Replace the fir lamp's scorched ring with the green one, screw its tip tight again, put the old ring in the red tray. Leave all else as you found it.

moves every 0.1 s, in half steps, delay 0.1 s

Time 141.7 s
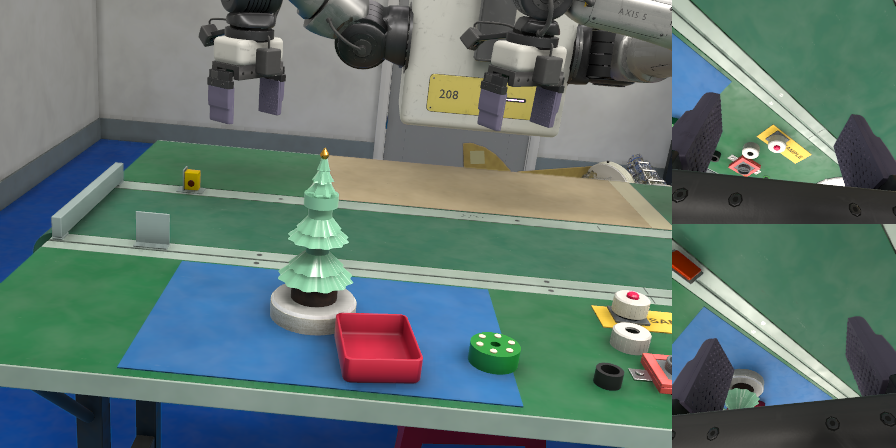C520 R470564536500600499559501581094e438491607 L567557524497600501584502555094e648524533

hold
B505500496
B517500485
B534500471
B548501459
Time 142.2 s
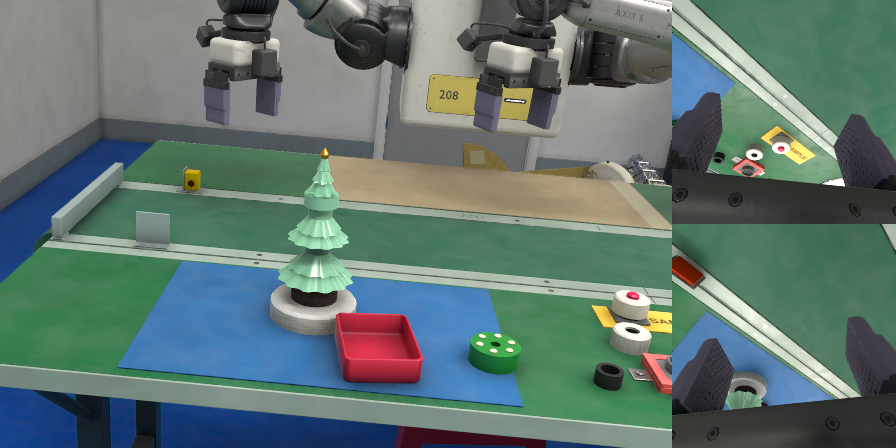C520 R468564536500600499561500579094e438491606 L564557522497600501585502553094e646524529

B554503454
B553504455
B544504462
B529504474
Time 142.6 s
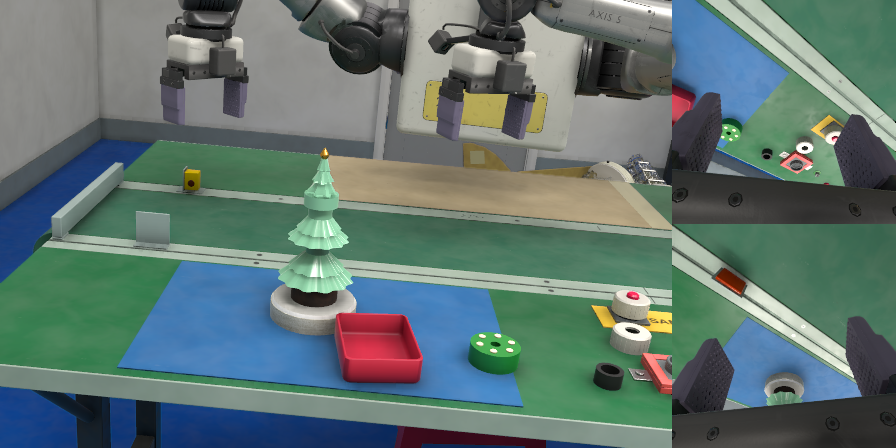C520 R455563526500600499570501571094e434491603 L548556501497600501591502542094e632524501

hold
hold
hold
hold
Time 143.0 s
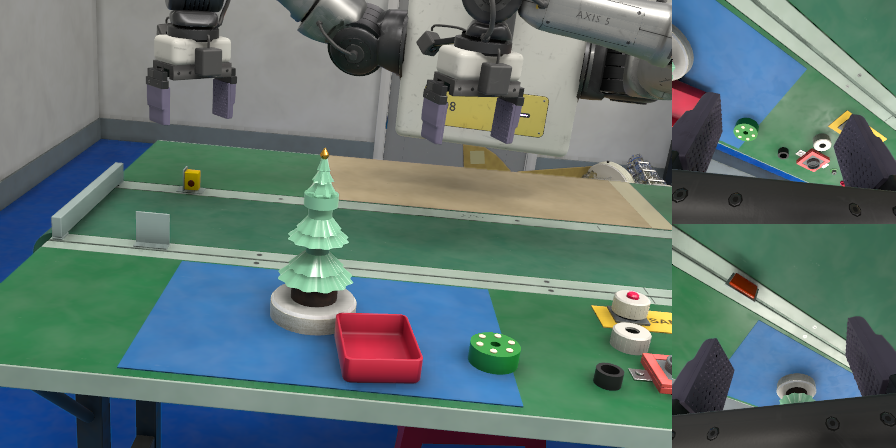C520 R452564526500600499572501569094e434491601 L545557497497600501592502539094e626524490

hold
hold
hold
hold
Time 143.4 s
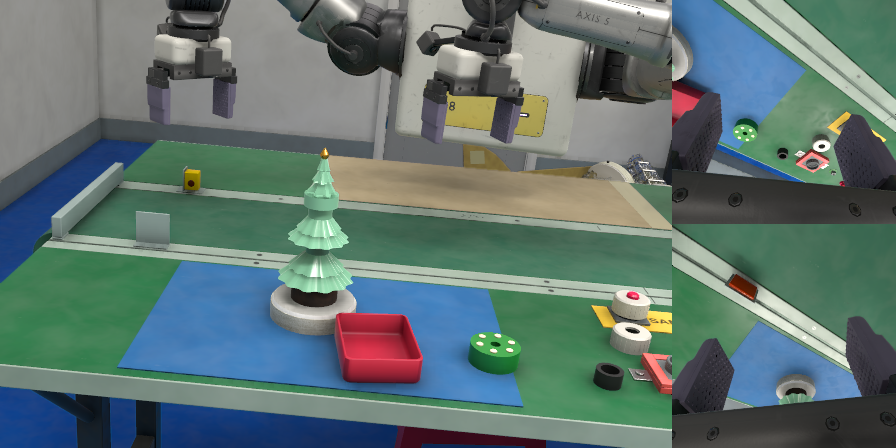C520 R452563525500600499572501569094e434491601 L545556497497600501592502539094e626524491

hold
hold
hold
B505501500
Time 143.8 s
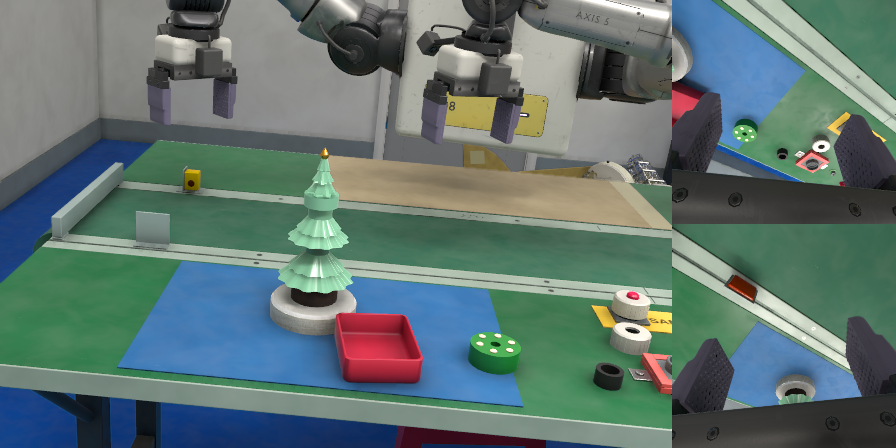C520 R452564526500600499572501569094e434491601 L545557497497600501592502539094e626524491

B516503500
B532506500
B546508500
B556510500
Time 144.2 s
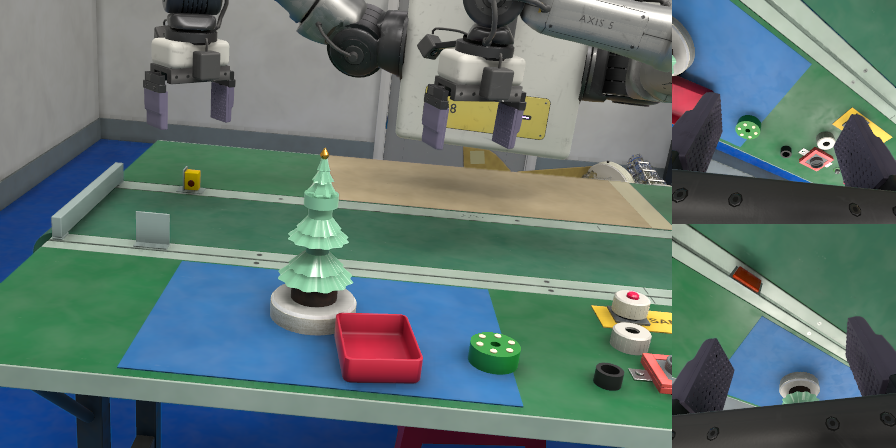C520 R452564519500600499572501569094e433491595 L545557490497600501592502539094e626524485

B559511500
B555511500
B546509500
B532506500
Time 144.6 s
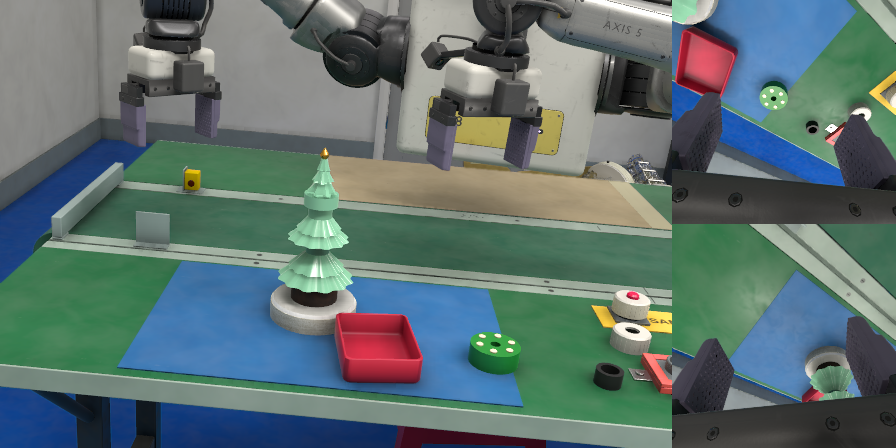C520 R451563496500600499572501569094e432491572 L543556468497600501592502539094e625524461

B516502500
hold
hold
hold
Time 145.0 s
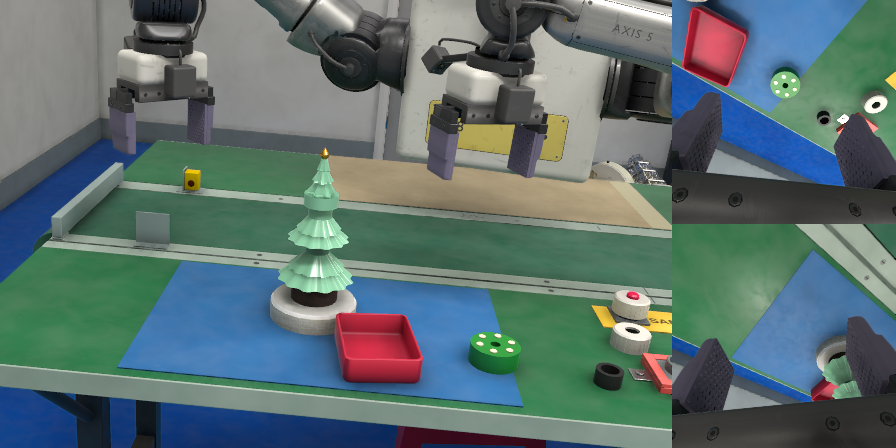C520 R450563487500600499572501569094e432491563 L543557459497600501592502539094e624524452

hold
hold
hold
hold
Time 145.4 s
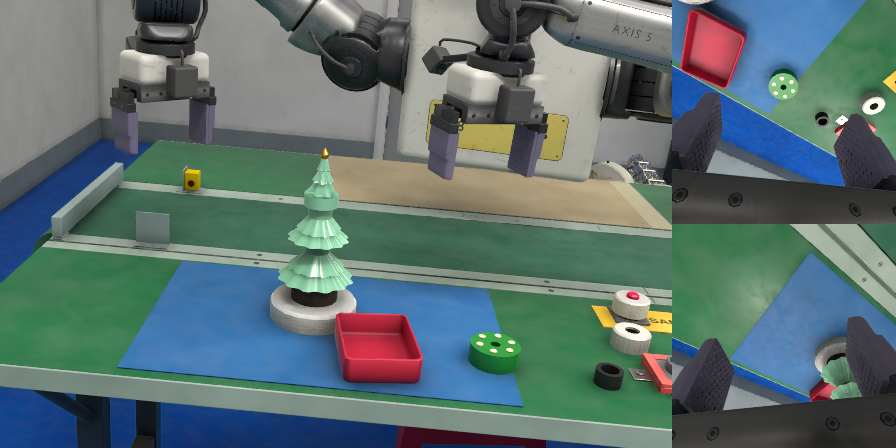C520 R450564488500600499572501569094e432491564 L543556459497600501592502539094e624524453

hold
hold
hold
L500500500499542501500
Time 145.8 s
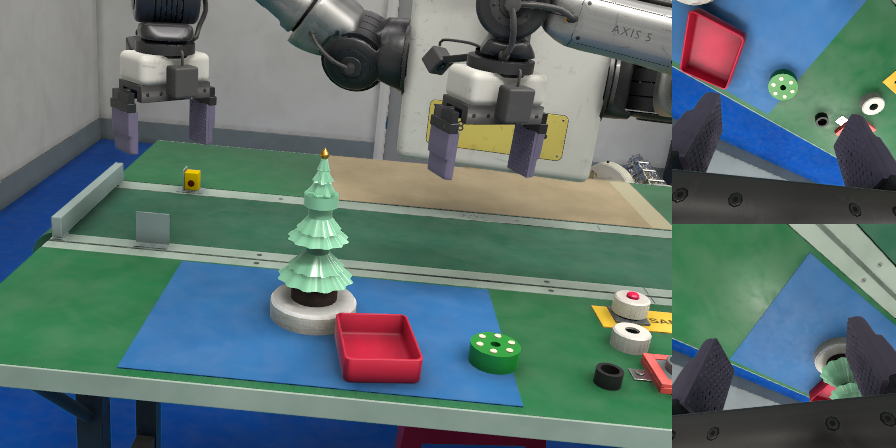C520 R450564488500600499572501569094e432491563 L543557459497600501592502539094e624524453

R503498500 L500500500499584501500
R511486494500506500500 L500500500497606500500
R523474489500514500476 L500500500497608500500
R532472484500524500500 L500500500496610501500
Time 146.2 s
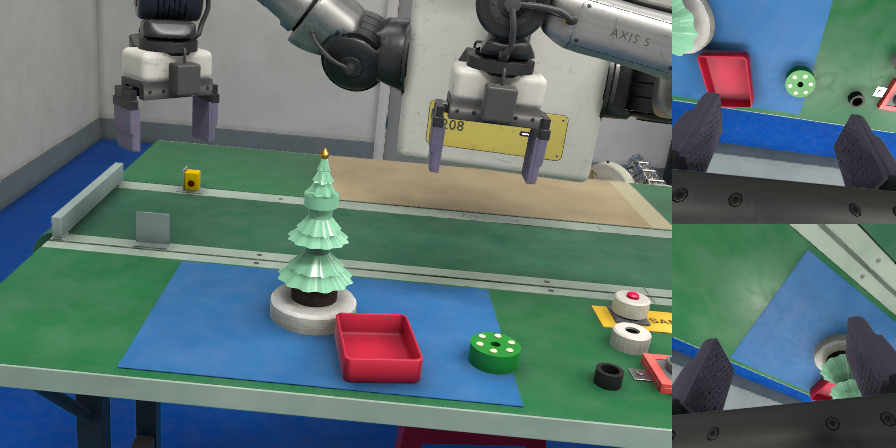C520 R451562487500600499574501567094e432490563 L543556460497600501599503484094e624527452

R541476481500530500500 L500502500496608501500e499510499
R548480477500534500500 L500500500496608501500e501492501
R552480473500536500500e528474463 L500500500497608500500e503482503
R558480470501538499500e517490460 L501500499497608500500
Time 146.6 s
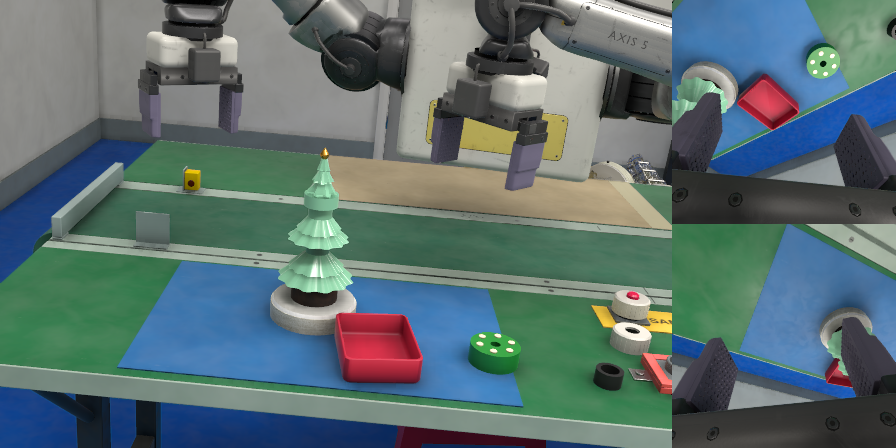C520 R460557483499600499587501549082e438483558 L543557460497600501560502420094e623528452

R562478468501538499500e510500459 L500500500499608501500
R565480468500536500500e510504456 L500500500499608501500
R568478468500536500500e512504453 L500500500496610501500e500504500
R568478466499538499500e514504452 L500500500496610501500e504484501
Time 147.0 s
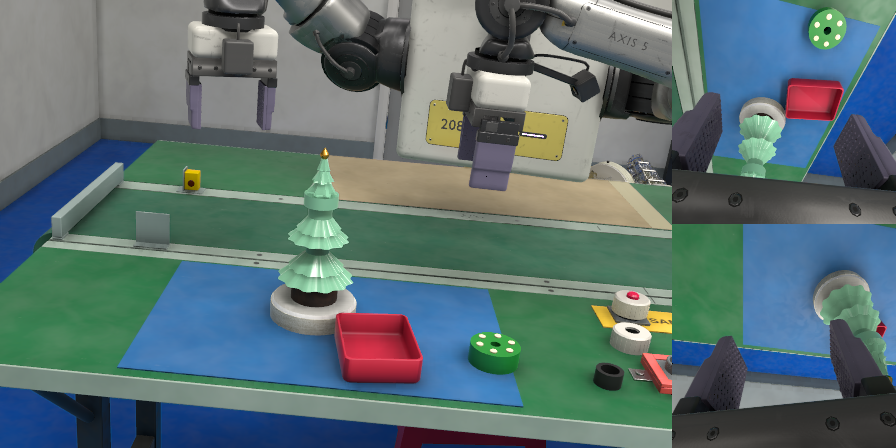C520 R473553477499600500597501525070e441482550 L543557460497600501488501401094e623529452

R566480467499538499500e515506450 L500500500496608501500
R565482468500538500500e517508449 L500500500499608501500
R561484470500538500500e518510450 L500500500499608501500
R555488473500538500500e517508455 L500500500497608500500e500502500
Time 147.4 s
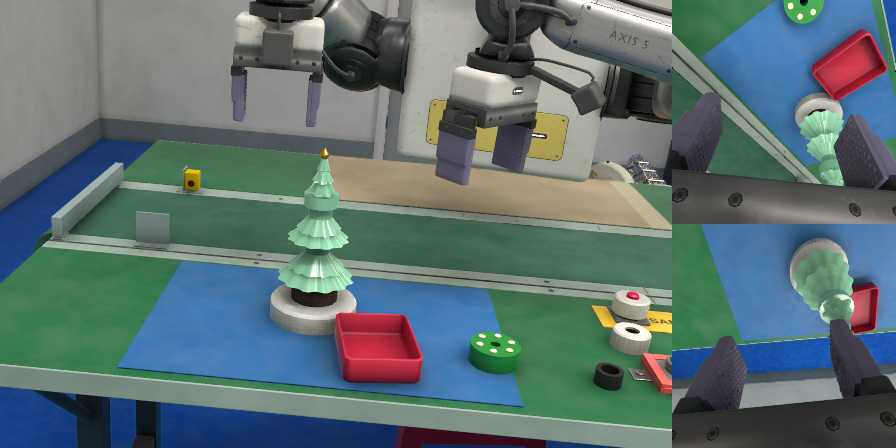C520 R485549471499600500600501502070e445483539 L543557460497600501429499430094e624528452

R549494476500538500500e518508459 L500498500496602501500e506480503
R545506477500536497500e517510460 L501498499493572501500
R542516480500534497500e512514462 L504496496489538503500
R528520486500526500500e505518469 L504492496483522503500
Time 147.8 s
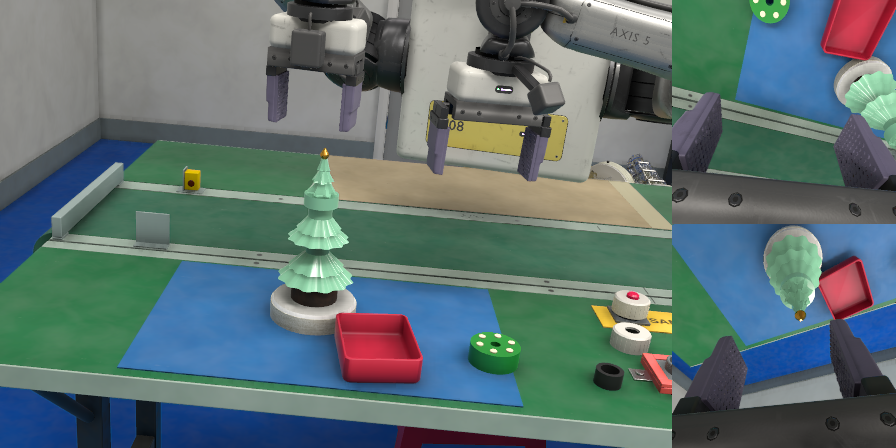C520 R496548465500600500596500472070e448485530 L543556459497600499400497492094e624526453

R514522494500518500500e500518480 L504490493479524504500
R504516499500510500500e497512492 L506490491476526504500
L506490491475526506500
L506488491475528506500
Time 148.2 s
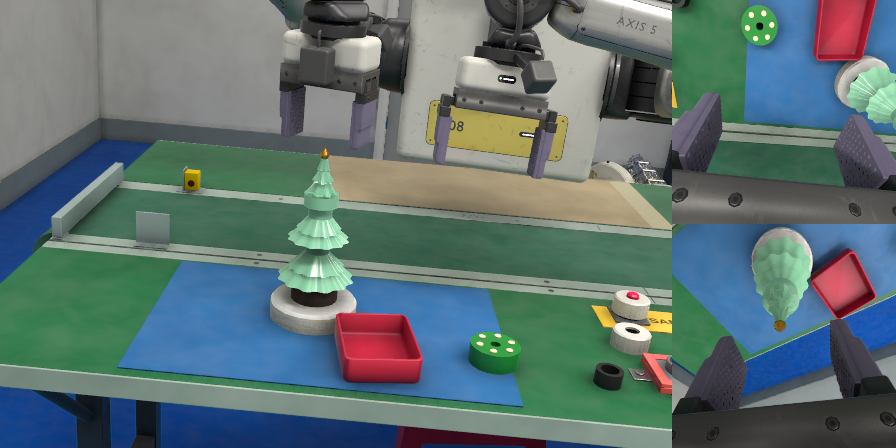C520 R499552464500600500592500461070e449488526 L544554458493599485401494510094e626524453

L506488491475528506500
L504488493475528506500
L504488493475528506500
L504488493475528506500
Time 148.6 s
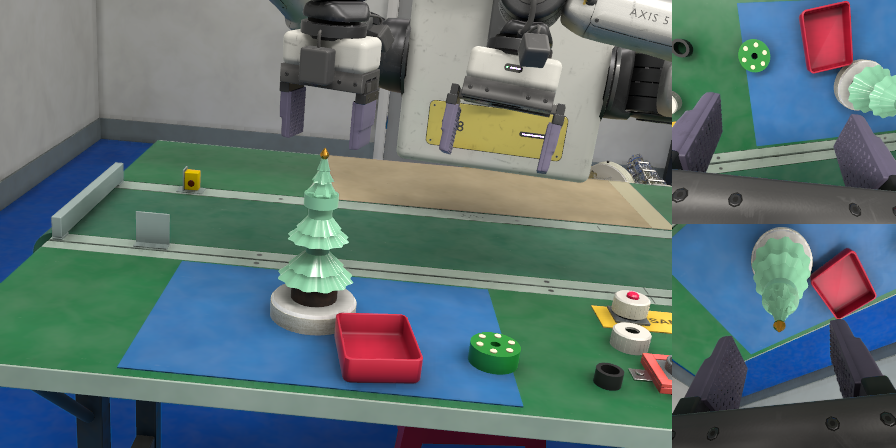C520 R499552464500600500592500461070e449488526 L545552456484594470405494531094e630523453

L506488491475528506500
L504488493477526506500
L503488494479524504500
L503490494482520504500
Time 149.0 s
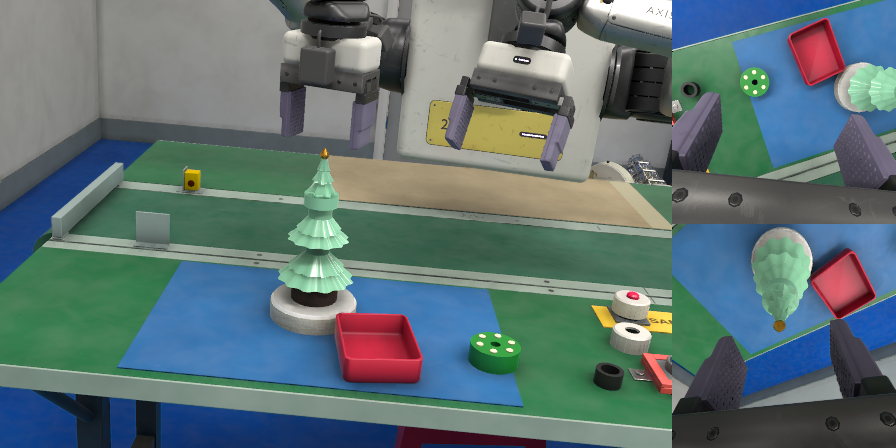C520 R499552464500600500592500462070e449488526 L546550455474587458413497549094e636522454

L503494497487514504500
hold
L500500500497502500500
hold
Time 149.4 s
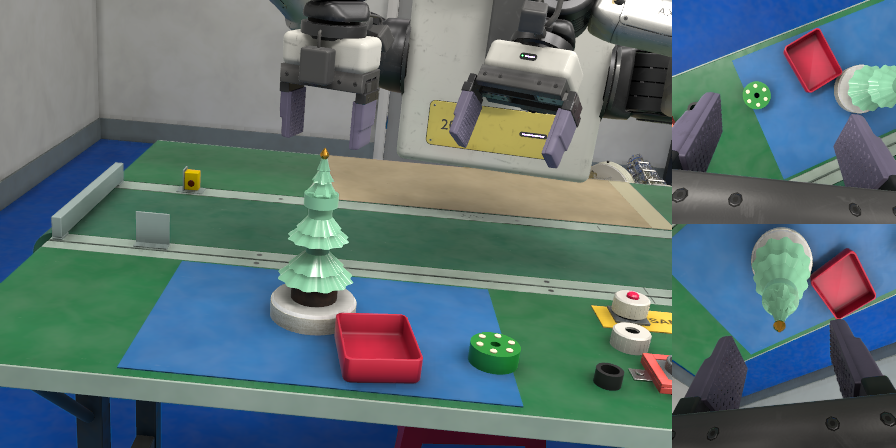C520 R500552464500600500592500462070e449488526 L546548454468583454417500556094e639523454

hold
R500500503500504500490
R501502504500510500500e492510500
R500502506500518500500e486516500
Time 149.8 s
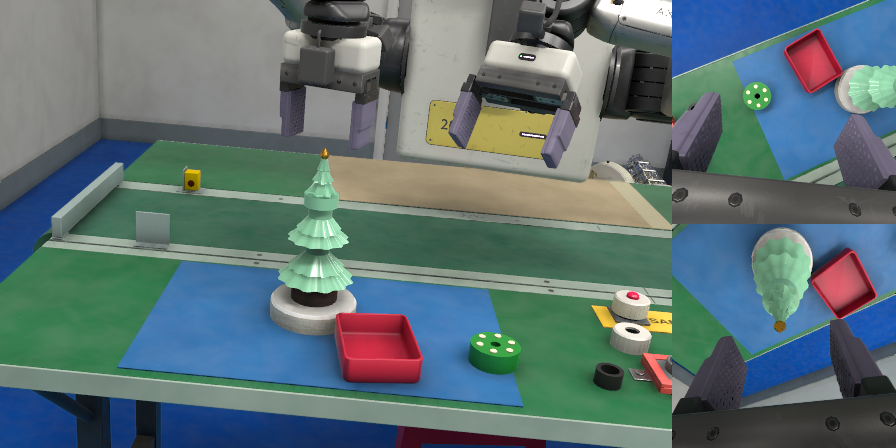C520 R499552464500600500592500460070e449488526 L546549454468583453418500557094e639523454

R499502507500520500500
R499502507500518500500
R500502506500520500500
R500500503500550500500e504490504
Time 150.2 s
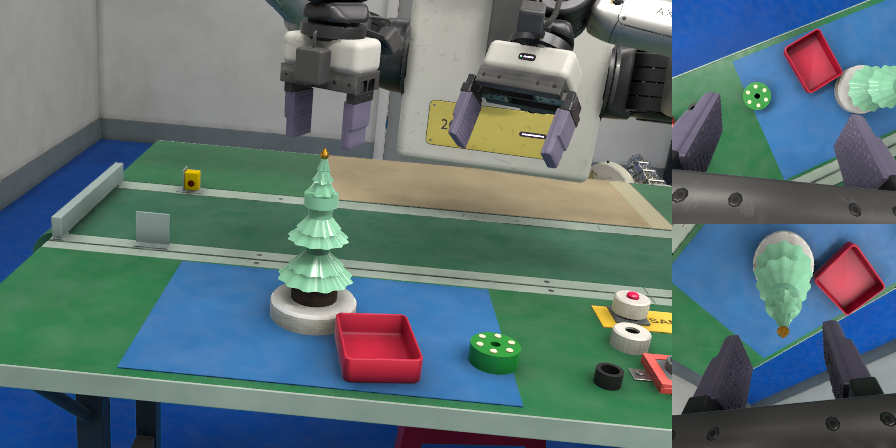C520 R499552465500600500586500450060e447489526 L546548454468583453418500557094e639523454

R500500500500584500500e500498500
R500500500500602500500e503498500
R500500500500608500500e497504500
R500498500500608500500e501496501
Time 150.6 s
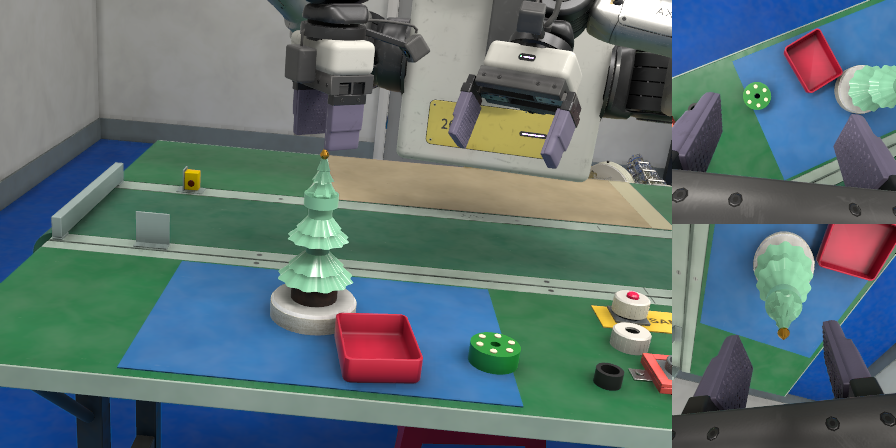C520 R499552466500600500544500410060e448488527 L546549454468583453418500557094e639523454

R500500500500608500500 L500498500
R500500500500608500500e507490501
R500500500500602500500e504496501
R500502500500566500500
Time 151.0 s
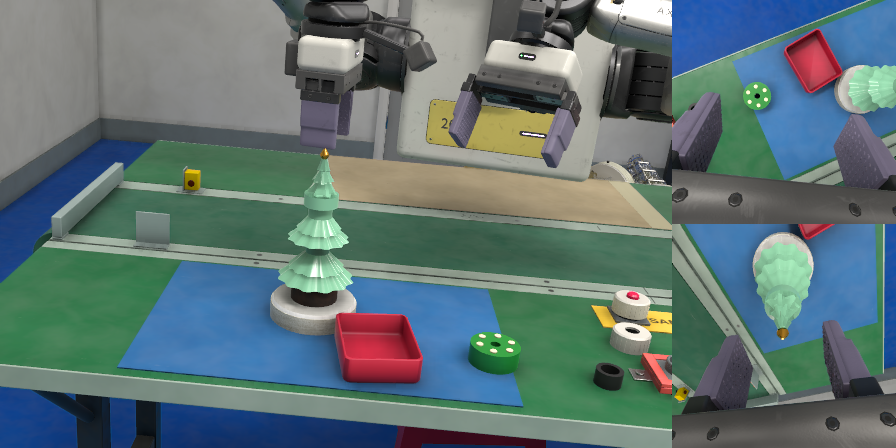C520 R499552466500600500478500402060e449486527 L546548454468583453418500557094e639522454

hold
R500500500500504500500
hold
R500502500
R500516500
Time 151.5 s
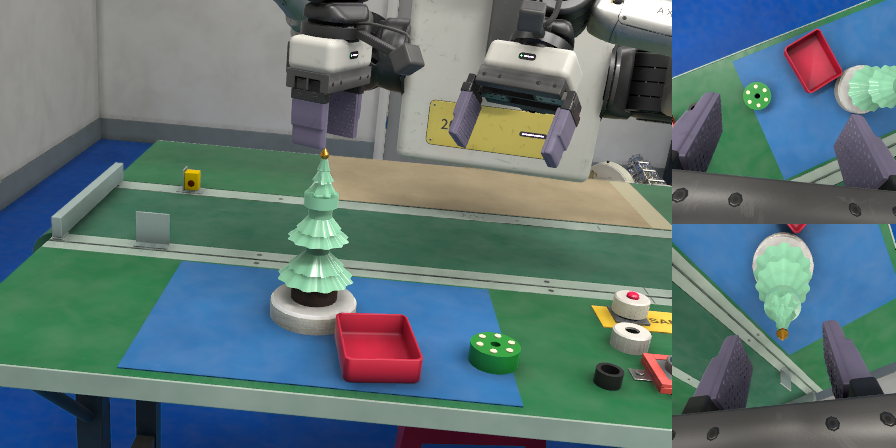C520 R499552466500600500451500413060e450486527 L546548454468583453418500557094e639523454

R500534500
R500550500e493520484
R501556501
R501554501
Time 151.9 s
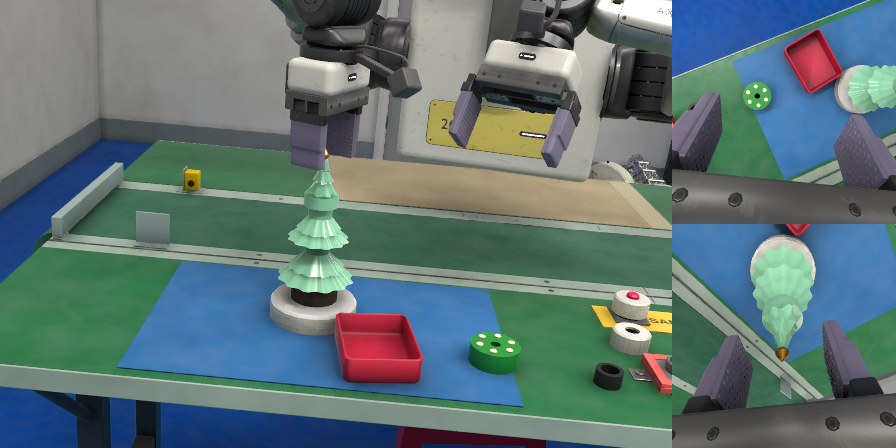C520 R499558466500600500451500413060e449488525 L546548454468583453418500557094e639522454

R501548501
R500538500
R500526500
R500512500
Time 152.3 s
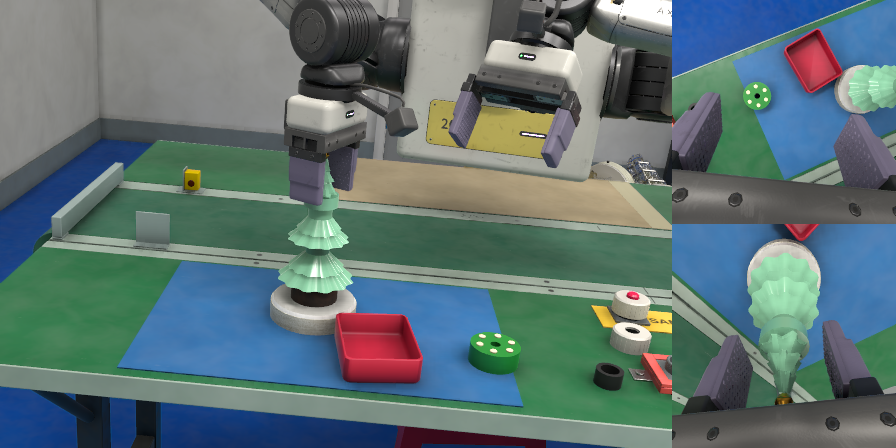C520 R500569466500600500451500413060e449491522 L546548454468583453418500557094e639522454

hold
hold
hold
R500500500500500500473
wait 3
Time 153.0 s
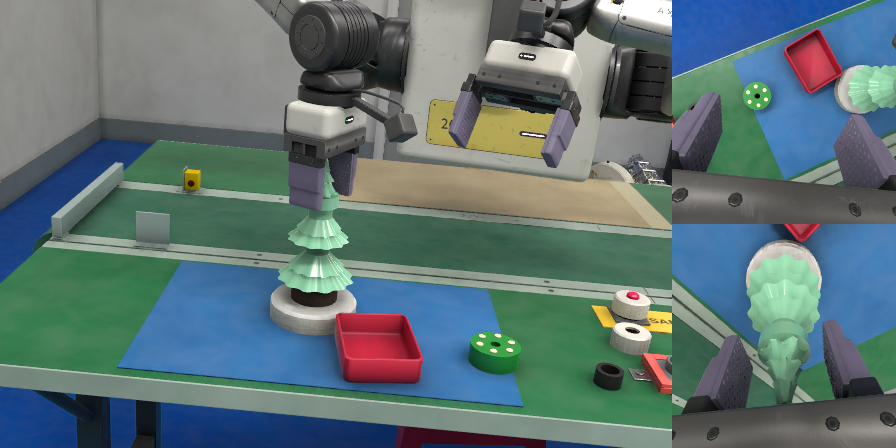C520 R500570466500600500451500413060e449491522 L546548454468583453418500557094e639522454

hold
R499500499
hold
hold
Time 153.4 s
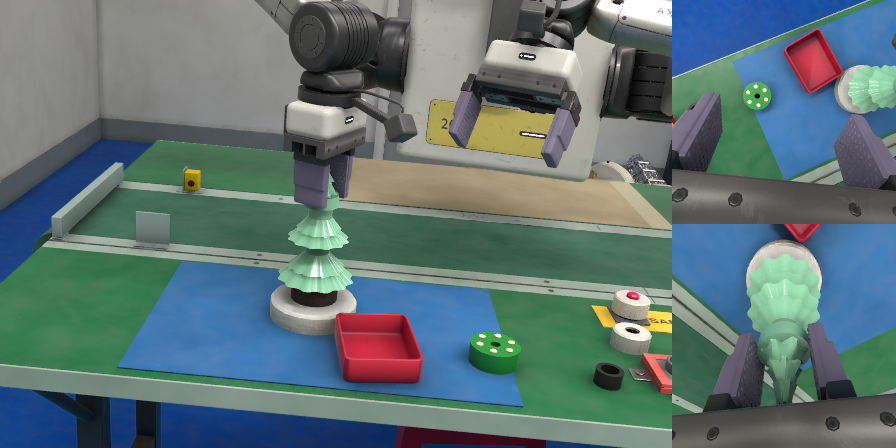C520 R500570466500600500451500413038e449491522 L546548454468583453418500557094e639522454

R500504500500500500491
R500510500
R500514500500492500500e494512494
R500514500500480500500e491516494
R500514500500478500500
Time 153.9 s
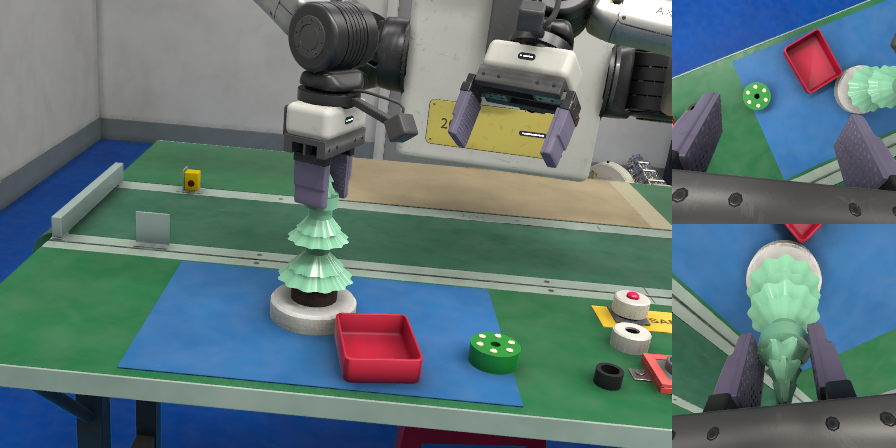C520 R500570466500600500454500411038e449492521 L546548454468583453418500557094e639522454

R500514500500486500500
hold
hold
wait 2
R500514500500452500500
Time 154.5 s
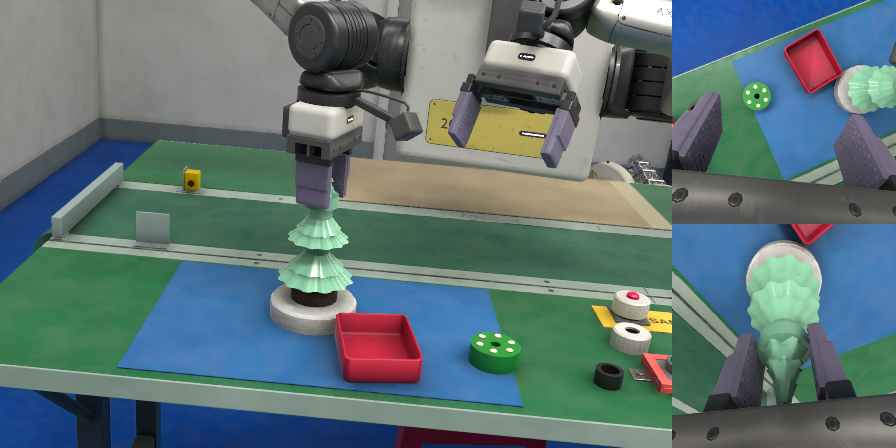C520 R500570466500600500462500408038e448493521 L546548454468583453418500557094e639522454

R500514500500406500500e483530494
R500512500500384500500e480536494
R500510500500384500500e482534496
R500508500500384500500e484530496
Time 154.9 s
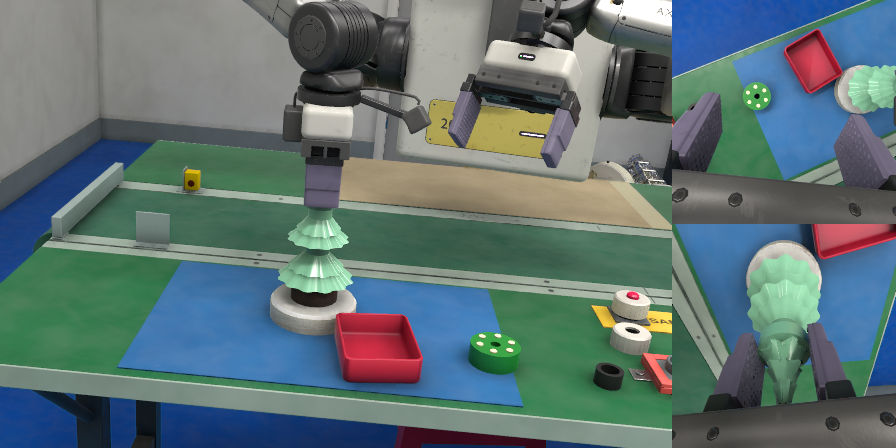C520 R500570466500600500501500400038e446497521 L546548454468583453418500557094e639523454

R500508500500384500500e484528496
R500508500500384500500e487526496
R500508500500384500500e487526496
R500508500500384500500e487526496
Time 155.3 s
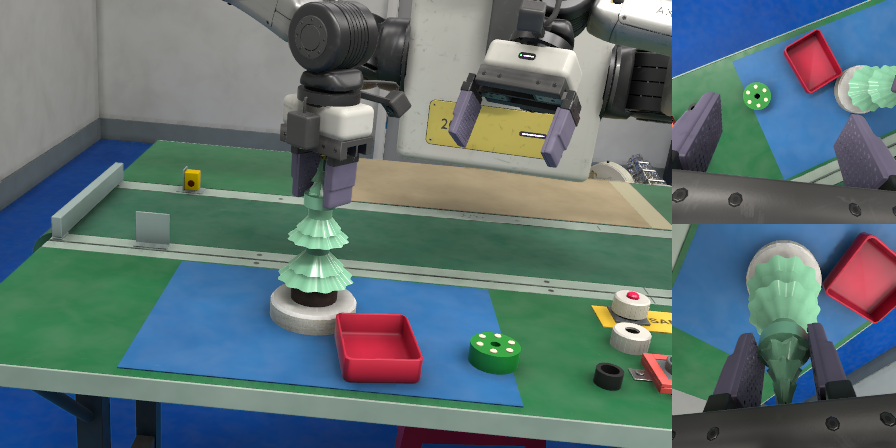C520 R500570466500600500579500439038e443502521 L546548454468583453418500557094e639522454

R500508500500384500500e491518497
R500506500500384500500e500502500
R500506500500384500500
R500508500500384500500
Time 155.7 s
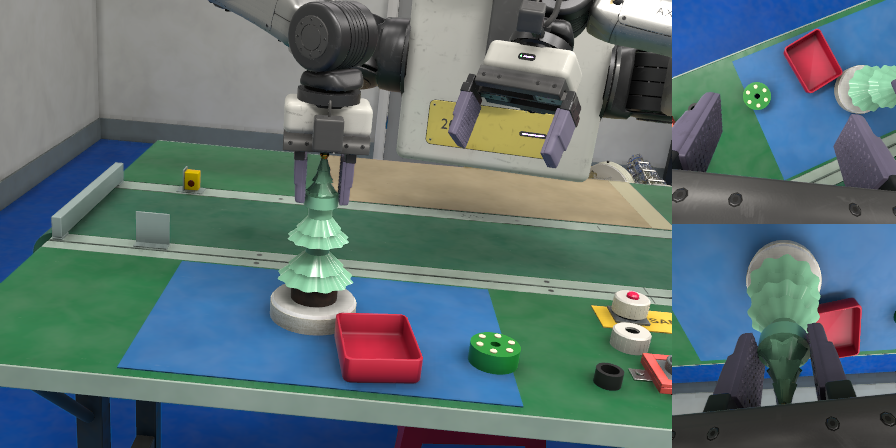C520 R500570466500600500599500515038e442505520 L546548454468583453418500557094e639523454

R500506500500384500500e501498499
R499506501500384500500
R500508500500384500500
R500506500500384500500e500500500
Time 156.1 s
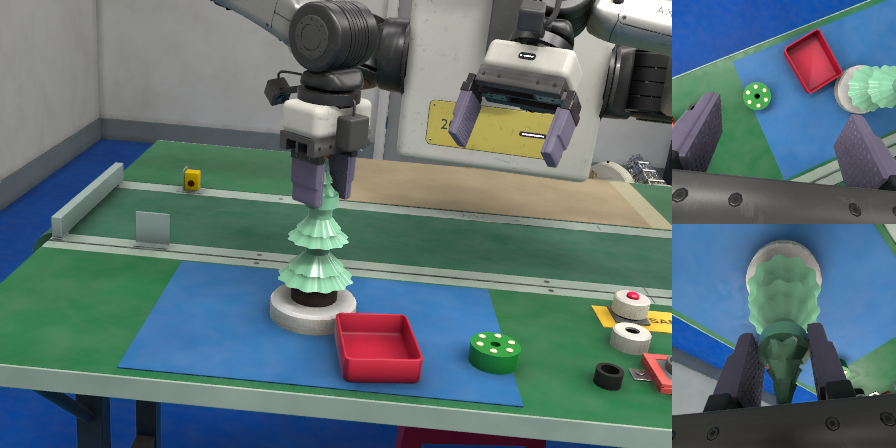C520 R500570466500600500558500582038e442504520 L546548454468583453418500557094e639522454

R500506500500384500500
R500508500500384500500
R500506500500384500500e500500500
R500506500500384500500
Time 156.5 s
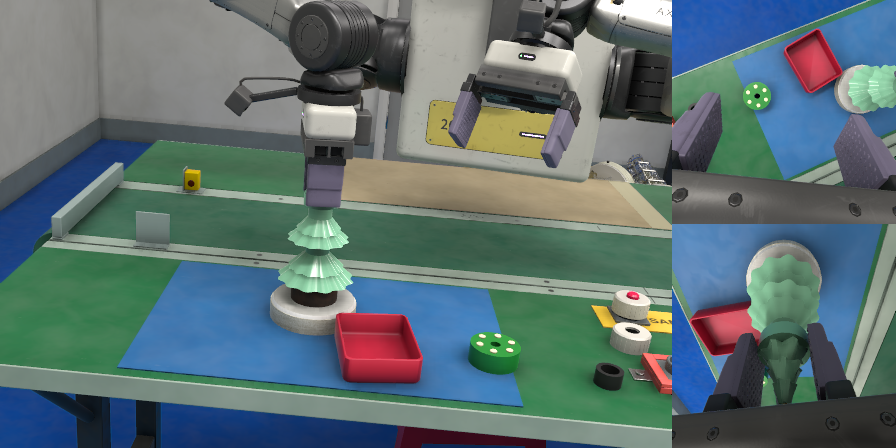C520 R500570466500600500481500598038e441505520 L546548454468583453418500557094e639523454

R500506500500384500500
R500506500500384500500e500498500
R500506500500384500500
R500508500500384500500
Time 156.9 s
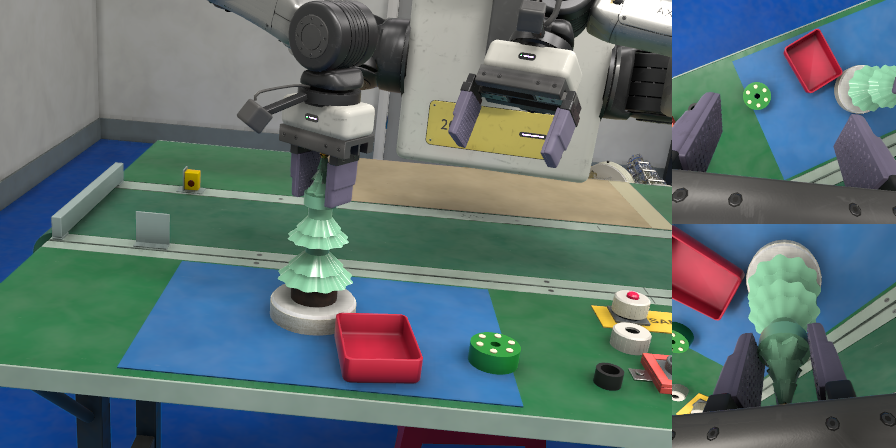C520 R500570466500600500416500554038e442505520 L546548454468583453418500557094e639523454

R500508500500384500500e500500500
R500508500500384500500
R500506500500392500500
R500504500500430500500
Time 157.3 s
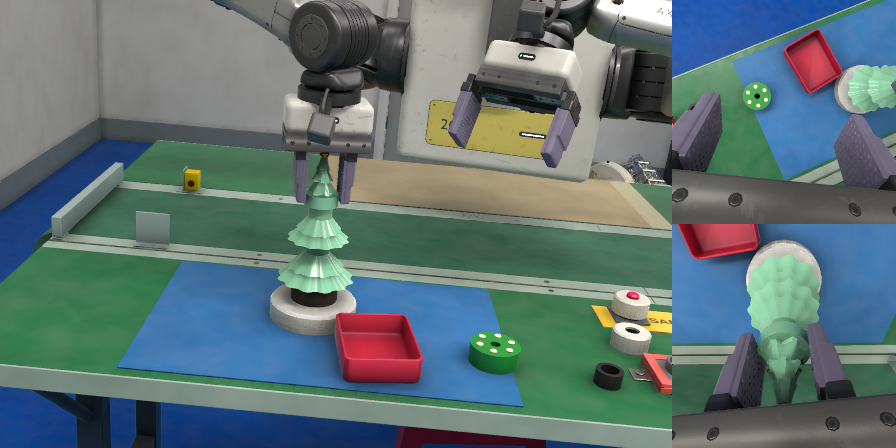C520 R500569466500600500403500477038e442504520 L546548454468583453418500557094e639523454

R500500500500470500500
hold
hold
R500500500500500500510
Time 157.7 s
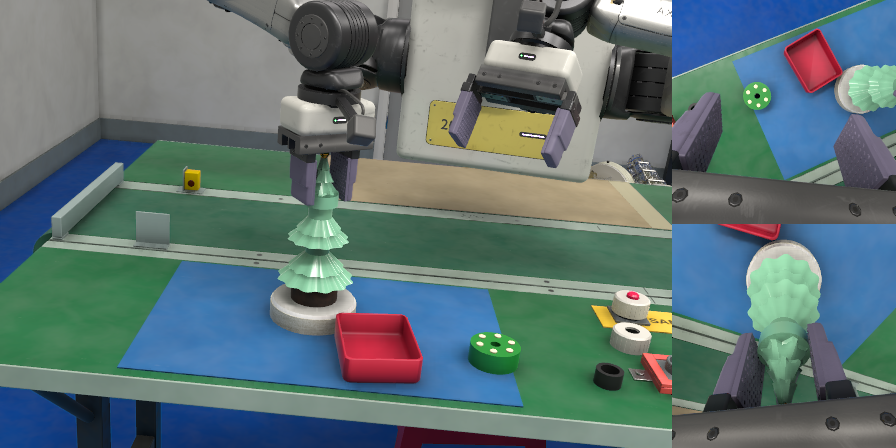C520 R500569466500600500414500448038e441505520 L546548454468583453418500557094e639523454

R500500500500500500507
hold
hold
R500500500500506500500
R500500500500544500500
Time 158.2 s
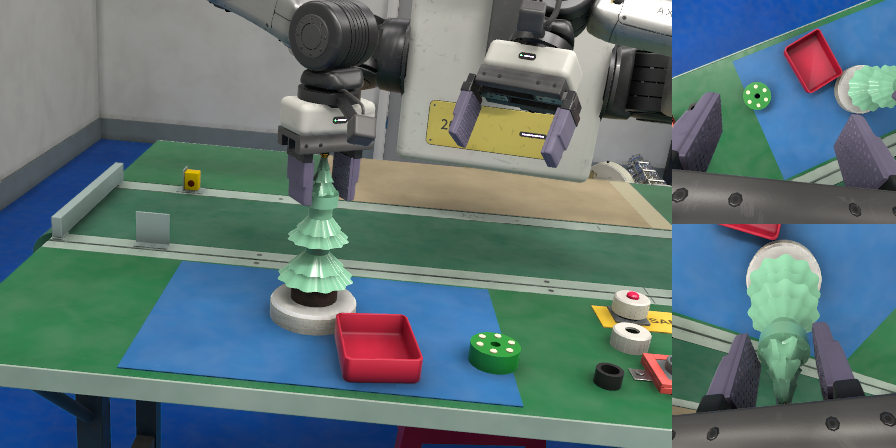C520 R500569466500600500414500449045e441505520 L546548454468583453418500557094e639523454

R500500500500586500500e504488501
R500500500500608500500
R500500500500612500500
R500500500500614500500e511476503
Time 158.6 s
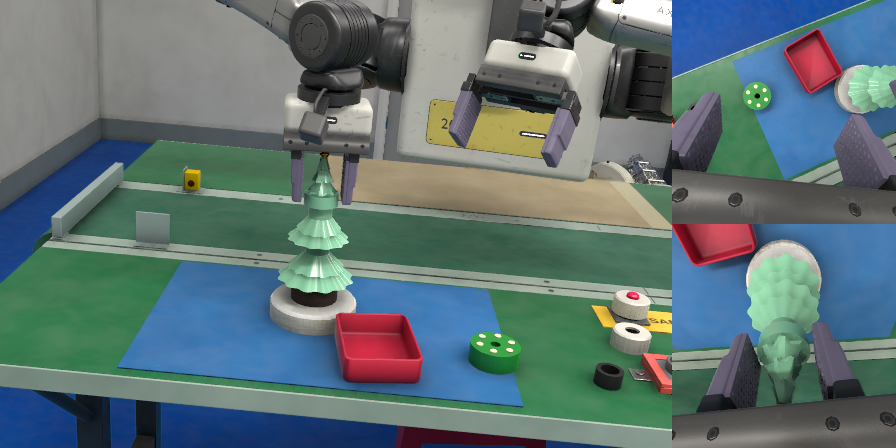C520 R500570466500600500400500504045e442503520 L546548454468583453418500557094e639522454

R500500500500614500500
R500500500500614500500
R500498500500614500500e516474504
R500500500500614500500
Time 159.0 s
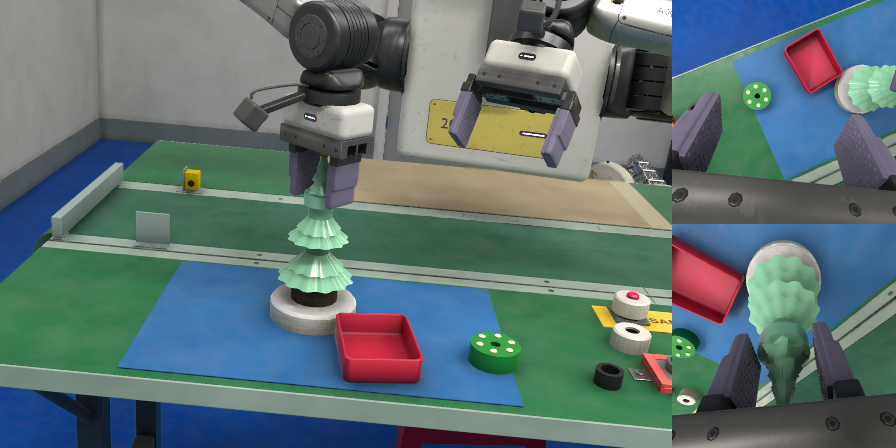C520 R500569466500600500434500575045e445497521 L546548454468583453418500557094e639522454

R500500500500614500500e511482503
R500500500500614500500e501494501
R500500500500614500500e501494501
R500500500500614500500e499502501
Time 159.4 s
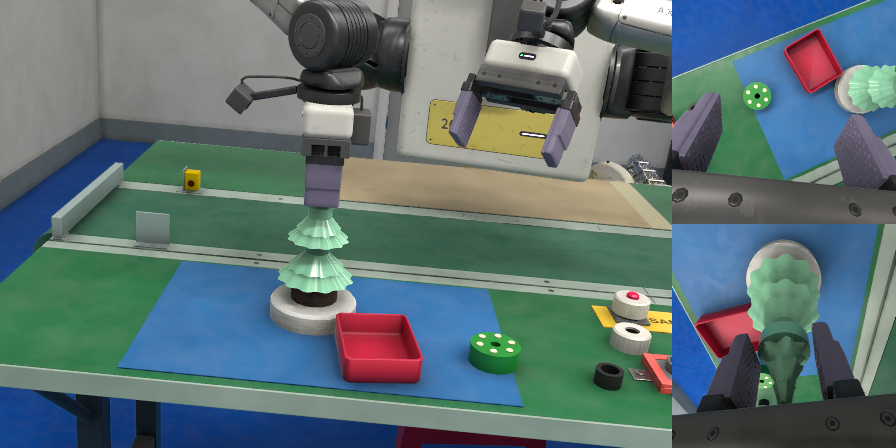C520 R500569466500600500498500600045e447494522 L546548454468583453418500557094e639522454

R500500500499614501500e501498501
R499502501500614500500e497506500
R500500500500614500500e501496501
R500500500500616500500e500500500
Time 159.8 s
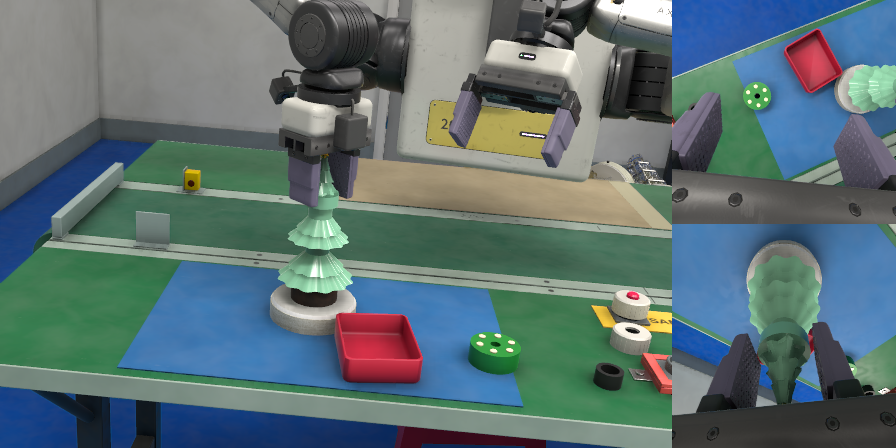C520 R500569466500600500570500571045e447494522 L546548454468583453418500557094e639523454

R500500500500614500500e501498499
R500500500500614500500e497504500
R500500500500614500500e500502500
R500500500500614500500e497504500
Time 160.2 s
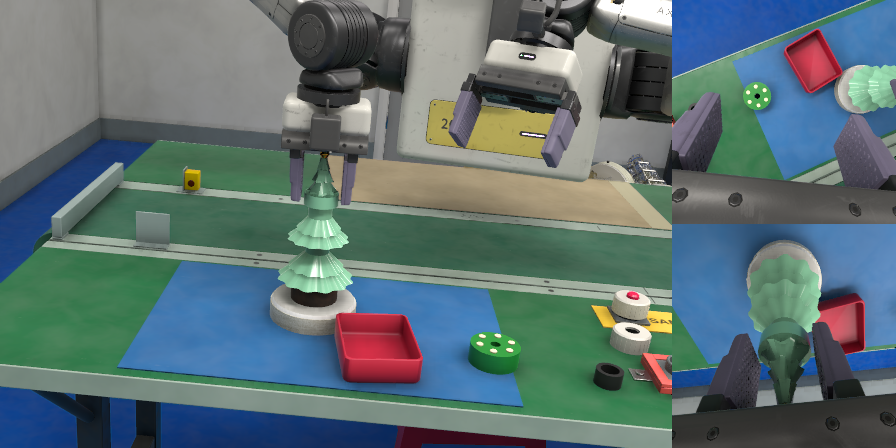C520 R500569466500600500599500488045e447494522 L546548454468583453418500557094e639522454

R500500500500614500500e500500500
R500500500500614500500e503496500
R500500500500614500500e500500500
R500500500500614500500e500498500
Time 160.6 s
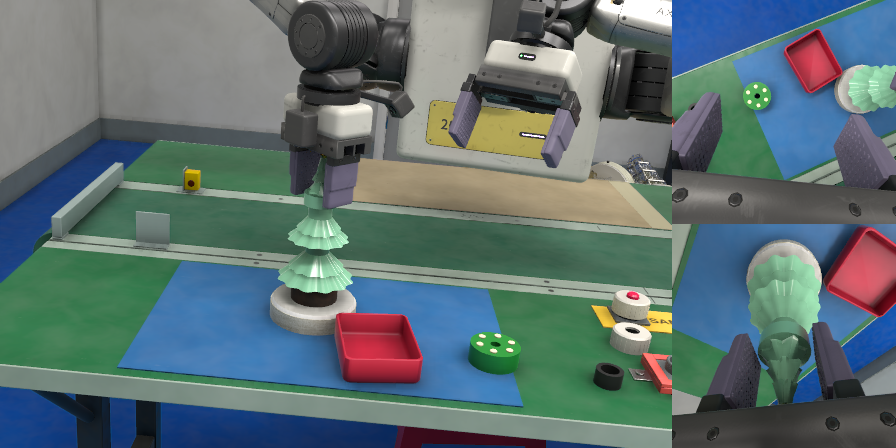C520 R500569466500600500561500420045e447494522 L546548454468583453418500557094e639523454

R500500500500614500500e499504499
R500500500500614500500e506494500
R500500500500606500500
R500500500500570500500
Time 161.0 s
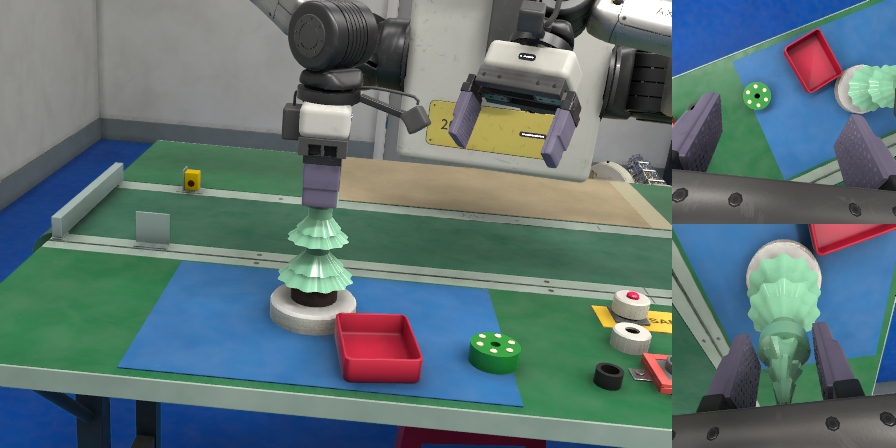C520 R499570466500600500485500401045e448494522 L546548454468583453418500557094e639523454

hold
R500500500500506500500
R500500500500500500487
R500500500
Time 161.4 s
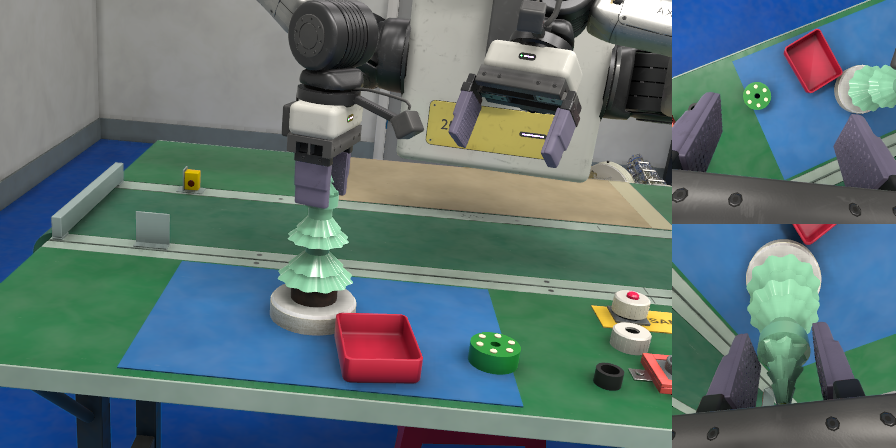C520 R499569466500600500464500407045e450491522 L546548454468583453418500557094e639523454

hold
hold
hold
hold
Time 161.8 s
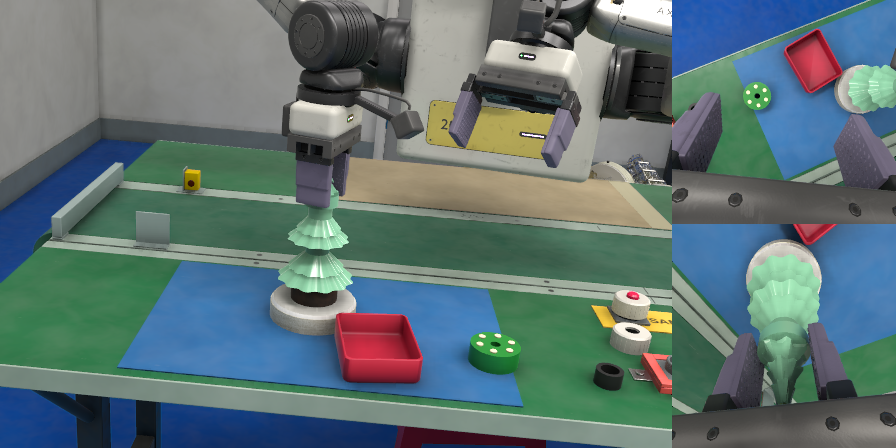C520 R500570466500600500465500406039e450491522 L546548454468583453418500557094e639523454

hold
R500504500
R500506500500492500490
R500506500500454500500e487520496
R500506500500412500500
R500506500500388500500e477536494
R500506500500382500500
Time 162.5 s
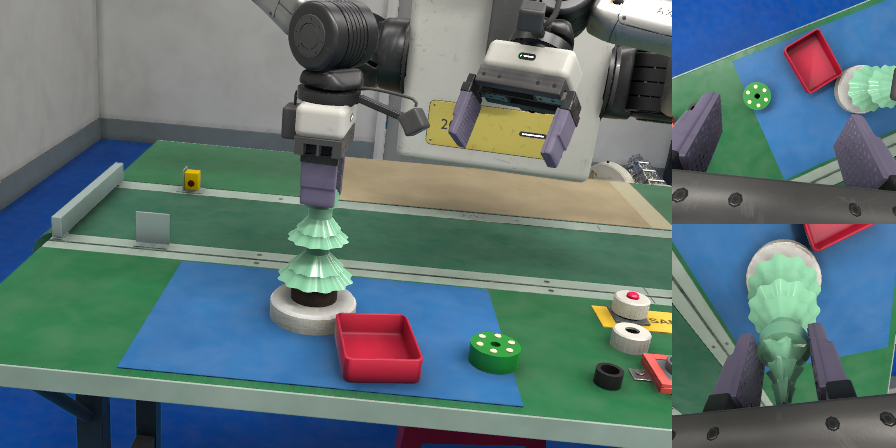C520 R500570466500600500484500401039e448493522 L546548454468583453418500557094e639523454

R500506500500382500500e480536494
R500506500500382500500
R500506500500382500500
R500506500500382500500e487528496
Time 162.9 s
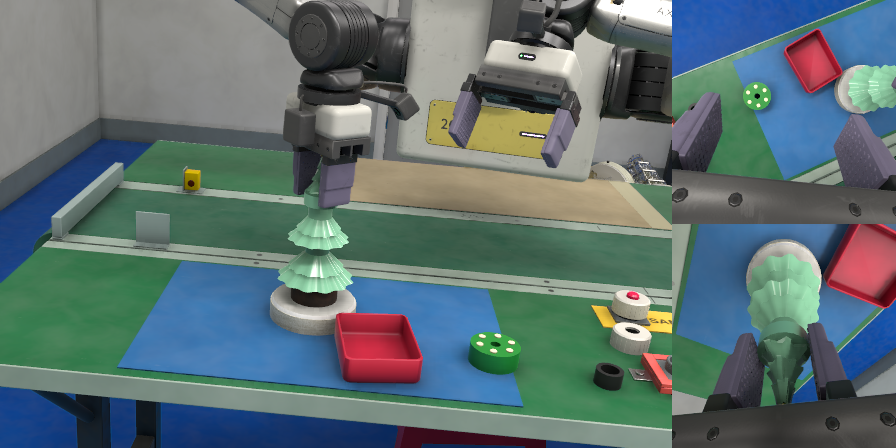C520 R500569466500600500561500420039e444499521 L546548454468583453418500557094e639523454

R499506501500382500500
R499506501500382500500e487528496
R499506501500382500500e494512497
R499506501500382500500
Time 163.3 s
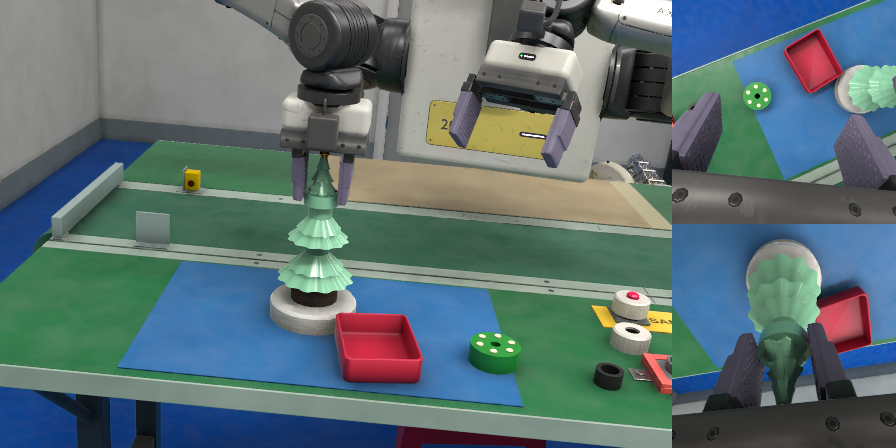C520 R500569466500600500600500500039e442504520 L546548454468583453418500557094e639523454

R499506501500382500500
R499506501501382501500e501502499
R499506501501382501500
R499506501500382500500
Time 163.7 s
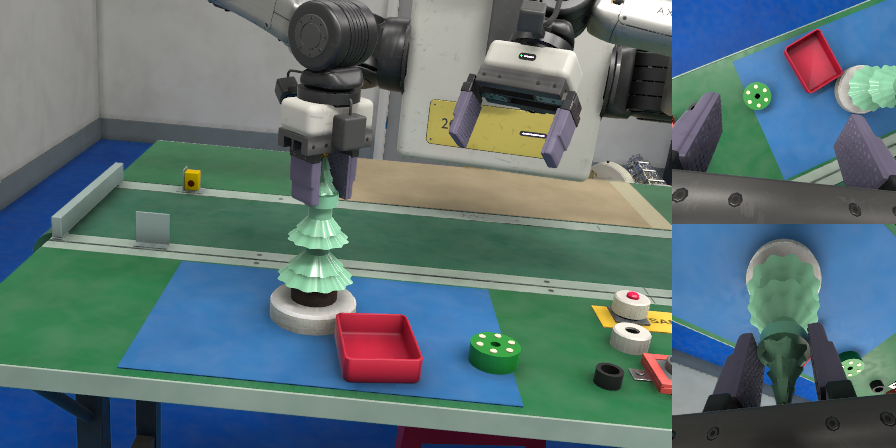C520 R500569466500600500568500573039e441505520 L546548454468583453418500557094e639523454

R499506501500382500500e500500500
R499506501500380500500
R499506501499382501500
R499506501499382501500e501500499
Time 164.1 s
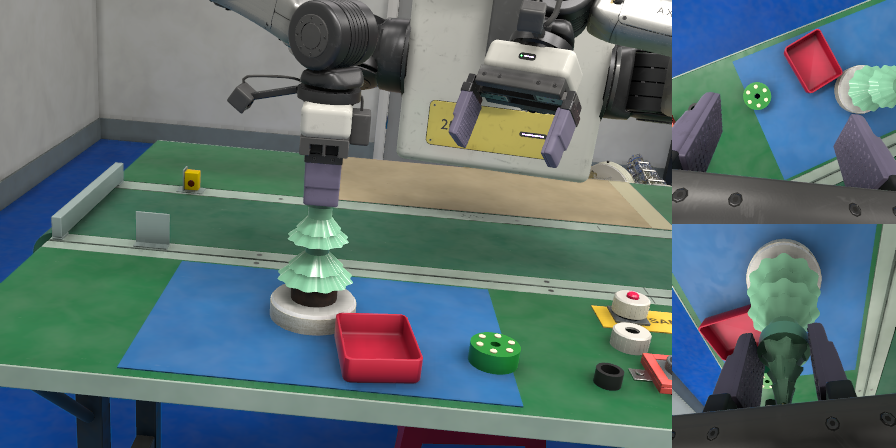C520 R500569466500600500503500600039e441505520 L546548454468583453418500557094e639523454

R497506500500382500500e504494499
R499506499500382500500
R500506500500382500500e499502499
R500506500500382500500
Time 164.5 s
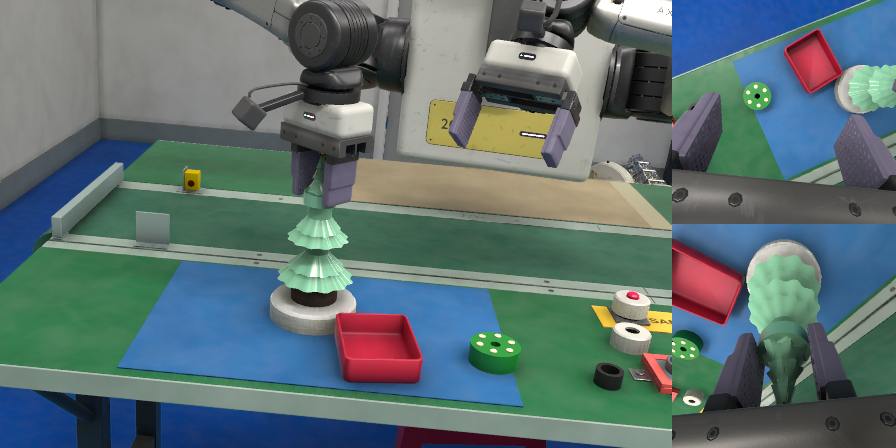C520 R500569466500600500422500563039e442504520 L546548454468583453418500557094e639522454

R500506500500382500500
R500506500500382500500
R500506500500380500500
R500506500500388500500
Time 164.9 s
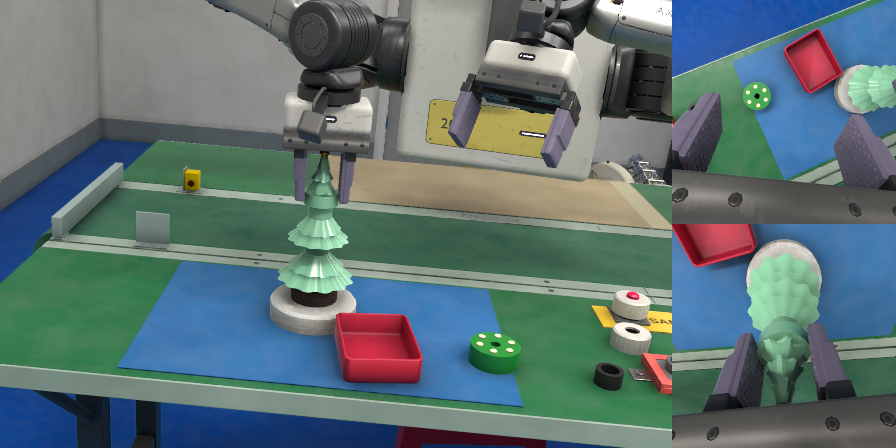C520 R500569466500600500401500486039e441506520 L546548454468583453418500557094e639522454

R500504500500428500500
R500500500500470500500
hold
R500500500500498500500
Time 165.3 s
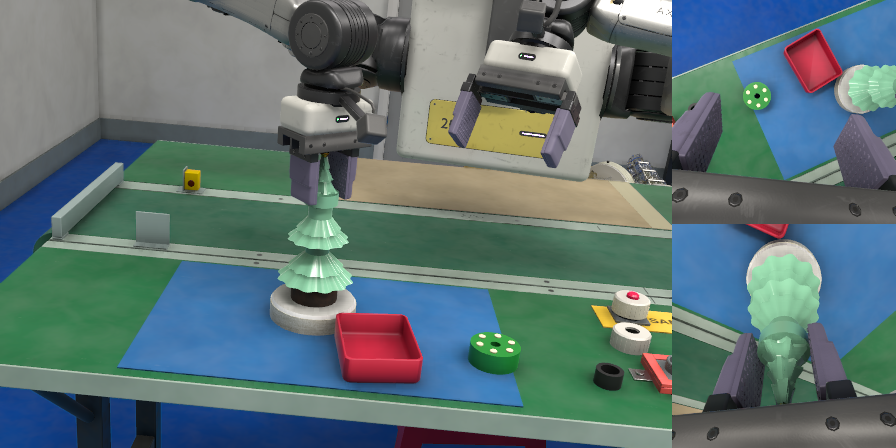C520 R500569466500600500421500438039e440507520 L546548454468583453418500557094e639522454

hold
hold
R500500500500500500510
R500500500500500500507
hold
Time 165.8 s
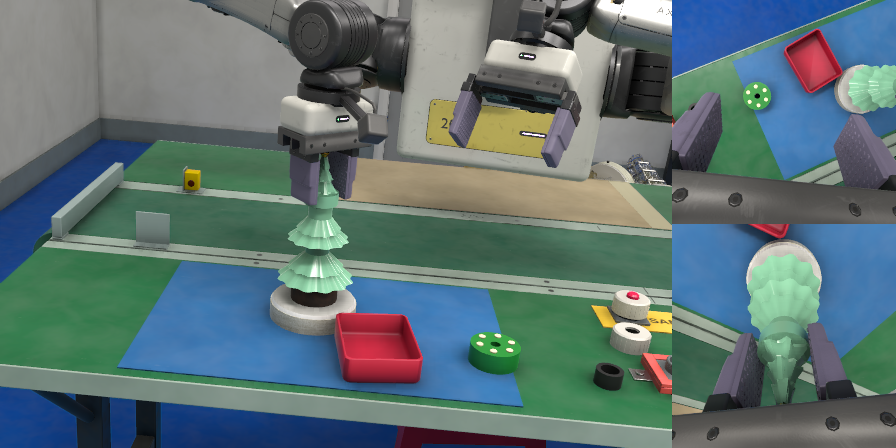C520 R500569466500600500422500438039e440507520 L546548454468583453418500557094e639522454

hold
hold
hold
R500500500500524500500e500502500
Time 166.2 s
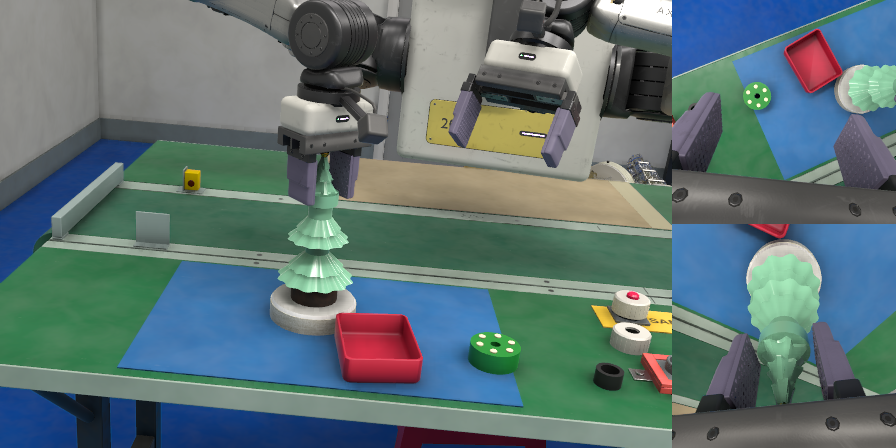C520 R500569466500600500422500438046e440507520 L546548454468583453418500557094e639522454

R500500500500568500500
R500500500500602500500e506486503
R500498500500614500500
R500500500500616500500
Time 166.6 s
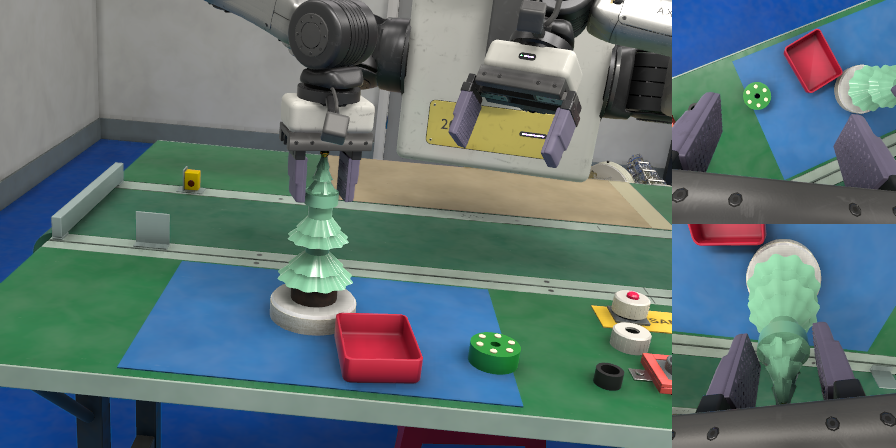C520 R499569466500600500401500483046e441506520 L546548454468583453418500557094e639523454

R500500500500616500500e510478501
R500500500500618500500
R500500500500616500500e511478503
R500500500500616500500
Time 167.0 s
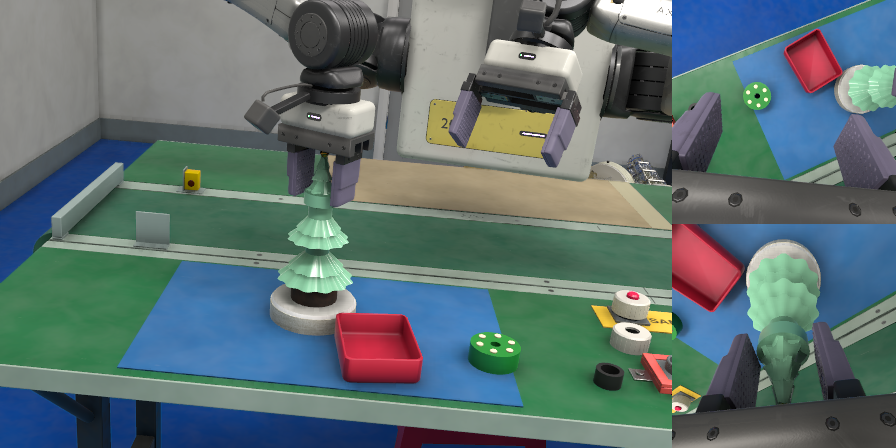C520 R499569466500600500420500561046e443501521 L546548454468583453418500557094e639522454

R500500500500616500500e514476503
R500500500500618500500
R500500500500616500500
R500500500500616500500e511482503
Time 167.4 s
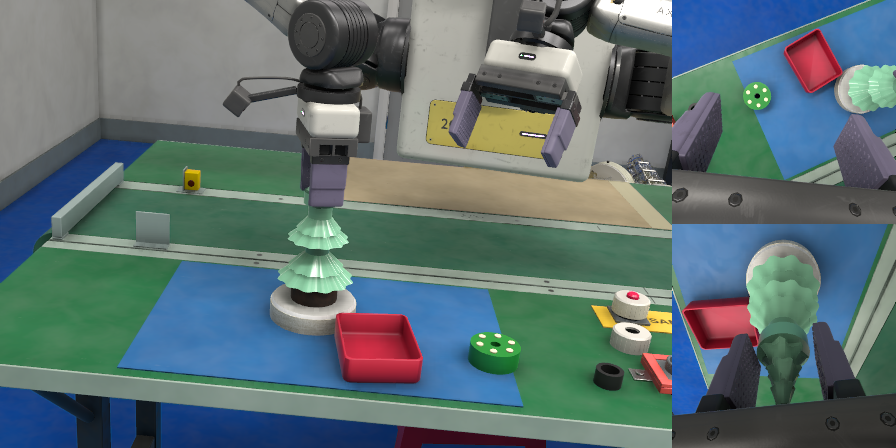C520 R500569466500600500490500599046e446496521 L546548454468583453418500557094e639522454

R500498500500616500500e501498501
R500500500500616500500e497504500
R500500500500616500500e497502500
R500500500500616500500e503494500
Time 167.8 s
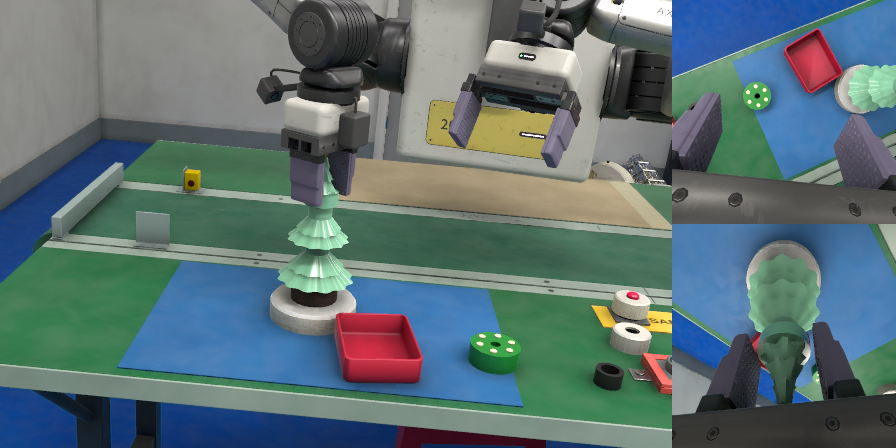C520 R499569466500600500557500582046e447494522 L546548454468583453418500557094e639523454

R500500500500616500500e500500500
R500500500500618500500e503498500
R500500500500618500500e497506500
R500500500500616500500e501500499
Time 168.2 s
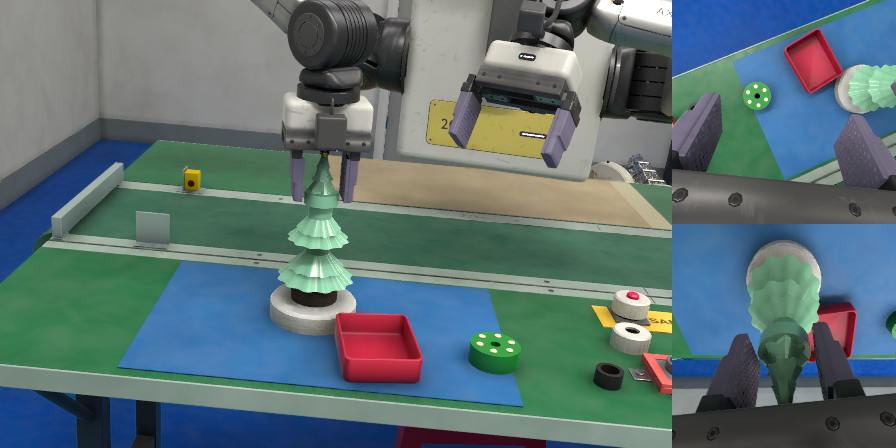C520 R500569466500600500600500503046e447493522 L546548454468583454418500557094e639523454

R500500500500616500500e496506499
R500500500500616500500e504496499
R500500500500616500500e501500499
R500500500500616500500e504496499
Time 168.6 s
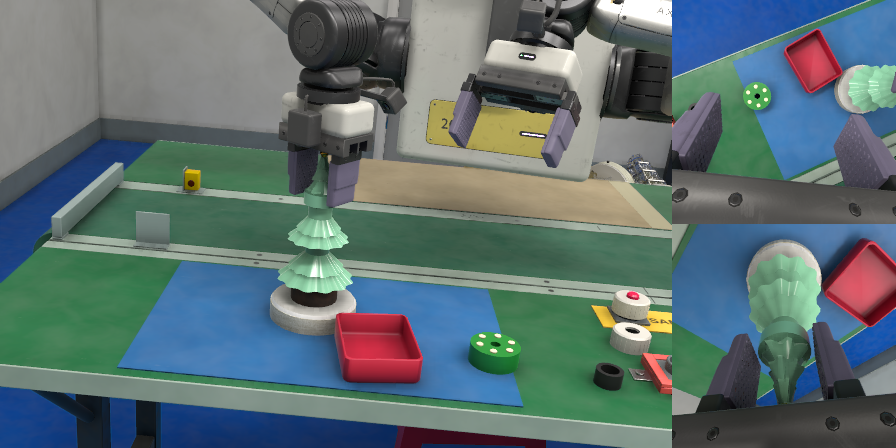C520 R500569466500600500571500429046e447494522 L546548454468583453418500557094e639522454

R500500500500618500500e499504499
R500500500500618500500e503498500
R500500500500616500500
R500500500500592500500e514480503
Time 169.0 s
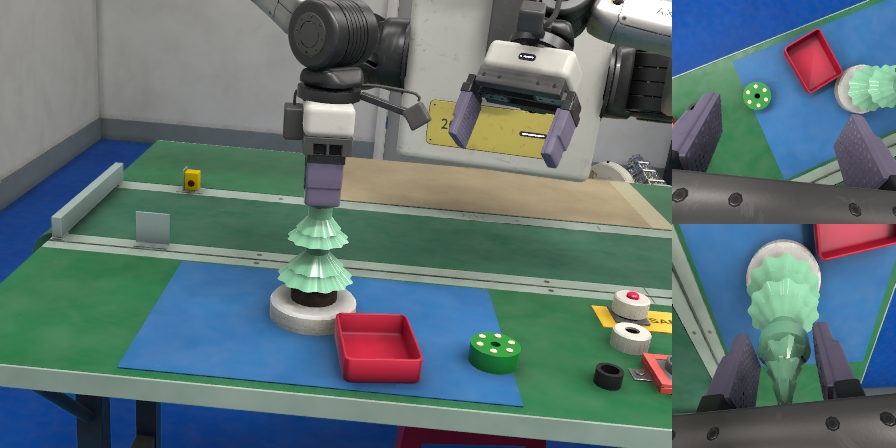C520 R500569466500600500496500400046e447493522 L546548454468583453418500557094e639523454

R500500500500548500500
hold
hold
R500498500500500500487
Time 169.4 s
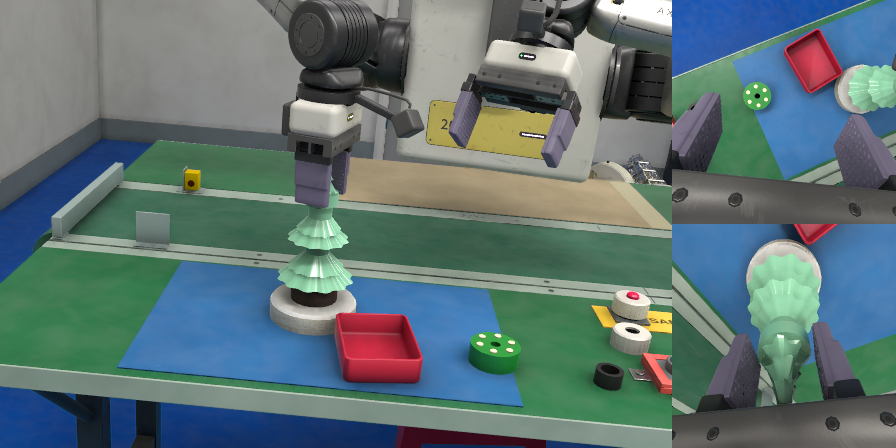C520 R499569466500600500466500406046e449491522 L546548454468583453418500557094e639523454

hold
hold
hold
hold
hold
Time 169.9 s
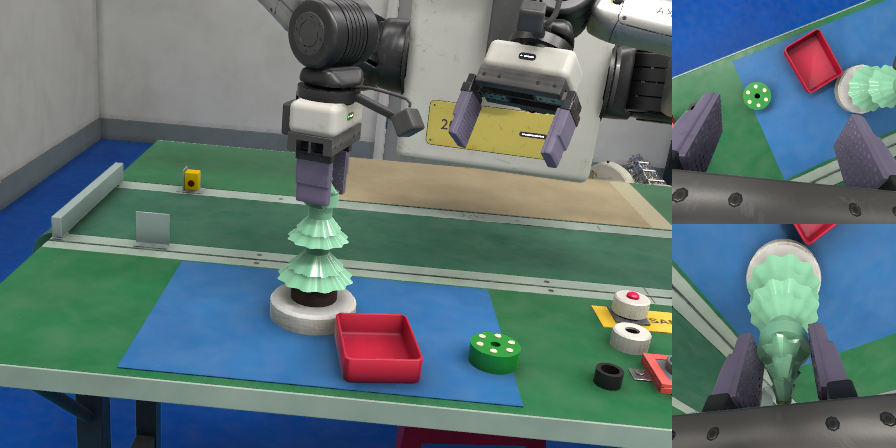C520 R499569466500600500465500406039e449491522 L546548454468583453418500557094e639523454

R500504500
R500510500
R500514500500500500490
hold
hold
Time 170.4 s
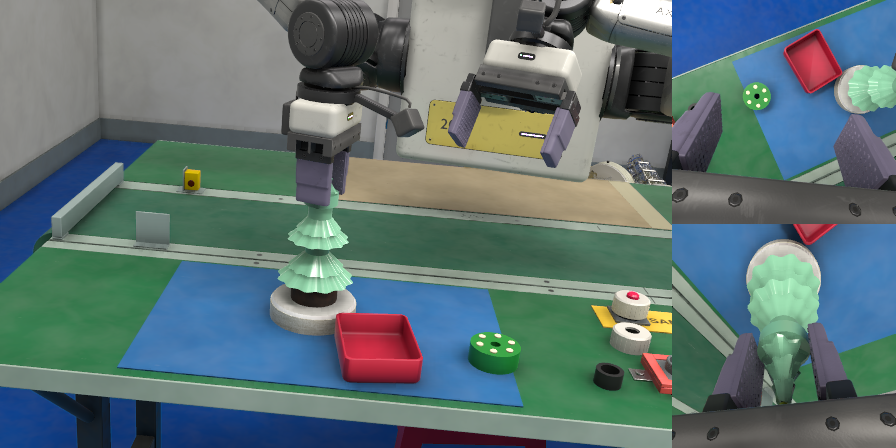C520 R499569466500600500465500406039e449491522 L546548454468583453418500557094e639523454

hold
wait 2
R500512500500454500500
R500512500500408500500e482530493
R500510500500384500500e476538493
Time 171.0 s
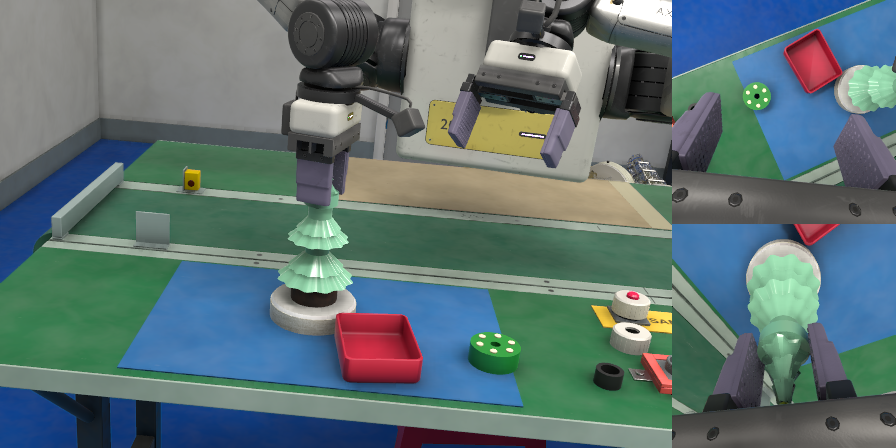C520 R499569466500600500475500403039e449491522 L546548454468583453418500557094e639523454

R500508500500382500500e479536493
R501508501500382500500e483532494
R501508501500382500500e486530494
R501508501500382500500e486530494
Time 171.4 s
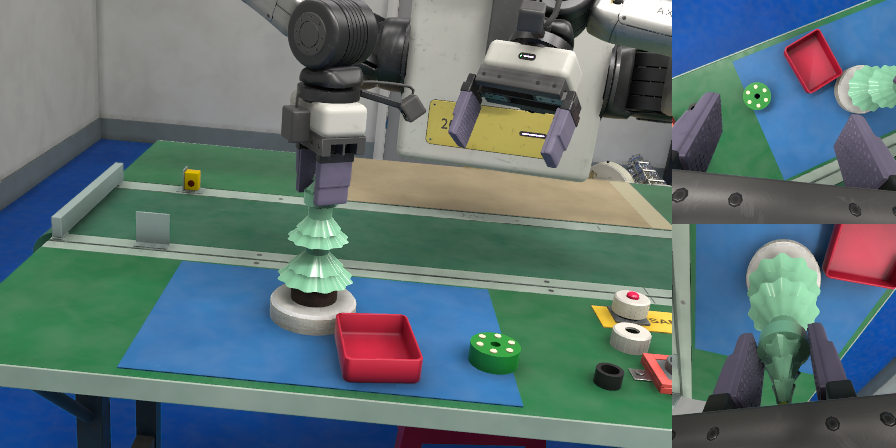C520 R499569466500600500553500415039e445498521 L546548454468583453418500557094e639523454

R501508501500382500500e486528494
R500508503500382500500e487526496
R499508501500382500500e490526496
R499508501500382500500
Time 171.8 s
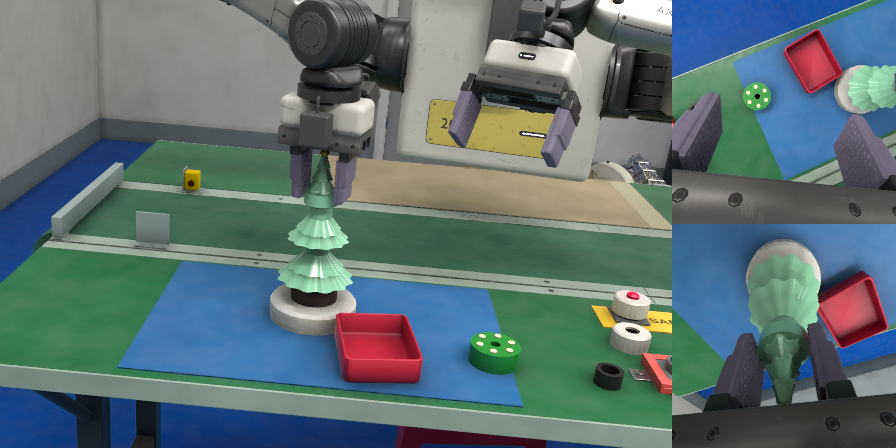C520 R500569466500600500598500481039e442503521 L546548454468583453418500557094e639522454

R499508501500382500500e500504497
R499508501499382501500e500504497
R499508501499382501500e499506499
R499508501500382500500e501500499
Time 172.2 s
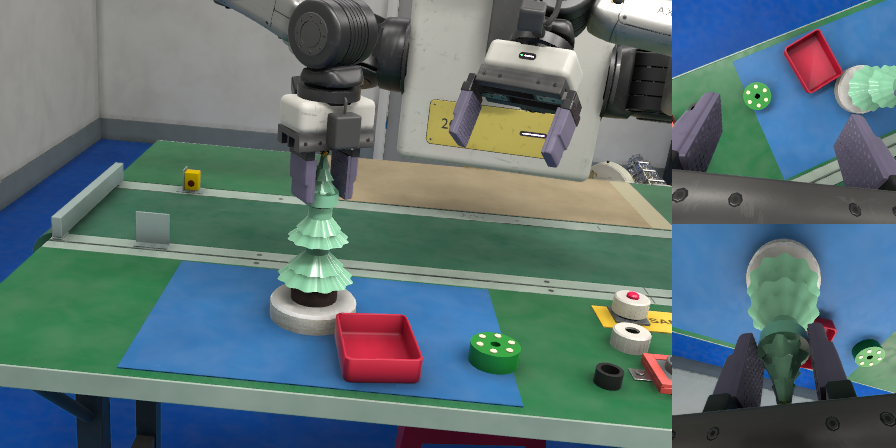C520 R500569466500600500587500550039e441504520 L546548454468583453418500557094e639522454

R499508501500382503500e501500499
R499508501499380501500e501498499
R499508501500380500500e501500499
R499508501500382500500e499506499
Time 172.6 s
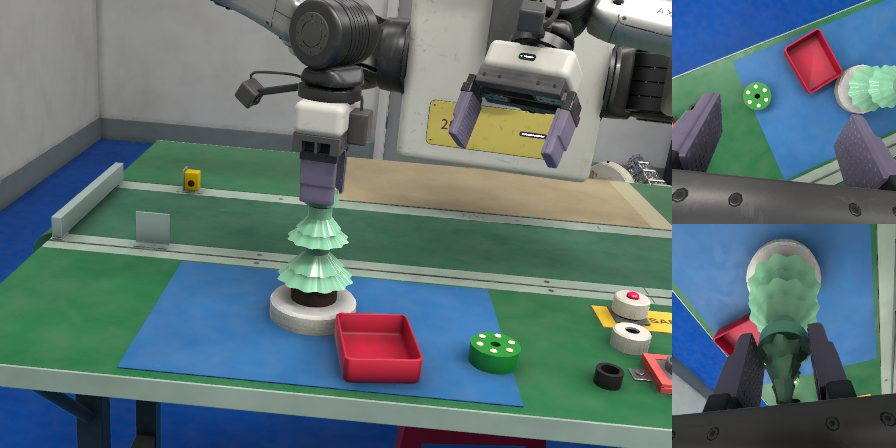C520 R500569466500600500512500599039e442504520 L546548454468583453418500557094e639523454

R499508501499382501500e500502500
R499508501500382500500
R497508500500382500500
R497508500500382500500e500500500
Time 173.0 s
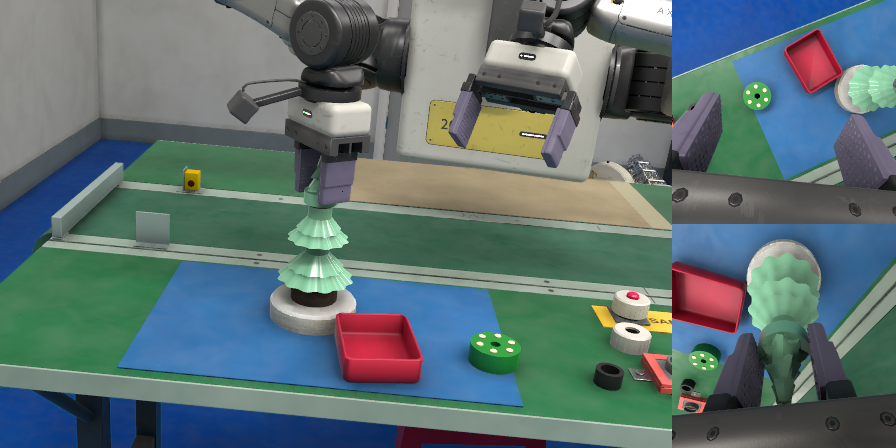C520 R500569466500600500435500576039e442504520 L546548454468583453418500557094e639522454

R500508500500382500500e503496500
R500508500500382500500e499506499
R500508500500382500500e491520497
R500508500500382500500e490524496
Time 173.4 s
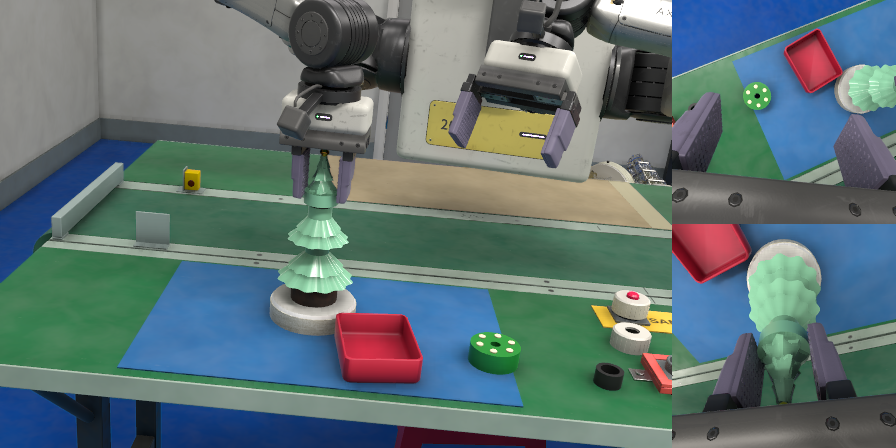C520 R500569466500600500400500505039e442504521 L546548454468583453418500557094e639523454

R500506500500388500500e490524496
R500500500500426500500
R500494500
R500492500
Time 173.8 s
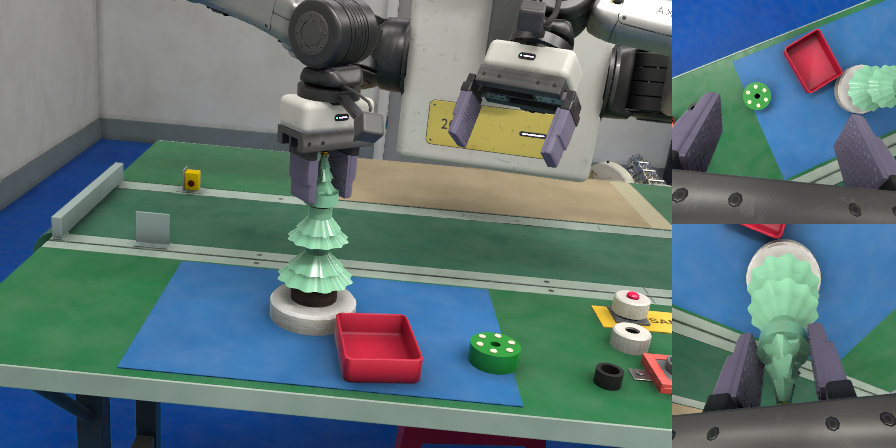C520 R499569466500600500421500439039e440508520 L546548454468583453418500557094e639522454

hold
hold
hold
R500490500
R500478500
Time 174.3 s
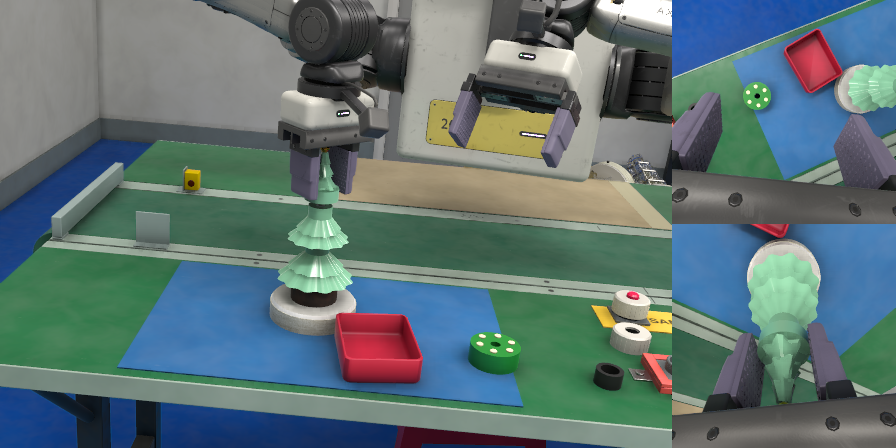C520 R499568466500600500422500437039e440508520 L546548454468583453418500557094e639522454

R500466500
R500460500
R500462500
R500470500
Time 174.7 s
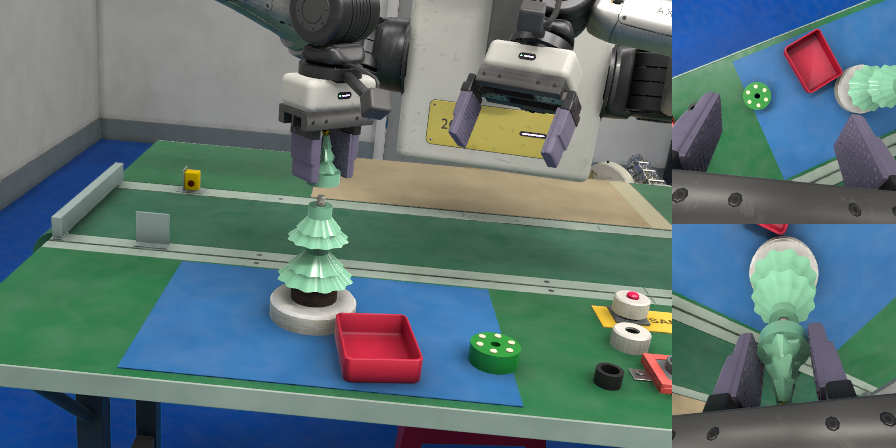C520 R499562466500600500422500437039e440505522 L546548454468583453418500557094e639522454

R500484500
hold
hold
R483500506500506500500 L482506504500506500500
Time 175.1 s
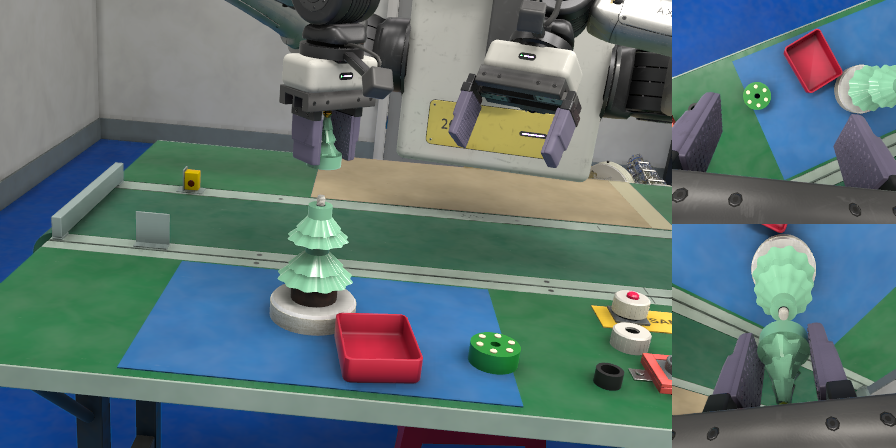C520 R499558466500600500422500437039e441503522 L546548454468583453418500557094e639522454

R462500516500512500500 L458514509501512501460
R435498526500520500500e459518550 L431522516503518500460
R418498532500526500500 L412528520501522499460
R407498535500532500500e457510575 L403530522500526500500e419510496
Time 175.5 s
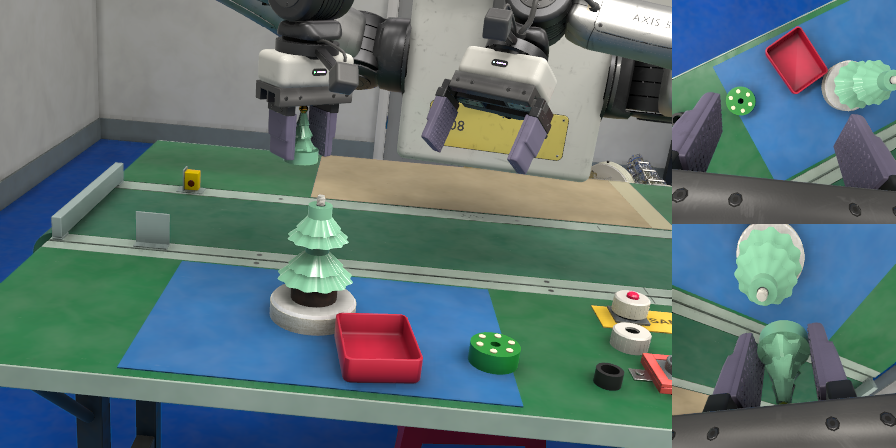C520 R490557469500600500416500445039e437504528 L537551456464583458423500564094e633524453

R405498536500532500500e464500579 L400532522500528500460
R405498536500532500500e465510578 L400532522500528500500
R404498537501532501500e465526575 L398534523500528500500
R404498537501534501500 L404532523500528500500
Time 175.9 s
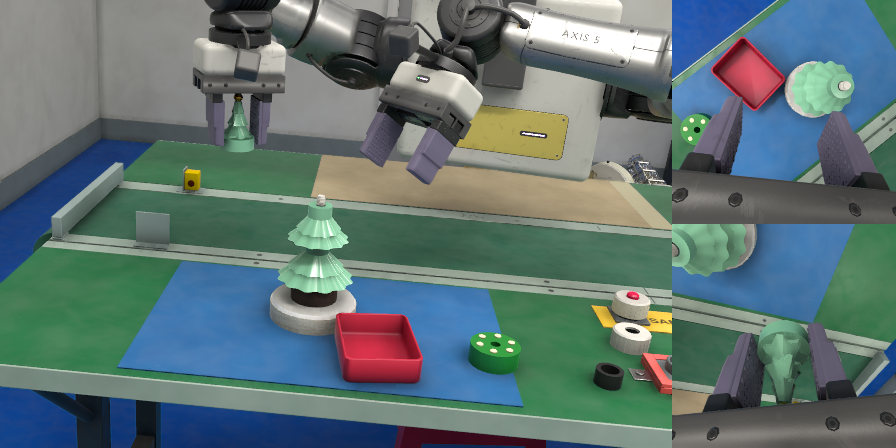C520 R471557476500600500406500465039e428506544 L516558461458584465437500577059e616527453

R405498536500534500500 L411528522500526500500
R410498535500532500500 L431522516500520500500
R417498533500528500500 L452516512500514500500
R437498524501522501500 L477508506
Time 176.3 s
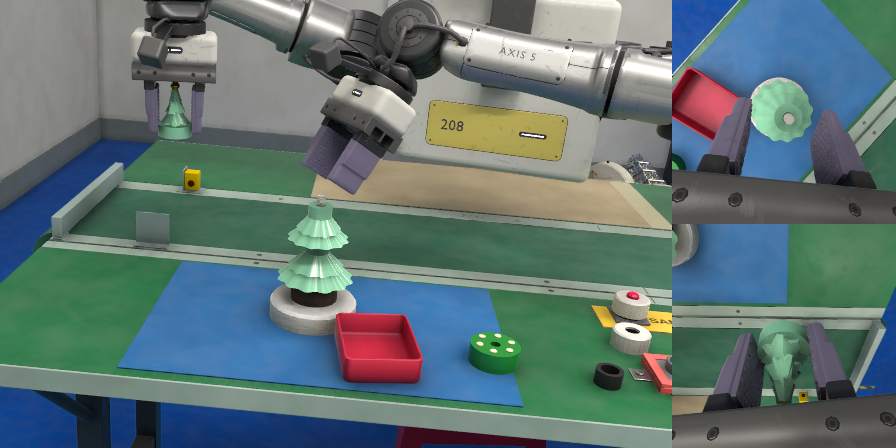C520 R452557484500600500401500488039e422513558 L500563464453584473450500587050e601531455

R456500516501514501500
R479500507
R493500501499502501500
hold
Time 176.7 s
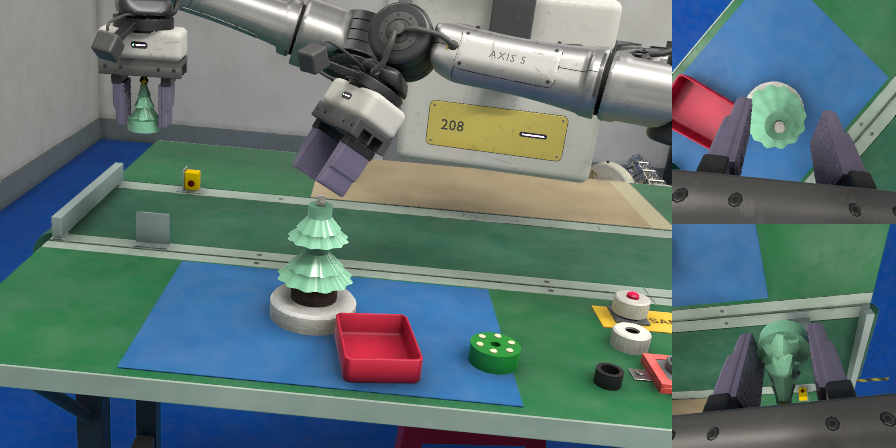C520 R444557487500600500400500497039e420517565 L498564465452584474452500588050e598532455

R500500500
L499502499
L496516496
L491532494
L491538497
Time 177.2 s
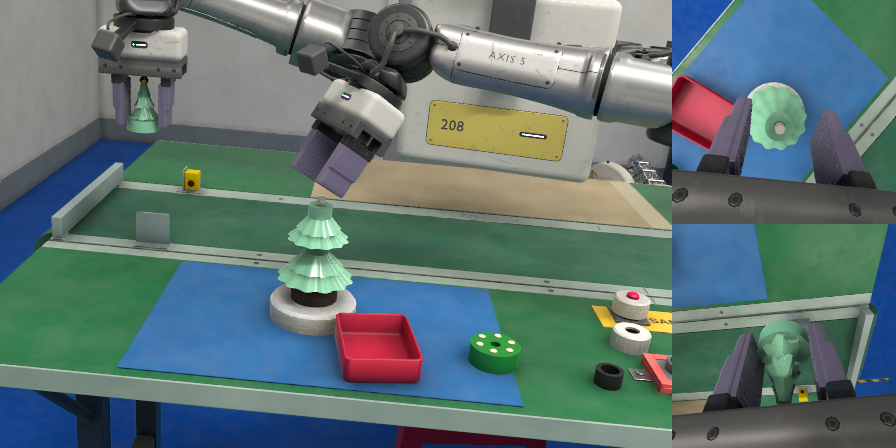C520 R444557487500600500400500497039e420517565 L497565465452584474452500588050e598533455

L496532499
L500520500
hold
L500500500
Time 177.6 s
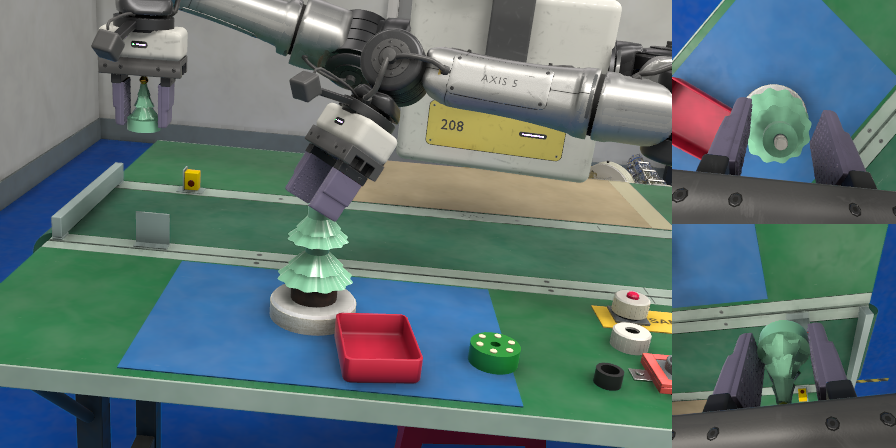C520 R444557487500600500400500497039e420517565 L496571464452584474452500588050e597537455

L500500500500500500472
hold
L500500500
hold
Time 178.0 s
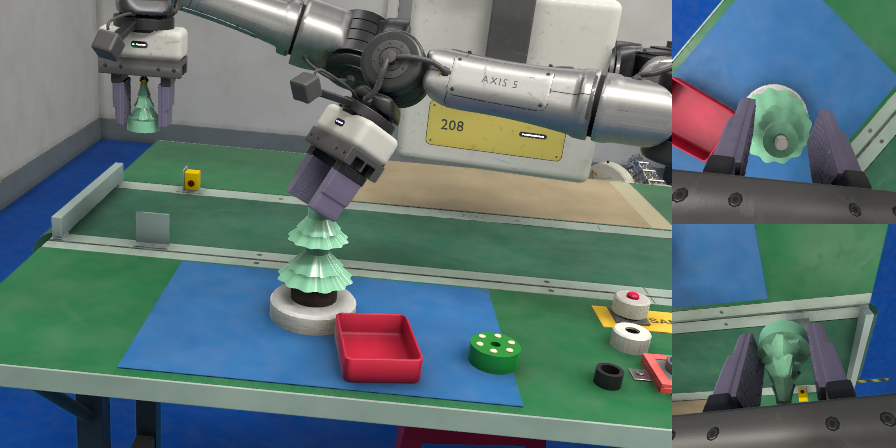C520 R444557487500600500400500497039e420517565 L496572464452584473452500588041e597537455

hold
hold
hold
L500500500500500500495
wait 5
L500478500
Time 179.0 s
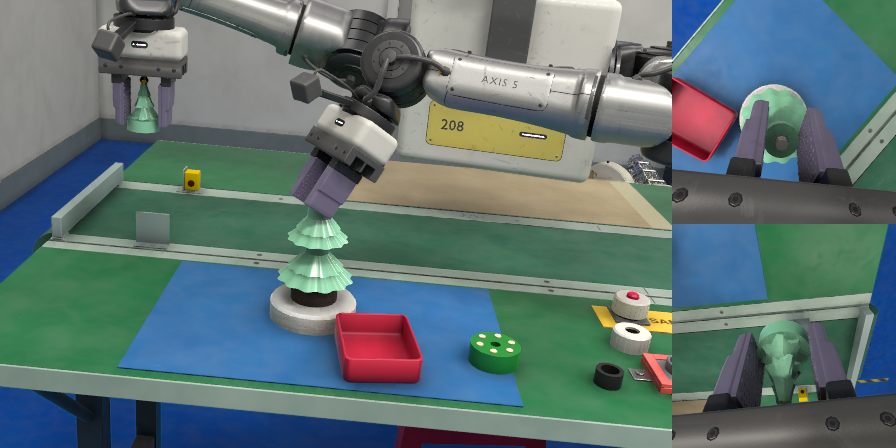C520 R444557487500600500400500497039e420517565 L496572464452584474452500588026e597537455

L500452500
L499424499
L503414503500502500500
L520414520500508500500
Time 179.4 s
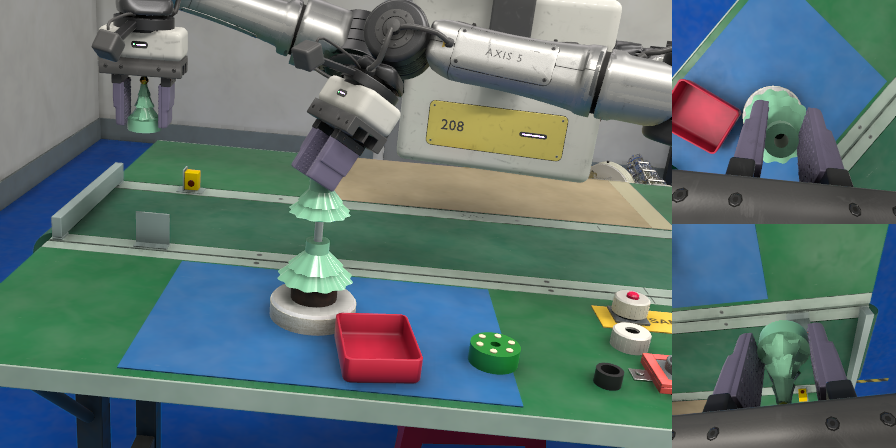C520 R444557487500600500400500497039e420517565 L496563464452584474452500588027e597532456

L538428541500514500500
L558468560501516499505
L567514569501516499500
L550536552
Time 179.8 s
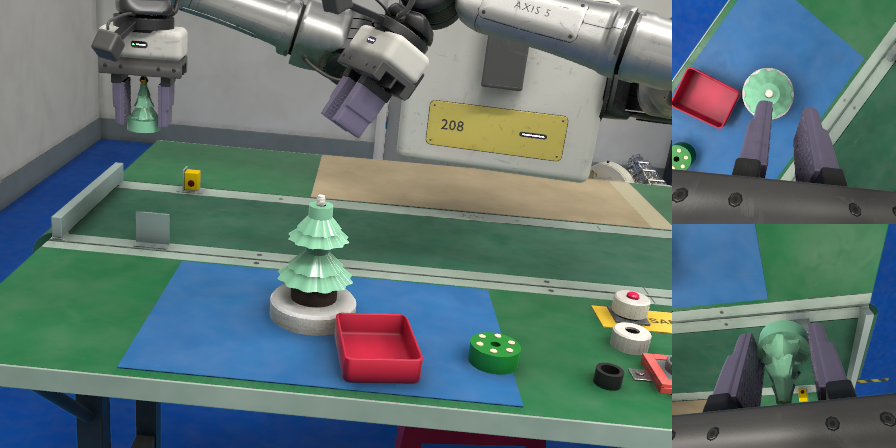C520 R444557487500600500400500497039e420517565 L505550473450584478460500592022e602524456

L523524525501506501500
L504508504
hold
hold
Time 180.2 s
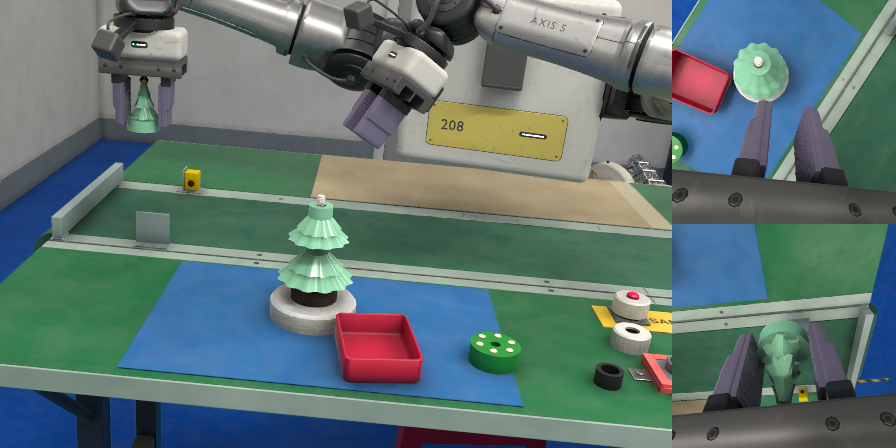C520 R444557487500600500400500497039e420517565 L510554478449584480464500593022e607527454

hold
L487512487500496500528
L473524470500492500500
L456538454500486500500
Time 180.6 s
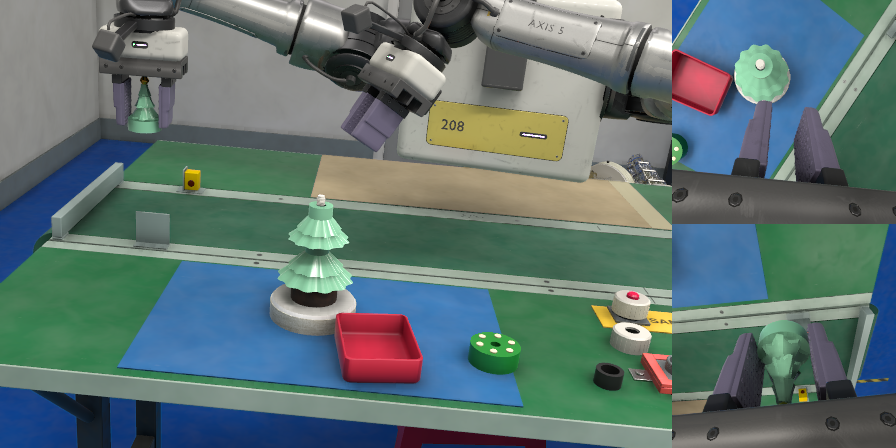C520 R444557487500600500400500497039e420517565 L508555476449584480462500593022e607528454

L449542444500484500500
L454540452499486499500
L469530463499490499500
L483514480
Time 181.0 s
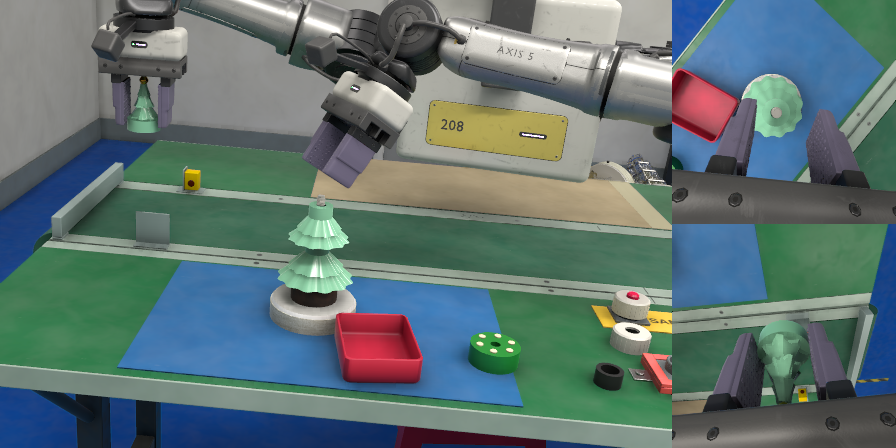C520 R444557487500600500400500497039e420517565 L499563467452584475453500589048e600532455

L494504492
hold
hold
L496516499
L491532497
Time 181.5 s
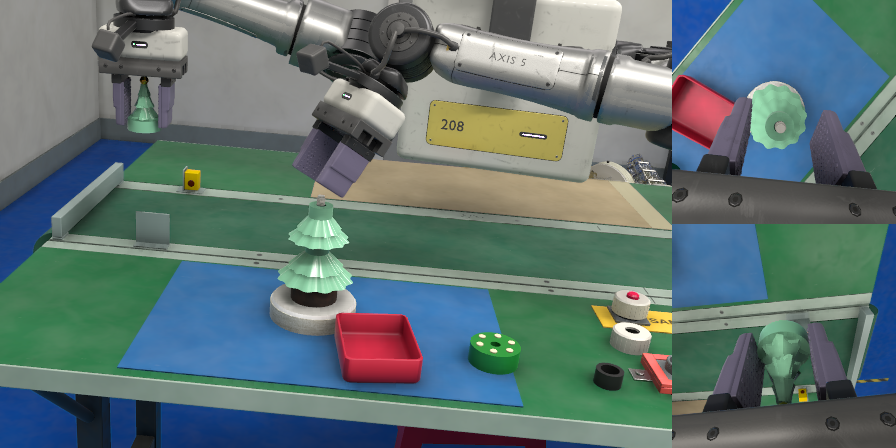C520 R444557487500600500400500497039e420517565 L498564465452584474452500588050e598533455

L491538497
L496532499
L499520499
hold
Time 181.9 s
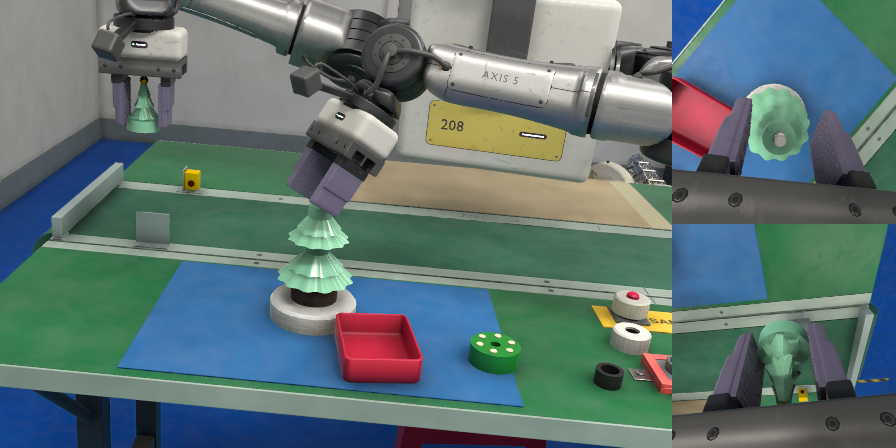C520 R444557487500600500400500497039e420517565 L496570464452584474452500588050e597537455

hold
L500500500500500500471
hold
hold
hold
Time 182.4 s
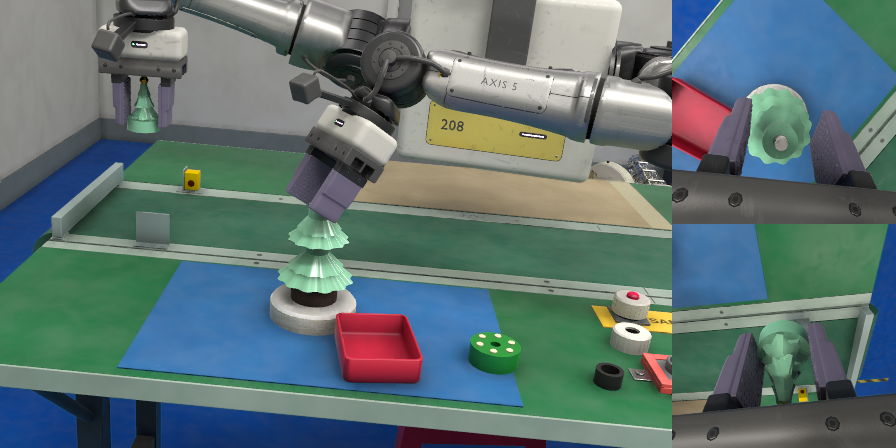C520 R444557487500600500400500497039e420517565 L496572464452584474452500588047e597538455

hold
hold
hold
hold
L500476500500500500493
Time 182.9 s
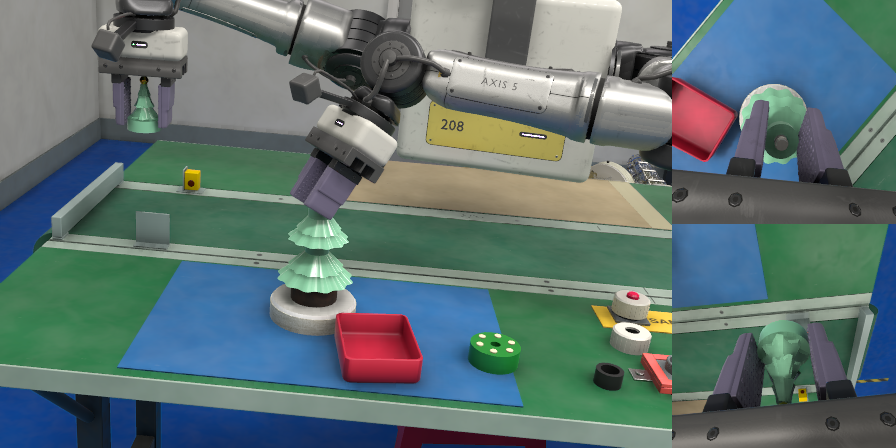C520 R444557487500600500400500497039e420517565 L496572464452584474452500588026e597538455

L500452500500500500504
L500424500
L504414504
L520412520500506500500
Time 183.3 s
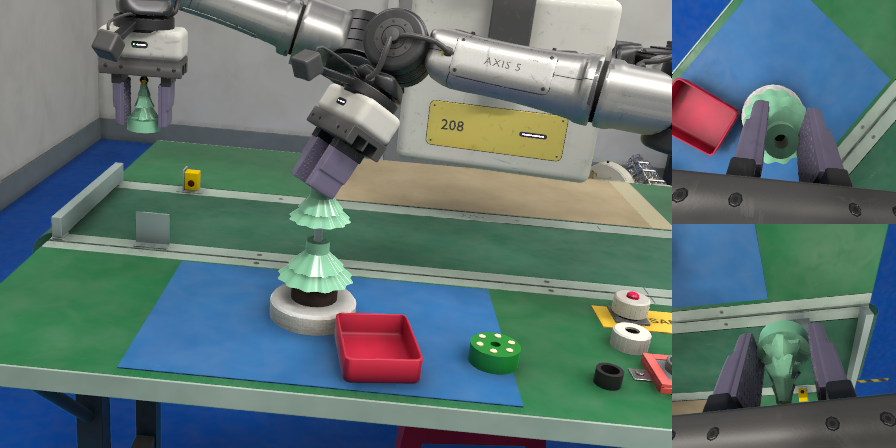C520 R444557487500600500400500497039e420517565 L496566464452584474452500588026e597533456

L538428541500514500500
L558468560500516500500
L568514570500516500500
L563558565501514501500
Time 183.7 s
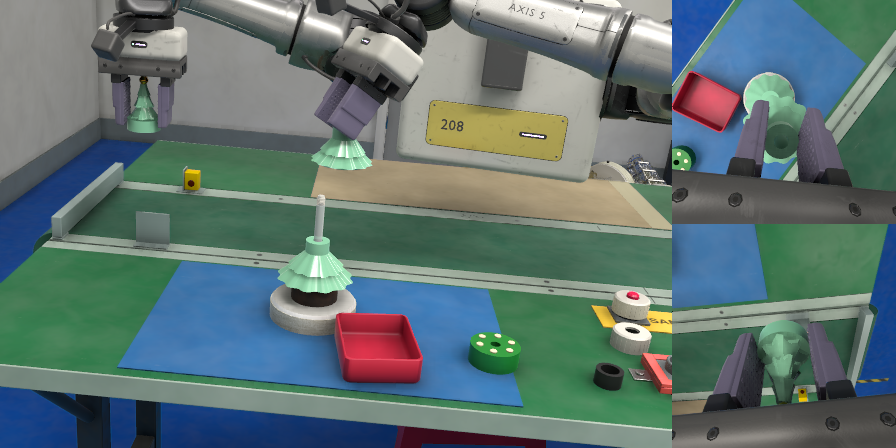C520 R444557487500600500400500497039e420517565 L503549471450584477459500591026e602525455

L547586552503514500500
L529606534501514499500
L514612517500514500500
L504614507500514500500
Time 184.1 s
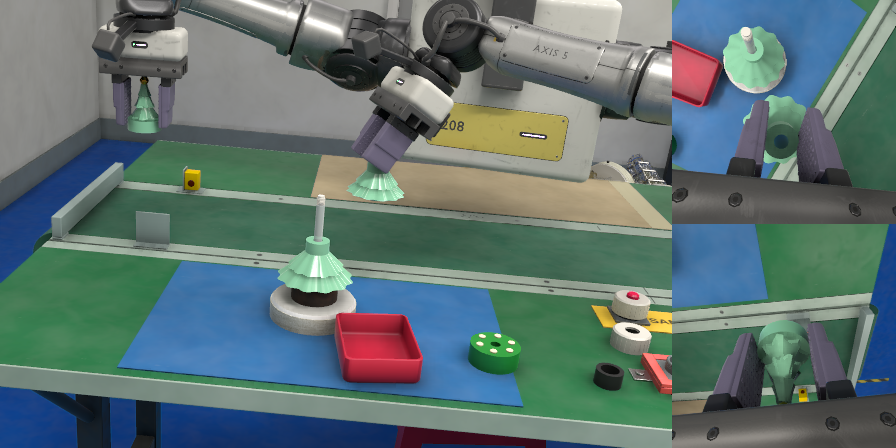C520 R444557487500600500400500497039e420517565 L513565482448584483468500595026e609535453

L501614504500514500500
L500602503500512500500
L500586500500508500500
L500560500500504500500
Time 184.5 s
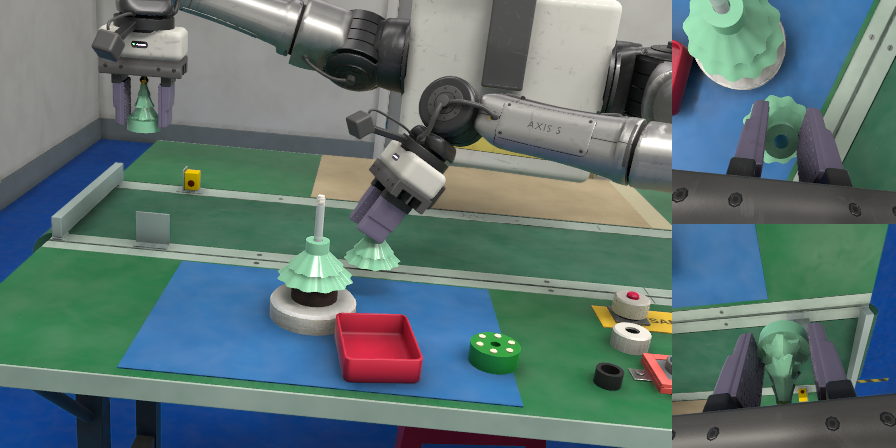C520 R444557487500600500400500497039e420517565 L514587483447584487477500597026e612549452

L500538500500502500513
L500516500
hold
hold
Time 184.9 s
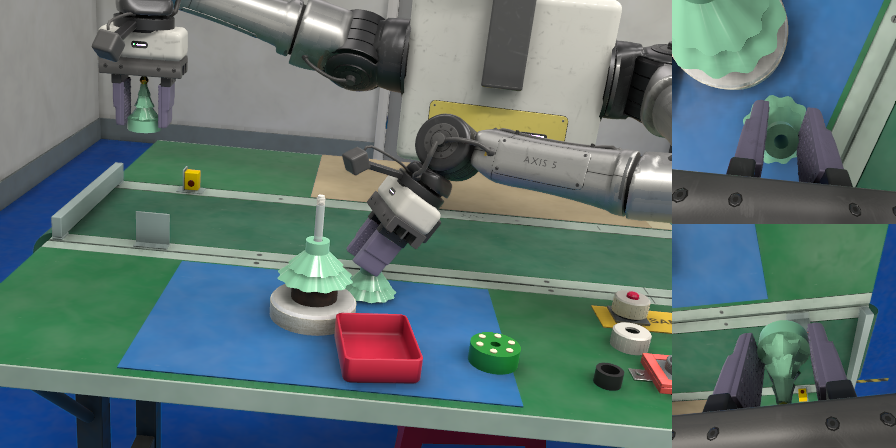C520 R444557487500600500400500497039e420517565 L514596483446584489479500598026e612555453

hold
L500500500
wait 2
L499482496500498500500
L497462492499496501511
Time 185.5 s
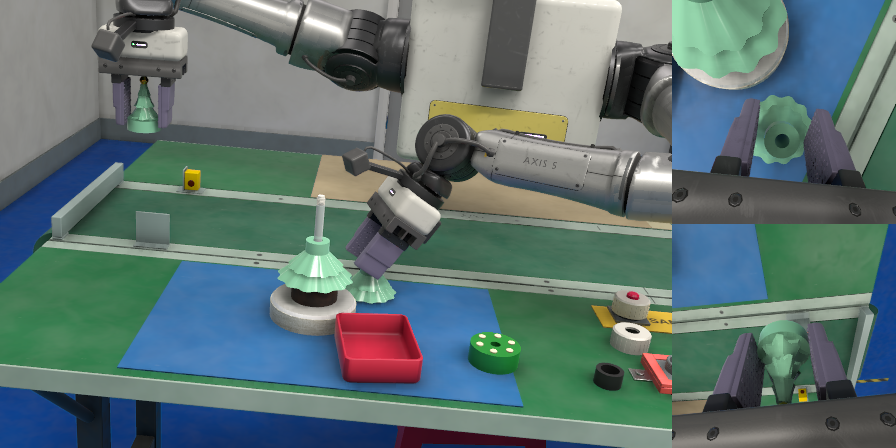C520 R444557487500600500400500497039e420517565 L514596483446584489479500598039e612555453

L494436483497492506500
L493420479497488509500
L491408472496484510500
L486408466496484510500
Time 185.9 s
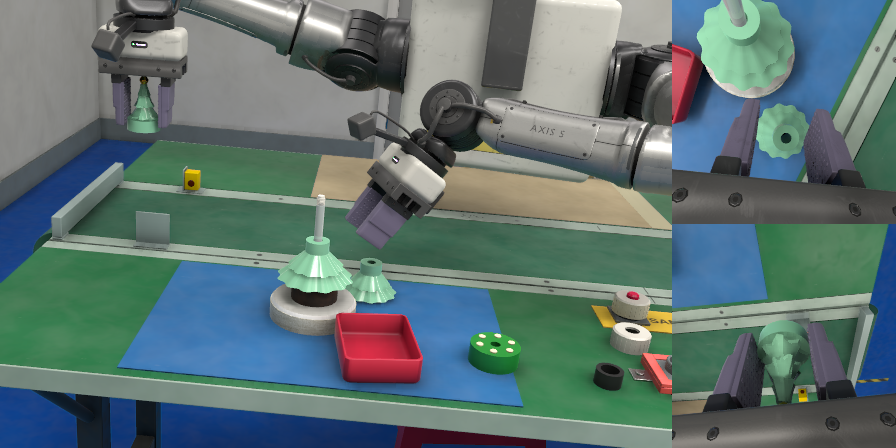C520 R444557487500600500400500497039e420517565 L513583480444581484473501596044e612548452

L471420458496482513500
L457440449496478513500
L447482451496478513500
L445520457496482513500
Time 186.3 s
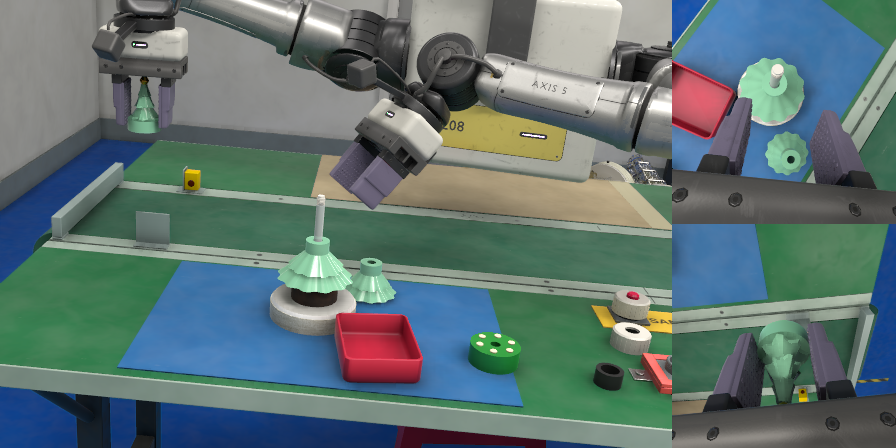C520 R444557487500600500400500497039e420517565 L507568471441576473459501591050e610540452

L455538472497488509500
L470532482497492506500
L486520492
hold
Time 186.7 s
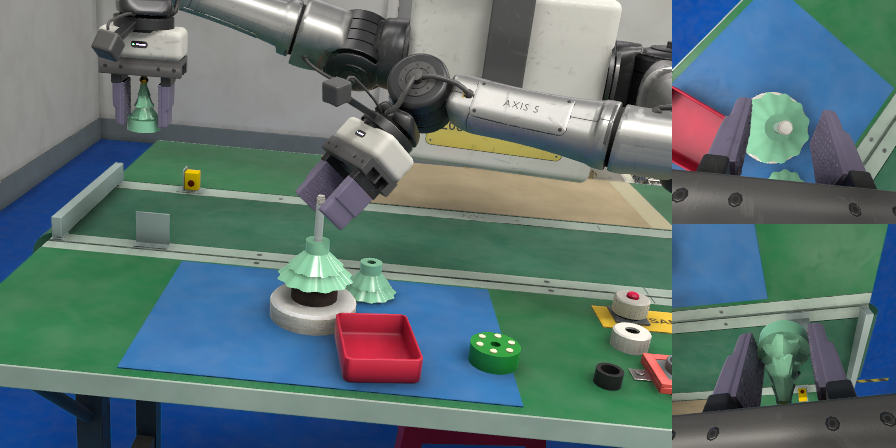C520 R444557487500600500400500497039e420517565 L498574465439572467452500588050e604544454

hold
hold
L496516499
L491532497
L493538499
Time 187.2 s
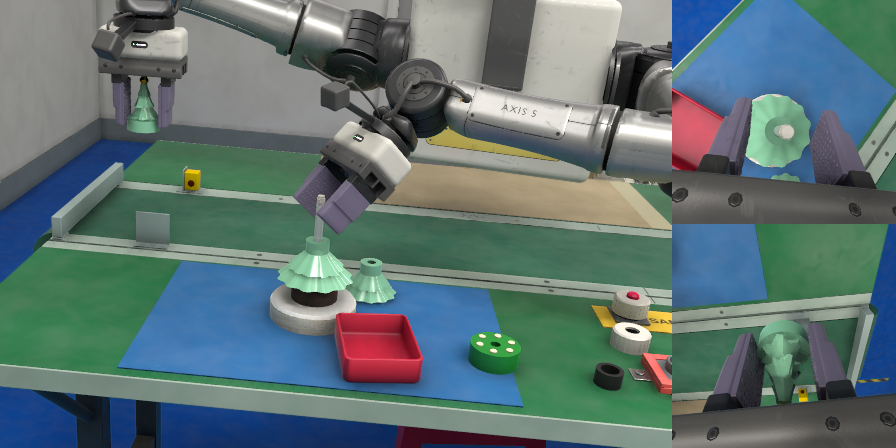C520 R444557487500600500400500497039e420517565 L498574465439572467452500588050e603546454

L496532499
L499520499
hold
hold
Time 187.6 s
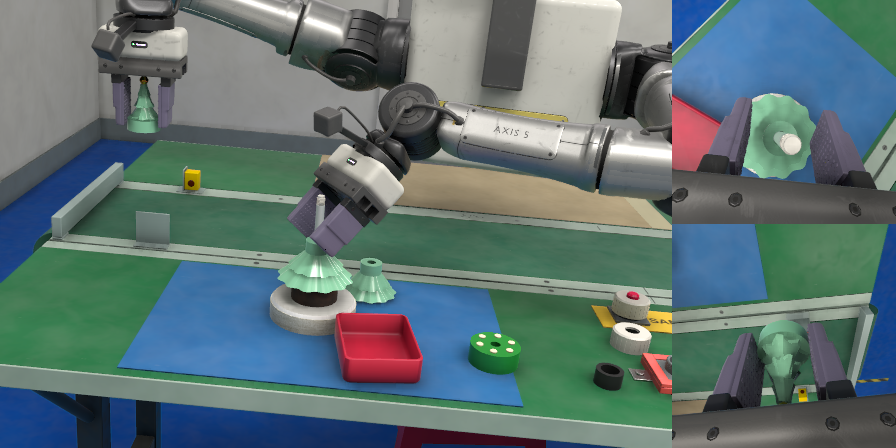C520 R444557487500600500400500497039e420517565 L497582465439572467452500588050e603550454

L501500499500500500471
hold
hold
hold
hold
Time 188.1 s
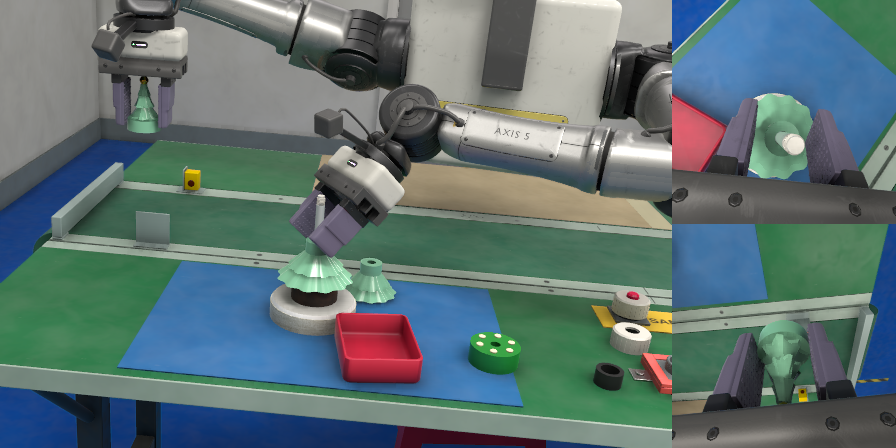C520 R444557487500600500400500497039e420517565 L497582464439572467452500588038e603550454

hold
hold
hold
L500500500500500500493
L500500500500500500504
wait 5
L500478500
L500454500
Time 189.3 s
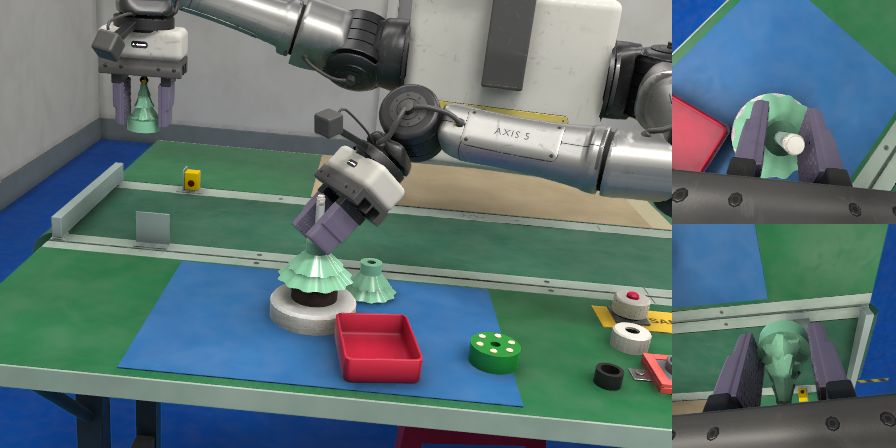C520 R444557487500600500400500497039e420517565 L497582464439572467452500588026e603550454

L500428500
L500416500
L500406500
L500406500
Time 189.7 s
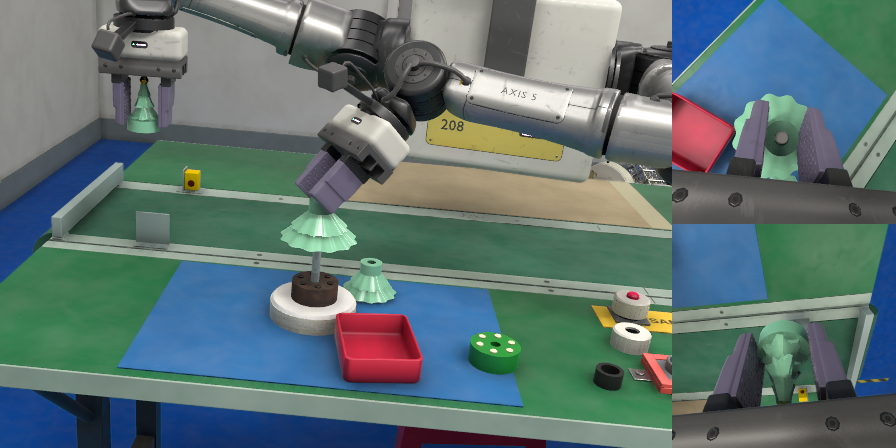C520 R444557487500600500400500497039e420517565 L497567464439572467452500588026e603542454

L506404503500502500500
L518410504500506500500
L550450510500512500500
L578500515500514500500
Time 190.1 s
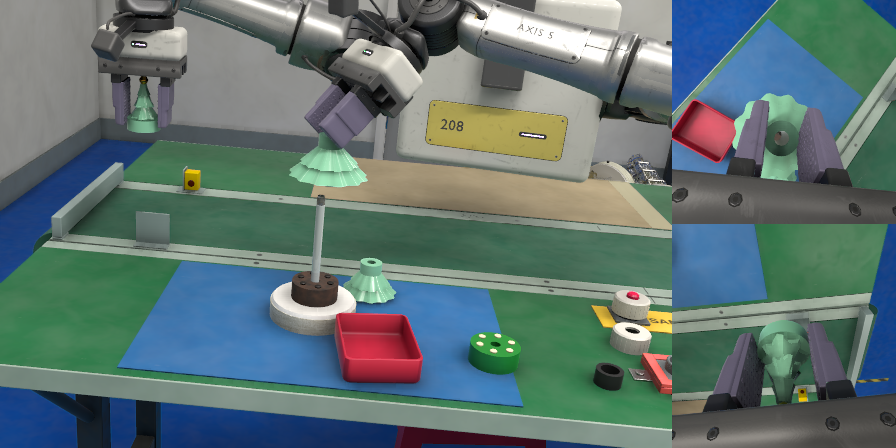C520 R444557487500600500400500497039e420517565 L499548465438572468454500589026e604530454

L591546516500512500500e586542484
L588566516500510500500
L584576518501510499500
L581576518501510499500
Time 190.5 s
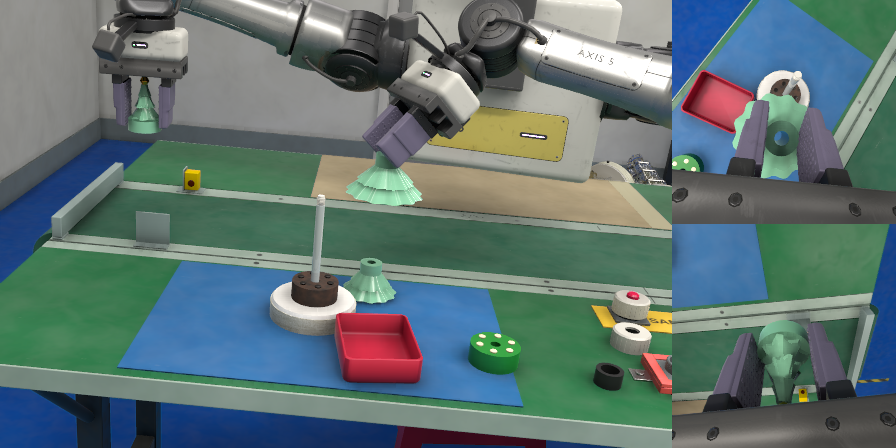C520 R444557487500600500400500497039e420517565 L517557468435571473462500593026e620536452

L578580515500510500500
L574586514500510500500
L562592514501510499500
L548596511501508499500
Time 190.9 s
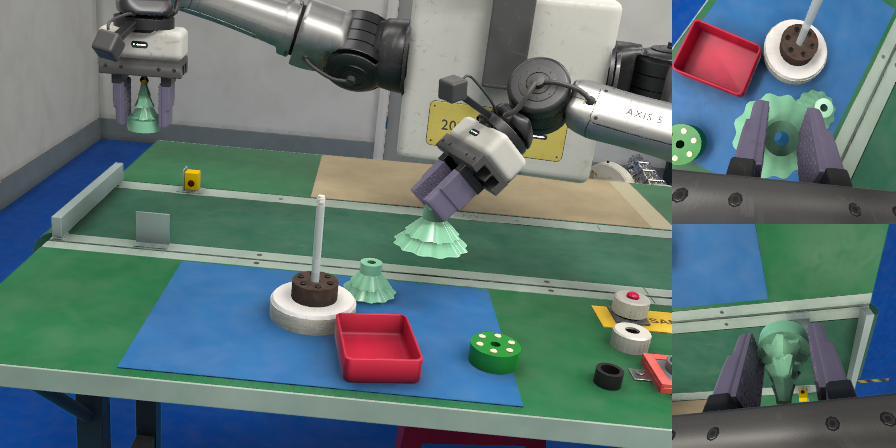C520 R444557487500600500400500497039e420517565 L533574472434571478469500595026e637547452

L528590505500508500500
L514578503500506500500
L506556500
L503536500500502500513
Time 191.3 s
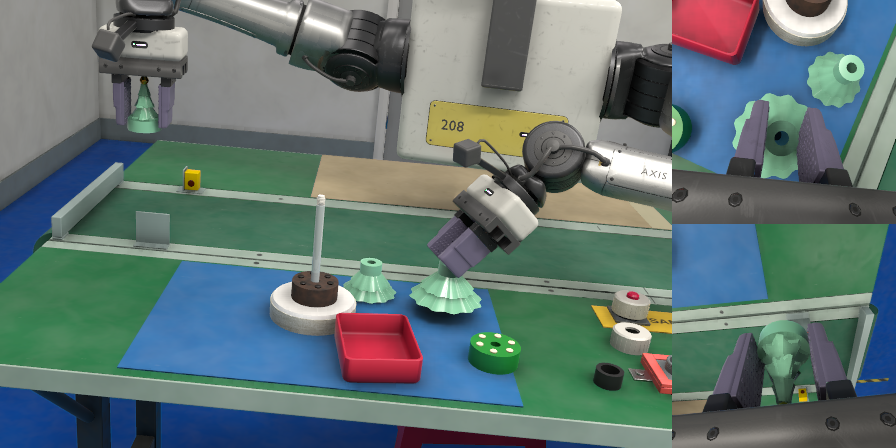C520 R444557487500600500400500497039e420517565 L538591473433572482473500596026e646559455

L500518500
hold
hold
hold
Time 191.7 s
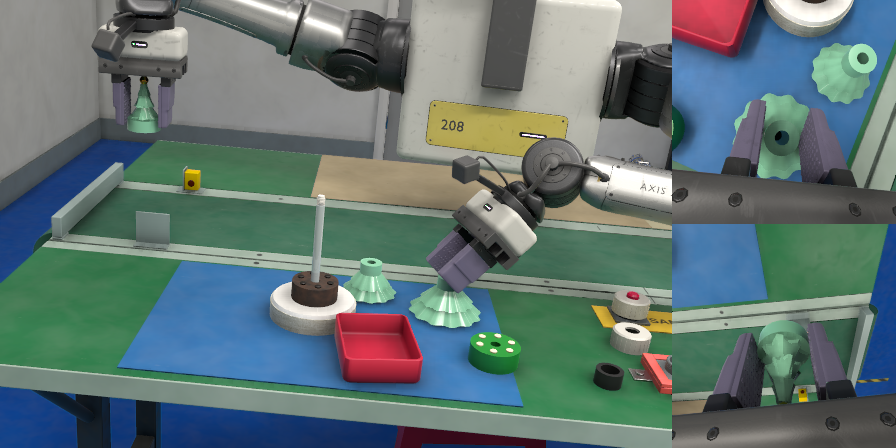C520 R444557487500600500400500497039e420517565 L538594473433572482474500597035e647562456

hold
hold
hold
L487484499500498500500
L469470497500494500538
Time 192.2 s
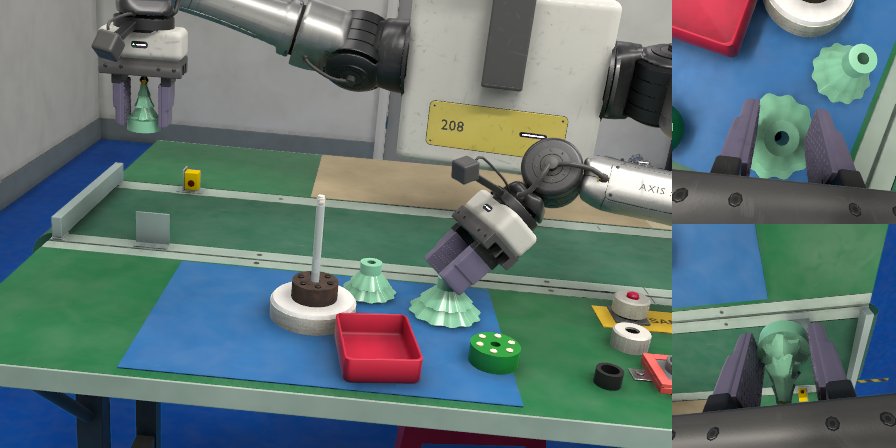C520 R444557487500600500400500497039e420517565 L538594473433572482474500597039e647562456

L438464495500488500500
L414466491499482501500
L398470489499480501500e383498491
L395476489499480501500
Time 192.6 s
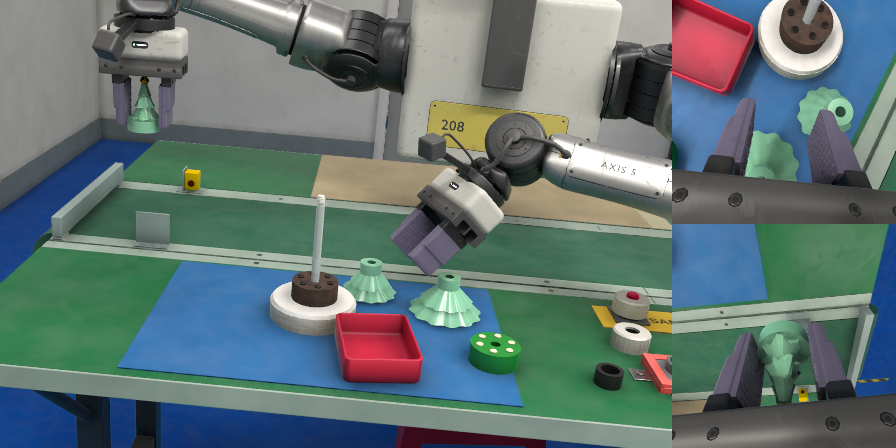C520 R444557487500600500400500497039e420517565 L525587471434571475465500594050e634559453

L399486485499482501500
L407494481499484501500
L428504479499488501500
L453510482500492500500
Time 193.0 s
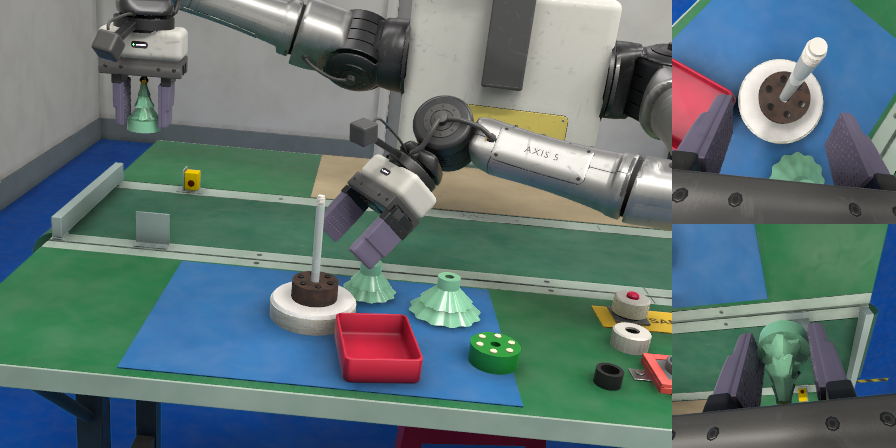C520 R444557487500600500400500497039e420517565 L505585468437571467454500589077e612559454

L479510487
hold
hold
hold
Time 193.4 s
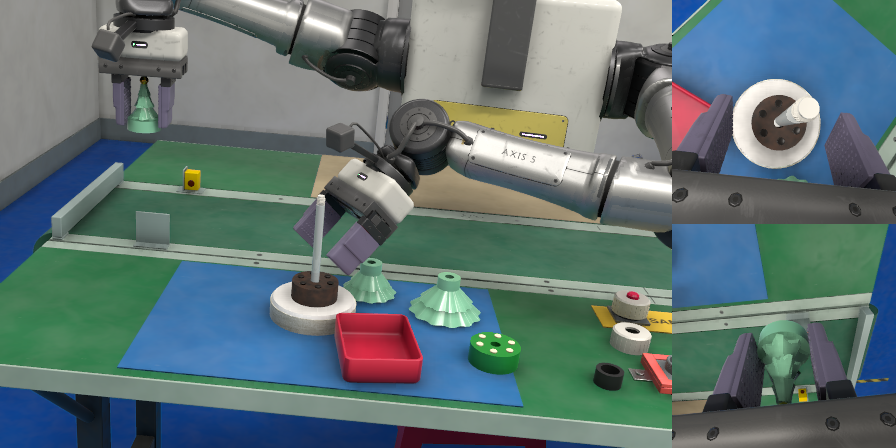C520 R444557487500600500400500497039e420517565 L500586466438571466452500588077e606559455

L490510496
L483518492
L483526492
L489526494
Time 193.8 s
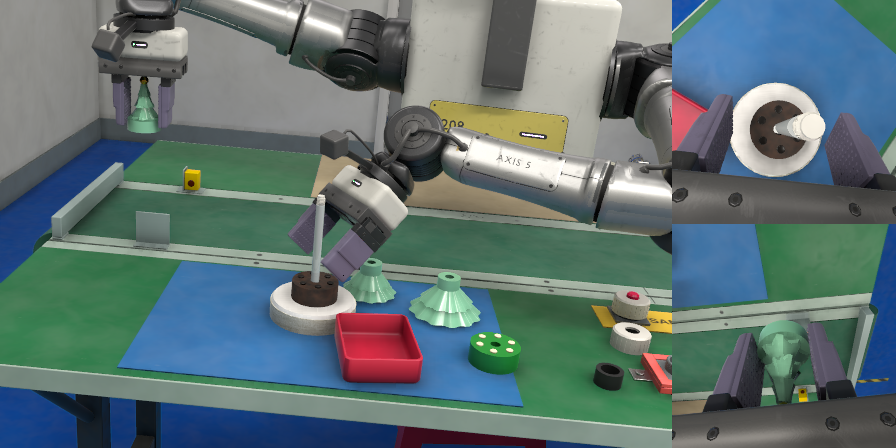C520 R444557487500600500400500497039e420517565 L498588465438571466452500588077e605560455

L494526497
L499522499
L500514500
hold
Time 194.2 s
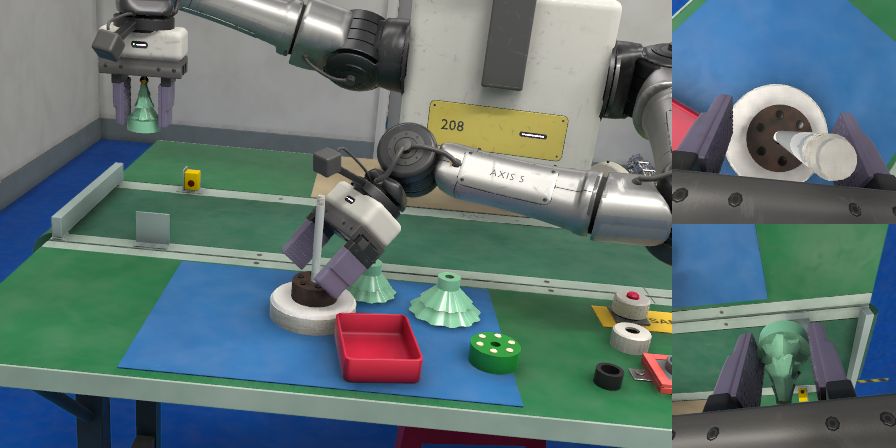C520 R444557487500600500400500497039e420517565 L497593464438571466452500588077e604563456

hold
L500500500500500500472
hold
hold
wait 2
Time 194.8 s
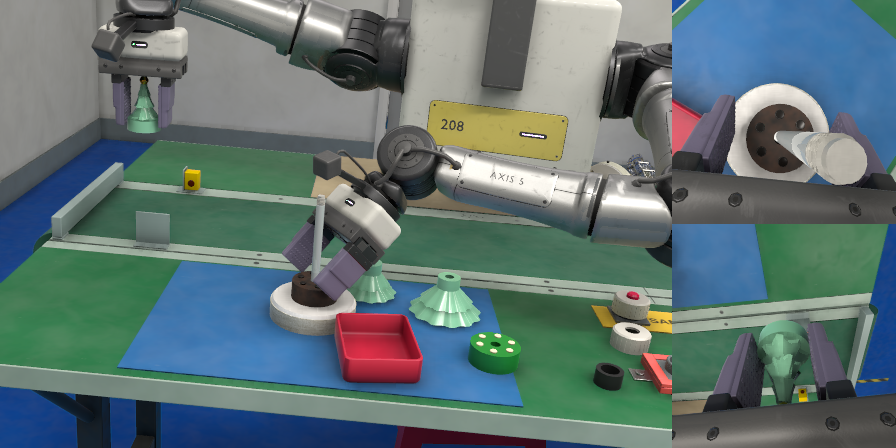C520 R444557487500600500400500497039e420517565 L497594464438571466452500588069e604563456

hold
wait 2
L500498500500500500492
hold
hold
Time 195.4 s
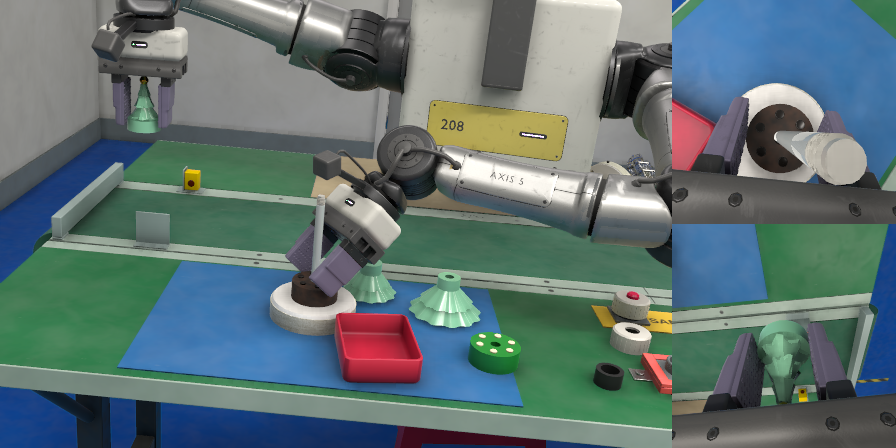C520 R444557487500600500400500497039e420517565 L497594464438571466452500588055e604563456

hold
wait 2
L500478500
L500452500
L499424499
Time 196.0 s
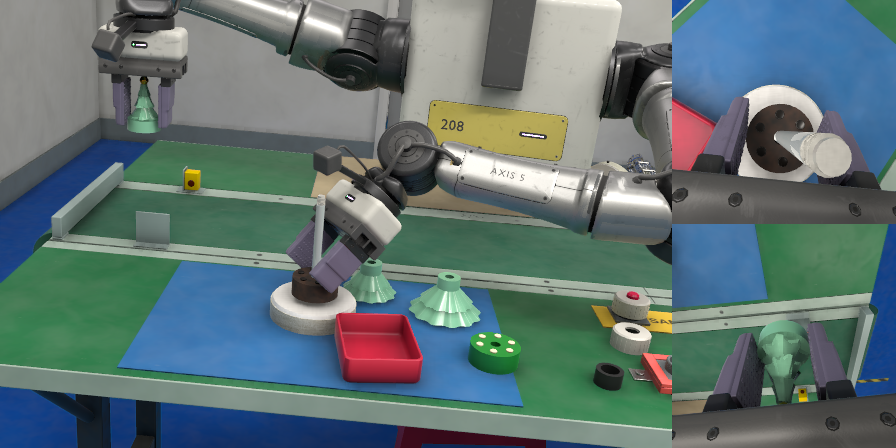C520 R444557487500600500400500497039e420517565 L497592465438571466452500588054e604562456

L500412500e493450493
L500404500e496446493
L500404500e493448496
L500402497500498500500e491442497
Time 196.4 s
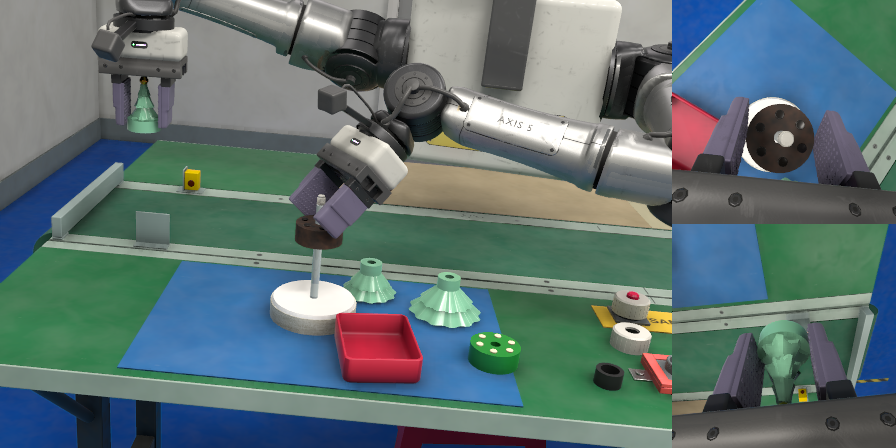C520 R444557487500600500400500497039e420517565 L497575465438571466452500588054e603552454

L504406493500494500500
L524430467500486500500
L546462439499480501500
L562508420500478500500
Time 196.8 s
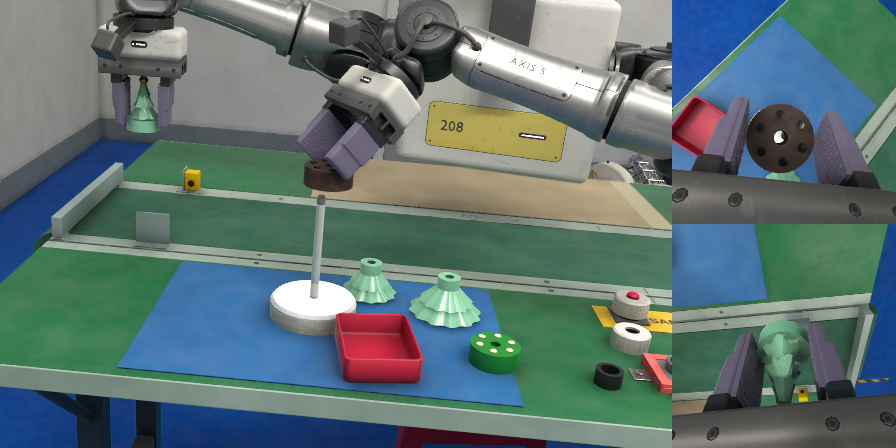C520 R444556487500600500400500497039e420517565 L500556460441571462446500584054e602541454

L563544422500480500500
L555574430500480500500
L545588440500482500500
L531596457500482500500
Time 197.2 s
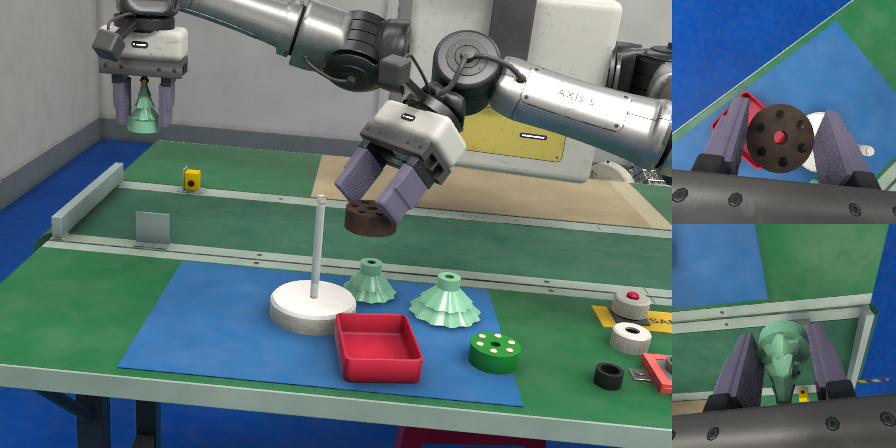C520 R444557487500600500400500497039e420517565 L512566445446571454435500576054e615546452

L522596472500482500500
L510582487500486500500
L504558496500492500500
L500530500
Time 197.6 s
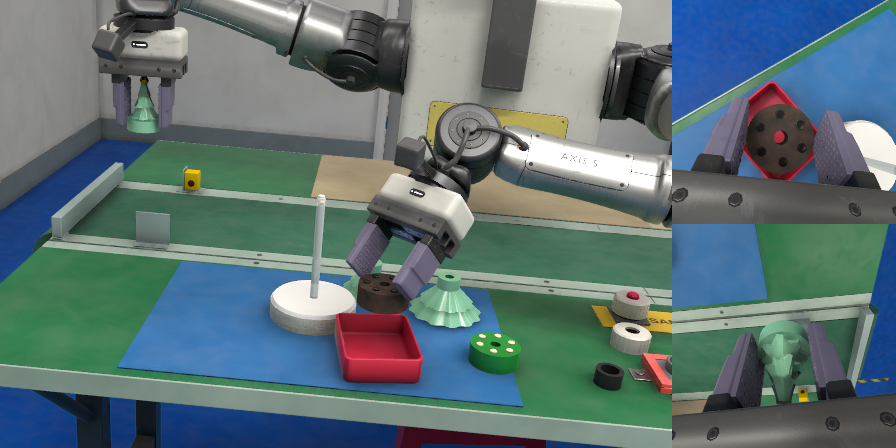C520 R444557487500600500400500497039e420517565 L516584440452571449427500568054e619557453

hold
hold
hold
hold
L499518499
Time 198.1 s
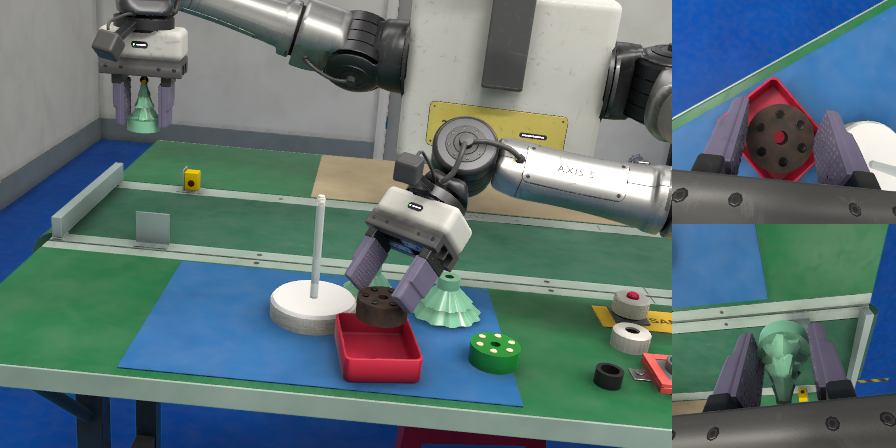C520 R444557487500600500400500497039e420517565 L516586440452571448427500568054e619559453

L497536497
L499550499
L499548501
L500542500
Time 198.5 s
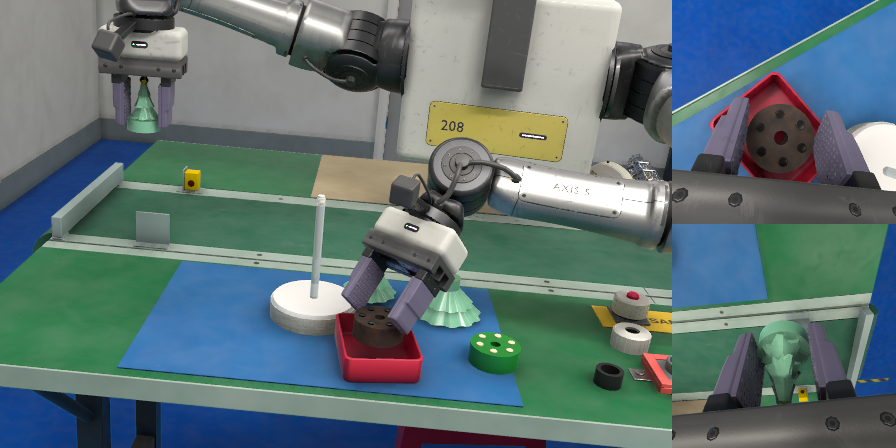C520 R444557487500600500400500497039e420517565 L516594440452571448427500568054e619562454

L500528500
L500514500
hold
hold
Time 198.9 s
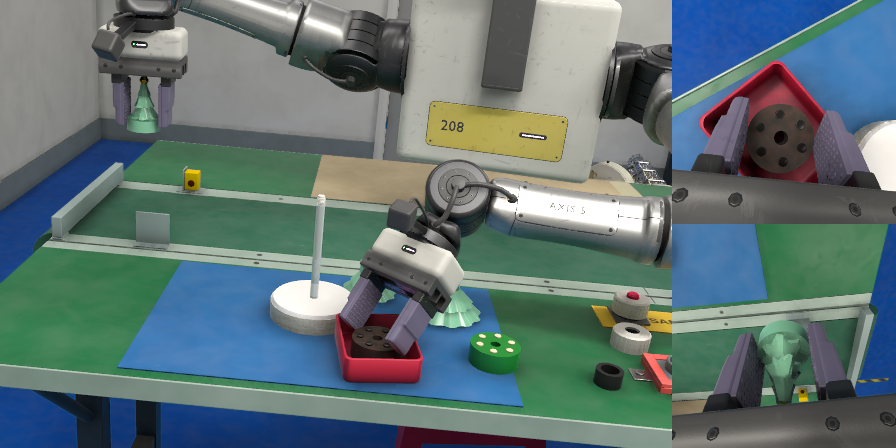C520 R444557487500600500400500497039e420517565 L516599440452571448427500568054e619566455

L500500500500498500510
L500500500500498500505
L500500500500500500500
hold
hold
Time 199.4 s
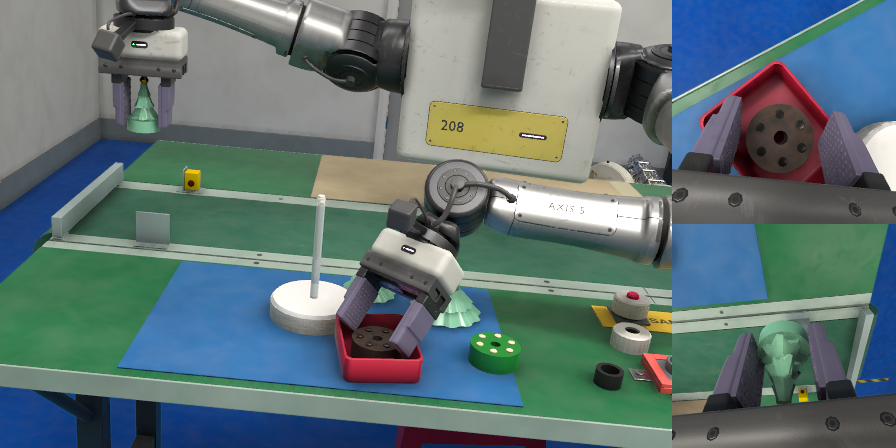C520 R444557487500600500400500497039e420517565 L516599440452571448426500568064e619566455

hold
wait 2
L503480500500498500500
L511458500500494500518
L537442503500488500500
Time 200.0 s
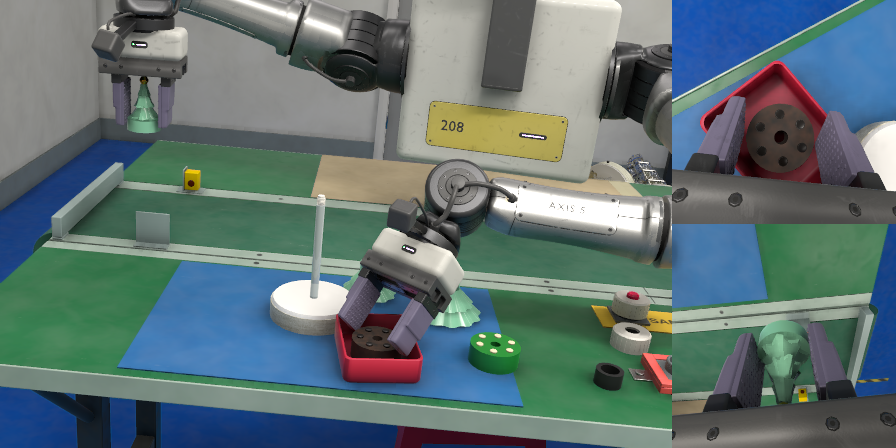C520 R444557487500600500400500497039e420517565 L516598440452571448426500567059e619565454

L565448505500484500500
L592474509500484500500
L603504512500486500500
L605524513500488500500
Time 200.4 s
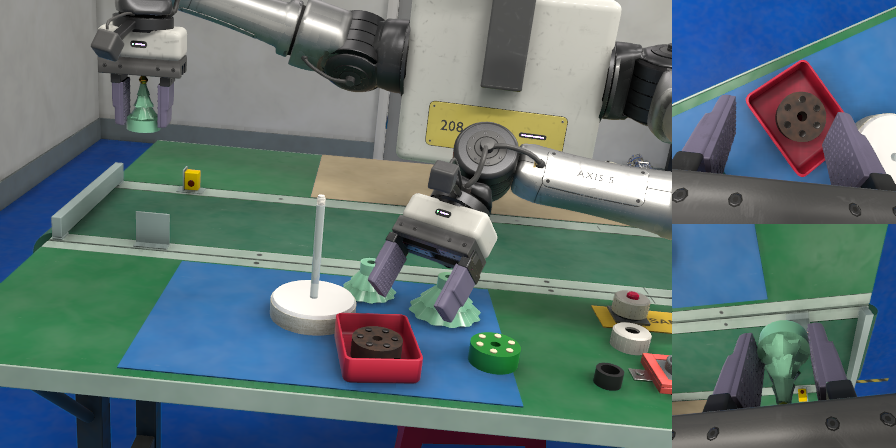C520 R444557487500600500400500497039e420517565 L527588441457570443420500560077e628560453

L596528513500488500500
L576524508
L552518507501494499500
L525508503
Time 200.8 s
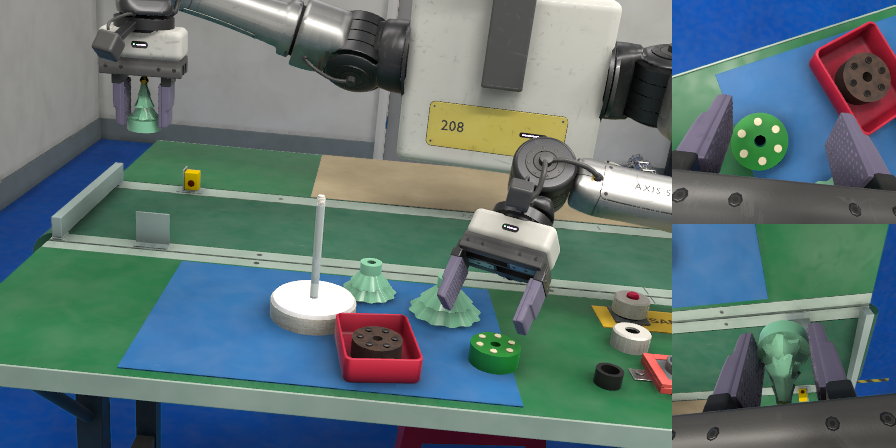C520 R444557487500600500400500497039e420517565 L547593444461570440416500554077e645563456

hold
L500500500
hold
L501504499
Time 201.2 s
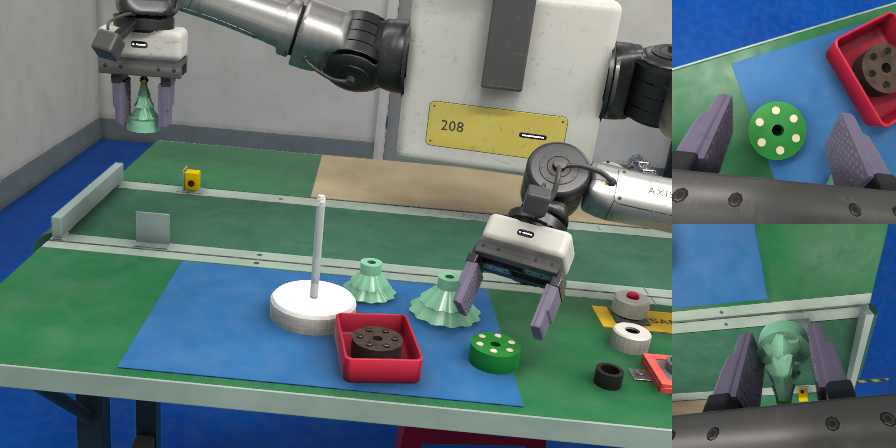C520 R444557487500600500400500497039e420517565 L550594444463571440415500553077e648563457

L497516494
L494532492
L496536493
L499534496
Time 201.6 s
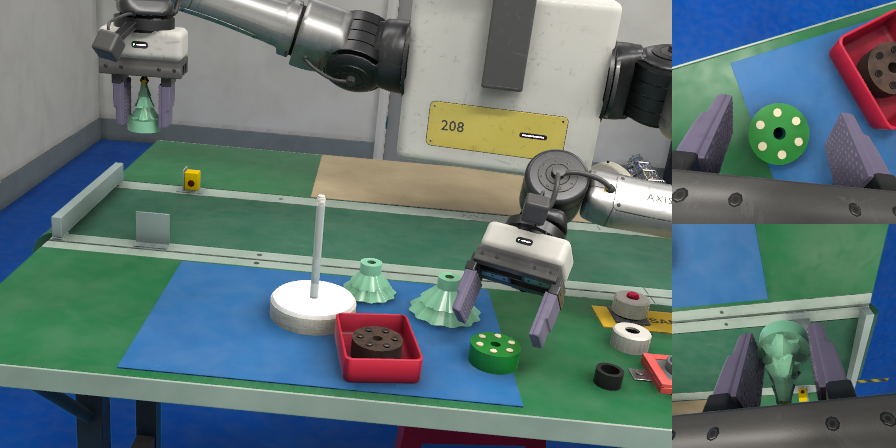C520 R444557487500600500400500497039e420517565 L550597443463571440415500553077e647565457

L501520499
hold
L500500500
L500500500500500500472
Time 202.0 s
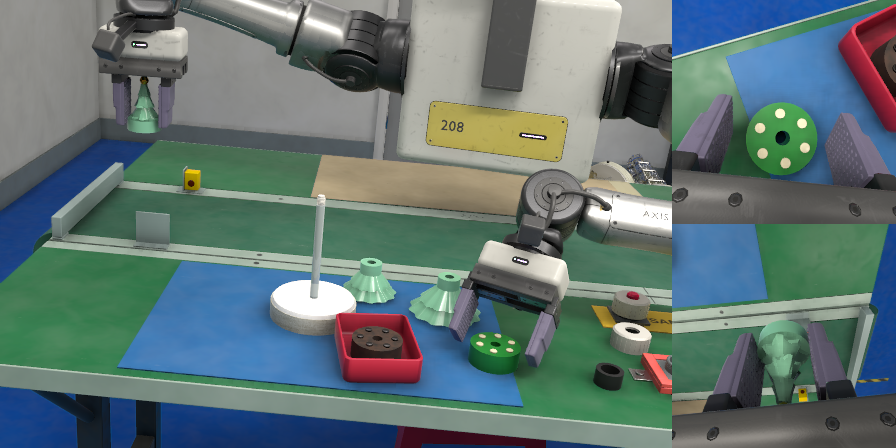C520 R444557487500600500400500497039e420517565 L550601443463571440415500553077e648568458

hold
hold
hold
hold
hold
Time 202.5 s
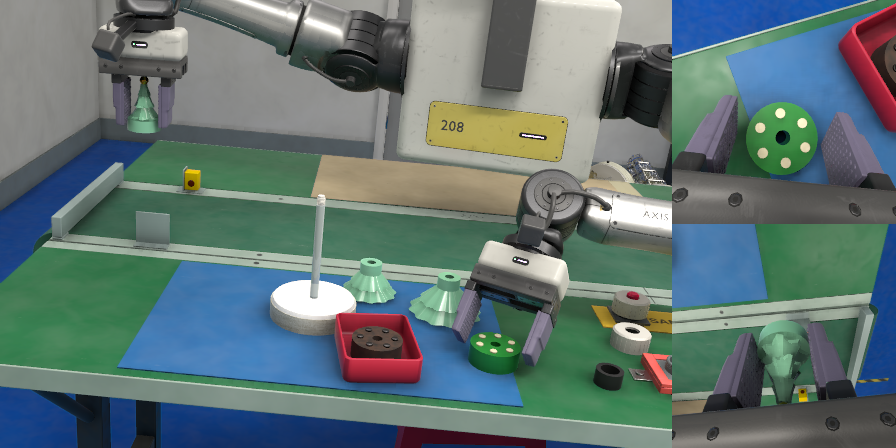C520 R444557487500600500400500497039e420517565 L550601443463571440415500553066e648568458

hold
hold
hold
L500500500500500500492
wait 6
L492480503
L482460507500504500500
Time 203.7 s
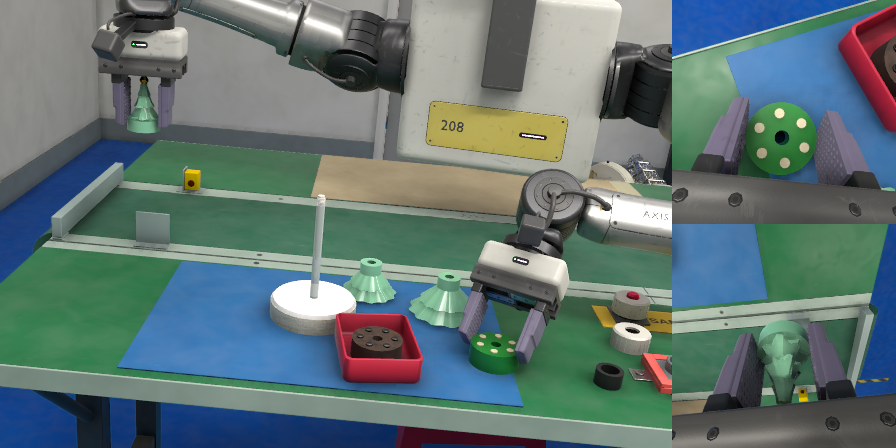C520 R444557487500600500400500497039e420517565 L550601443463571440415500553055e648568458

L459440516500512500500
L439434524500520500500
L424430532500522500500e436468482
L420430533500522500500
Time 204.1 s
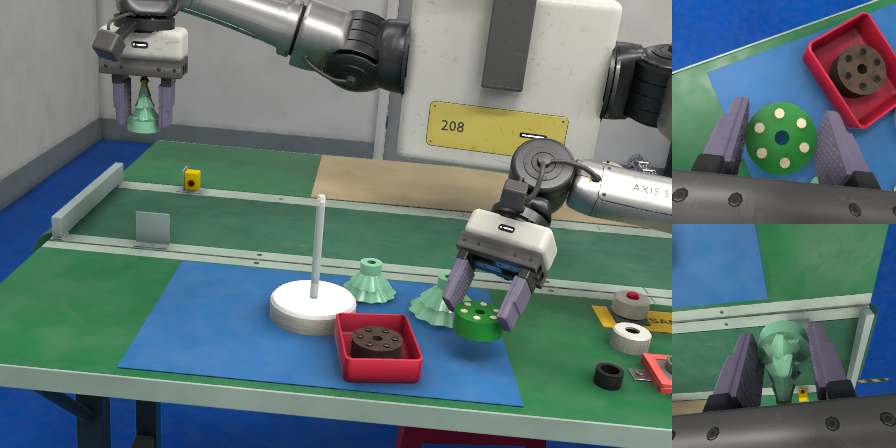C520 R444557487500600500400500497039e420517565 L544593445460571442418500557055e641562455

L418430534499520501500
L420432533499520501500
L420432533500520500500
L418432534500520500500
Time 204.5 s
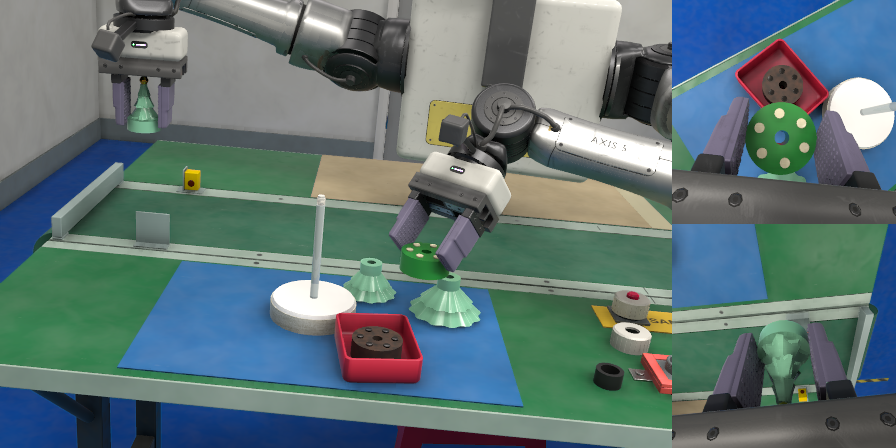C520 R444557487500600500400500497039e420517565 L526577452450570449429500570055e626554452

L418432534500520500500
L418434534500520500500
L418444534500524500500
L422458533499526501500
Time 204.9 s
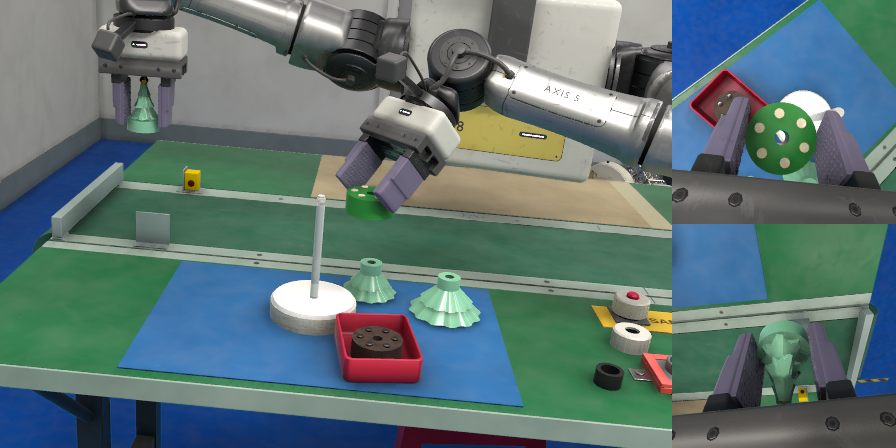C520 R444557487500600500400500497039e420517565 L509563459444571457439500579055e611545452

L445490524499520501500
L472516514501512501500
L492522503501506501500
L500510500
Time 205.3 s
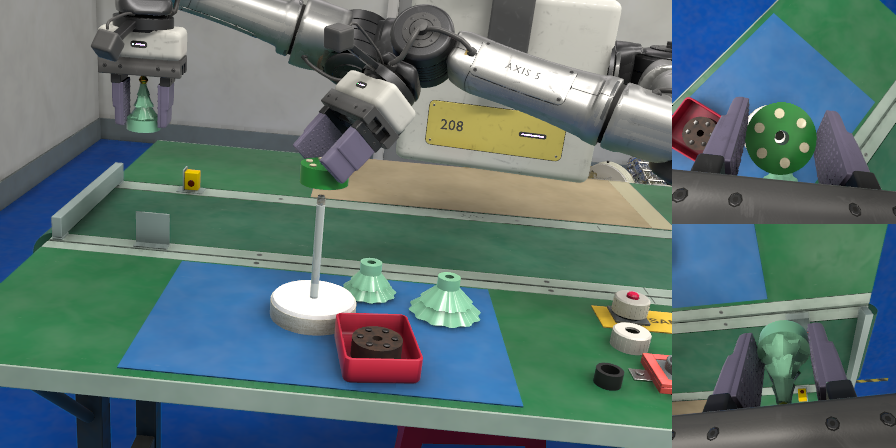C520 R444557487500600500400500497039e420517565 L497560464438571465451500587055e602543454

hold
hold
L500506500
L500512500
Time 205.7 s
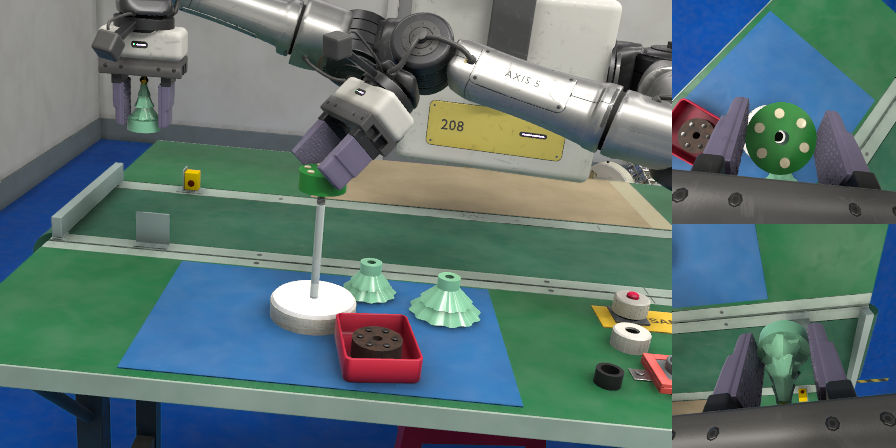C520 R444557487500600500400500497039e420517565 L497561464438570466452500588055e602544454

L500516500
L500516500
hold
L500504500
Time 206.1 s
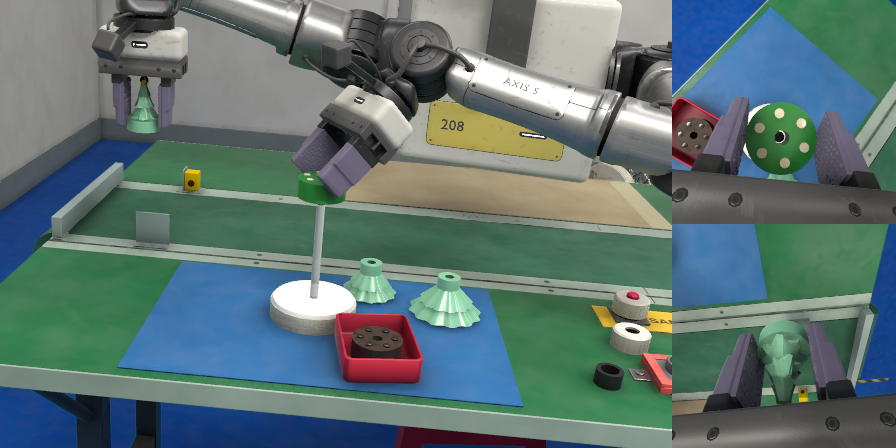C520 R444557487500600500400500497039e420517565 L497564464438570466452500588055e602545454

hold
hold
L500520500
L500542500
L500566500e501548504
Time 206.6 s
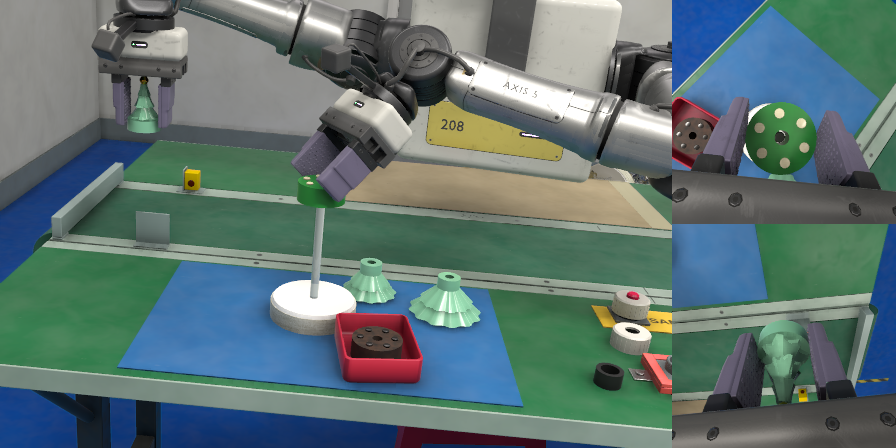C520 R444557487500600500400500497039e420517565 L497564464438570466452500588055e602546454

L500576500
L500584500
L500584500
L500576500
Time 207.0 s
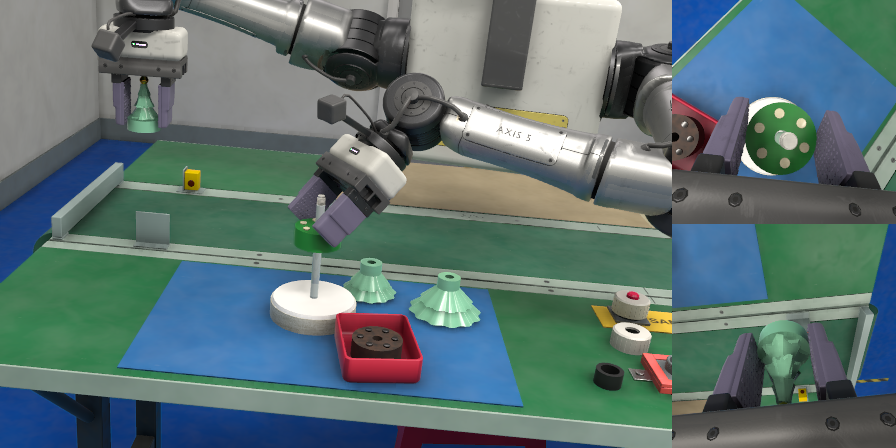C520 R444557487500600500400500497039e420517565 L497580464438570466452500588055e603556455

L500564500
L500546500
L500530500500500500513
L500516500
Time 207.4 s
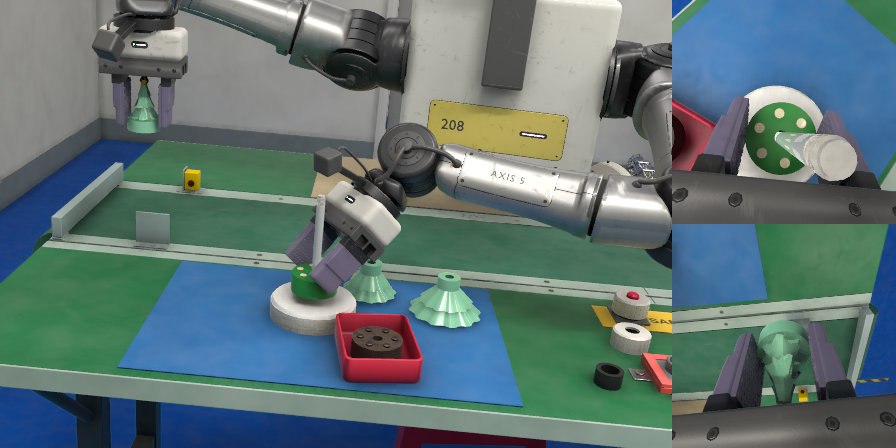C520 R444557487500600500400500497039e420517565 L497594464438570466452500588055e604564456

hold
hold
L500498500
hold
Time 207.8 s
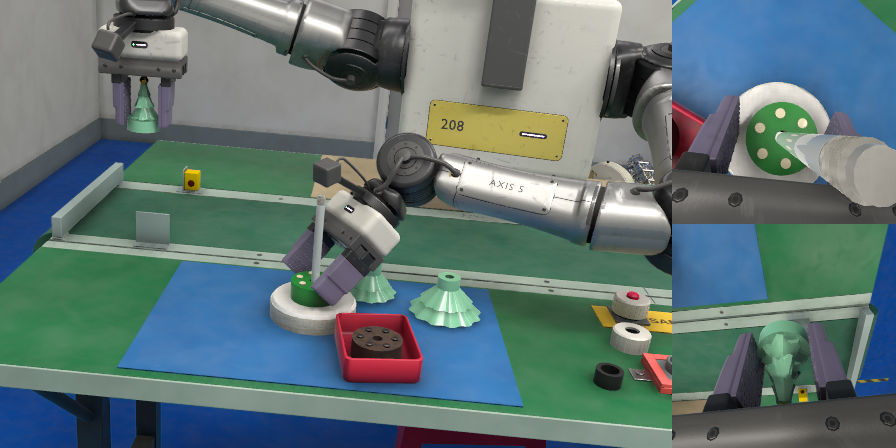C520 R444557487500600500400500497039e420517565 L497596464438570466452500588068e604565457

hold
hold
L518490510499504499500
L541478518499508499482
L569470526501512499500
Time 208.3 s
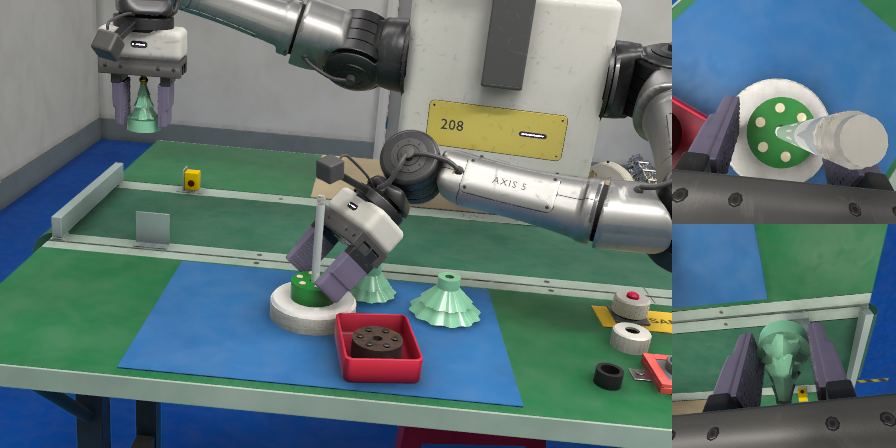C520 R444557487500600500400500497039e420517565 L499594466438571467453501588068e605565456

L591468530501514499500
L605472528501516499500
L610478522501518499500e613486494
L610488513501518499500
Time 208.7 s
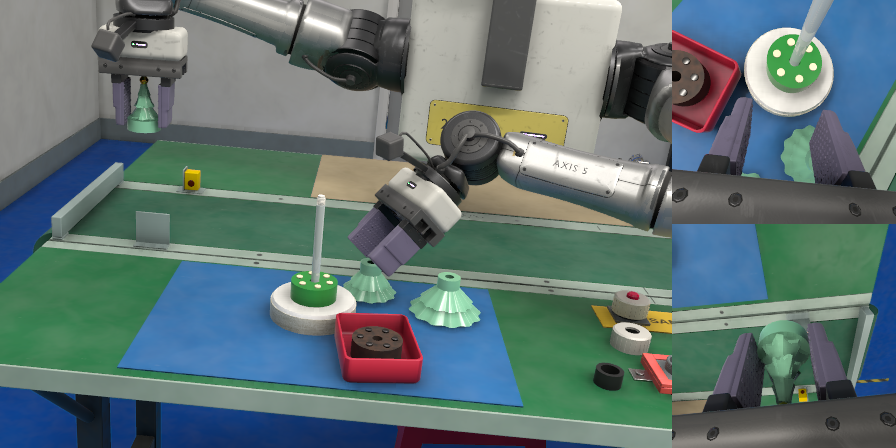C520 R444557487500600500400500497039e420517565 L518588471435571473462500593050e620560453

L606492509501518499500
L585496505501514499500
L561498504501510499500
L530500501
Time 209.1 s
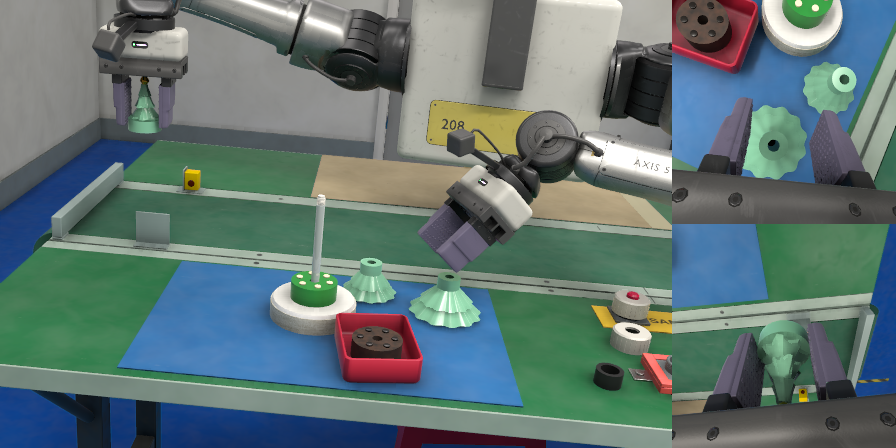C520 R444557487500600500400500497039e420517565 L537586473433572481473500596050e643558455

hold
L500500500
hold
L500502500
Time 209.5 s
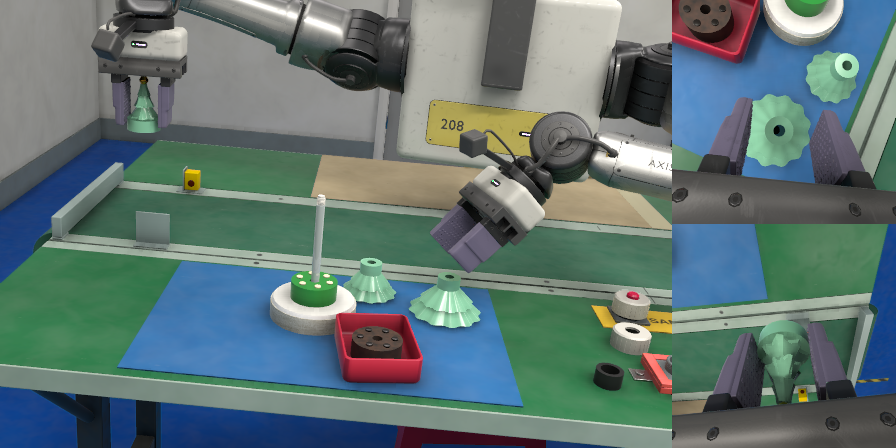C520 R444557487500600500400500497039e420517565 L540586473433572482474500597050e648557456

L494516500
L490530499
L490538499
L496534499
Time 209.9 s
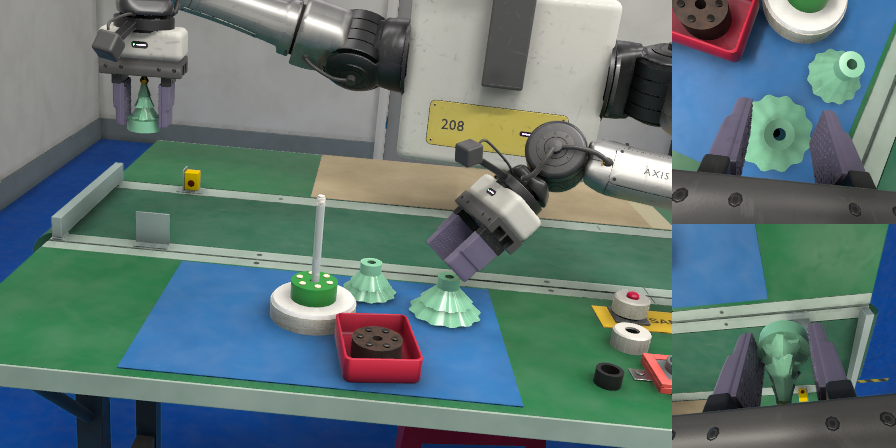C520 R444557487500600500400500497039e420517565 L538590473433572482474500597050e647559456

L500520500
hold
hold
L500500500500500500472
hold
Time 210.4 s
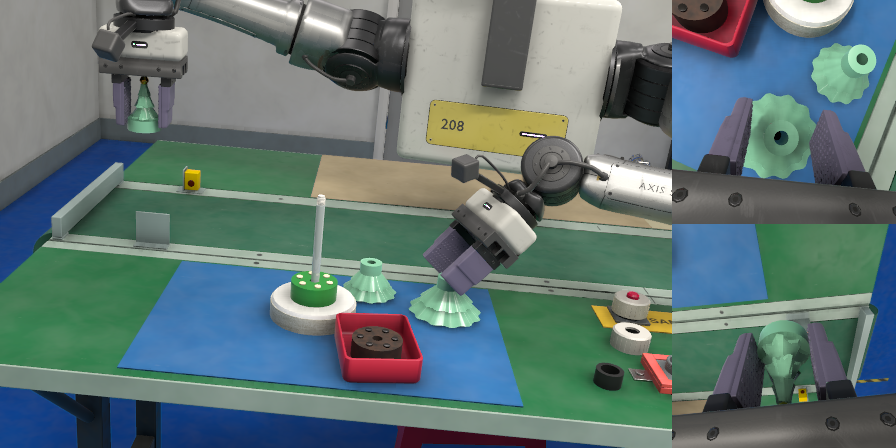C520 R444557487500600500400500497039e420517565 L538594473433572482474500597050e647562456

L500500500
hold
hold
hold
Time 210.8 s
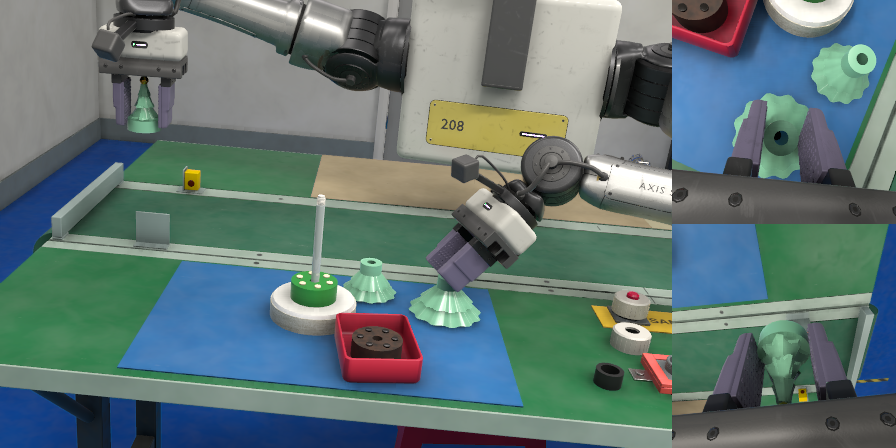C520 R444557487500600500400500497039e420517565 L538594473433572482474500597027e647562456

hold
hold
L500500500500500500493
L500500500500500500504
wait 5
L500480500500498500500
L500454500500496500500
L499424499500494500500
L499406499500494500500
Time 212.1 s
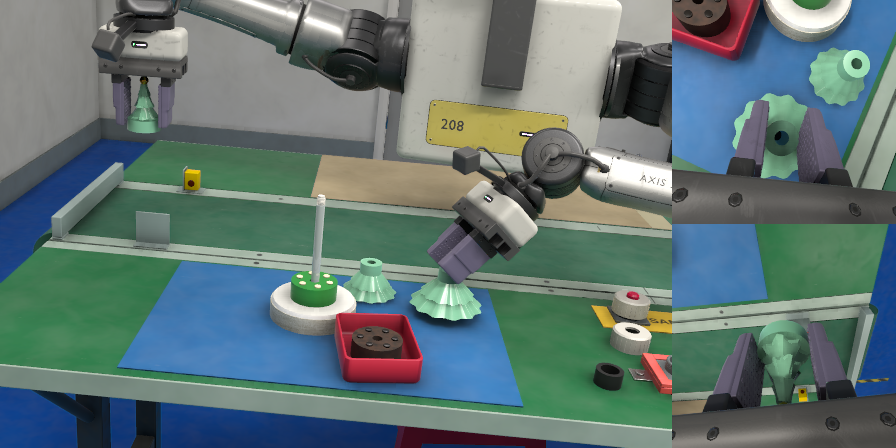C520 R444557487500600500400500497039e420517565 L538590473433572481473500596026e646559456

L494396497500492500500
L487394496500490500500
L467400493500488500500
L446410489500488500500e431442491
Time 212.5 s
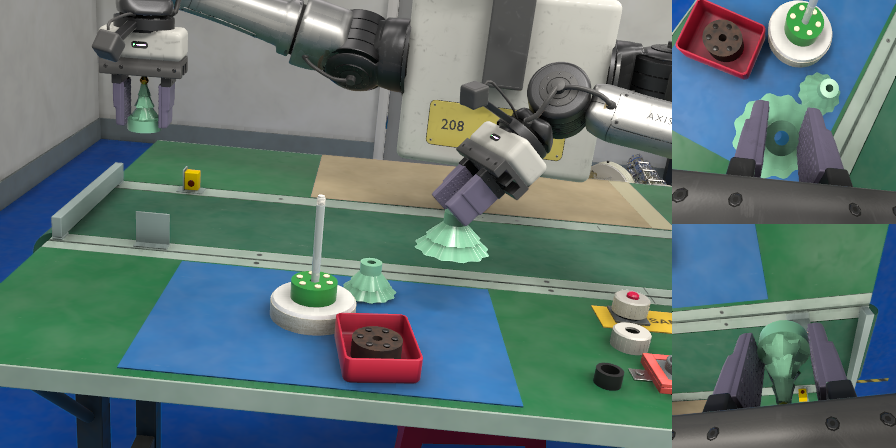C520 R444557487500600500400500497039e420517565 L538573473434572478468500595026e643545453

L422432485499490501500
L405452482499490501500
L398468481499490501500
L397476479500490500500
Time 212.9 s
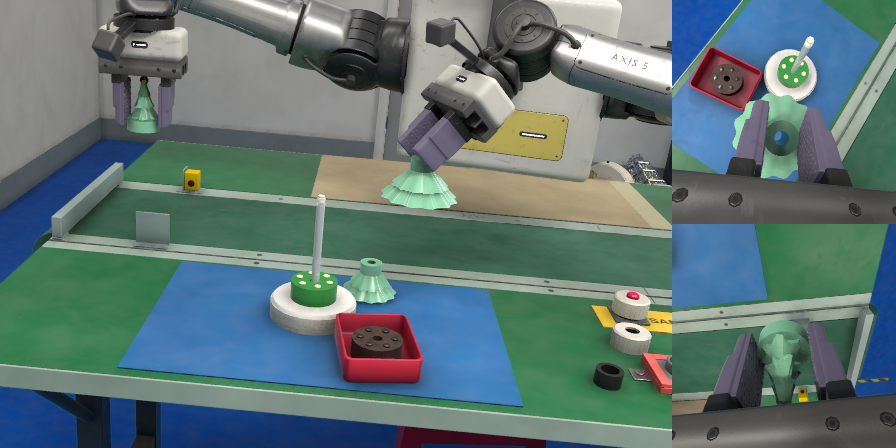C520 R444557487500600500400500497039e420517565 L523555470436572472460500592026e627535451

L399484479500490500500
L407492481499490501500
L431504485499492501500
L458516492
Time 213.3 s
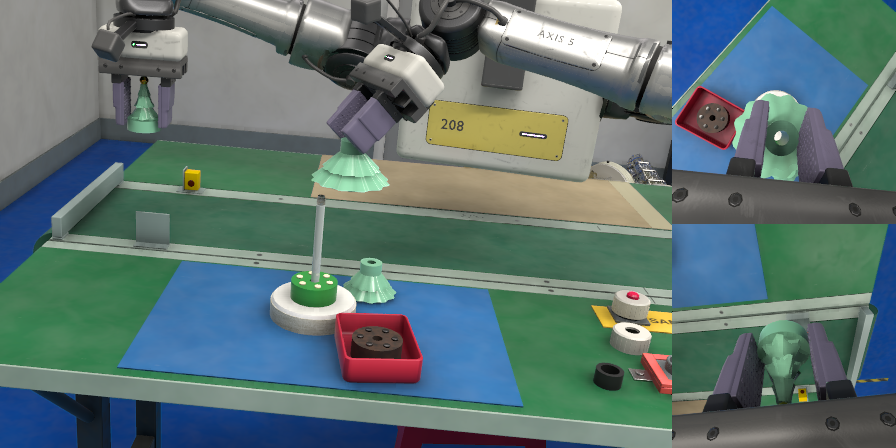C520 R444557487500600500400500497039e420517565 L503551466439572468454500589026e607531453

L483516494
hold
hold
hold
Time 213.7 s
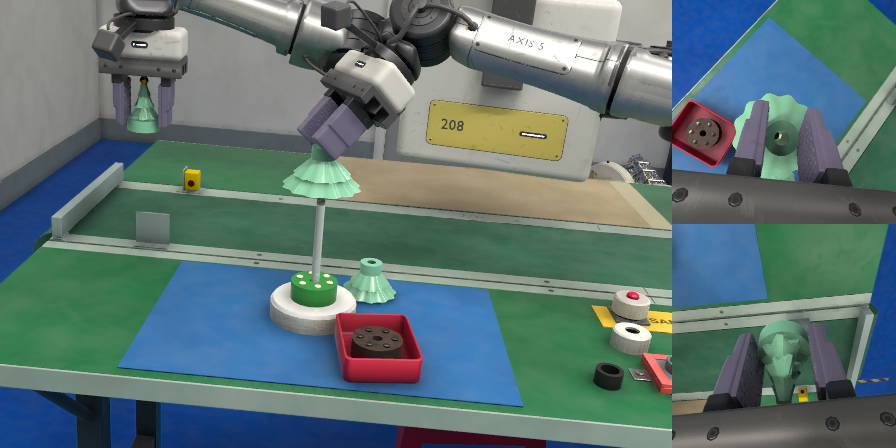C520 R444557487500600500400500497039e420517565 L497553464439572467452500588026e602533454

L500506500
L500512500
L500518500
L500516500
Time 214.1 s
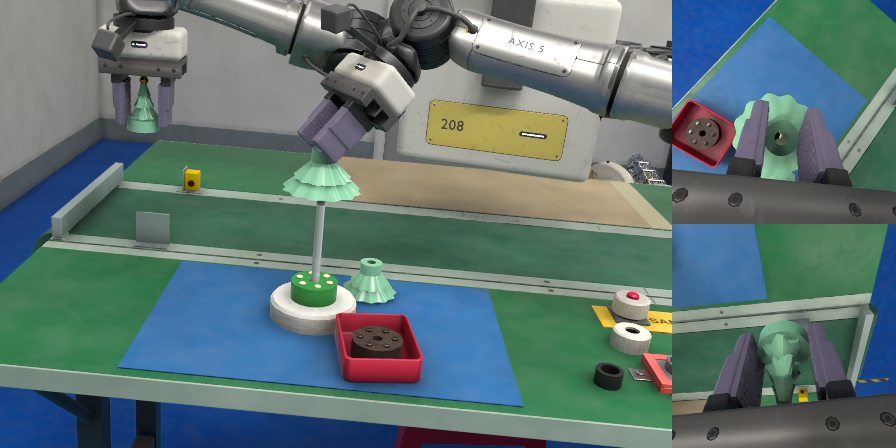C520 R444557487500600500400500497039e420517565 L497554464439572467452500588026e602533454

L500510500
hold
hold
L500522500
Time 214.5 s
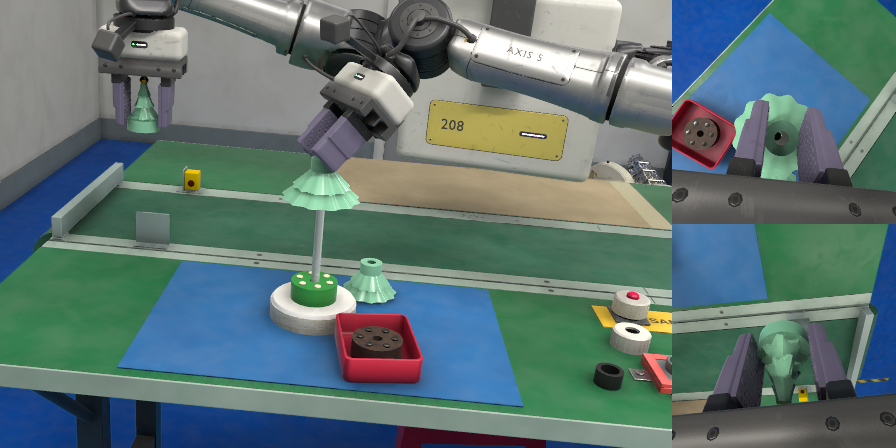C520 R444557487500600500400500497039e420517565 L497557464439572467452500588026e602535454

L500548500
L500572500
L501582501
L501582501
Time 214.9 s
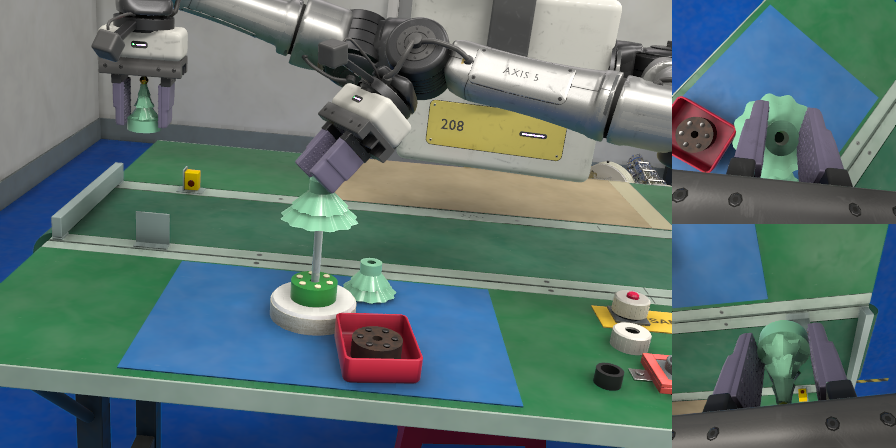C520 R444557487500600500400500497039e420517565 L497565464439572467452500588026e602540454

L500574500
L500556500
L500536500500498500513
L500516500
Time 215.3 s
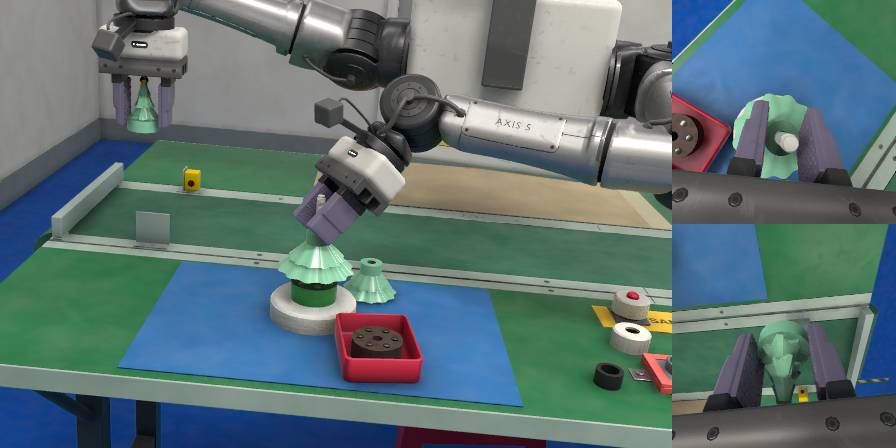C520 R444557487500600500400500497039e420517565 L497580464439572467452500588026e603549454

hold
hold
hold
hold
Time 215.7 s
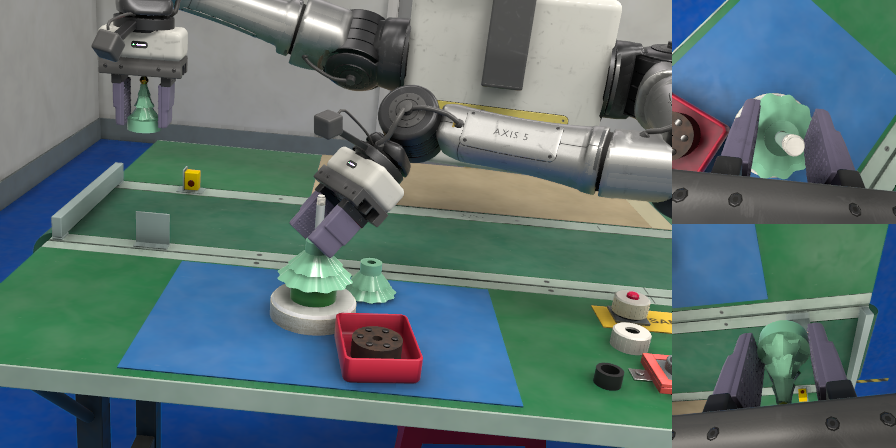C520 R444557487500600500400500497039e420517565 L497582464439572466451500587039e603550454

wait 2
L518494510501508496500
L538490524503514491510
L561490541504520487500
L570498555506524483500
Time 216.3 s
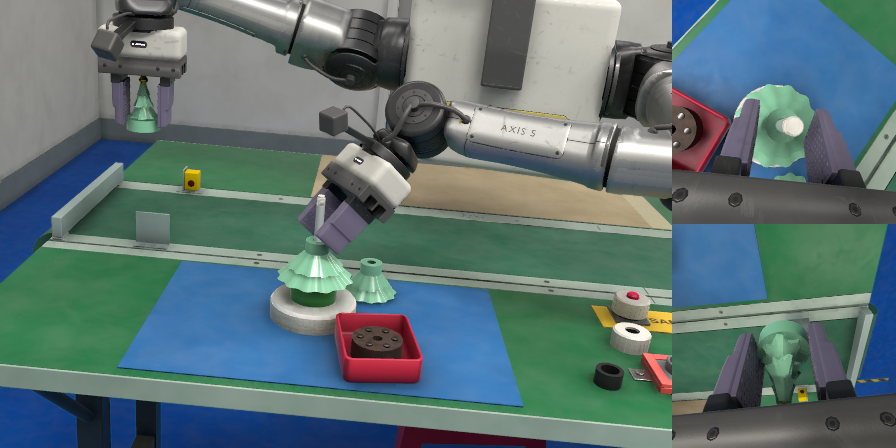C520 R444557487500600500400500497039e420517565 L500581467440574470456500590039e606548453

L566514567507528482500
L553530572507528484500
L533540555506522486500
L519538532504516490500
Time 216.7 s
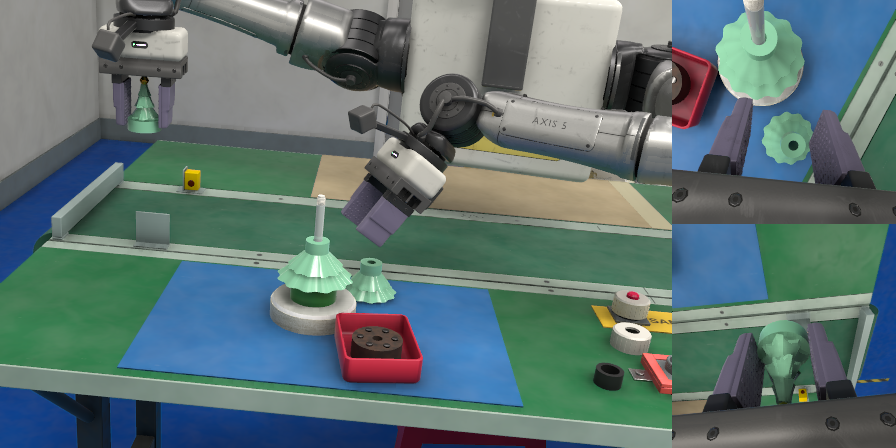C520 R444557487500600500400500497039e420517565 L513583479444581483472501596049e613546452

L507524513
hold
L500500500
hold
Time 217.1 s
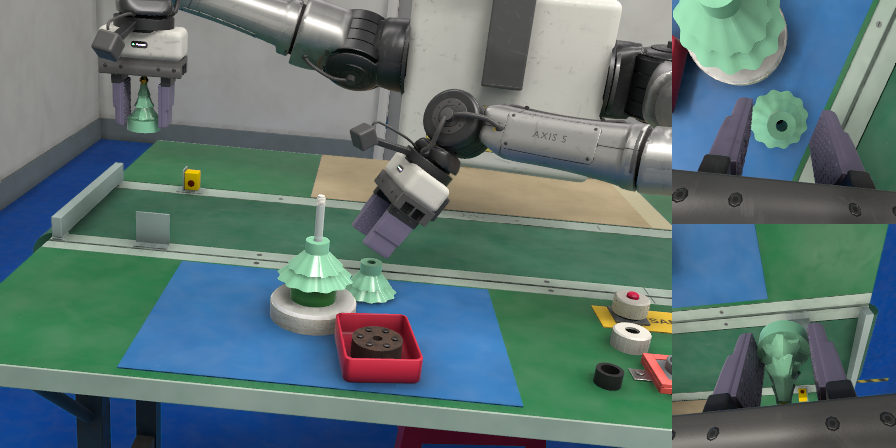C520 R444557487500600500400500497039e420517565 L516589483447584489479500598049e613548452

L497502500
L494516500
L489530500
L490536501
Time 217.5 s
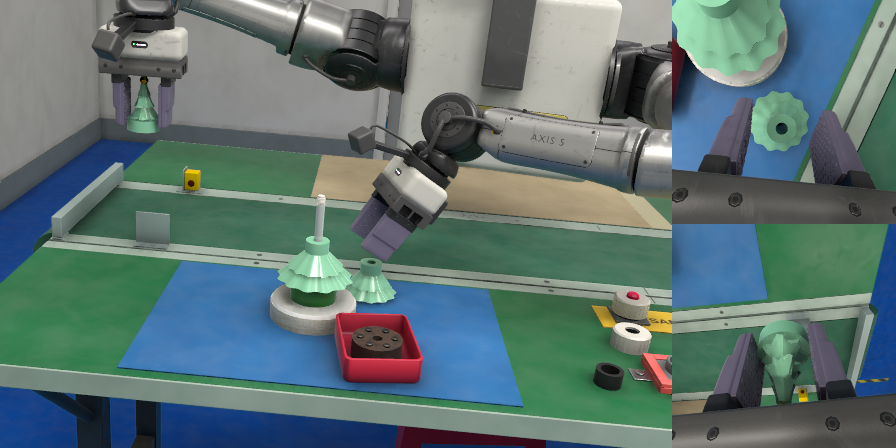C520 R444557487500600500400500497039e420517565 L515591483447584488479500598049e613548452

L496534501
L500522500
hold
hold
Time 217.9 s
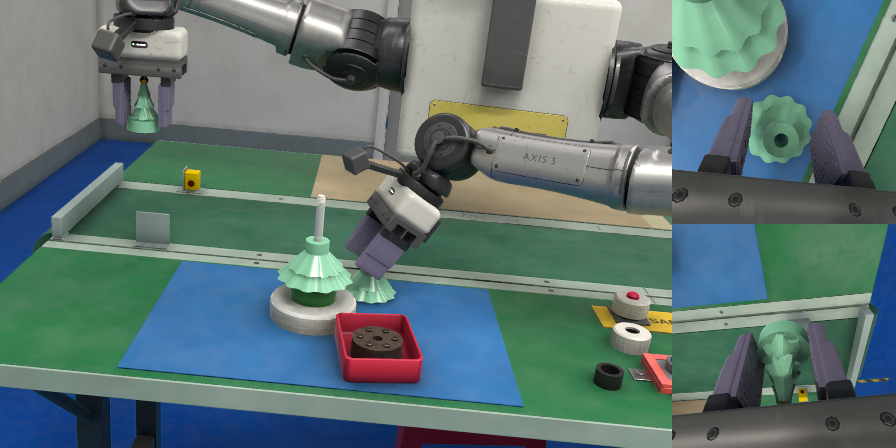C520 R444557487500600500400500497039e420517565 L514596484447584489479500598049e612553453

L500500500500500500472
hold
hold
hold
hold
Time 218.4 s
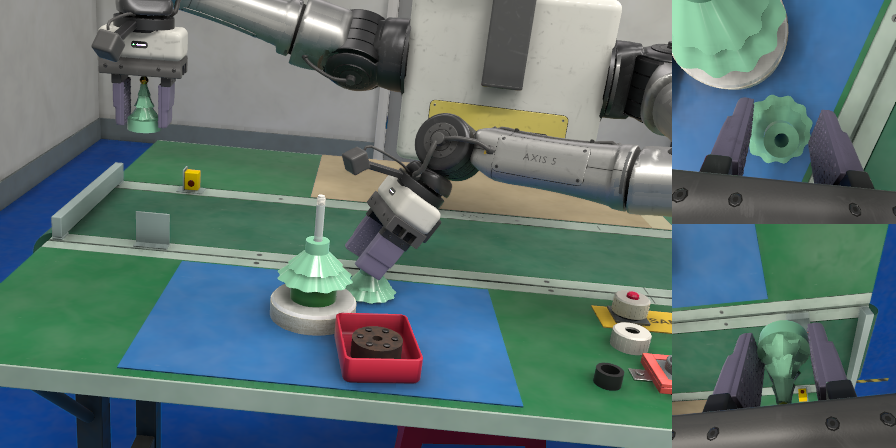C520 R444557487500600500400500497039e420517565 L514596484447584489479500598043e612553453

hold
hold
hold
hold
L500500500500500500493
L500500500500500500504
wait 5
L500478500500498500500
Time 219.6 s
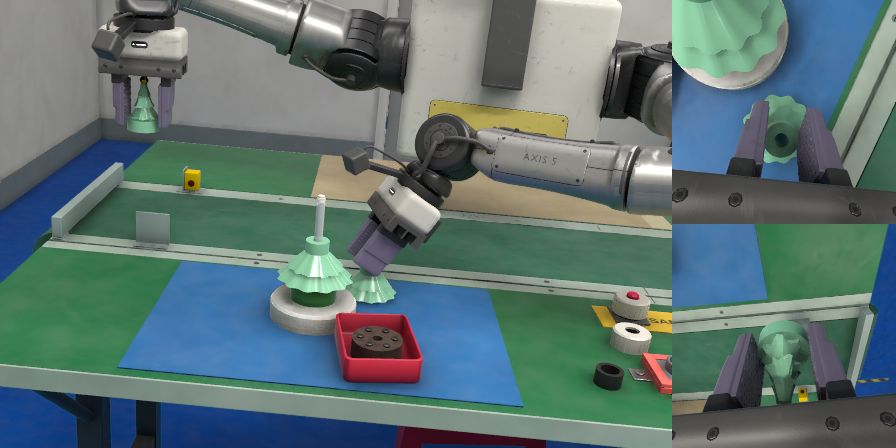C520 R444557487500600500400500497039e420517565 L514596483447584489479500598026e612553453

L500454500500496500500e496478499
L499426499500492500500
L500408497500490500500
L500394497500488500500
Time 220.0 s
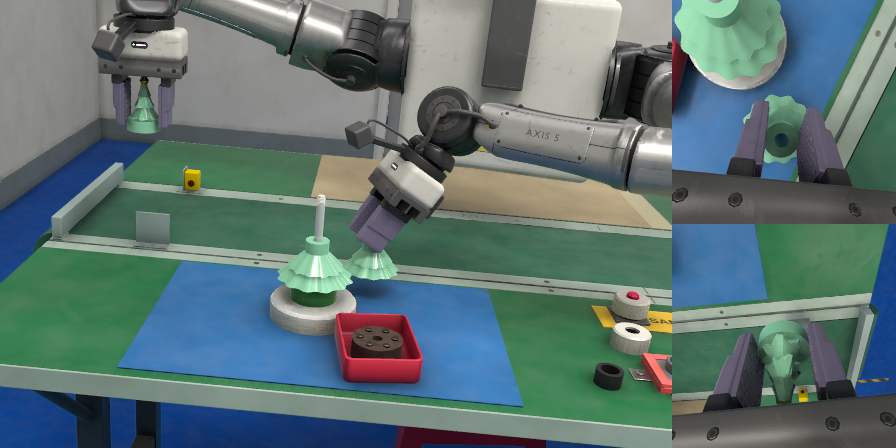C520 R444557487500600500400500497039e420517565 L514586483447584487475500597026e611548452

L499392496500486500500
L489394489500484500500
L479400479500484500500
L460418458500484500500
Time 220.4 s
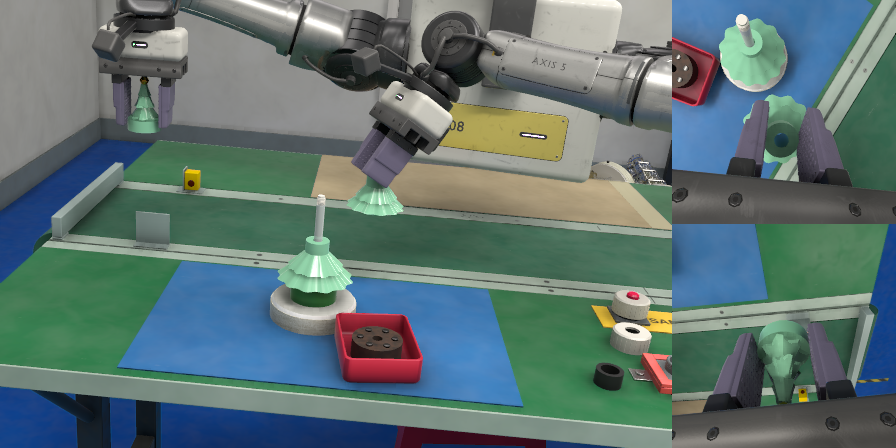C520 R444557487500600500400500497039e420517565 L513564482449584481466500594026e609534453

L444440440500484500500
L433466431500486500500
L434486433500486500500
L453508451499488501500
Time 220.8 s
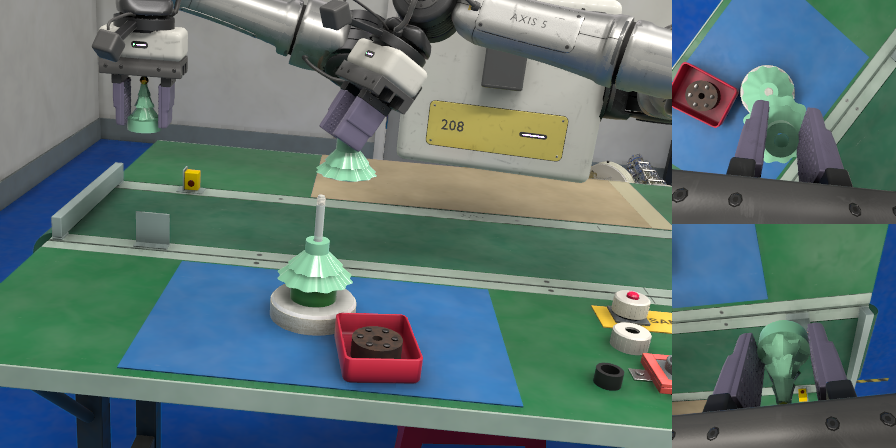C520 R444557487500600500400500497039e420517565 L502553470451584476456500590026e602526455

L473522470
L490520487
L497510494
hold
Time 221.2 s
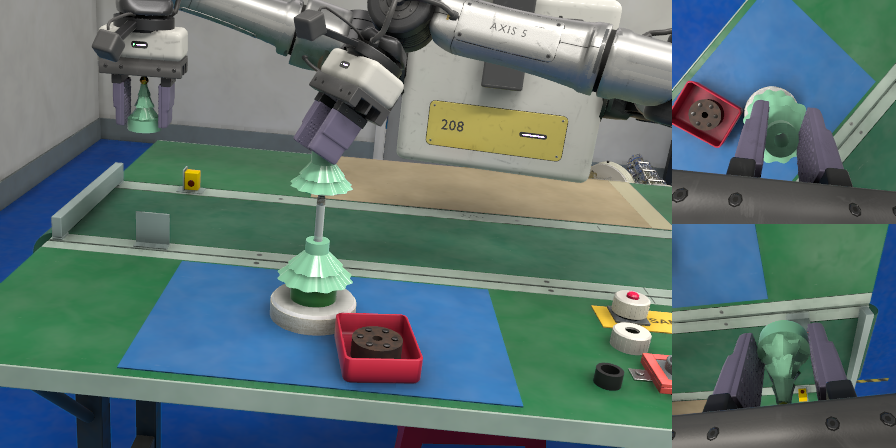C520 R444557487500600500400500497039e420517565 L496556464452584474452500588026e597528456

hold
L500506500
L501512499
L501516499
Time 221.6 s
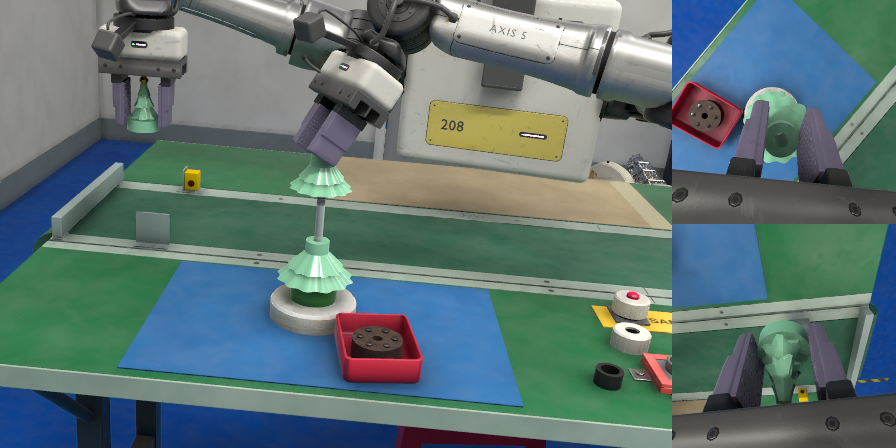C520 R444557487500600500400500497039e420517565 L496557464452584474452500588026e597528456

L500516500
hold
hold
hold
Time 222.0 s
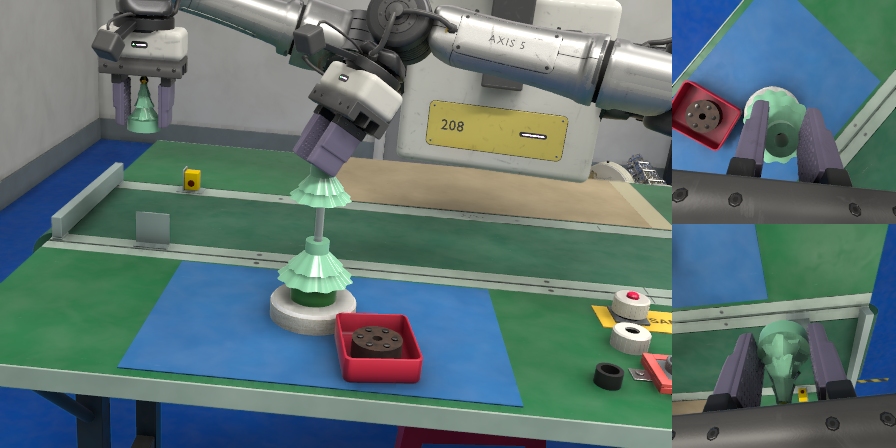C520 R444557487500600500400500497039e420517565 L496559464452584474452500588026e597530456

L500518500
L500538500
L500554500
L501552501
L500542500
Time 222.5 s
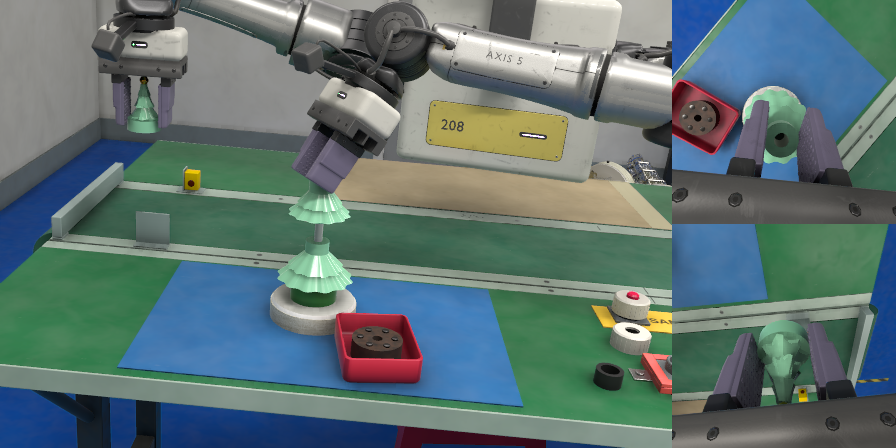C520 R444557487500600500400500497039e420517565 L496565464452584474452500588026e597533456

L500528500500498500513
hold
L500504500
hold
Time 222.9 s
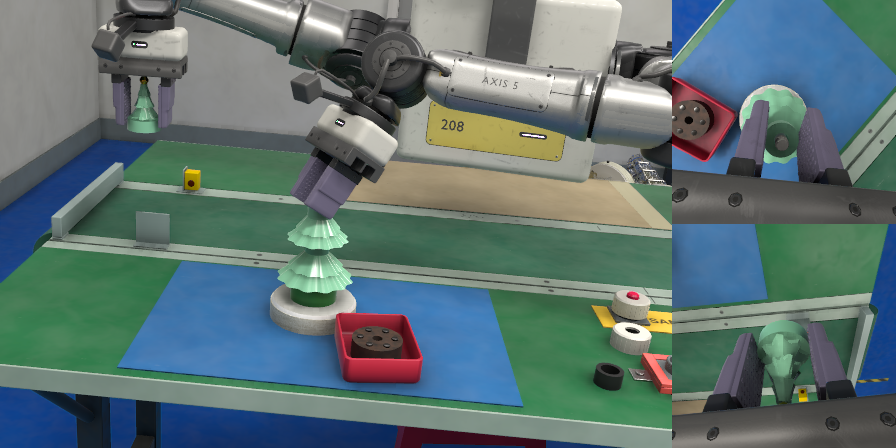C520 R444557487500600500400500497039e420517565 L496572464452584473452500587026e597537455

hold
hold
hold
hold
R518500493500494500500 L507484504500498500500
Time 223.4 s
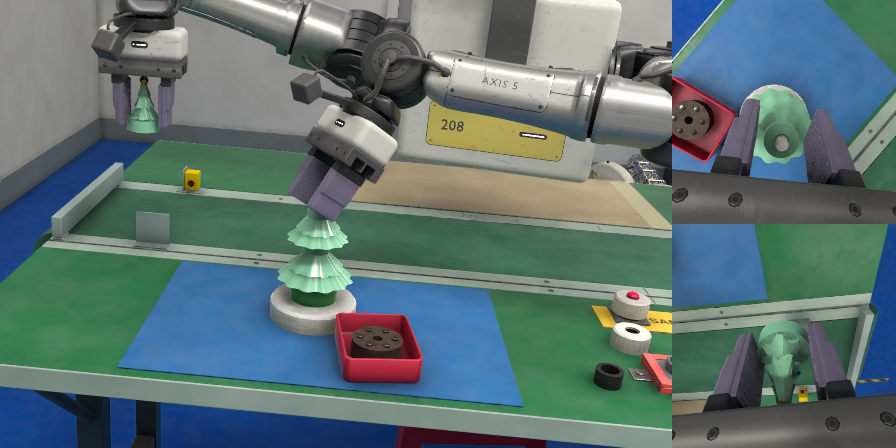C520 R444557487500600500400500497039e420517565 L496572464452584473452500587039e597537455

R538502484500488500500 L520464508500492500500
R563502476500478500500 L535440510500486500500
R580504470500472500500 L550430510500482500500
R592504464500470500500 L565428505500478500500
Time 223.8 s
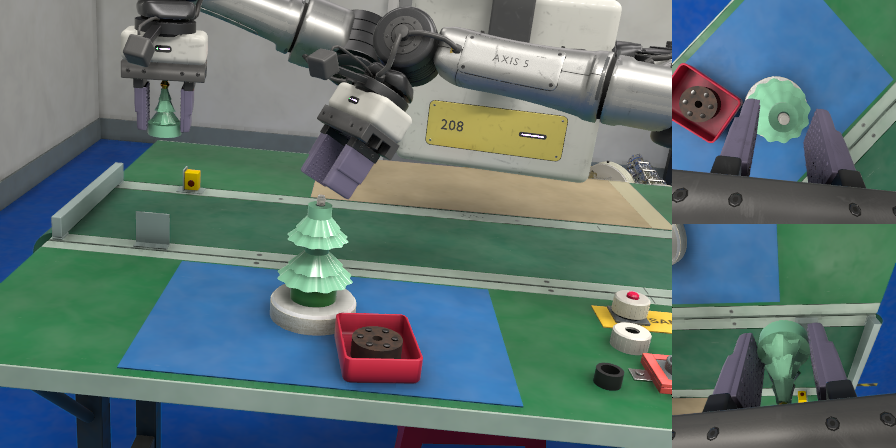C520 R451557484500600500401499489039e422514560 L500565466454584471447500585039e600533455

R595504464500468500500e528468429 L579438497500476500500
R596504463500468500500e531472426 L590454482500476500500
R596504463499468499500 L597470472500476500500
R597502461499468499500 L600486467499478499500
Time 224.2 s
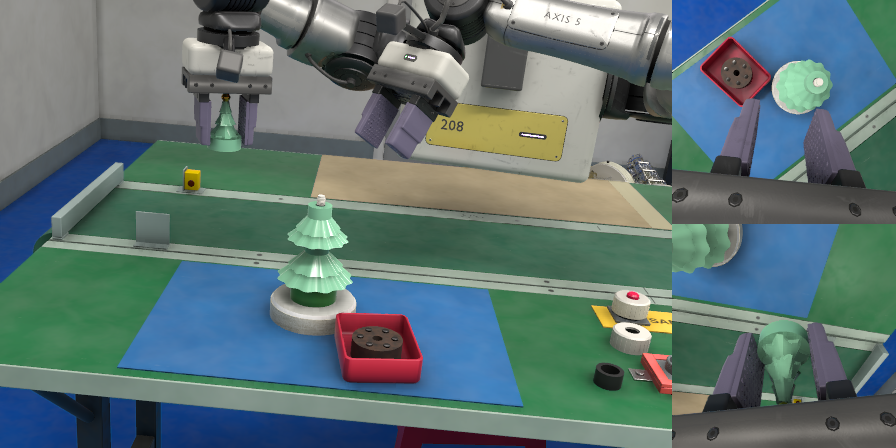C520 R472558476499600500407499464039e427507546 L518552464459583463433500574039e611524454

R596504463501468499500 L599492465499478499500
R590502465500468500500 L596496465500480500500
R582504468500472500500e543488433 L587496468500482500500
R566502476499478499500 L569496475500486500500
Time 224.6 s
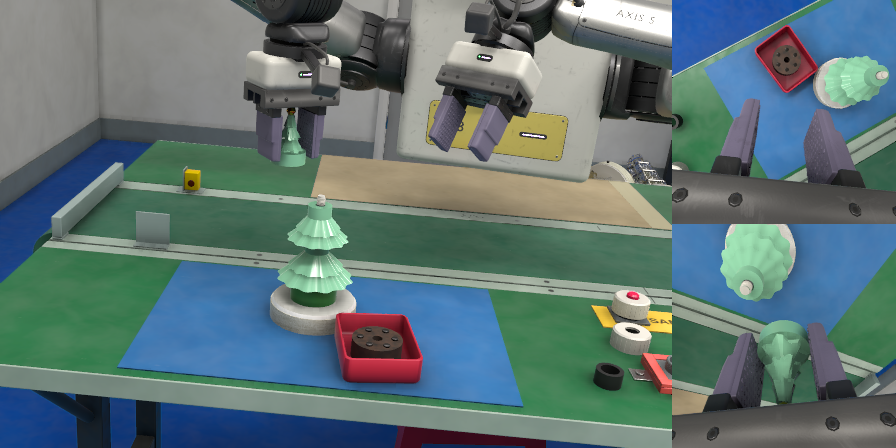C520 R491558469499600500417499444039e437501531 L538550458465583457423500563039e629523453

R544502484500484500500 L547496484500490500500
R520500491500492500500 L523500491500494500500
R506500497
hold
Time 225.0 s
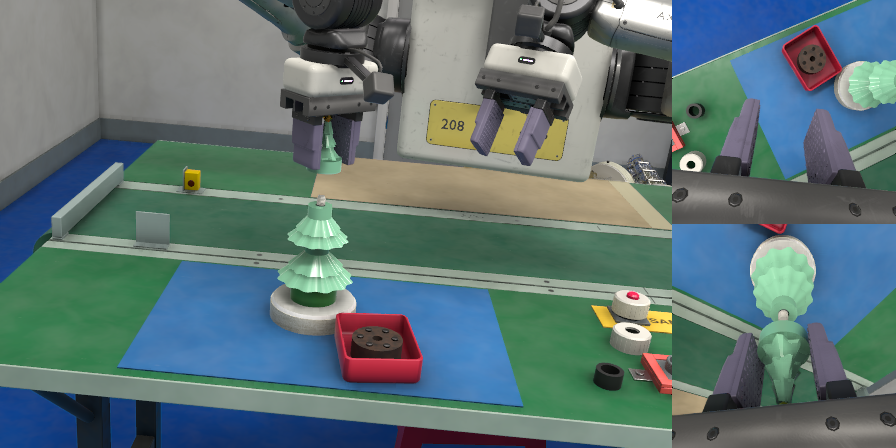C520 R500559466499600500423499437039e443499523 L546549455467583455419500558039e639524454

hold
R500516500
R499530501
R499534501
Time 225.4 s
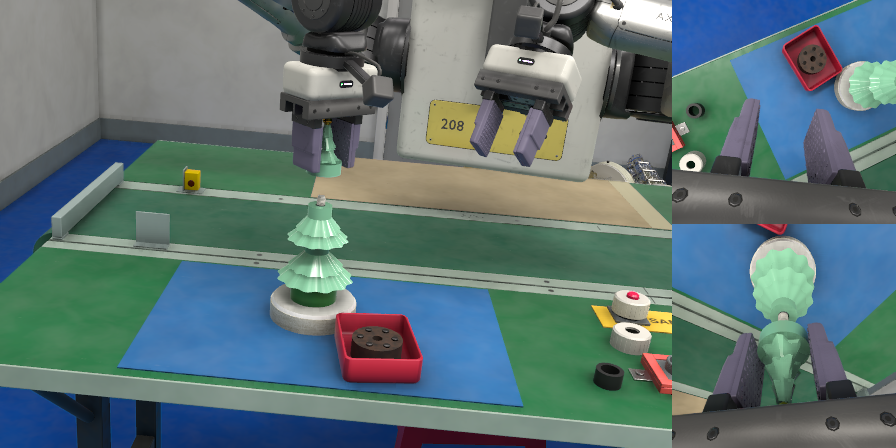C520 R500561466499600500423499437039e443500523 L546550455468583455419500558039e639524454

R499528501 L500498500
R500522500
R500516500
R500510500
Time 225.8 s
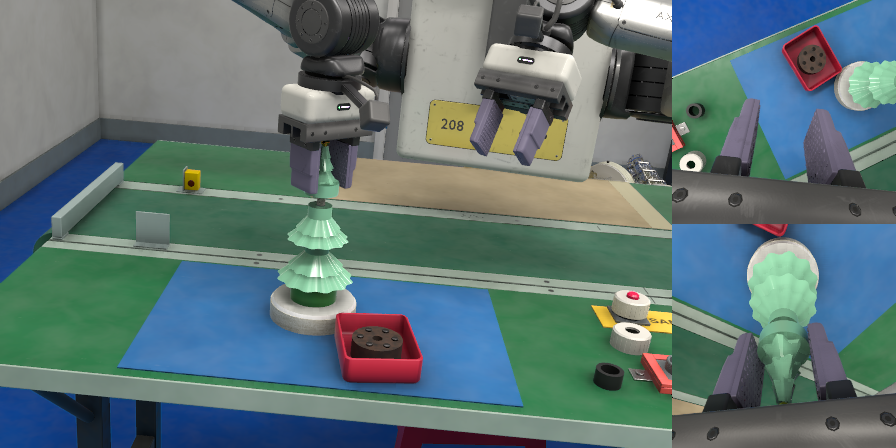C520 R499566466500600500423499437039e442502521 L546549455468583455419500558039e639524454

R500510500
hold
hold
hold
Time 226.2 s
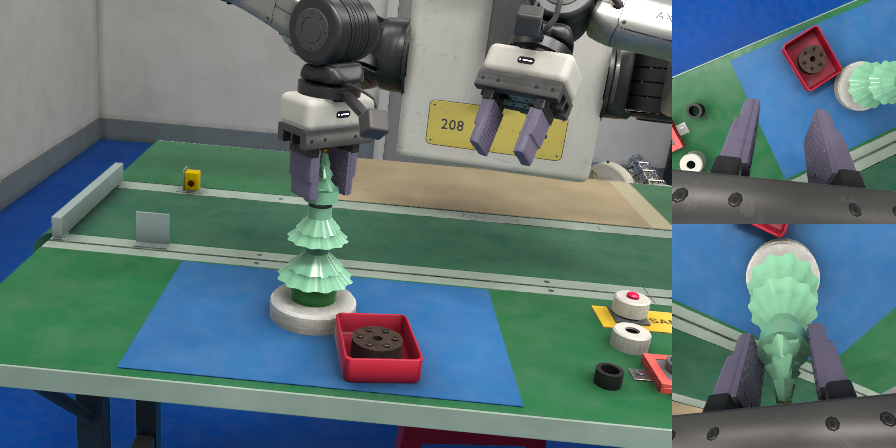C520 R499568466499600500422499437039e442503521 L546549455468583455419500558039e639524454

R500506500
R500514500500508500500
R500512500500546500500e501502499
R500508500500588500500e506492500
R500508500500612500500e510484501
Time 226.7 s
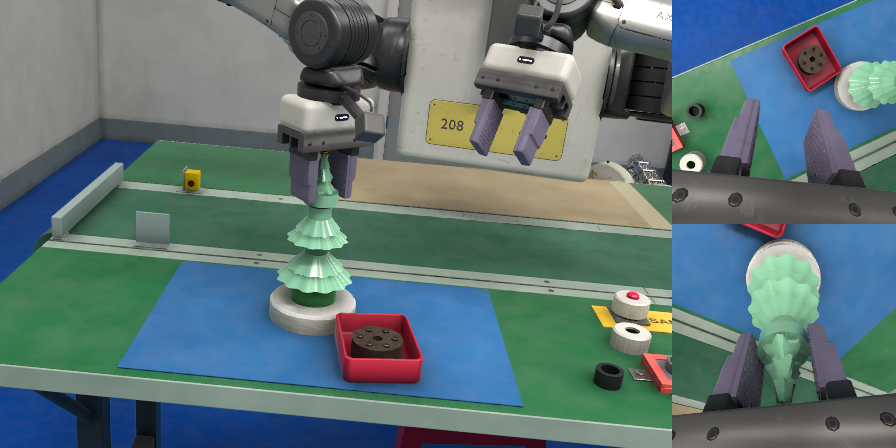C520 R499569466500600500420500440039e442503521 L546549455468583455419500558039e639524454

R500508500500618500500e513478501
R500508500500618500500e513476501
R500508500499618501500e514476500
R500508500499618501500
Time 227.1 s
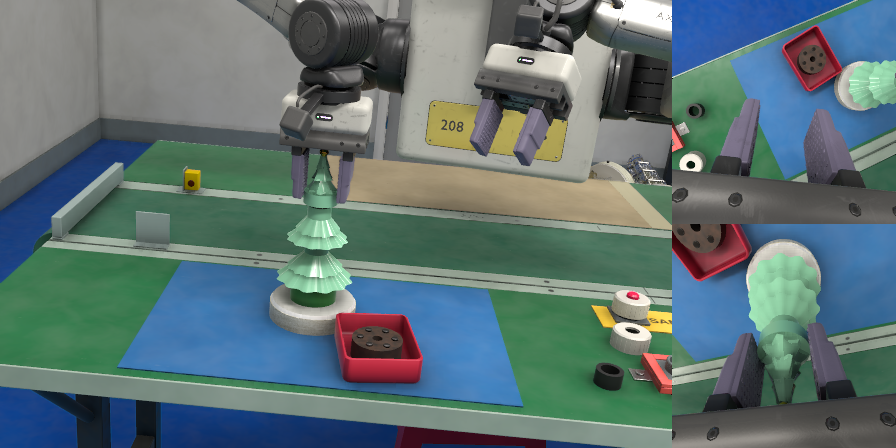C520 R499569466500600500401500513039e445498521 L546549455468583455419500558039e639524454

R500508500499618499500
R499508501499618499500e506492500
R500508500500620500500e503498500
R499508501500620500500e496510499
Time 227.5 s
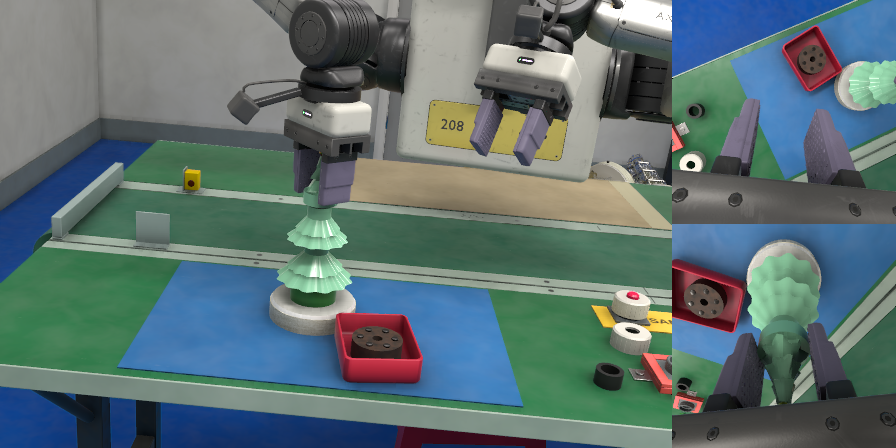C520 R500569466500600500450500587039e448493522 L546549455468583455419500558039e639524454

R499508501499618499500e500502500
R499508501499618499500e499502499
R499508501500618500500e501498499
R499508501499620501500e497506497
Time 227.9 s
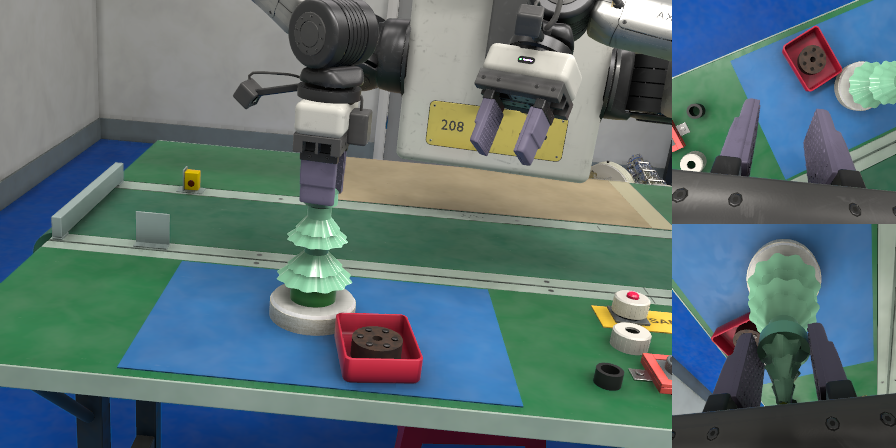C520 R500569466500600500529500596039e448493522 L546549454468583455419500558039e639524454

R499508501499620501500e499504499
R499508501500618500500e497506497
R499508501500618500500e503500497
R499508501500618500500e504496499
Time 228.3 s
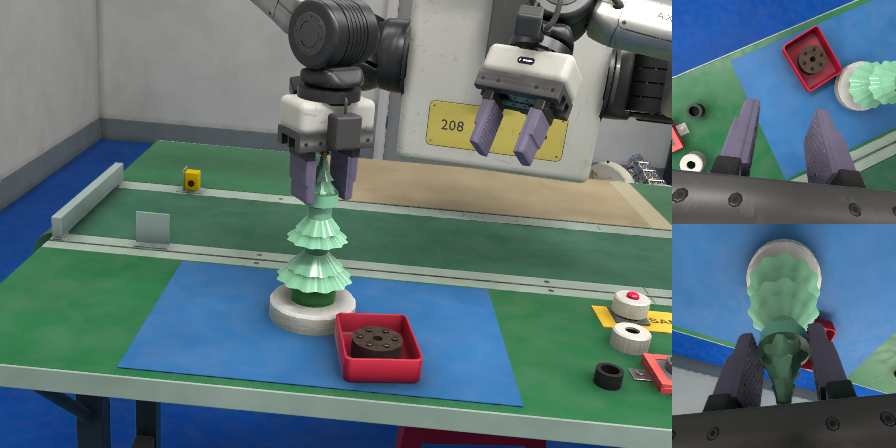C520 R500569466500600500590500543039e447494522 L546549455468583455419500558039e639524454

R500508503500620500500e501502499
R500508503500620500500e500502497
R500508503500618500500e497508497
R500508503500618500500e500502497
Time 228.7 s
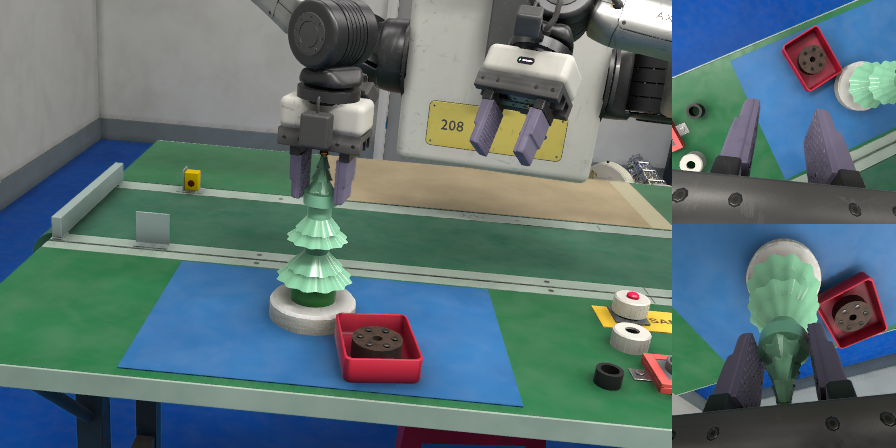C520 R499569466500600500596500472039e447494522 L546549455468583455419500558039e639524454

R500508503500618500500e497508497
R501510501500620500500e503498497
R501512501500620500500e499506496
R501512501500620500500e503500497
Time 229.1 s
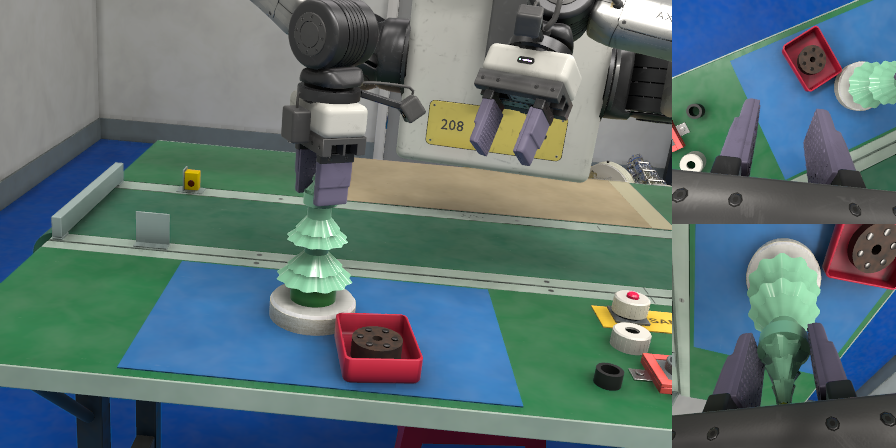C520 R499569466500600500536500407039e447494522 L546549454468583455419500558039e639524454

R501514501499614499500e510492499
R501514501499574499500
R501514501500530500500
R500514500500506500500
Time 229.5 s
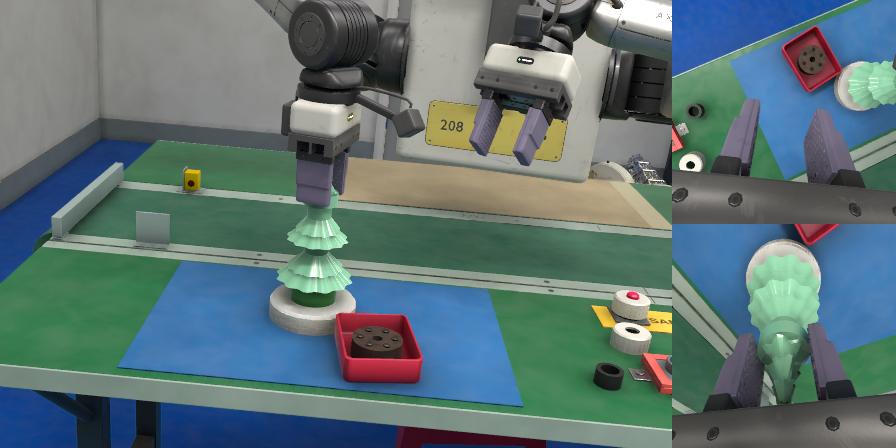C520 R499569466500600500465500406039e449492522 L546549455468583455419500558039e639524454

R500514500500502500500
hold
R501508501
R501502501500500500510
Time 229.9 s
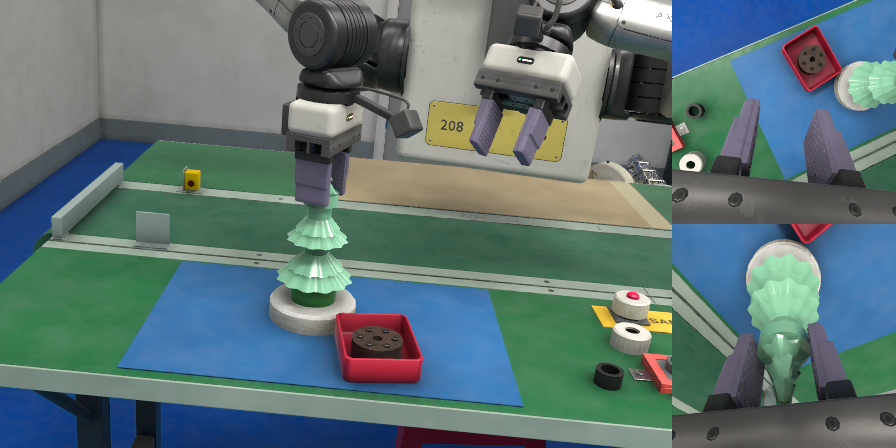C520 R499569466500600500463500407039e449491522 L546549455468583455419500558039e639524454

R501500501500500500507
hold
R500500500
R499500499500492500500
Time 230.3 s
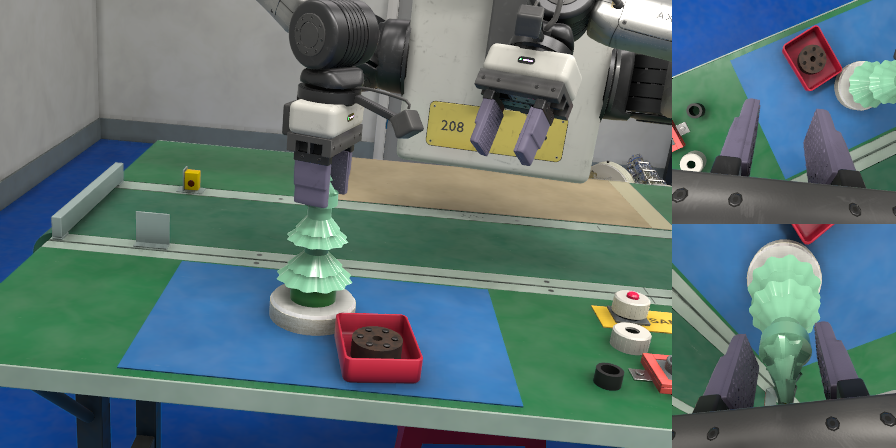C520 R500569466500600500463500407048e449491522 L546549455468583455419500558039e639524454

R499500499500454500500
R500500500500412500500e482526496
R500500500500388500500
R500500500500382500500e479532496 L500502500
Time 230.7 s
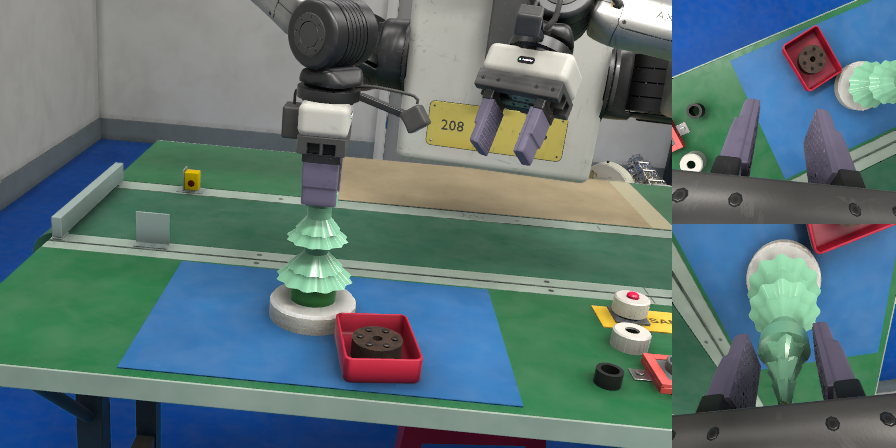C520 R499569466500600500492500400046e447494522 L546549455468583455419500558039e639524454

R500500500500380500500
R500502500500380500500e484530496
R500500500499382501500
R500502500500382500500e487528496
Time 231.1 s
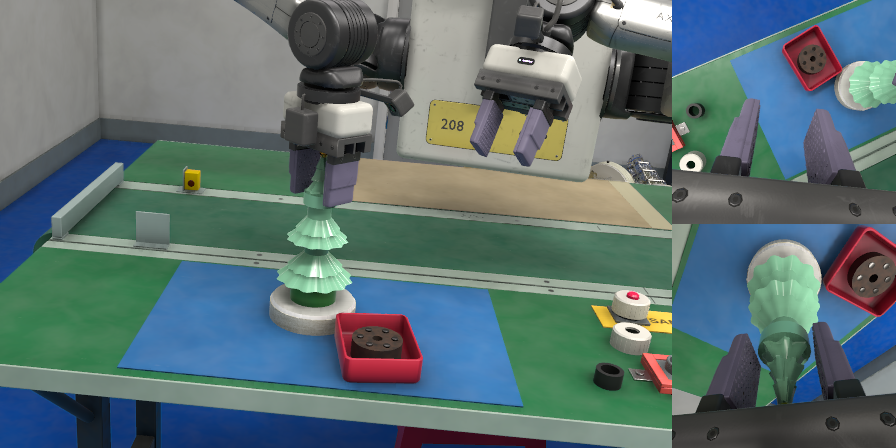C520 R499569466500600500569500427046e444499521 L546550455468583455419500558039e639524454

R500500500501382501500
R500502500501380501500e490524496
R500500500500380500500e497506500
R500502500500382500500
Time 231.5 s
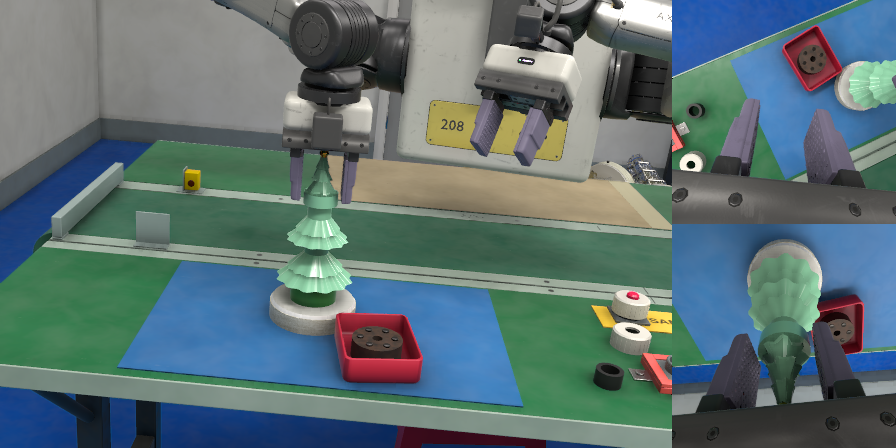C520 R499569466499600500599501513046e442504520 L546550455468583455419500558039e639524454

R500498500500382500500
R500500500500382500500e500498500
R500500500500380500500
R500500500500380500500
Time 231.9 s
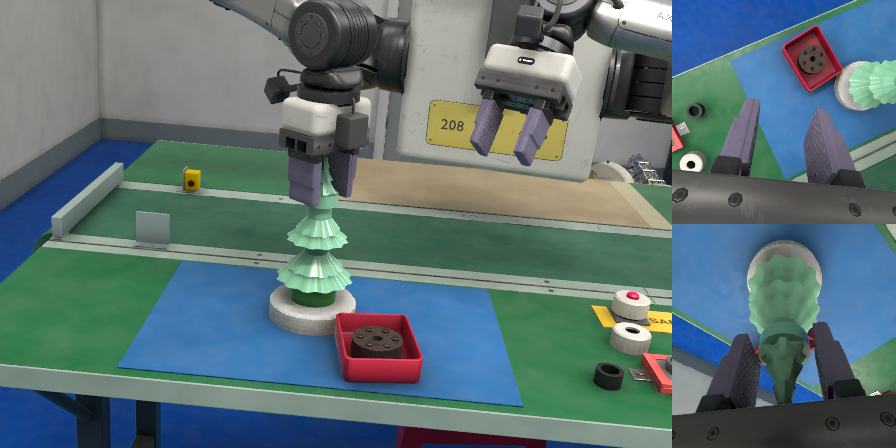C520 R499569466500600500566500575046e441505521 L546550455468583455419500558039e639524454

R500500500501380501500e500502500
R500500500501382501500
R500500500500382500500
R500500500500382500500e501496501
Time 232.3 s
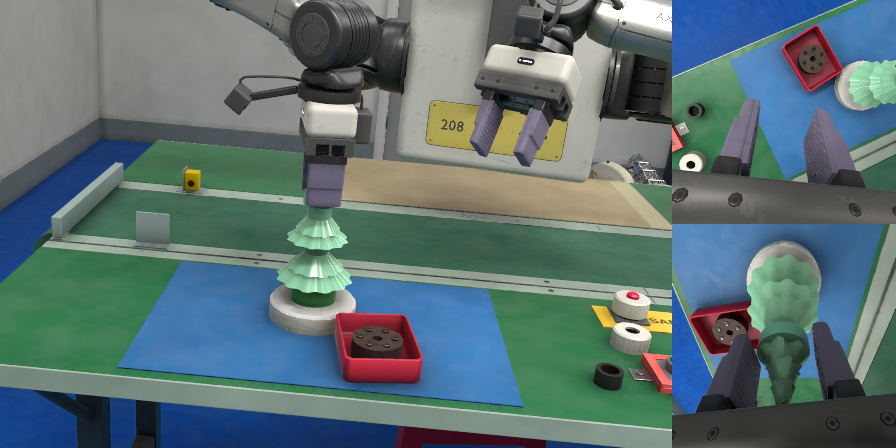C520 R499569466499600500478500597046e442505520 L546550455468583455419500558039e639524454

R500500500500380500500
R500500500501380501500
R500500500501382501500e500498500
R500500500500382500500
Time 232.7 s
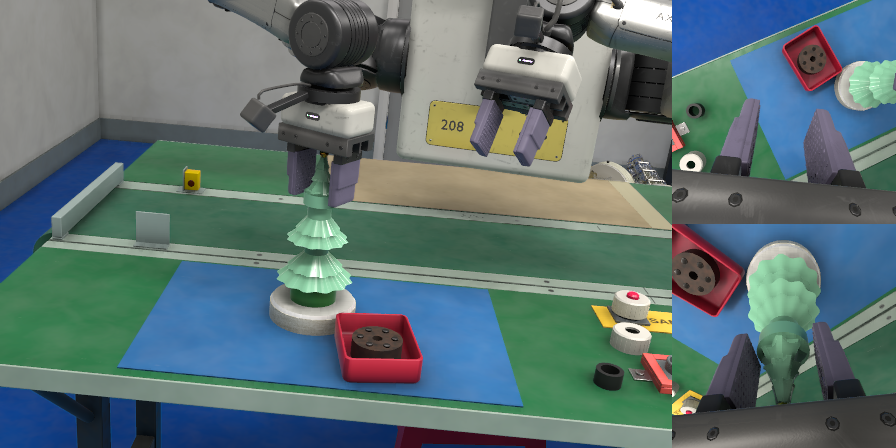C520 R499569466499600500413500549046e441505520 L546550455468583455419500558039e639524454

R500500500500382500500
R499502501500388500500
R500500500500428500500
R501500499500470500500
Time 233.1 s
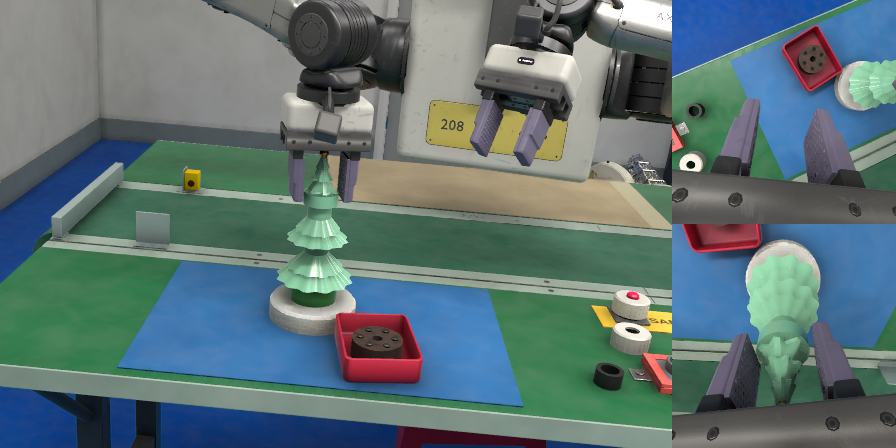C520 R499569466500600499404500472046e441506520 L546550455468583455419500558039e639524454

hold
R500500500500500500487
hold
hold
hold
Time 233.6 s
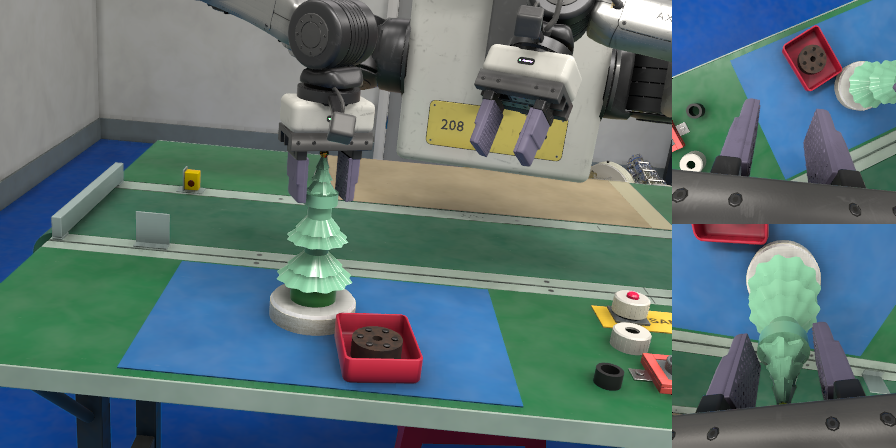C520 R499569466500600499406500467046e440507520 L546550455468583455419500558039e639524454

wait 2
R500502500
R500504500500500500492
R500508500500508500500e507488499
R500508500500546500500e516470501
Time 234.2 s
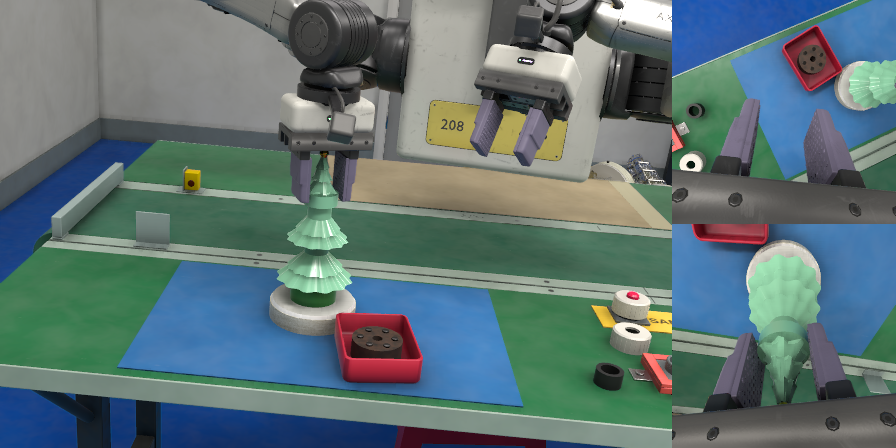C520 R499569466500600499406500467038e441506520 L546550455468583455419500558039e639524454

R500508500500590500500e516470501
R500508500500614500500e514476500
R500508500500620500500e513478501
R500508500500620500500e508488500
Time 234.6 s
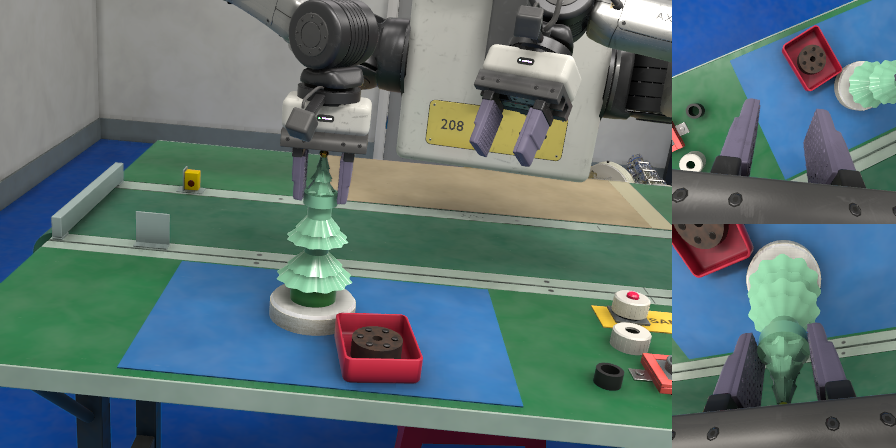C520 R499569466500600499400500507038e443501521 L546550455468583455419500558039e639524454

R500508500500620500500e507488501
R499508501499620499500e510484501
R499508501499620499500e514476503
R499508501499620499500e517474503
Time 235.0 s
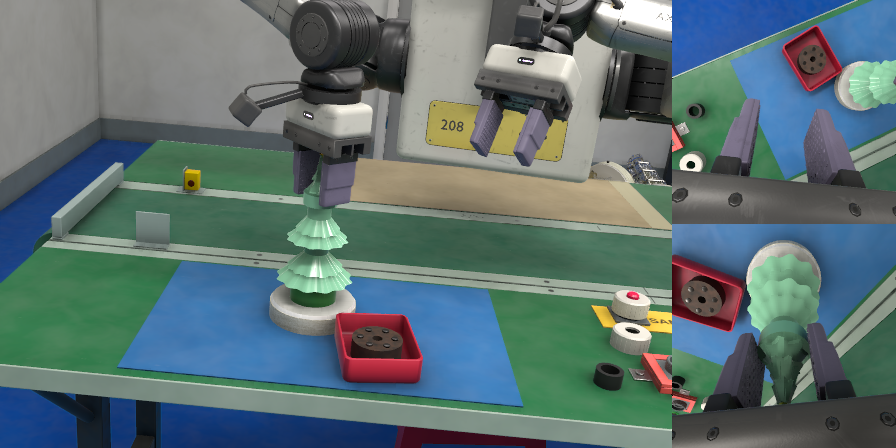C520 R500569466499600500446500584038e445497521 L546550455468583455419500558039e639524454

R499508501500622500500e511484500
R499508501500622500500e499504499
R499508501500620500500e499504499
R499508501500620500500e499502499
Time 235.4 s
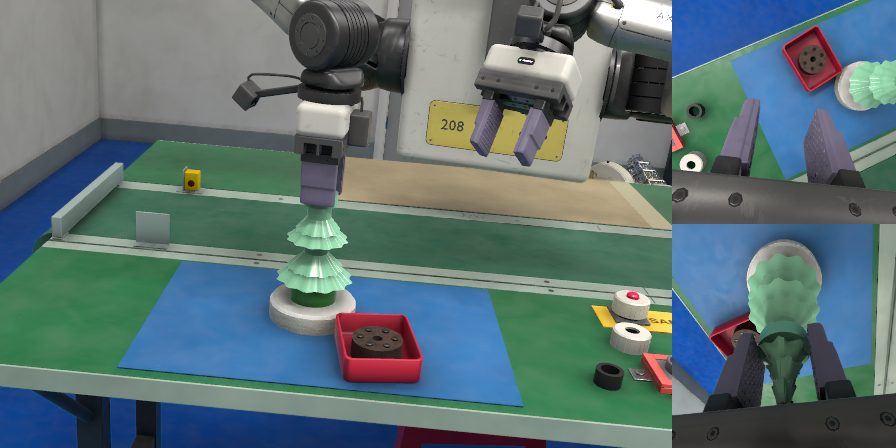C520 R500569466500600500517500599038e448494522 L546550454468583455419500558039e639524454

R499508501500620500500e501498499
R499508501500620500500e497504497
R499508501500620500500e499504499
R500508503500620500500e496506499
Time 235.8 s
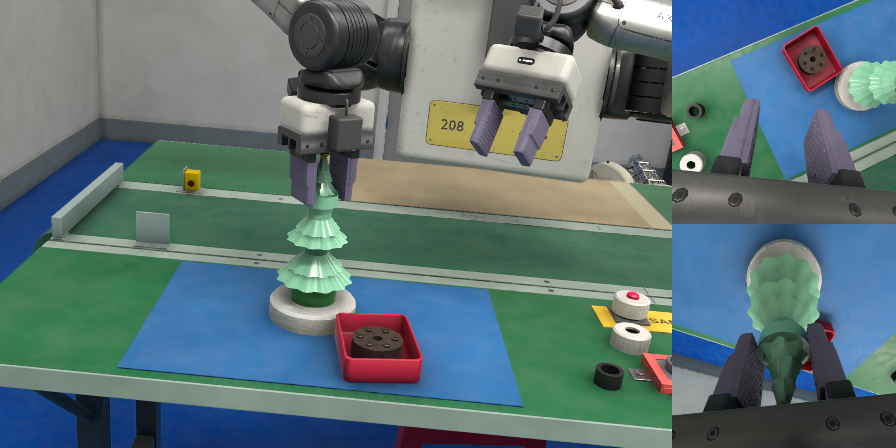C520 R500569466500600500589500545038e448494522 L546550455468583455419500558039e639524454

R500508503500622500500e499504499
R500508503500620500500e497506497
R500508503500620500500e499502499
R500508503500620500500e503498500
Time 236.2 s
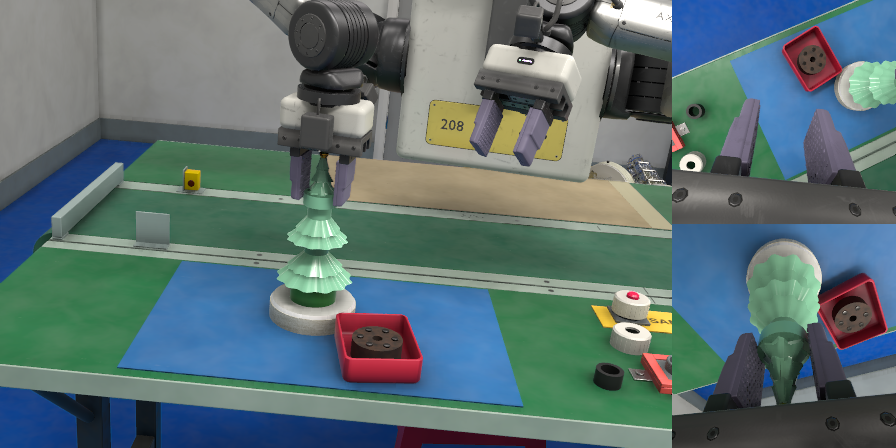C520 R499569466500600500593500464038e447494521 L546550454468583455419500558039e639524454

R500508503500620500500e501502499
R500508503499620499500e500502500
R501508501499622499500e496506499
R501508501499620499500e504496499
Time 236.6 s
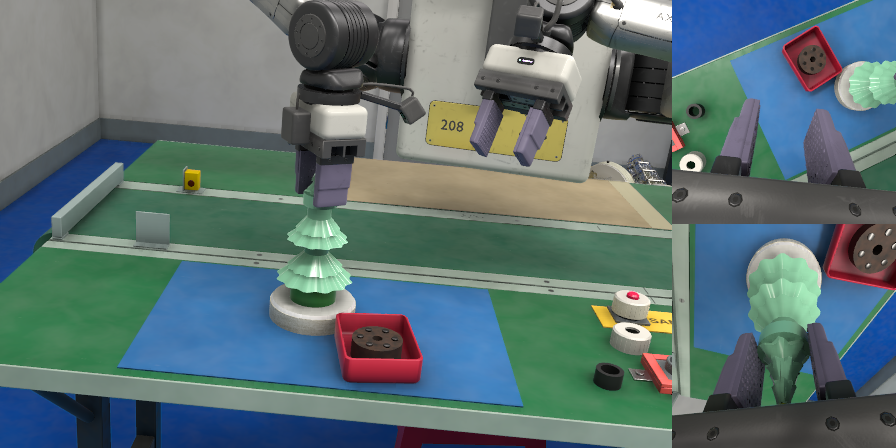C520 R499569466499600500536500407038e448494522 L546550454468583455419500558039e639524454

R501508501500612500500e511484500
R501504501500574500500
R501500501500532500500
hold
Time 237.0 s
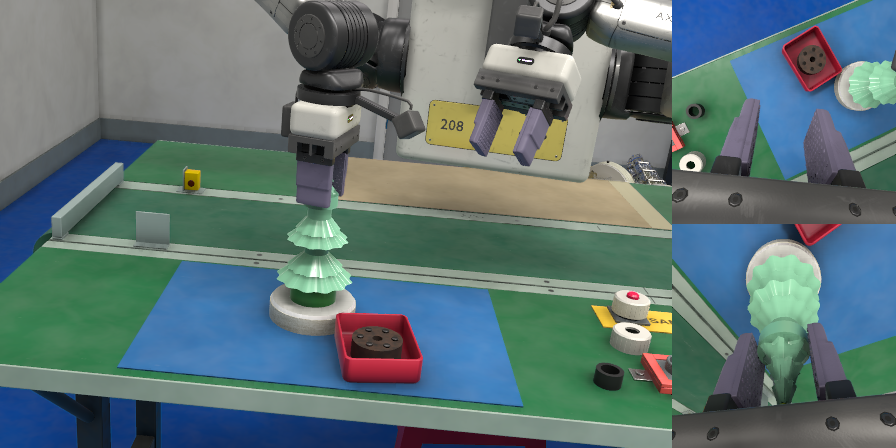C520 R499570466500600500465500406038e449491522 L546550455468583455419500558039e639524454

hold
R500500500
hold
R500500500500500500510
R500500500500500500508
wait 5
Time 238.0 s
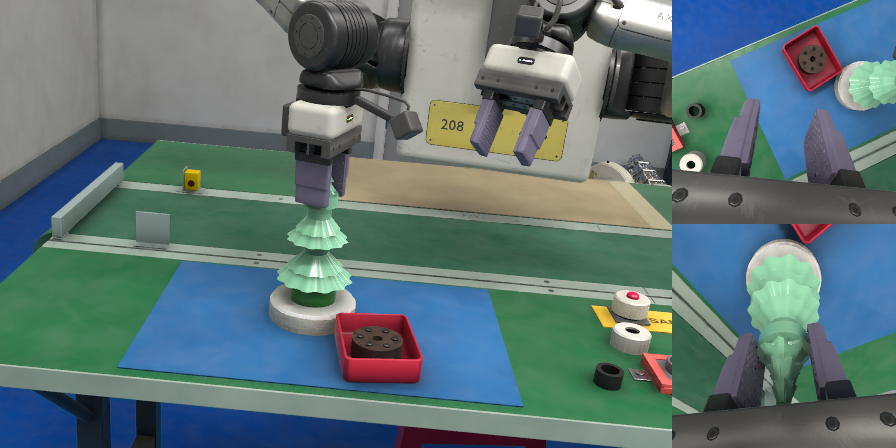C520 R499570466500600500463500407038e449491522 L546550455468583455419500558039e639524454

hold
R500500500500494500500
R500500500500458500500
R500500500500418500500e483524497
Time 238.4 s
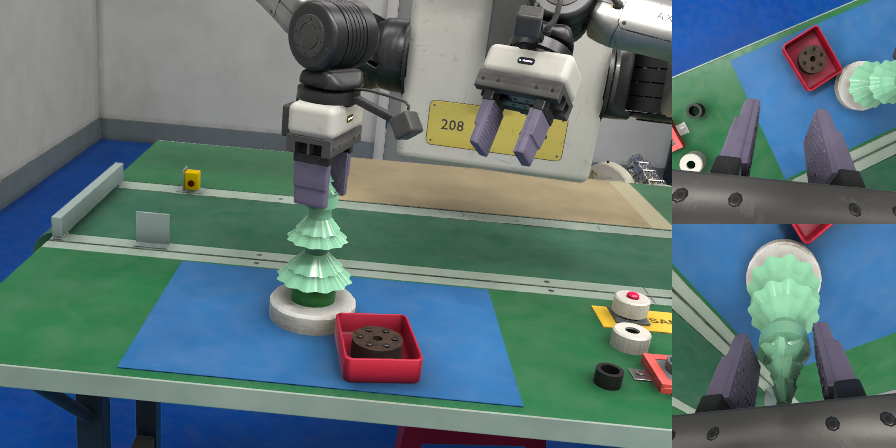C520 R499569466500600500463500407046e449491522 L546550455468583455419500558039e639524454

R500500500500394500500
R500502500500390500500e480532497
R500502500500390500500
R500500500500392500500e483528497
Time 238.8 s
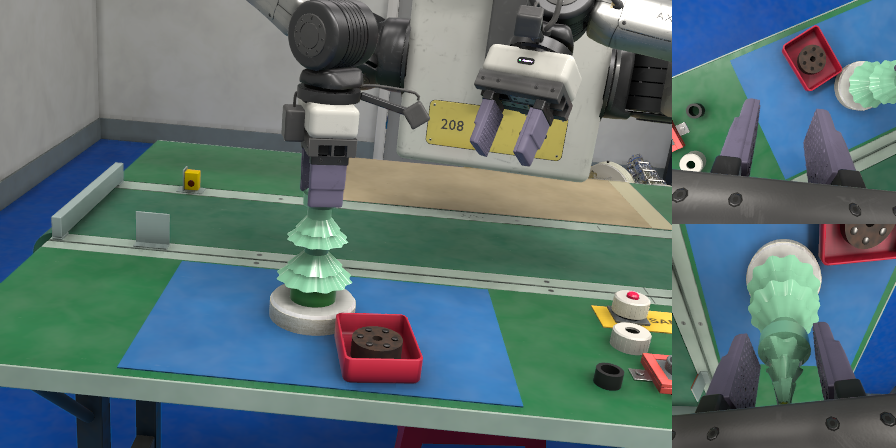C520 R499569466500600500528500404046e446496521 L546550455468583455419500558039e639524454

R500500500500392500500
R500500500500390500500e487526496
R500500500500390500500
R500500500501390501500e489524497
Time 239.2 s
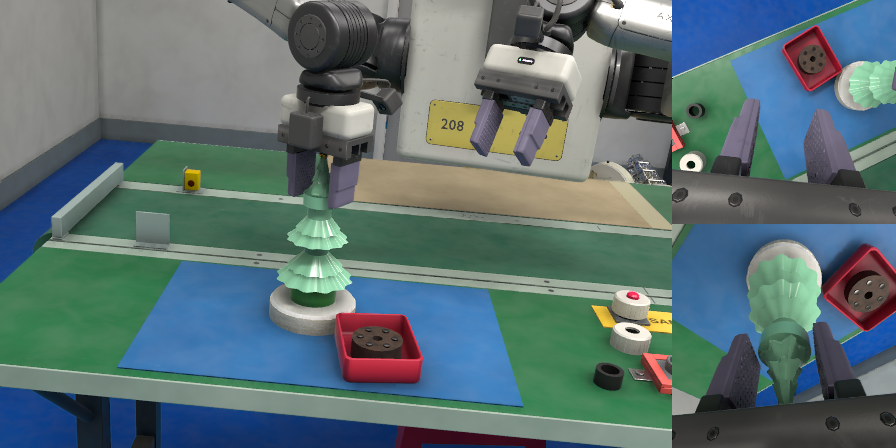C520 R499570466500600500582500442046e443501521 L546550455468583455419500558039e639524454

R500500500499390501500
R500500500500392500500
R500500500500392500500e501496501
R500500500501390501500
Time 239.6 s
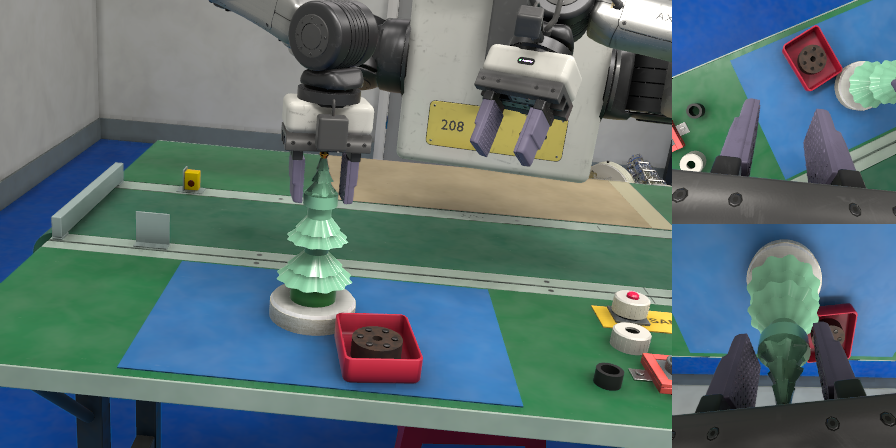C520 R499569466500600499597500525046e441505520 L546550455468583455419500558039e639524454

R500500500500390500500
R500500500500390500500e500498500
R500500500500390500500
R500500500501390501500
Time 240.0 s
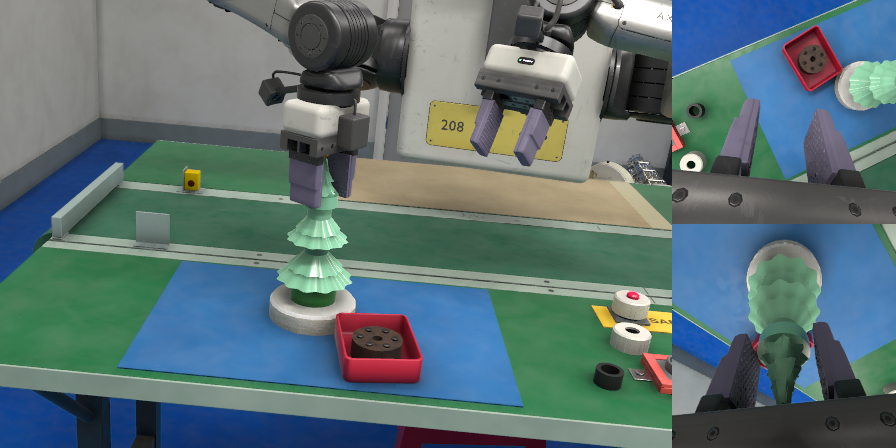C520 R499570466500600500560500580046e441505521 L546550455468583455419500558039e639524454

R500502500500390500500e500500500
R500500500500390500500
R500500500500390500500
R500500500501392501500e503496500
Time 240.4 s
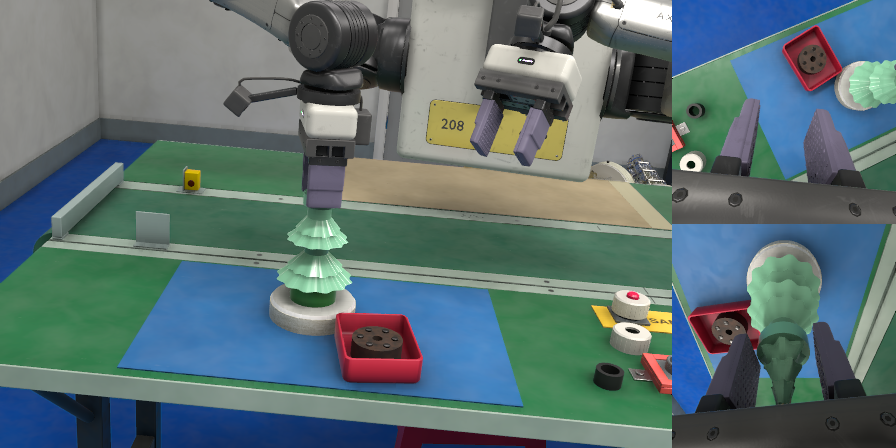C520 R499570466500600499477500597046e441504520 L546550455468583455419500558039e639524454

R500500500501392501500
R500500500500390500500
R500500500500390500500e499500501
R500500500500398500500
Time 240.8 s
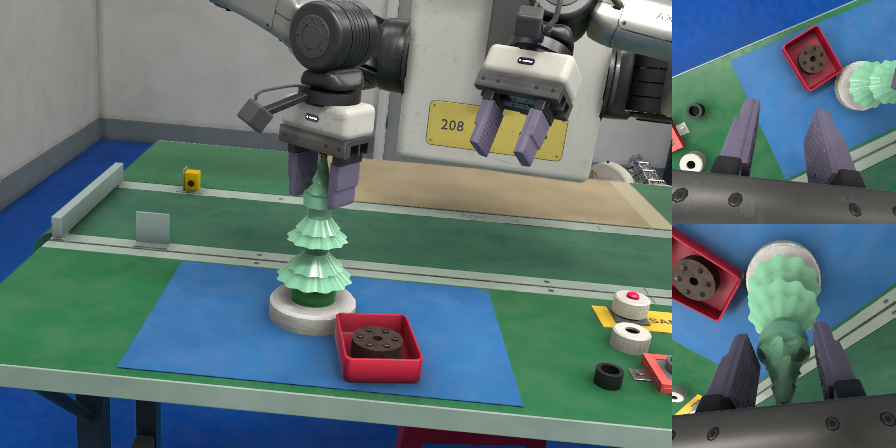C520 R500570466500600500416500554046e441505520 L546550455468583455419500558039e639524454

R500500500501434501500
R500500500500472500500
hold
R500500500500500500486
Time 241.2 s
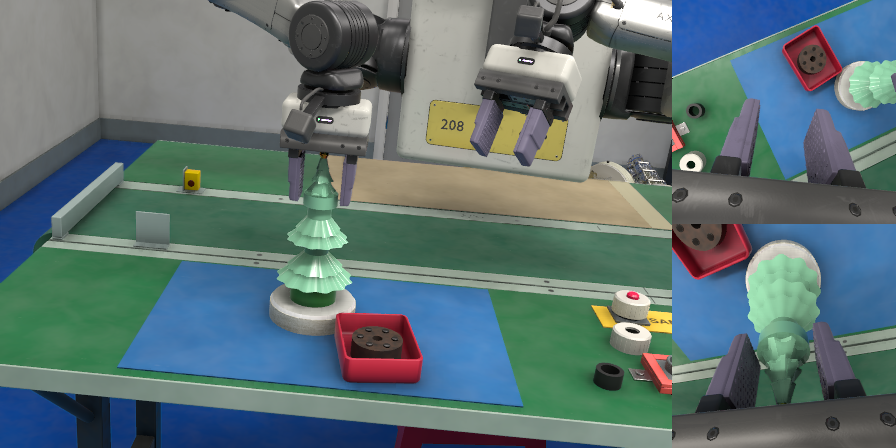C520 R499570466500600500400500508046e441505520 L546550455468583455419500558039e639524454

hold
hold
hold
hold
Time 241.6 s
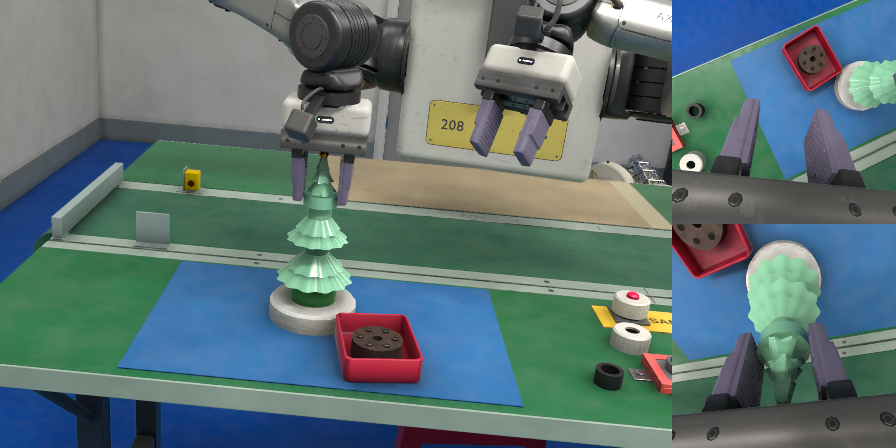C520 R499569466500600500400500508039e441505520 L546550455468583455419500558039e639524454

R500504500
R500508500500508500500
R500510500500544500490
R500510500500584500500
R500512500500608500500
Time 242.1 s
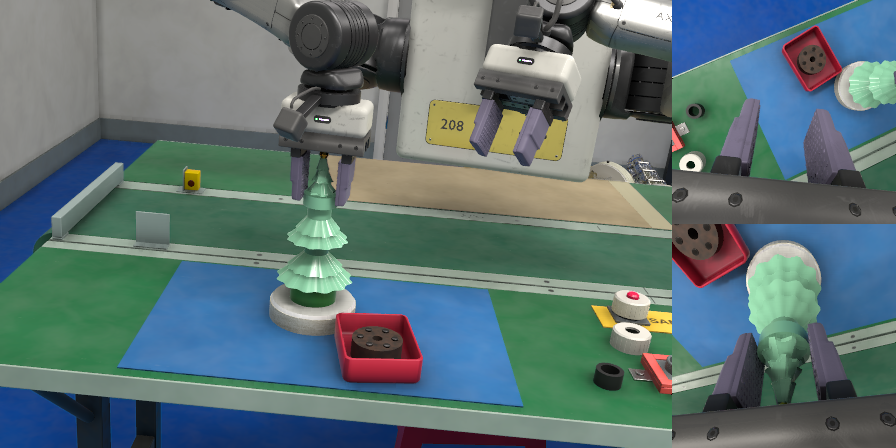C520 R499570466500600500404500527039e442504520 L546550455468583455419500558039e639524454

R500514500500612500500e508486500
R499514501500612500500
R499514501500614500500
R499514501500614500500
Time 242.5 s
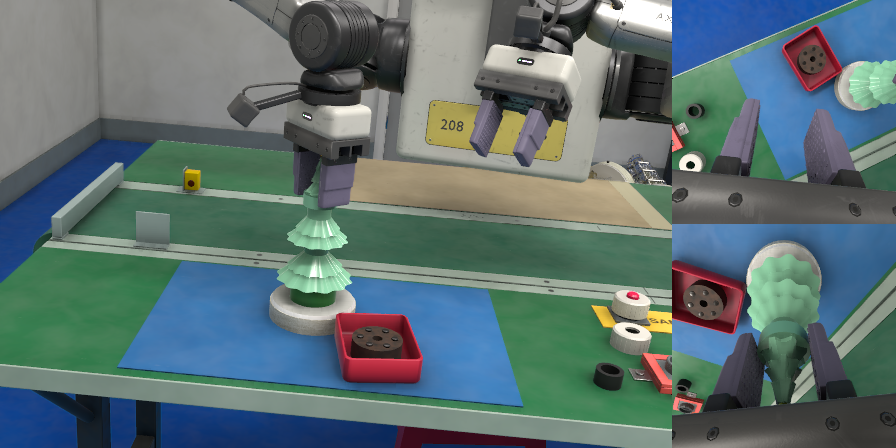C520 R500570466500600500441500581039e444500521 L546550455468583455419500558039e639524454

R499514501500614500500e514480500
R499514501500612500500e514480500
R499514501500614500500e506494497
R499514501500614500500e501500496
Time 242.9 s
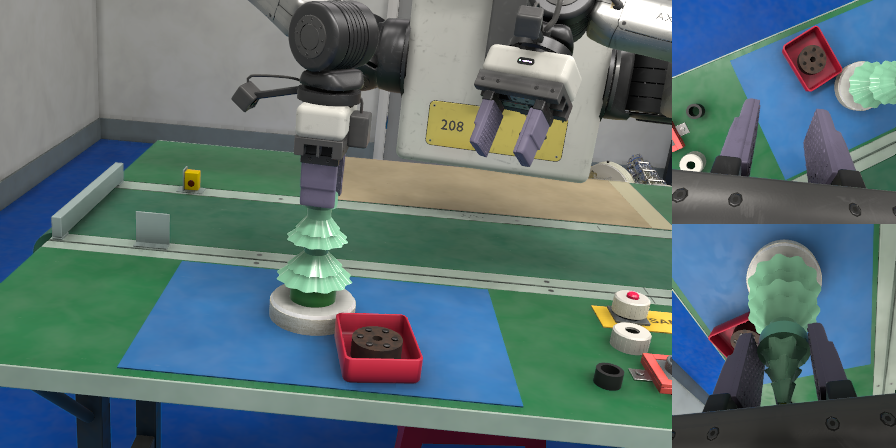C520 R500570466500600500526500597039e447494521 L546550454468583455419500558039e639524454

R499514501500614500500e496510496
R499514501500612500500e497506497
R499514501500614500500e501502499
R500514503500614500500e500506497
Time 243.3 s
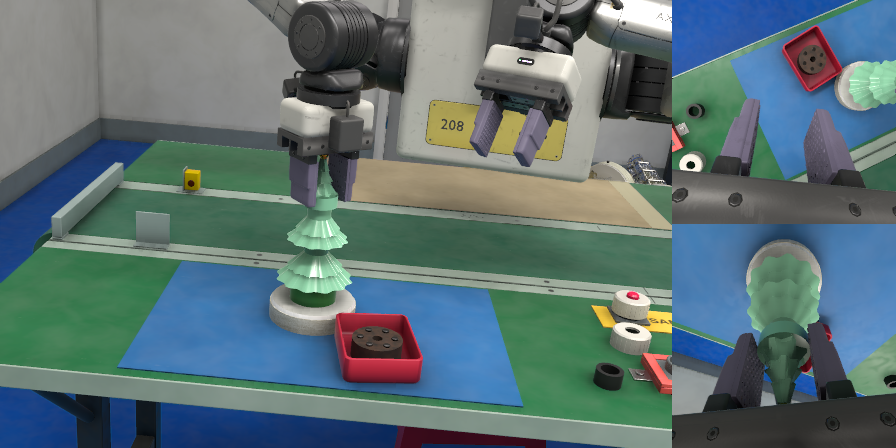C520 R499570466500600500587500550039e447494521 L546550455468583455419500558039e639524454

R500514503500614500500e503500497
R500514503500612500500e496508496
R500514503500606500500e499504496
R500514503500570500500
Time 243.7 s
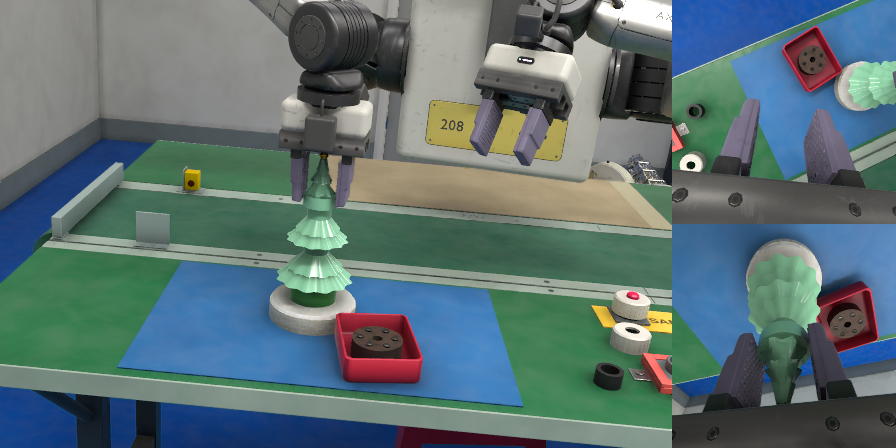C520 R499570466500600499597500474039e448494521 L546550454468583455419500558039e639524454

R500514503500530500500
hold
hold
R500514503500524500500e499508496
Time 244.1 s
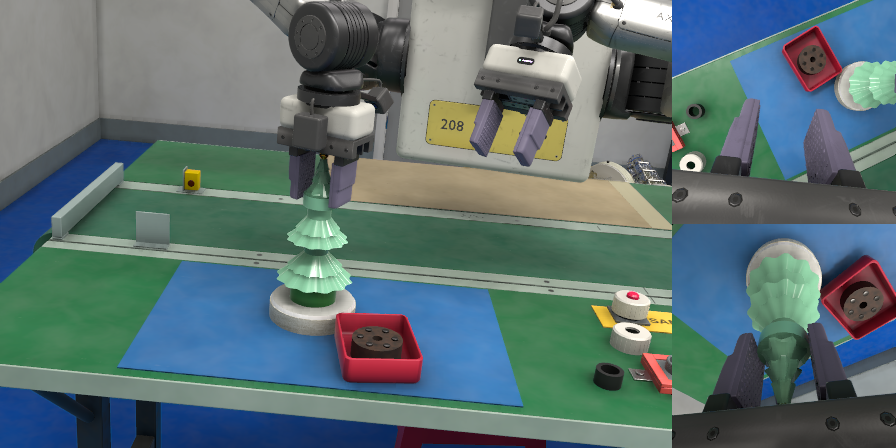C520 R499570466499600499589500454039e448493522 L546550454468583455419500558039e639524454

R500514503500546500500e493516496
R500514503501558499500e493514496
R500514503501556499500e500502497
R500514503500538500500e503498497
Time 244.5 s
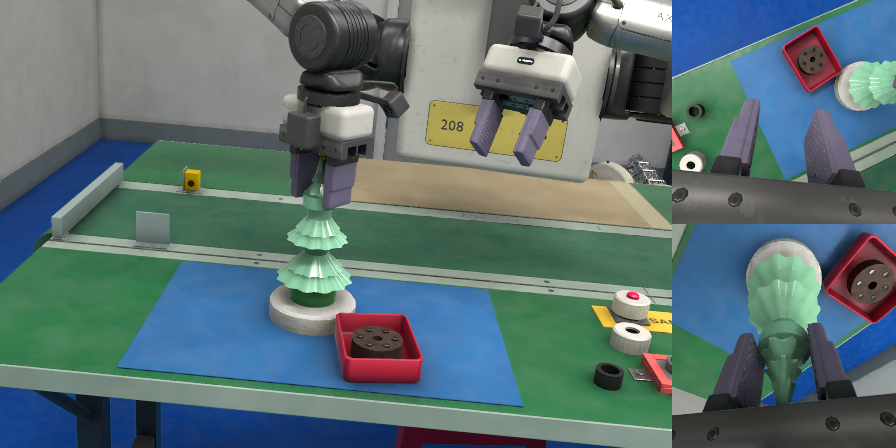C520 R499570466499600500571500430039e447495521 L546549454468583455419500558039e639524454

R500514503500516500500
hold
hold
R500514503500524500500
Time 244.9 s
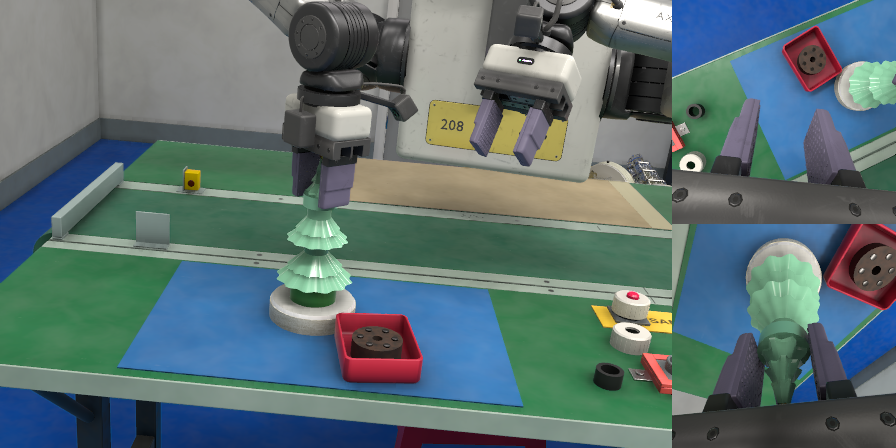C520 R499570466499600499563500422039e448494521 L546550454468583455419500558039e639524454

R500514503500546500500e499506496
R500514503500558500500e493514496
R500514503500556497500e494510497
R501514501500538497500e500504497
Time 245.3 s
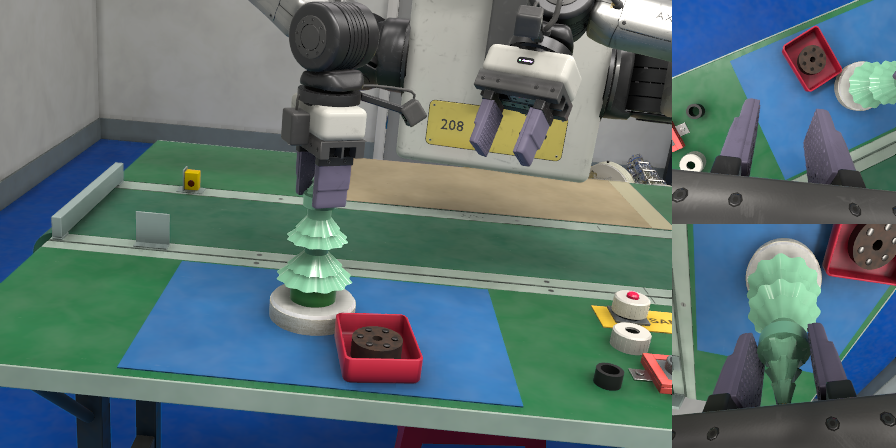C520 R499570466499600500537500407039e447494521 L546550454468583455419500558039e639524454

R501514501500516500500e500502497
hold
hold
R500514503500524500500
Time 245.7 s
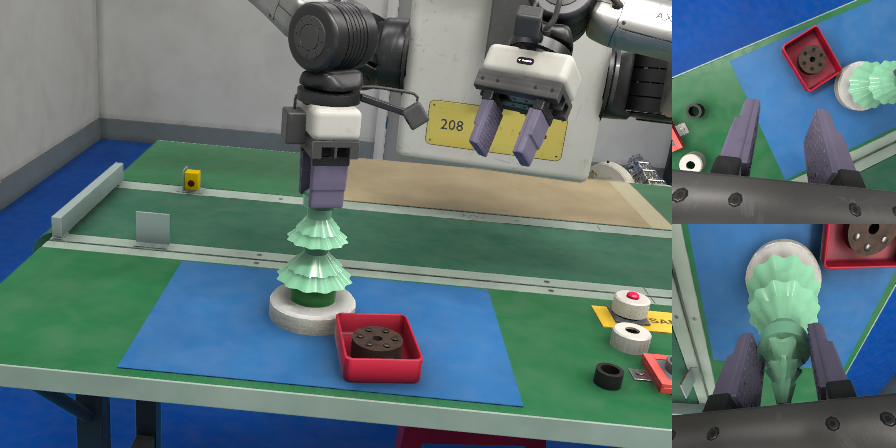C520 R499570466500600500526500403039e448494521 L546550455468583455419500558039e639524454

R500514503500548500500e506496497
R501514501500560500500e497508497
R501514501500556500500e493514496
R501514501500538500500
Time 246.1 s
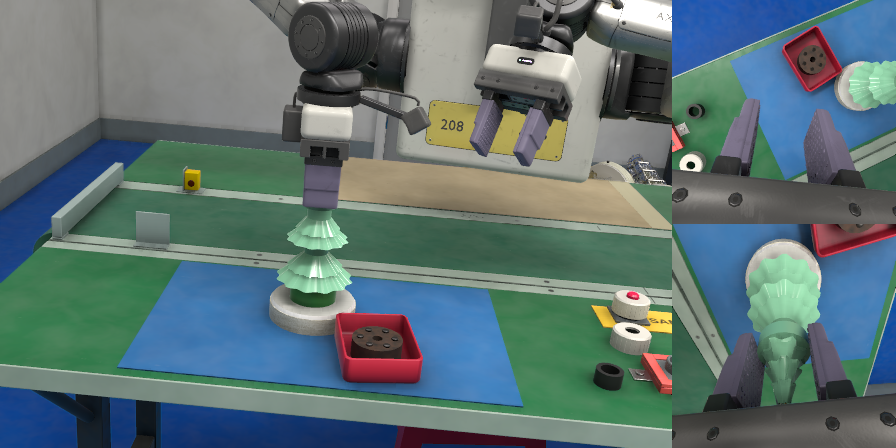C520 R499570466499600500496500400039e448493522 L546550454468583455419500558039e639524454

hold
hold
hold
R501514501500524500500
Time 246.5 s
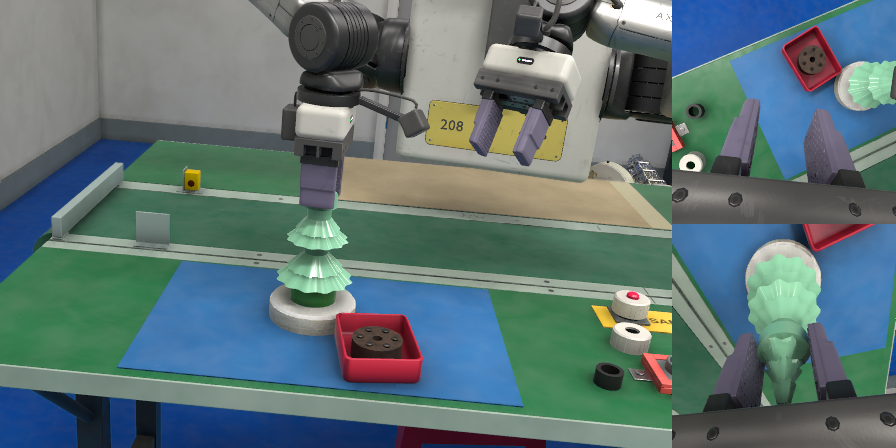C520 R499570466499600500485499401039e448494521 L546550455468583455419500558039e639524454

R501514501500544500500
R501514501500538500500
hold
hold
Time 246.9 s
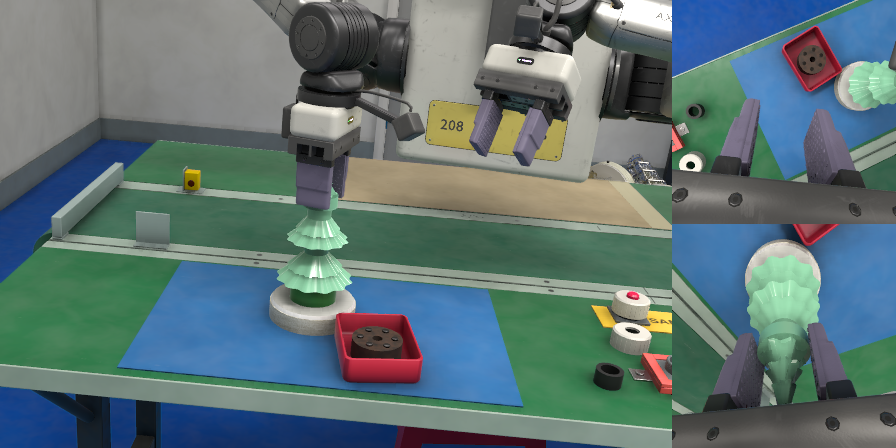C520 R499570466499600499466499406039e449492522 L546550455468583455419500558039e639524454

hold
R500512503501522499500e497504497
R500512503501538499500e501500499
R501512501501532499500
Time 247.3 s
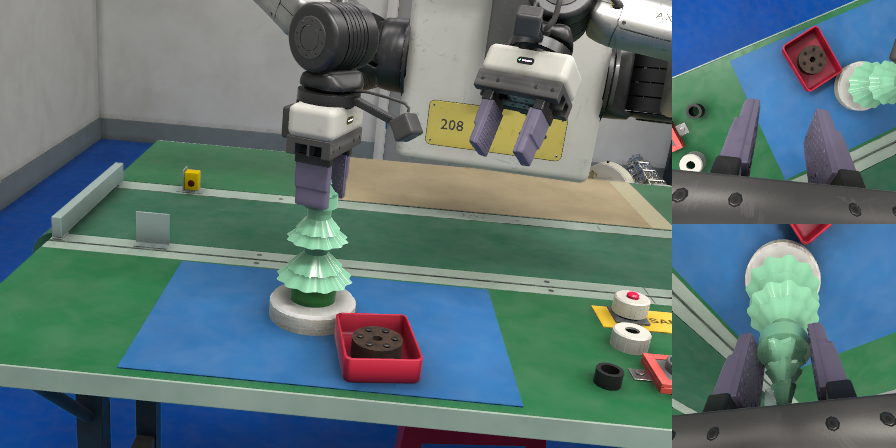C520 R499570466499600499462499407039e449492522 L546550454468583455419500558039e639524454

hold
hold
hold
R499506501500500500500
R500502503500498500515
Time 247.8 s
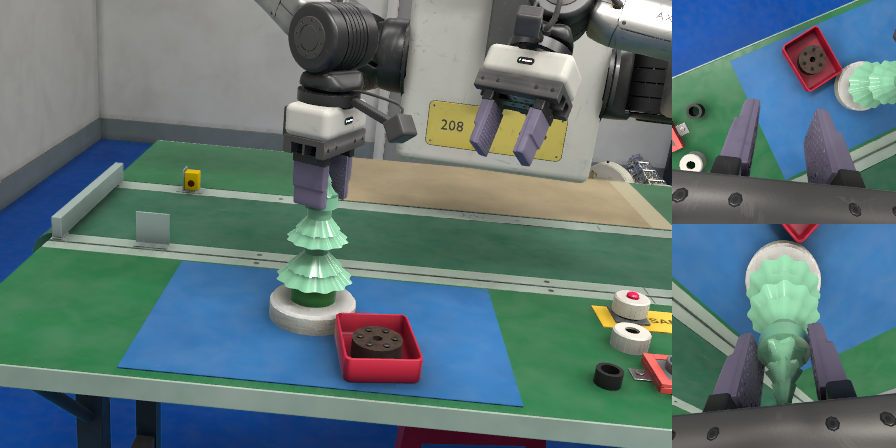C520 R499570466500600499451499413038e449491522 L546550454468583455419500558039e639524454

R500500503
hold
hold
hold
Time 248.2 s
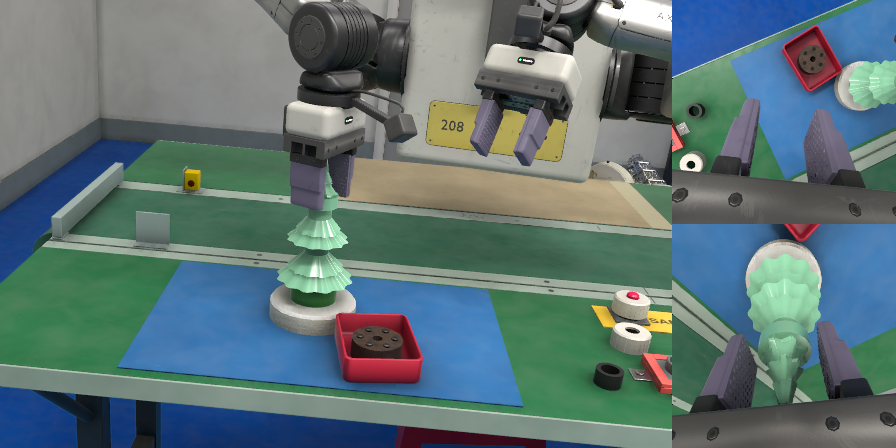C520 R499570466500600499452499412054e449491522 L546550455468583455419500558039e639524454

hold
R499496499
R499480499500498500500
R500460500500496500500
R501442499494486503500e497482523
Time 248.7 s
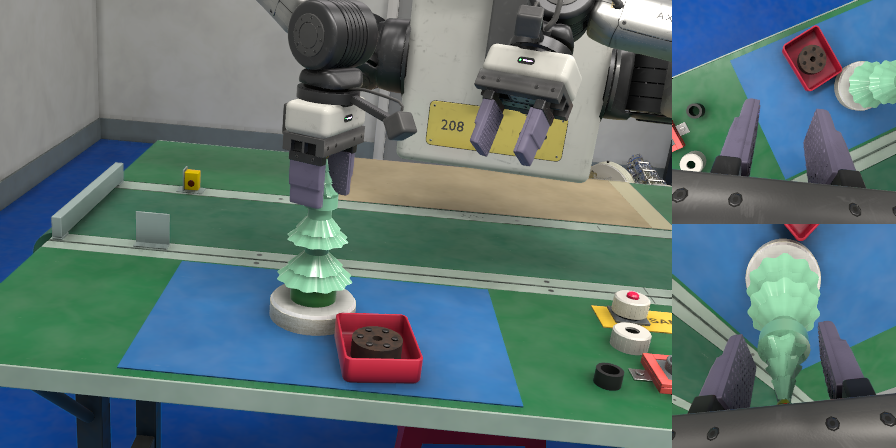C520 R499569466500600499452499412054e449491523 L546550455468583455419500558039e639524454

R500434497489476506500e495480528
R499430501486470506500e493478533
R500430506486468506500e492478537 L500500500
R502440518484466507500e486484543
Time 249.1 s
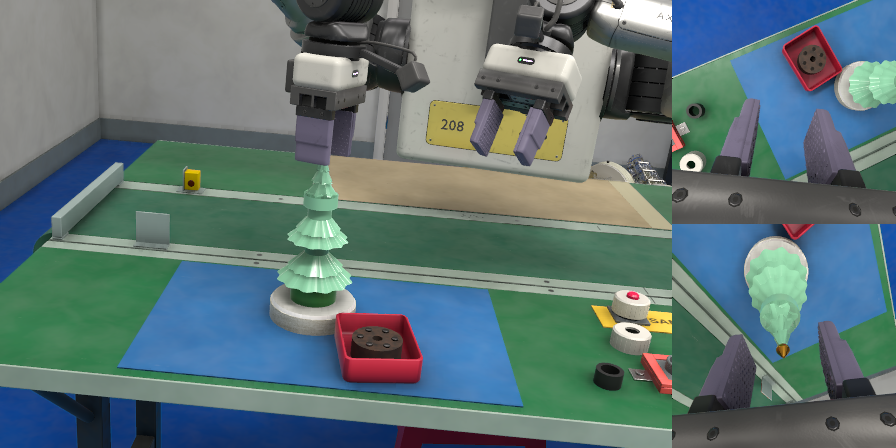C520 R499556466498600493466492406054e449486528 L546550455468583455419500558039e639524454

R503454534484466507500
R507468549486468506500
R507478555487470504500
R506486548489476503500
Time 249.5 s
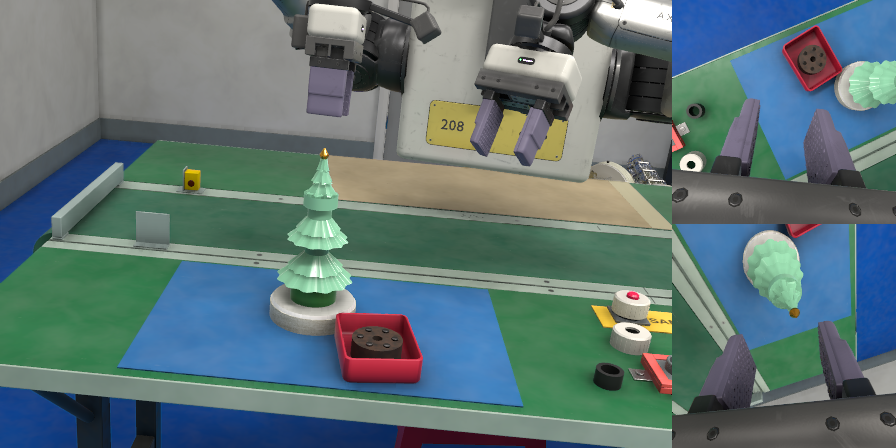C520 R500545472496598481489481402054e445484537 L546550455468583455419500558039e639524454

R503492534492484503500
R503496517
R500498506500498500500
R500500500
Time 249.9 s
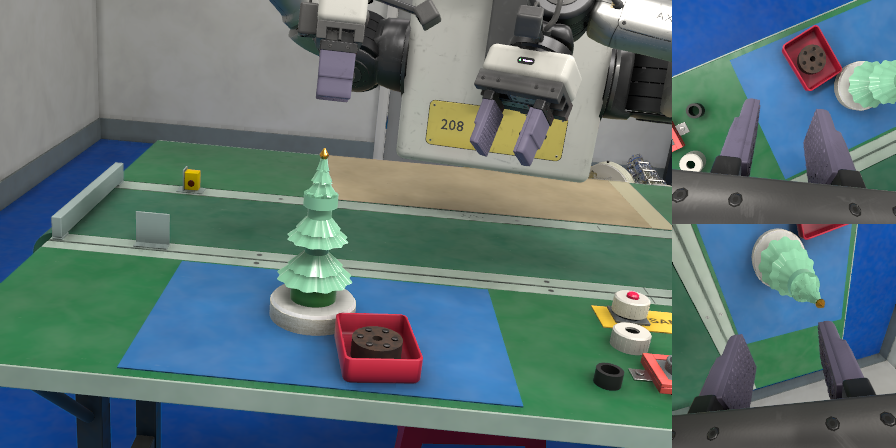C520 R501543479497597475501475403054e442483544 L546550455468583455419500558039e639524454

hold
hold
hold
hold
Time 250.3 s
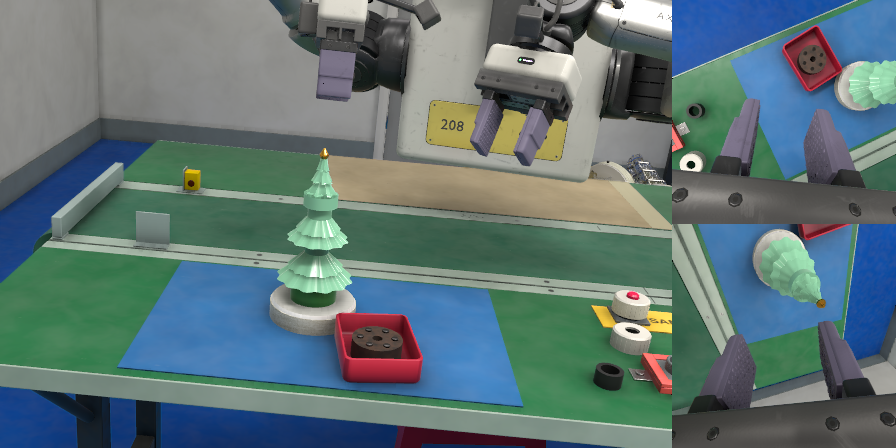C520 R501543480497597475501475403054e442483545 L546550455468583455419500558039e639524454

hold
hold
hold
hold
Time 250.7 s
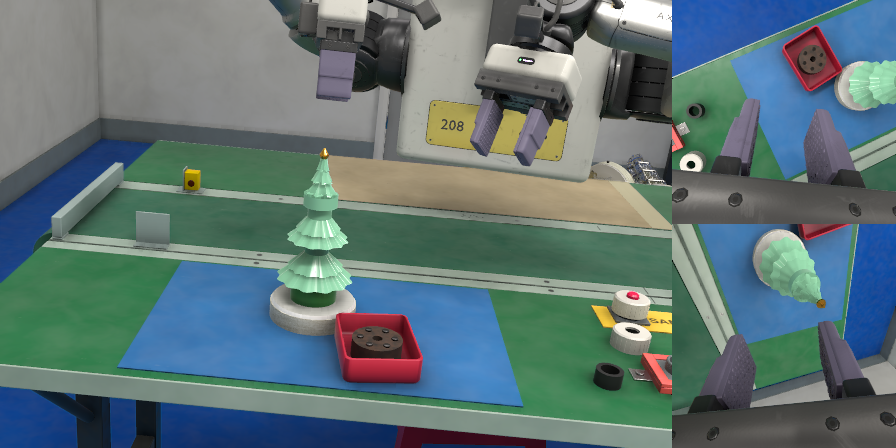C520 R501543480497597475501475403054e442483544 L546550455468583455419500558039e639524454

done
